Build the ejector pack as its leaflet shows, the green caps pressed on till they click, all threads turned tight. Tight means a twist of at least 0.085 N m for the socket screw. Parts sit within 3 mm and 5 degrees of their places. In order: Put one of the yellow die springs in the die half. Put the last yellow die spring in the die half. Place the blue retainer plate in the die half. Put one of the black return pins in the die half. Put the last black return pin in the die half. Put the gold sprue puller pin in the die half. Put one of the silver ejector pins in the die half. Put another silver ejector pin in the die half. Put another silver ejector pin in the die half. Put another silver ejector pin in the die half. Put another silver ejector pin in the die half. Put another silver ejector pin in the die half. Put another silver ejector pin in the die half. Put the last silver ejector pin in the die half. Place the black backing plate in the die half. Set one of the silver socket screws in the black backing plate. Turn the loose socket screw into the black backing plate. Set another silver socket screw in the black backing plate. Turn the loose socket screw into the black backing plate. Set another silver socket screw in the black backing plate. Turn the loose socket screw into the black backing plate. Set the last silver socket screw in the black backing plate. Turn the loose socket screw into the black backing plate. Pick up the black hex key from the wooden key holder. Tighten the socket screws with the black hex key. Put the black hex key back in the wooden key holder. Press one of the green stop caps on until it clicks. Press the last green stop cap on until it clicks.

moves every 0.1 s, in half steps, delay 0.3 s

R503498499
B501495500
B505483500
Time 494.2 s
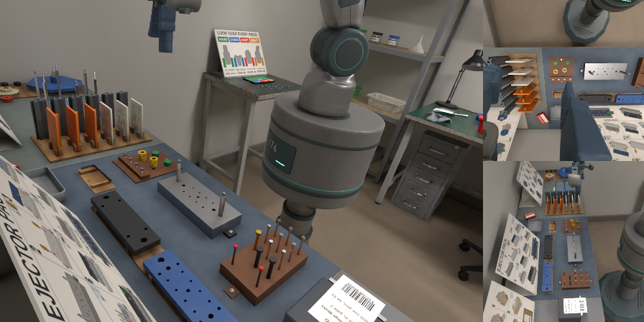C528 R457538451500600500546500411090e539427468

B510467500
B514455500
B516450500
B515453499
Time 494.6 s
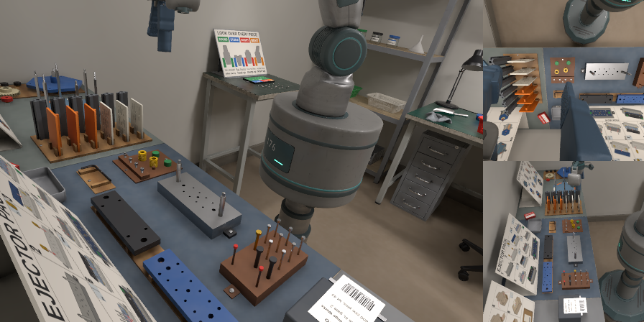C528 R453538454500600500546500411090e535427472

B511464499
B506480500
hold
hold
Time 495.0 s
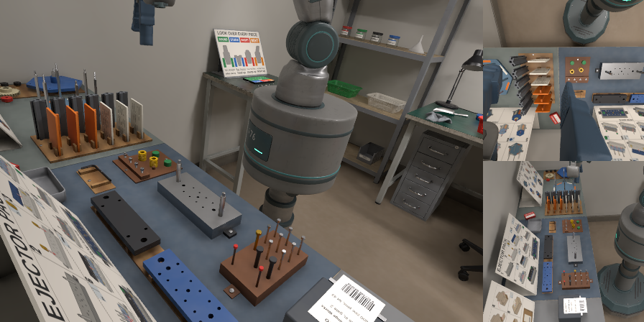C528 R440538468500600500546500411090e524427483

hold
hold
hold
hold
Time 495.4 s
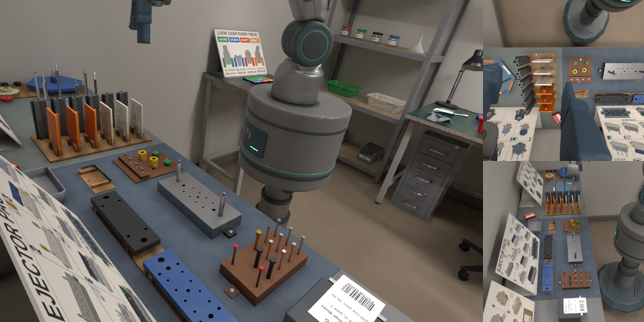C528 R439538469500600500546500411090e521427487

hold
E500504
E499523
E497552
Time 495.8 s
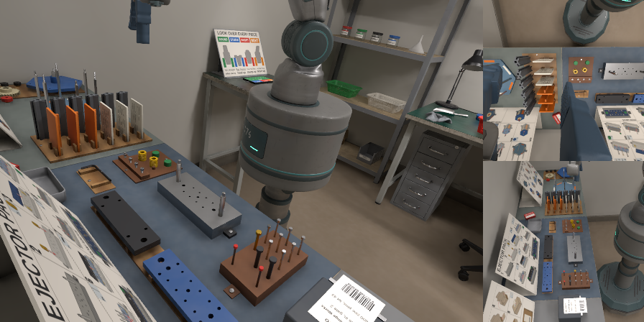C528 R438538470500600500546500411090e520427487

E496579
E495587
E496572
hold
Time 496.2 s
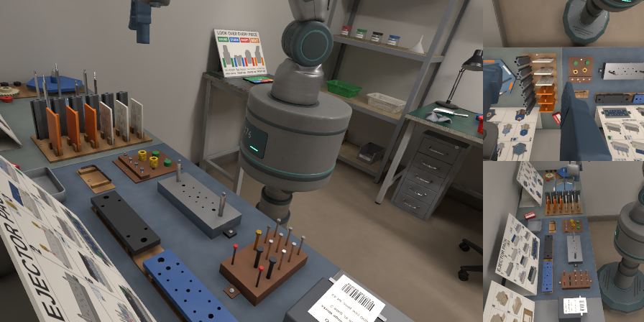C528 R438538470500600500546500411090e520427487

hold
hold
hold
hold
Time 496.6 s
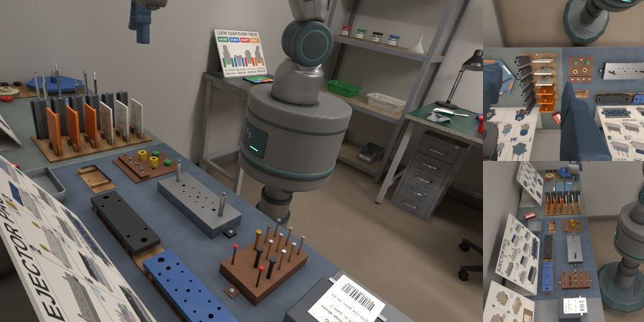C528 R438538470500600500546500411090e520427487

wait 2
R506532492500472500460
R511568483500440500460
R513598475500416500460
R514606473500408500460
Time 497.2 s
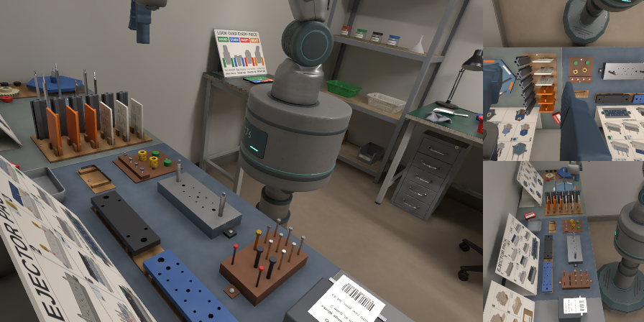C528 R438538470500600500546500411090e520427487

R517610471499404501460
R517612472498402501500
R517610473498402501500
R516612473500402500500
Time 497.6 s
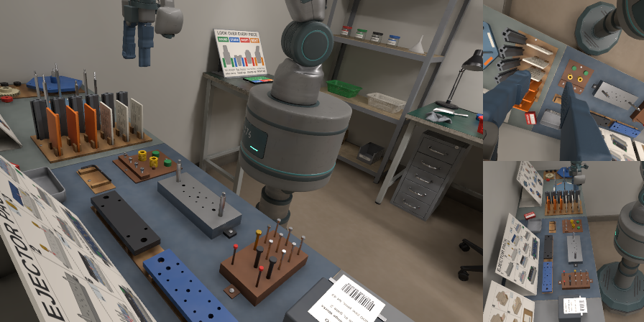C528 R440558465501600500588500452044e509432482

R514610473500402502500
R515606473500406502500
R512588479498422501500
R510566483498440499500
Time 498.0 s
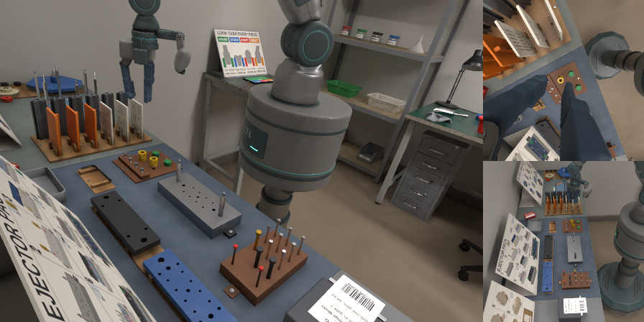C528 R443581459501600500598499519029e496442475

R508542488499460502500
R505526494499474502500
R503510497499488501500
R501502499500496500500
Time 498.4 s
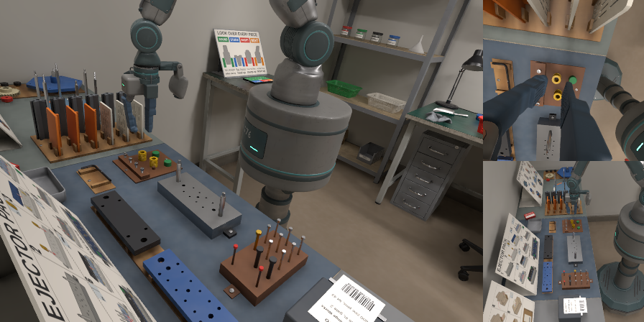C528 R445598455501600500576499565029e487450470

hold
hold
hold
hold
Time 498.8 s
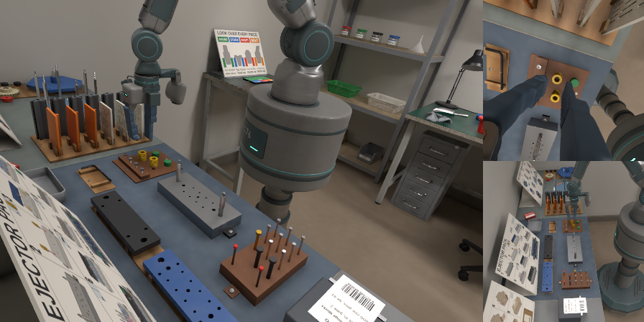C528 R445601454500600500571500571029e486451469

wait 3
R504496501
hold
hold
R501496501
hold
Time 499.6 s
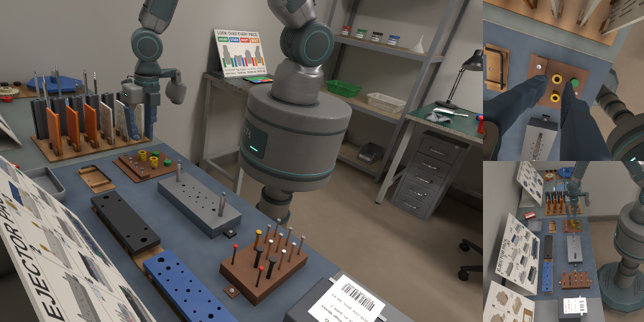C528 R445601454500600500571500571029e486451469

hold
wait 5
R501532499
R501560496
R501564496
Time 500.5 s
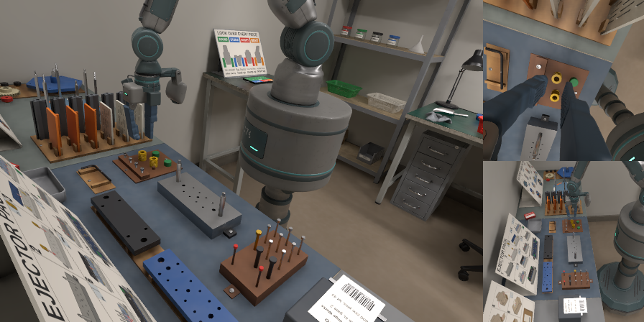C528 R445601455500600500571500571029e486451470

R501542499
R503528500
R503524500
R503516500
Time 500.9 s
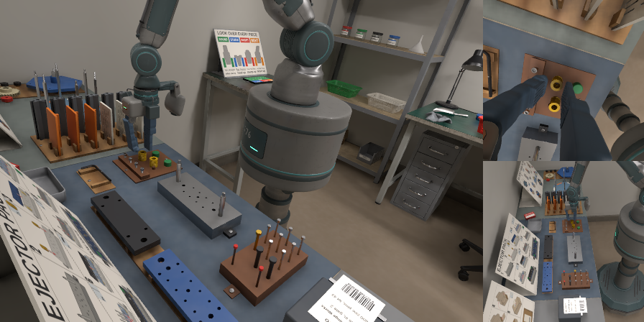C528 R445611454501600500571500571029e481457467

hold
hold
hold
R499498499
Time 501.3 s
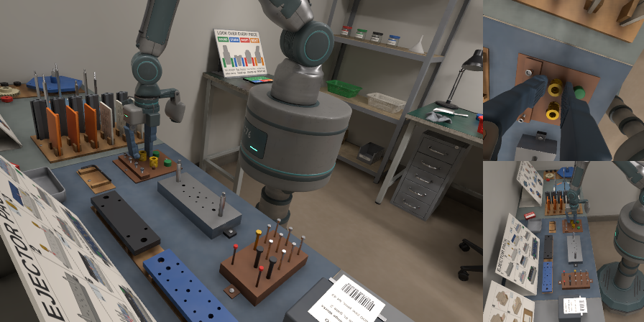C528 R445615454500600500571500571029e478461466

R497500497500500500471
hold
hold
hold
hold
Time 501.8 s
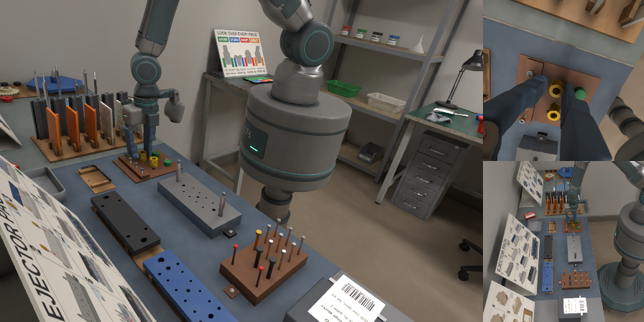C528 R445616454500600500571500571022e477462466

hold
R503486500
R504472499
R514454486
R530442470
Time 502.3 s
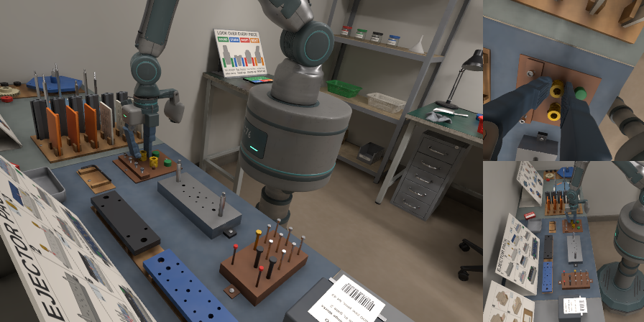C528 R445616454500600500571500571021e477462466

R544428456
R554422449
R561426442
R566440433
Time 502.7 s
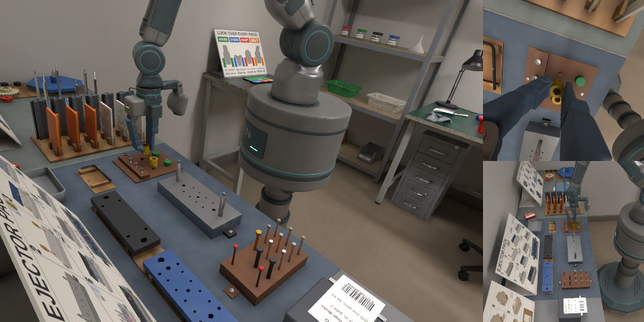C528 R449604448500600500571500571021e486453464

R572460428
R578476425
R572488431
R562494438
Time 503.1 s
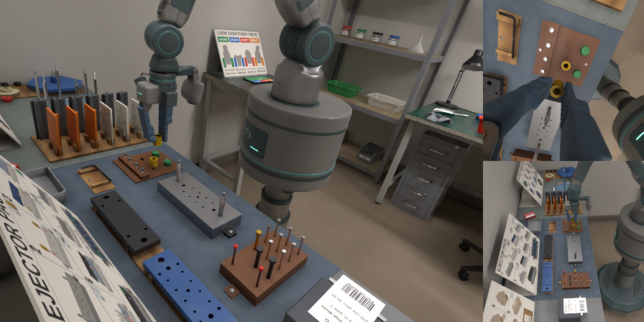C528 R462592436500600500571500571021e501443460

R547500456
R531502472
R516504487
R506504494
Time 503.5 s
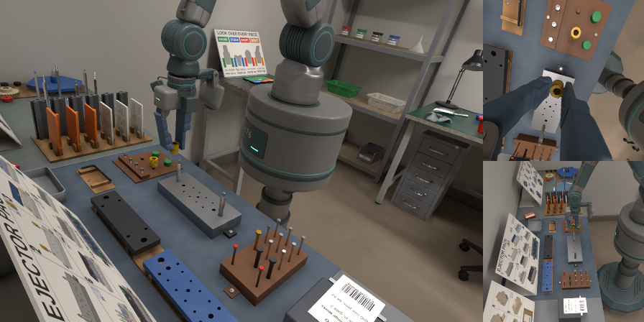C528 R474591424500600500571500571021e507442454

R503502500
hold
hold
hold
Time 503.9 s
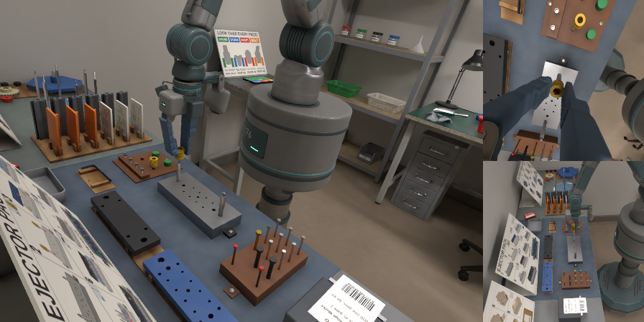C528 R477592421501600500571500571021e509443451

hold
hold
hold
hold
hold
R500498503
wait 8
R501500501
R501504501500500503500
R503508500
R503510500
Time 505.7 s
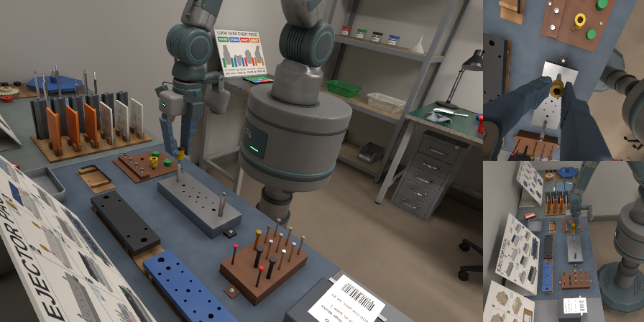C528 R477592421500600500571500571021e508443451

R501510501
R501510501
R501510501
R501508501
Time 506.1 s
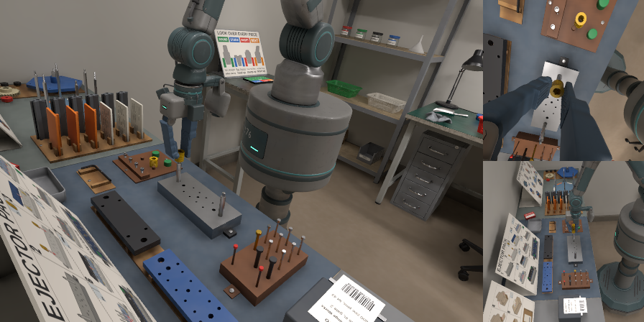C528 R477594421499600500571501571021e508443450

hold
hold
hold
R501514501
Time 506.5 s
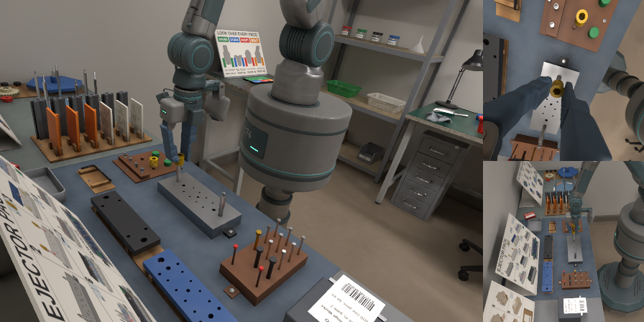C528 R477596421499600500571501571021e506445448

R501530501
R501546501
R499546501
R501540501
R501526501
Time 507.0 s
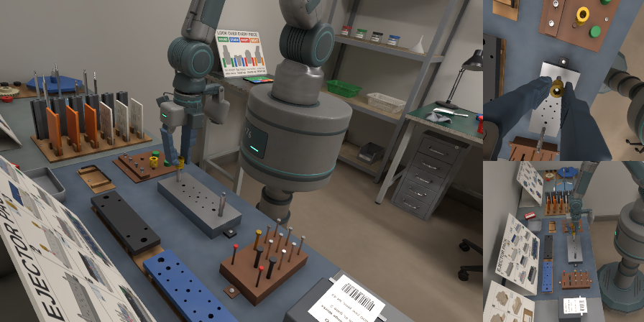C528 R477600421499600500571500571021e505447447

R501514501
R501506501500500500510
R501502501500500500507
hold
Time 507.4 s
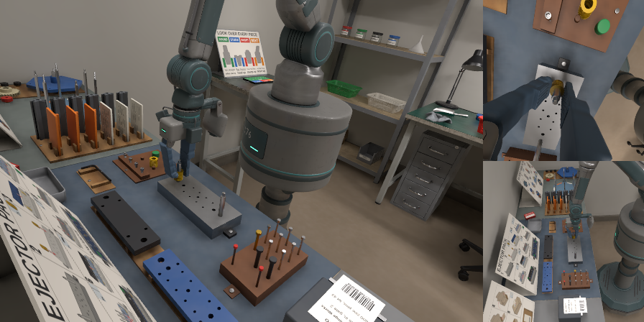C528 R477608421499600500571501571021e500453443

hold
hold
hold
hold
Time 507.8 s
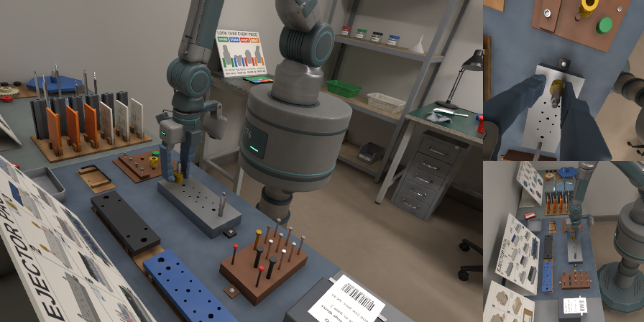C528 R477609421499600500571500571031e500454442

hold
R499490507
R494480511
R482466524
R469458537
R460468548
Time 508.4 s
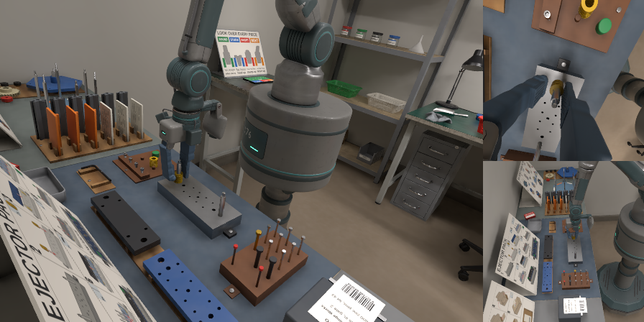C528 R476608421499600500571500571028e500453443

R458484554
R451494564
R443494571500502500500
R448494569
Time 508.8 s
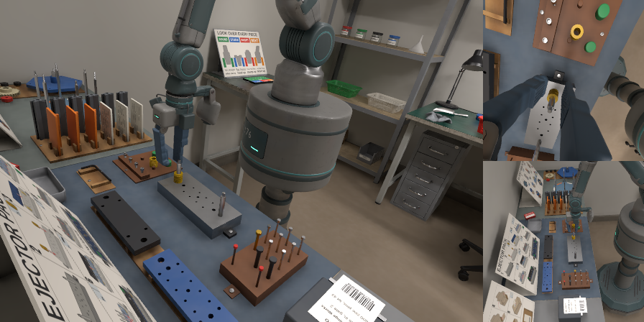C528 R469602430500600500571501571028e498449452

R456496558
R468496541
R478496528
R486498517
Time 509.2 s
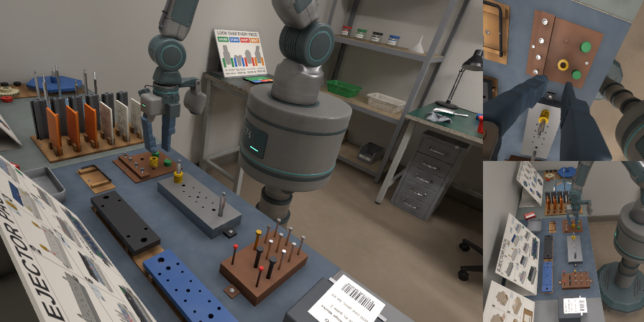C528 R459601443500600499571500570028e492449461

R492498511
R497498506
hold
hold
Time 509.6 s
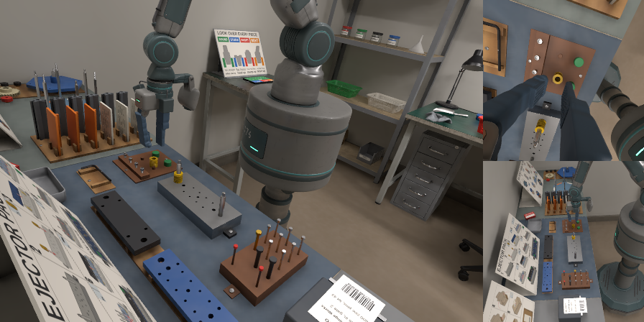C528 R455601447500600500571500570028e490449464

hold
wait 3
R500528503
R500556503
R500560503
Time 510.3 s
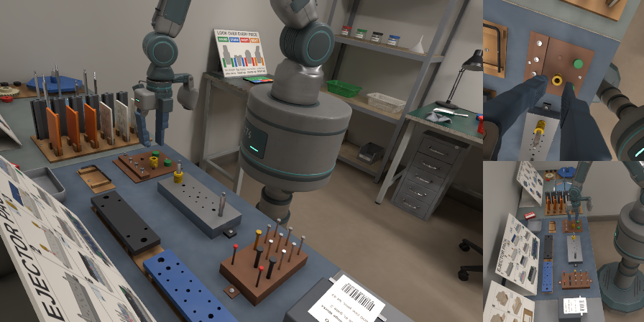C528 R455601447500600500571500570028e490449464

R500540500500500500500
R501526501
R501524501
R501516501
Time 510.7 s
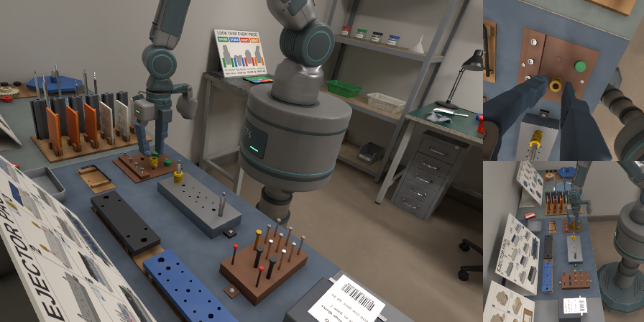C528 R454611448500600500571500570028e484457461

hold
hold
hold
hold
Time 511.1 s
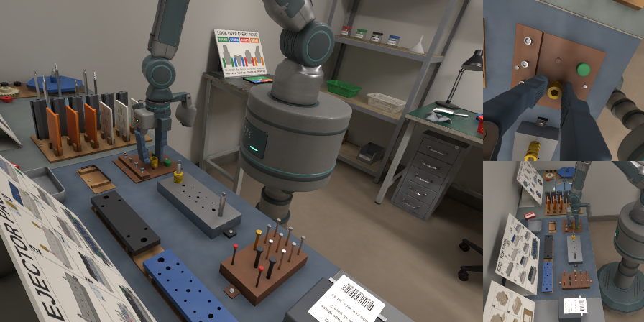C528 R454615448500600500571500570028e482460460

R499500499
R497500497500500500471
R500500497
hold
hold
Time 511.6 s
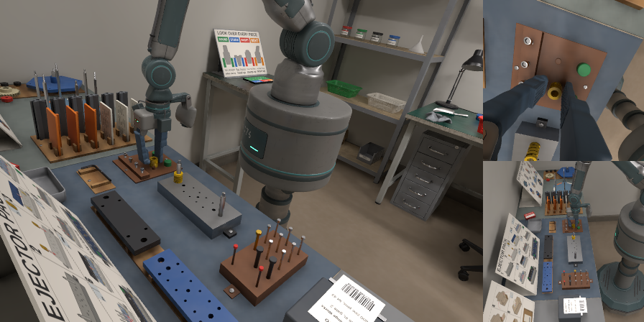C528 R454615448500600500571500570028e481460460

hold
hold
R501486501
R504472499
R515450487
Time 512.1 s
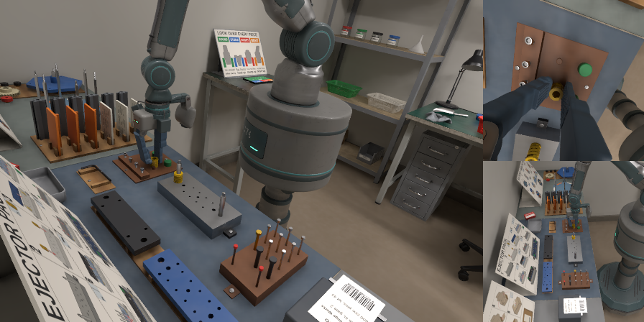C528 R454616447500600500571500570021e481460460

R529436473
R543422456
R555418444
R564428431
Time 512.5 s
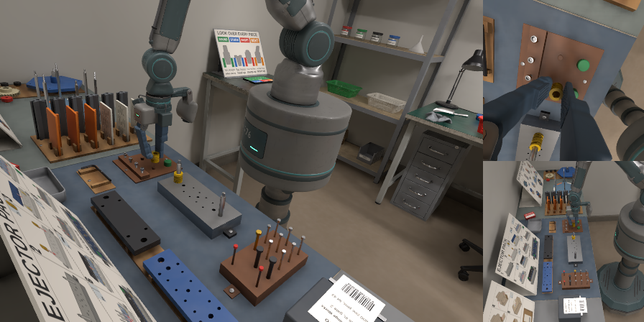C528 R456607445500600500571500570021e488453460

R571444424
R577466419
R580480416
R583492413
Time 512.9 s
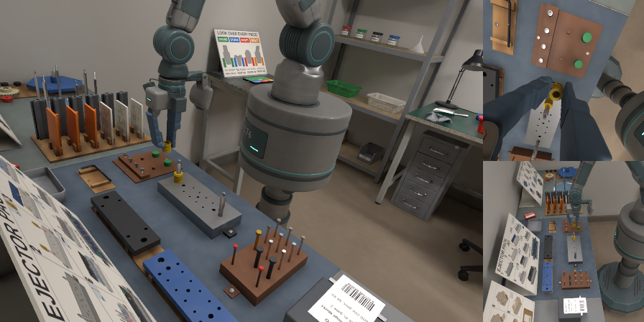C528 R468593432499600500571500570021e503443457

R583498413
R584500414
R584500414
R578498417
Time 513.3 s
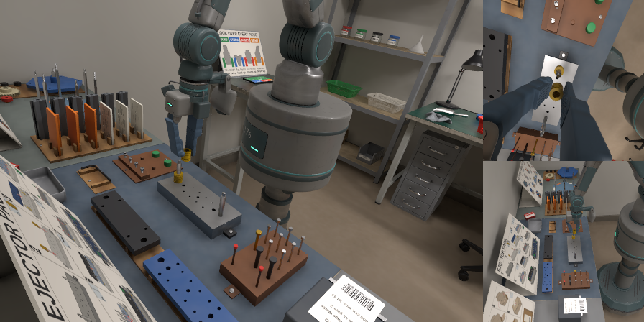C528 R482591416499600501571500570021e512441450

R571498424
R556498440
R539500460
R521504479
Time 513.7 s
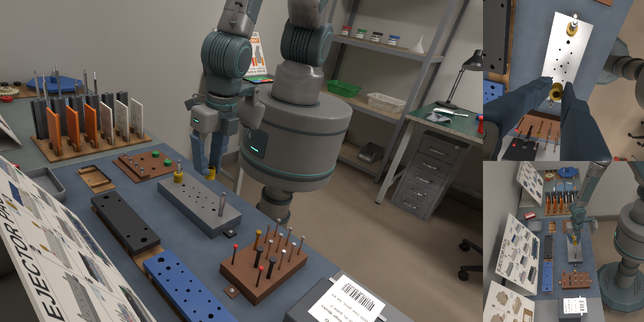C528 R500591398499600501571500570021e523443439

R510506493
hold
hold
hold
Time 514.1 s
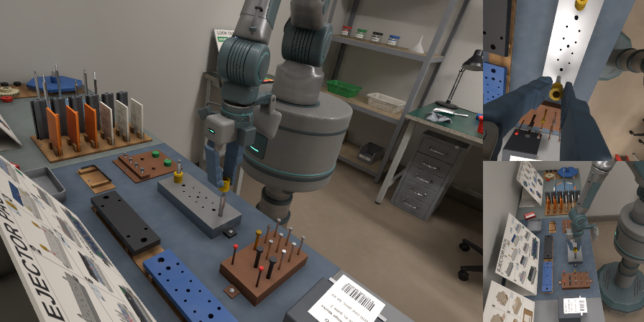C528 R505592392500600500571500570021e526444436

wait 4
R501500501
R501506501
R501508501499500501500
R501510501
R501510501
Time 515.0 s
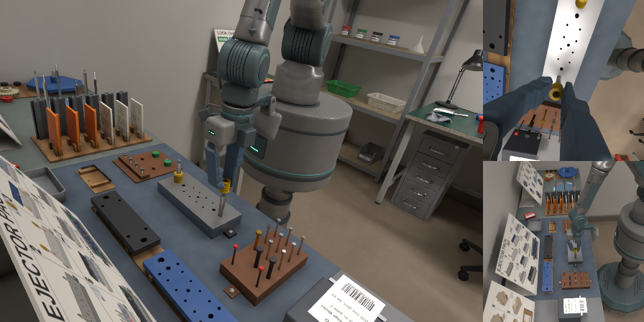C528 R506592392500600500571500570021e526445435

R500510503
R500510503
R501508504
R500498503
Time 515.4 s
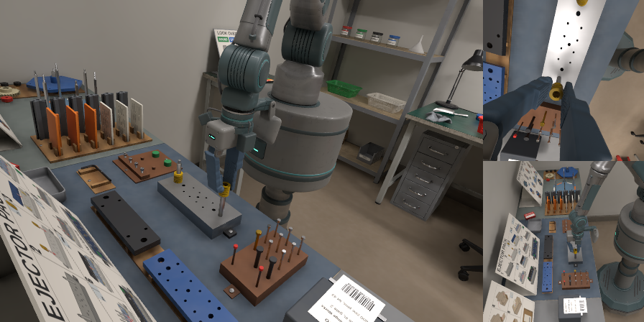C528 R506595391500600500571501570021e525447433

hold
hold
hold
hold
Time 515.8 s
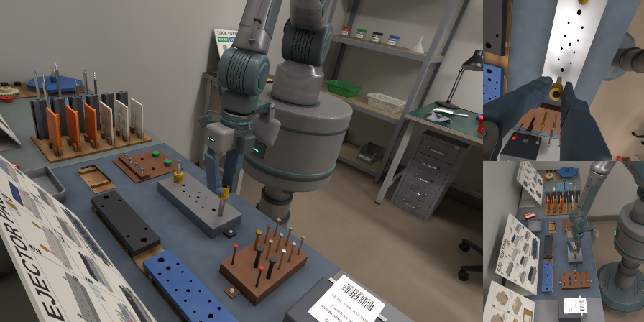C528 R505596391500600499571501570021e525447433

hold
R503498503
R503496506
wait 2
R503500503
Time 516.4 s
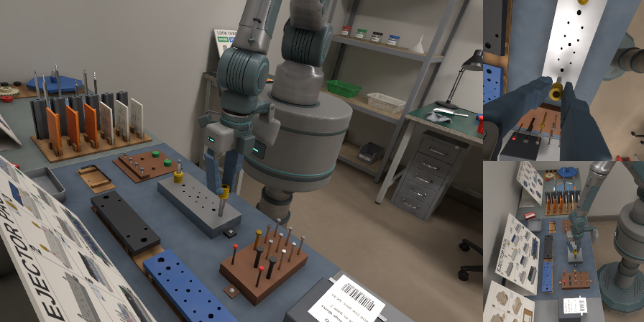C528 R506596391500600500571501570021e525447433

R503502503
R501506501
R500504503
hold
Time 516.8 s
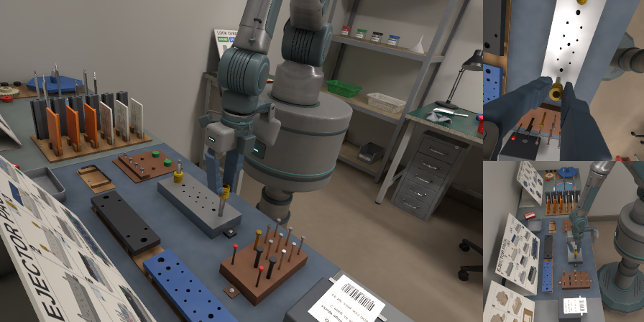C528 R506596392500600500571501570021e525447433

hold
hold
R501512501
R501528501
R501544501
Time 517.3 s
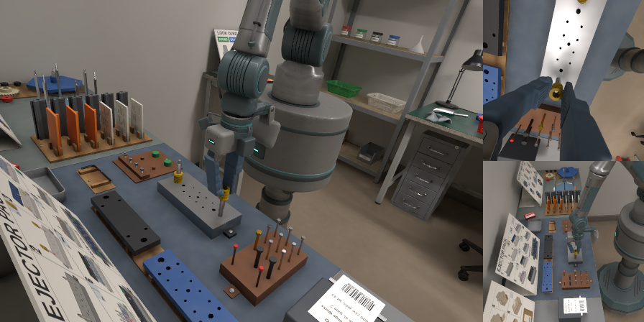C528 R506597392500600499571501570021e525447432

R500546503
R500540503
R500526503
R501514501
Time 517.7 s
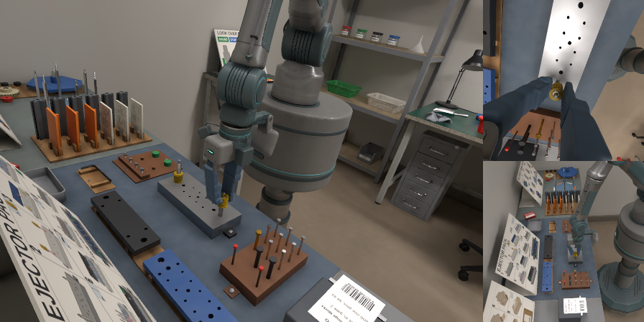C528 R506605392500600500571500570021e523453427

R503506503500500500510
R501500501500500500508
hold
hold
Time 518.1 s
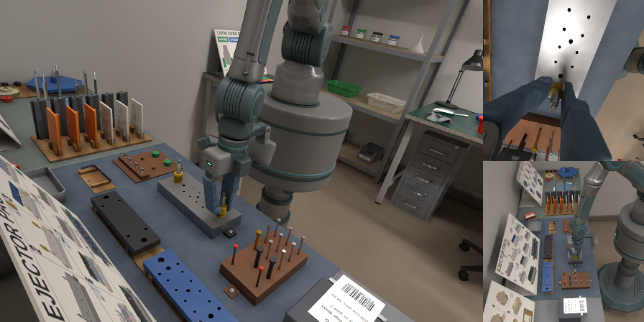C528 R506609392500600500571500570021e521456424

R500498503
hold
hold
hold
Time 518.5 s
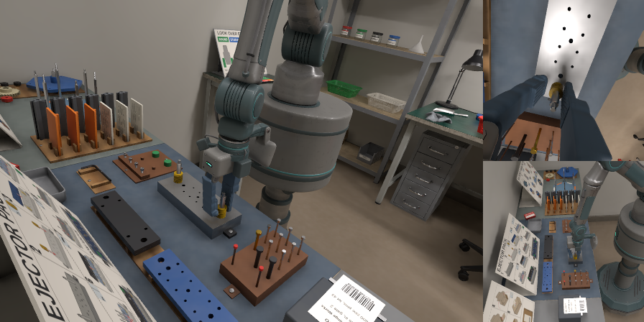C528 R506609392500600500571500570029e521456424

hold
R504490501
R511480497
R524464484
R534452471500500500537
R527434476
R511418489
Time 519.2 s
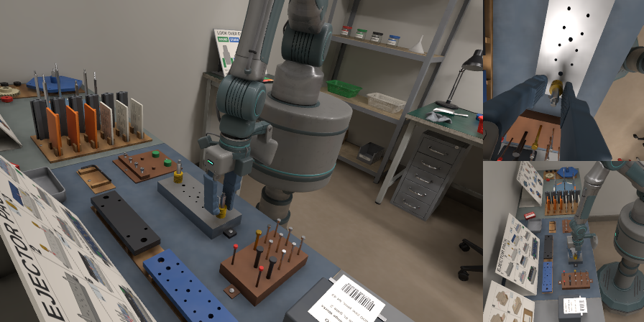C528 R508606390500600500571500570029e524454426

R496402487
R488398469
R482416435
R475442408
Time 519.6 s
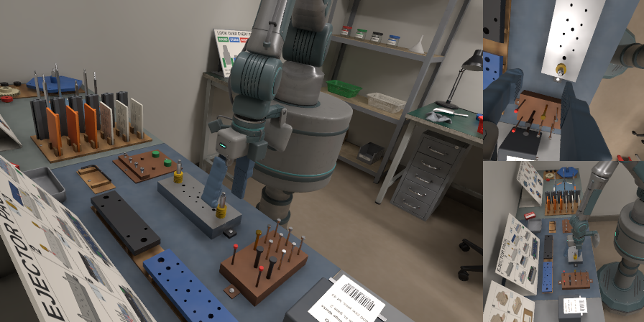C528 R511591386500600499571501570066e530445433

R471476390
R469502386
R471532393
R474554404
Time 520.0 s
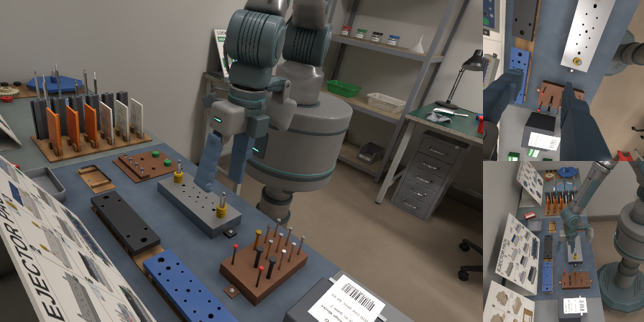C528 R506578369500600500571500570066e530445432

R478574422
R484582442
R490572465
R494552480
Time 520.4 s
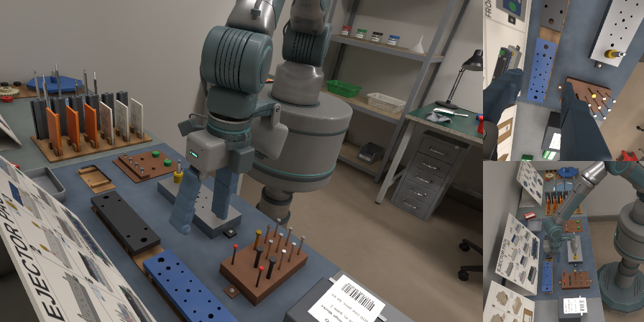C528 R501586351500600501571499570066e527457421

R496530490
R499518496
hold
hold
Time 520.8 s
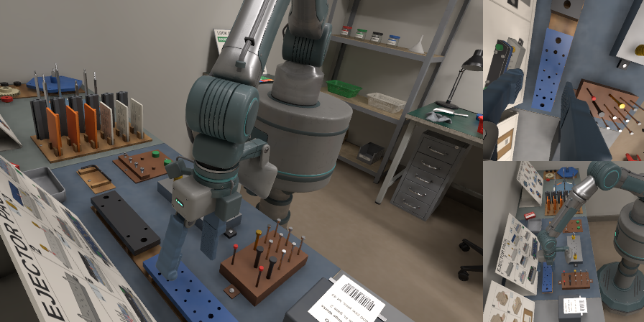C528 R499600344500600500571500570066e524471411

R501498501
hold
hold
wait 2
R503530503
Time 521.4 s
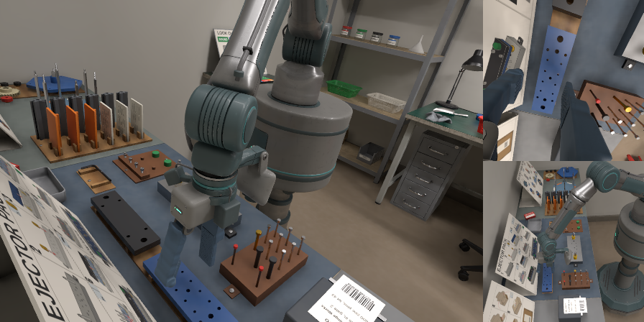C528 R499601343500600500571500570066e524472411

R506560500
R507566501
R503542500
R500528503
R500528503
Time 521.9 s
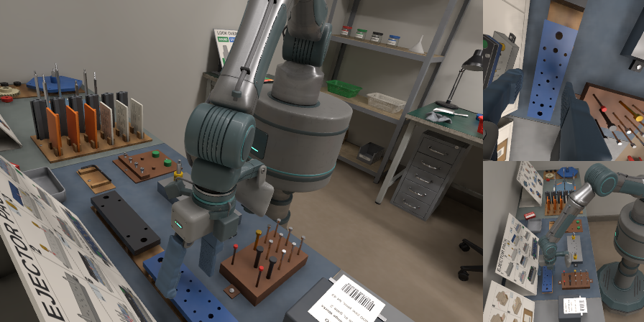C528 R500611343500600500571500570066e523478408

R501520501
hold
hold
hold
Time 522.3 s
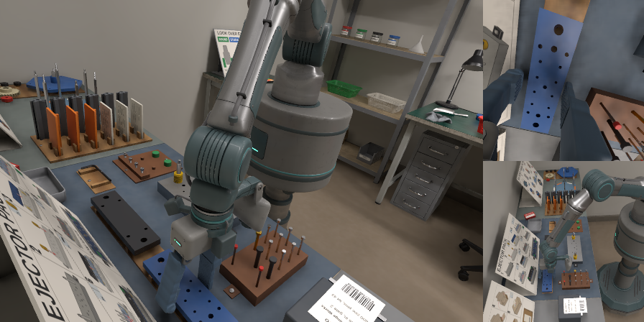C528 R500617343500600500571500570066e522483406

R500496503
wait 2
R497498500
R497498497500500500460
R496498499500500500460
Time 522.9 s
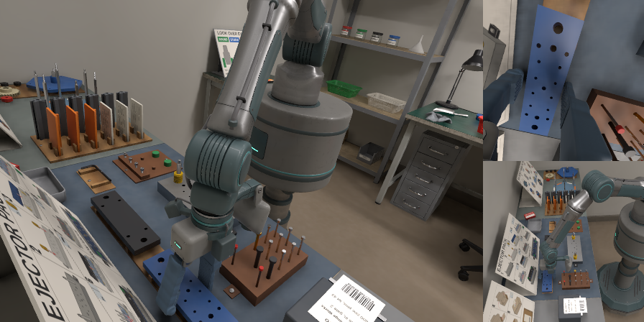C528 R500617343500600500571500570066e522482406

R500498500500500500460
hold
R501496501500500500490
R501496501500500500490
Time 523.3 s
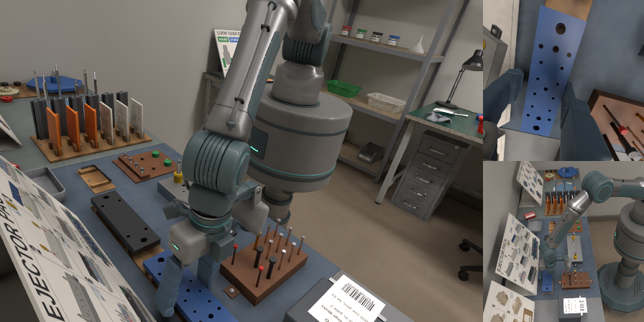C528 R499617342500600500571500570058e522483406

R501496501500500500490
hold
hold
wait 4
R500484503
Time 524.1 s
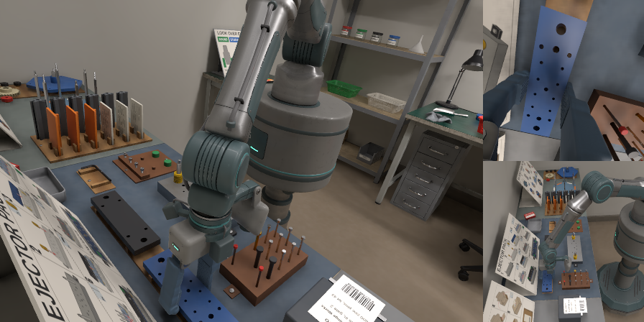C528 R499617342500600500571500570056e522483406

R500470506
R496452527
R496438555
R495424582
R495418593499500501500
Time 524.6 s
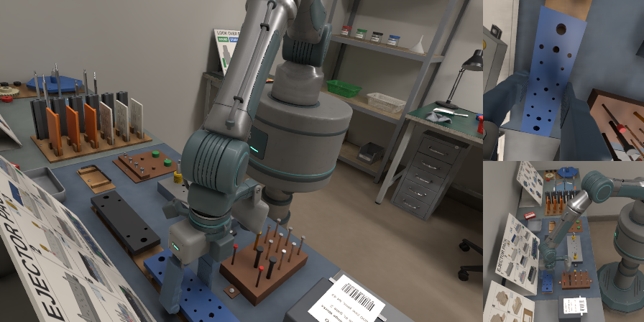C528 R499615343501600501571499570056e522480407

R494420598
R495430602
R494448606
R494468615
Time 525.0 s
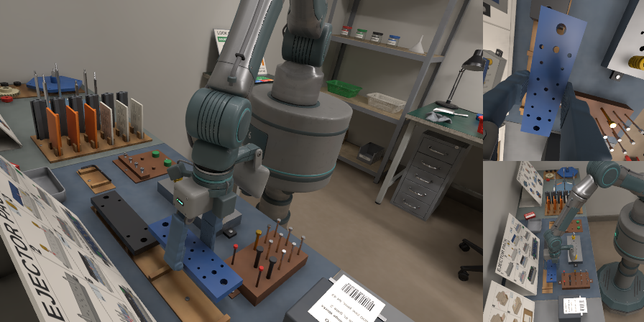C528 R498601359500600500571500570056e522462419

R494486620
R494492620
R494494615
R494494606
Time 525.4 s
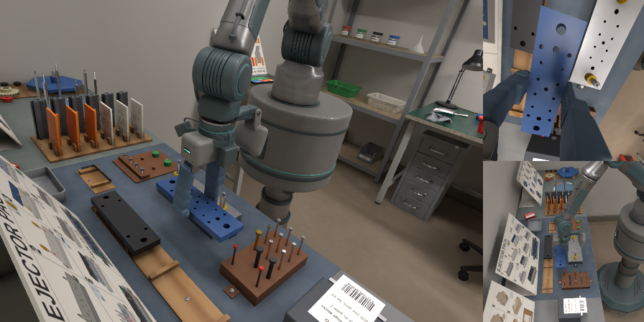C528 R497594380500600500571500570056e521450431

R495494582
R498496559
R497494534
R500494523
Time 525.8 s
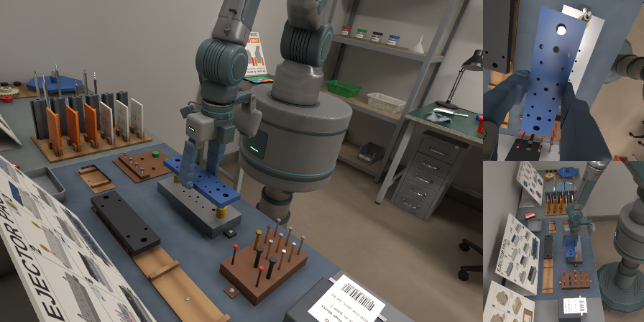C528 R495594400500600500571500570056e519445438

hold
R500492506
hold
hold
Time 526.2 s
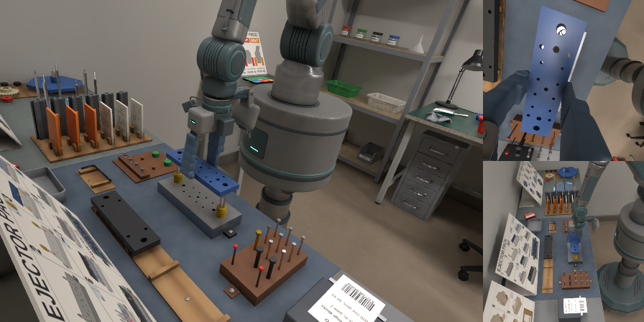C528 R495594408500600500571499570056e518443442

hold
R500492503497500503500
hold
hold
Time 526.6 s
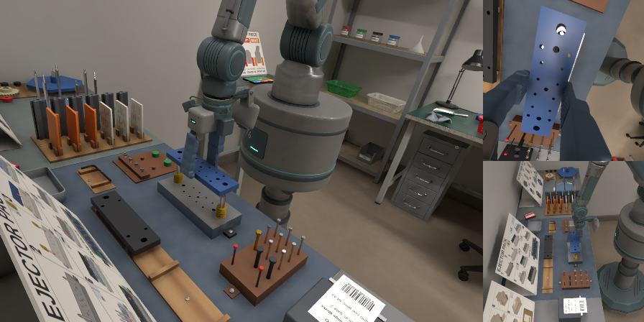C528 R495594409500600501571499570056e518443442

hold
R501494501
R501498501
R501502501
R500504503
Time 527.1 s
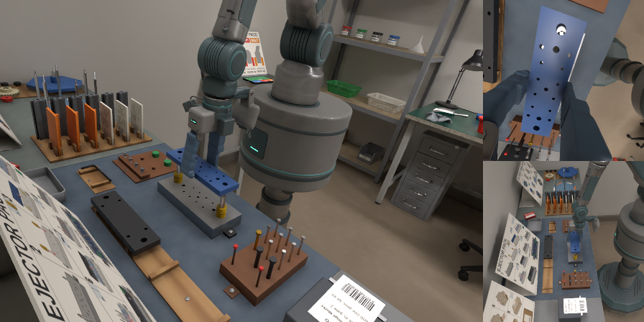C528 R495595409500600500571500570056e518443442

R500504503
R500504503
R501504501
R501504501
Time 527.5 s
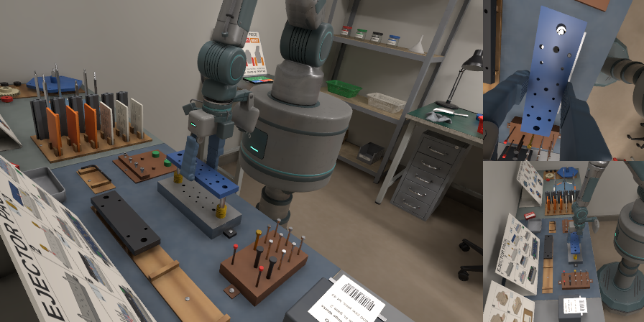C528 R495597409500600500571500570056e517445440

R501504501
R500502503
R500502503
R501490501
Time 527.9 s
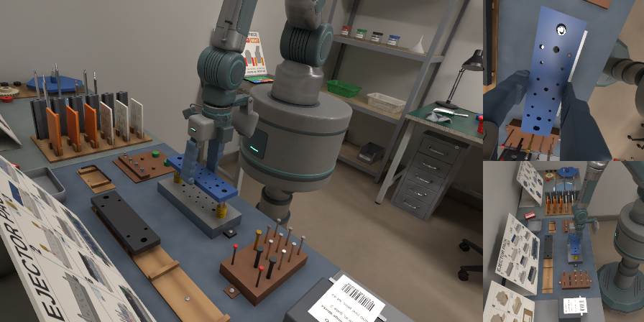C528 R495599408500600500571500570056e516446439

hold
hold
hold
hold
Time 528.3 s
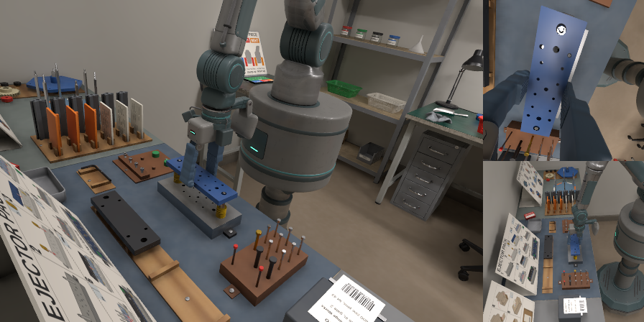C528 R495600409500600500571500570056e516447438

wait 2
R500494503
R500496503
R500500503
R499502501
R500504503
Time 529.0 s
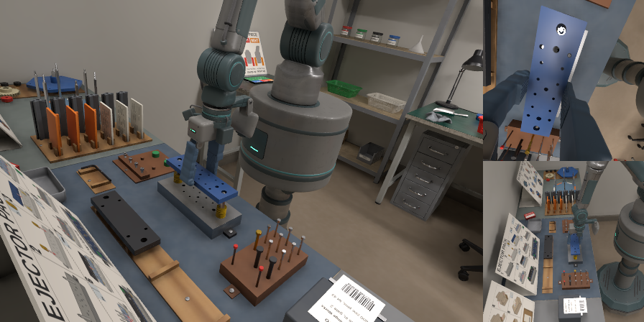C528 R495600409500600500571500570056e516447438

R500504503
R501504501
R501504501
R501504501
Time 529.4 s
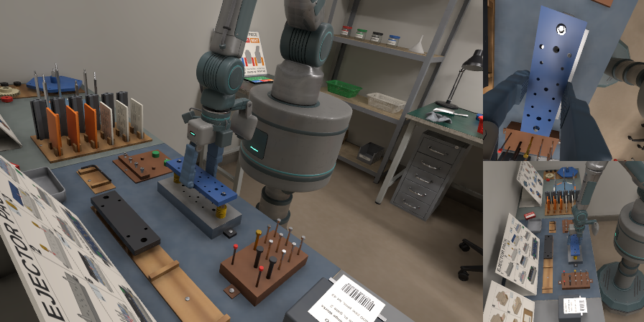C528 R495602409500600500571500570056e515448437

R500504503
R500504503
R500504503
R500502503
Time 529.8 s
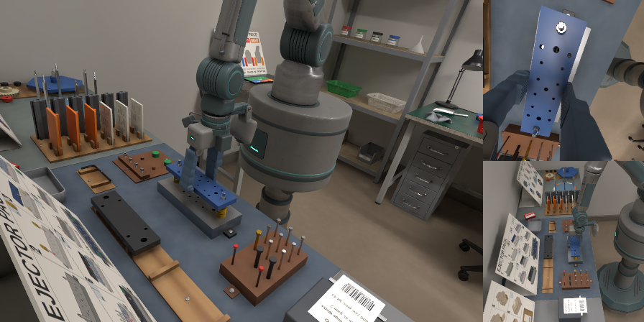C528 R495604409500600500571500570056e514450436

R500500503
hold
hold
hold
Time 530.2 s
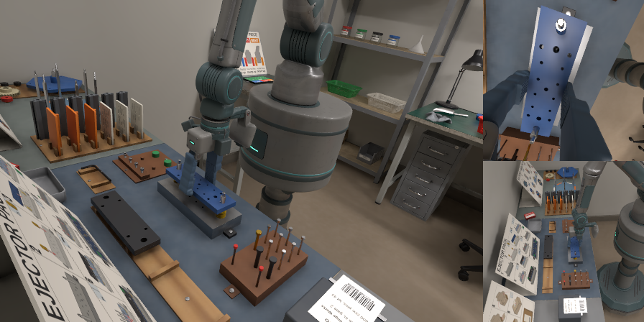C528 R495607409500600500571500570056e513452434

R500492503499500501500
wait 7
R500498503500500500510
R500498503500500500508
hold
hold
hold
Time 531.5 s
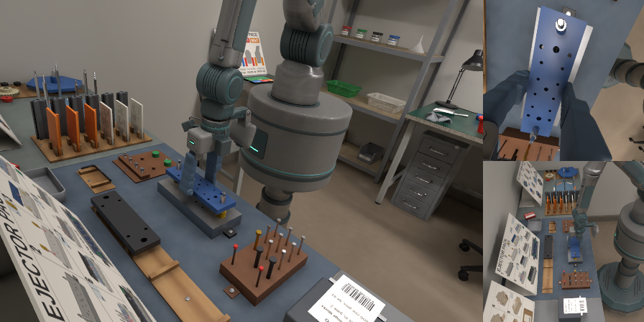C528 R495607409500600500571500570058e513452434

R503494503
R504488504
R504472504499500499500
R504456504499500499460
R513454484500500500460
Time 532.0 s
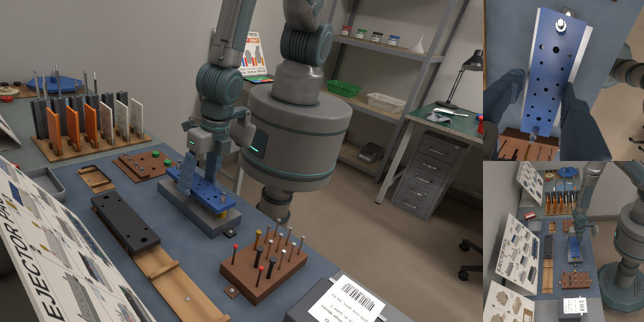C528 R495606409499600500571500570064e513451435

R527462456500500500460
R542470426
R552472411500500500473
R557474402
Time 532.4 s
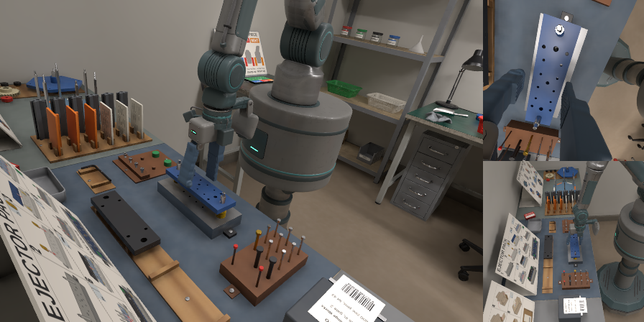C528 R496599407500600500571500570056e518446437

R559476401
R557482399
R557486399
R557492402
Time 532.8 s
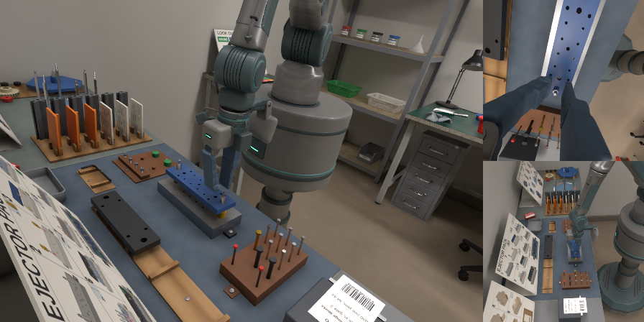C528 R505594391499600500571500570018e526446433

R556494406
R546496422
R535496442
R521496464
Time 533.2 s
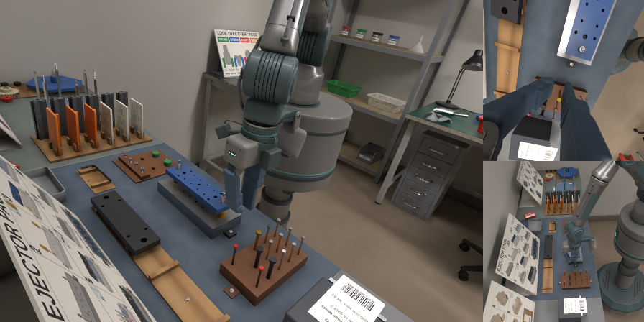C528 R517592371499600500571500570018e534450425

R513496479
R507496490
hold
hold
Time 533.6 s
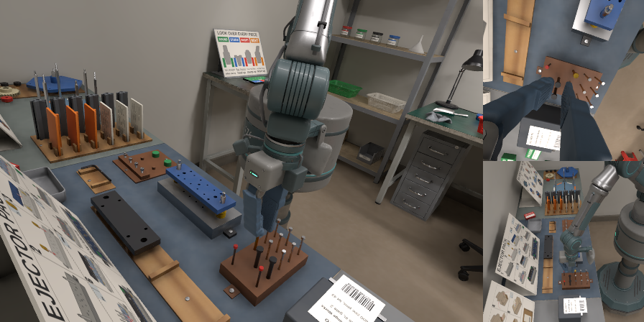C528 R525592357500600500571500570018e538455419

hold
hold
hold
hold
hold
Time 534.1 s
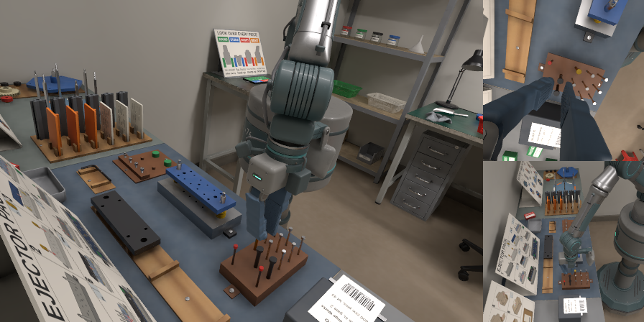C528 R525592356500600500571500570018e539456419

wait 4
R503520503
R504544504
R504560504
R503554503
R499538501
R497520500
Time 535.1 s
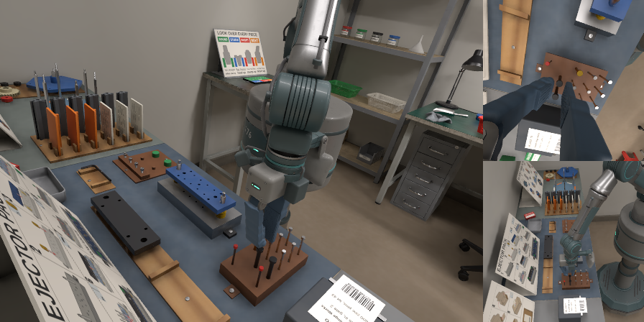C528 R526597356500600500571500570018e538458417

hold
hold
hold
R500496503500500500482
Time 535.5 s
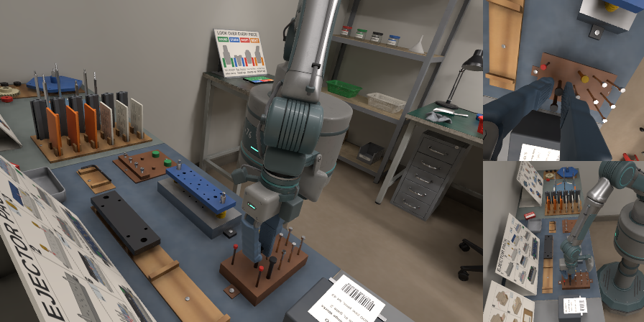C528 R525605356500600500571500570018e537464413

hold
hold
R501498501
hold
hold
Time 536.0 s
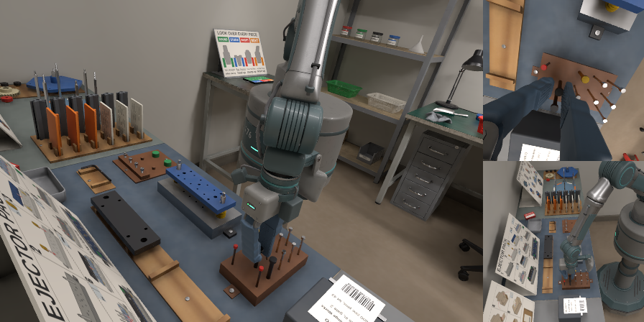C528 R525605356500600500571500570014e537464413

hold
hold
R501484501
R500470503
R500452503
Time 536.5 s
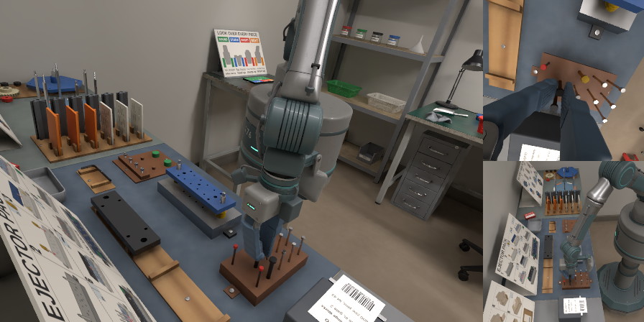C528 R525605356500600500571500570012e537464413

R497442506
R489438523
R476438544
R465434564
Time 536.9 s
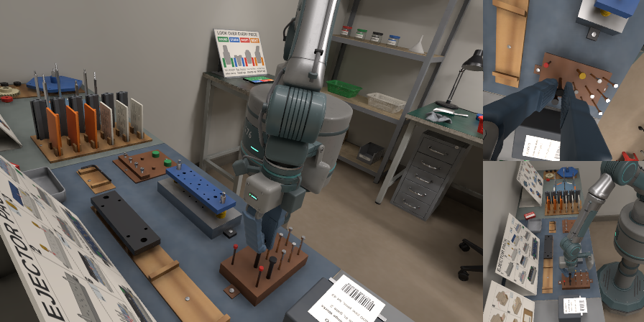C528 R525599356500600500571500570012e538461415

R457430575
R451440587
R445454592
R443472598
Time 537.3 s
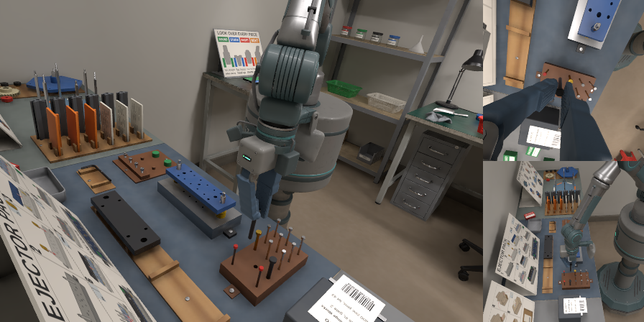C528 R519584366500600499571501570012e536447428

R441488597
R450514585
R461532568
R476538541
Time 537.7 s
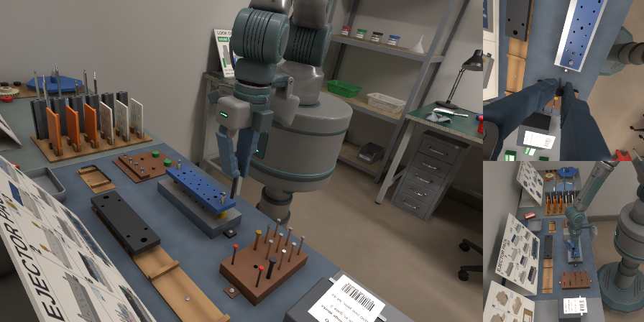C528 R507578385500600499571500570012e531439441

R490532521
R499522507
R501514504
hold
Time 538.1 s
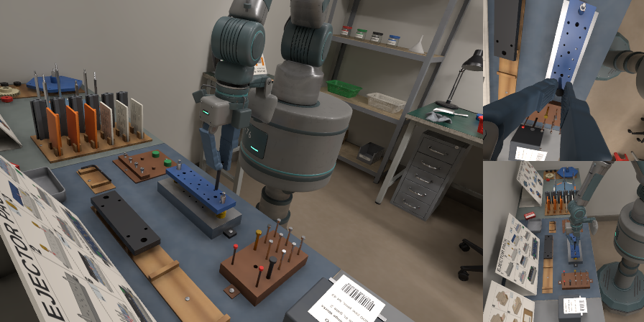C528 R501585394500600500571500570012e526441441

hold
hold
hold
hold
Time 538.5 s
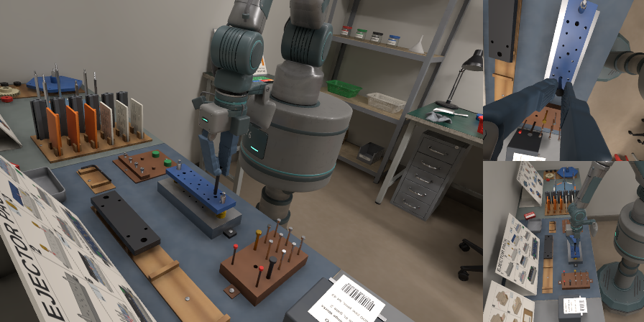C528 R501587394500600500571500570012e526442440

R501500501
R501504501501500496500
R501508501503500494500
R500510503
R501510501
R501508501
R501510501
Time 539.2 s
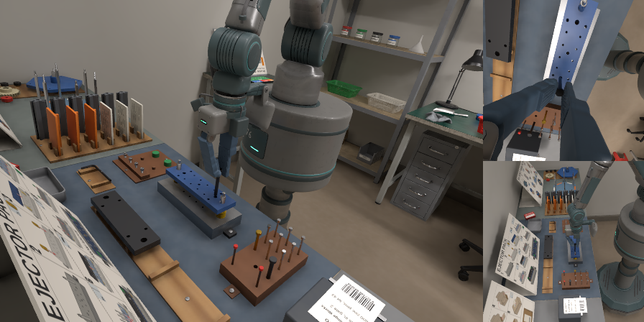C528 R502588394502600501571498570012e524443439

R500510503
R500510503
R500508503
R501508501
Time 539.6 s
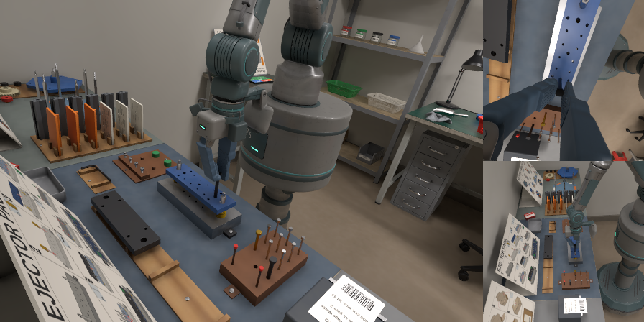C528 R502591394502600501571497570012e524444437

R501510501
R501510501
R500510503
R500508503
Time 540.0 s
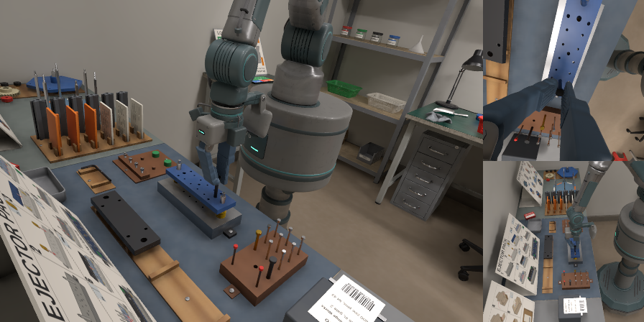C528 R501593394502600501571497570012e523446435

R500510503
R501510501
R501510501
R501508501
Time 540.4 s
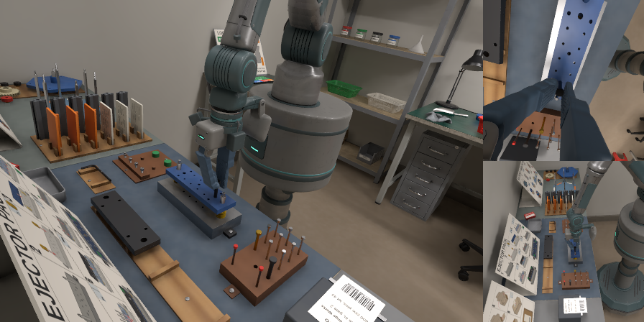C528 R501596394502600501571497570012e522448433

R500510503
R500510503
R500510503
R501508501
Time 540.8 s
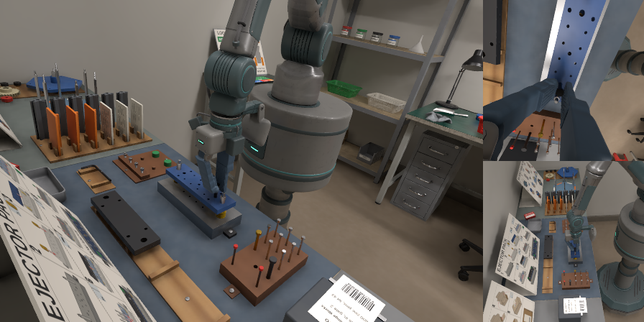C528 R502598394502600502571497570012e521449432

R501508501500500500510
R500504503500500500507
R500500503
hold
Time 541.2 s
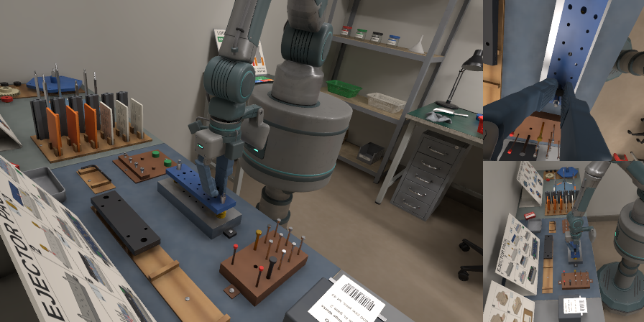C528 R501601394502600501571497570012e520450431

hold
hold
hold
R503486503
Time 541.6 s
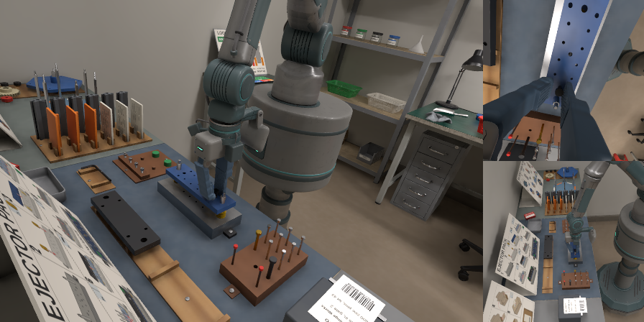C528 R501602394502600502571497570019e520451430

R506474503499498501500
R511462491499482501500
R521460473500464500500
R536470445500452500500
R548484426500446500500
R555492413498442501500
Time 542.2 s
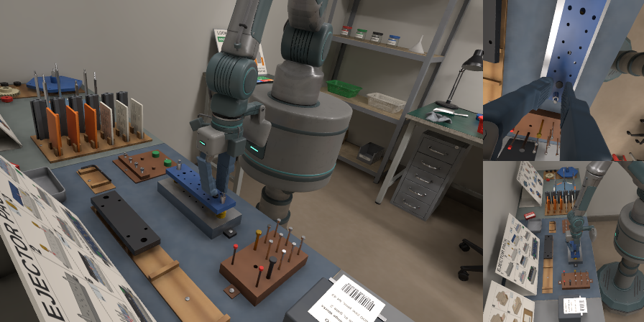C528 R503597393502600501566498575019e523447433

R557492411497442499500
R558490414497444499500
R556490415498444499500
R553490417496446501500
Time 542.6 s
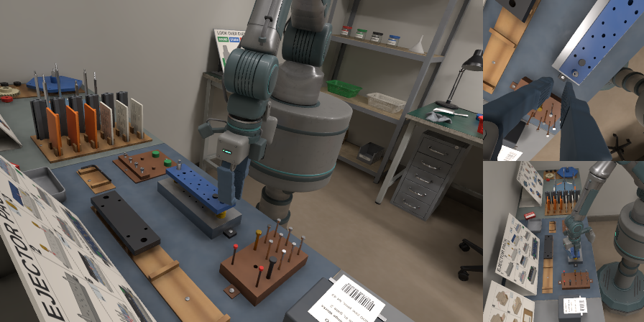C528 R512594377501600502533498594019e531450426

R549492423496450500500
R538494440498460500500
R528496458498472500500
R516496474498482500500
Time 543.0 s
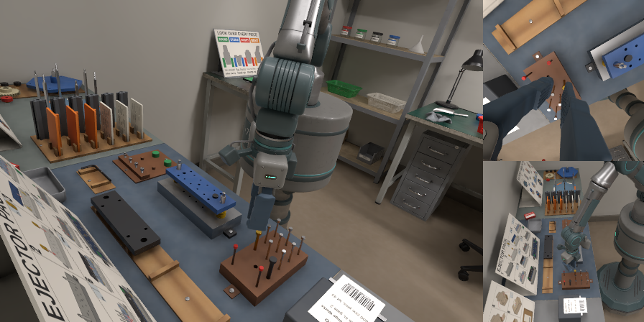C528 R523592360500600501495499600019e538455420

R513496486498488500500
hold
R502496500
R499496502
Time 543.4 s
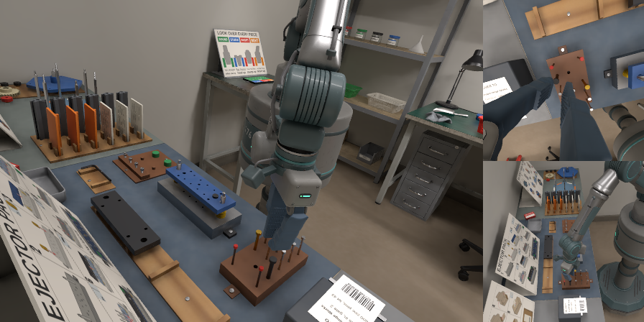C528 R529592352500600501476499597019e541458417

hold
hold
hold
hold
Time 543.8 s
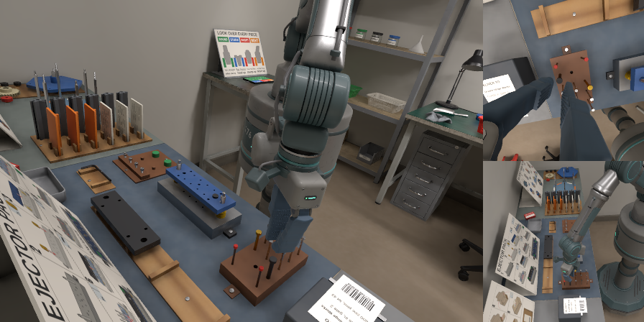C528 R529592351500600500475500597019e541458417

hold
hold
R501498504
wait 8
R499520502
R501542502
R501558502
R502554501
R502538501
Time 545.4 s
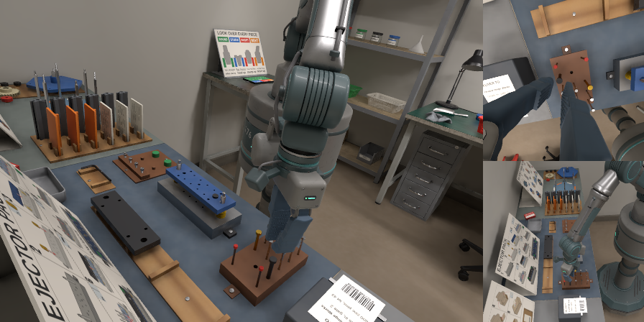C528 R529594351500600500475500597019e540460415

R500518500
R500504500
hold
hold
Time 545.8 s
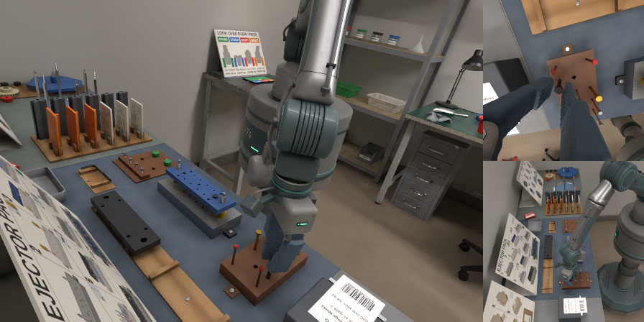C528 R529604351500600500475500597019e540466411

R501496502498500499481
hold
R501496502500500500500
hold
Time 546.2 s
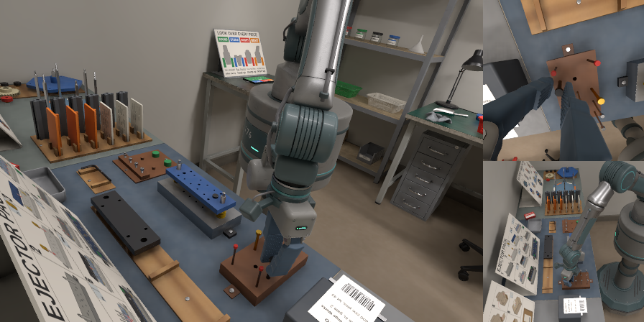C528 R529605351500600500475500597019e540466411

hold
hold
R501484502
R501470502
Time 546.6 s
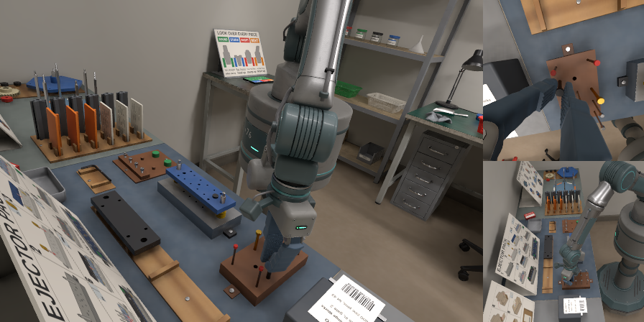C528 R529605351500600500475500597012e540466411

R501452502
R498444506500502500500
R483450526500512500500
R464462553500524500500
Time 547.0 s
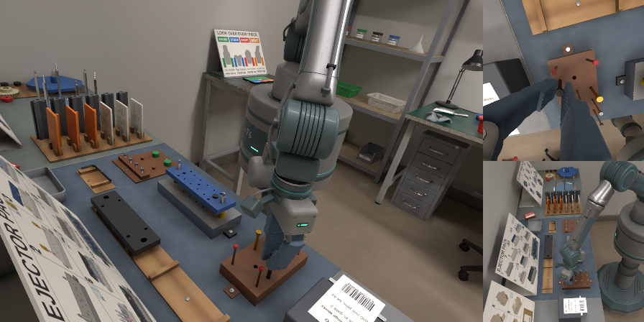C528 R529601351500600500475500597012e540463413

R446466576500534498500
R438460586500538498500
R435460591502542500500
R436464591502542502500
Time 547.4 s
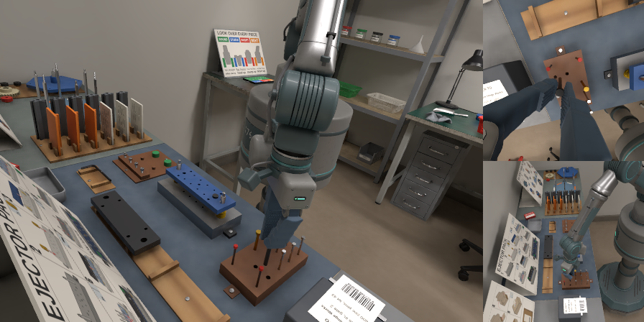C528 R525593357500600500485500599012e537454420

R435472592502542502500
R432482594502542500500
R432492595502542500500
R432498596502542500500
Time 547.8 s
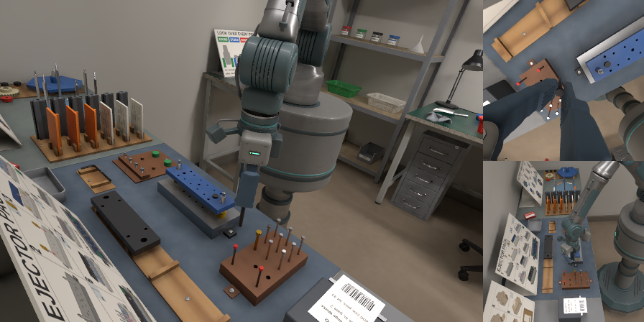C528 R511586374501600499514501599012e531445433

R433504595503542501500
R431506594503542501500
R435508592503540501500
R439506584503536501500
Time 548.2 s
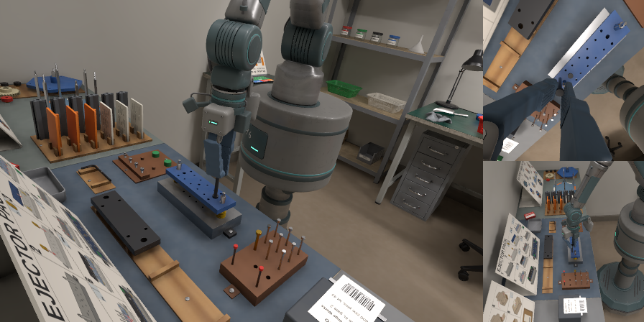C528 R497584393501600499542500591012e523441442

R454506567501528502500
R468504546501520502500
R480502529501512501500
R487500518501508501500
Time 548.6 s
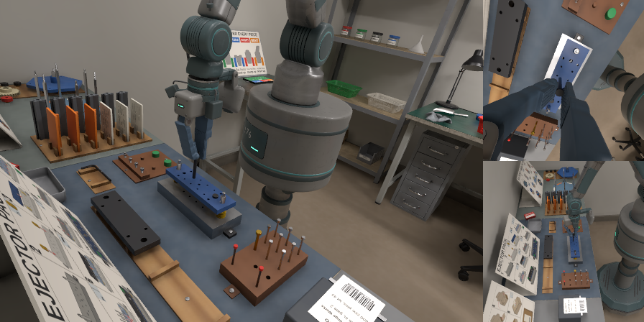C528 R486586408502600500563499578012e517440448

hold
R500498506
hold
hold
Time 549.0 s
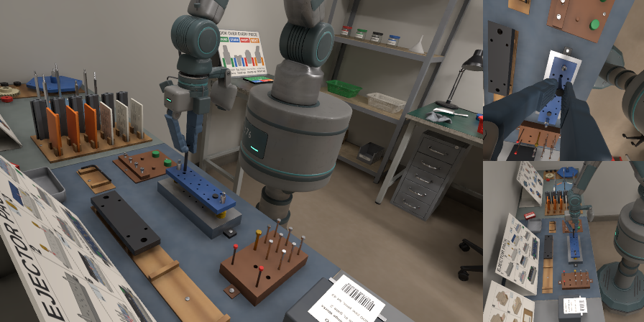C528 R481587415501600500571499571012e513440451

hold
R501500501501500499500
R500504500503500497500
R500508500503500497500
R499510501
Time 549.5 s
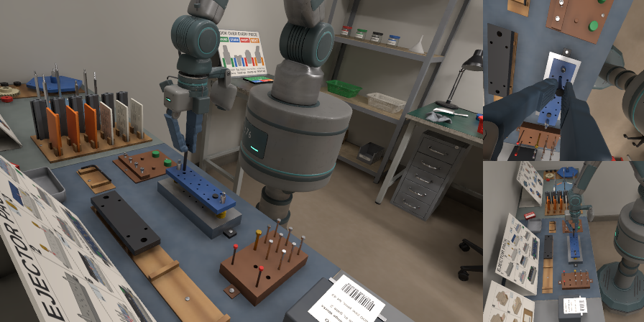C528 R480587416501600500571499570012e513440451

R500510503
R501510504
R501510501
R501510501
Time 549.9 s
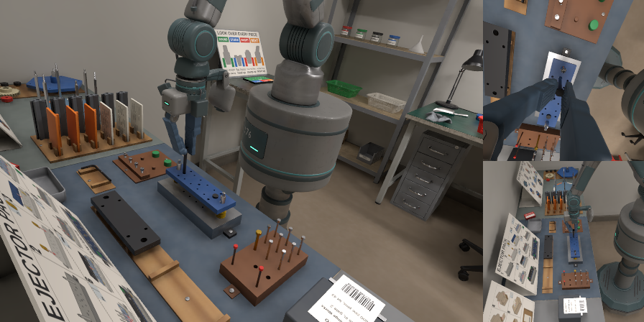C528 R480589415502600502571497570012e512442449

R501508501
R500508503
R500510503
R501510501
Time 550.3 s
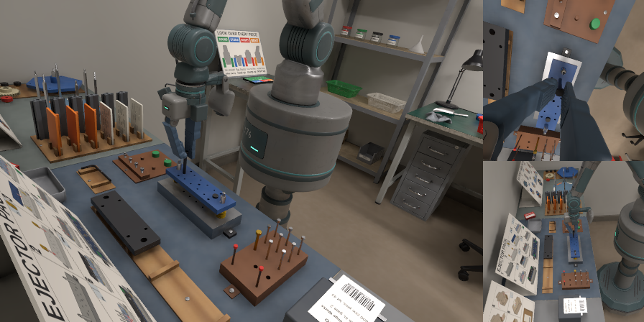C528 R480592415502600502571497570012e510443448

R501510501
R501510501
R500510503
R500510503
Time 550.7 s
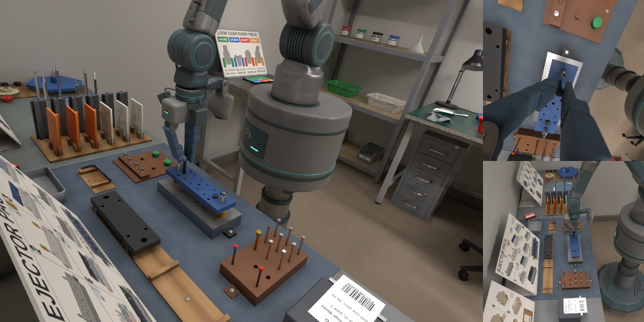C528 R480594415502600502571497570012e509445446

R501510501
R501510501
R501508501
R500508503
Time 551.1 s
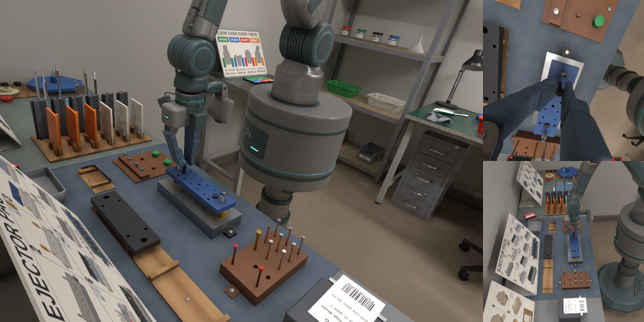C528 R480596416502600502571497570012e508446445

R500510503
R501512501
R501510501
R501508501500500500510
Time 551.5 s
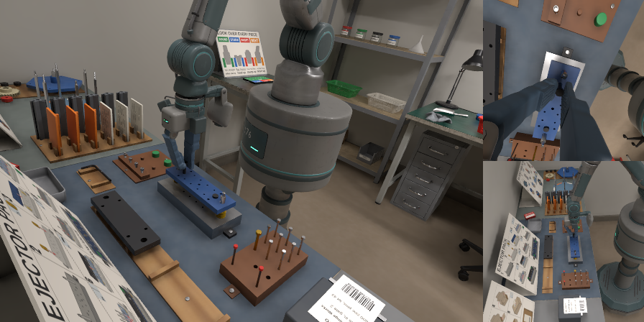C528 R480599416502600502571497570012e507448444

R501504501499500499507
hold
R501498501500500500500
hold
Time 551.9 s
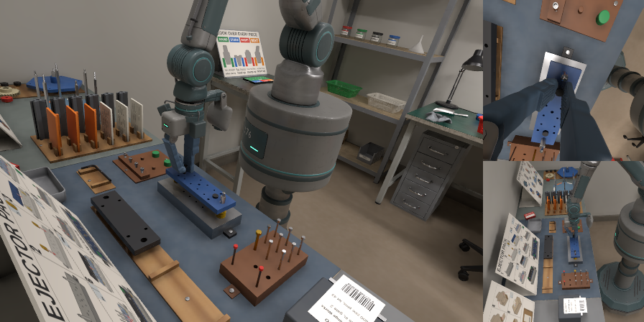C528 R480601416502600502571497570012e506449443

hold
hold
hold
hold
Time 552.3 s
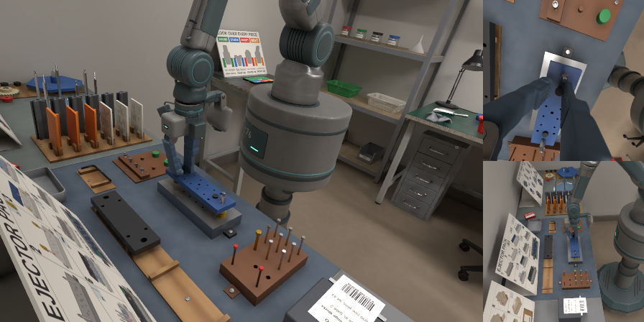C528 R480602415503600502571496570019e505450442

R501486504
R504476501500500500497
R523474483
R542480460499500501500
R560484439
R569484428499500501500
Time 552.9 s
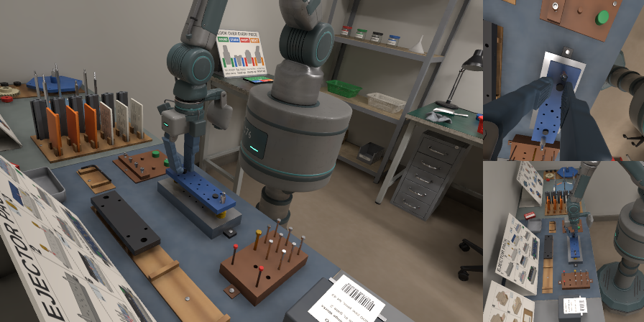C528 R481599415503600502571496570019e508447443

R573484423
R575484422
R575486422497500500500
R575486422
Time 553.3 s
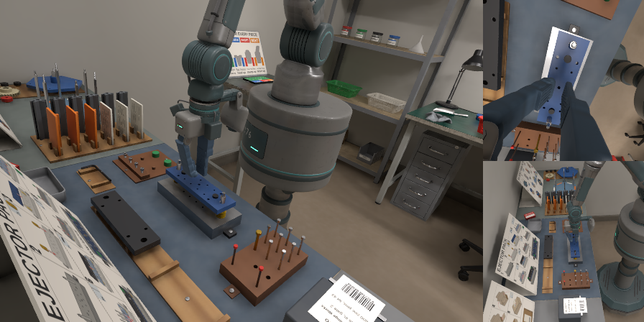C528 R493596403502600502571498570016e518446437

R575488422497500500500
R575488422497500500500
R570490426
R563490433497500500500
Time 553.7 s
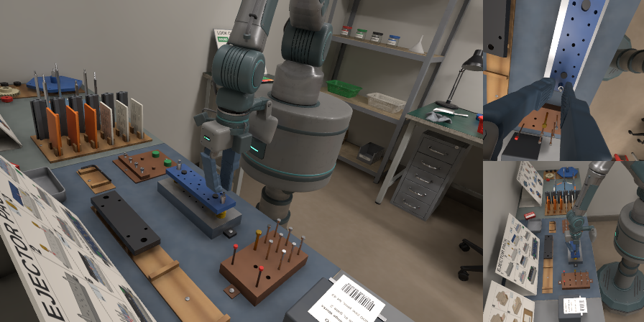C528 R506594389501600501571498570016e526447432

R551492449
R535494464
R523496480
R514496489
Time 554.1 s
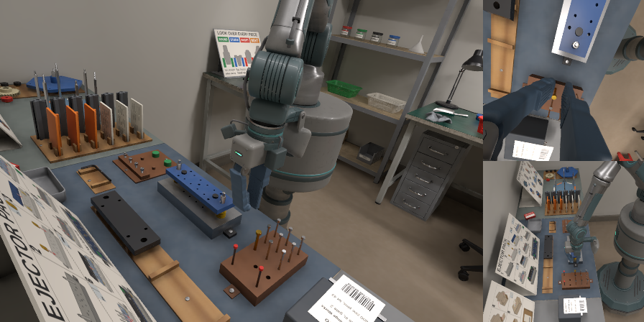C528 R520592373500600501571499570016e535449426

R507496496
hold
hold
hold
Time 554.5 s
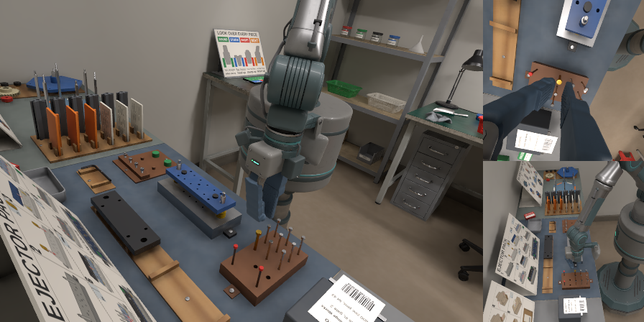C528 R526592367500600500571500570016e538451424

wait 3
R501520501
R501544501
R500560503
R499556501
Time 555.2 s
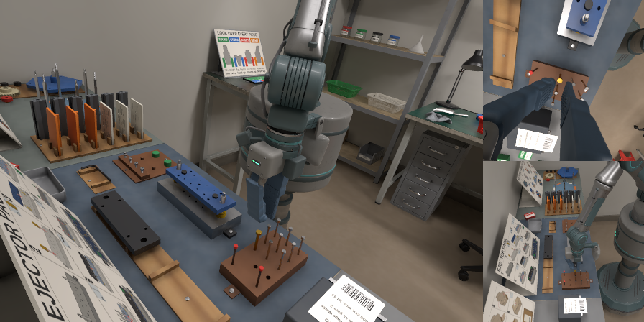C528 R526593367500600500571500570016e538451423

R499538501
R500520500
R500504500
hold
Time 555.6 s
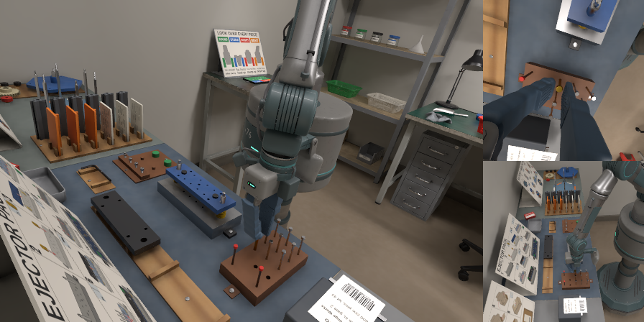C528 R525604367500600500571499570016e537458417

hold
R500496503500500500484
hold
hold
hold
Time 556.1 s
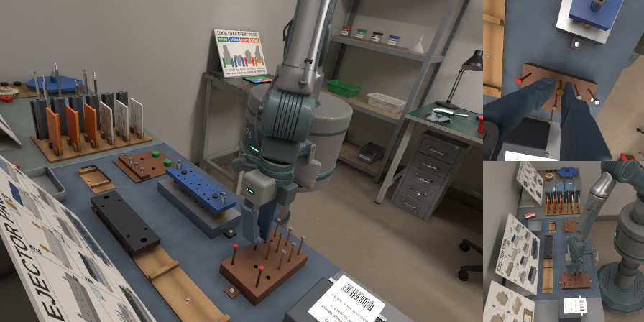C528 R525605367500600500571500570016e536459416

hold
R500498500499500501500
hold
hold
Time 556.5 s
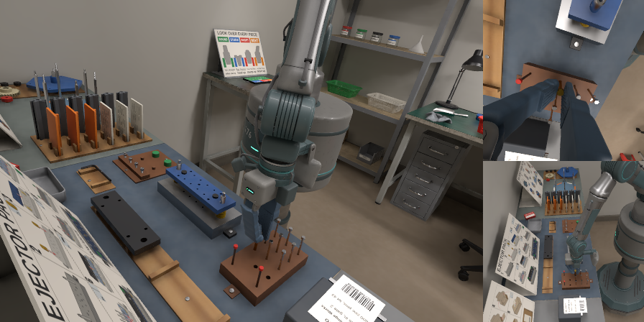C528 R525605367501600500571499570010e536459416

hold
R500486503
R500470503
R500452503
R497442506
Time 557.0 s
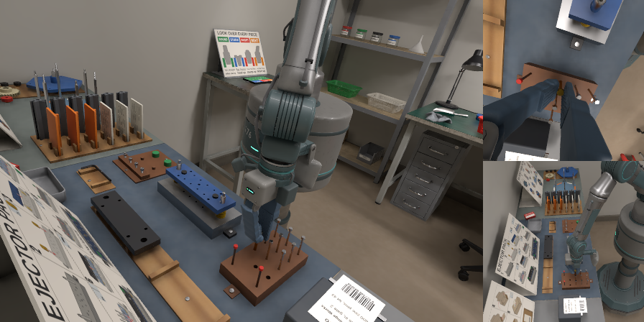C528 R525605367500600500571500570010e537459416

R485440521
R469440540501500499500
R452434557
R444428565501500499500
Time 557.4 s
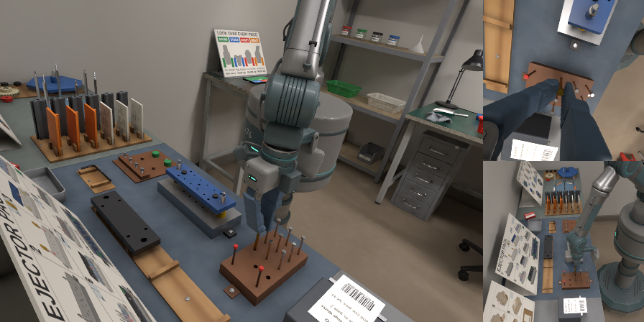C528 R525597367500600499571500570010e537454421

R437436572
R434452578503500500500
R430482582
R428510584503500500500
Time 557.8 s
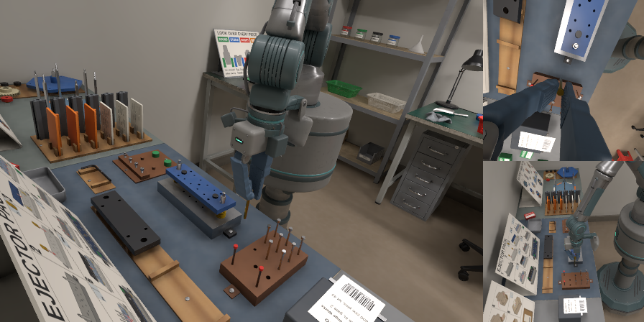C528 R515583378501600499571500570010e533442436

R430530580503500500500
R438534571503500500500
R454528555
R470520538
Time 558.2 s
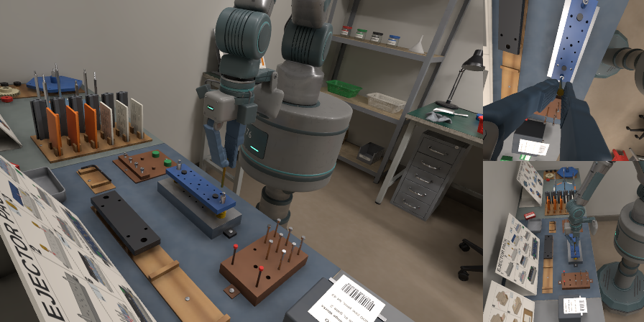C528 R502580392502600500571498570010e528439443

R483512523
R489506514500500500500
hold
hold
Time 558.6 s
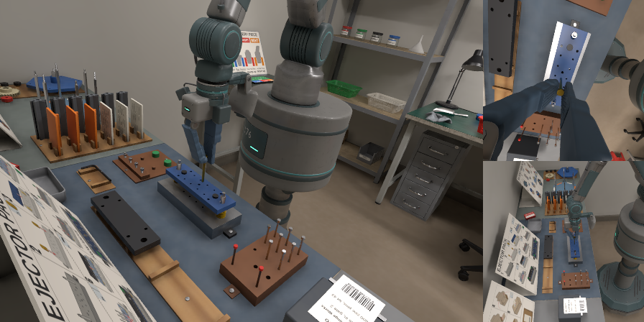C528 R492586404502600501571497570010e519441444

hold
hold
hold
R500498503
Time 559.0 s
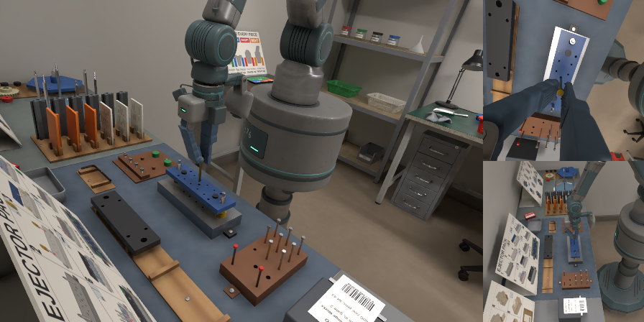C528 R491587405502600501571497570010e519441445

R501502504
R501508504499500501500
R501510501
R501510501
R501510501
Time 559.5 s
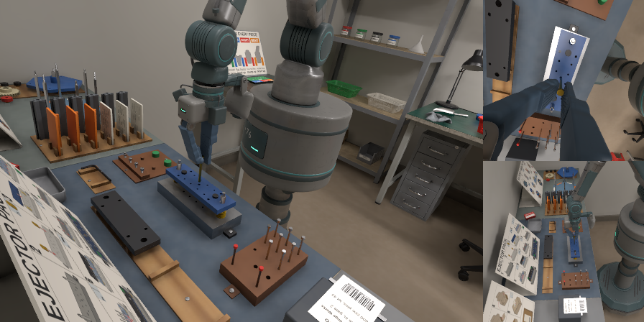C528 R491588405502600501571498570010e518442444

R500510503
R500510503
R500508503
R500510503
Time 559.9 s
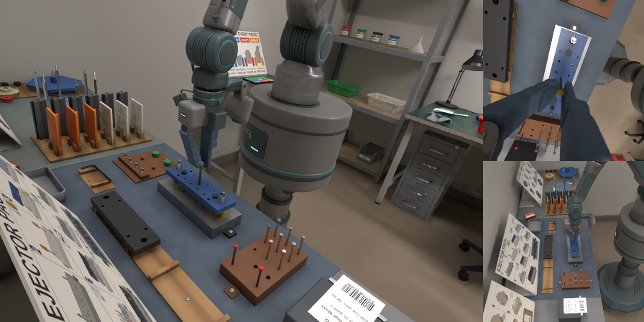C528 R491591405502600501571498570010e517443443

R501510501
R501510501
R503508503
R501508504
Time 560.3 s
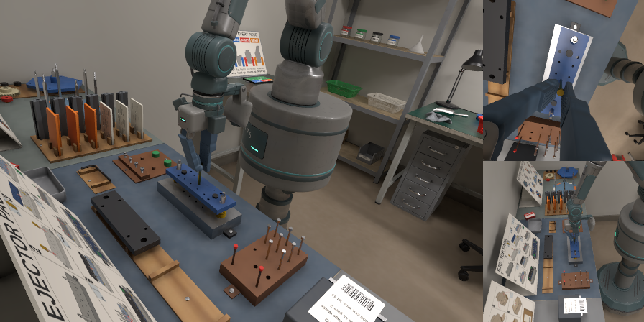C528 R491593405502600501571498570010e517444442

R500510503
R500510503
R500510503
R500510503
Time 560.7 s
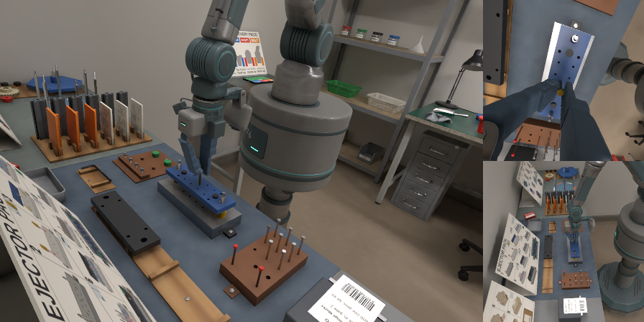C528 R491595405502600501571498570010e515446440

R501510501
R501510501
R501508501
R500510503
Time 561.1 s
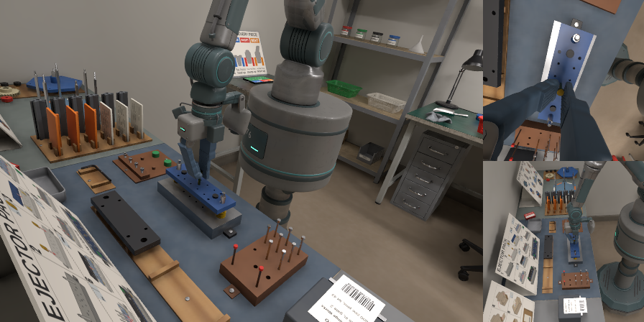C528 R491598405502600501571498570010e514448438

R500510503
R500510503499500501510
R501504501499500501507
hold
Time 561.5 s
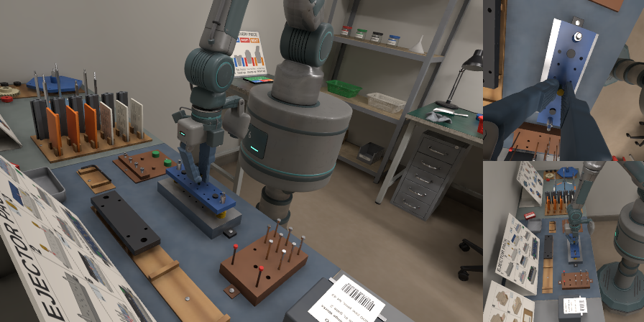C528 R491601405502600501571498570010e513449437

R501498501
hold
R500498503
R500498503
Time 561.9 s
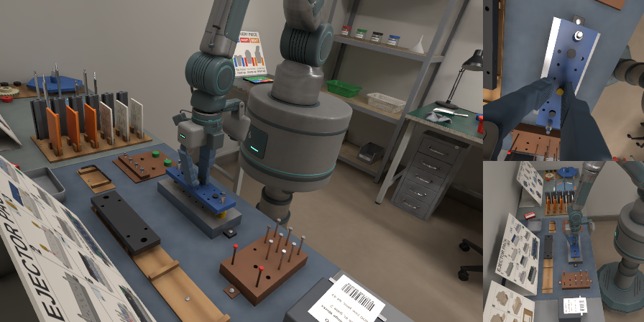C528 R491602405501600501571499570017e513450436

hold
hold
hold
R501486504
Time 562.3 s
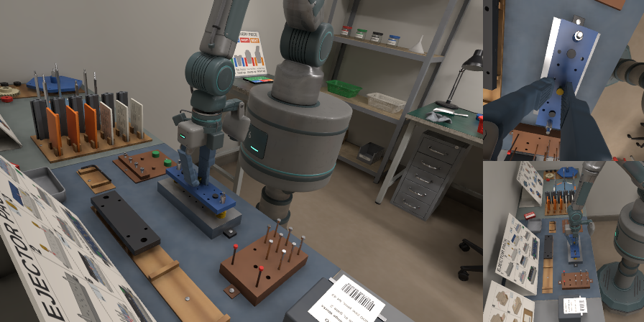C528 R491602405501600501571499570017e513450436

R507474501500500500495
R524468482
R545468457
R562466435
R570464423
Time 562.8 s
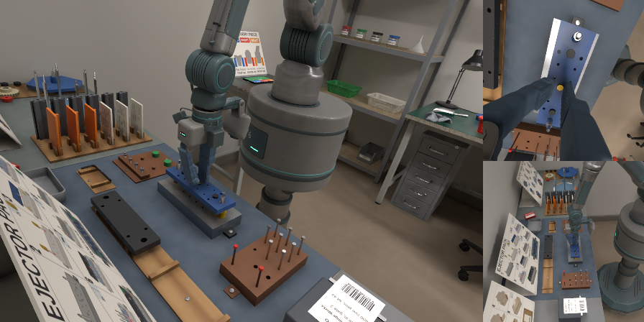C528 R491599404501600500571499570012e515447438

R576470418499500501500
R579480418
R580490416
R579496418
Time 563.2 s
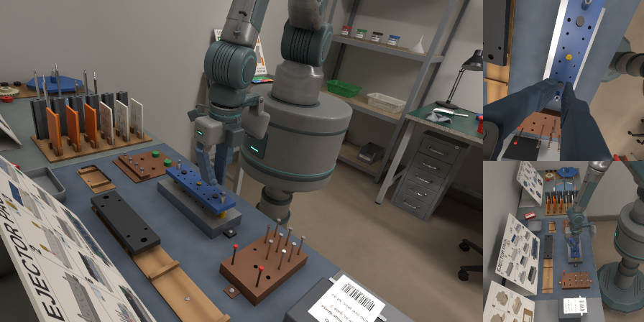C528 R504592391501600501571499570012e527446434

R576500418
R570502426497500500500
R553502443
R537500463
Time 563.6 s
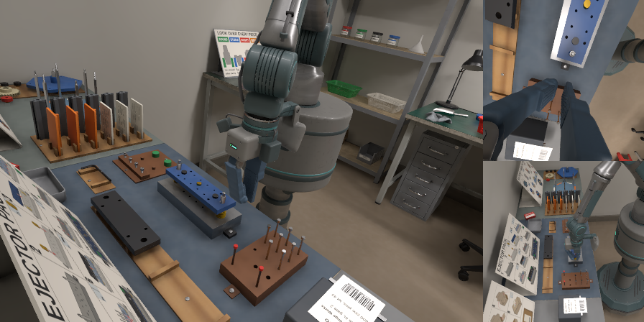C528 R520591373500600501571499570012e536449426

R521498479
R513498487
hold
R503498500
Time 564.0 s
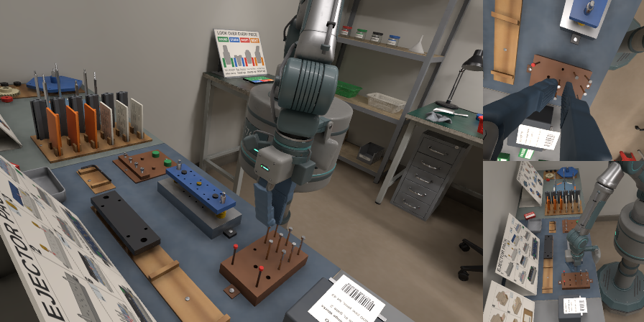C528 R529592363499600500571500570012e541452422

hold
hold
hold
R500522503
R500546503
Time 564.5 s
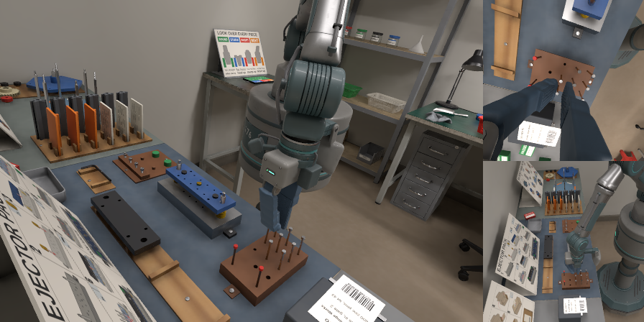C528 R531592361500600500571500570012e541453421

R501560504
R501556501
R501538501
R499520499
hold
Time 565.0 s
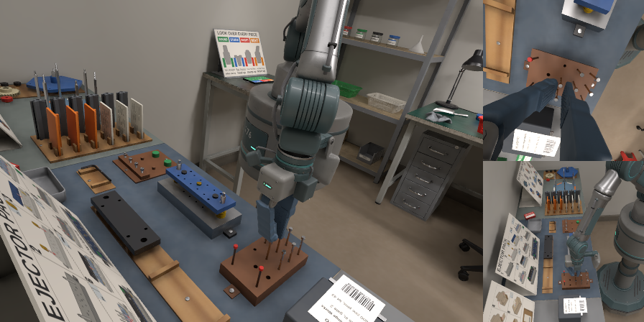C528 R531601361500600500571500570012e540459416

R499500501
hold
R500498503500500500488
hold
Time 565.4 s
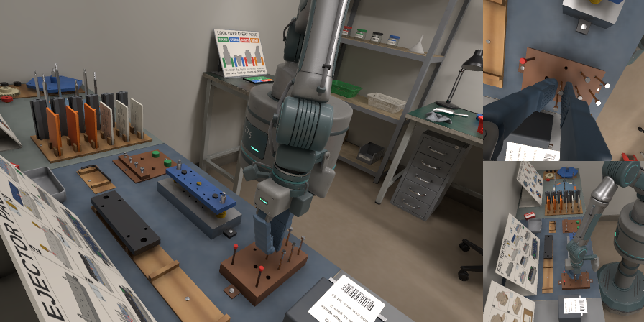C528 R531605361500600500571500570012e540461414

hold
hold
hold
hold
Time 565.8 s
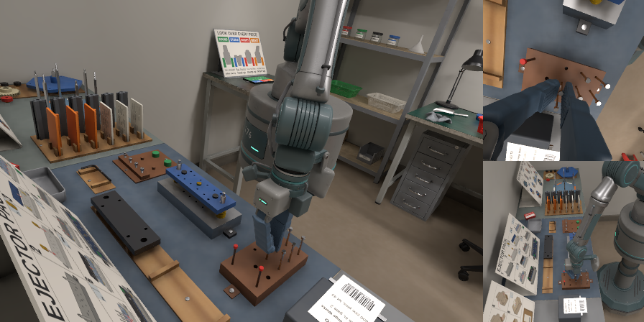C528 R530605361500600500571500570007e540461414

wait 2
R501484501
R501470501
R500452503
R497444509
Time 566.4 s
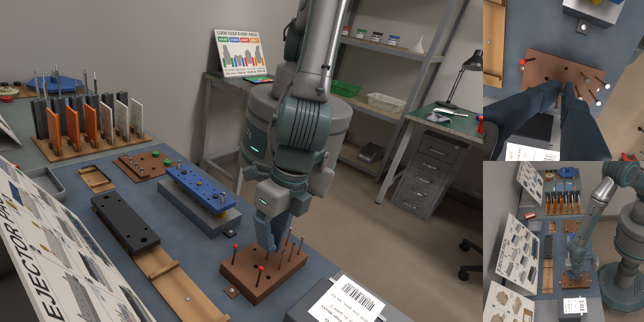C528 R530605361500600500571500570006e540461414

R480444523
R459450544
R440450561
R430444571501500499500
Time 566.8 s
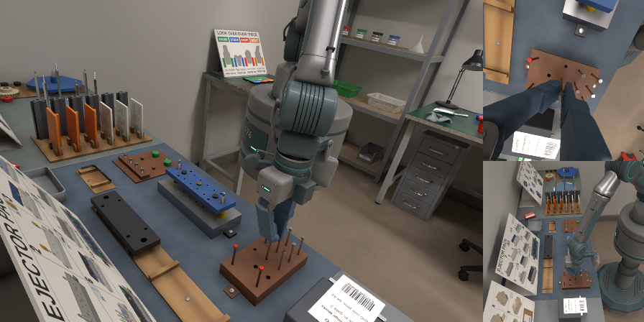C528 R530596361500600500571500570006e540454420

R425444575
R423450578
R420468581
R418488582503500500500
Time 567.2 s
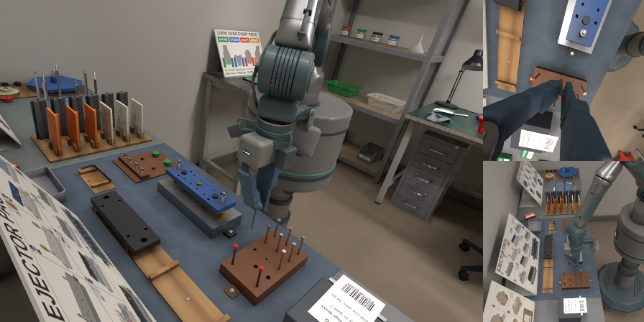C528 R518586373501600500571500570006e534445432

R417508584
R417518584
R421522582
R428522575501500501500
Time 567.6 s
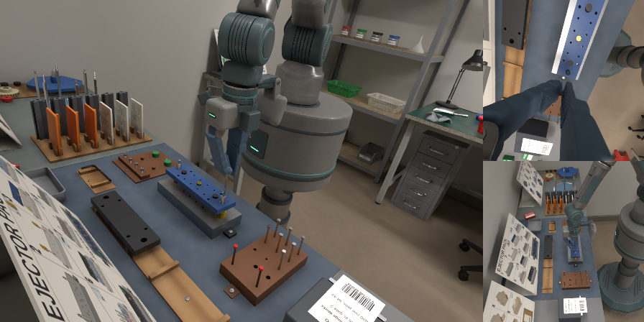C528 R501581389502600500571499570006e526441441

R444518557
R461514540
R476508524501500501500
R486504517
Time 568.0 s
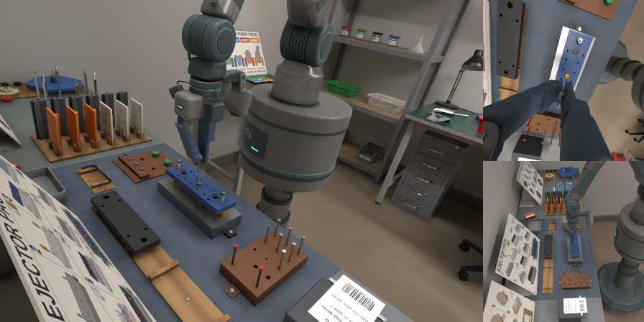C528 R486586404502600500571498570006e516441446

hold
hold
hold
hold
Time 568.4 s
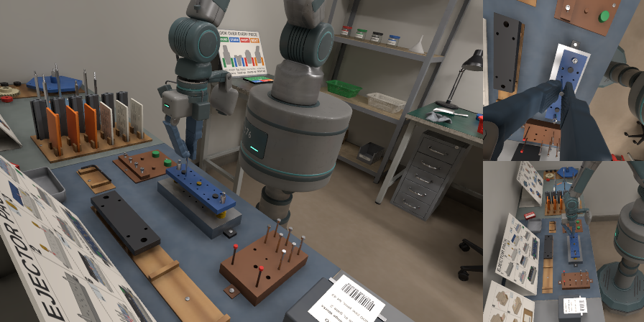C528 R481588408502600501571498570006e514442447

hold
R500500503
R500504503
R500508503
R500510503
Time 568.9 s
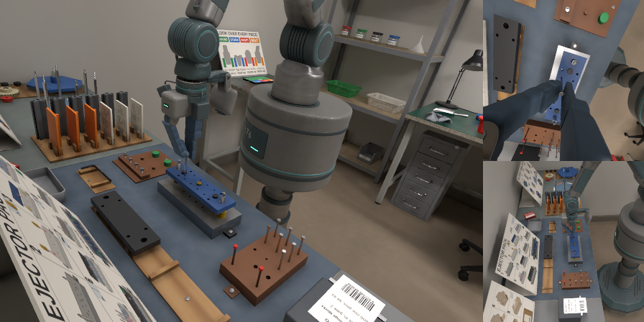C528 R481588408502600501571498570006e514442447

R500510503
R501510501
R501510501
R501510501
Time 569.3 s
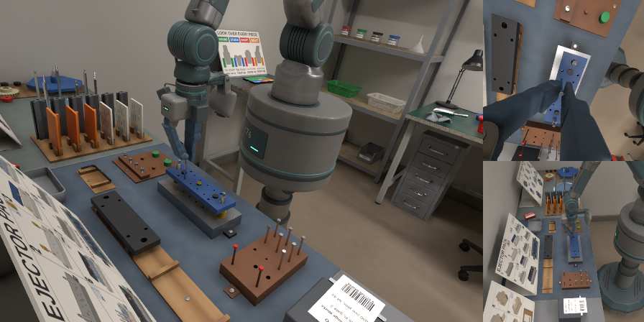C528 R481590409502600501571498570006e512444445

R500510503
R500510503
R500510503
R501510501
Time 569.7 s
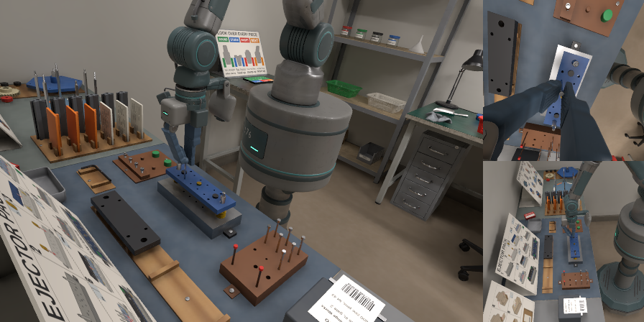C528 R481592408502600501571498570006e511445444

R501510501
R501508501
R500508503
R500508503
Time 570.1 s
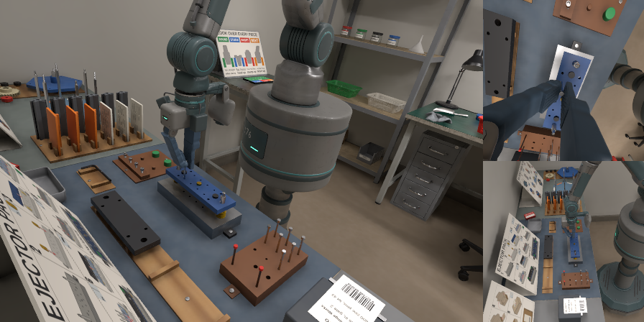C528 R481595408502600501571498570006e510447443

R500510503
R501510501
R501510501
R501510501
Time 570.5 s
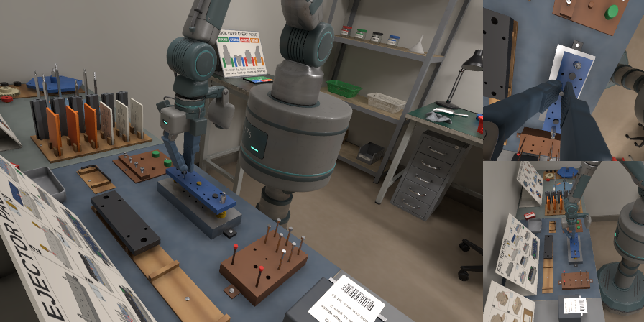C528 R481597408502600501571498570006e509448442

R500508503499500499510
R500506503499500499507
R500502503500500500500
hold
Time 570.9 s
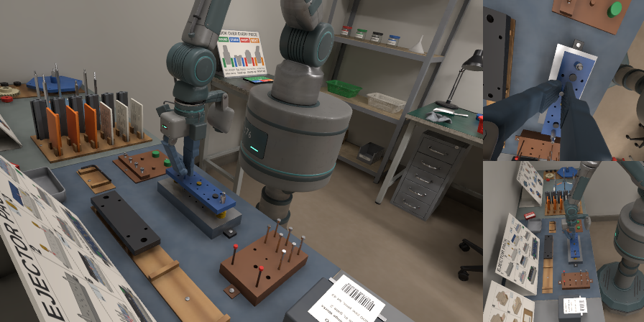C528 R481599408502600501571498570006e508449440

hold
hold
hold
hold
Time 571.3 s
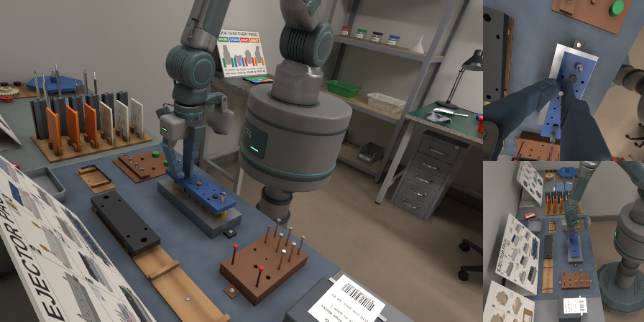C528 R481601409502600501571498570013e507450440

R503486503
R507476501
R527474481
R551478457
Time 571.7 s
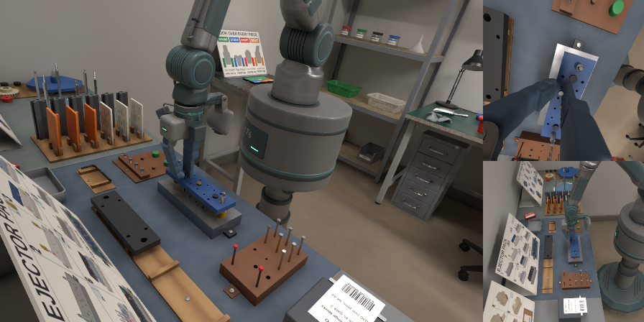C528 R481600408502600501571498570013e508450440

R572482433
R582482423
R586482419499500501500
R589482419
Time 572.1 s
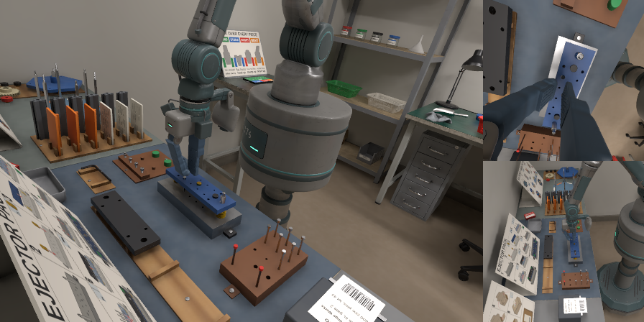C528 R487596403502600501571498570013e515447438

R589486419
R587490418
R587494417
R587494418497500500500
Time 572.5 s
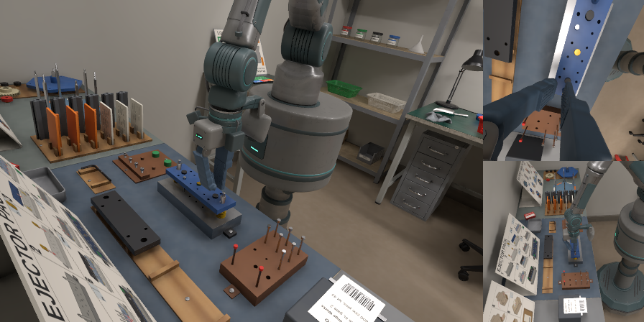C528 R505593386500600501571499570013e527448431

R587494420
R583494425
R568496437
R549496453
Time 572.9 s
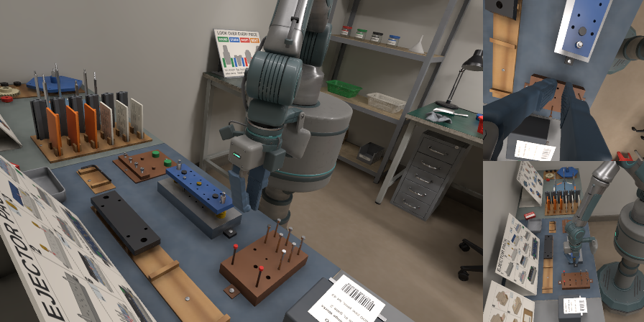C528 R520592371500600501571499570013e535450425

R531496472
R520496483497500500500
hold
R504498499
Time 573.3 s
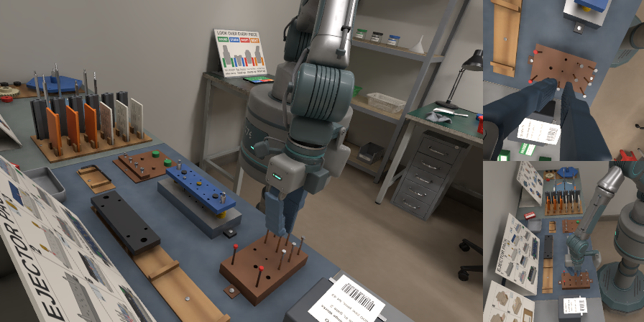C528 R534592358500600501571499570013e543454419

hold
hold
hold
R501520504
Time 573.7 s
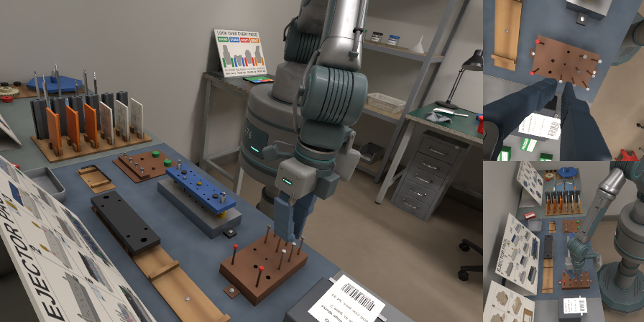C528 R537592355500600500571500570013e545455418

R501544504
R500562503
R499556501
R499540501
R499520501
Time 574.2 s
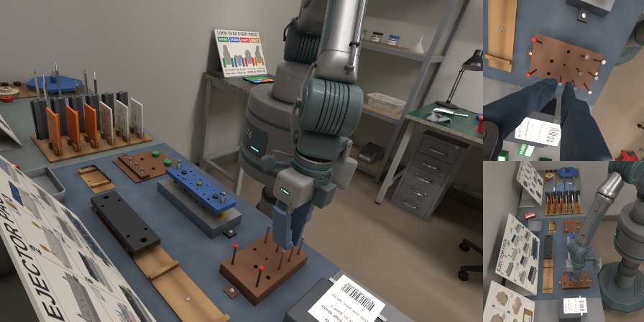C528 R537599355500600500571500570013e544460415

hold
hold
R501496501500500500487
hold
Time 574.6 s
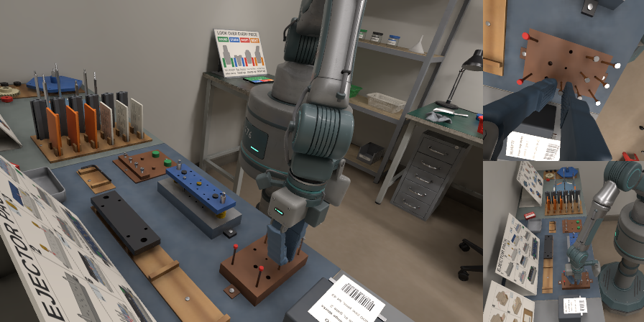C528 R536605355500600500571500570013e544463412

hold
R500498503
hold
hold
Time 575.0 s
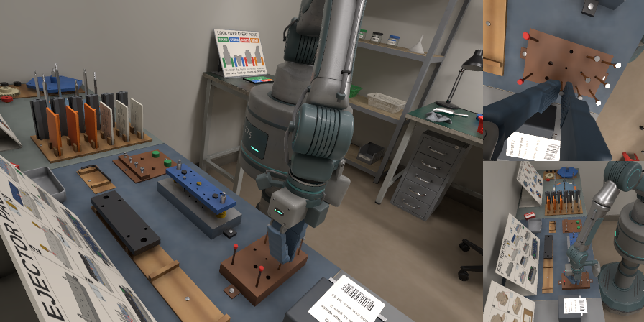C528 R536605355500600500571500570007e544464412

R500484503
R500470503
R500452503
R497444506
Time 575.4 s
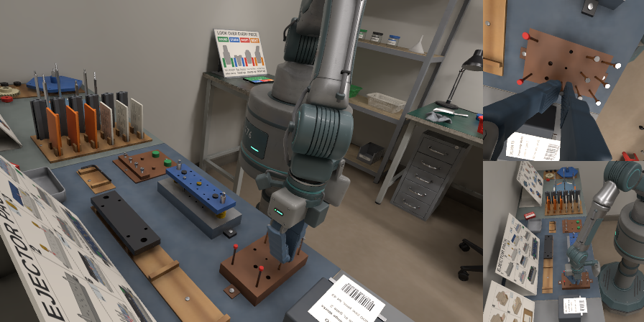C528 R536605355500600500571500570006e544463412

R480444523
R458450545
R437450564
R428444572501500499500
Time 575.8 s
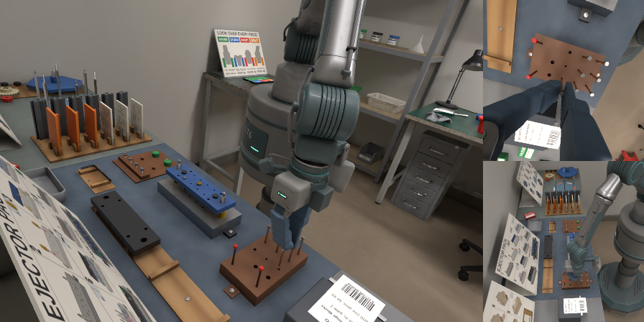C528 R535595356500600500571500570006e543456417

R424444577
R423450578
R418468582
R416486585503500500500
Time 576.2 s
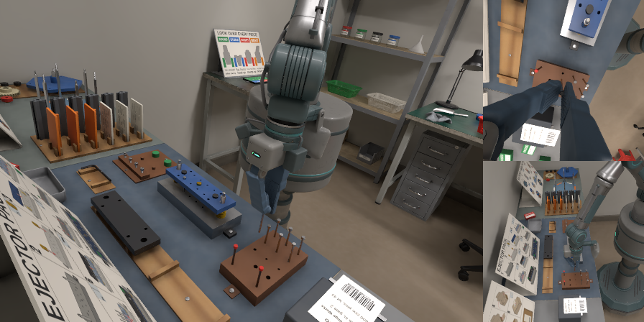C528 R521585370501600499571500570006e536446429

R414506587
R415516585
R421524582
R425522575
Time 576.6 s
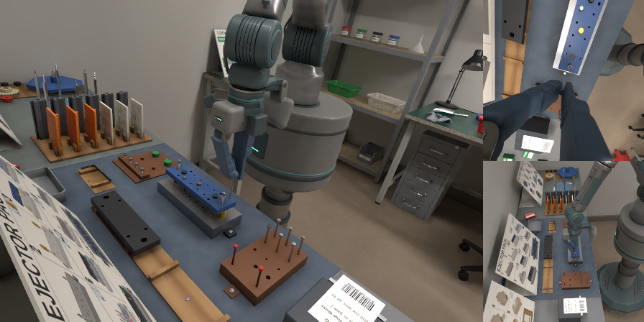C528 R506581384502600500571499570006e531442437

R441520560
R459514544503500500500
R476508527
R486502517
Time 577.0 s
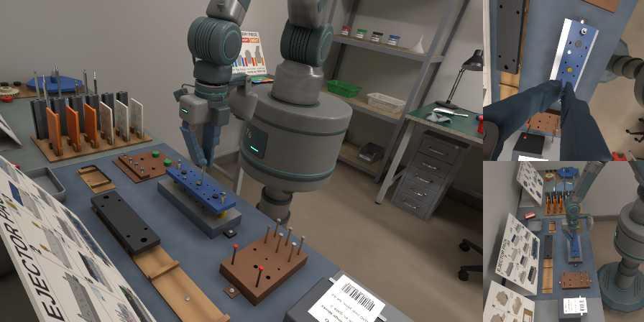C528 R489586400502600500571499570006e519442444

R493500510
hold
hold
hold
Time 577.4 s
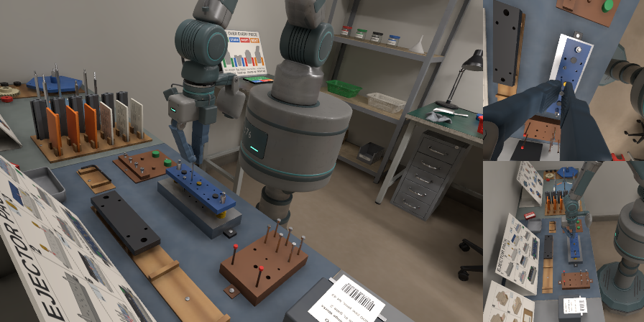C528 R485588404502600502571498570006e516442444

hold
R500500500
R500504500
R500508500
R501510501500500503500
R503510503
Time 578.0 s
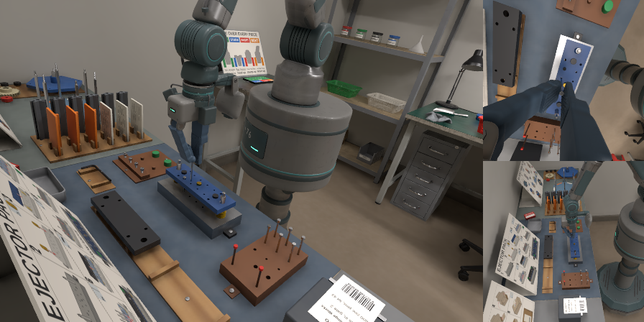C528 R485588404502600502571498570006e516443444

R501510504
R500498503
hold
hold
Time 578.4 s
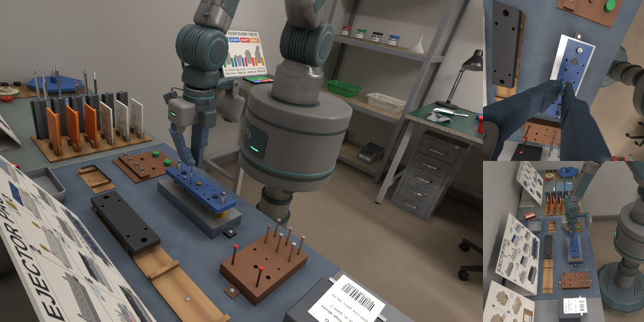C528 R485590404500600502571499570006e516444443

hold
hold
hold
R501494504
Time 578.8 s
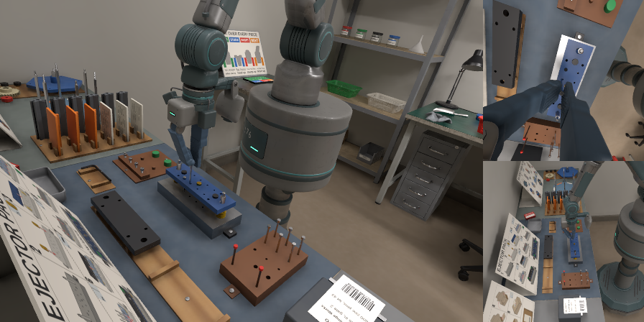C528 R485590404501600502571498570006e515444443

R501490504
R501486504
R501488501501500499500
R501492501
hold
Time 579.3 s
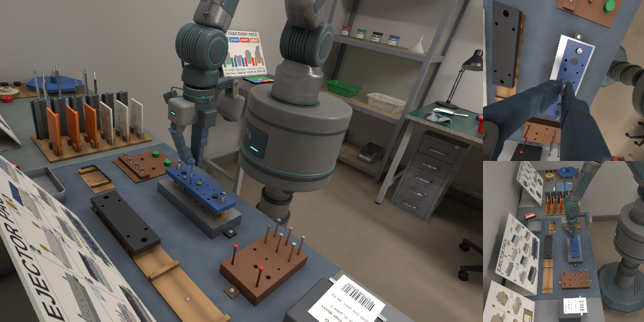C528 R485589404501600502571498570006e516443443

hold
hold
R500496503
hold
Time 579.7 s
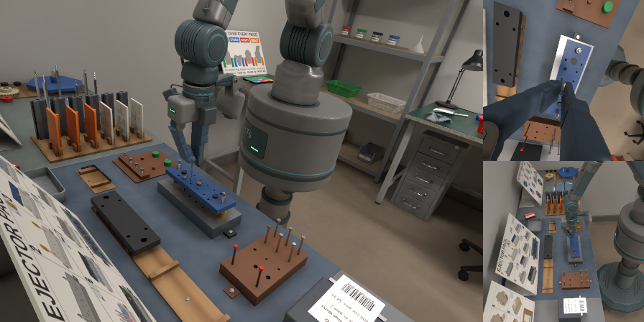C528 R485588404501600502571497570006e516443444

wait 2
R503500503
R503504503
R501508504
R500510503
R500510503
R501510501
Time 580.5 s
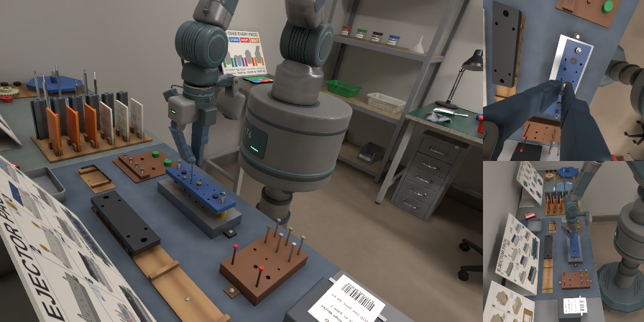C528 R486588404501600503571497570006e516443444

R503510503
R501510504
R500510503
R500510503
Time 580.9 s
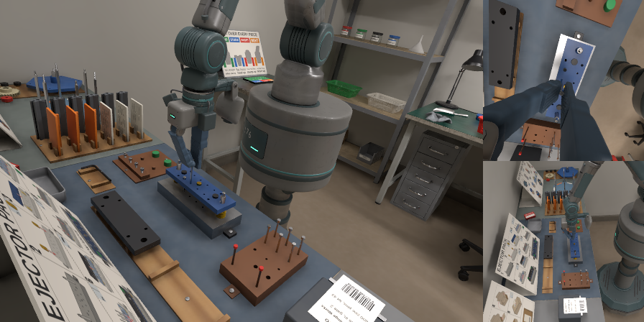C528 R485591404501600503571497570006e515444442

R501510501
R501510501
R500510503
R500510503
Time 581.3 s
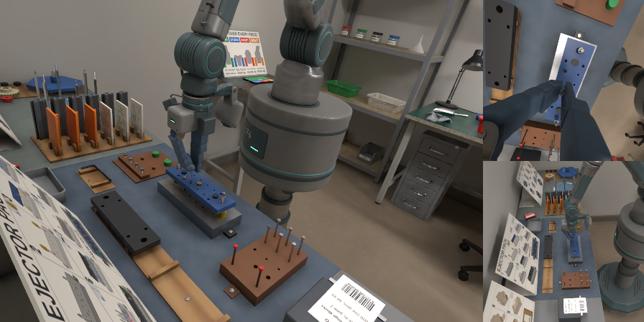C528 R485594404501600503571497570006e514446440

R500508503
R501508501
R501510501
R501510501
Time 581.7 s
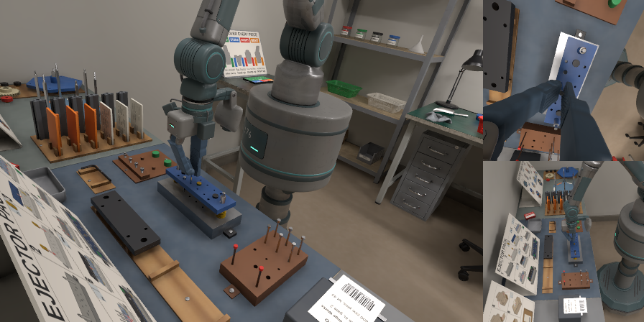C528 R485596404501600503571497570006e513447439

R500510503
R500508503
R500508503499500501510
R501506501499500501507
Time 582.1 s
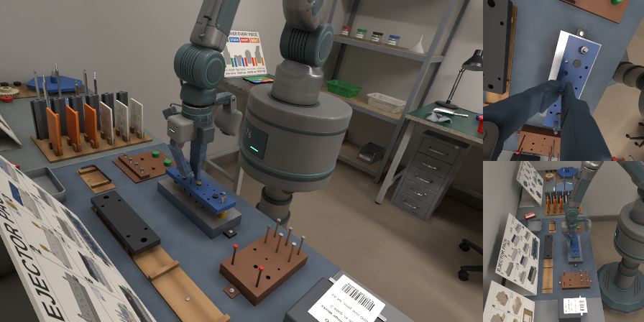C528 R485598404501600503571497570006e512449438

hold
hold
hold
hold
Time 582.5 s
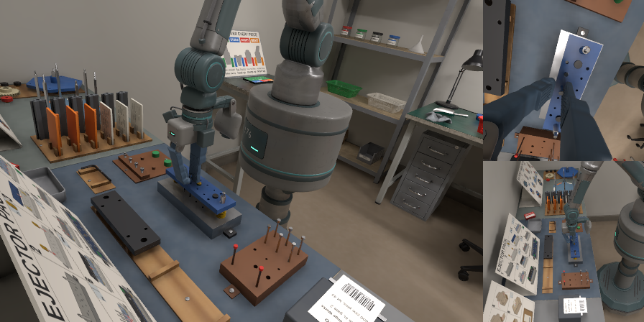C528 R485600404501600502571498570013e511450437

hold
R503486506
R507474504
R525472489
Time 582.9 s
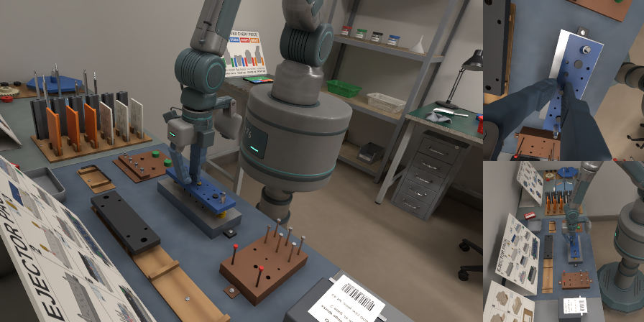C528 R485600404501600502571498570013e511450437

R547478470
R569482453
R582482446
R589484442497500500500
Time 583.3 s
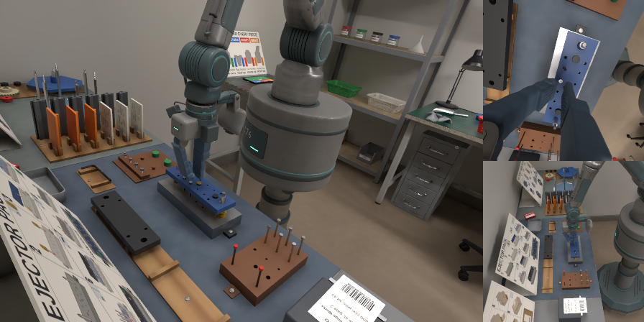C528 R490596401501600502571498570013e516447437

R590486440
R589488439
R589490439
R585492443497500500500
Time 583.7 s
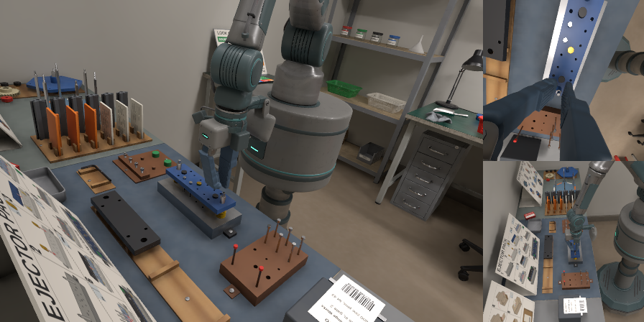C528 R507594389500600501571499570013e527446433

R579492449
R562492460
R545494472
R527496482
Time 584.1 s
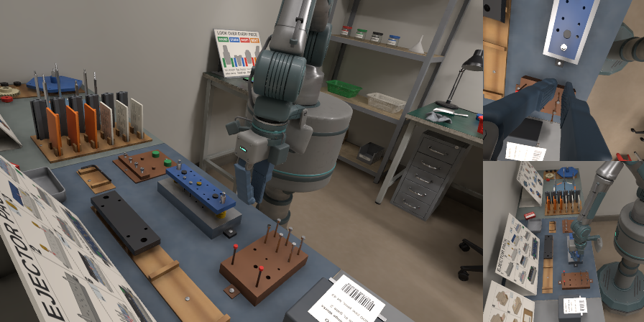C528 R524592377499600501571500570013e537447428

R517496491
R508496497499500499500
hold
hold
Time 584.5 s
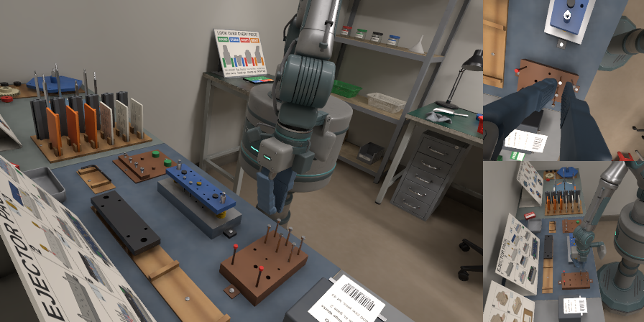C528 R530592373500600501571500570013e541448426

hold
hold
R500522503
R499546501
R499562501
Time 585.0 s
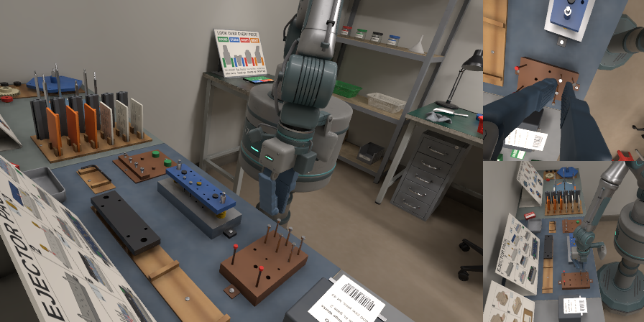C528 R531591372500600500571500570013e541448426

R499558501
R500540503
R499520501
R499504501
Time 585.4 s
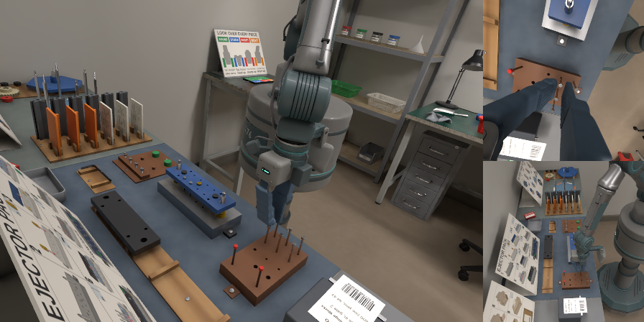C528 R531599372500600500571500570013e540453421

hold
hold
R501498501500500500487
hold
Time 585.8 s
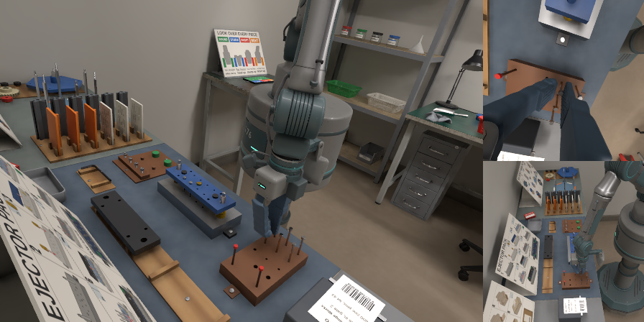C528 R530605372500600500571500570013e539457418

hold
hold
hold
hold
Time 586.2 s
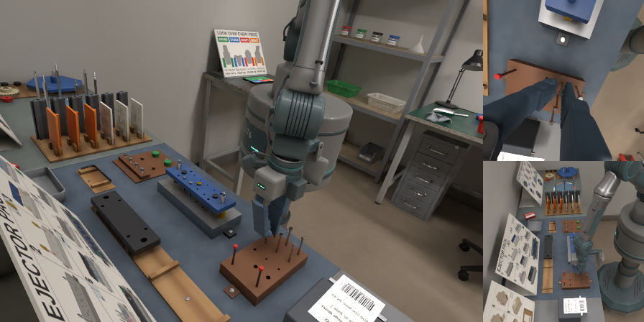C528 R530606372500600500571500570007e539457418

R500484503
R500470503
R500452503
R499442504
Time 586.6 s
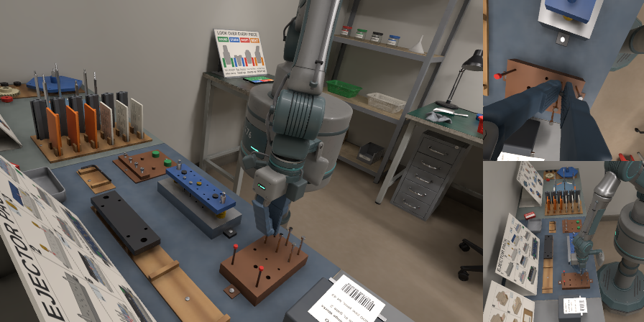C528 R531605372500600500571500570006e539457418

R482440516
R462440530
R442436541
R434430547501500499500
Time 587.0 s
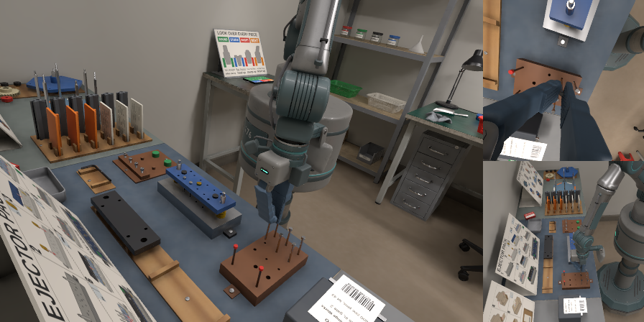C528 R529595373500600500571500570006e540450424

R425438553
R420454558
R414484561
R414510561503500500500
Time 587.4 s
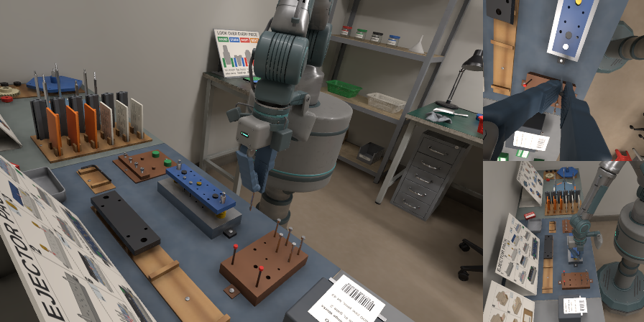C528 R518584380501600500571499570006e536443433

R420530558
R429534551
R448528538
R465518527
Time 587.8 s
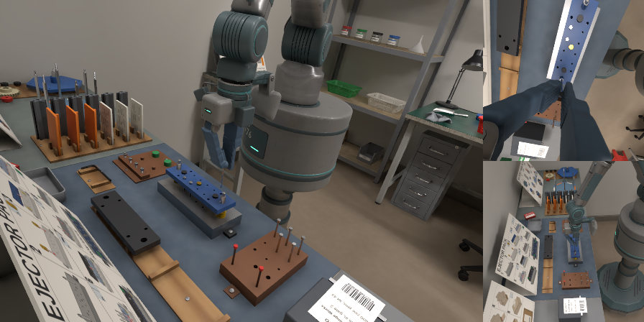C528 R499583393502600501571498571006e525440442

R480512517
R489506511500500500500
R494502506
hold
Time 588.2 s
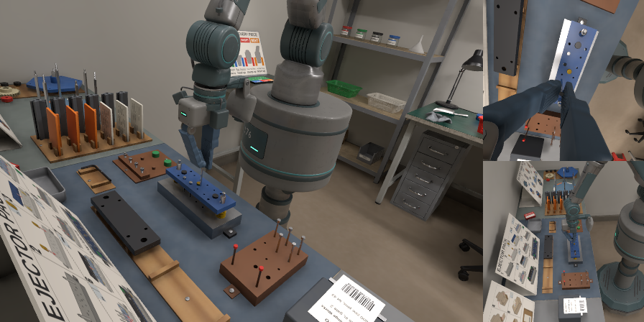C528 R491587399502600501571498570006e520442442

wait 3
R501500504
R501504504
R501508501
R501508501
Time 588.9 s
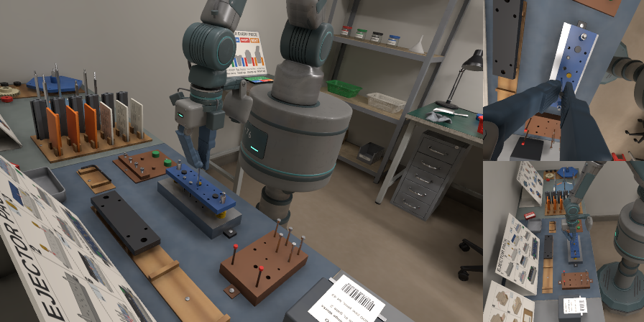C528 R490588399502600501571498570006e518443442

R501510501
R501510504
R500510503
R500508503
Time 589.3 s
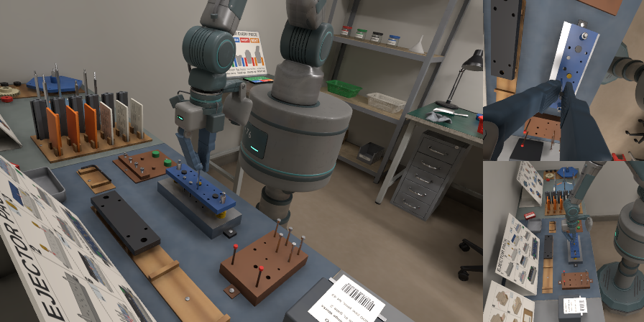C528 R490590399502600501571498570006e518444440

R500510503
R501510501
R501510501
R501508501
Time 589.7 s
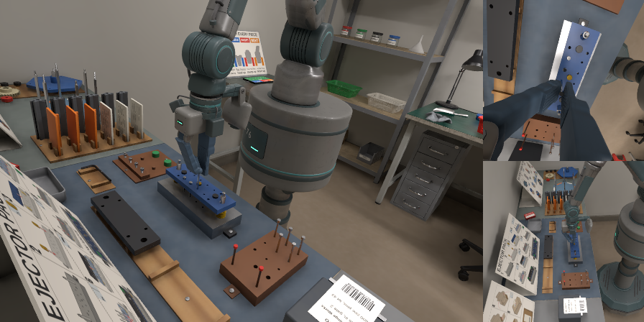C528 R490592399502600501571498570006e516446439

R500510503
R500510503
R500510503
R501508501
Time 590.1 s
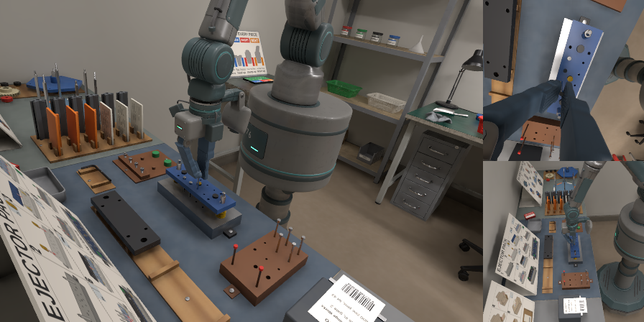C528 R490595399502600501571498570006e516447438

R501510501
R500510503
R501510504
R501508504
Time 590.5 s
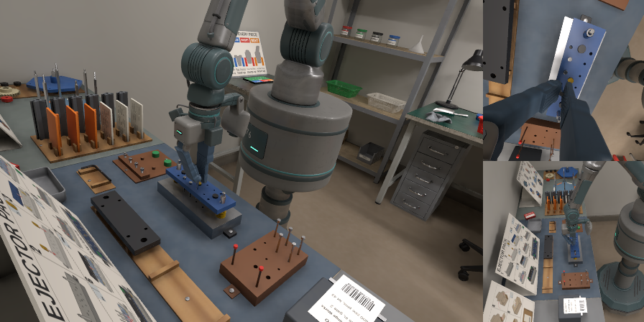C528 R490597399502600501571498570006e515449436

R501508501501500501510
R501504501501500501507
hold
R500498503
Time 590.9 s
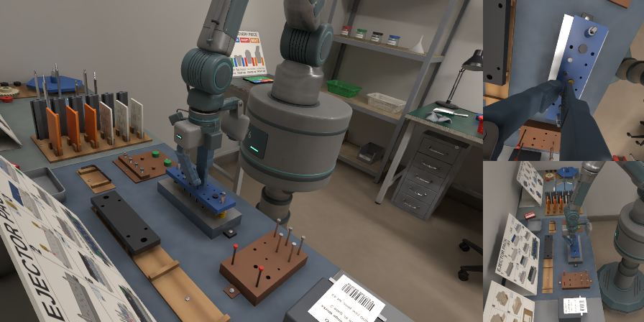C528 R490600399502600501571498570006e514450435

hold
hold
hold
hold
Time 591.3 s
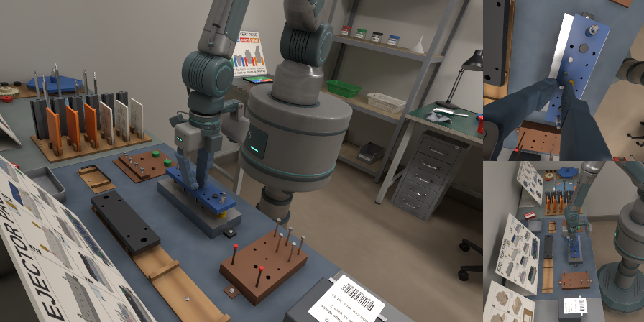C528 R490601399501600502571498570013e514451434

hold
R503486503
R508474503
R525468489
R547470473
R569472453499500501500
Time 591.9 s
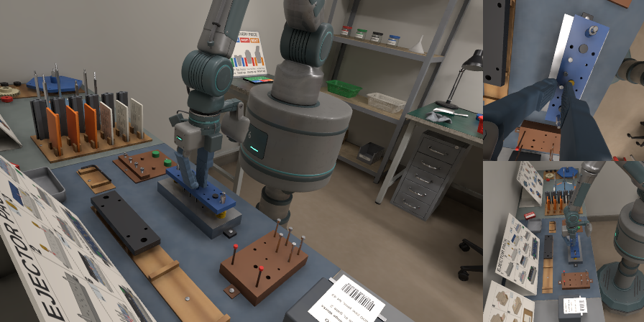C528 R490598399501600502571498570013e515449436

R583476445
R589482439
R589488439499500499500
R590494437
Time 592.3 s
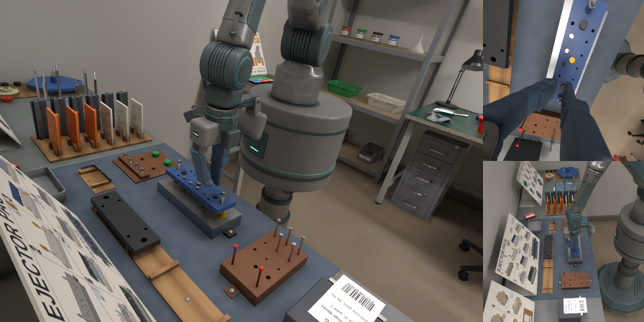C528 R503593391500600501571499570013e524446434

R592496439497500500500
R587496440
R580494444
R563496456
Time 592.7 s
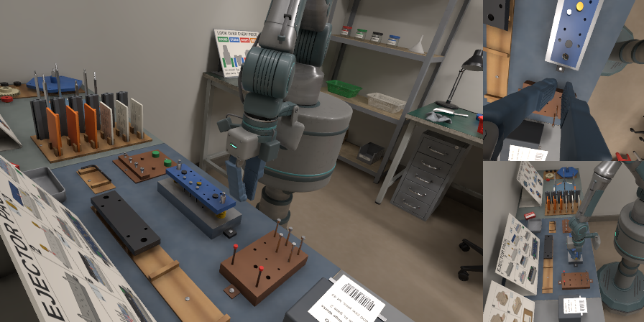C528 R521592378500600501571499570013e535447428

R546496470
R528496483
R518496490
R510498496
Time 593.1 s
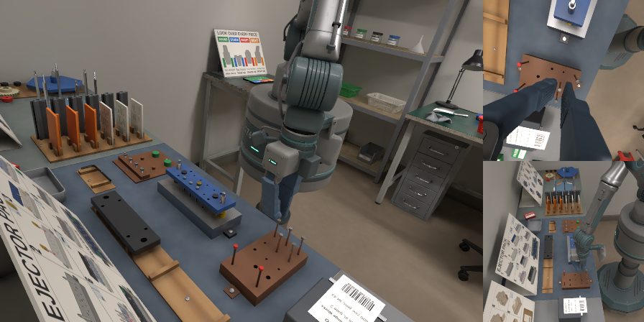C528 R534592368500600501571500570013e543450424

hold
hold
hold
hold
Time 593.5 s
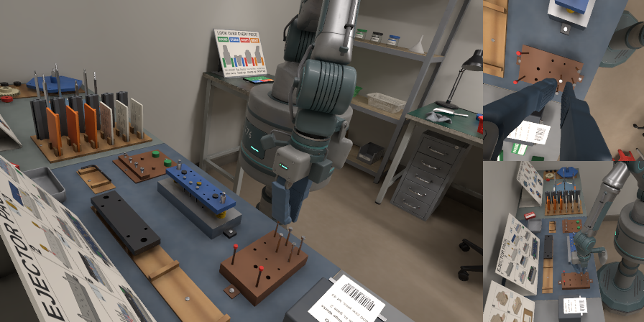C528 R537592367500600500571500570013e544450423

R500522503
R500546503
R500562503
R501556501
R499538501
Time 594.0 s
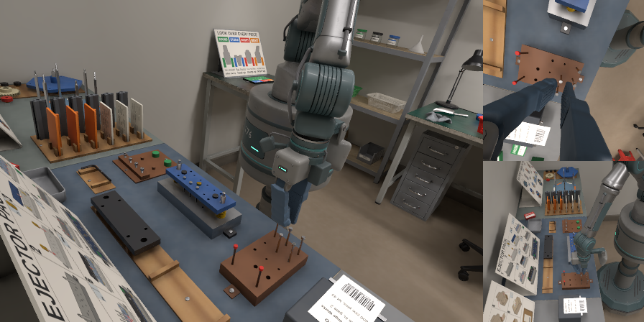C528 R537596367500600500571500570013e544453421

R499520501
hold
R500500503
hold
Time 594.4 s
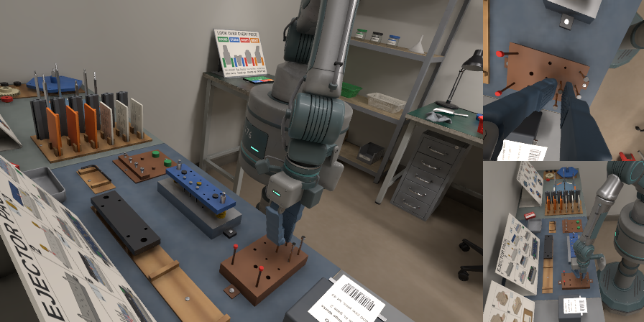C528 R536605367500600500571500570013e543458416

R501498501499500501487
hold
R501496501500500500500
R500496503
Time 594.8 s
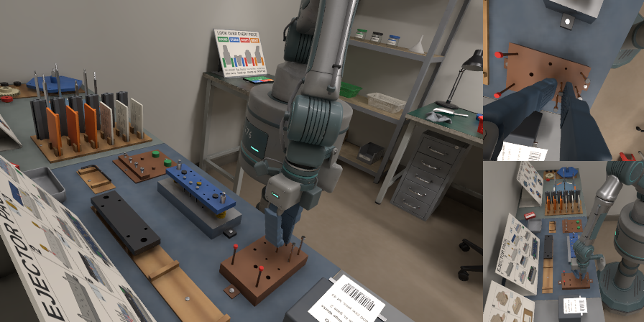C528 R536605366500600500571500570013e543459416

hold
hold
hold
hold
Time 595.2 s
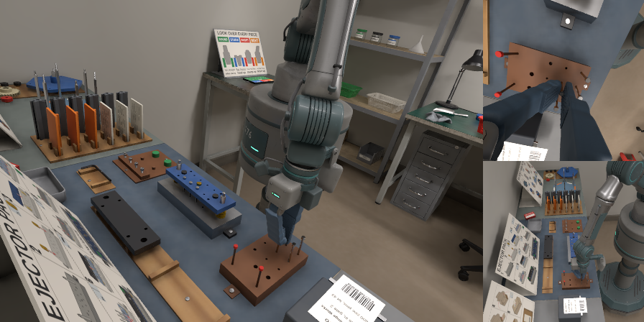C528 R536605366500600500571500570006e543459416

R500484503
R500470503
R500452503
R497444506
R479440516
R456442533
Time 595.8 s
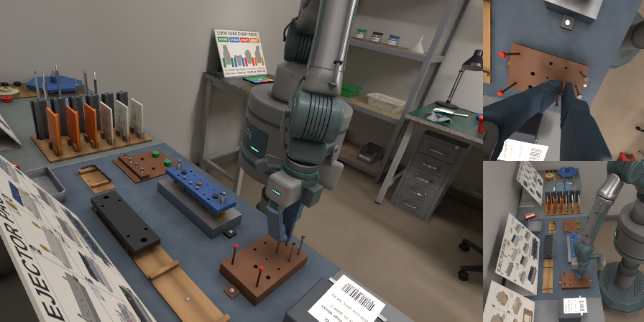C528 R536602367500600500571500570006e543455418

R435442548
R422440558501500499500
R414448564
R408460567
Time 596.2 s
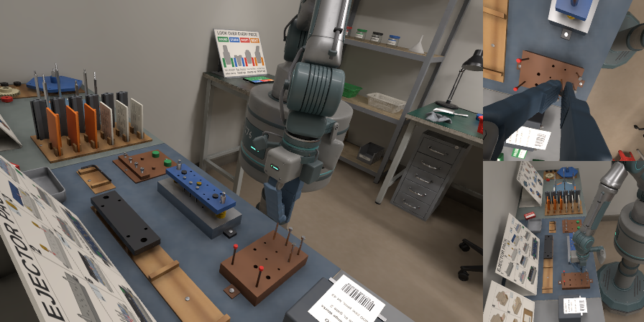C528 R532592369500600500571500570006e542449425

R405476567503500500500
R405490567
R413504563
R427516554
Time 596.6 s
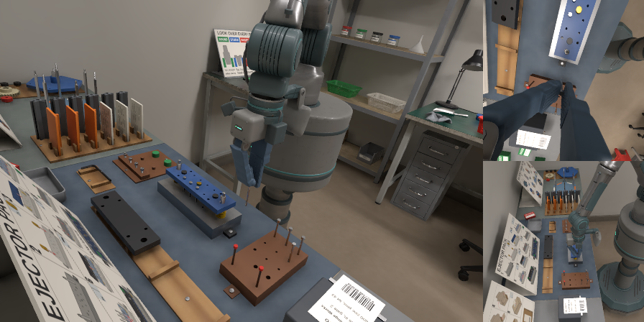C528 R513581383502600500571499570006e531441438

R453526536501500501500
R477530517
R494524506
R500514503
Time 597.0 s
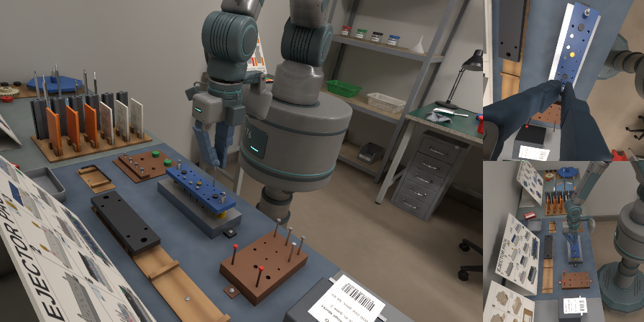C528 R497582393502600501571498570006e524440442

hold
hold
R500498503
hold
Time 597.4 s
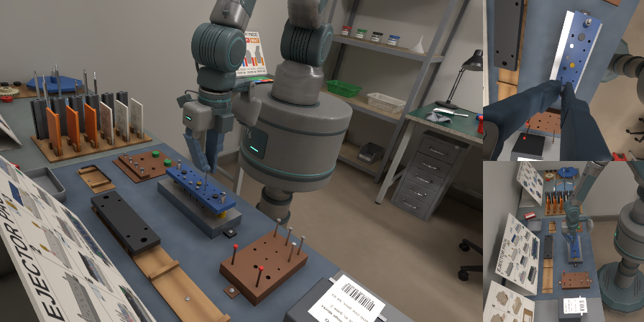C528 R495587395502600501571498570006e521443440

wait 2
R501500501
R501504501501500501500
R501508501
R500510503
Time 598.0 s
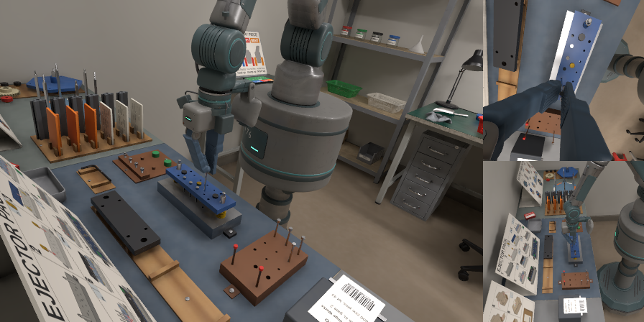C528 R494588395502600501571498570006e521443440

R500510503
R500510503
R501510501
R501510501
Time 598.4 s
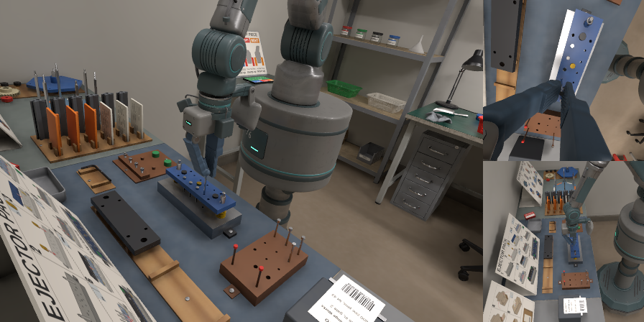C528 R494590395501600502571498570006e520445438

R501510501
R500510503
R500508503
R500508503
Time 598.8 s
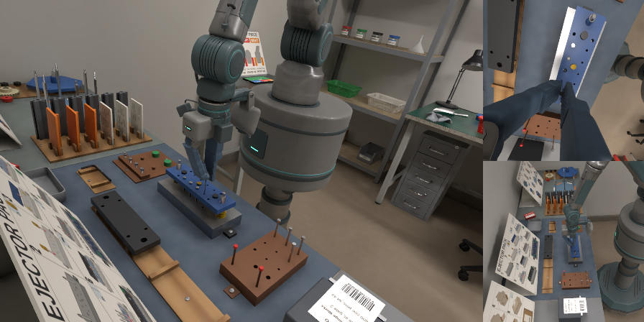C528 R494592395501600502571498570006e520446437

R500510503
R503510503
R503510503
R503510503
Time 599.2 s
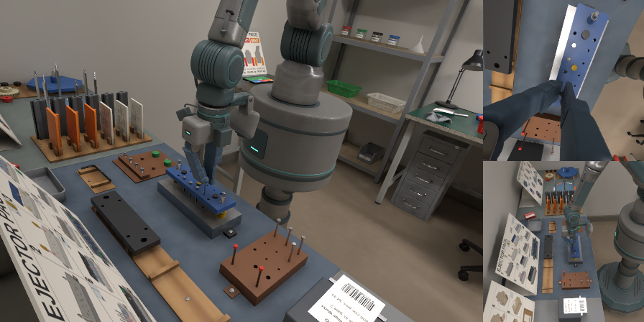C528 R494595395501600502571498570006e519447435

R500510503
R500508503
R500508503
R500510503
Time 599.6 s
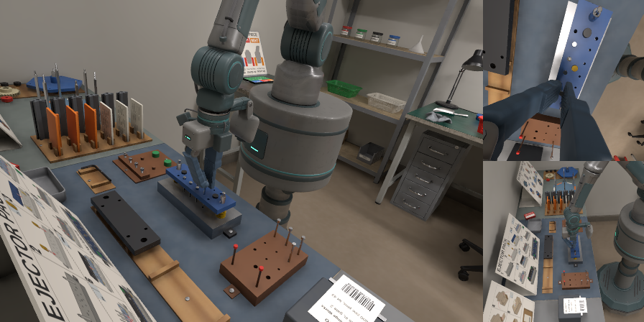C528 R495597395501600502571498570006e518449434

R500510503500500500510
R501506501500500500507
hold
hold
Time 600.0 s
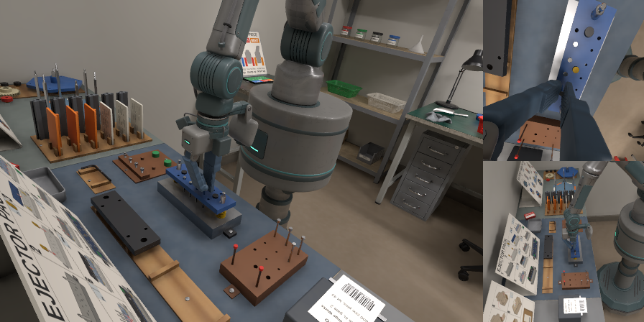C528 R494600395501600502571498570006e517451432

hold
hold
hold
R501486504
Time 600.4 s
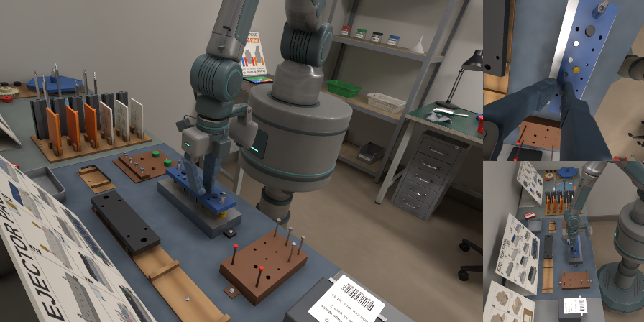C528 R494601395501600502571498570013e517451432

R506474503
R525460489
R549456470
R572454450
R586460442499500501500
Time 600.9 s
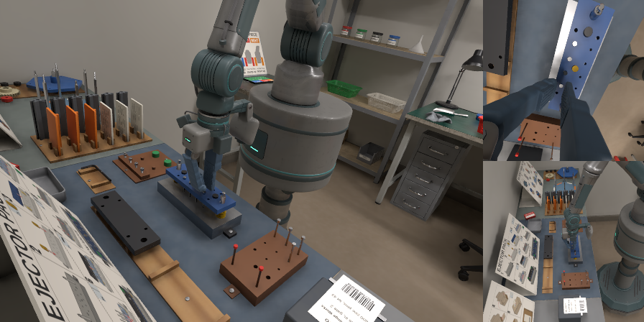C528 R495598395501600502571498570013e518450433

R596472434
R599486432
R599496432499500499500
R596502432
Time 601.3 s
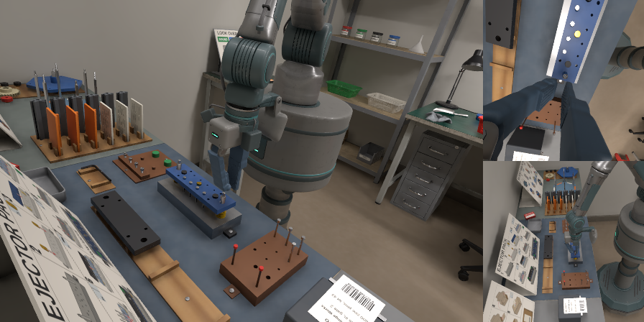C528 R512589383500600501571499570013e531445432

R592506436
R582510443496500499500
R563510459
R542508474
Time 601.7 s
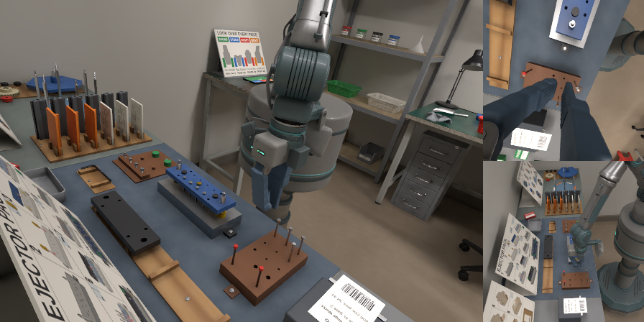C528 R529589370500600501571499570013e540447427

R524504484
R513502493
R507500499
R504498501
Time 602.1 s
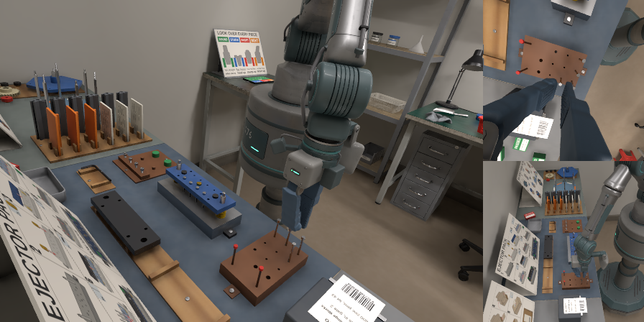C528 R541591362500600500571500570013e547452421

hold
hold
hold
R500522503
R500546503
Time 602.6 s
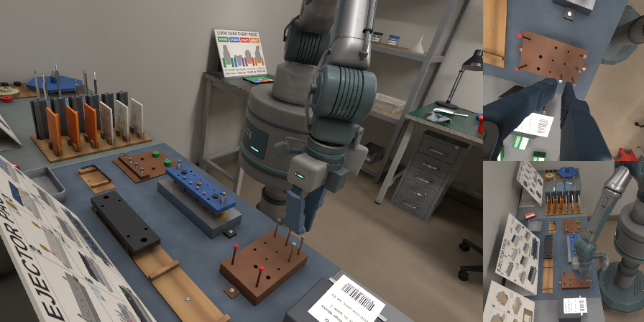C528 R542592361500600500571500570013e548452421

R501562501
R500556500
R499540501
R499520501
R500504500
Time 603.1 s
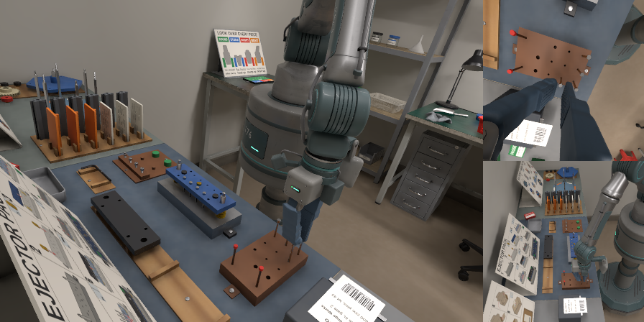C528 R542601361500600500571500570013e547459415

hold
R500498503
R500498503500500500487
hold
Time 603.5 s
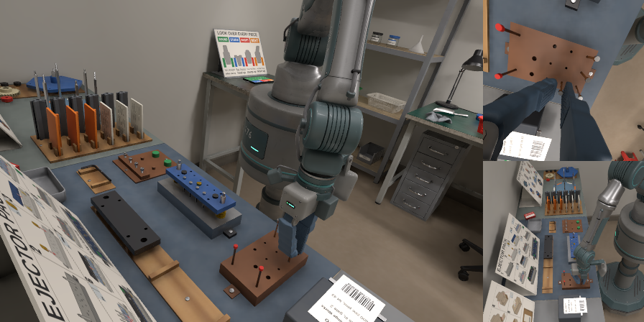C528 R542605361500600500571500570013e547461413

hold
hold
hold
hold
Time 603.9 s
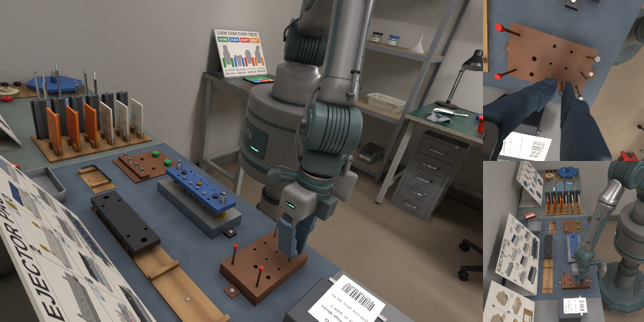C528 R542606361500600500571500570008e547461413

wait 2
R500484503
R500470503
R500452503
R497444506
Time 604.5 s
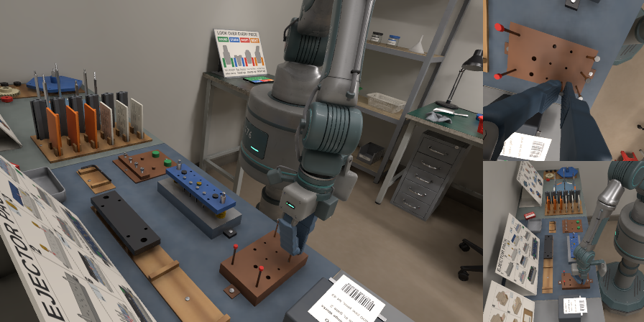C528 R542606361500600500571500570006e547461413

R480450523
R461462543
R440466561
R428462570
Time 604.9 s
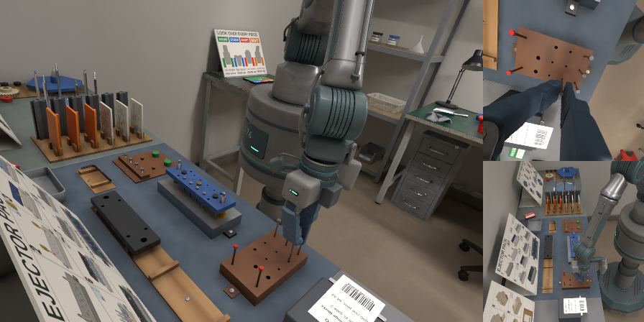C528 R541596361500600500571500570006e546454419

R426462575
R426464575503500500500
R424472577
R423482578
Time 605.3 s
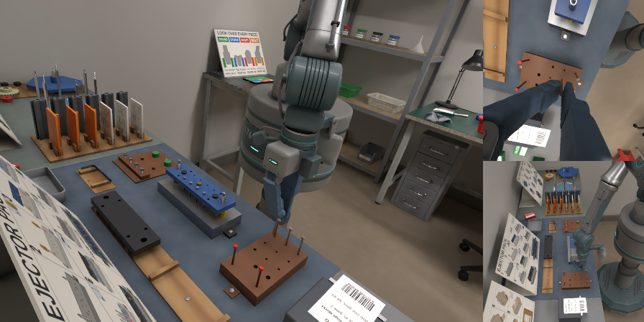C528 R529590373501600499571500570006e539446429

R421494580
R421500580
R421504580
R421506580503500500500
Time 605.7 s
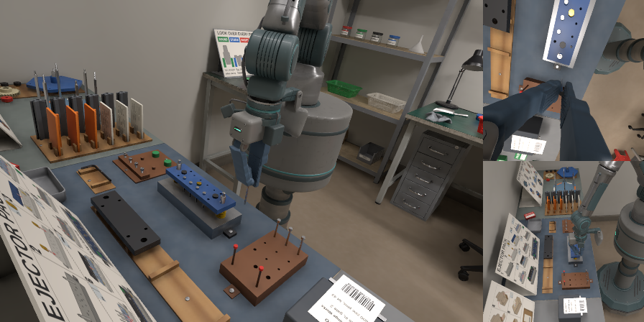C528 R513585388502600500571499570006e531441439

R425508575
R431508567
R448506553
R465504538
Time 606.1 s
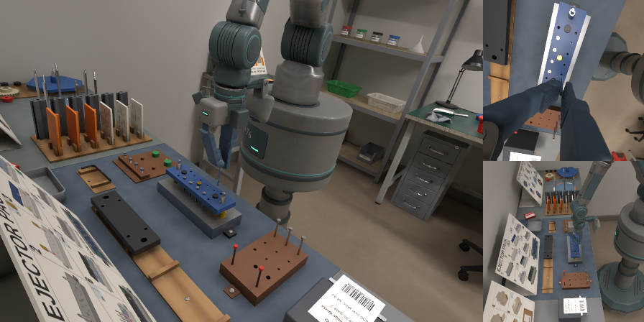C528 R497586403502600500571498570006e521440445

R480502523
R489500514
R493498507
hold
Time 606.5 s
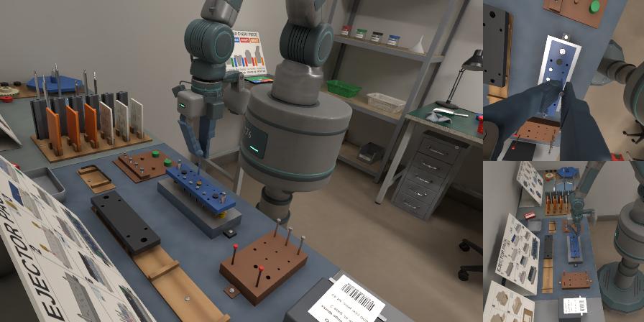C528 R488588413502600501571498570006e516440449

R500498503
hold
hold
hold
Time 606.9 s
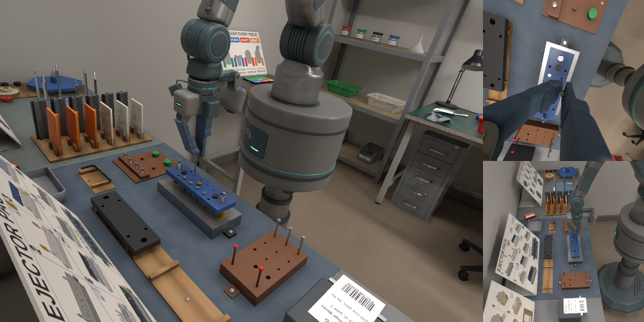C528 R486588414501600501571498570006e516440449

R501500501
R500504500499500499500
R500508500
R499510501
R500510503499500501500
R501510504
R503510503
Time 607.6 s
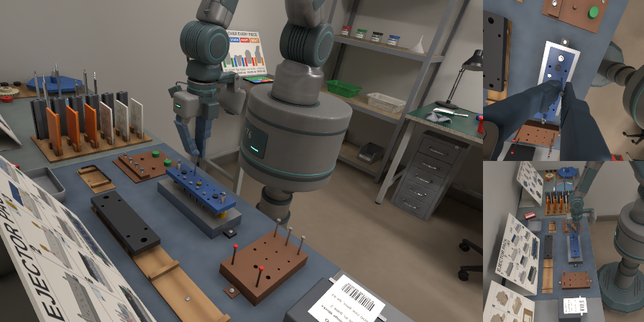C528 R486589414502600501571498570006e515441448

R501510501
R501510501
R500510503
R500508503
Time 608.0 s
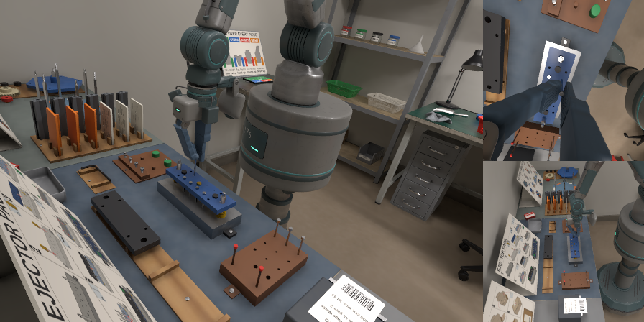C528 R486592414502600501571499570006e514442446

R500508503
R501510501
R501510501
R501510501
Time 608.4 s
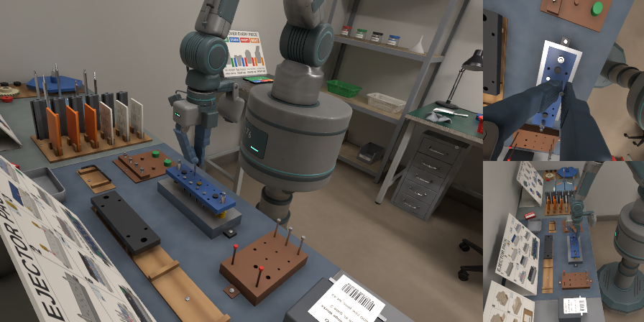C528 R486594414502600501571498570006e512444445

R500510503
R500510503
R501510501
R501510501
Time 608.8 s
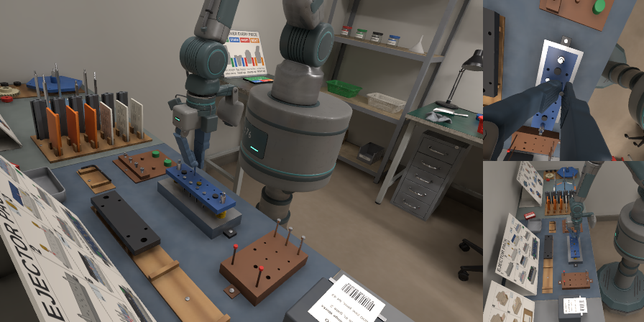C528 R486596414502600501571498570006e511445444

R501510501
R500508503
R500508503
R500508503500500500510
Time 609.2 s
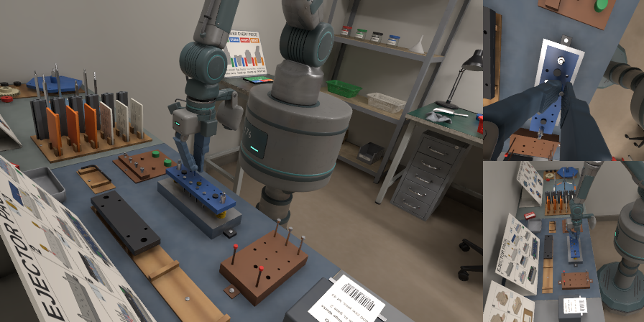C528 R486599414502600501571498570006e510447442

R501506501500500500507
hold
hold
hold
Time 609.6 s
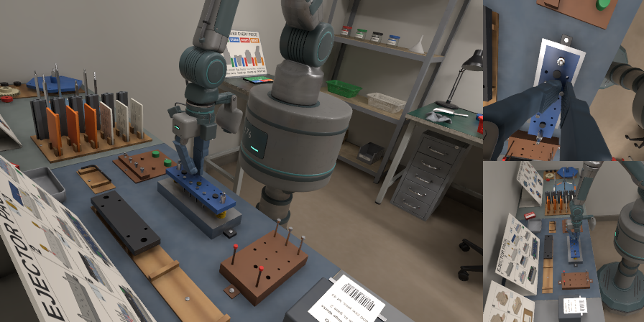C528 R486601414502600501571498570006e509448441

hold
hold
R501486504
R507476501
R531474486
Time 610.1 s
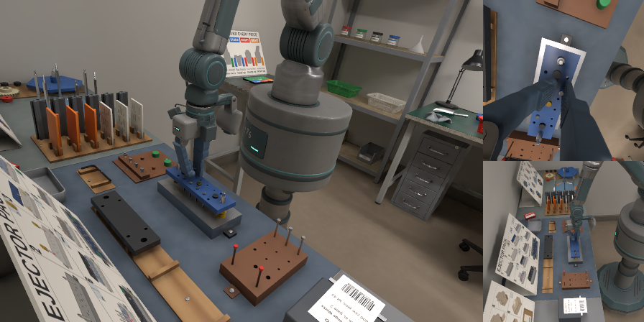C528 R486602414502600501571498570013e509449441

R556482466
R577486447
R589488439
R591486436499500501500
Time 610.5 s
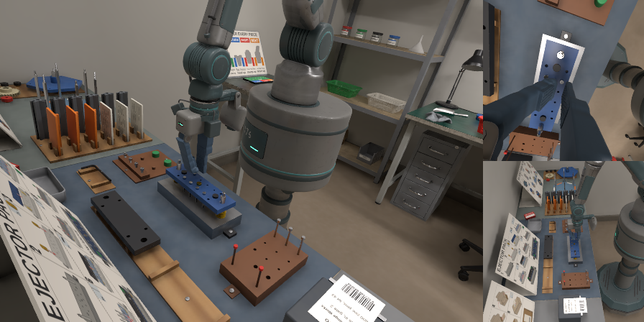C528 R492598410501600500571499570013e514446441

R593484437
R593484437
R593484434
R591484436
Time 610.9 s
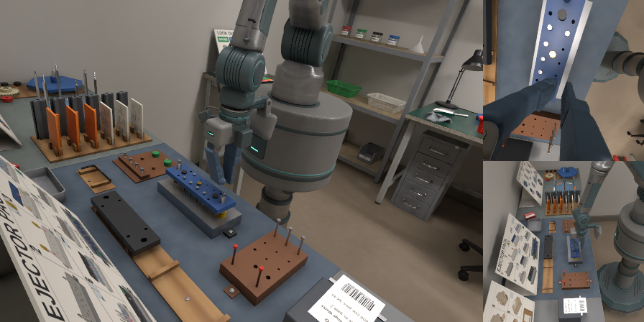C528 R507596399500600501571499570013e523445436

R589484438
R573488451497500500500
R556490463
R535492476
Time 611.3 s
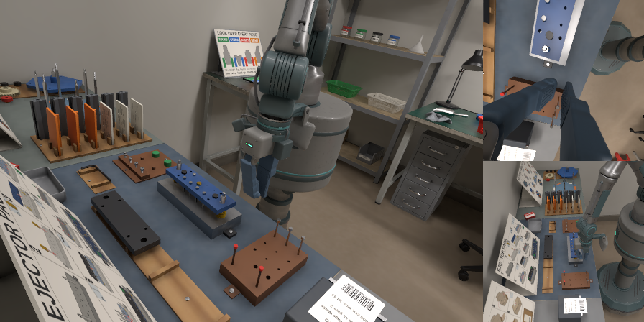C528 R528593384500600501571500570013e539445430

R523494486
hold
hold
R501498501
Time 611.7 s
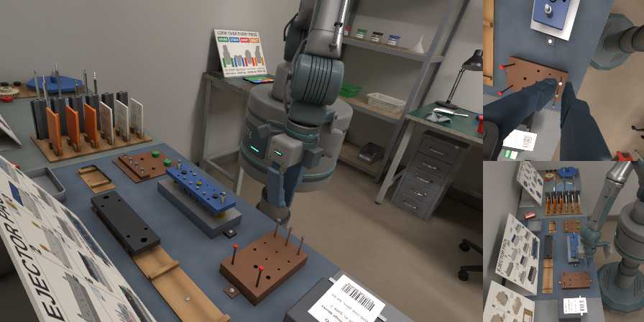C528 R536592379499600500571500570013e544446429

hold
hold
hold
R501520504
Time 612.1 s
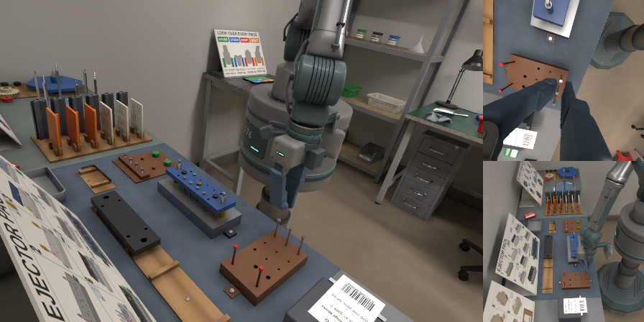C528 R537592378500600500571500570013e544446428

R500544506
R499562504
R499556501
R500540500
R500520500
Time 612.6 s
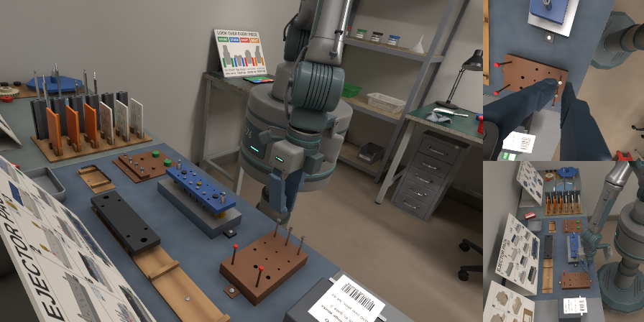C528 R537598378500600500571500570013e543450423

hold
hold
R500498503500500500487
R500498503
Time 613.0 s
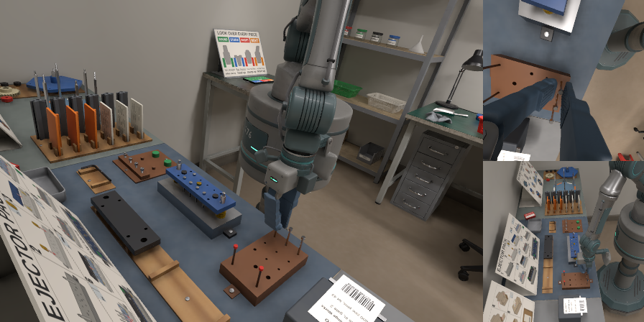C528 R536605378500600500571500570013e543455419

hold
hold
hold
hold
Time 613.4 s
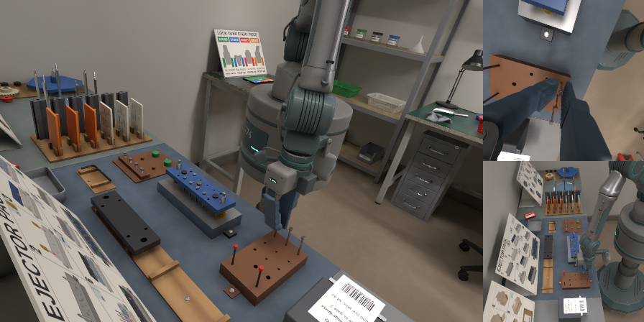C528 R536605378500600500571500570007e543455419

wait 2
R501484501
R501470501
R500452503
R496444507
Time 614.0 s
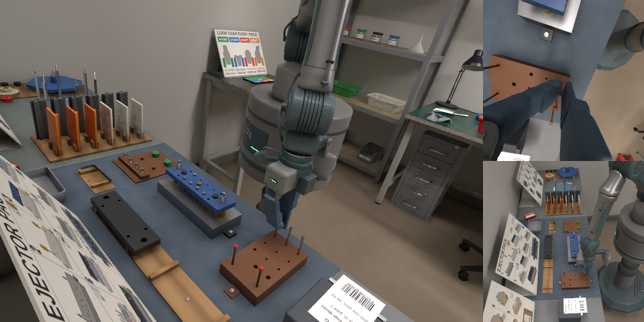C528 R536605378500600500571500570006e543454420

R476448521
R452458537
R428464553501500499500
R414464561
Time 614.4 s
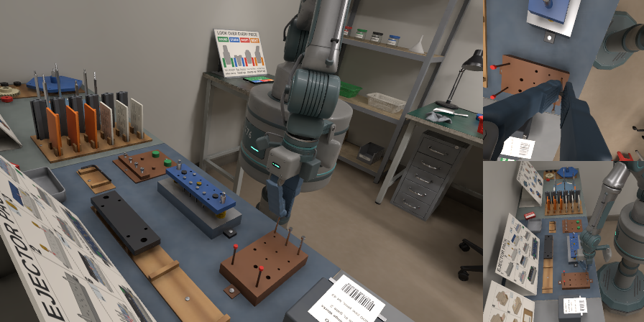C528 R536596378500600500571500570006e543449424

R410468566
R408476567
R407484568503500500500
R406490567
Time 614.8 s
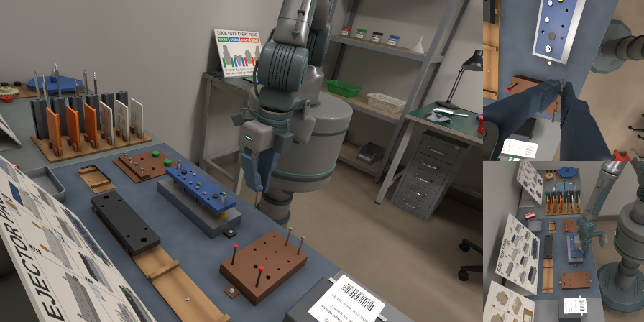C528 R518588390501600500571499570006e534441436

R411496564
R423498558
R442498544
R462500530501500501500
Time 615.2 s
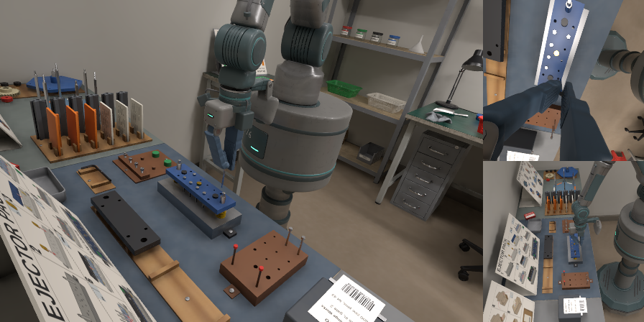C528 R500586403502600500571498570006e524439444

R480502517
R492504509
hold
hold
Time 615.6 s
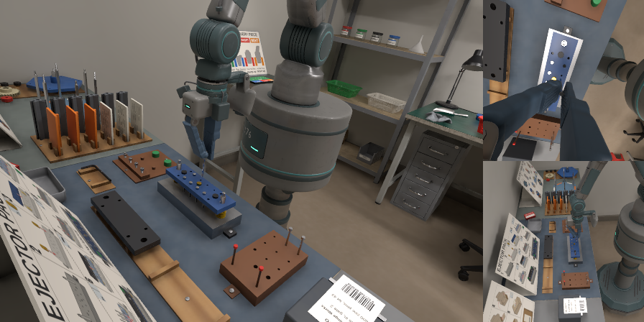C528 R491587409502600501571498570006e519439447

hold
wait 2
R500502503501500499500
R501506501503500497500
R501508501504500496500
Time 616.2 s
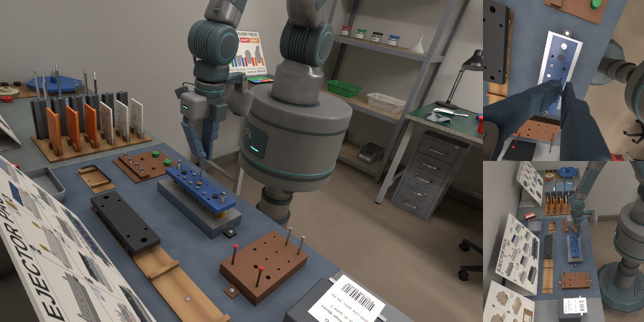C528 R491587410502600501571498570006e518440447

R501508501
R501510501
R501510501
R500510503
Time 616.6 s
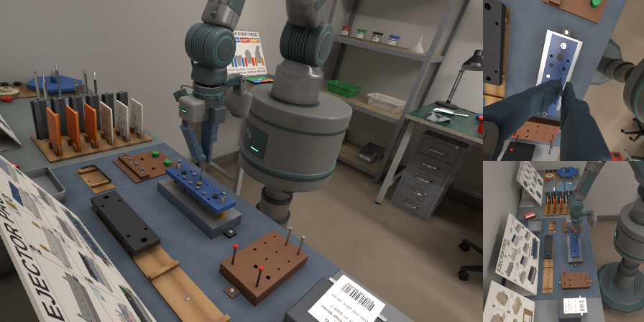C528 R491589409504600504571495570006e517442445

R500510503
R500510503
R501510501
R501510501
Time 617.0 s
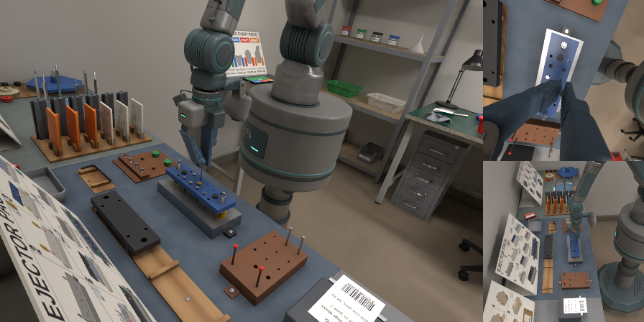C528 R491592409504600503571495570006e516443444

R501510501
R500508503
R500508503
R500510503
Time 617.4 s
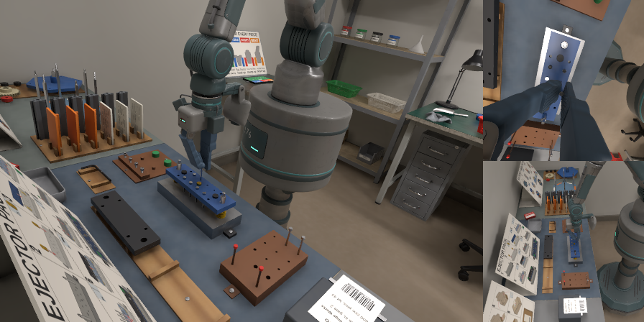C528 R491594409504600503571495570006e515444442

R501510501
R501510501
R500510503
R500510503
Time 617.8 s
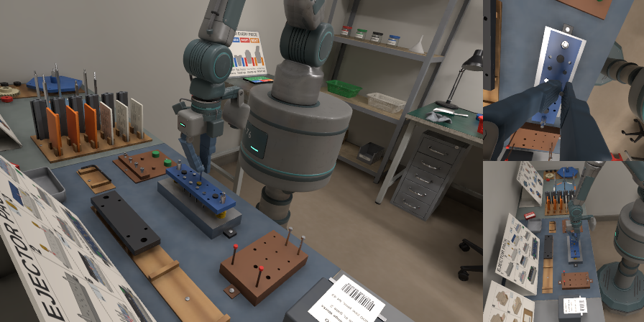C528 R491597409504600503571495570006e513446440

R500510503
R503510503
R503510503
R500508503500500500510
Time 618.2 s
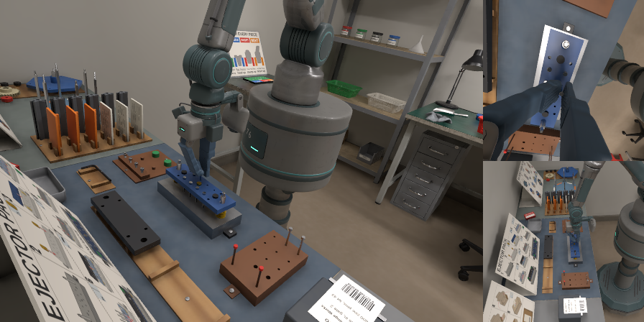C528 R491599409504600503571495570006e512448439

R500504503500500500507
R500502503
hold
hold
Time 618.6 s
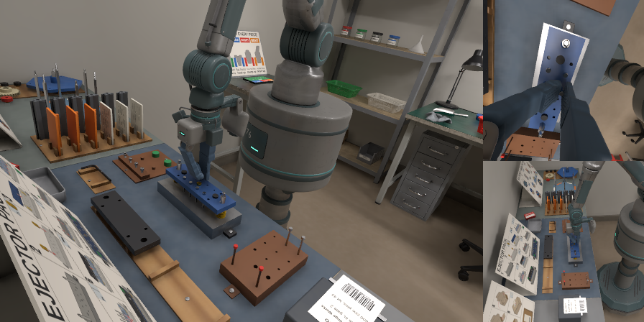C528 R491601409504600504571495570012e512449438

hold
hold
hold
R503486503
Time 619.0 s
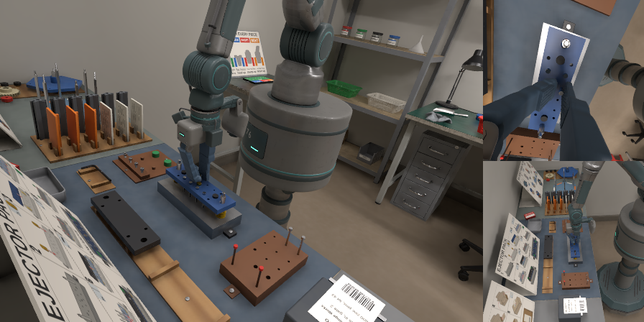C528 R491602409504600504571495570013e511450438

R507474501
R528468486
R552472467499500501500
R577476447
R590478437499500501500
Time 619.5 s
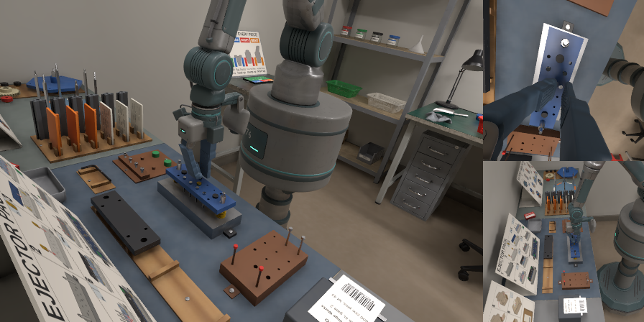C528 R493598409504600503571495570013e514447439

R596484431499500501500
R596486431496500501500
R597490433
R597490433497500500500
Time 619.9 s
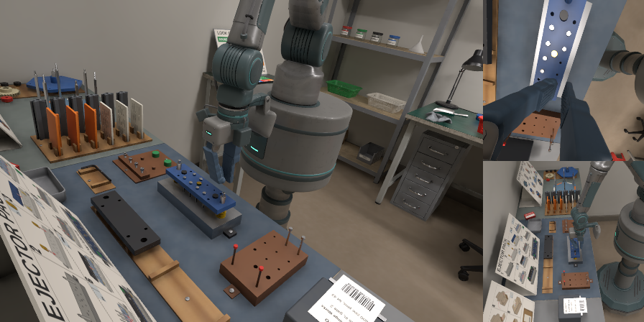C528 R507595398502600503571496570013e523445436

R596492431497500500500
R590492434496500501500
R576492449
R556492463
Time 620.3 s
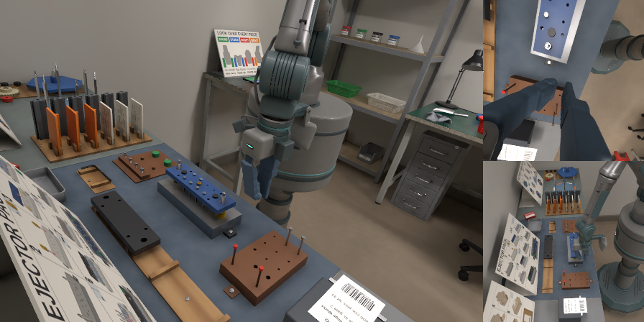C528 R529593382500600502571499570013e539446429

R535494476
R521496487
R511498494
hold
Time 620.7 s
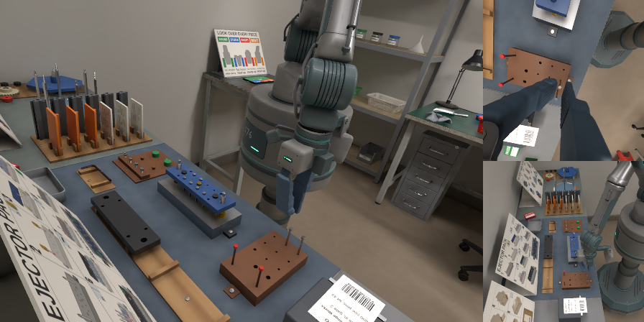C528 R541592373500600501571500570013e547447426

R501498501
hold
hold
R500522503
R500546503
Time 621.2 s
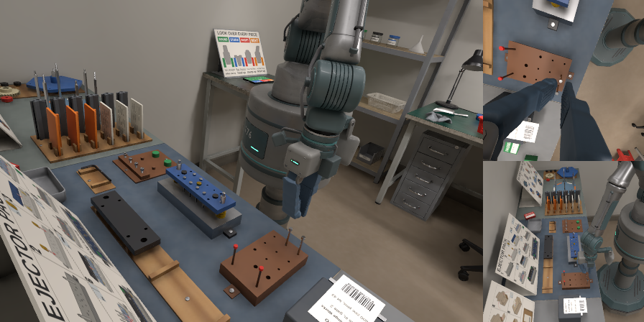C528 R542592372500600500571500570013e547448426

R500560503
R500556500
R499538501
R499520501
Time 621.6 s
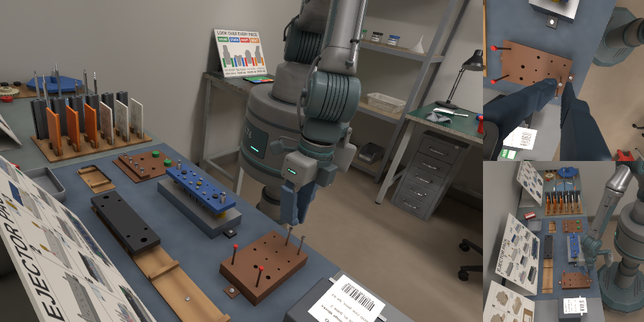C528 R542598372500600500571499570013e547450423

R500504500
hold
hold
R500498503499500501487
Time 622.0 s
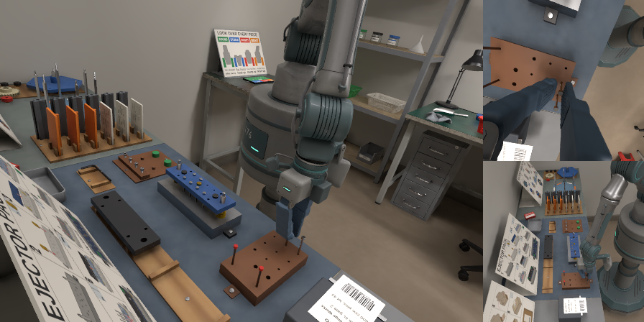C528 R542605372500600500571499570013e546456417

hold
hold
hold
hold
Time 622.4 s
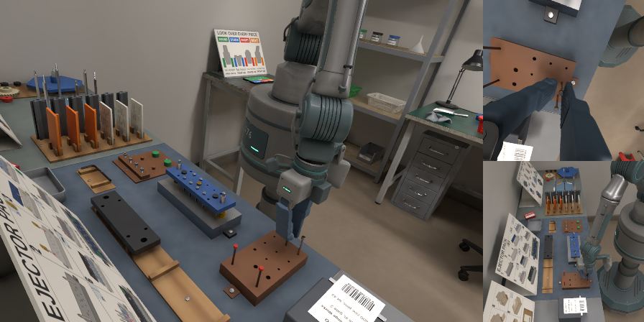C528 R542606372500600500571500570007e546456417

hold
R500484503
R500470503
R500452503
R497444506
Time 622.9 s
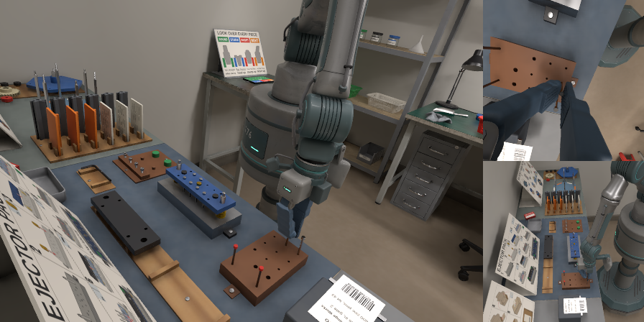C528 R542606372500600500571500570006e547456417

R476448519
R451458539501500499500
R425464556
R414464564
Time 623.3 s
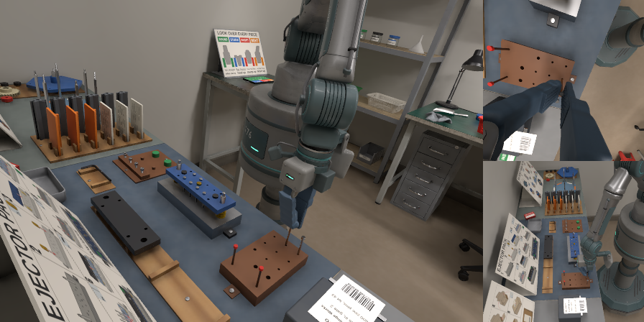C528 R542598372500600499571501570006e547451422

R409470567
R407476569503500500500
R406484570
R406490570
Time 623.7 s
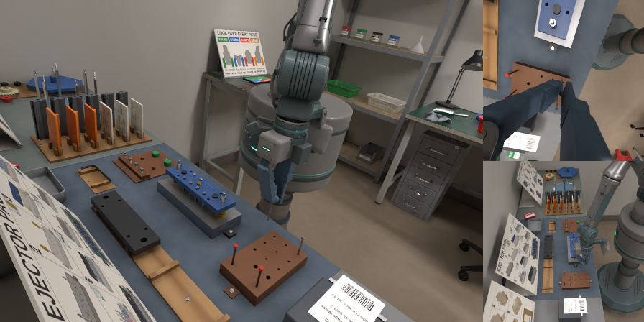C528 R528590381501600500571499570006e539444431

R410496566501500501500
R420498558
R441498546
R461500531501500501500
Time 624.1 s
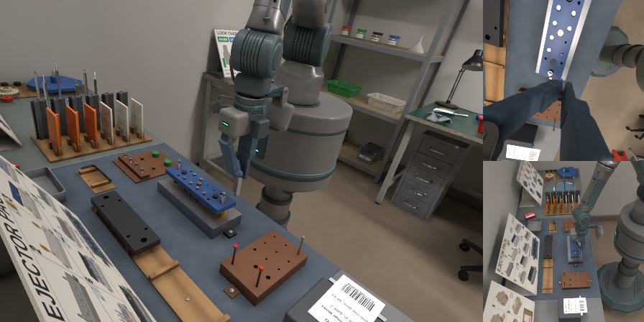C528 R510587395502600500571498570006e529440440

R480502517
R492506509
hold
R500500503
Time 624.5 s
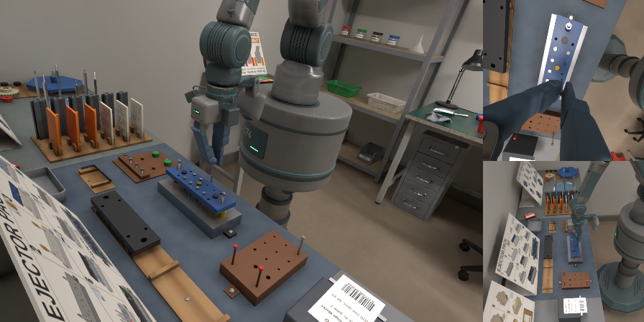C528 R496587404502600501571498570006e521440444

hold
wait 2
R500500503
R500504503
R501508501499500501500
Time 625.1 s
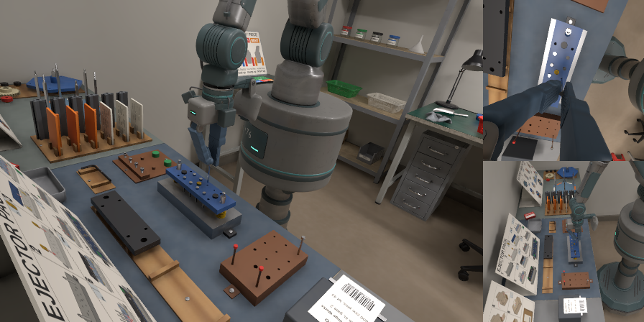C528 R495588405502600501571498570006e521441444

R501508501
R501510501
R500510503
R500510503
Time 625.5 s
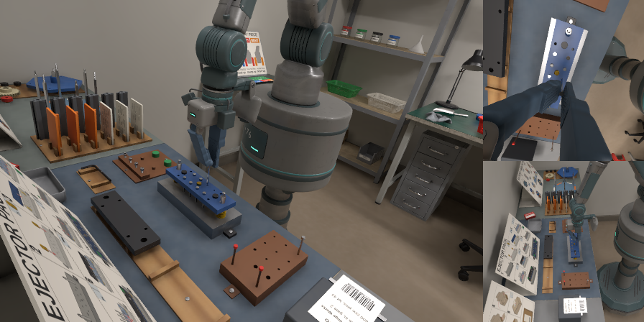C528 R495589405501600501571499570006e520441443

R500510503
R501510501
R501510501
R501508501
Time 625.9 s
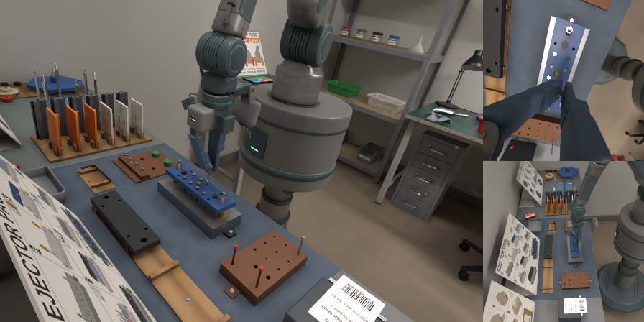C528 R495592405501600501571499570006e519443441

R500510503
R500510503
R500510503
R501508501
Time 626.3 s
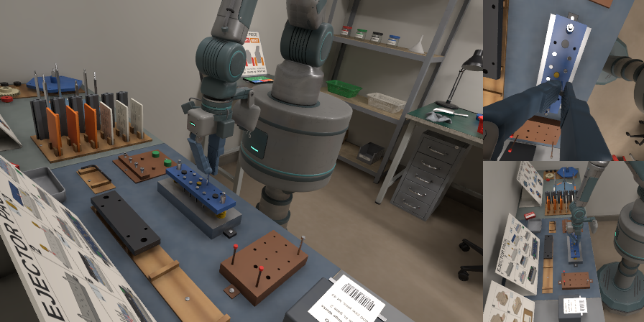C528 R495594404501600501571499570006e518444440

R501510501
R500510503
R500510503
R500510503
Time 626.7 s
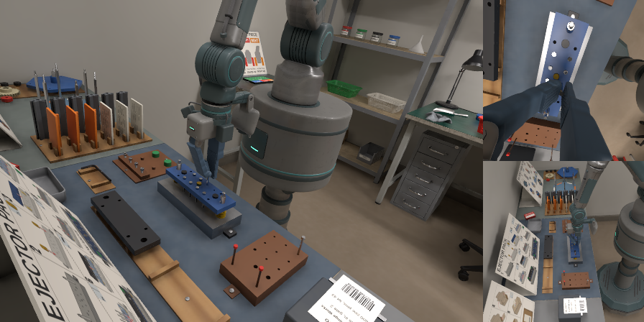C528 R495597404501600501571499570006e517446438

R501510501
R501510501
R501508501500500500510
R500506503500500500507
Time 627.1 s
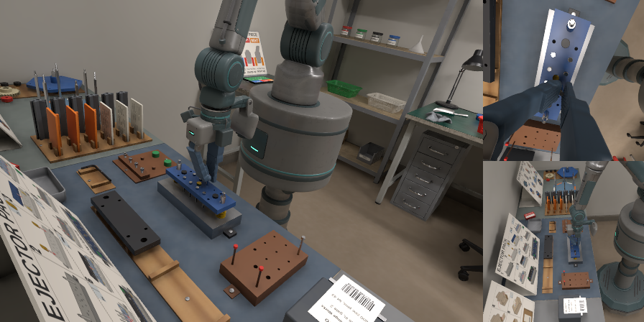C528 R495599405501600501571499570006e516447437

R500504503
hold
hold
hold
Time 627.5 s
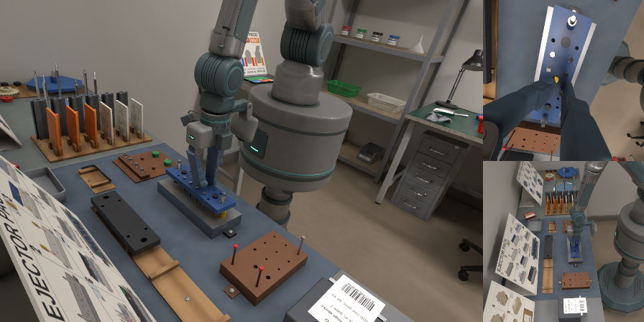C528 R495601405501600501571498570016e515449436

hold
hold
R503486503
R507474501
R525468489
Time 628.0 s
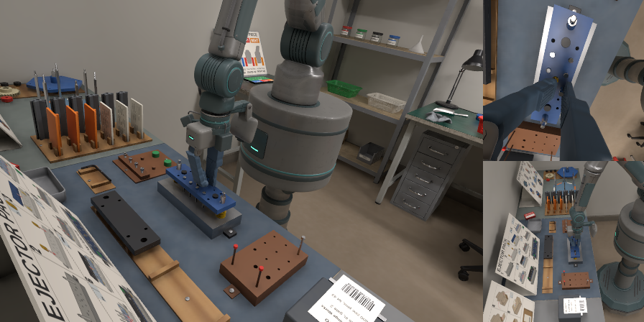C528 R495602405501600501571498570013e515449435

R548472471
R569472453
R580468444
R584468440499500501500
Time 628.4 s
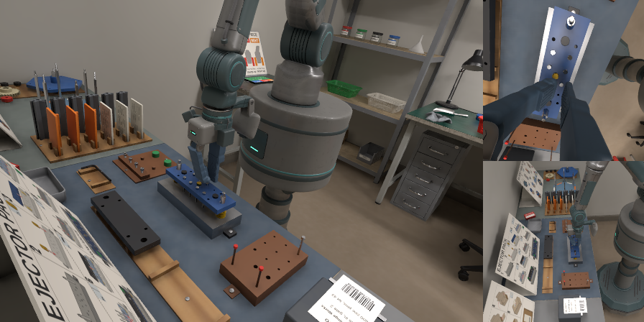C528 R497598404501600501571499570013e518447437

R586474439
R589484439
R590492437
R590498437
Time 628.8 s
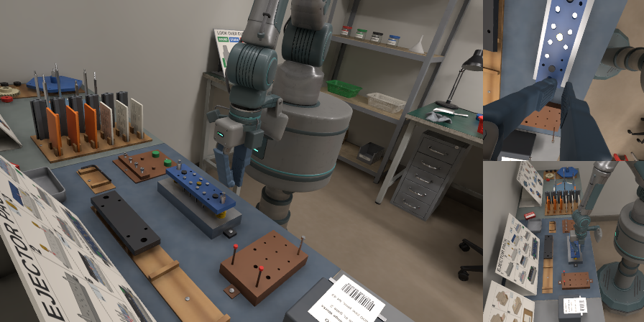C528 R512592393500600501571499570013e529444435

R587502437
R582502443
R573502448
R555500461
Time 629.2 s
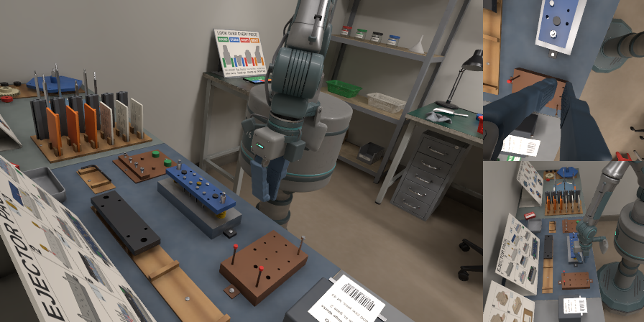C528 R532591378500600501571500570013e543446428

R539500474497500500500
R523498486
R514498491
R507498499
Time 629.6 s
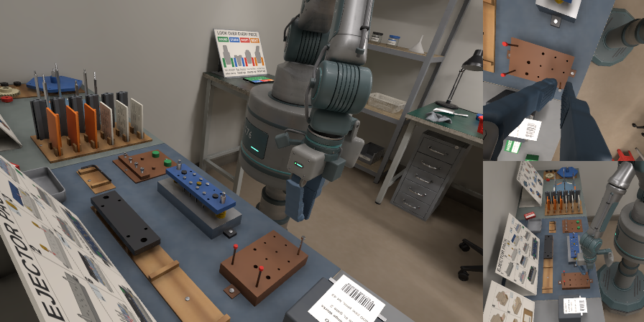C528 R545592368500600501571499570013e550449424

R504498501
hold
hold
hold
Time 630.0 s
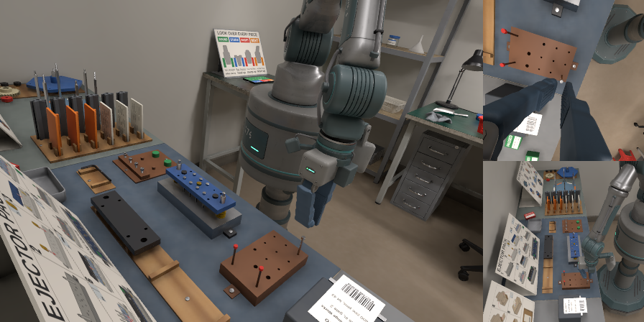C528 R548592367500600500571500570013e551450423

R500522503
R501546504
R501562504
R501556501
R499538501
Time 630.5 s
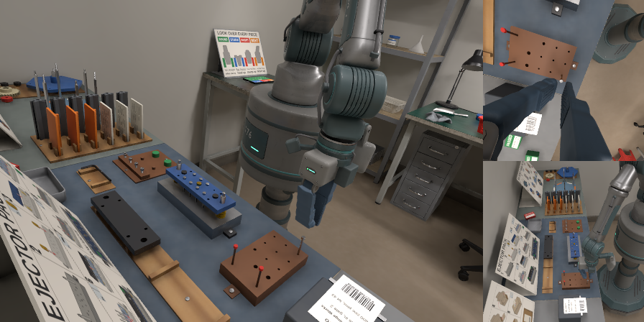C528 R548594367500600500571500570013e551452420

R497520500
hold
hold
hold
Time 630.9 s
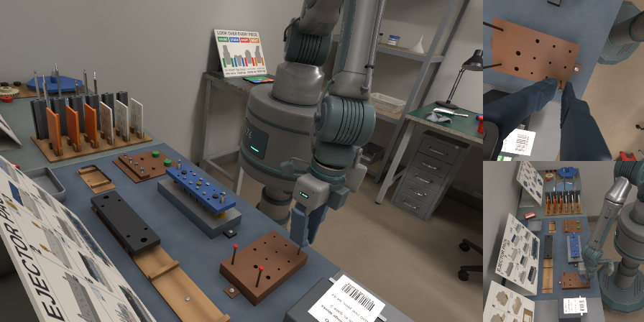C528 R548605366500600500571500570013e550458415

R501498501500500500487
hold
hold
hold
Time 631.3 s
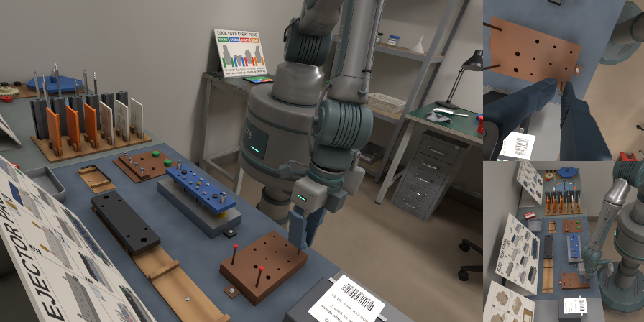C528 R548605366500600500571500570013e550458415

hold
hold
hold
hold
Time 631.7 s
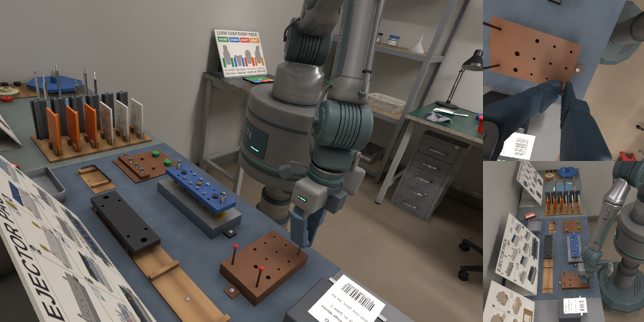C528 R548605366500600500571500570006e550458415

R500484503
R500470503
R500452503
R497444506
R478444520
R451454539
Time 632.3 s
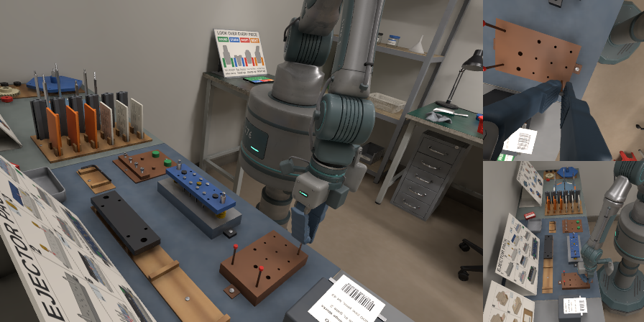C528 R547601366500600500571500570006e550455418

R427456554501500499500
R417452561501500499500
R411458567
R409470570
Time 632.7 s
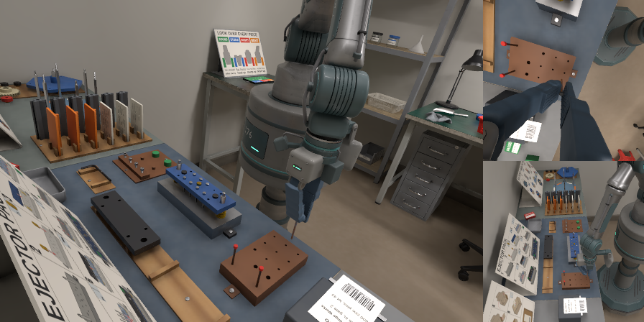C528 R539591372500600500571500570006e545447426

R407488571503500500500
R406500570
R408508567
R416510563501500501500
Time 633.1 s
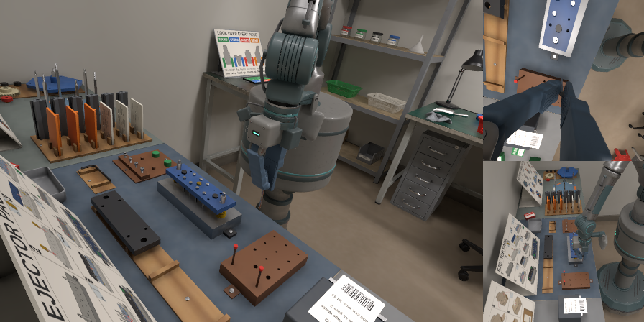C528 R523585384501600500571499570006e538442435

R434508550
R455506537
R473502521501500501500
R486500514
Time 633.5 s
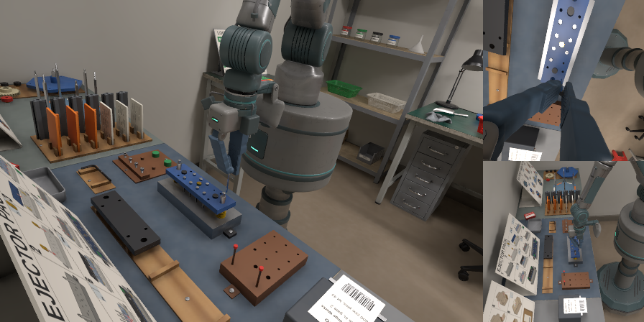C528 R505587396502600500571498570006e528440440

R493498507
hold
hold
hold
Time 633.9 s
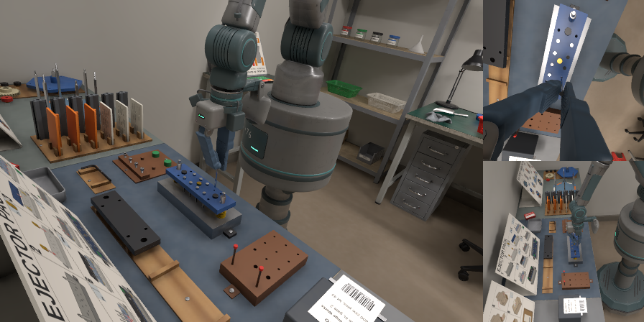C528 R500588400502600501571498570006e524441442

hold
R500500503
R501506501
R501510501
R501510501
R501510501
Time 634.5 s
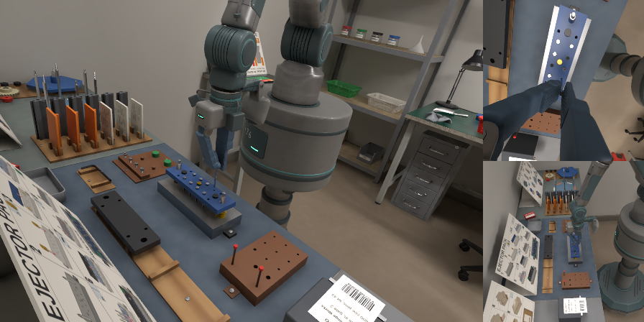C528 R500588400502600501571498570006e523441441

R500510503
R500510503
R500508503
R501510501
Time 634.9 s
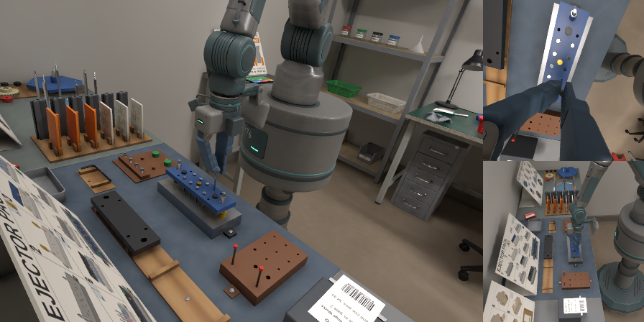C528 R500591400502600501571498570006e523442440

R501510501
R501510501
R500508503
R500510503
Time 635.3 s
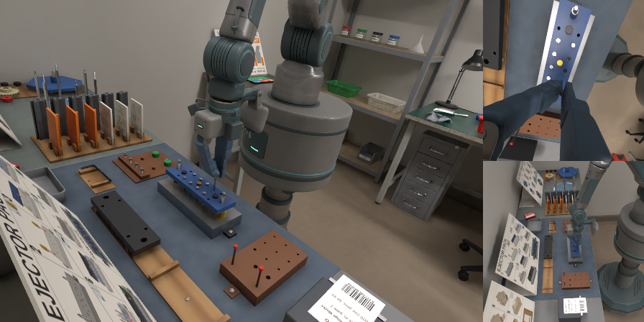C528 R500593400502600501571498570006e522444439

R500510503
R501510501
R503510503
R501510504
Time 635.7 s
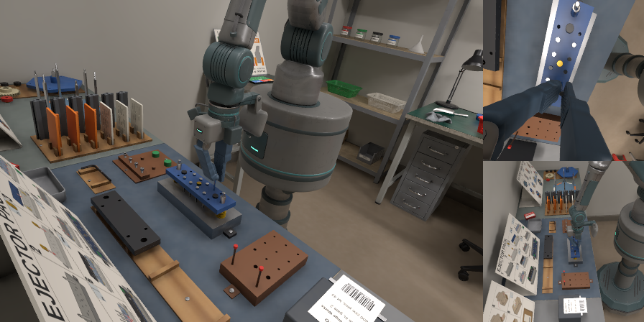C528 R500596400502600501571498570006e520446436

R500510503
R500508503
R501510501
R501510501
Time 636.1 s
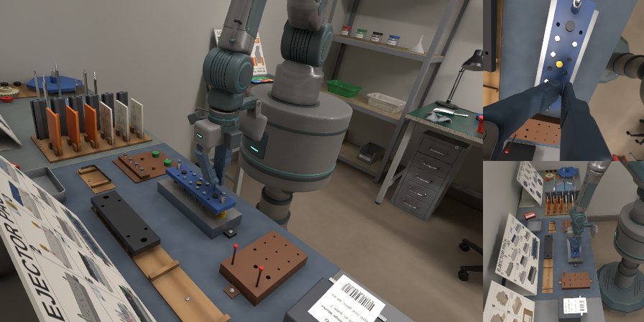C528 R500598400502600501571498570006e520447435

R500510503
R500508503501500501510
R500504503500500500507
R501502501
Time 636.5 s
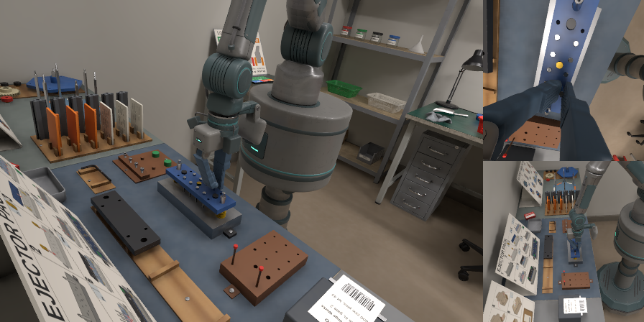C528 R500601400502600501571498570006e519449434

R500498503499500501500
hold
hold
R501498501
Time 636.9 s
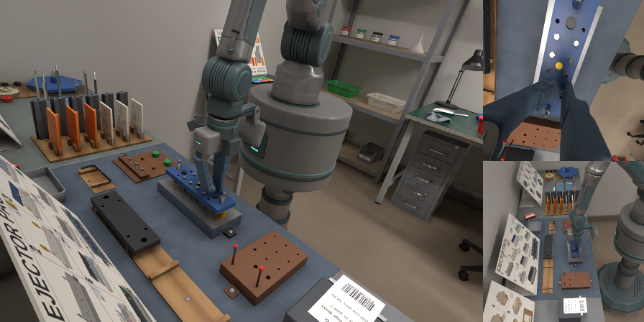C528 R500602400501600501571498570013e518450433

hold
hold
hold
R501486504
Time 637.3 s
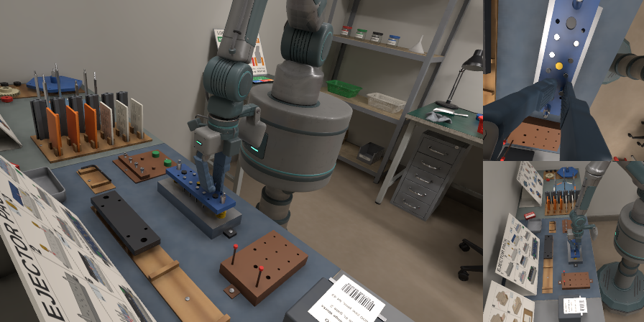C528 R500602400501600501571499570013e519450433

R497476503500500500540
R475476494500500500540
R446486480500500500540
R416494468500500500540
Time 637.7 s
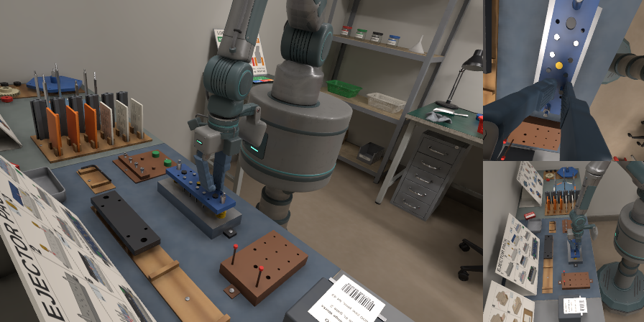C528 R500600400501600501571498570013e519448434

R399494462499500501532
R394496462
R397500462
R405508465499500501500
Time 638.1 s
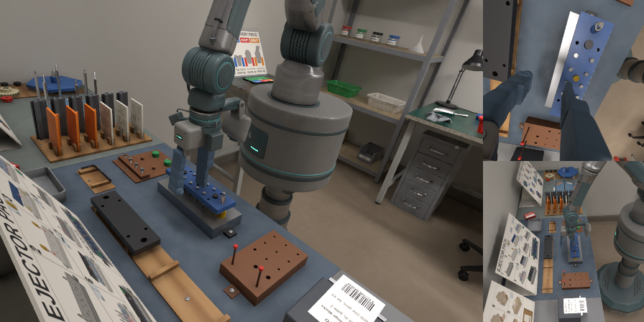C528 R485598394501600501571498570059e513451434

R416510468
R438508478
R458504486497500503500
R476500493
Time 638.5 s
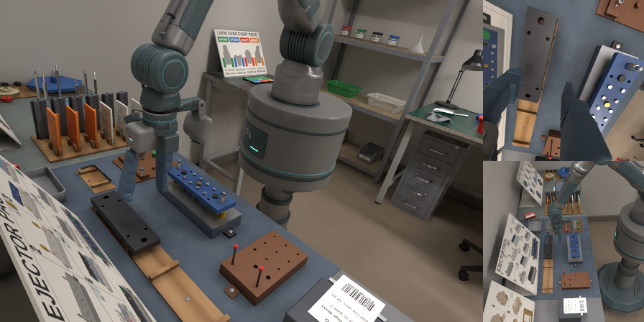C528 R465600387501600501571499570066e503460432

R484500496
hold
hold
hold
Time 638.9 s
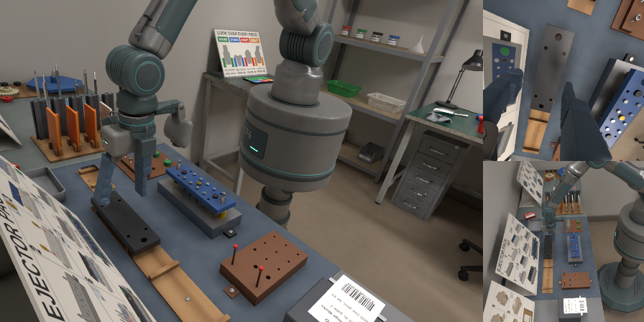C528 R459601384500600500571500570066e500463432

hold
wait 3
R504530501
R506560500
R506564500
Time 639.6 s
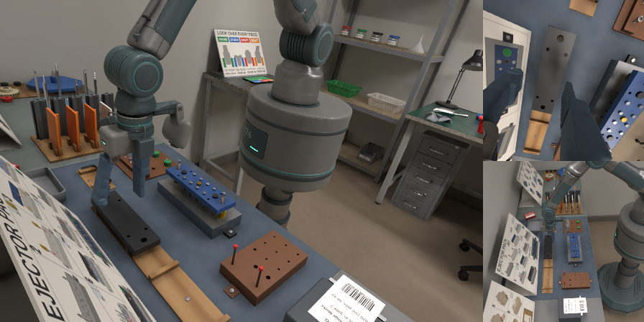C528 R459601384500600500571500570066e500463432

R501540501
R501526504
R501524504
R501516501
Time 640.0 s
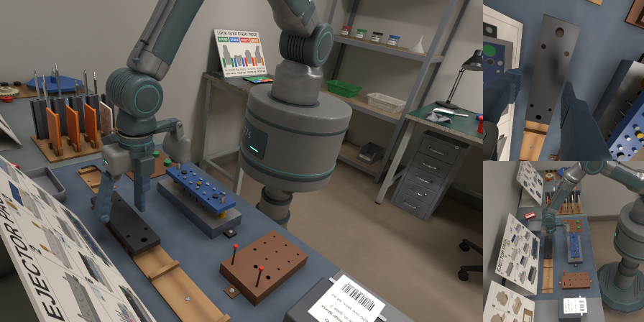C528 R459611384500600500571500570066e497469428

hold
hold
R500496503
hold
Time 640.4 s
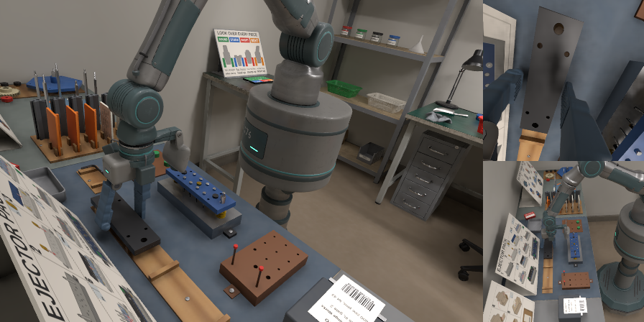C528 R459615384500600500571500570066e496473427

R499498501
R497498497
R497498497500500500460
R499498499500500500460
R500498503500500500460
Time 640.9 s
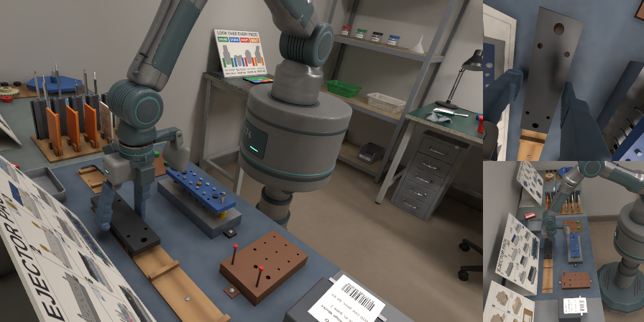C528 R459615384500600500571500570066e496473427

R500498503500500500460
R500498503500500500490
R500498503500500500490
R500498503500500500490
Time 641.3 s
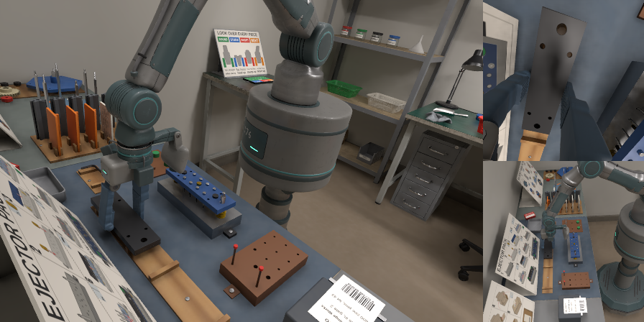C528 R459615383500600500571500570055e496474426

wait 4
R500486503
R503472503
R516452513
R531434522
R550422535
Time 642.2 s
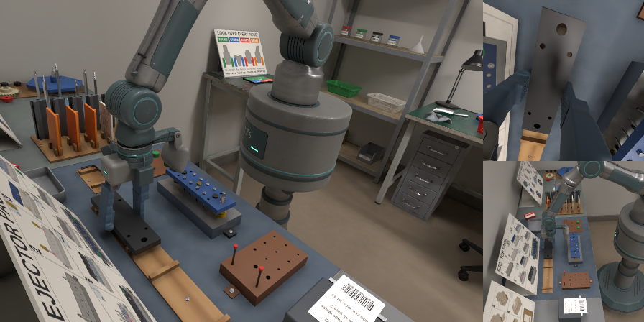C528 R459615384501600501571499570055e496473427

R558408541
R564412546
R570424549
R579456556
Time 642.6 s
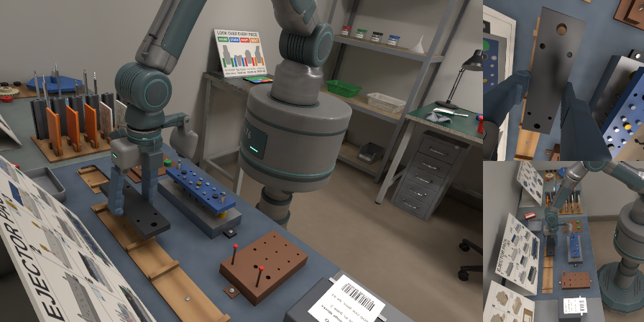C528 R466604388500600500571499570055e503459433

R584480558
R581494558
R570496549
R550494538
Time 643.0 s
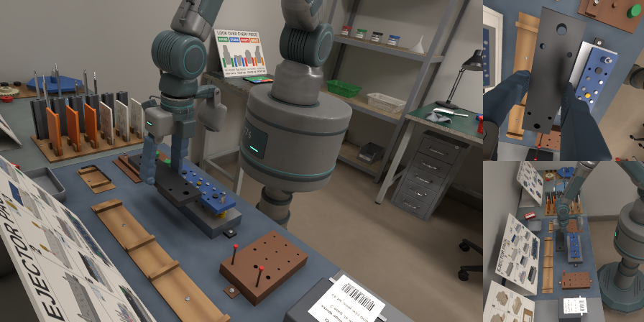C528 R478592396500600500571500570055e511449439

R534494525
R521492515
R513492510
R506490506
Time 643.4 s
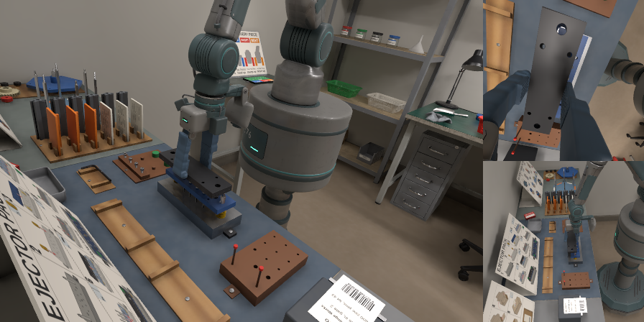C528 R492593406500600501571499570055e517444442

hold
R500492503497500503500
R500492503
hold
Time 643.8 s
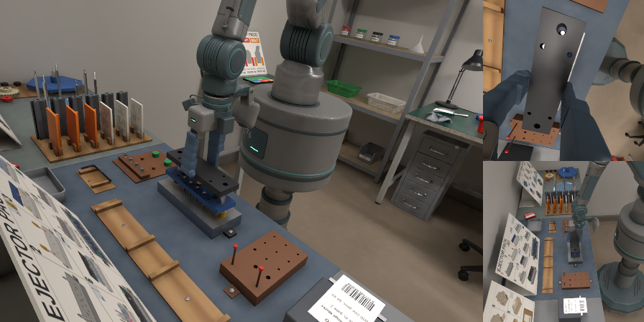C528 R495593408501600501571499570055e518443442

hold
hold
R500492503
R500498503
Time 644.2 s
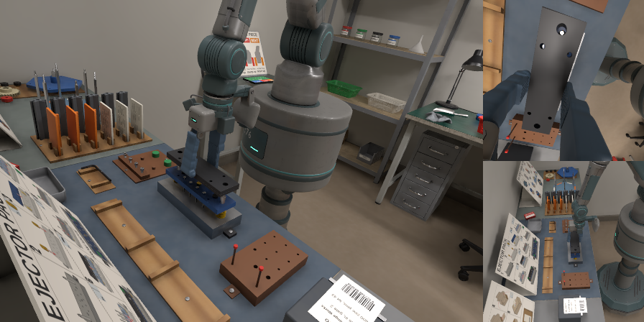C528 R495594408500600500571500570055e518443442

R500502503
R500504503
R499502501
R500502503
R500502503
R501504501
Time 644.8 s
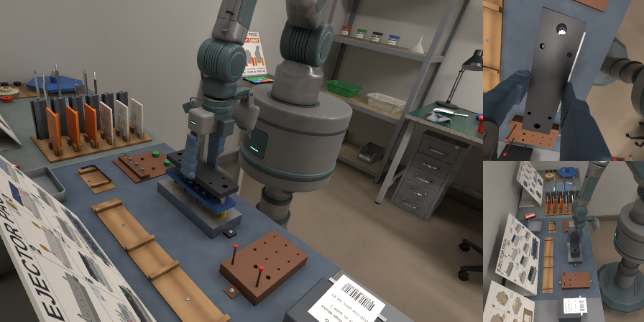C528 R495595408500600500571499570055e518444441

R501504501
R501502501
R500504503
R500504503
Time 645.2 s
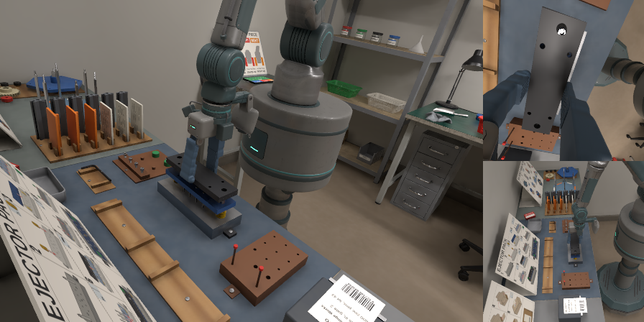C528 R495598408500600500571499570055e516446439

R500502503
R500502503
R501502501
R501500501
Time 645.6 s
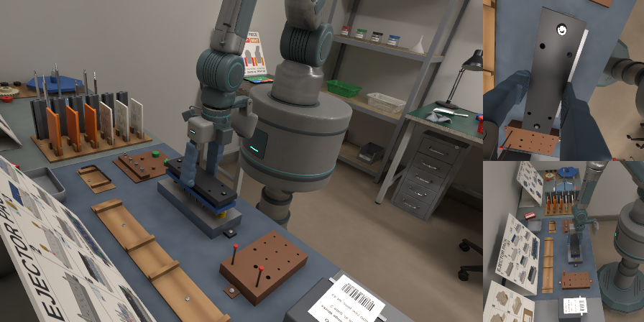C528 R495600408500600500571499570055e515447438

hold
R500494503
hold
hold
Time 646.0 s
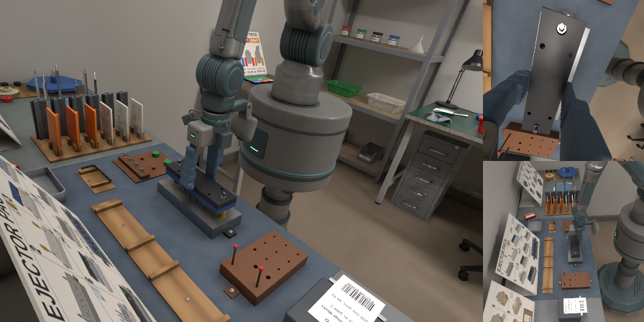C528 R495602408500600500571500570055e515448437

R500490503
hold
hold
R501492501
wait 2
R499498501500500500510
R499498501500500500508
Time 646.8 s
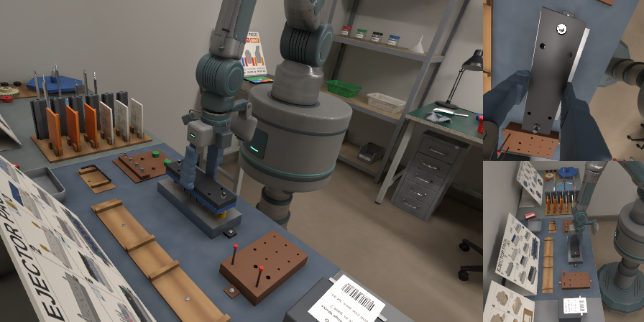C528 R495602408500600500571500570055e514448437

hold
hold
R500494503
R503486506
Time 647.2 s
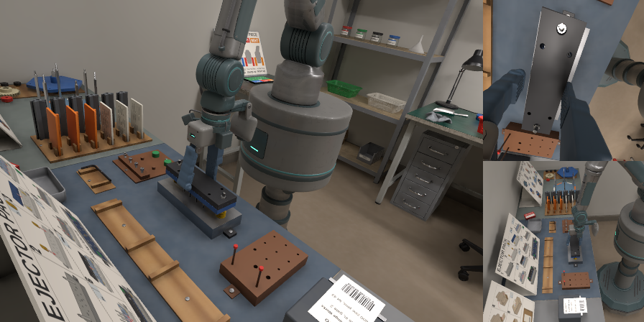C528 R495602408500600500571499570063e514449437

R504472507
R504456507
R489458509501500499460
R463474517504500496460
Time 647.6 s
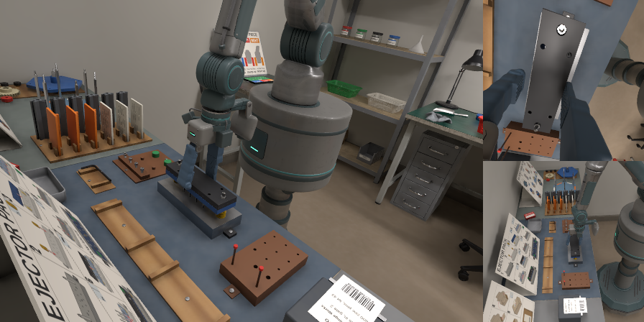C528 R495601409500600500571500570063e515448437

R434490527508500491460
R415494534510500490471
R405494539510500490500
R404496540511500489500
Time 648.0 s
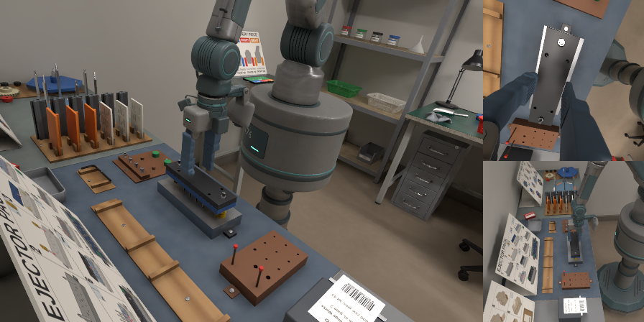C528 R489595412503600503571496570023e513445443

R404506540513500490500
R405518539513500490500
R414528536511500491500
R424532531510500493500
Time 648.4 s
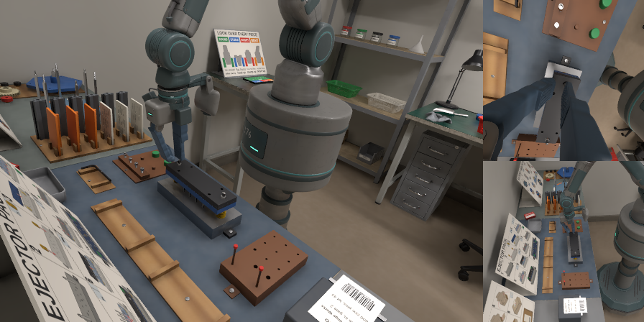C528 R472594418511599509570486570016e504448446

R442528524507500496500
R461518517506500497500
R475510511504500499500
R484506507
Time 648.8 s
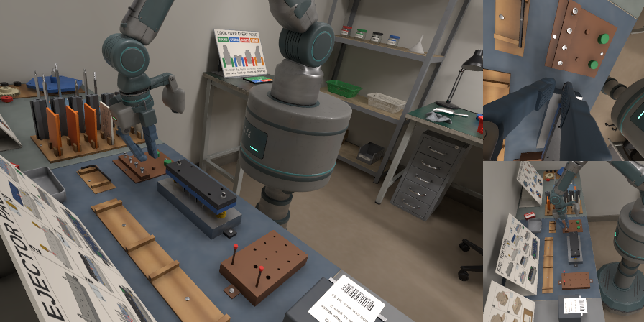C528 R453601425518597517569475568016e488461447

R493504504
R497498503500500500500
hold
hold
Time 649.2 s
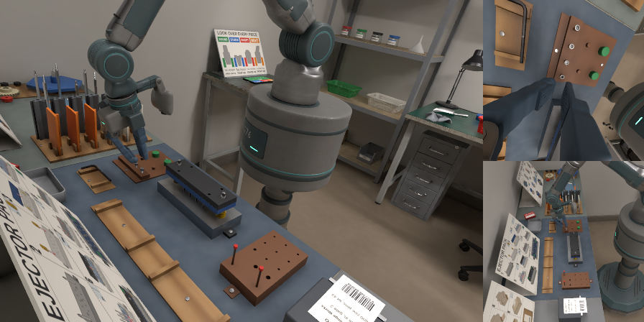C528 R449603427519596519569473568016e485464447

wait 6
R503498500
hold
hold
hold
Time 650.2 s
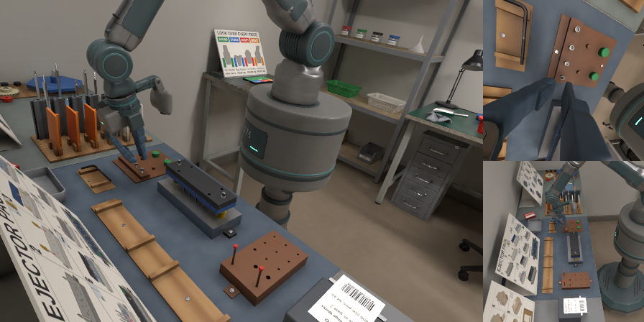C528 R449603427519596519569473568016e485464447

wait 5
R513506513
R520514522
R519524521
R507530510
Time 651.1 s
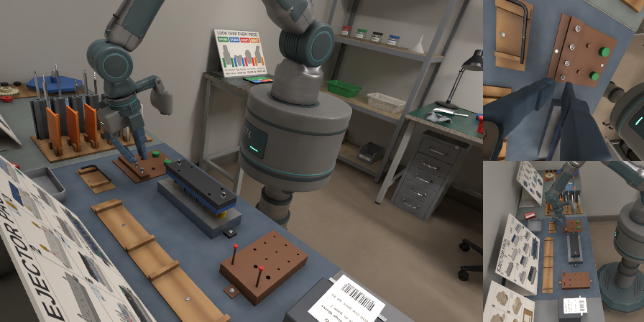C528 R449603427519596519569473568016e485464447

R501542501
R500546500
R499536499
R497518497499500501484
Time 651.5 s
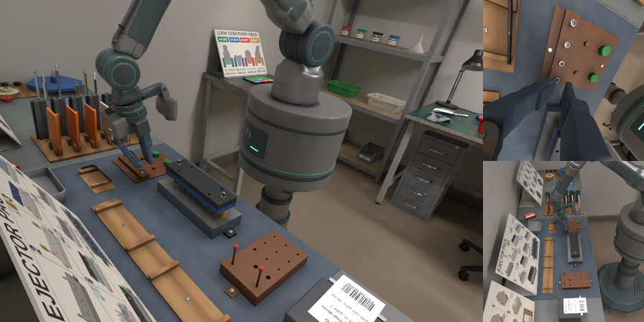C528 R452610430519596519569473568016e483467447

R499506499
hold
hold
hold
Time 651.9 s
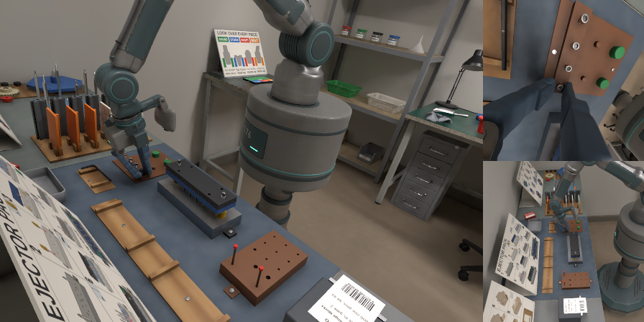C528 R451615429519596518569473568009e481471445

hold
R501490501
R501482501
R501472501
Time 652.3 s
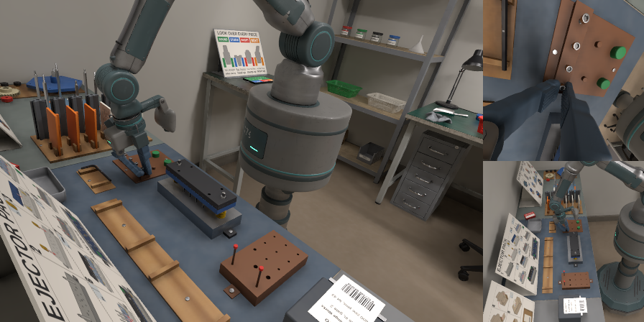C528 R451615429519596518569474568008e481471445

R504466499
R520458486500508500500
R538452467500518500500
R554444452500528500500
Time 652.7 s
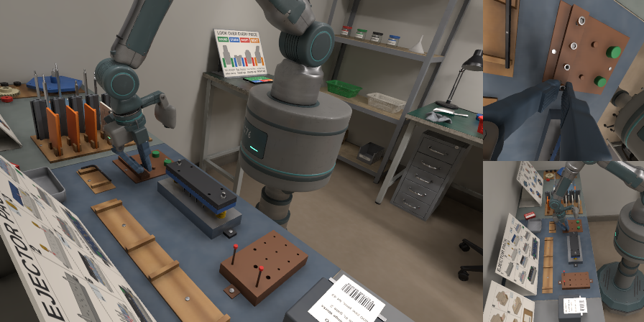C528 R452611429519597518569474568008e483468446

R563438443500532500500
R568436439500534500500
R571444437498534499500
R574460433498534499500
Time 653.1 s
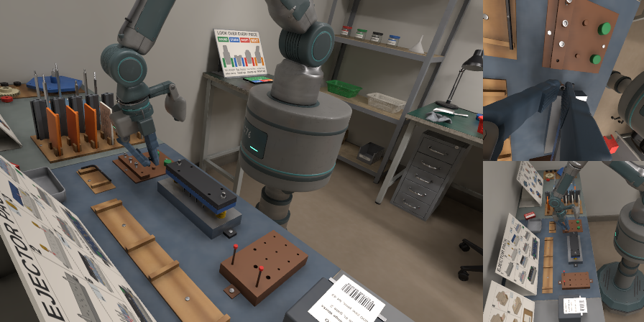C528 R461600420521597515579474555008e491460445

R579480429498534499500
R583494426498534499500
R581500426498534499500
R574502434498532499500
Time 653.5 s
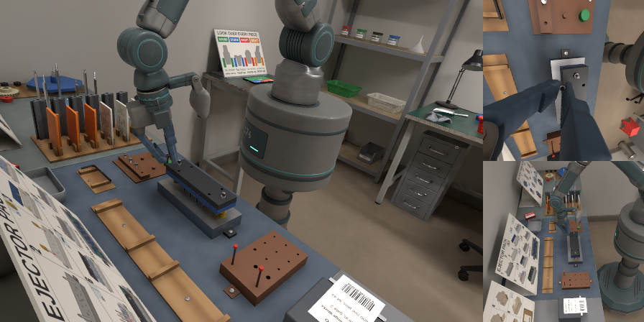C528 R475592407523597510590475535008e502453441

R565502441498528499500
R550500457498520500500
R533500471498514500500
R520498484498510498500
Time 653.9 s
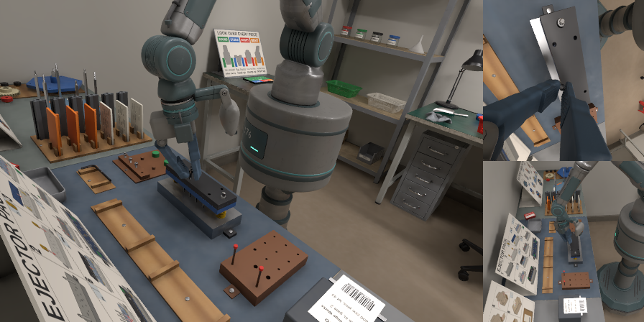C528 R490593393524597505596475515008e509453435

R513498491
R506498497498502500500
hold
hold
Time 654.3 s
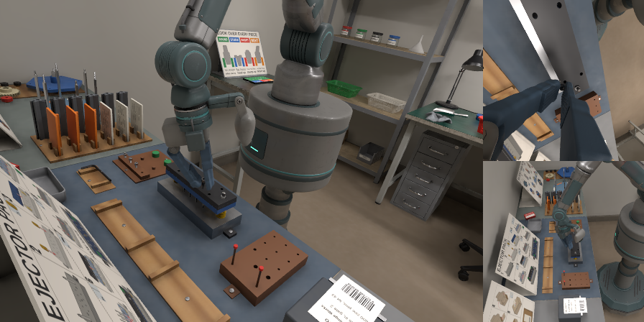C528 R495593388525597502596475508008e511453433

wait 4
R502498502
R506500502500500502500
R512502503
R514502503
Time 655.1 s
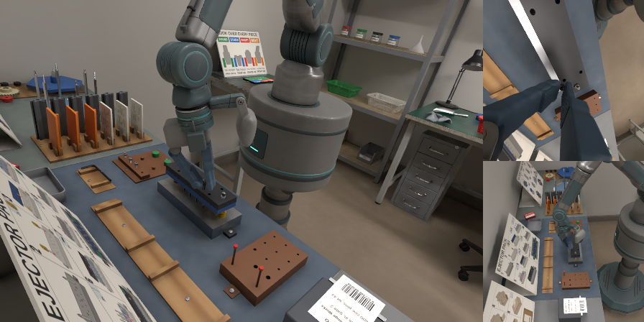C528 R496593388525597502597475508008e512453433

R512504505
R510504505
R508506503
R506506502
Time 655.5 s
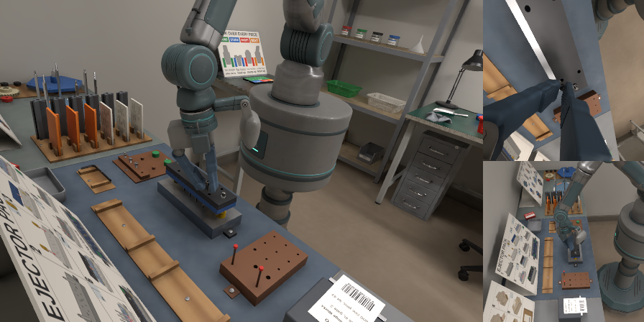C528 R498594388524597502597476508008e513453432

R504508502
R502508502
R500508502
R500508502500500500510
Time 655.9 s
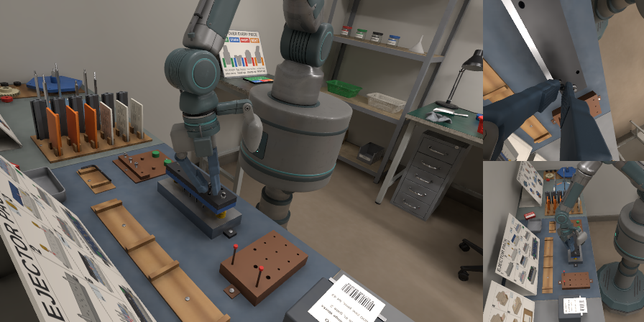C528 R499596388524597502597476508008e513454431

R502506502500500500505
hold
hold
R500496504
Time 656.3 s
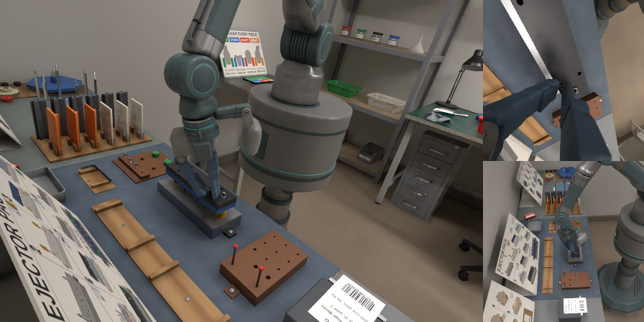C528 R499598388524597502597476508018e512455430

R502492504
R502490504500500502500
R502492506499500512500
R499496510498500526507
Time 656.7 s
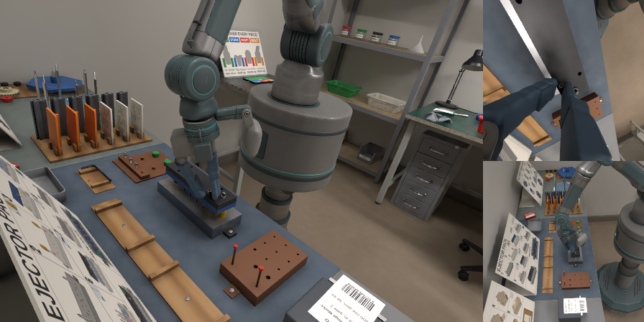C528 R499598388524597502597476508013e512455430

R499496512497500534500
R499494512497500534500
R499496508496500524500
hold
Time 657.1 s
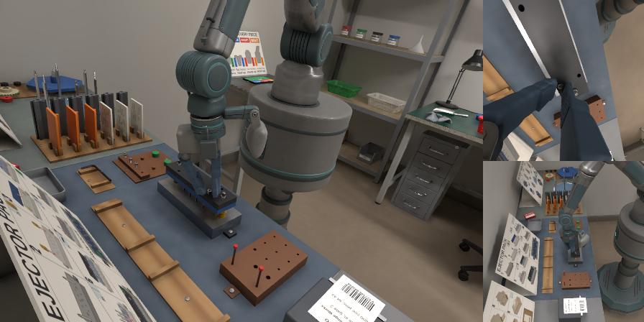C528 R499597389510599501599490508016e518451432

hold
hold
hold
hold
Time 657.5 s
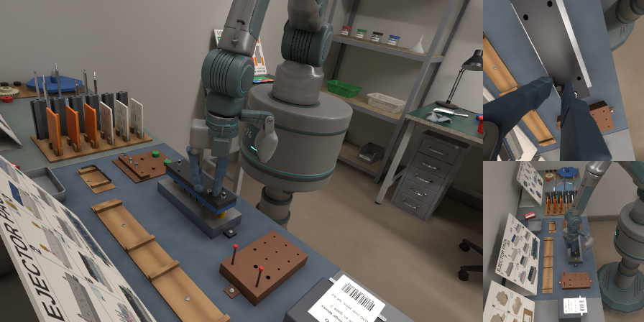C528 R498597390500600499600500508020e521449432

R499502518
R495504532
R490504527
R485500507
R490498471
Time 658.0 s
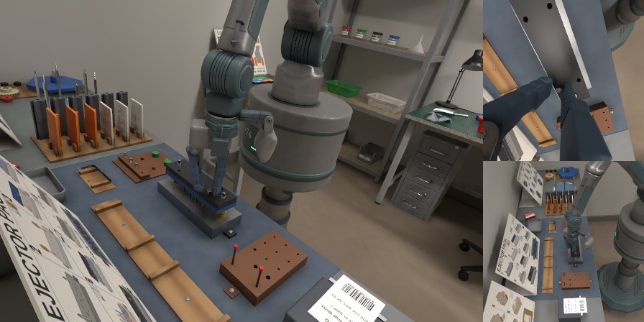C528 R498598393500600500600500508020e520449433

R495498443
R503498444
R506496476
R504496526498500502500
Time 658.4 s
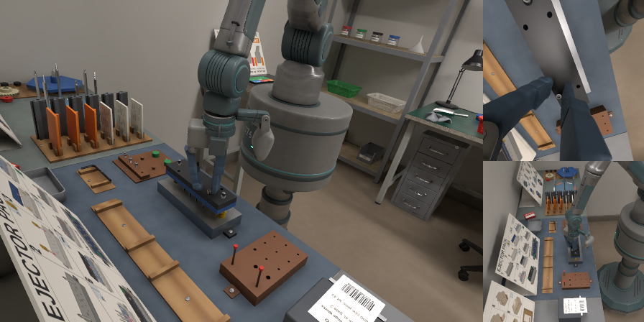C528 R498598390501600501600499508020e520451431

R499496560
R492496552
R487498517
R490498469
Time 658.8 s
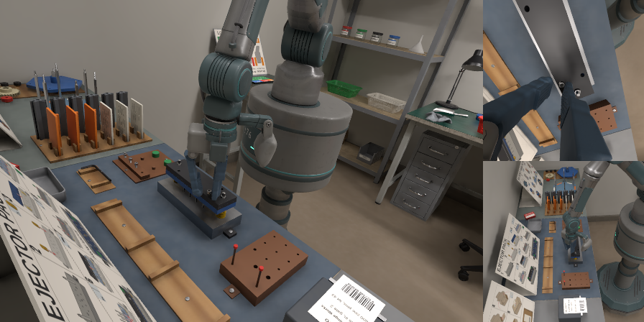C528 R498598392500600500600500508020e520449432

R497498440
R501498440
R506498476
R504496526
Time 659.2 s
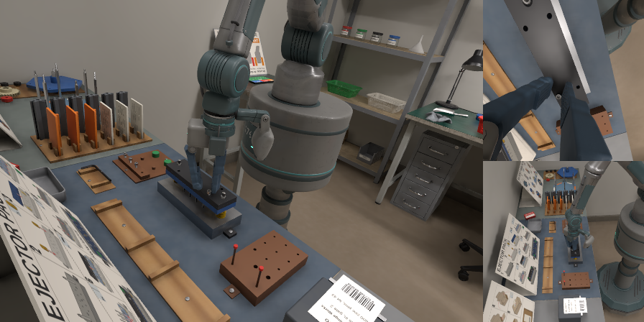C528 R498598392501600500600499508020e519450432

R499496560
R492494550
R487498517
R490498469
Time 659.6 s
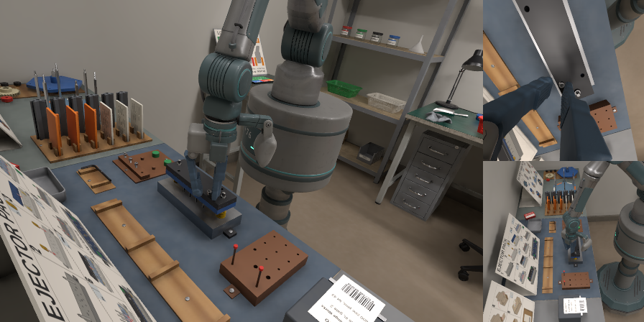C528 R498598390500600500600500508020e521451430

R497498442
R501498442
R506498476
R504496524
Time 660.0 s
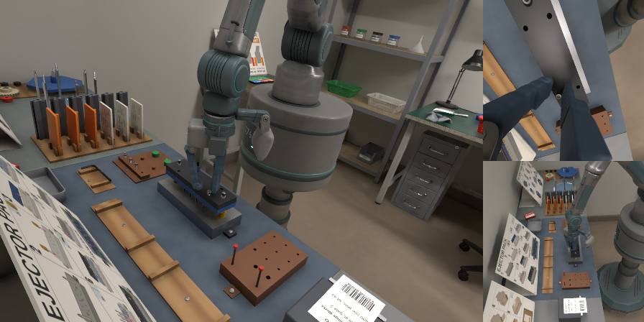C528 R498598390501600501600499508020e520451431

R499496556
R490496549
R486498519
R491498487
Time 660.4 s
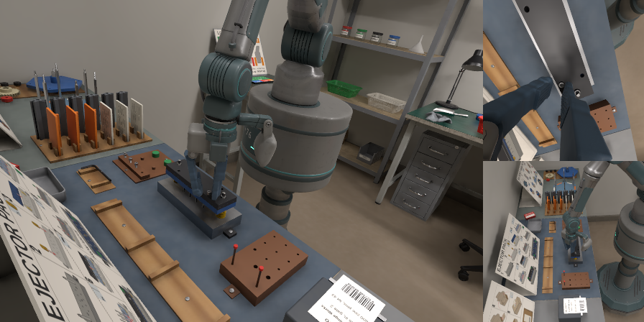C528 R498598390500600500600500508020e520451430

R495498467
R494498451
R494498451
R499498468
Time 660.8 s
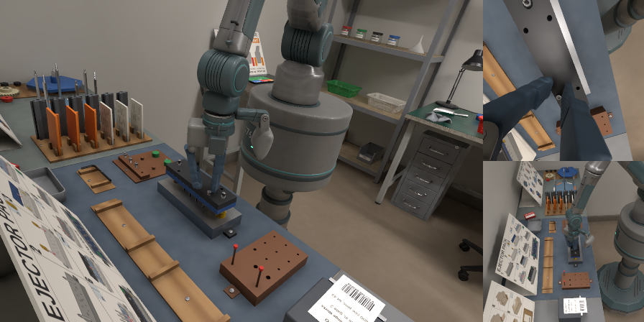C528 R498598393501600500600499508020e519450432

R505496490
R504496526
R500496554
R492496548
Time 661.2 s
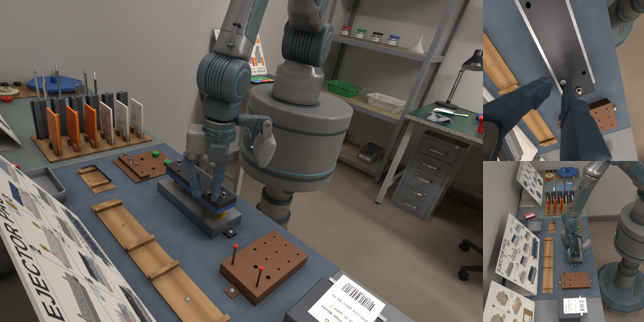C528 R498598387501600500600499508020e520451430

R488498521
R490498495
R493498483
R494498475
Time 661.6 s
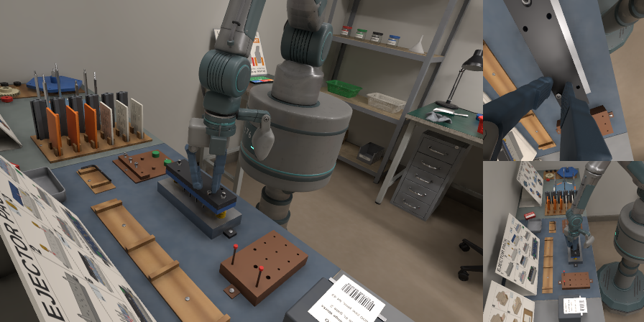C528 R497598394500600499600500508020e519449433

R494498471
R494498471
R492498473
R492498473
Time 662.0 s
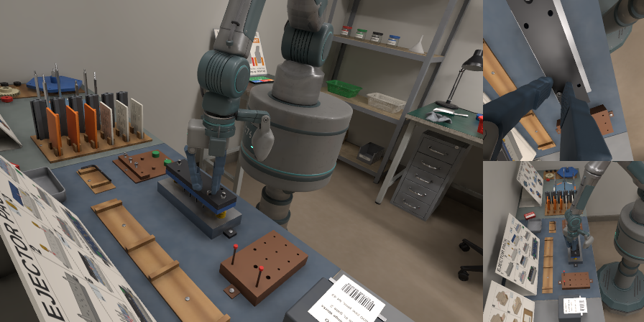C528 R498598392501600501600499508020e519450432

R494498475
R492496477
hold
R491496489
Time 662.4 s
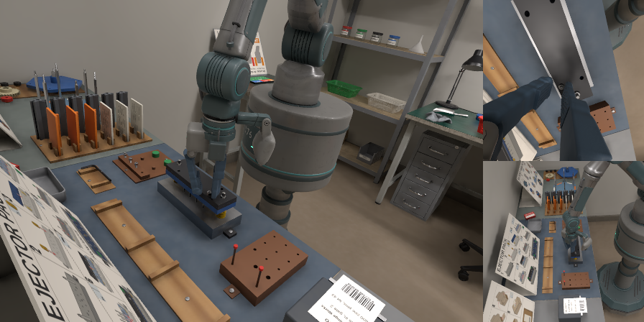C528 R498598388501600501600499508020e520451430

hold
hold
R498494494
R504490496
R504478498
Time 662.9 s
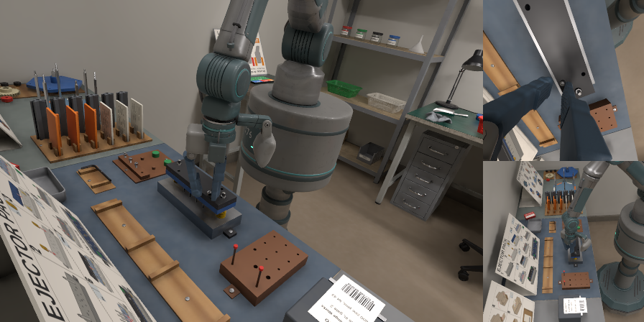C528 R498598387501600501600499508020e520452430

R499470508500498502496
R478476526500490498500
R450490546502482494500
R425498563505474490500
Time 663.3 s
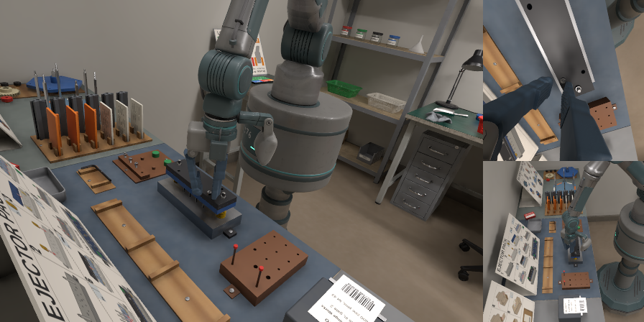C528 R498596387500600500600500508020e521450431

R415502571506470489500
R412502575506468489500
R413502577505468489500
R413504578505468489500
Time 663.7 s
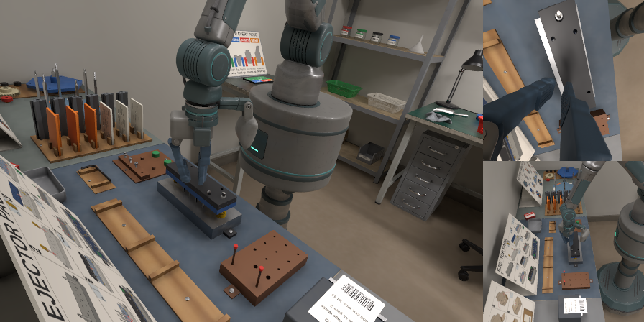C528 R487594396505600502598495521016e515449436

R412508576506468489500
R411512574507466490500
R413518575507466490500
R416520571508468491500
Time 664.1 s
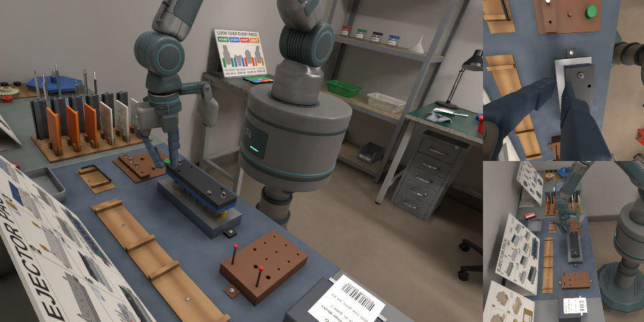C528 R467596413513599508588485545016e499453444

R422520566506472492500
R439516552505478494500
R458512535504484495500
R476506521504490498500
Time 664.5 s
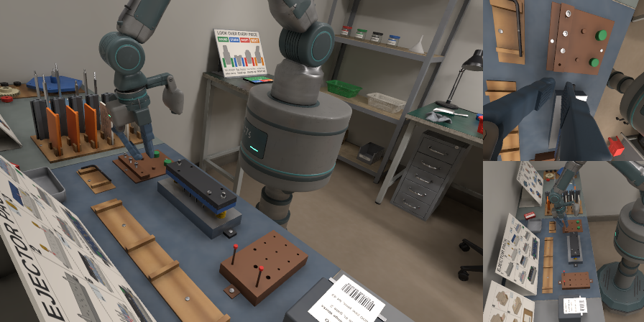C528 R450600427518597515575476562016e487461449

R486504512503494500500
R494500506
hold
hold
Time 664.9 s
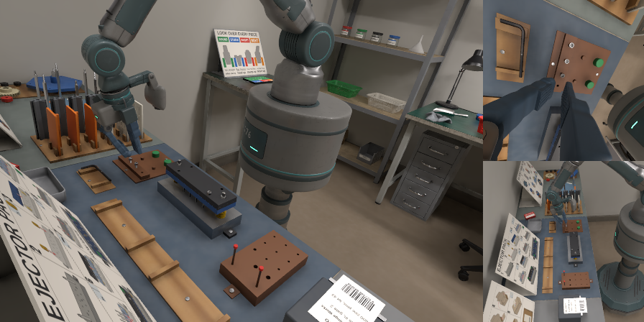C528 R444602432520596518569473567016e483464451

hold
hold
R501498501
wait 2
R513506513
R524514521
R523526520
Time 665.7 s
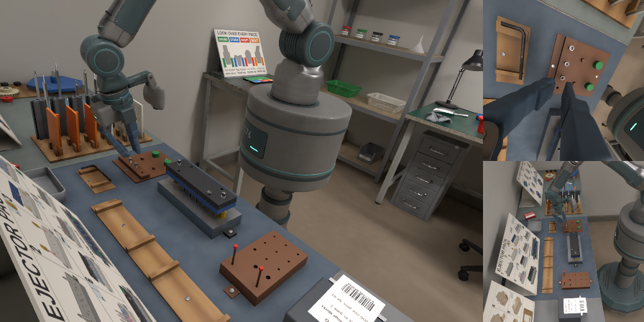C528 R443602433519596519569473568016e482465451

R509532508
R503544503
R500548500
R501538499
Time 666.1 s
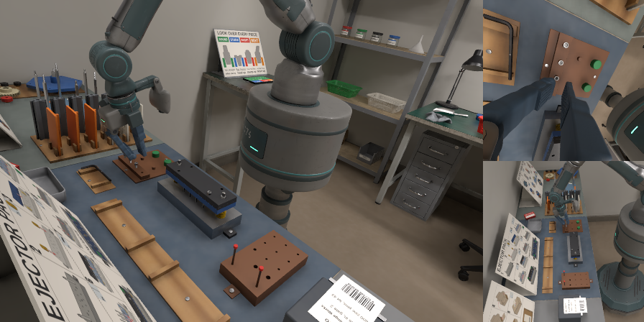C528 R447606436519596519569473568016e482465451

R496520496499500501484
R497506497
hold
hold
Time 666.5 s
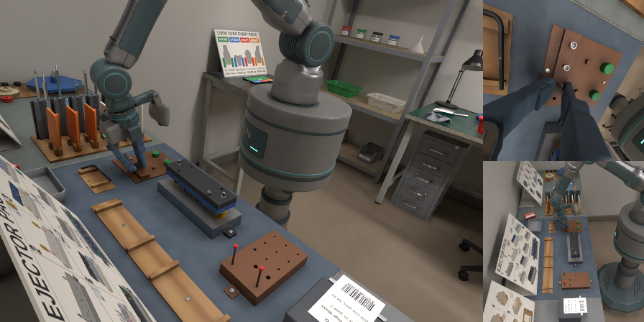C528 R446615435519596519569473568015e478472449

hold
hold
R501492501
R501484501
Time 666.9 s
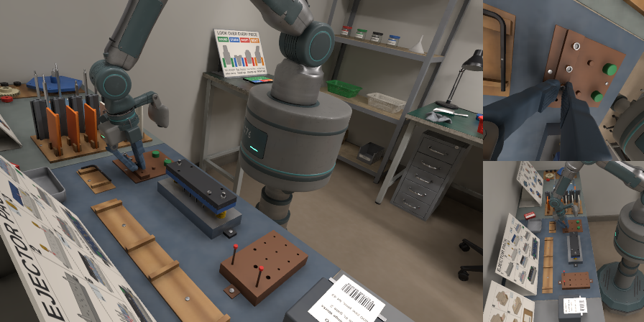C528 R446615435519596518569474568008e478472449

R501472501
R504464499500498500500
R520454486500488500500
R539450472500474500500
R560444456500462500500
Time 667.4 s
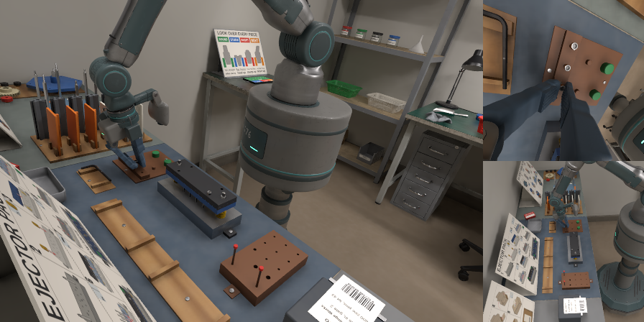C528 R446613435519596518569474568008e479470450

R572442446500456500500
R579448439500452500500
R581458437499452498500
R579470439497456499500
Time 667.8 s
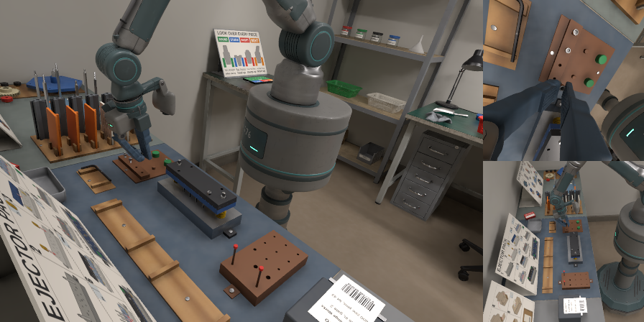C528 R452603430516597521558474578008e487462447

R572478443497462499500
R557486456497470499500
R540490469500480498500
R524494485500488498500
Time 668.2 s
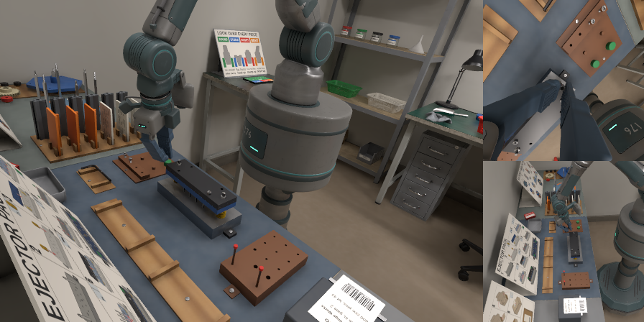C528 R468595417508597524530474592008e502454440

R513496492500492500500
hold
hold
R502498502
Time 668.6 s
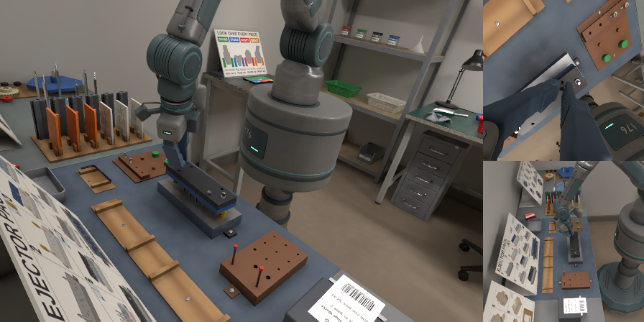C528 R477593410504597525513474596008e509452436

hold
hold
hold
hold
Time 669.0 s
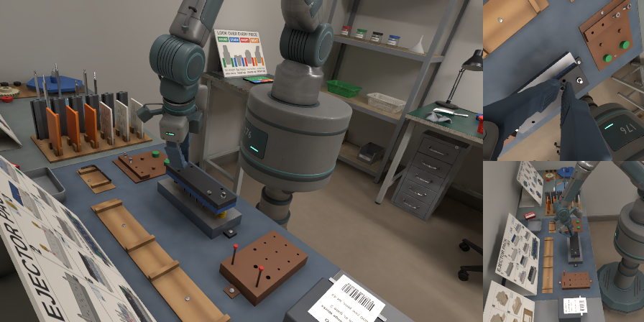C528 R478593409503597525512475596008e509452436

hold
hold
R501498504
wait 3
R500496502
hold
R500496502498500500500
R501498504
R501498504
R501498506
R503500508
R504502512
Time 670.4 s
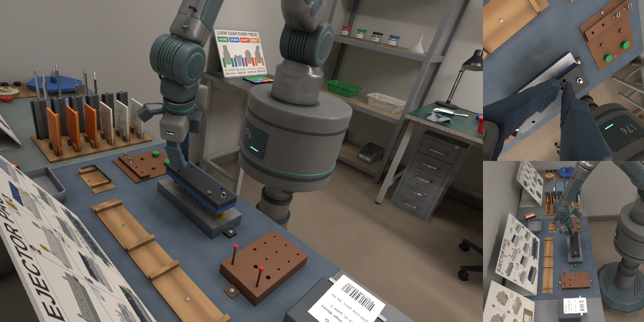C528 R478593409503597524512475596008e509452437

R504504514
R502504514
R502506512500500502500
R501506510
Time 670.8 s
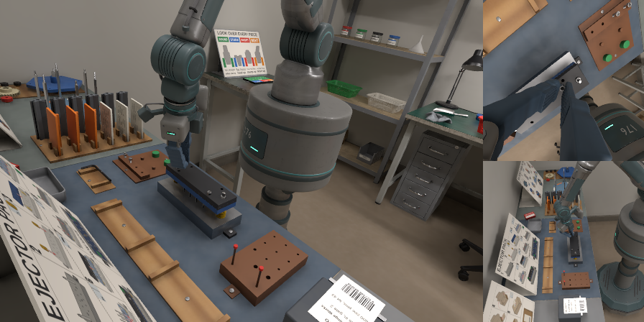C528 R478594411503597525512475596008e509452437

R501506506
R501506504
R501508504
R501510504
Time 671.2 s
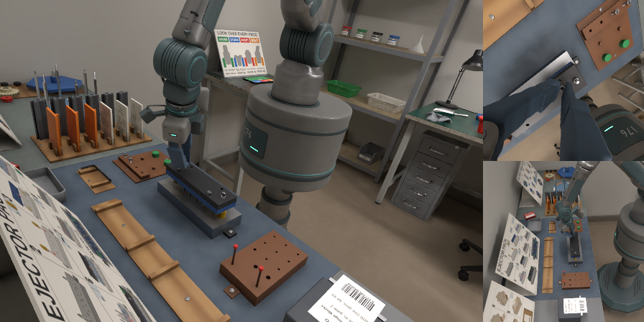C528 R478595412503597525513475596008e509452437

R502510502500500500510
R500506502500500500505
hold
hold
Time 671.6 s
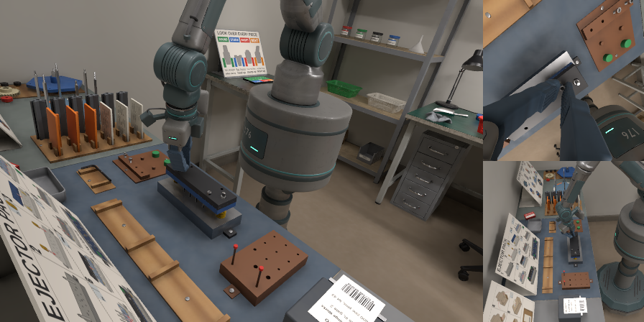C528 R478597413503597525513475596008e508453435

hold
R502494504
R502490504498500500500
R499492504488500500500
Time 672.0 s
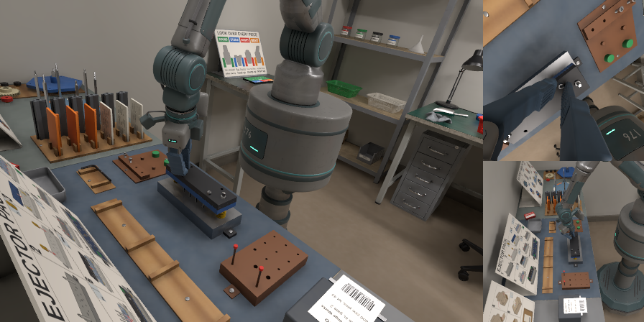C528 R478598412503597525513475596013e508454435

R494496503474500501507
R492498503464500503500
R492496501464500505500
R494496501476500503500
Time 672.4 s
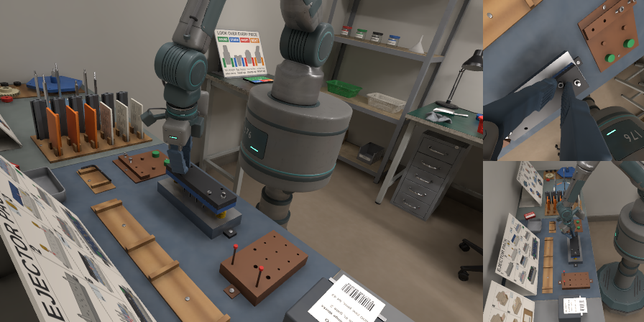C528 R478597413503598517513483598015e507451439

hold
R500498502498500500500
hold
hold
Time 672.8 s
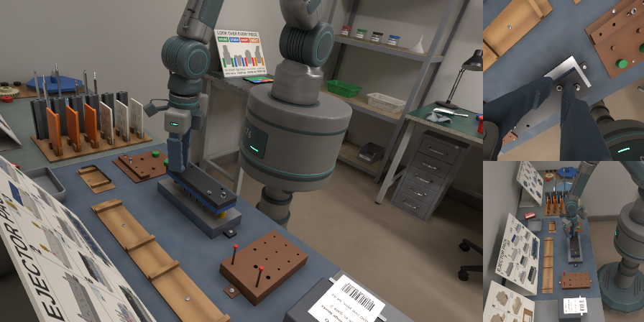C528 R476597413500600500513500599020e507448444

hold
hold
R486502502
R474506501
R475506495
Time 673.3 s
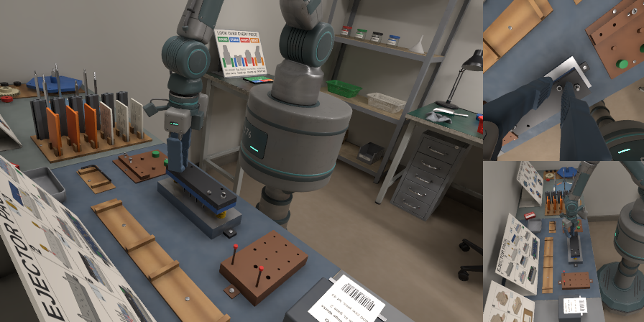C528 R476597413500600500513500599020e507448444

R494500489
R528496486
R554496483
R551496491
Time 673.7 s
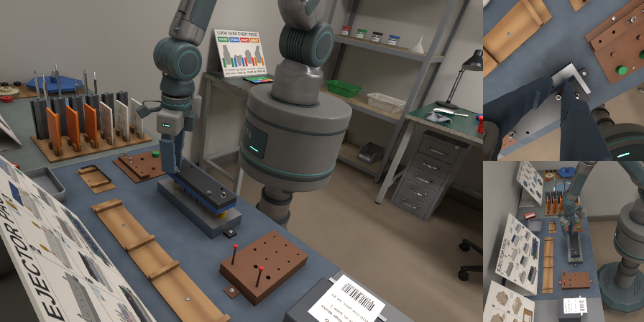C528 R473598412501600501513499599020e504450444

R523496503
R475496509
R445498513
R452498502
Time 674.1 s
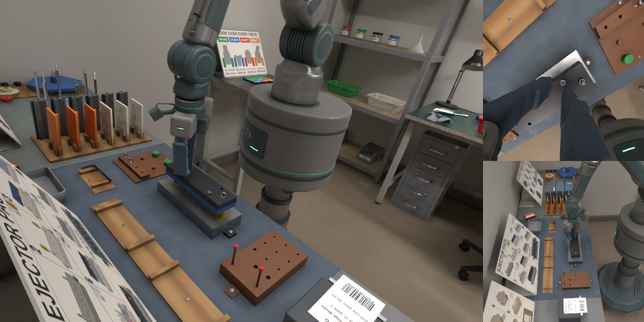C528 R480598411500600501513499599020e508448442

R485498490
R530496486
R557496485
R551496491
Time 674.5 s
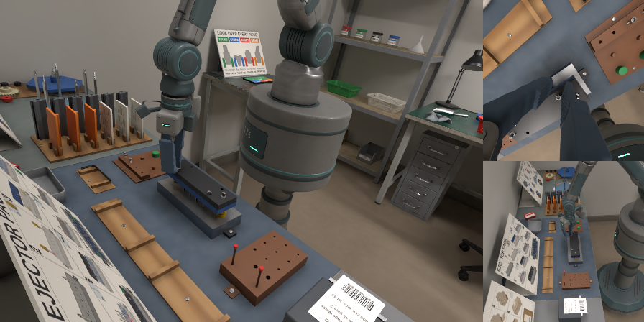C528 R472599412501600500513499599020e504449444

R523496503
R477496511
R447498513
R452498502
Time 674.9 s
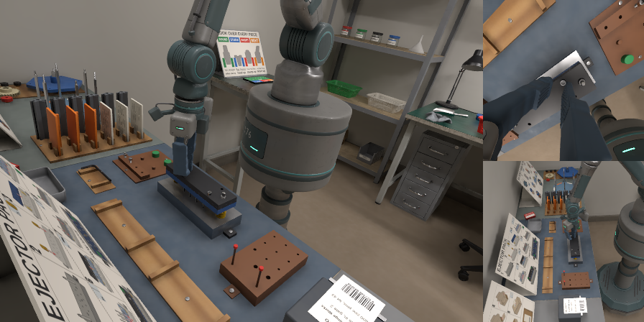C528 R480598411500600501513499599020e508448442

R485498490
R530496486
R558496484
R553496491
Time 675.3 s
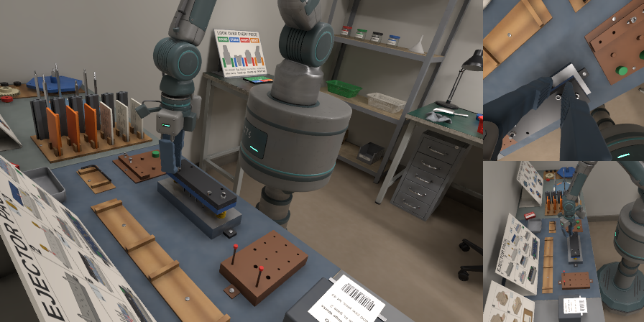C528 R472599412501600501513499599020e504450444

R523496503
R475496509
R447498513
R454498502
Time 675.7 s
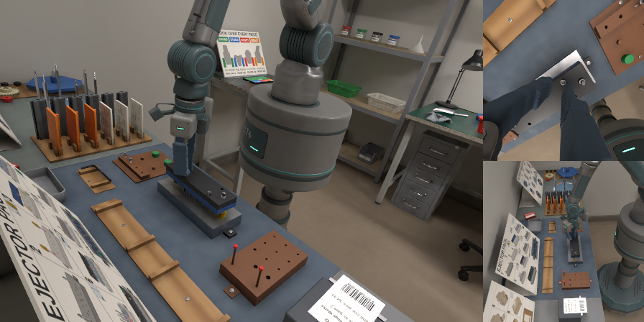C528 R480598411500600500513500599020e508448443

R483496492
R515496488
R530496486
R542496484
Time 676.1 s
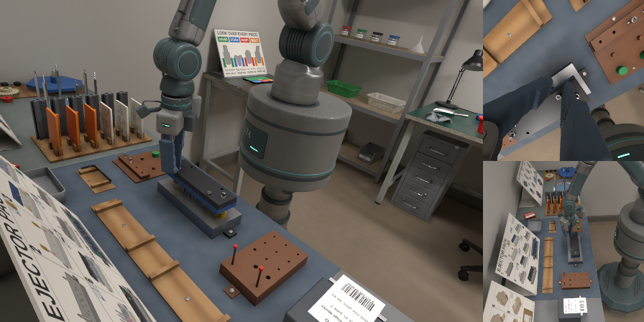C528 R472599412501600501513499599020e504450444

R543496487
R529496494
R511494505
R475494511
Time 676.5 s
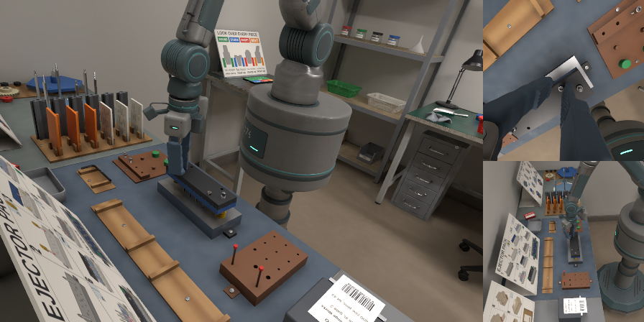C528 R479599411501600501513499599020e507449442

R449496513
R454498502
R481498492
R507498489
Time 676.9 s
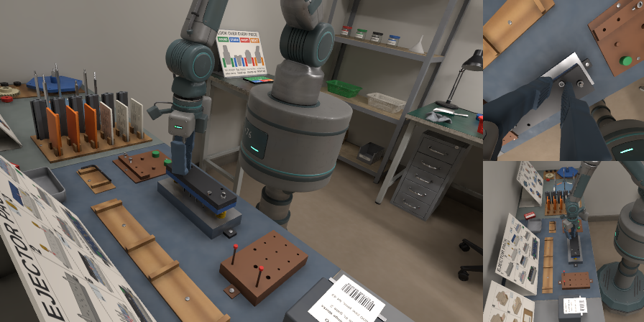C528 R475598412500600500513500599020e506449444

R515496490
R521496489
R523496489
R523496489
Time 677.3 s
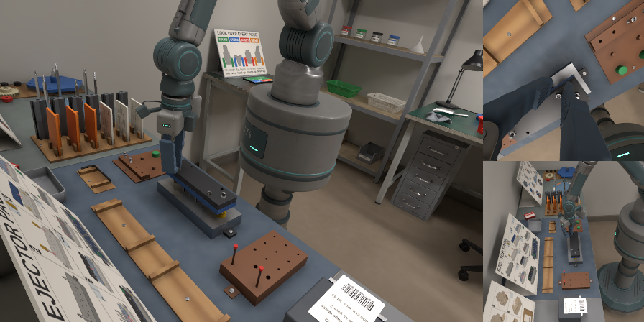C528 R474598412501600501513499599020e505449443

R523496489
R523496489
R525496489
hold
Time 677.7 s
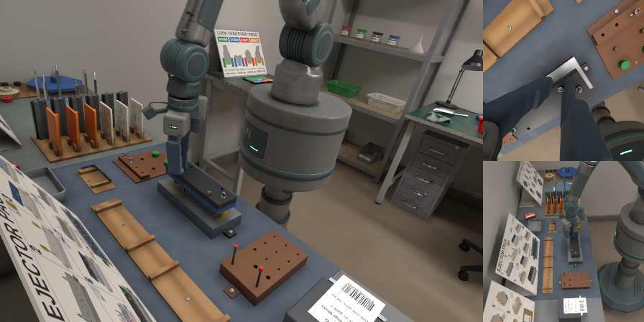C528 R477598412501600501513499599020e507449443

hold
R507498491
R505498491
hold
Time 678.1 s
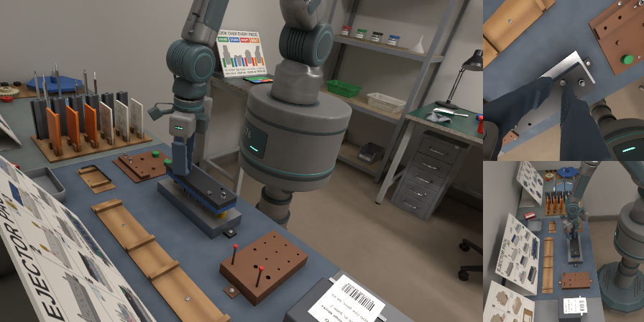C528 R480598411501600501513499599020e508448442

R503496496
R504494501
R503486506
R501474506
R487470512500506500496
R467476522504516498500
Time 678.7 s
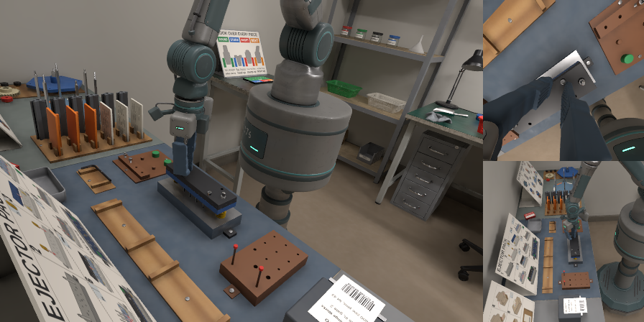C528 R480598411501600501513499599020e508447443

R443488538509526495500
R424496550513534494500
R415500557515538494500
R411504560515538493500
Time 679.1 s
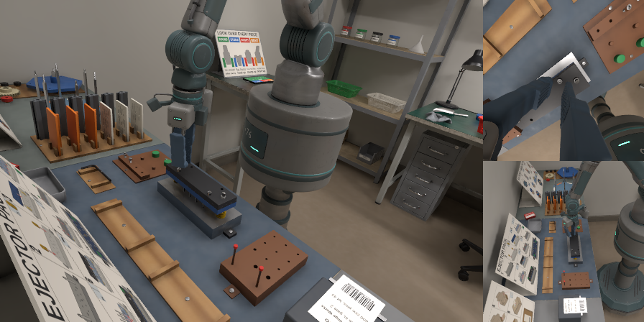C528 R476593414502600502520498598016e506446447

R414512560517538494500
R412520558517538494500
R419526553515536494500
R430528547511534495500
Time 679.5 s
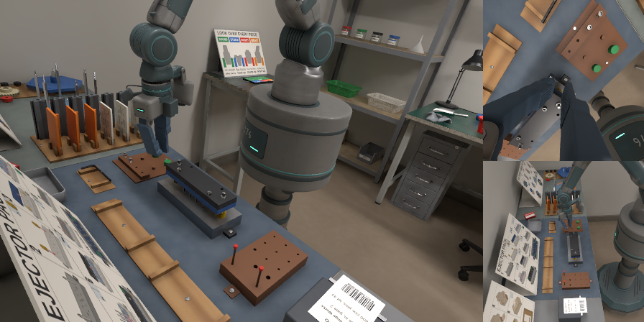C528 R461594424508599509541488591016e498450450

R447526536510526497500
R463518525507518499500
R478512514506510500500
R487506510503506500500
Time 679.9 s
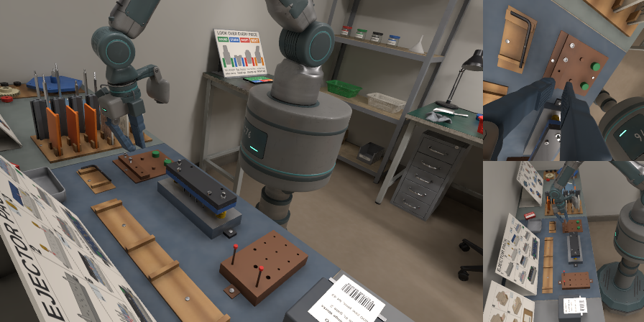C528 R443600435517597516563477574016e482462454

R494504506503504500500
hold
hold
R501496501
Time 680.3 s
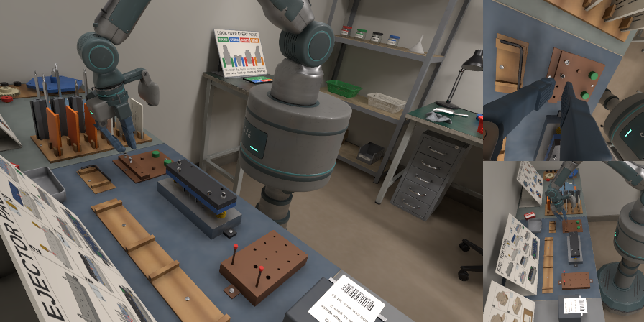C528 R438602438519596518568473568016e479466455

hold
hold
hold
hold
hold
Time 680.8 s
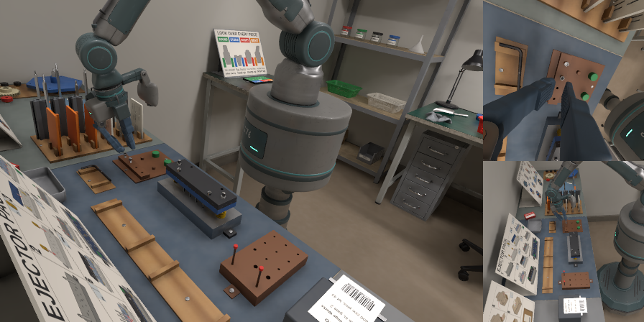C528 R438602439519596519569473568016e479466455

hold
R501498499
R503498497
hold
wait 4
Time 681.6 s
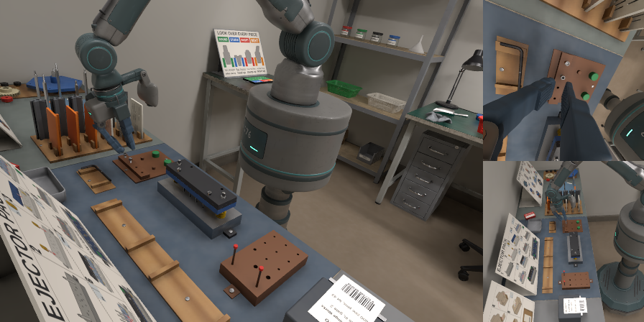C528 R438603438519596519568473568016e479466454

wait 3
R514504514
R524514524
R520524522
R509532508
R501542501
R501546499
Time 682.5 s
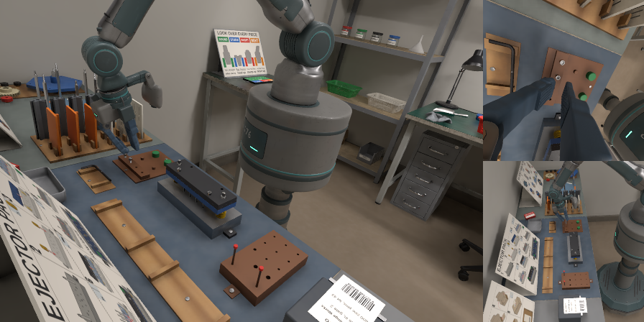C528 R441605441519596519569473568016e479466455

R499536499
R499520496499500501484
R497506497
hold
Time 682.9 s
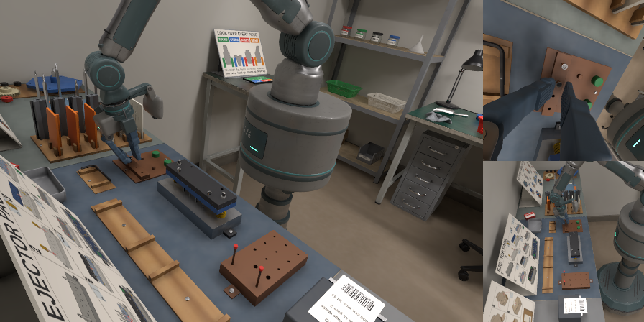C528 R441613441520596519568473568016e476471454

hold
hold
hold
hold
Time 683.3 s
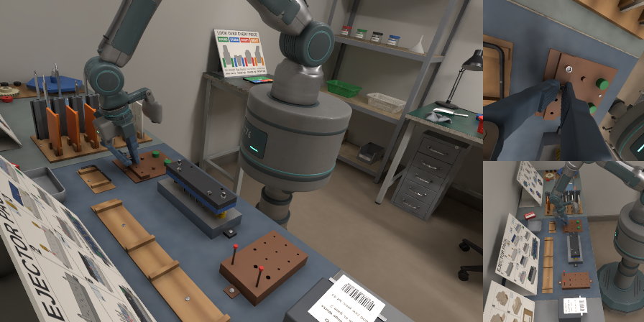C528 R440615441519596518569473568009e475473453

hold
R503490500
R503482500
R503472500
R504466499
R524458484500504500500
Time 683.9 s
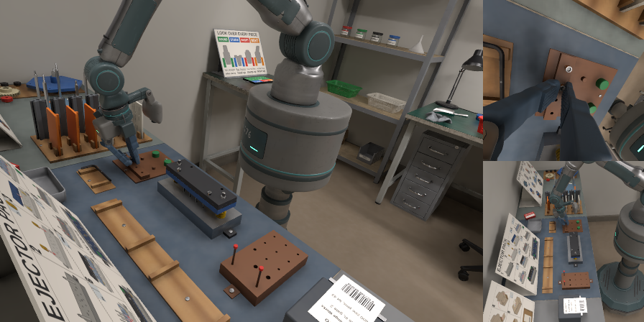C528 R440614441519596518569474568008e476472453

R548456469500510500500
R567450454500514500500
R577444446500516500500
R581440441500516500500
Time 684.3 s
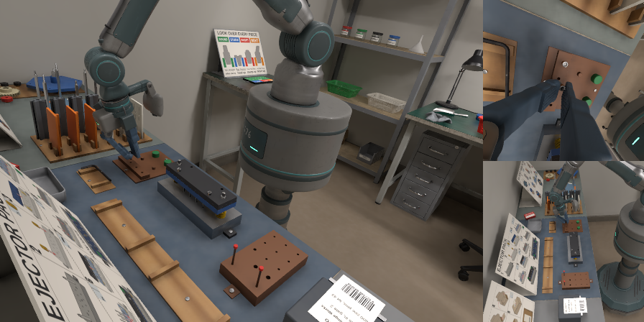C528 R443608439519597518570474567008e481466453

R584444440498518499500
R587456439500518497500
R589468437500518497500
R592484434498518499500
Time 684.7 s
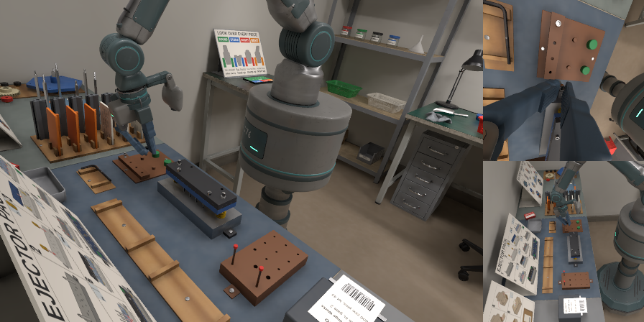C528 R458597428519597516577475559008e493455449

R593494434498518499500
R594500433498518499500
R595500434498516499500
R590502437498516499500
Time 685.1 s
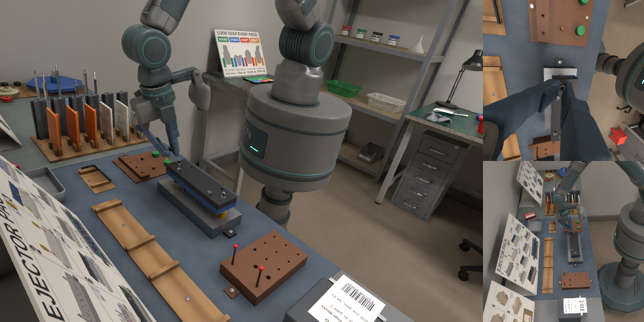C528 R476592415521597513584475549008e503451443

R582502442498514499500
R562502456498512499500
R543500471498508499500
R527498483498506499500
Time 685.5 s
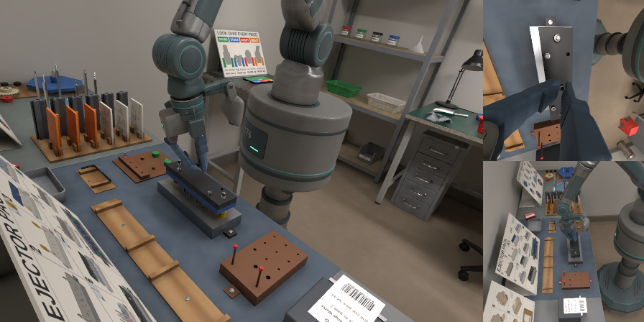C528 R492592403522597511588475540008e510450438

R516498491498504499500
R508498497
hold
hold
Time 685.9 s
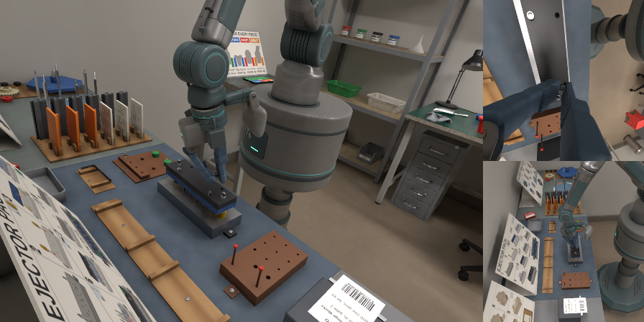C528 R502593395523597510590475535008e516450434

R501498503
hold
hold
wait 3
R500498504
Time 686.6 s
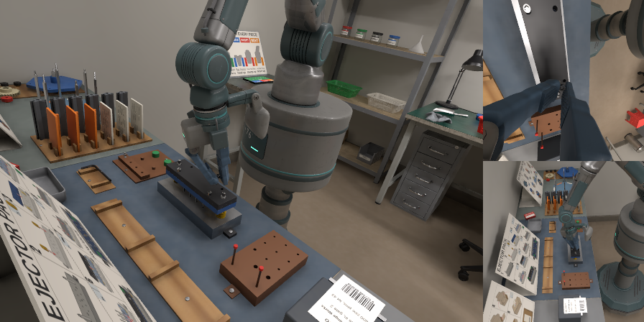C528 R503593395523597509591475534008e516450433

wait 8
R503498503501500498500
R507498505501500496500
R511500504502500494500
R513502505
R512504507
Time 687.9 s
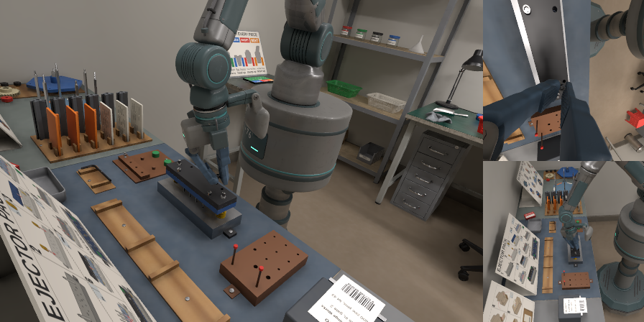C528 R503593395524597509590474534008e516451433

R511504506501500498500
R507506505
R505506504
R503508503
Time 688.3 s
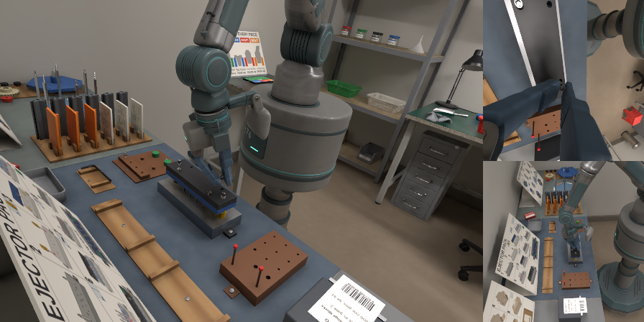C528 R505594396526596510590472534008e516451433

R501508503
R501510503
R501508503500500500510
R501504503500500500505
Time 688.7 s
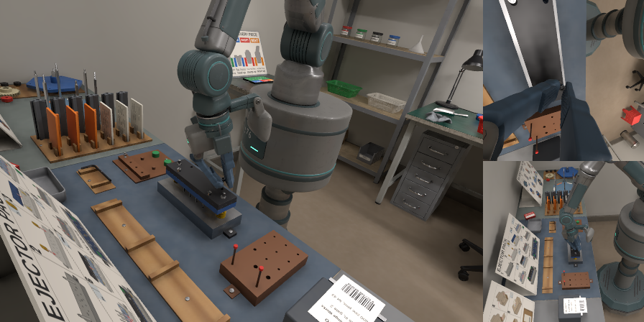C528 R506596396527596511590471534008e515452432

hold
hold
hold
R501496503
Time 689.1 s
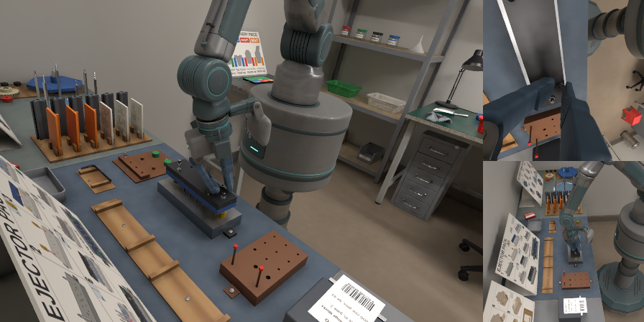C528 R506598396527596511590471534017e515454431

R503492503497500501500
R502492507492500514500
R498494510489500530507
R498498512486500537500
R495498509486500537540
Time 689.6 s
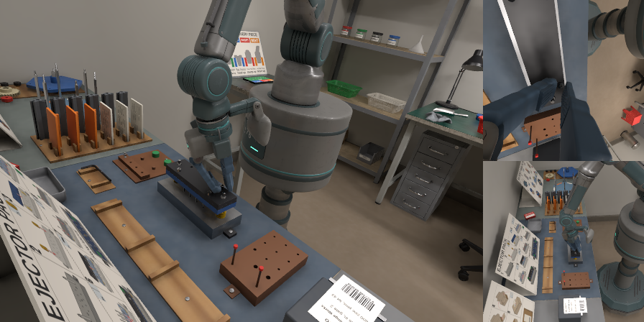C528 R506597396527596510590471534013e515453431

R496498505490500526540
R499496502496500511523
hold
hold
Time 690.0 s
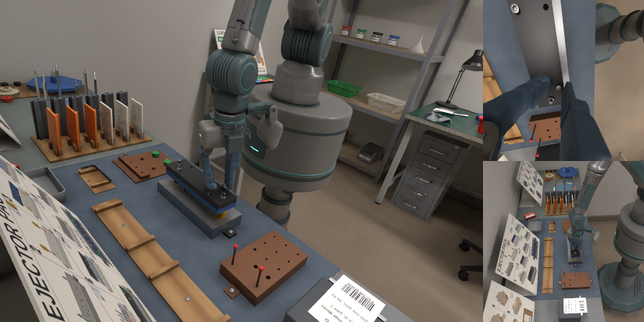C528 R505597397502600501594498535051e524446434

hold
R496504518
R491508531
R485506524
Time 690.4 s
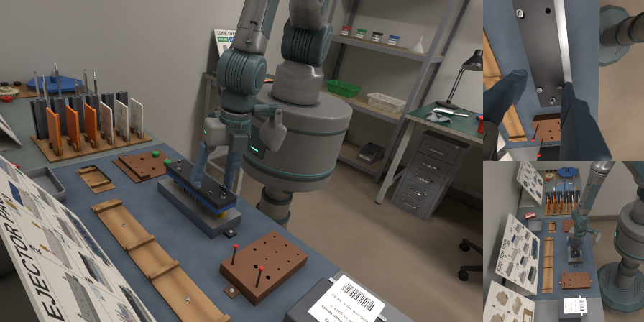C528 R505597397500600500594500535060e524446434

R484500503
R499498468
R513498443
R518496447
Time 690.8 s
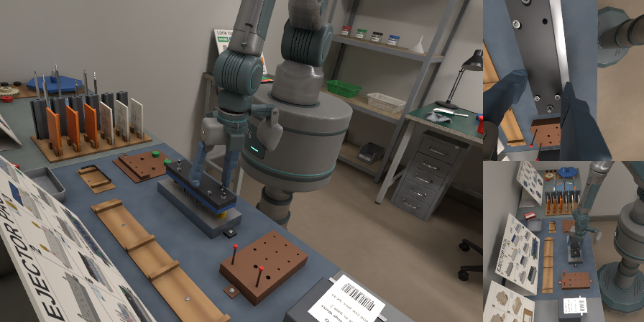C528 R503598401500600500594500535060e522446435

R512496479
R496496526
R485496556
R478496547
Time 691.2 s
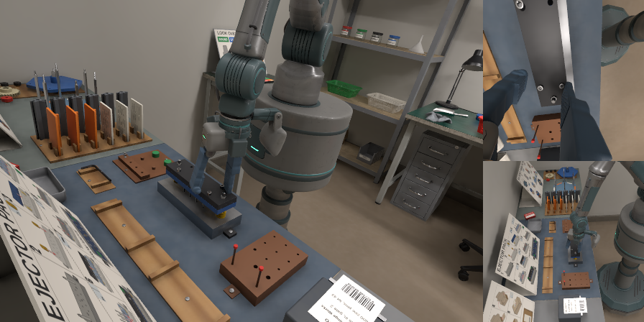C528 R506598394500600501594499535060e524448432

R483496511
R501498468
R515498442
R519498445
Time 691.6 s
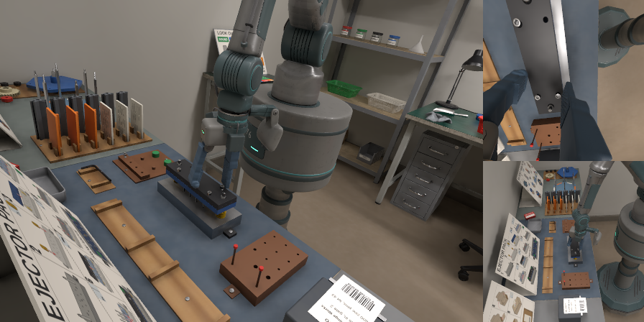C528 R503598401500600500594500535060e522446435

R512498479
R496498526
R485498556
R479496545
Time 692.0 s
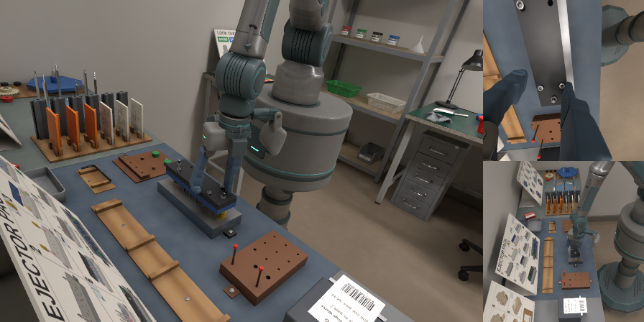C528 R506598394500600501594499535060e524448432

R483496511
R501498468
R515498442
R519498443
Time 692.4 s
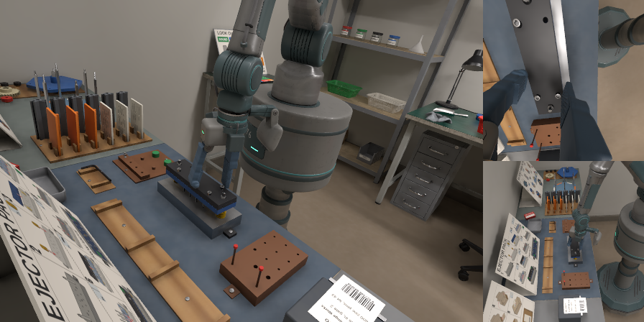C528 R503598401500600500594500535060e522446435

R513498477
R496498526
R485496556
R479496545
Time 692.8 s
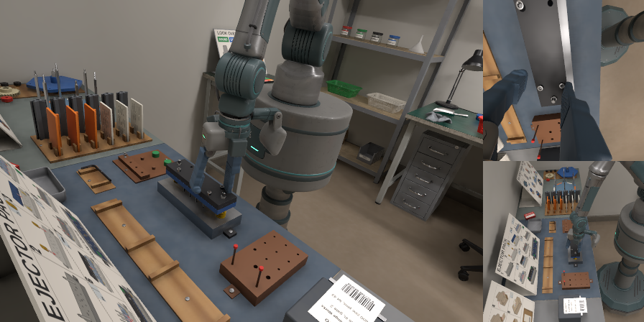C528 R506598394500600501594499535060e524448432

R482496513
R496498483
R504498467
R509498454
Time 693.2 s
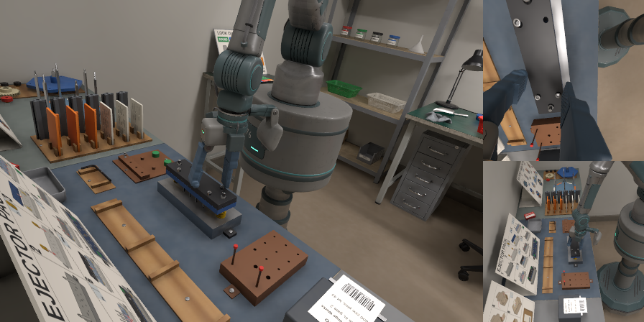C528 R503598401500600500594500535060e522446435

R508498452
R509498469
R510498491
R497496526
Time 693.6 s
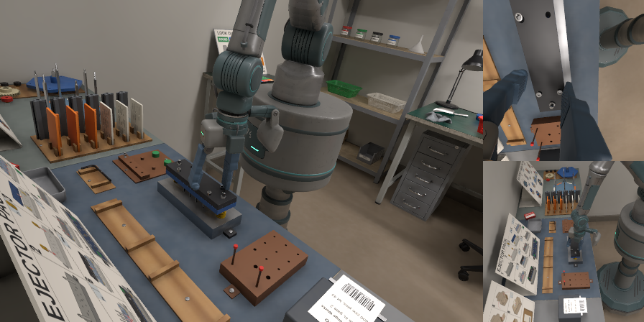C528 R504598397501600501594499535060e523448433

R486496555
R479496545
R484498515
R493498491
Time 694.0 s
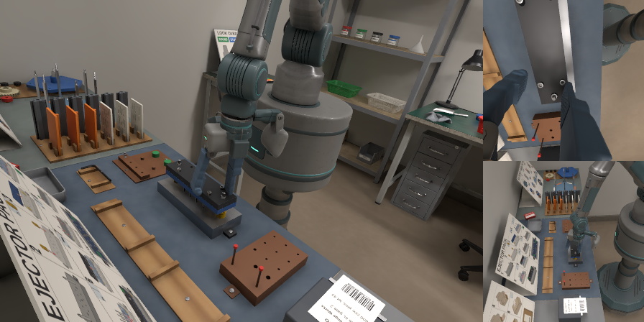C528 R506598395500600501594500535060e524448432

R501498481
R503498475
R505498470
R502498471
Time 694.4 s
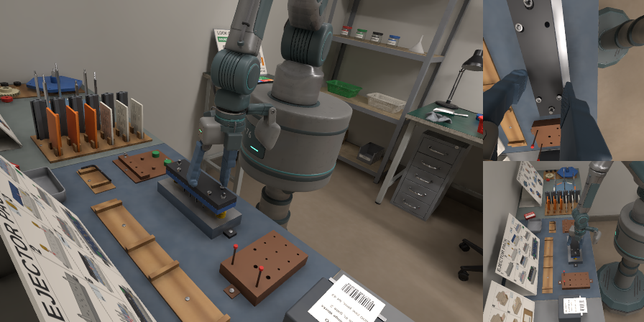C528 R503598401500600501594499535060e521447435

R502498471
R502498473
R502496473
R500496478
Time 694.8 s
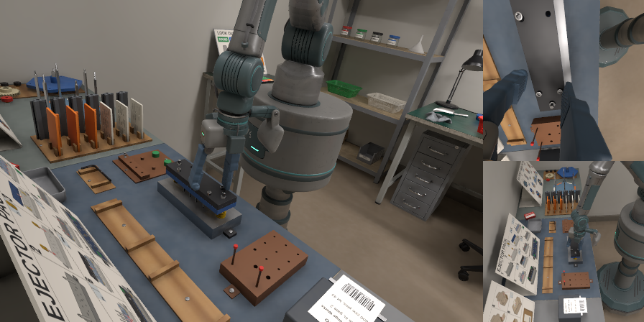C528 R504598398501600501594499535060e523447433

hold
hold
hold
R500494496
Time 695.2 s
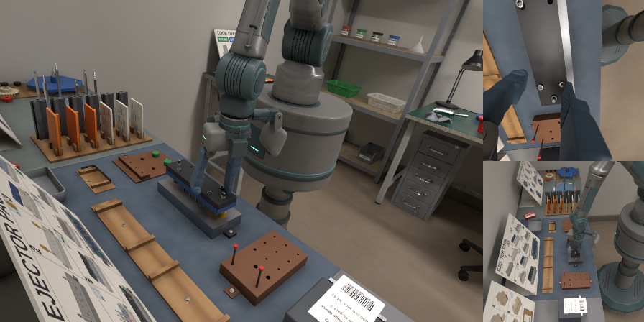C528 R506598395501600501594499535060e524448432

R504490500
R506480502
R499470508497498501460
R476474523501496498460
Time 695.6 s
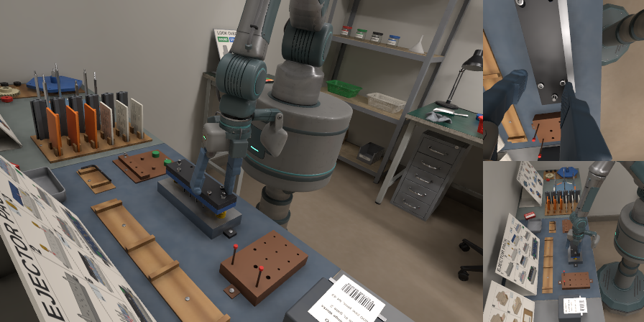C528 R506598394500600501594499535060e524448432

R449486539502492494460
R427496551505488493466
R416496559505486493500
R411494564505486493500
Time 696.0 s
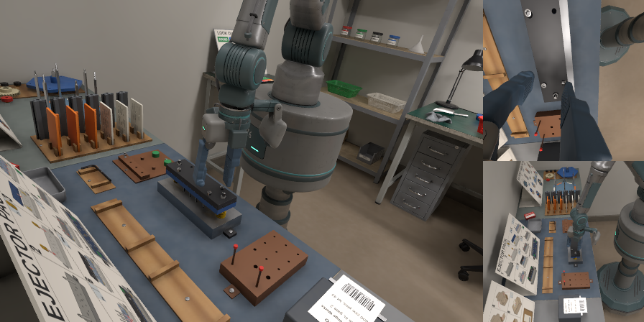C528 R501594398502600501593498537025e522445437

R411494564505486494500
R408496564506484492500
R409496563506484492500
R408498563506486494500
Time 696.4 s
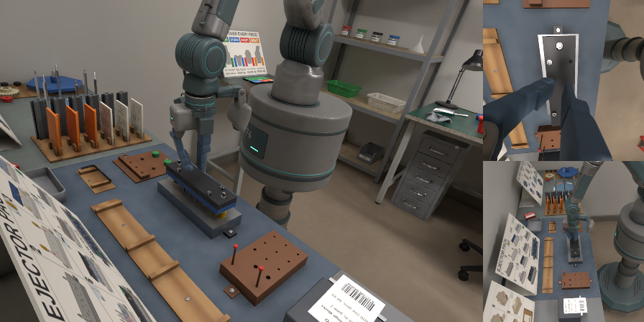C528 R486593408506600503589493545016e513446442

R410502565506486494500
R410510564507484493500
R410516563507484493500
R410522561506486495500
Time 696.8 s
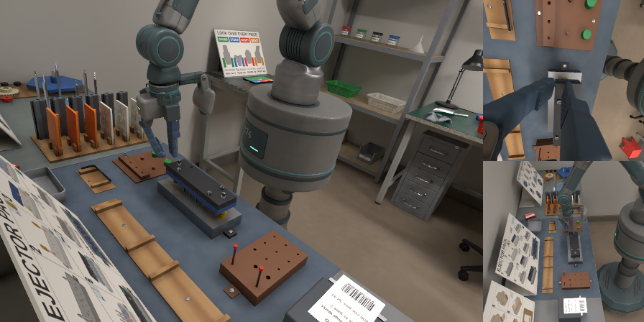C528 R467593420512599508583486554016e502448448

R413524560506486495500
R417524557507486495500
R423522553507486495500
R441518541505490497500
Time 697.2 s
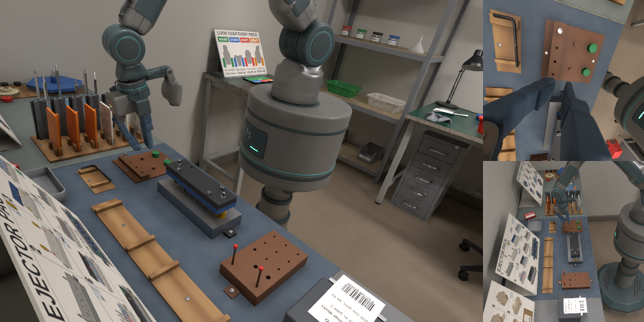C528 R447598434517598513575479562016e486458455

R460512529504492498500
R476506516
R486502512
R494500506500498500500
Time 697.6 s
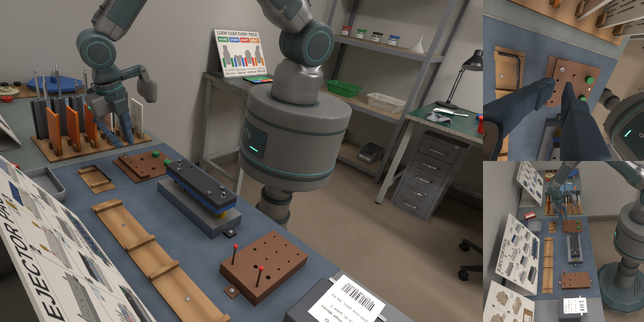C528 R434602443519596518569474567016e478466458

R499500501
hold
hold
hold
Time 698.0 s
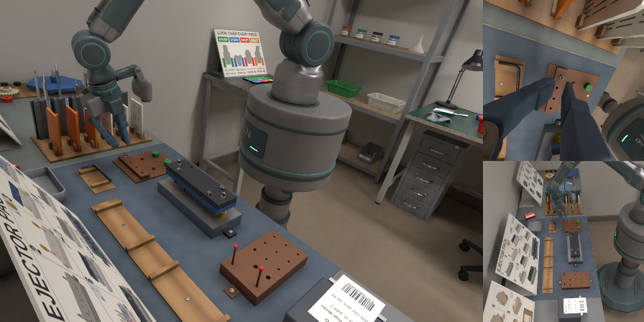C528 R432602444520596518568473568016e477467458

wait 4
R503496500
hold
hold
R503498500
hold
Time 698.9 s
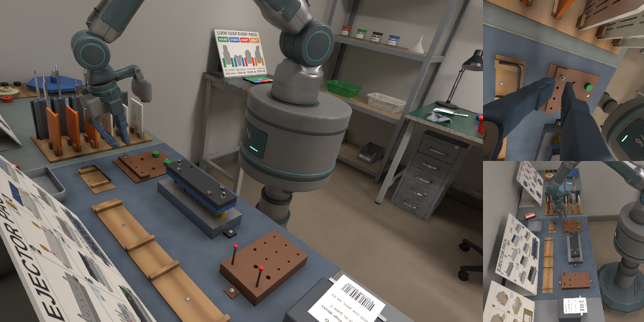C528 R432602444519596518568473568016e477467458

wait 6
R511506511
R521514521
R520524520
R510532507
R503544500
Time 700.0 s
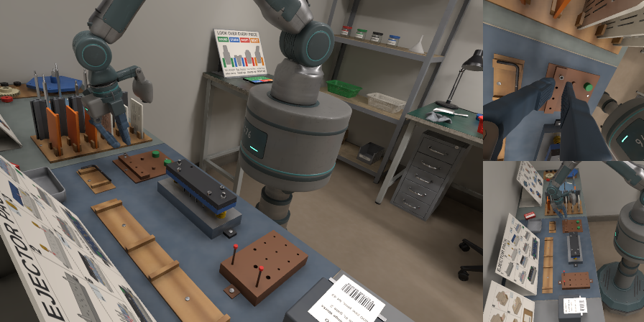C528 R433603445519596518568473568016e477467458

R501548499
R500536497
R499518496501500501484
R497504497
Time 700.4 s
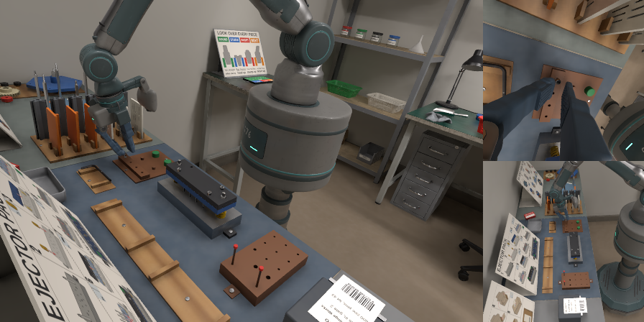C528 R435611447519596518568473568016e475470458

R500500500
hold
hold
hold
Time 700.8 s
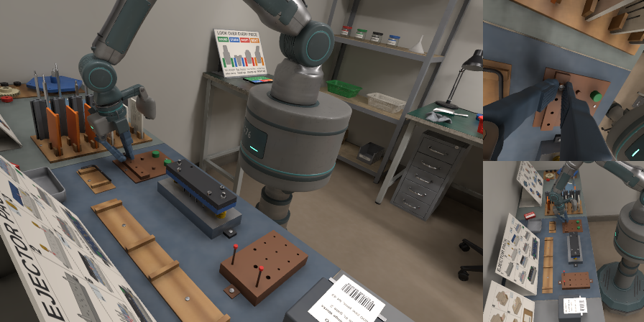C528 R435615446519596519568473568009e472475457

R501492501
R501484501
R501472501
R506462497
R523454489
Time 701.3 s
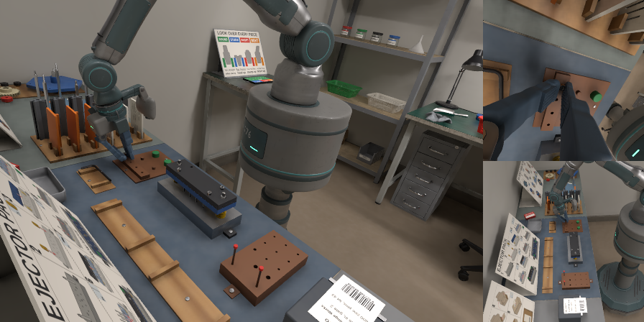C528 R435615446519596519568473568008e473474457

R542448474
R562440463499500501500
R573434454
R580436450
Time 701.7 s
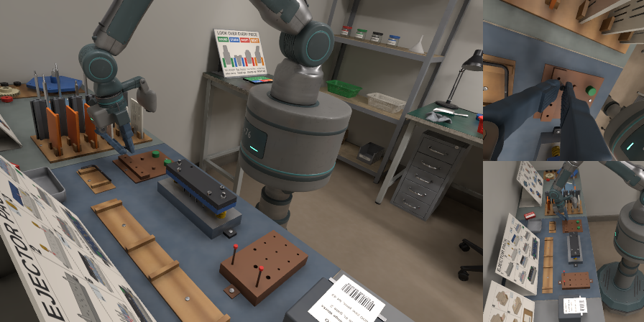C528 R436608445519596519568473568008e476469457

R586444447
R590458443
R595470442
R596484443499500499500
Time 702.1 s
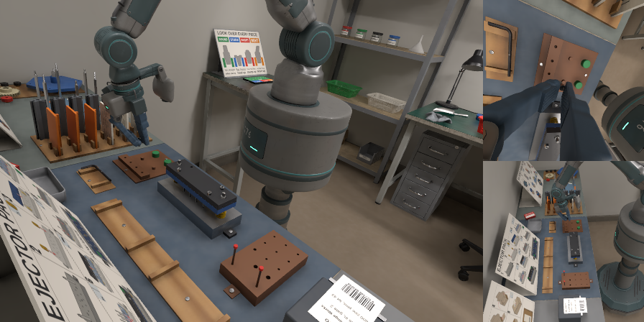C528 R451595436517597518569475568008e491455453

R596492443
R586498447
R573500455
R549506470
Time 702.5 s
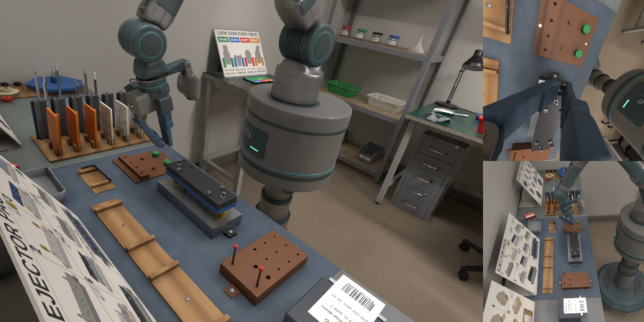C528 R467590425517597519569475568008e499450449

R530512484
R511514494
R504510499
R501504501
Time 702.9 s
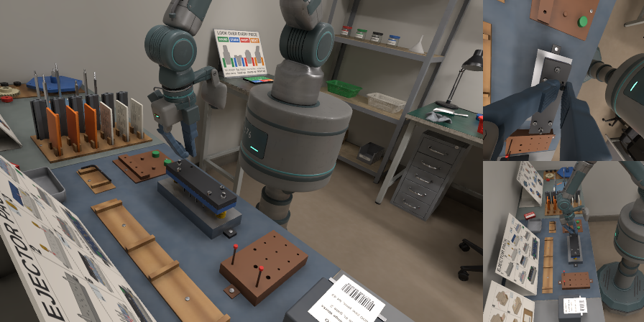C528 R483591415518597518569475568008e507449442

R501500504499500501500
hold
hold
hold
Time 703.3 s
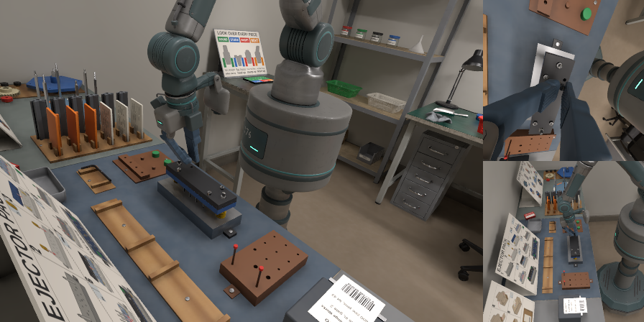C528 R484593415518597518569475568008e507450441

hold
hold
hold
hold
R500498503
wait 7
R501498504
R506498508
R509500511501500501500
R510502510
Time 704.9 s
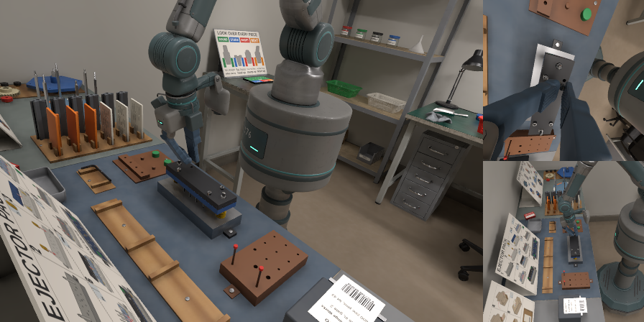C528 R483593415518597518569475568008e507450442

R509504508
R507506507
R506506508
R504506507
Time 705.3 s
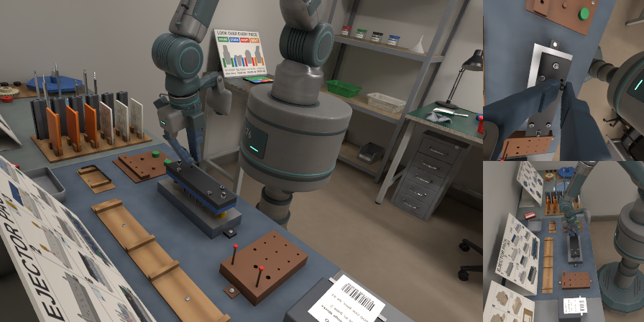C528 R485594416517597518569475568008e507449442

R501508504
R501508501
R501510501
R501508501500500500510
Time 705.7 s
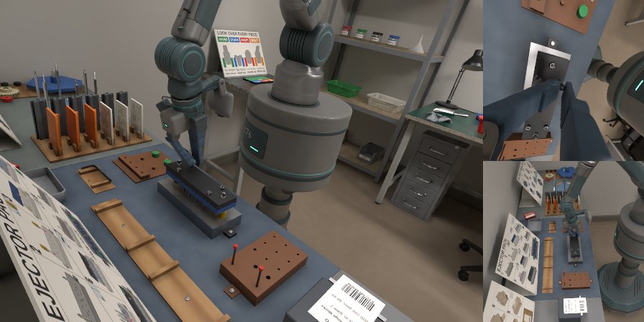C528 R486595417517597518569475568008e506450441

R500506503500500500505
R500500503
hold
hold
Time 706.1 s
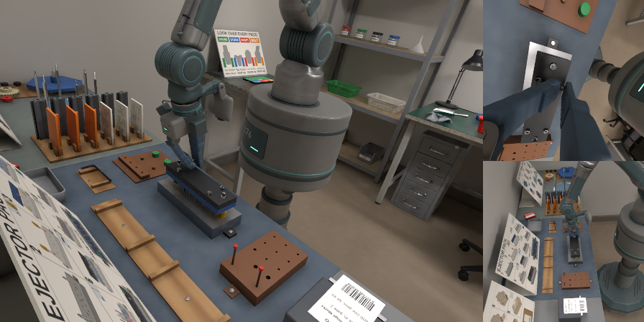C528 R486598417517597519569475568010e506452440

R503494503
R501490504497500503500
R500492506489500509500
R496496507479500518507
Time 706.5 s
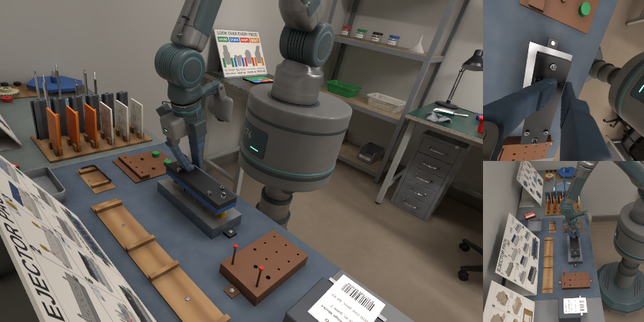C528 R486598417517597518569475568013e506451440

R493498510475500523500
R493496507475500523540
R496498504485500516539
R500498503493500507500
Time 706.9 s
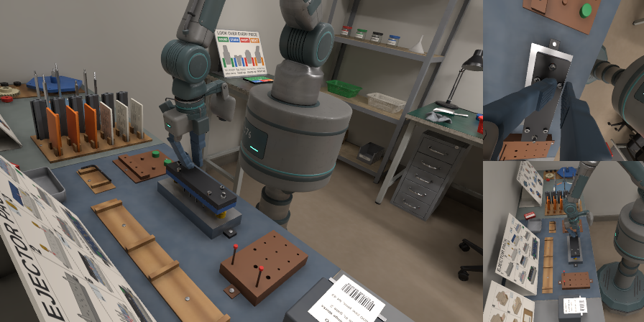C528 R485597418509599509571487570016e508447444

hold
hold
hold
R490502513
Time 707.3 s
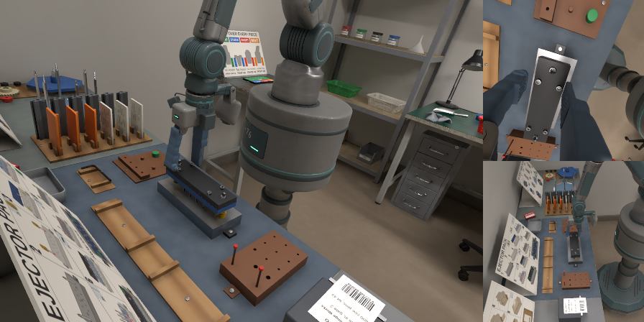C528 R484597419500600500571500570059e510444446

R479506521
R477506514
R487502496
R514498472
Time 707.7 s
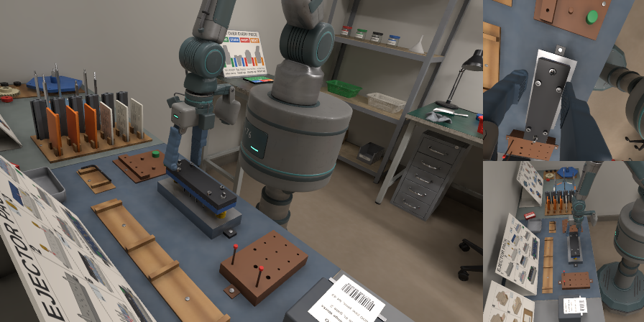C528 R482598420500600500571500570059e508445447

R534498455
R535498462
R520496489
R487496524
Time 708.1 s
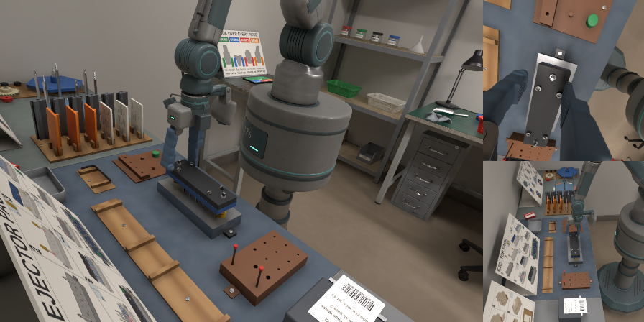C528 R483598419501600500571499570059e508446446

R465496544
R463498531
R480498503
R514498472
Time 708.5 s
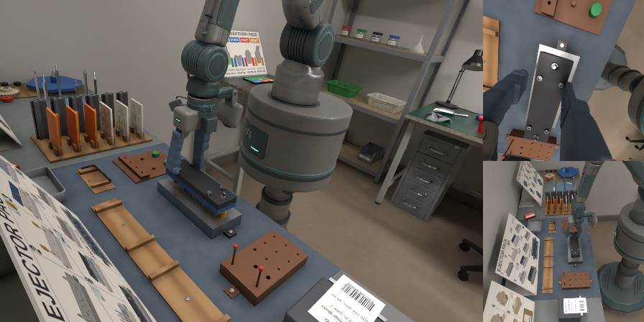C528 R484598418500600500571500570059e510445445

R534498455
R535498462
R520498489
R489496523
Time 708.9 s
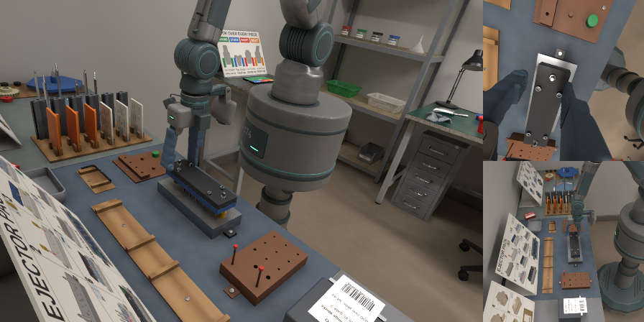C528 R483598419501600500571499570059e507446446

R466496543
R463496531
R480498503
R514498472
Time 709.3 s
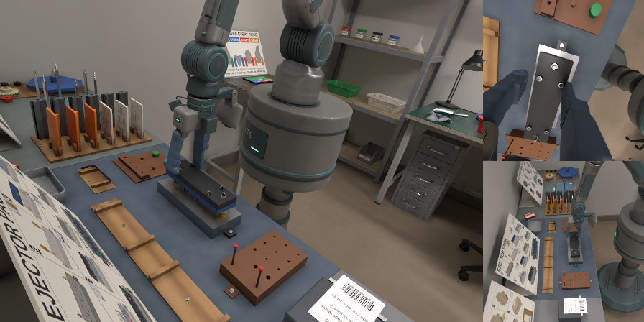C528 R483598419500600500571500570059e508445446

R535498453
R537498460
R520498489
R489498523
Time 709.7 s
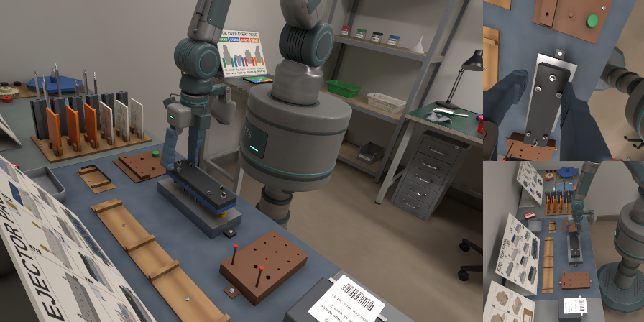C528 R484598418501600501571499570059e509446445

R465498544
R463496531
R479496504
R504498482
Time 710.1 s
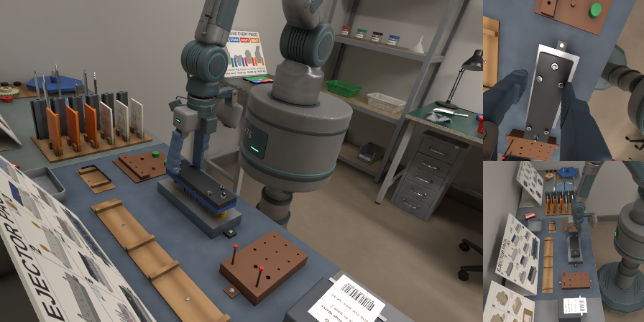C528 R483598420500600500571500570059e508446446

R517498472
R525498463
R525498463
R520496477
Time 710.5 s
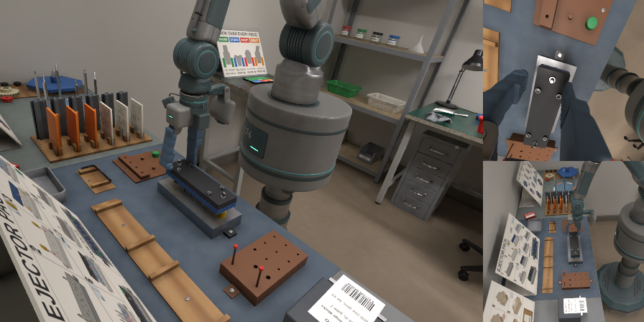C528 R482598420501600501571499570059e508446446

R511496497
R487496524
R468496541
R463498531
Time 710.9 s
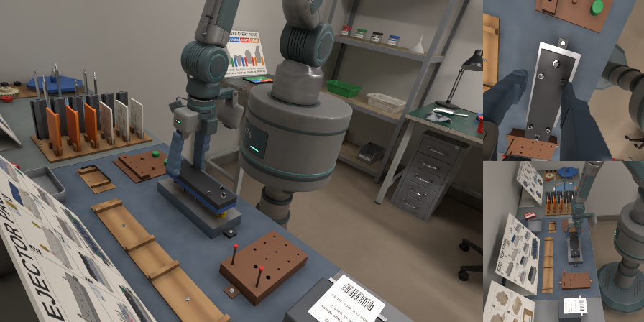C528 R486598416501600501571499570059e510446443

R479498507
R499498490
R506498483
R510498479
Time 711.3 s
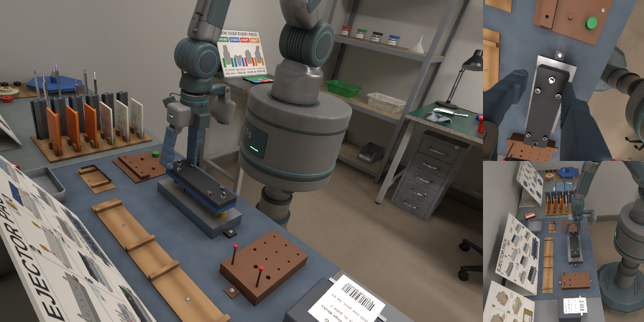C528 R481598421501600500571499570059e507446447

R511498477
R511498477
R511498477
R511496477
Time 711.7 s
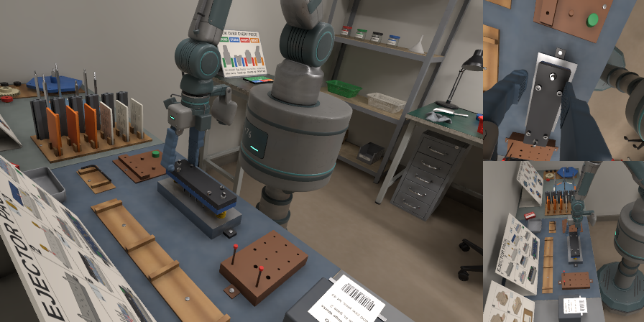C528 R483598419501600501571499570059e508446446

R513496476
hold
hold
hold
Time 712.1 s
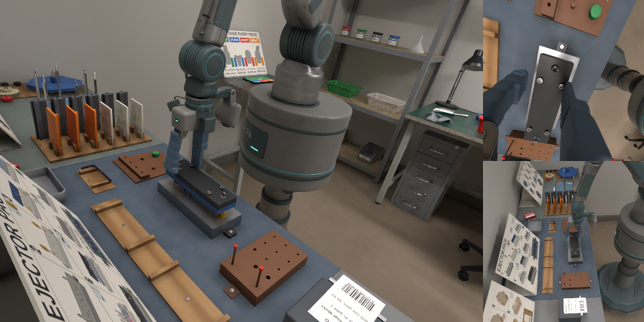C528 R485598417501600501571499570059e510446444

hold
R503496497
R506492503
R504480504
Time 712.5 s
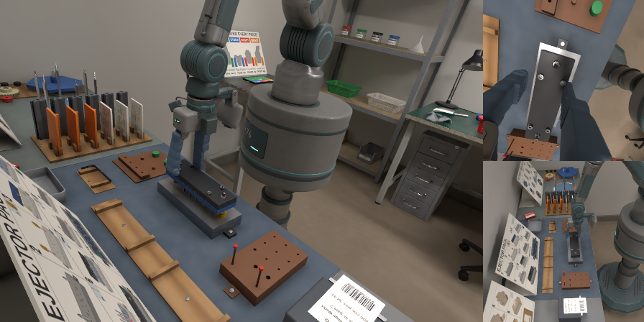C528 R486598416501600501571499570059e510446444

R497470506499500501460
R472474509499502496460
R444486512497502492460
R414494514497504486463
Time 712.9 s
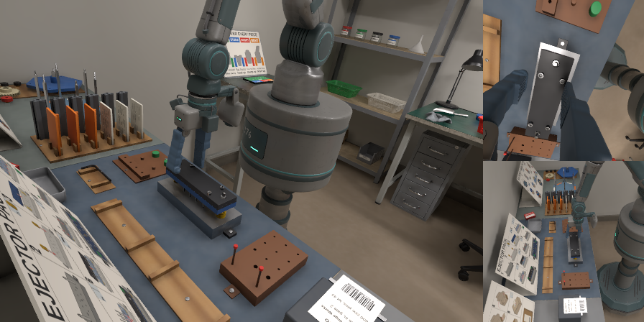C528 R486595416500600500571500570059e512444446

R400496517497504486500
R396494519497506486500
R396496520497506486500
R396502519497506486500
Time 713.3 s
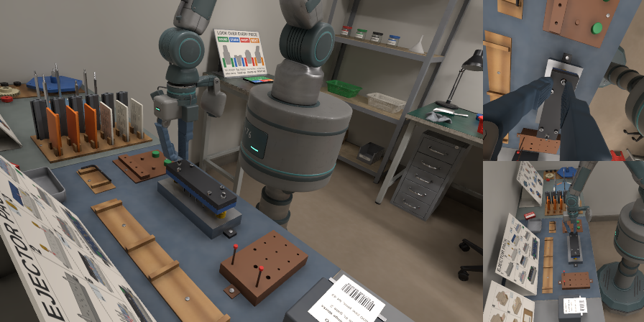C528 R473594418507600498573496569017e506445449

R396514517496504486500
R402532515496504486500
R406544514496506486500
R416548513496506486500
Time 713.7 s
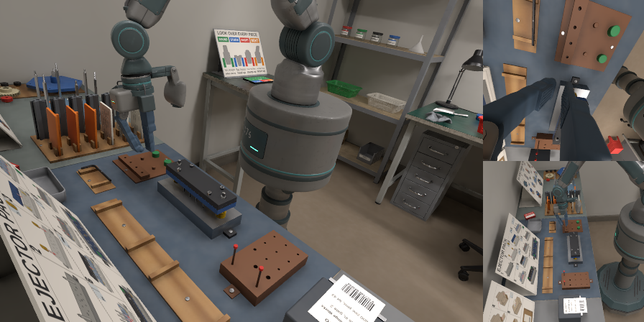C528 R452594422518598495574490566015e492452454

R425544513496504489500
R444534509496504492500
R461522508498502496500
R478512503498502499500
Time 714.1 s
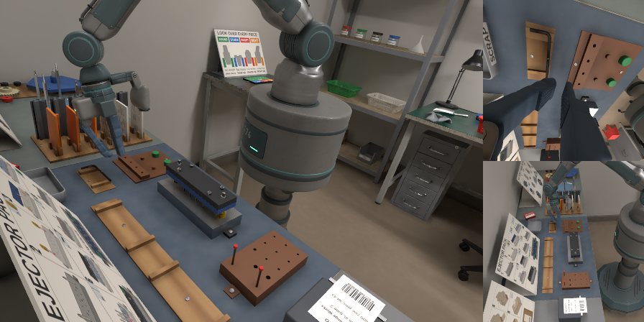C528 R432604425529595492575482564015e473473457

R486506502
R494502501500502500500
R500500500500500500500
hold
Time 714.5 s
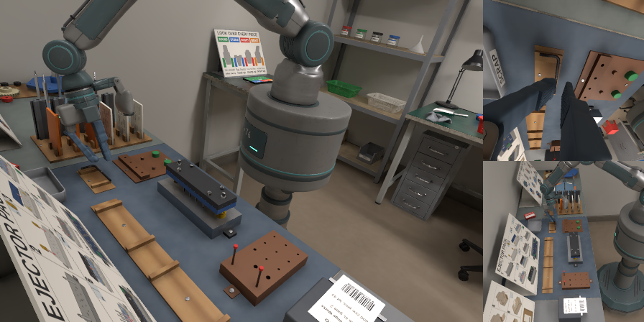C528 R426607426532594491575481563015e469479458

hold
hold
hold
hold
hold
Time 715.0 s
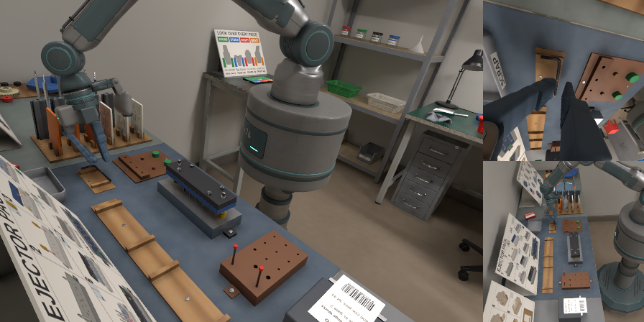C528 R425608426532594490575481563015e469480459

hold
R503496500
hold
hold
R503498500
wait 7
R502514501500498500500
R499532502500494500500
R499544502
R500538500
R502530501
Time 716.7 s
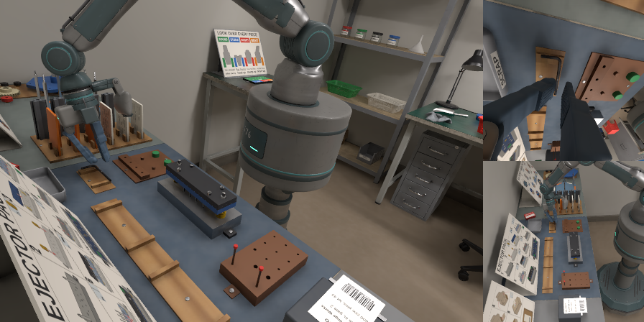C528 R425610426532594491575481564015e468483458

R500520500
R502510501
R503502500
R503500500500500500485
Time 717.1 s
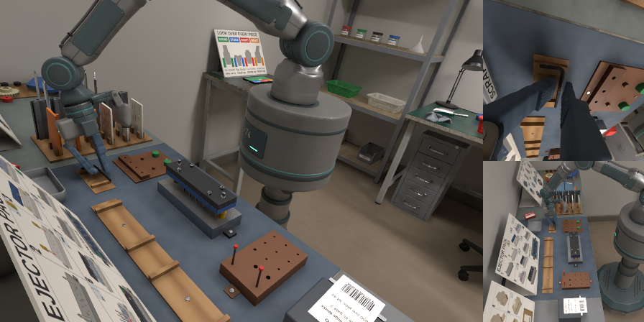C528 R425617426532594491573481565015e466488457

hold
hold
hold
hold
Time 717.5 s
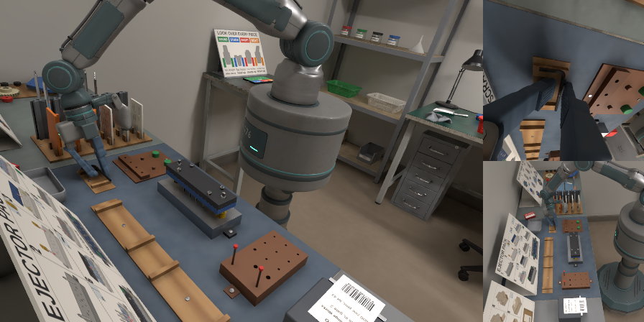C528 R425618426532594491573481565015e466488457

hold
R504488501
R507474501502500504500
R518456499513498516500
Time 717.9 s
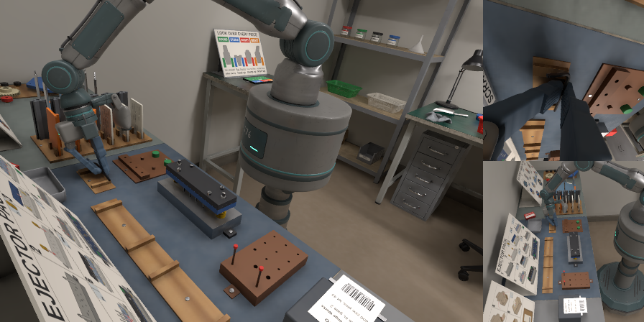C528 R425618426532594492573481565004e466488457

R534442496528494530500
R549426490540492542500
R559414489547492549500
R564412486550490553500
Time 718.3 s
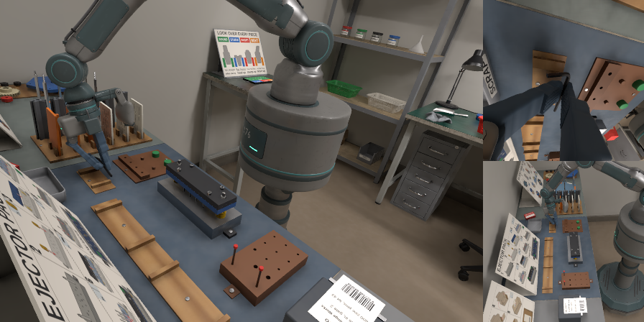C528 R428611426523597500574483565004e472478454

R568416485552490556500
R574426483554490556500
R581436480555490559500
R587452478554490559500
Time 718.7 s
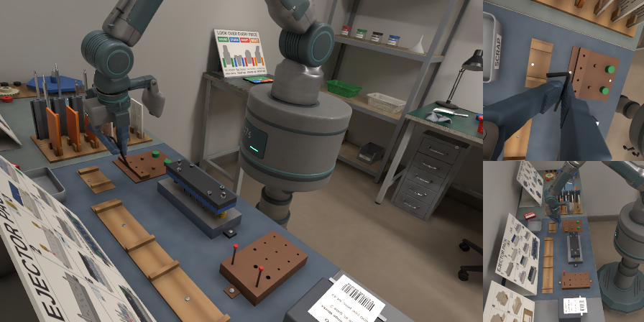C528 R440595423488594531576488564004e494460442

R591464474553492557500
R590474474550492555500
R585480475544492549500
R567486482534494537500
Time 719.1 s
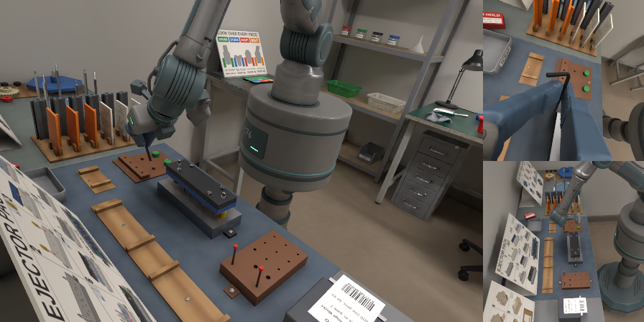C528 R455586419457570556575494566004e509459429

R548488489525496526500
R528492495515498516500
R520494498510500510500
hold
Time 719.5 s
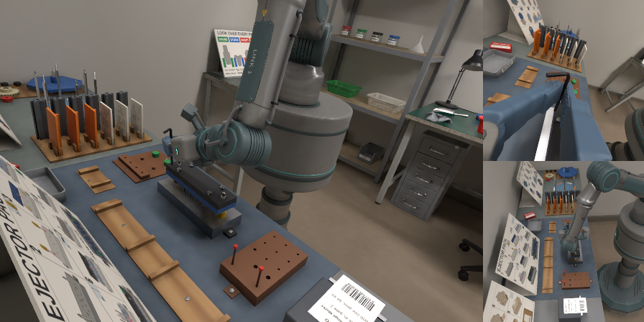C528 R470583414438538569573498568004e524472411

R504498502503500503500
hold
hold
hold
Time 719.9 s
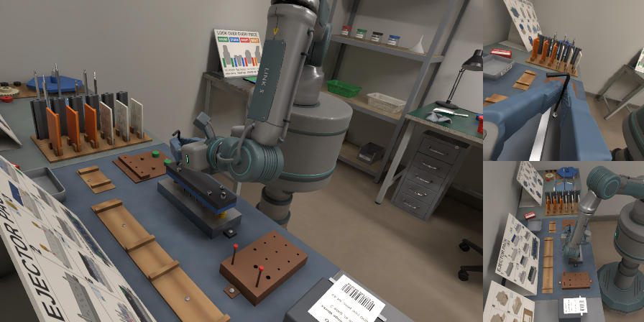C528 R474582413435529570573498568004e528477407

hold
hold
hold
hold
R500496506
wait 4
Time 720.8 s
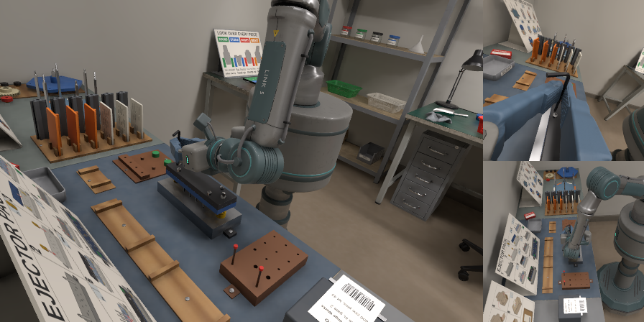C528 R474582414435529570573498568004e528477407

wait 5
R503502503
R504506502497498500500
R507508502
R507506502
R506506503500502500500
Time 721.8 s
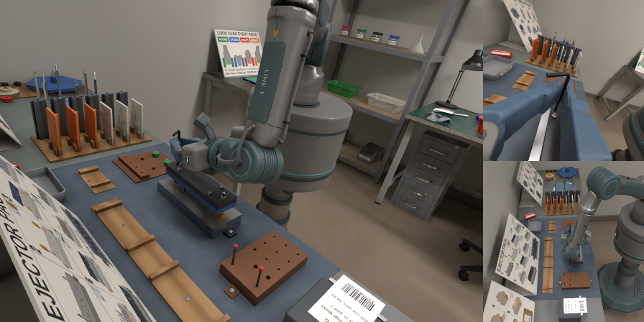C528 R474583414435529570573499569004e528477406

R503504503500504500500
R501504504500508500500
R501504504500512500500
R501504504500514500500
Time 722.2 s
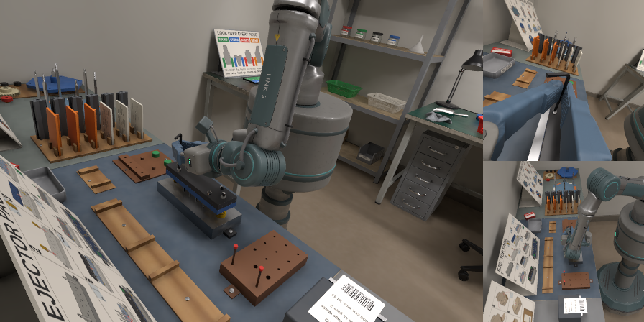C528 R475585413435529570573499568004e528478406

R501502501500512500500
hold
hold
R500498503500498500500
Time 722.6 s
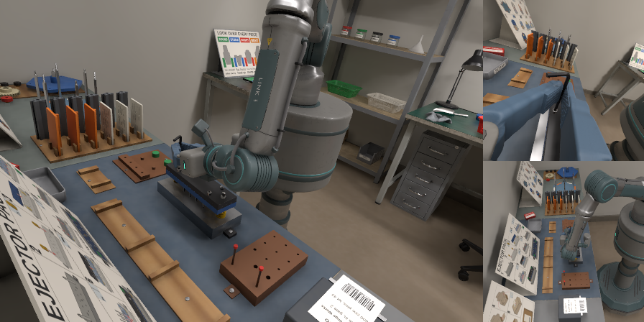C528 R475586414441529575578499562004e527481405

R500498497508496497500
R497496492519494493510
R497496494517494494507
R499498498
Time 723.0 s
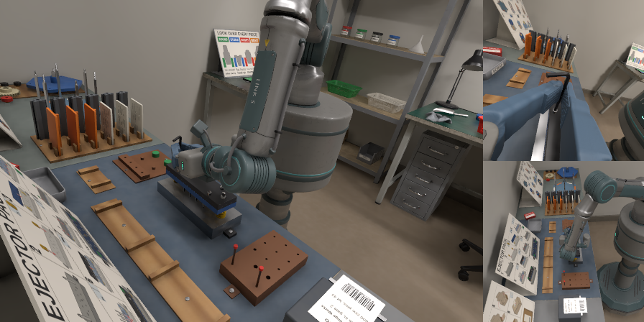C528 R475586413441528576579497562004e526482405

hold
R502498504498504501500
R505496504499522503500
R507496505499544503500
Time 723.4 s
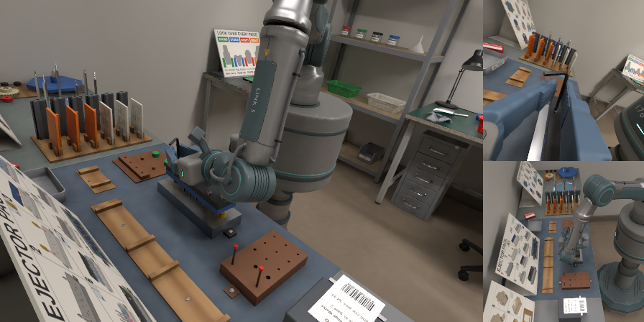C528 R474586412440524576577490563013e526485404

R508496505494566502500
R509496505487580503500
R512496505480586506500
R514498503477586508500
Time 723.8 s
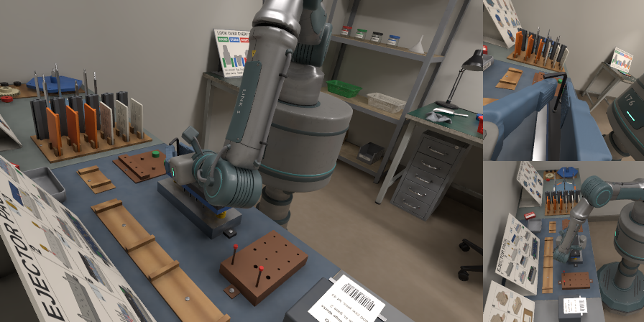C528 R476586413462524589591492541013e519490404

R512498501477576508500
R508498501479562508496
R504498502489538507500
R500498502495516503487
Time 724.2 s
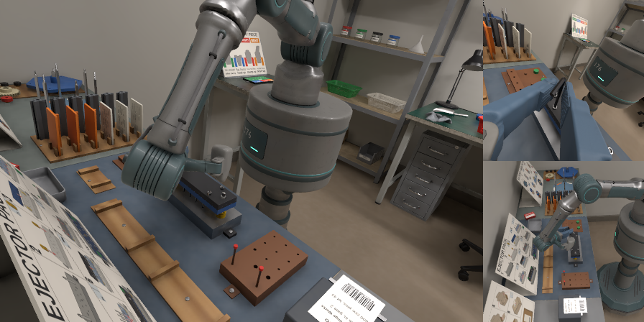C528 R478585412508536593600497492013e507493408

hold
hold
hold
R503498503498500501500
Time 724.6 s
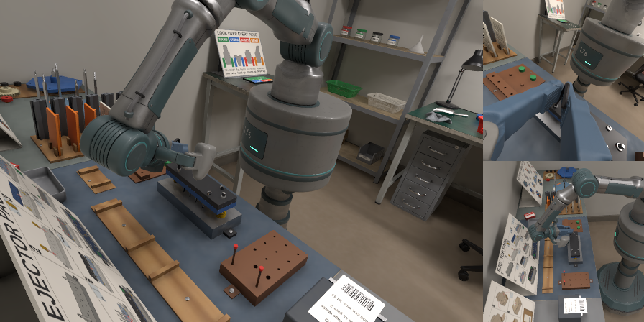C528 R478585412527543586595500470004e499492414

R504498507490504503500
R505500509483510506500
R508500510481520506500
R508500505487532505500
R508498503494538500500
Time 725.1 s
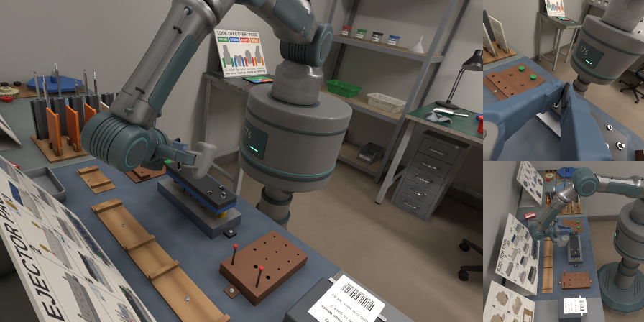C528 R478586413528546584595501468004e499490414

R506498499497538499500
R504498500499526498500
R506498501
hold
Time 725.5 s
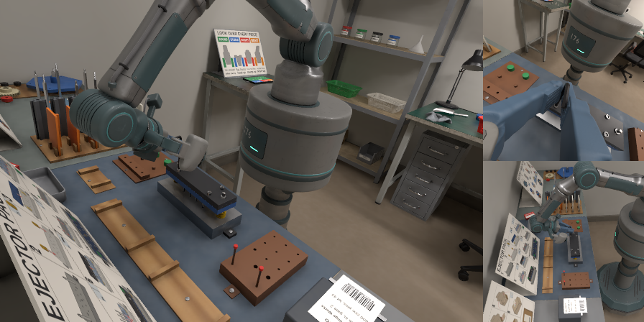C528 R479586413545554571585500447003e494485421

hold
R502498503500488497500
R501496504500476497500
R501494504501474497500
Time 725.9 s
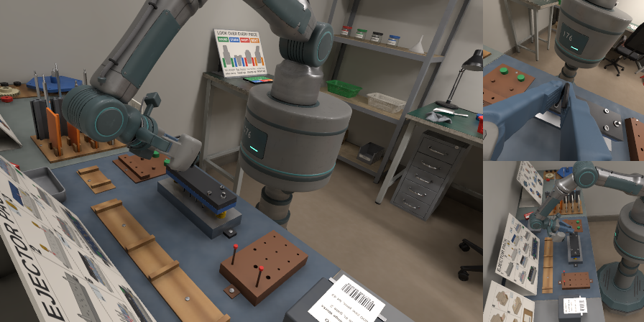C528 R479586413548554569582501443004e493485422

R502490503499480498500
R502484504
R504478500
R519482484
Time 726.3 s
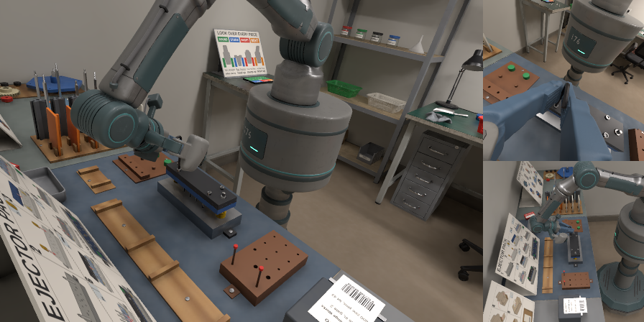C528 R479585414537553576590501455004e497484419

R536492465498498501500
R558498446
R568500437
R565498441498500501500
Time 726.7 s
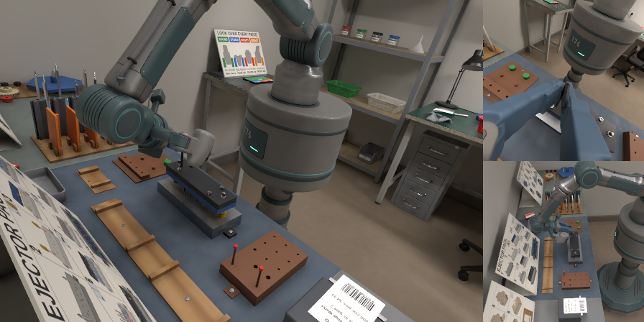C528 R482583410536554576590500457003e500482418

R554498450
R541498465
R528500476498500501500
R518498487
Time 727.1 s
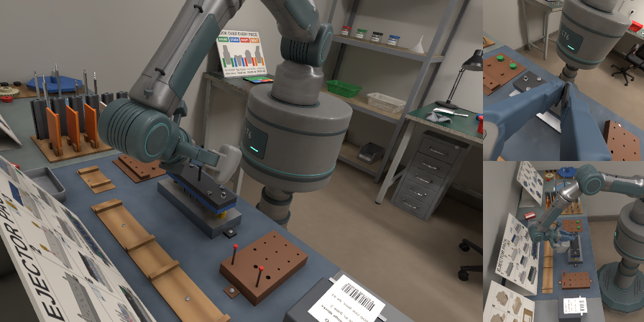C528 R494583399535555576591500458003e506484413

R512498492
hold
hold
R501496502
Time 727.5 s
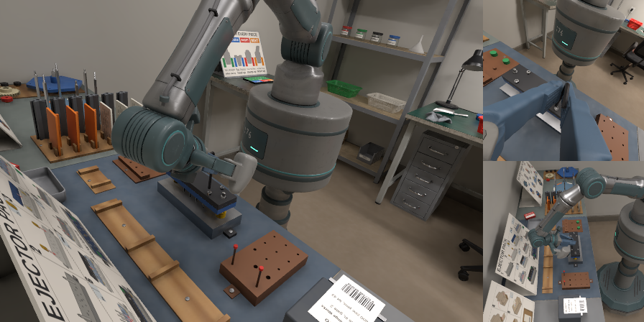C528 R499583394535555576591500458003e510485410

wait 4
R499500503
R499502503500498500500
R498504501
R501504502
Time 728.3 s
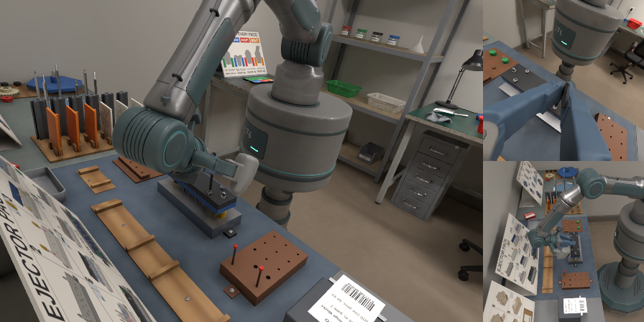C528 R499583393535555576591500458003e511486410

R501504502500504500500
R502504504500508500500
R501504502499512498500
R504504503499514498500
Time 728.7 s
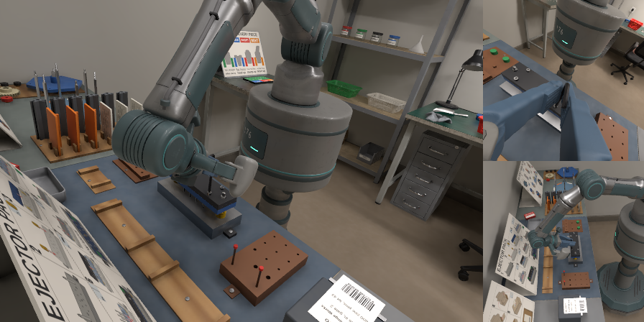C528 R499584393534555576591500459003e510487409

R503502501500520500500
R504500500501530502500
R504498500498538501500
R504498499498540501500
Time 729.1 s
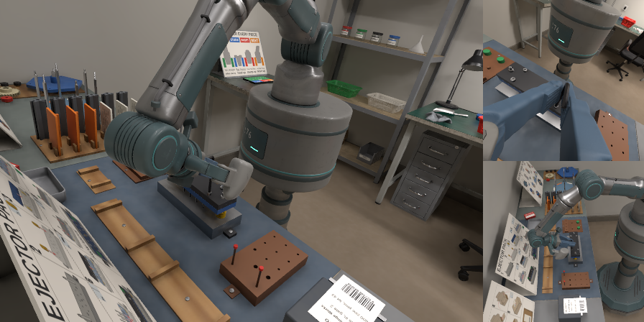C528 R499586393541555573587499451003e507488410

R504498499500532500500
R503498500500518500500
hold
hold
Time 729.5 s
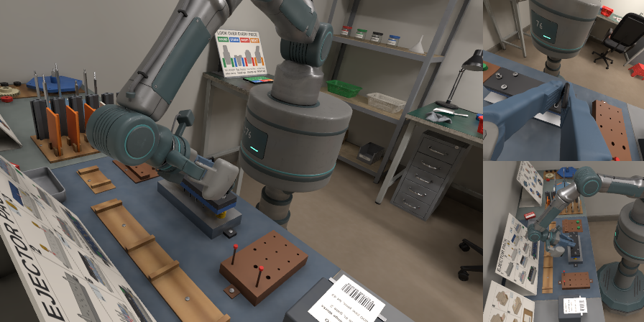C528 R500586393557555561573500431003e502487414

R503498500500516500500
R504498499500530500500
R504498498499526499500
hold
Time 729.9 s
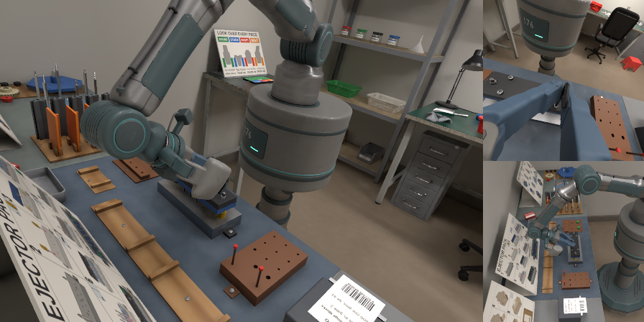C528 R500586392560555558570500428003e501487415

hold
R500496503500490500500
R499496504500476500500
R499494504500474500500
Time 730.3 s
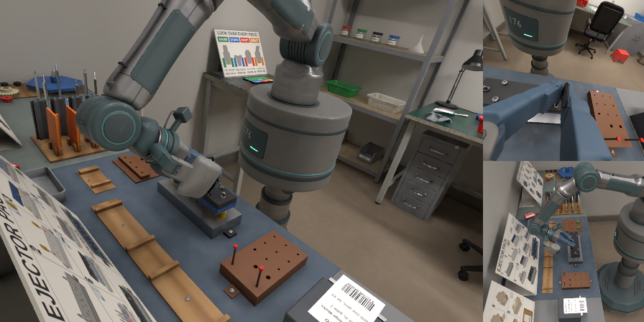C528 R500586392567555550560500420003e498486417

R499490504498480499500
R500482503
R503478506497492500500
R508484517499476501500
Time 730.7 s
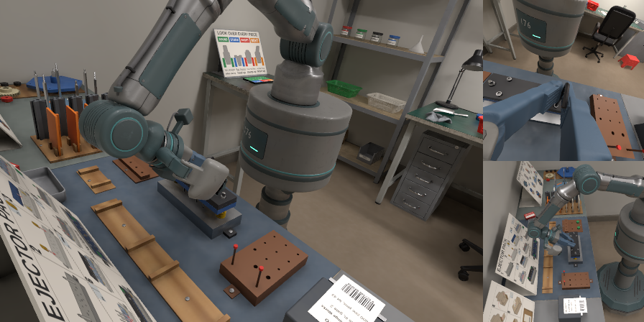C528 R500586392560555559570501428003e501487414

R516492529500452500500
R522498534501438502500
R520498532501438502500
R514496526500450500500
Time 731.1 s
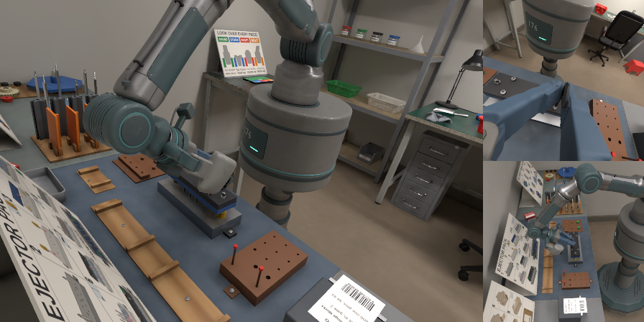C528 R501583394552555565578499438004e506484413

R511496519500464500500
R506498513500478500500
R505498509500488500500
R501498506500494500500
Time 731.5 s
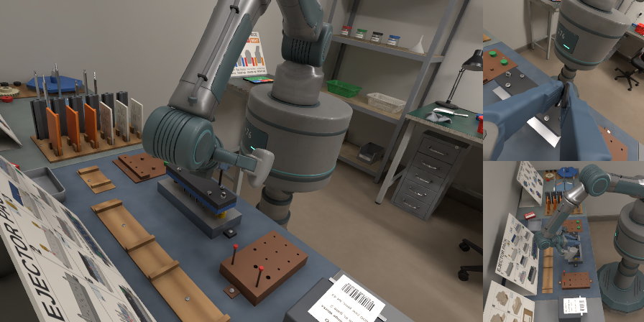C528 R504583399526555579595500469003e516480410

hold
hold
hold
hold
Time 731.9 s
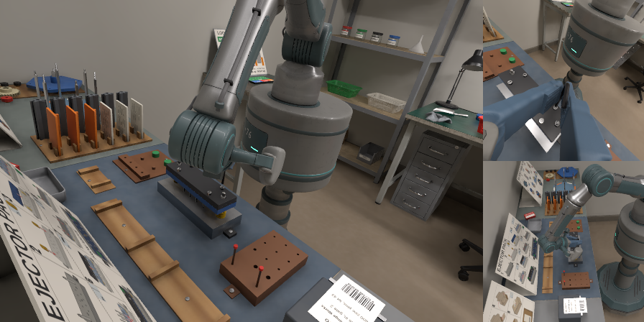C528 R505583400517555582598500479003e519478409

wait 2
R500500502
R500504502500498498500
R502508502
R502506502
R502504502500502500500
R500502502500508500500
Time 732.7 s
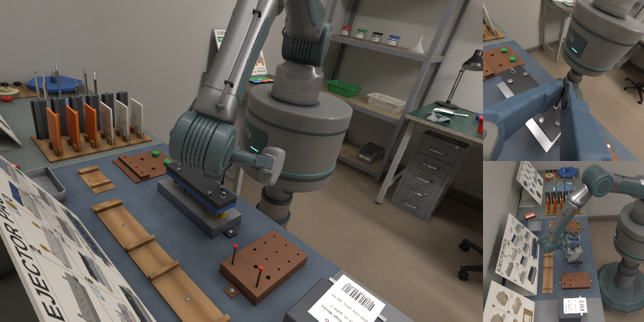C528 R505584400517555582598499480003e519479409

R501502504500512500500
R503502504500514500500
R504502501500520500500
R506502500500530500500
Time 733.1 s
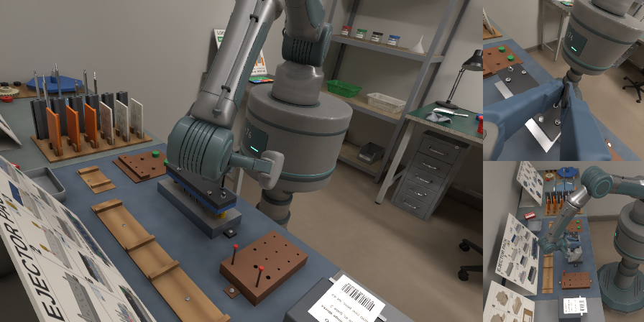C528 R505585400520555581597499477003e519480408

R506500500500538500500
R506498500498540501500
R504498500498532501500
hold
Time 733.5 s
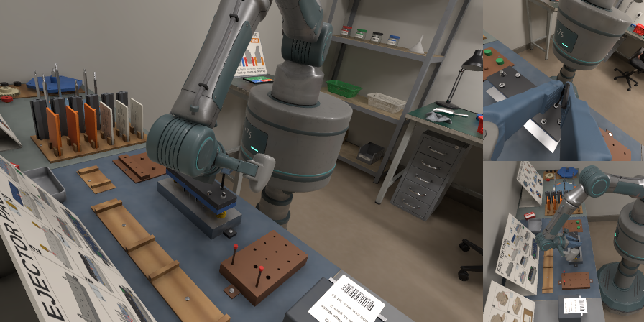C528 R506586400533554577592499462003e514482410

R503498501500506500500
hold
hold
R500498504499488498500
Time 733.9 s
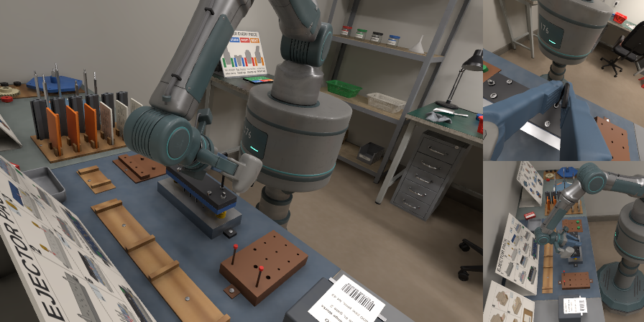C528 R506586400545555571585500447003e509481412

R499496506499476498500
R499494505500474500500
R500490504500480500500
R500484504
R496478506499492498500
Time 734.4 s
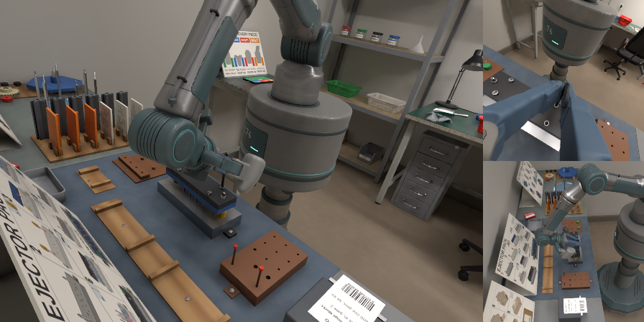C528 R506586400538555575589500455003e512481411

R479482522500482500500
R459490542500466500500
R440498564500452500500
R427498573500442500500
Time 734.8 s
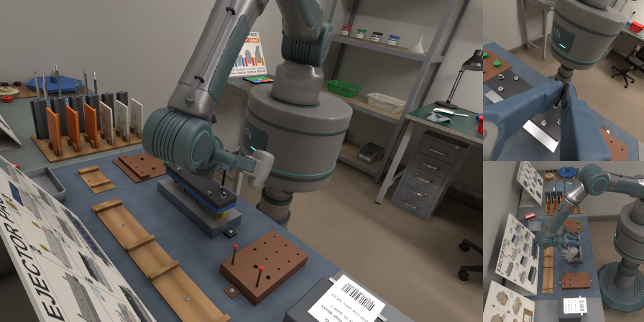C528 R506583400532555577592499462003e514480411

R427498569500442500500
R439498559500450500500
R455498543500462502500
R469498529500474502500
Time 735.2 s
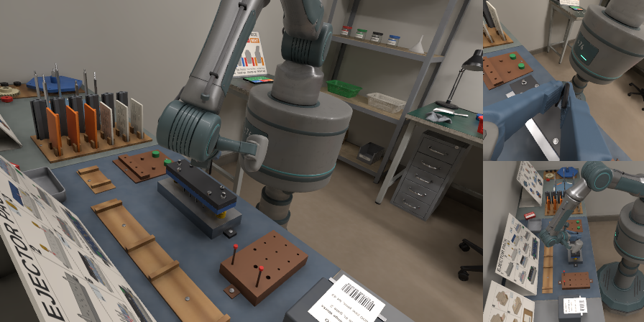C528 R493583413505555584600498495004e516473414

R481498519500482500500
R487498514500490500500
hold
hold
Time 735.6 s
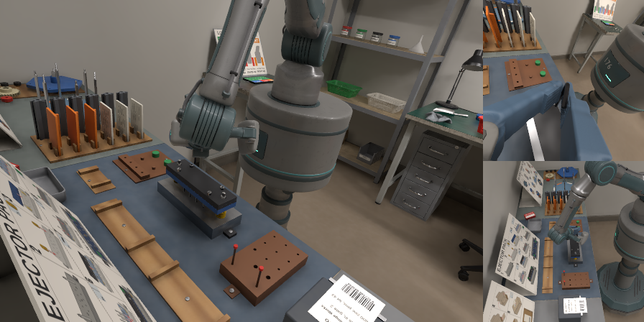C528 R484583420485555582598499519003e517469416

hold
hold
R501498502498498500500
hold
hold
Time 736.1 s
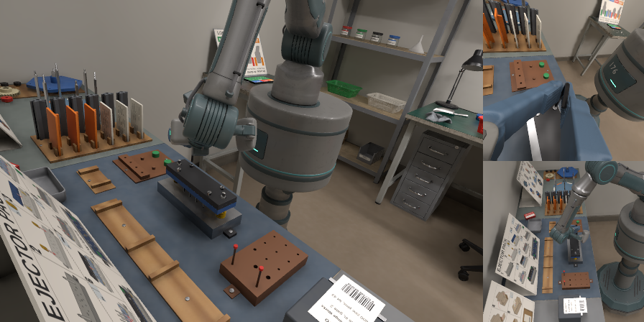C528 R483583421482554582598499522003e517468416

hold
R503498503500528502500
R507498504501558502500
R510498502500584500500
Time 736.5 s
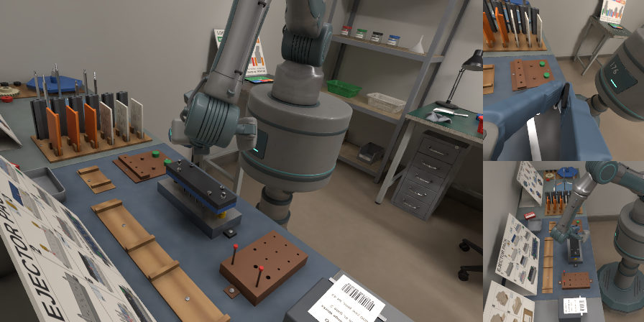C528 R483583421482555581597499522003e518468416

R512498501500592500500
R514498499500594502500
R514498496501590502500
R509498496500572500500
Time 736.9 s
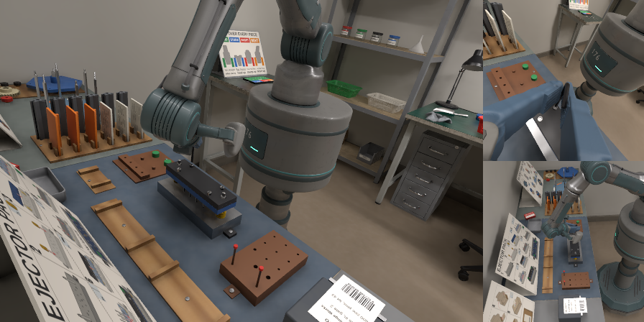C528 R485583421522555581597500474003e505474420

R507496496500552500500
R506498498500532500500
R504498499499518501500
R501498501499508499500
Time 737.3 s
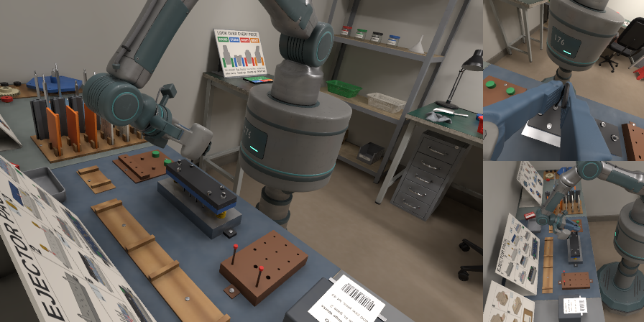C528 R486583420558555561572501431003e493476427

R500496503500504500500
R500498503
hold
hold
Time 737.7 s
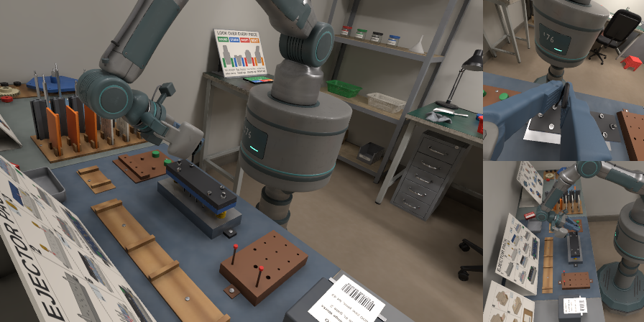C528 R487583419563555555566500425003e491476429

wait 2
R498498506498472499500
R495498509498444499500
R495498509500420500500
R492496509498410501500
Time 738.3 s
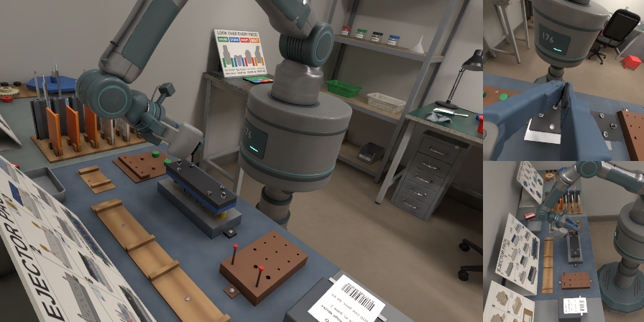C528 R486583420563555556566501425003e491476429

R488496507500408500500
R487496505500414500500
R489498505500434500500
R492498503498452500500
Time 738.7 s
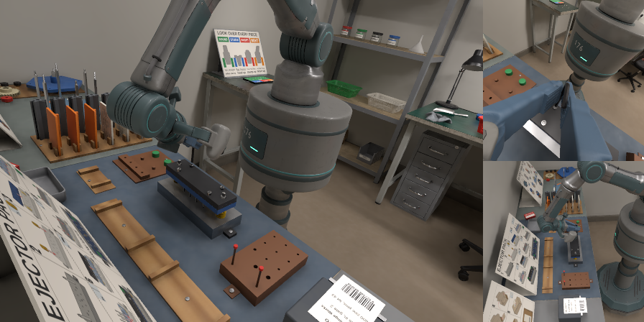C528 R485583421525555580595500470004e502475421

R494496502498470500500
R498496502500482500500
R500498502500492500500
hold
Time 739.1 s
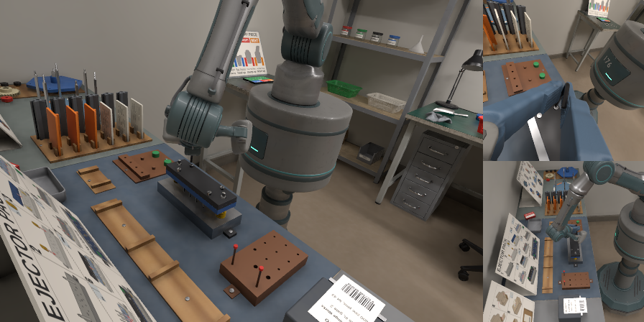C528 R483583421488555582599500514003e515469417

hold
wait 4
R502498502500498500500
R504502503500496500500
R506504503
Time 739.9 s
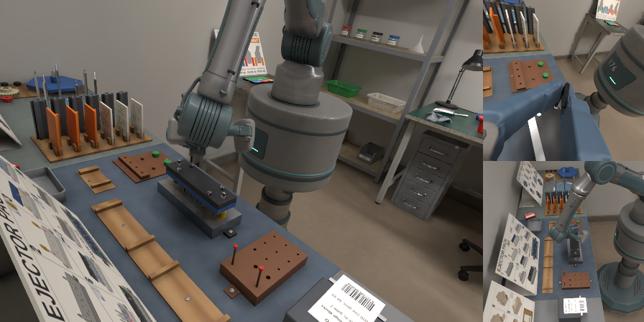C528 R483583421485555582598500518003e516469416

R504504503
R502504502500504500500
R502504502500508500500
R502504502500512500500
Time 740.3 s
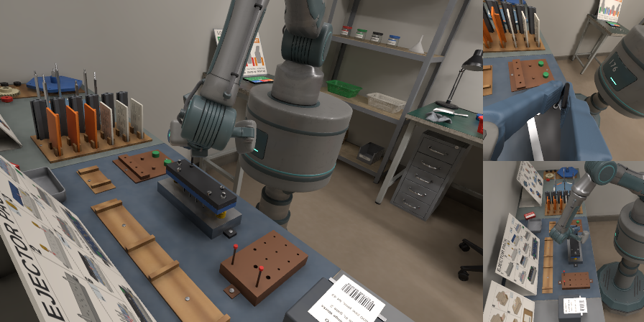C528 R483584421484555582598500520003e517469416

R501502504500514500500
R503502505500520500500
R506500503500530500500
R506498503500538500500
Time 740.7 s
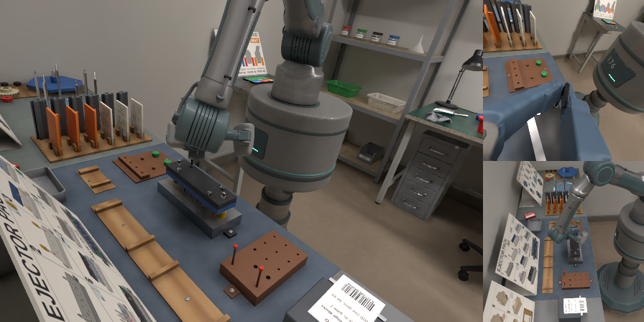C528 R483585421489555583599500514003e515470416

R506498502500540500500
R506498502500532500500
hold
hold
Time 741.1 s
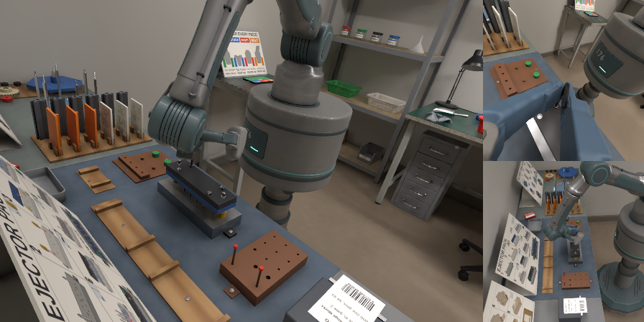C528 R484586421509555583599499489003e508474417

hold
R500498502500488500500
R498498502502476500500
R498496498510472499500
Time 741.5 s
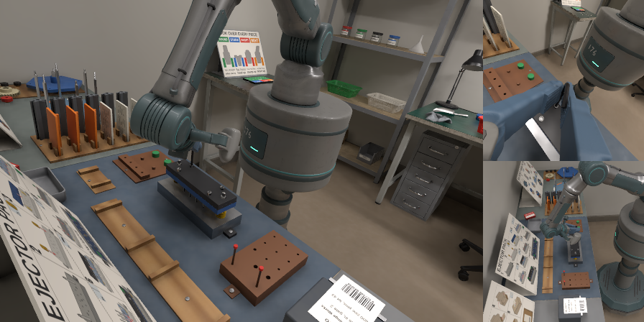C528 R484586421515555582598500483003e506475418

R499494494520478498510
R500496494518488499507
hold
hold
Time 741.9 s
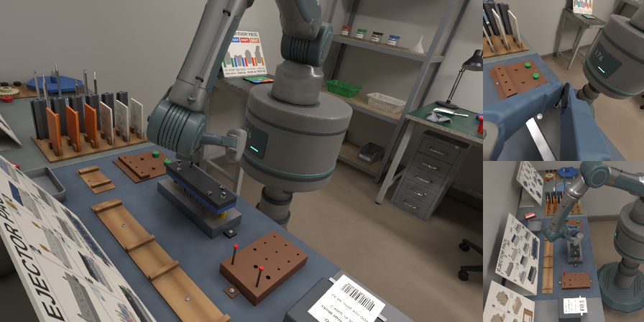C528 R484585420501549587600500498004e511477414

R500498506500496500500
R500496502510476498500
R500496500522454496500
R498496500528432498500
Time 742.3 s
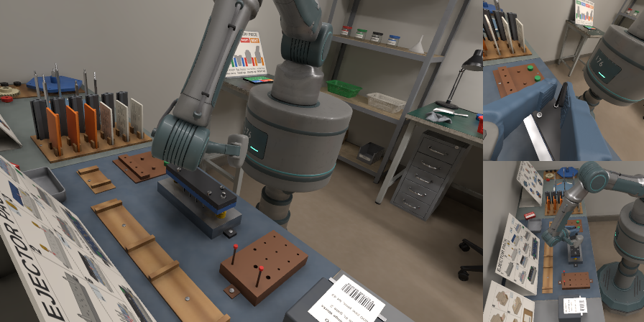C528 R484585420500545589600500500013e511479413

R492498500529420500500
R489498500525412503500
R491498499519414503500
R493498498513422502500
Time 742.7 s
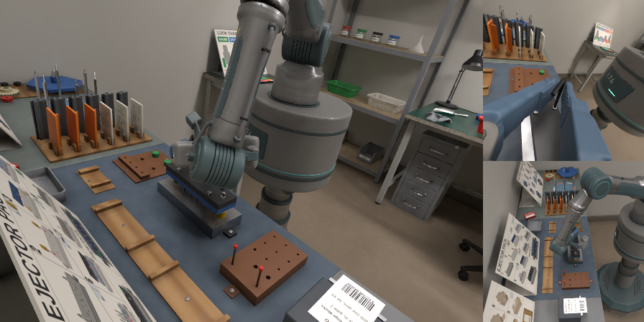C528 R483585419463531588591495541013e523481406

R495500499507436500500
R497500499504462499500
R500498500
hold
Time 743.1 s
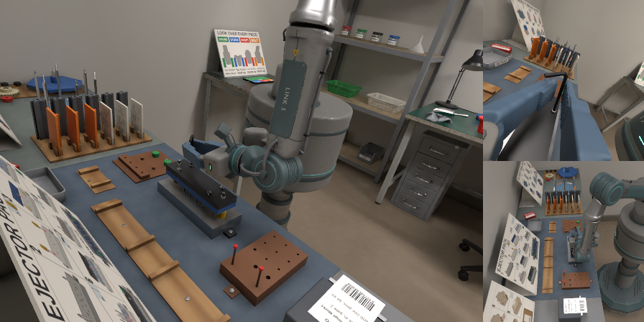C528 R481585419422521559558490581013e537479404

hold
hold
hold
hold
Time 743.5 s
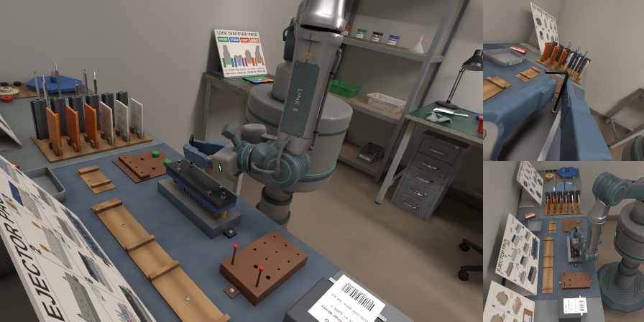C528 R481585418418521554553489584013e538478404

hold
hold
hold
R500498504498504500496
R498498504498508500487
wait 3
R500496502498500500500
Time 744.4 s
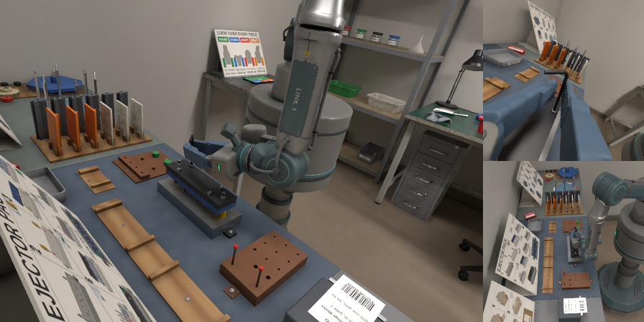C528 R481585419420522556556490582005e537479404

R501498506490500500500
R501498508484500501500
R502494508482500502500
R502488506487500501500
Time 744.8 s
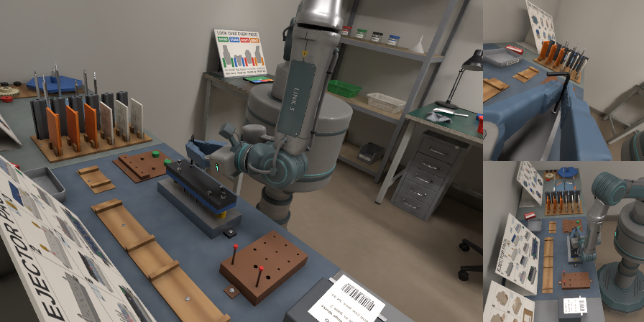C528 R481585419421522557556490582004e537478404

R502482504493500499500
R498480504495500496500
R477478508487504482500
R450480511476508466500
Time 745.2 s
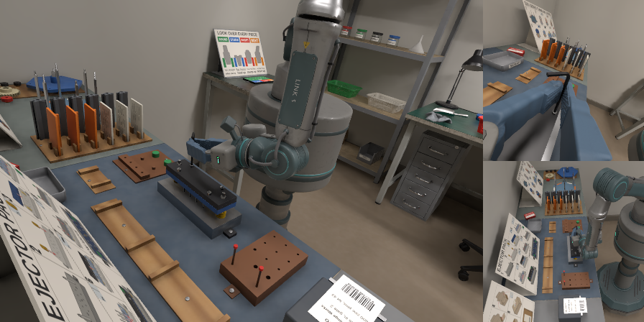C528 R481585420420527554556499583004e537475406

R420490516465512454500
R402504516461512447500
R395514515458512442500
R397520513455512441500
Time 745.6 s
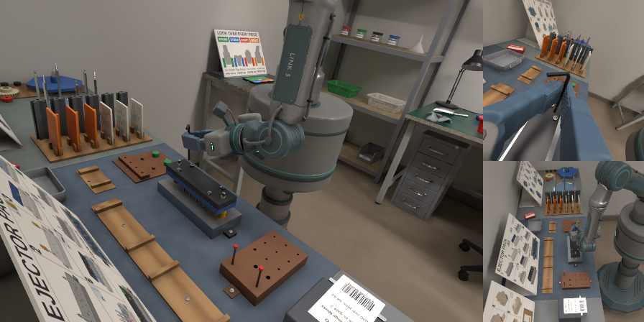C528 R476581420425541553558500582004e532464414

R402534510455514442500
R409548509455512441500
R416566506456512443500
R423578506456512443500
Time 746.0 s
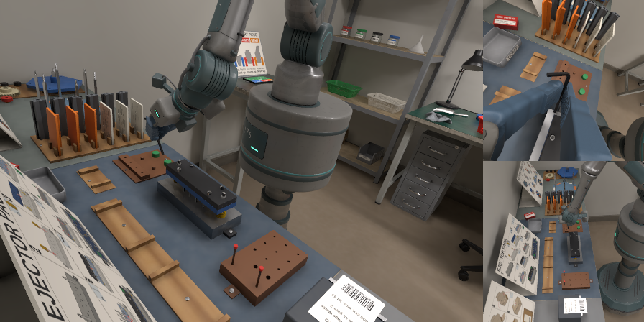C528 R453585423458582539566497575004e508450439

R432586505457512444500
R440586504458512447500
R455570500464510457500
R470552499473506468500
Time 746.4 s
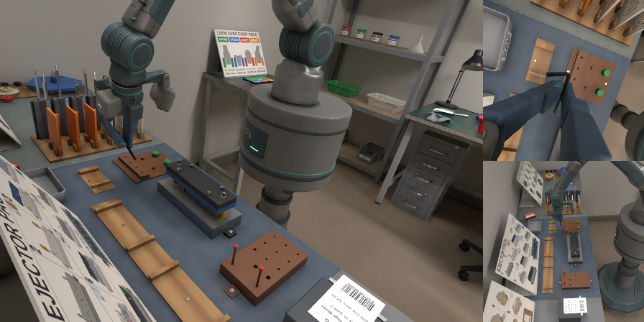C528 R436598425498599515570491571004e485463450

R486530498484504479500
R496520499490502488500
R500508500
R501502501499500499500
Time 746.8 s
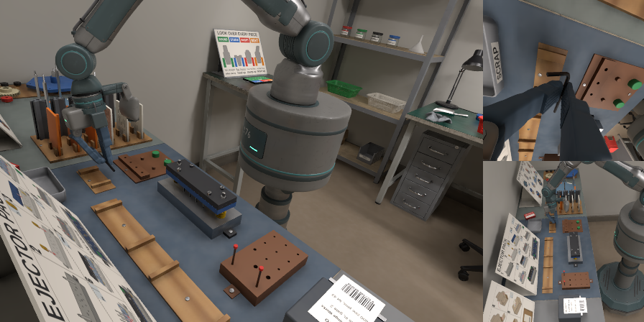C528 R427610425523597494571488569004e471477456

R503498500
hold
hold
hold
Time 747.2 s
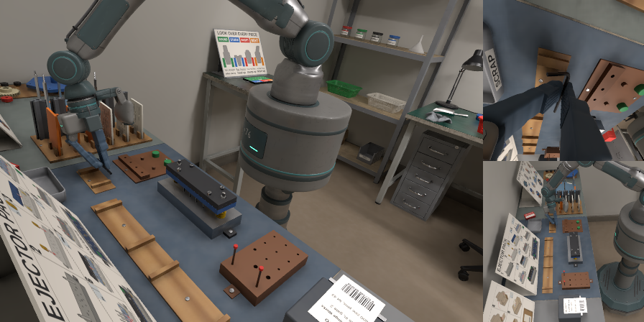C528 R425613425528595489571487569004e468482458

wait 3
R503498500
hold
hold
R503498500
hold
hold
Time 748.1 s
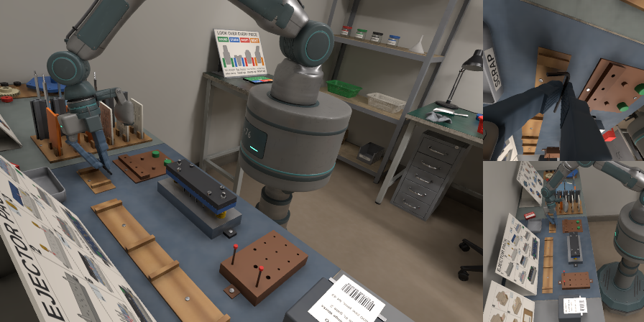C528 R426614425529595489571487569004e468482458

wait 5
R500498500
R499502499
R497506497501500501500
R497510497
R499508499503500503500
R500508500
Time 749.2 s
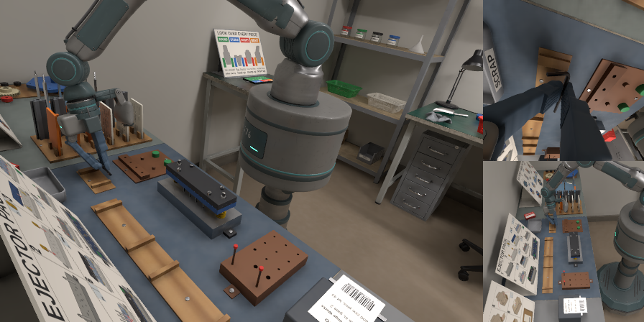C528 R425614425528595489571486569004e468483457

R501508499
R503508500
R503506500
R501502501
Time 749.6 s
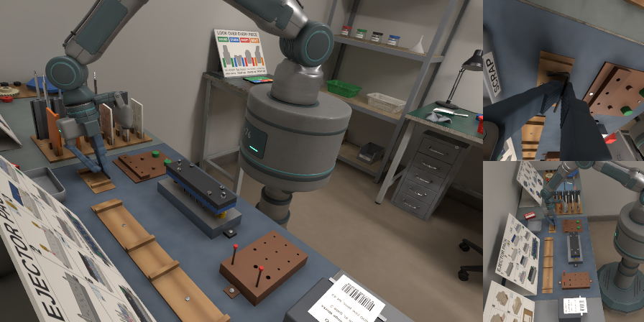C528 R425617424528596491571486569004e467485456

R501498501
hold
hold
hold
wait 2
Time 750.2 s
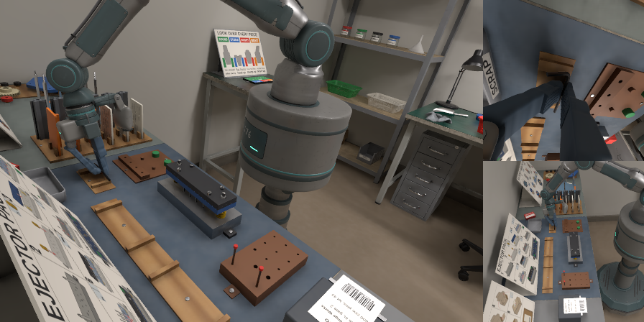C528 R425617424527596491571486569004e467485456

R503498500500500500510
R503498500500500500504
hold
R501492501
R501482501
R503468503
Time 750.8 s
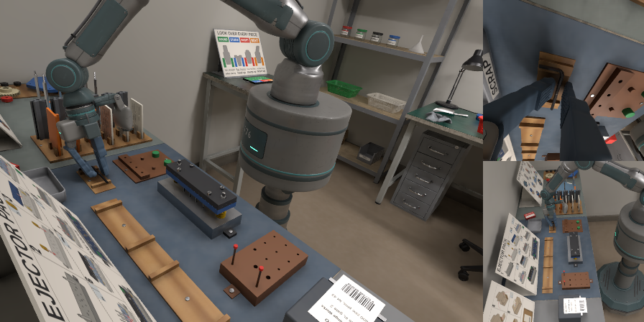C528 R425617424527596491571486569013e467485456

R507456504500500500518
R520458520501500501500
R535474542505498507500
R552488565506498511500
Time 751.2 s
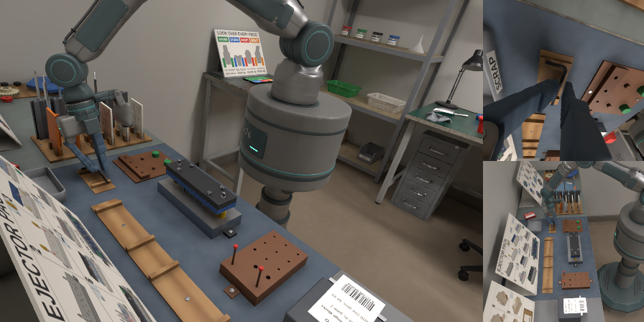C528 R425612425527596491571486569010e469481457

R564490579508498515500
R569488585509498517500
R570488586511496515500
R569490584512496514500
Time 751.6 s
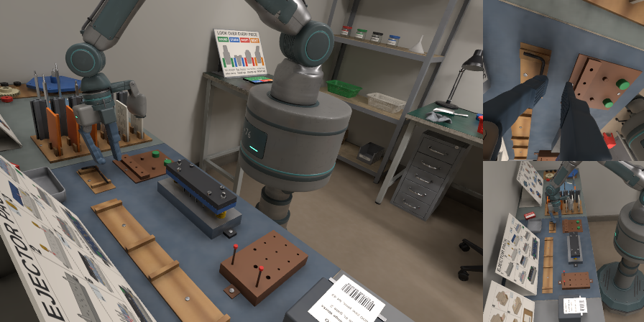C528 R432609434522597494571488569028e472473460

R566490582510498512500
R557492568509498511500
R542492552507498510500
R527494532506498506500
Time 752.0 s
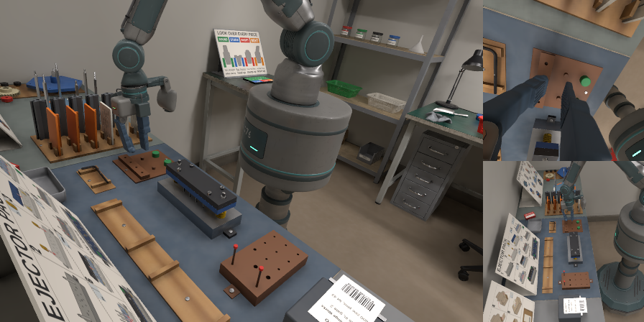C528 R447607453510599501571492570028e481457467

R519496521
R510498513501500501500
R506498506501500501500
hold
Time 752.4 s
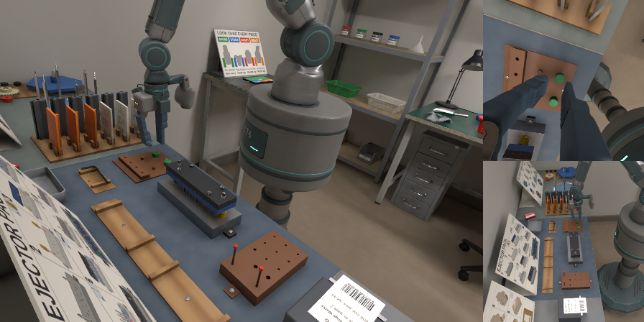C528 R453606460506600504571493570028e484454469

R501498499
hold
hold
hold
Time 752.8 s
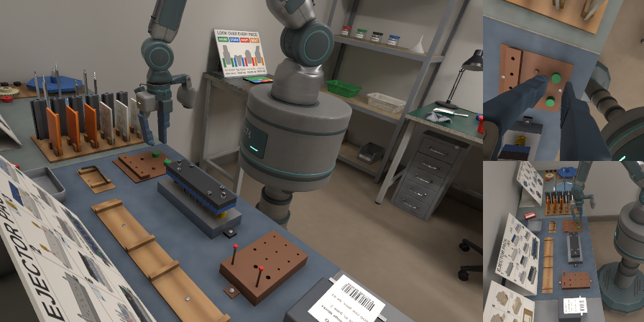C528 R454606461505600504571493570028e484453470

R501520501
R499540501
R499546501
R499534501
R504524501
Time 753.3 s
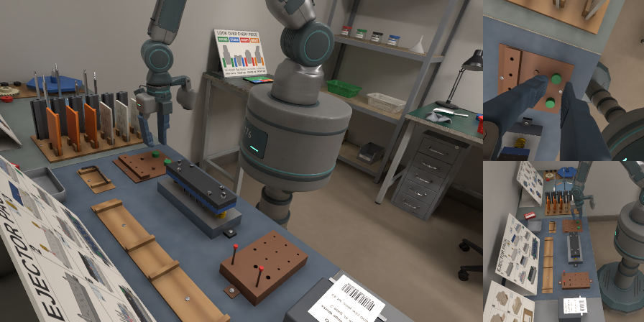C528 R454609461505600504571493570028e483454470

R504520501
R503512500
R500504500
hold
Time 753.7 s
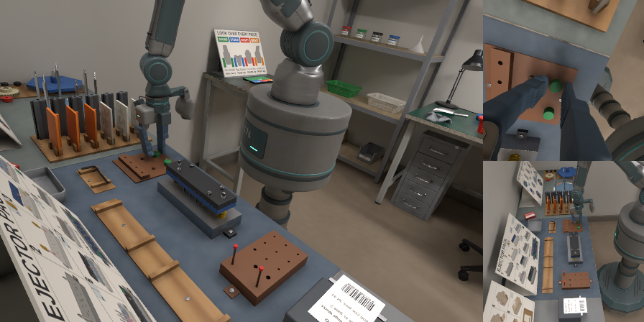C528 R454617462505600505571493570028e477461468

hold
R500498497
R499500496500500500472
hold
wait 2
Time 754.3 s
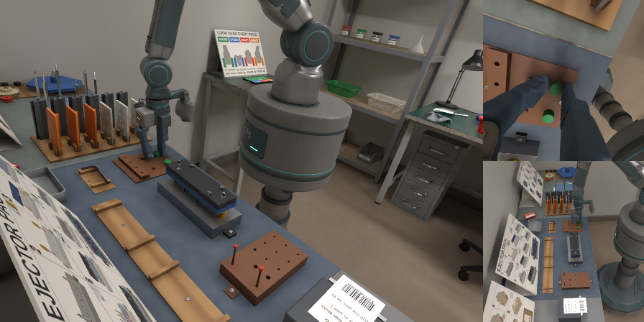C528 R453618461505600504571493570028e477462467

hold
hold
R501486501
R506474497
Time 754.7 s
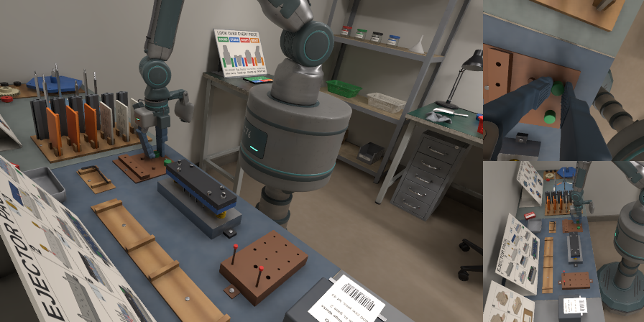C528 R453618461505600504571493570020e477462467

R520458477
R536450455
R550440435501500499500
R557434425501500499500
R562432420
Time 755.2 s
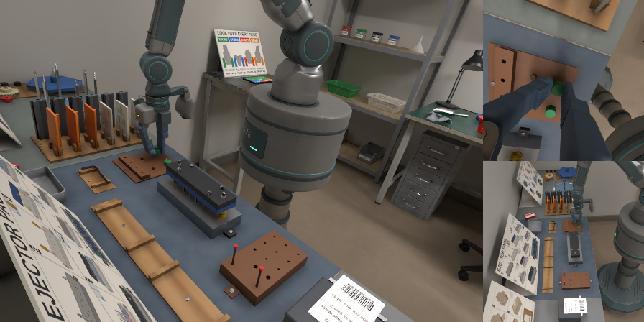C528 R455612458505600504571493570020e483456465

R562434420500500497500
R564444417
R567458412500500497500
R571476407
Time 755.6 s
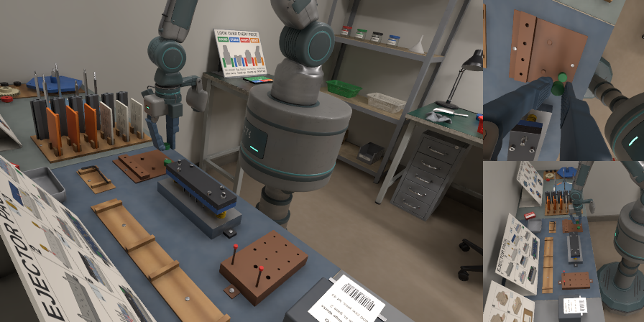C528 R466600443505600506571493570020e497446458

R573490403500500497500
R573500403
R573502403
R571502407
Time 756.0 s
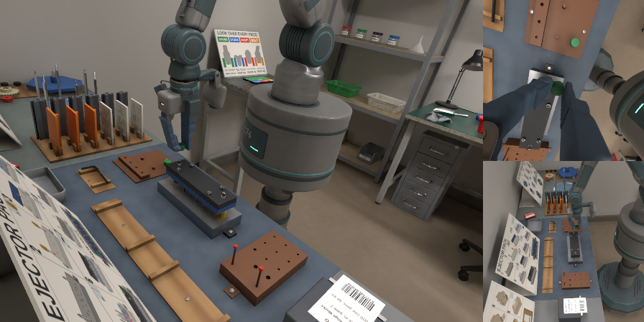C528 R480592425505600507571491570020e509443449

R567502415500500497500
R553502432
R536502452
R522500472
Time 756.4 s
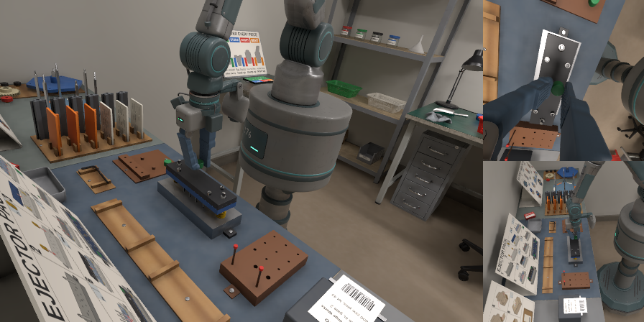C528 R494593406506600507571491570020e518446439

R514498483
hold
hold
hold
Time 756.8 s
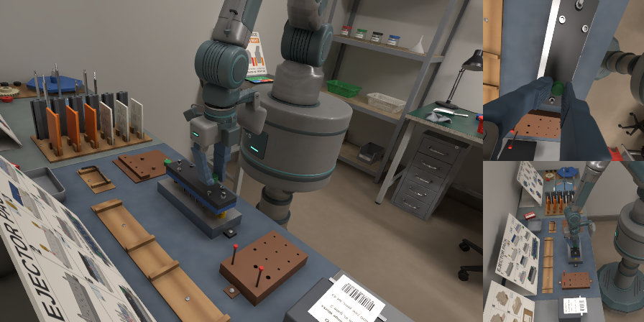C528 R500594397507599508571490570020e520447435

hold
R501498501
hold
hold
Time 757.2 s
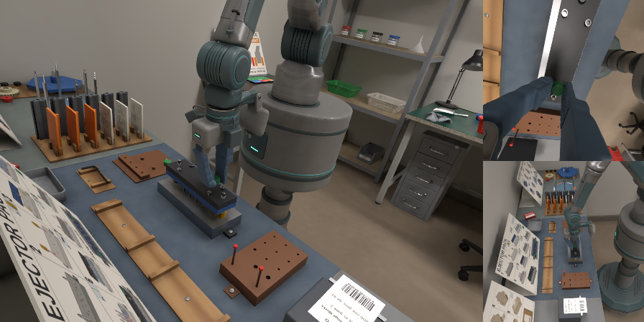C528 R501594396507599507571490570020e521447434

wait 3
R500496506
hold
hold
R500498503
hold
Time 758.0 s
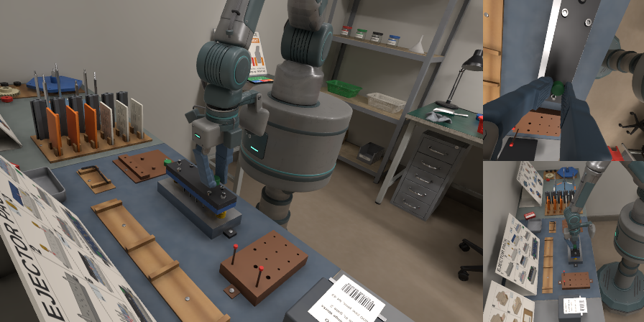C528 R501594396507599507571490570020e521447435

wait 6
R518498484
R532500470
R534504469
R522506480
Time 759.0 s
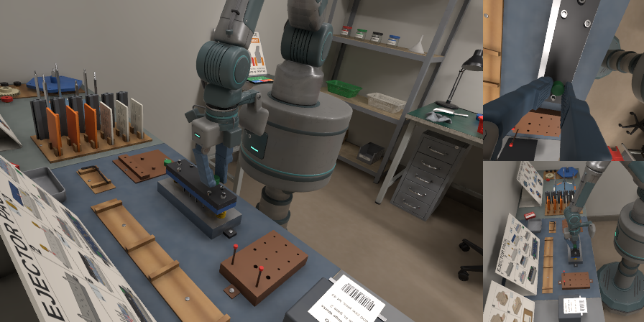C528 R502594395507599507571490570020e521447434

hold
R503498500497500500500
hold
hold
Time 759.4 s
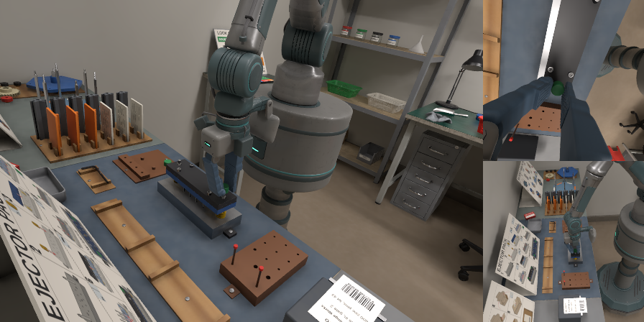C528 R507595390507599508571489570020e524449431

hold
R501500501
R500502503
R500504503
R500506503
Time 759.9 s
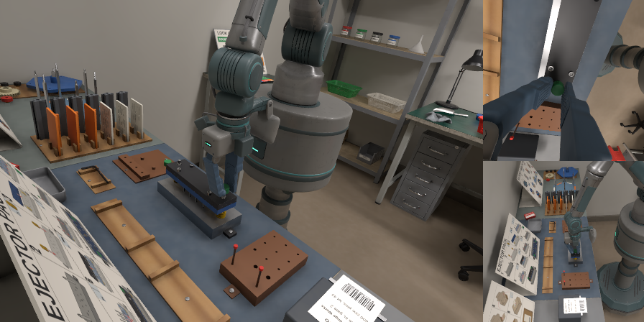C528 R507595390507600507571490570020e524449431

R503508503
R503510503
R500510503
R500510503
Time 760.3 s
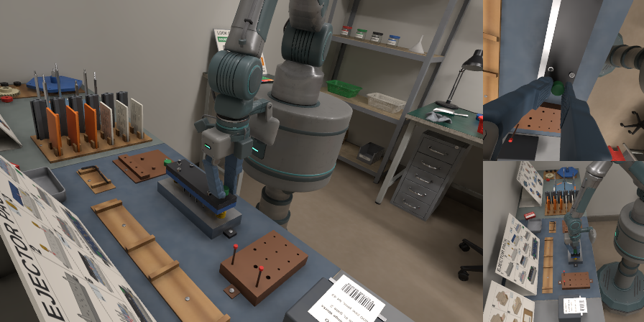C528 R507597390507600507571490570020e523450430

R500508503
hold
hold
R500502503
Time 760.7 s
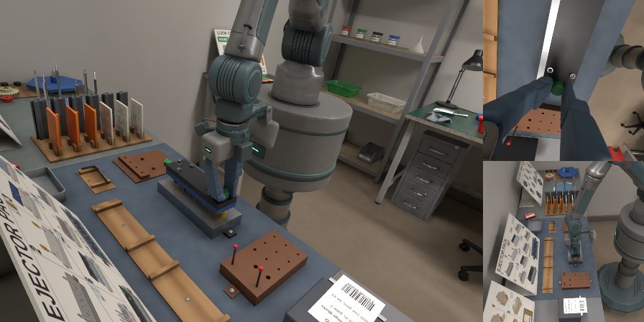C528 R507598390507600506571491570020e523451429

R500496503
R500492503
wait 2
R500494503500500500510
R500496503500500500508
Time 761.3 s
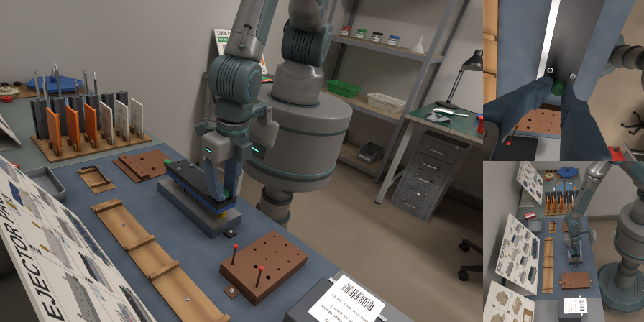C528 R507598390507600506571490570020e523451429

R501492504
R503488503
R503474503
R500462508
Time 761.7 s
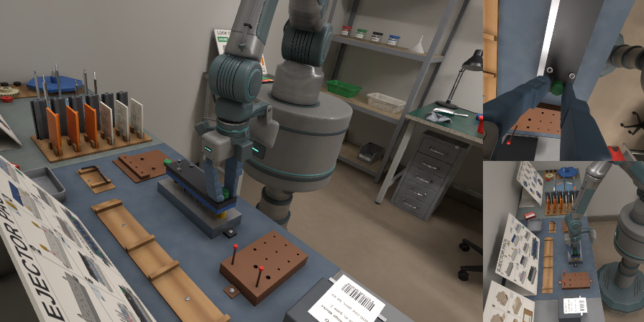C528 R507597391507600506571490570028e523450430

R483468528
R465484553
R449494574
R441496585
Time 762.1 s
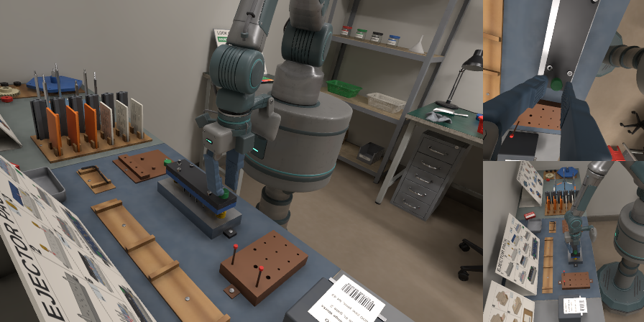C528 R506592392507600506571491570028e524446434

R440494592499500501500
R440494592
R438496591500500503500
R437500589
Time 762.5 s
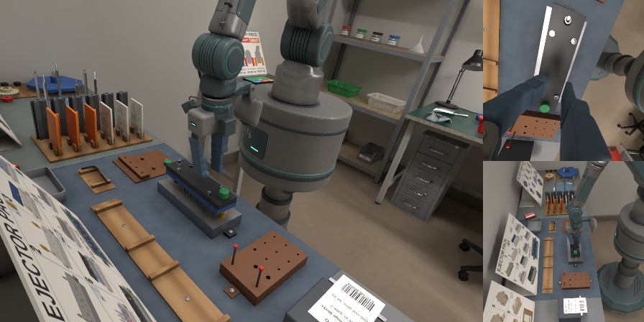C528 R495591408507600506571491570028e517443442

R438512591
R440524590500500503500
R443538587
R444544580
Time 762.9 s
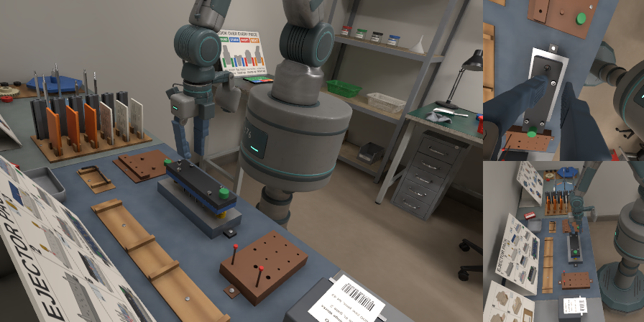C528 R484591423507600505571492570028e511442450

R448546575
R452542568500500503500
R462532553
R475522537
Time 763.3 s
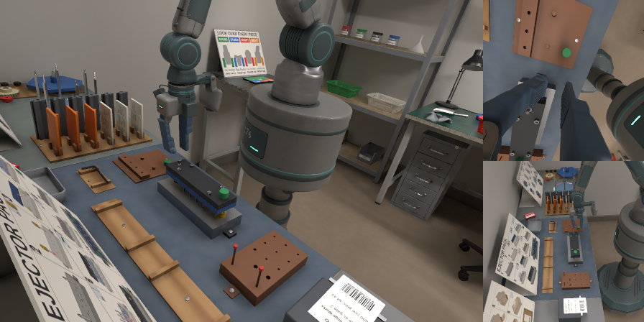C528 R471601442506600505571492570028e496447458

R485512521
R493508513
R496502507
hold
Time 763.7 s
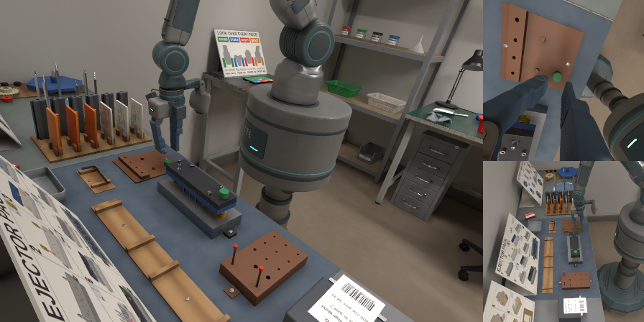C528 R465606450506600504571493570028e489451462

hold
hold
hold
hold
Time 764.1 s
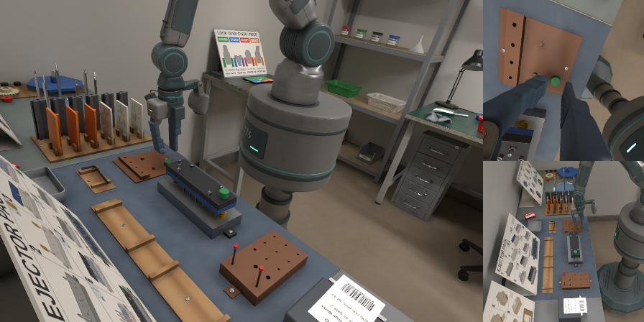C528 R464606451505600505571493570028e489452462

hold
hold
R503498500
R504498499
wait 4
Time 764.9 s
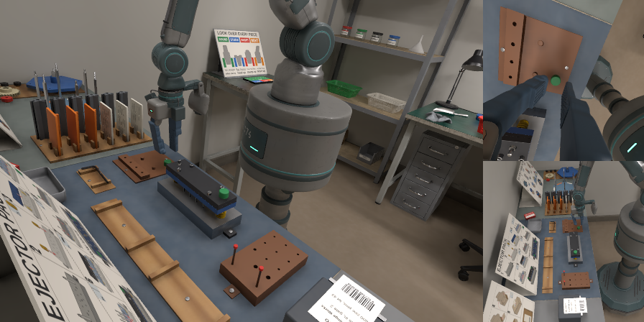C528 R464607451505600505571493570028e489452462

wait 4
R500520500
R500540500
R501546501
R500534500
R501524501
R501520501
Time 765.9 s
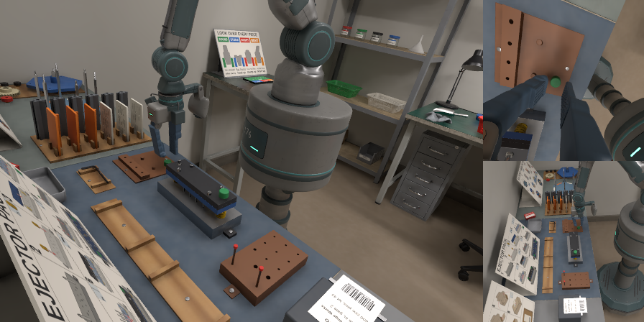C528 R464611451505600505571493570028e486455460

R501512501
hold
hold
hold
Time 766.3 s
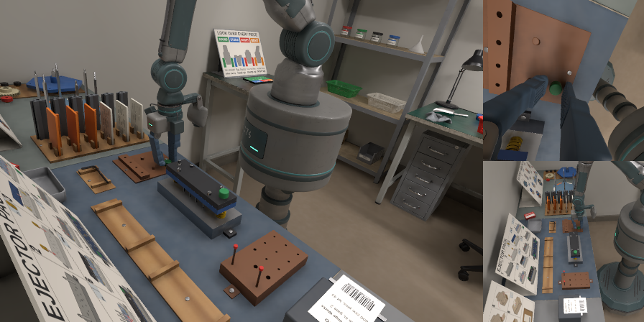C528 R464617451505600505571493570028e482460458

R499498499
R497500497500500500472
hold
hold
hold
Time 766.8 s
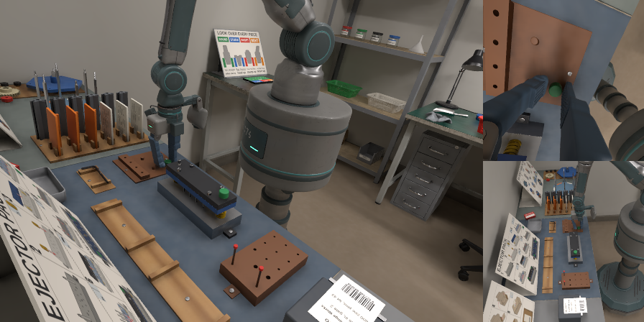C528 R464618451505600505571493570028e482461458

hold
hold
R503486500
R503474497
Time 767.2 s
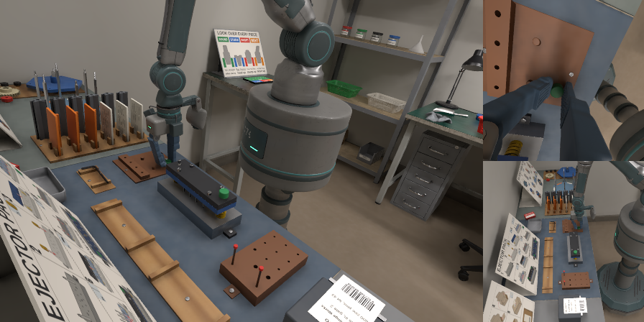C528 R464618451505600505571493570020e482461458

R508460480
R515452459501500499500
R521440436
R525434426503500497500
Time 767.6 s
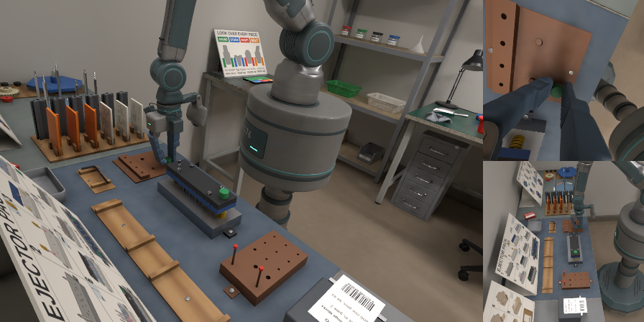C528 R464615450505600505571493570020e483459459

R523434428
R522440435501500496500
R517454452
R511468466
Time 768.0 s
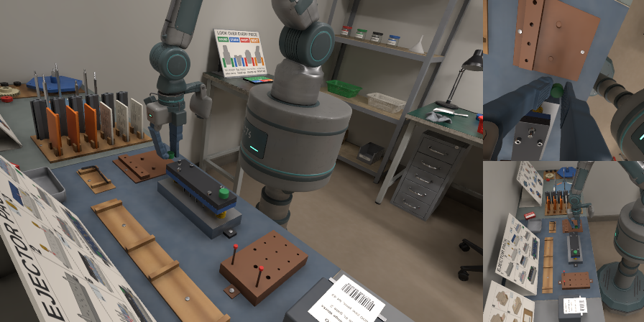C528 R468601436506600507571491570020e496450453

R507480482
R504486487500500500500
hold
hold
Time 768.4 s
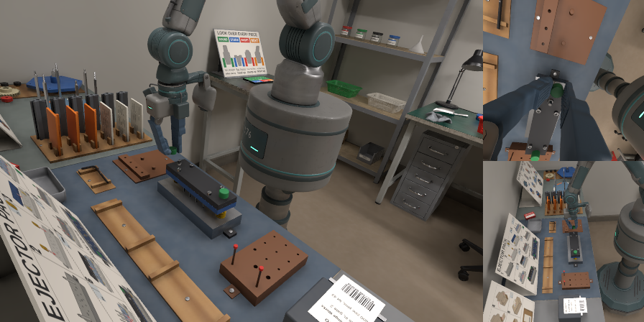C528 R471594427507599507571490570020e502446452

hold
hold
hold
hold
hold
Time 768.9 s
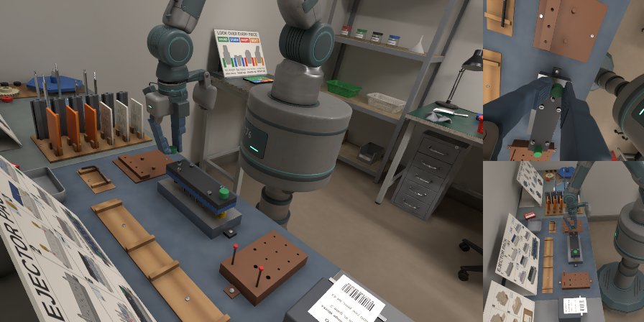C528 R471594427507599507571490570020e502446452

R518498487
R532500473
R535502470
R522504480
R510504493
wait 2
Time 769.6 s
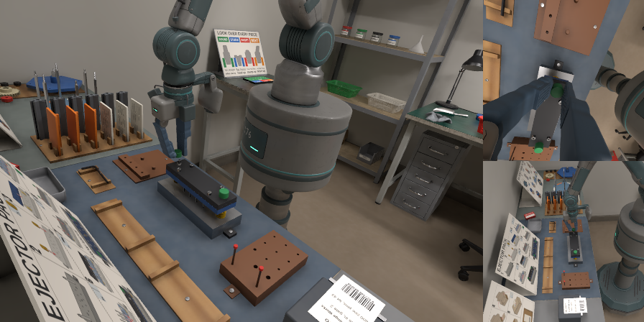C528 R476594422507599508571490570020e505446448

hold
hold
hold
R501498501
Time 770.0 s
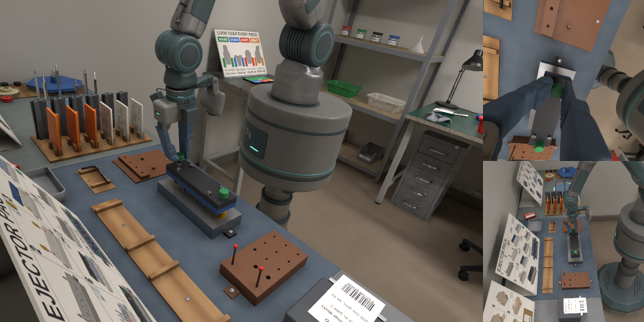C528 R477595421507599507571490570020e505447448

R501502501
R501504501
R501506501
R501508501
R501510501
R500510503
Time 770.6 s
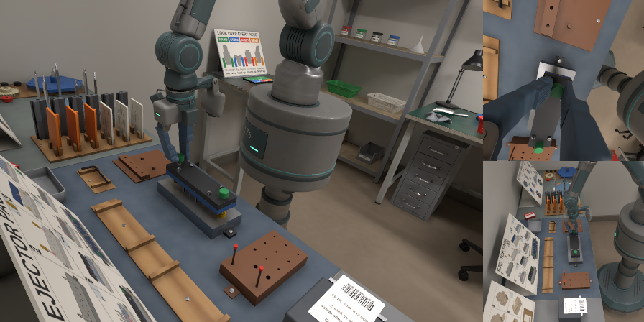C528 R477596421507599507571490570020e505447447

R500510503
R500510503
R501508501
R501506501
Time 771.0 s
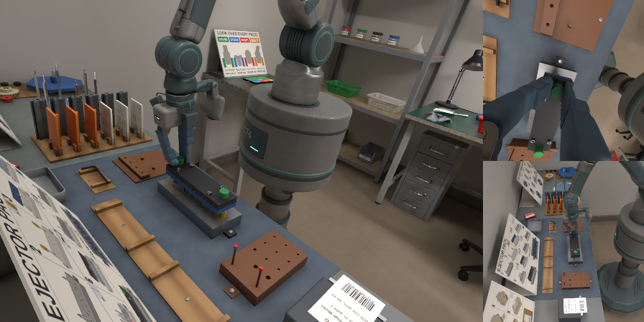C528 R477598421507599507571490570020e503448446

R501502501
R501498501
R501494501
R501492501
hold
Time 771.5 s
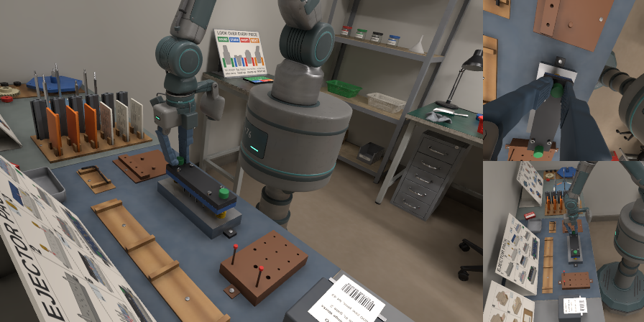C528 R477598421507600507571490570020e503448446

hold
R501496501500500500510
R501496501500500500508
R503492503
R504486504
R504470504
R504452504500500500530
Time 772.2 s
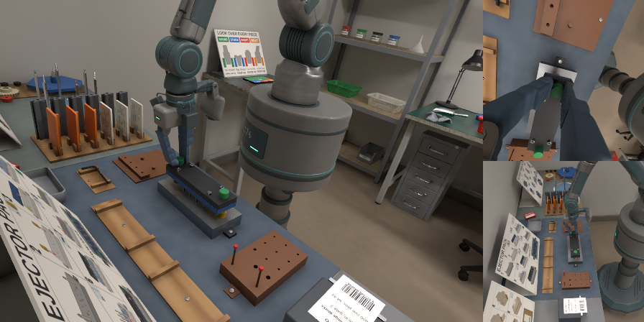C528 R477598421507599507571490570020e504448446

R503444506
R503444506
R507436510
R516432515
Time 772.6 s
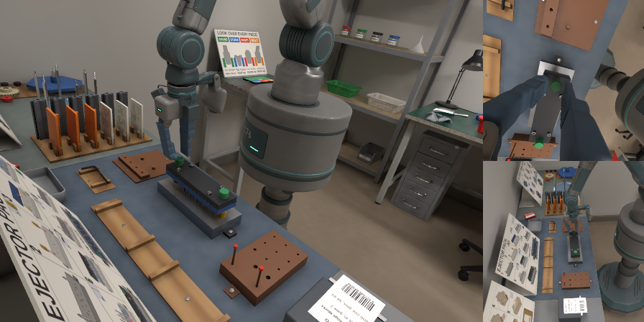C528 R477592421507600507571490570030e506445449

R524432524
R530438529
R527448529
R521460524
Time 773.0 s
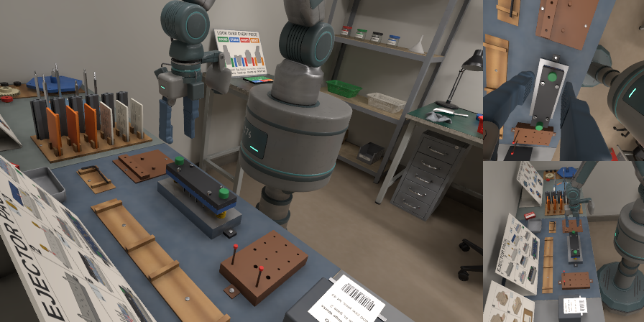C528 R479579423507600507571490570050e513438456

R513478513
hold
hold
hold
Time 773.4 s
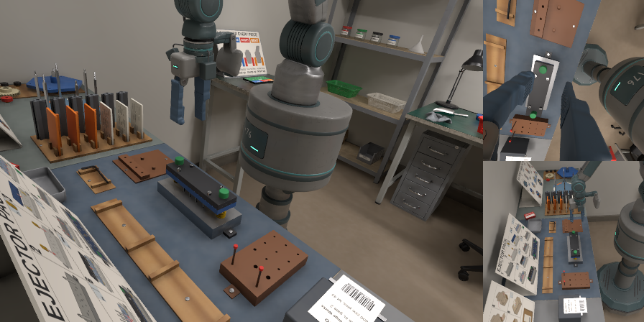C528 R484570428507600507571490570050e523430465

hold
hold
hold
hold
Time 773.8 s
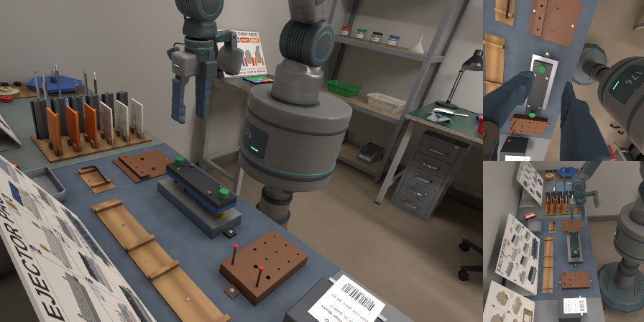C528 R484570428507599507571490570050e523431465

hold
hold
hold
hold
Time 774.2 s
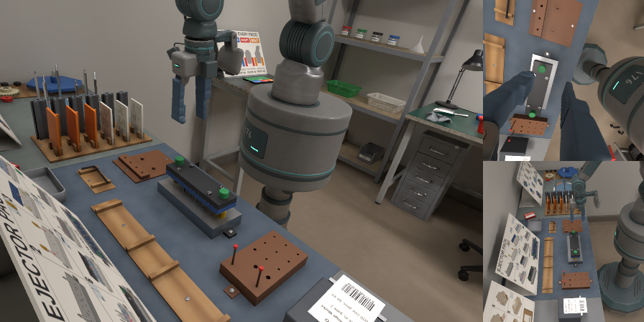C528 R484570428507599507571490570050e523431465

hold
hold
hold
hold
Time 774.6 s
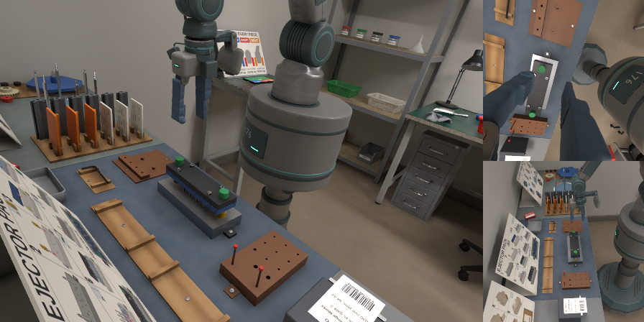C528 R484570428507599507571490570050e523431465

done
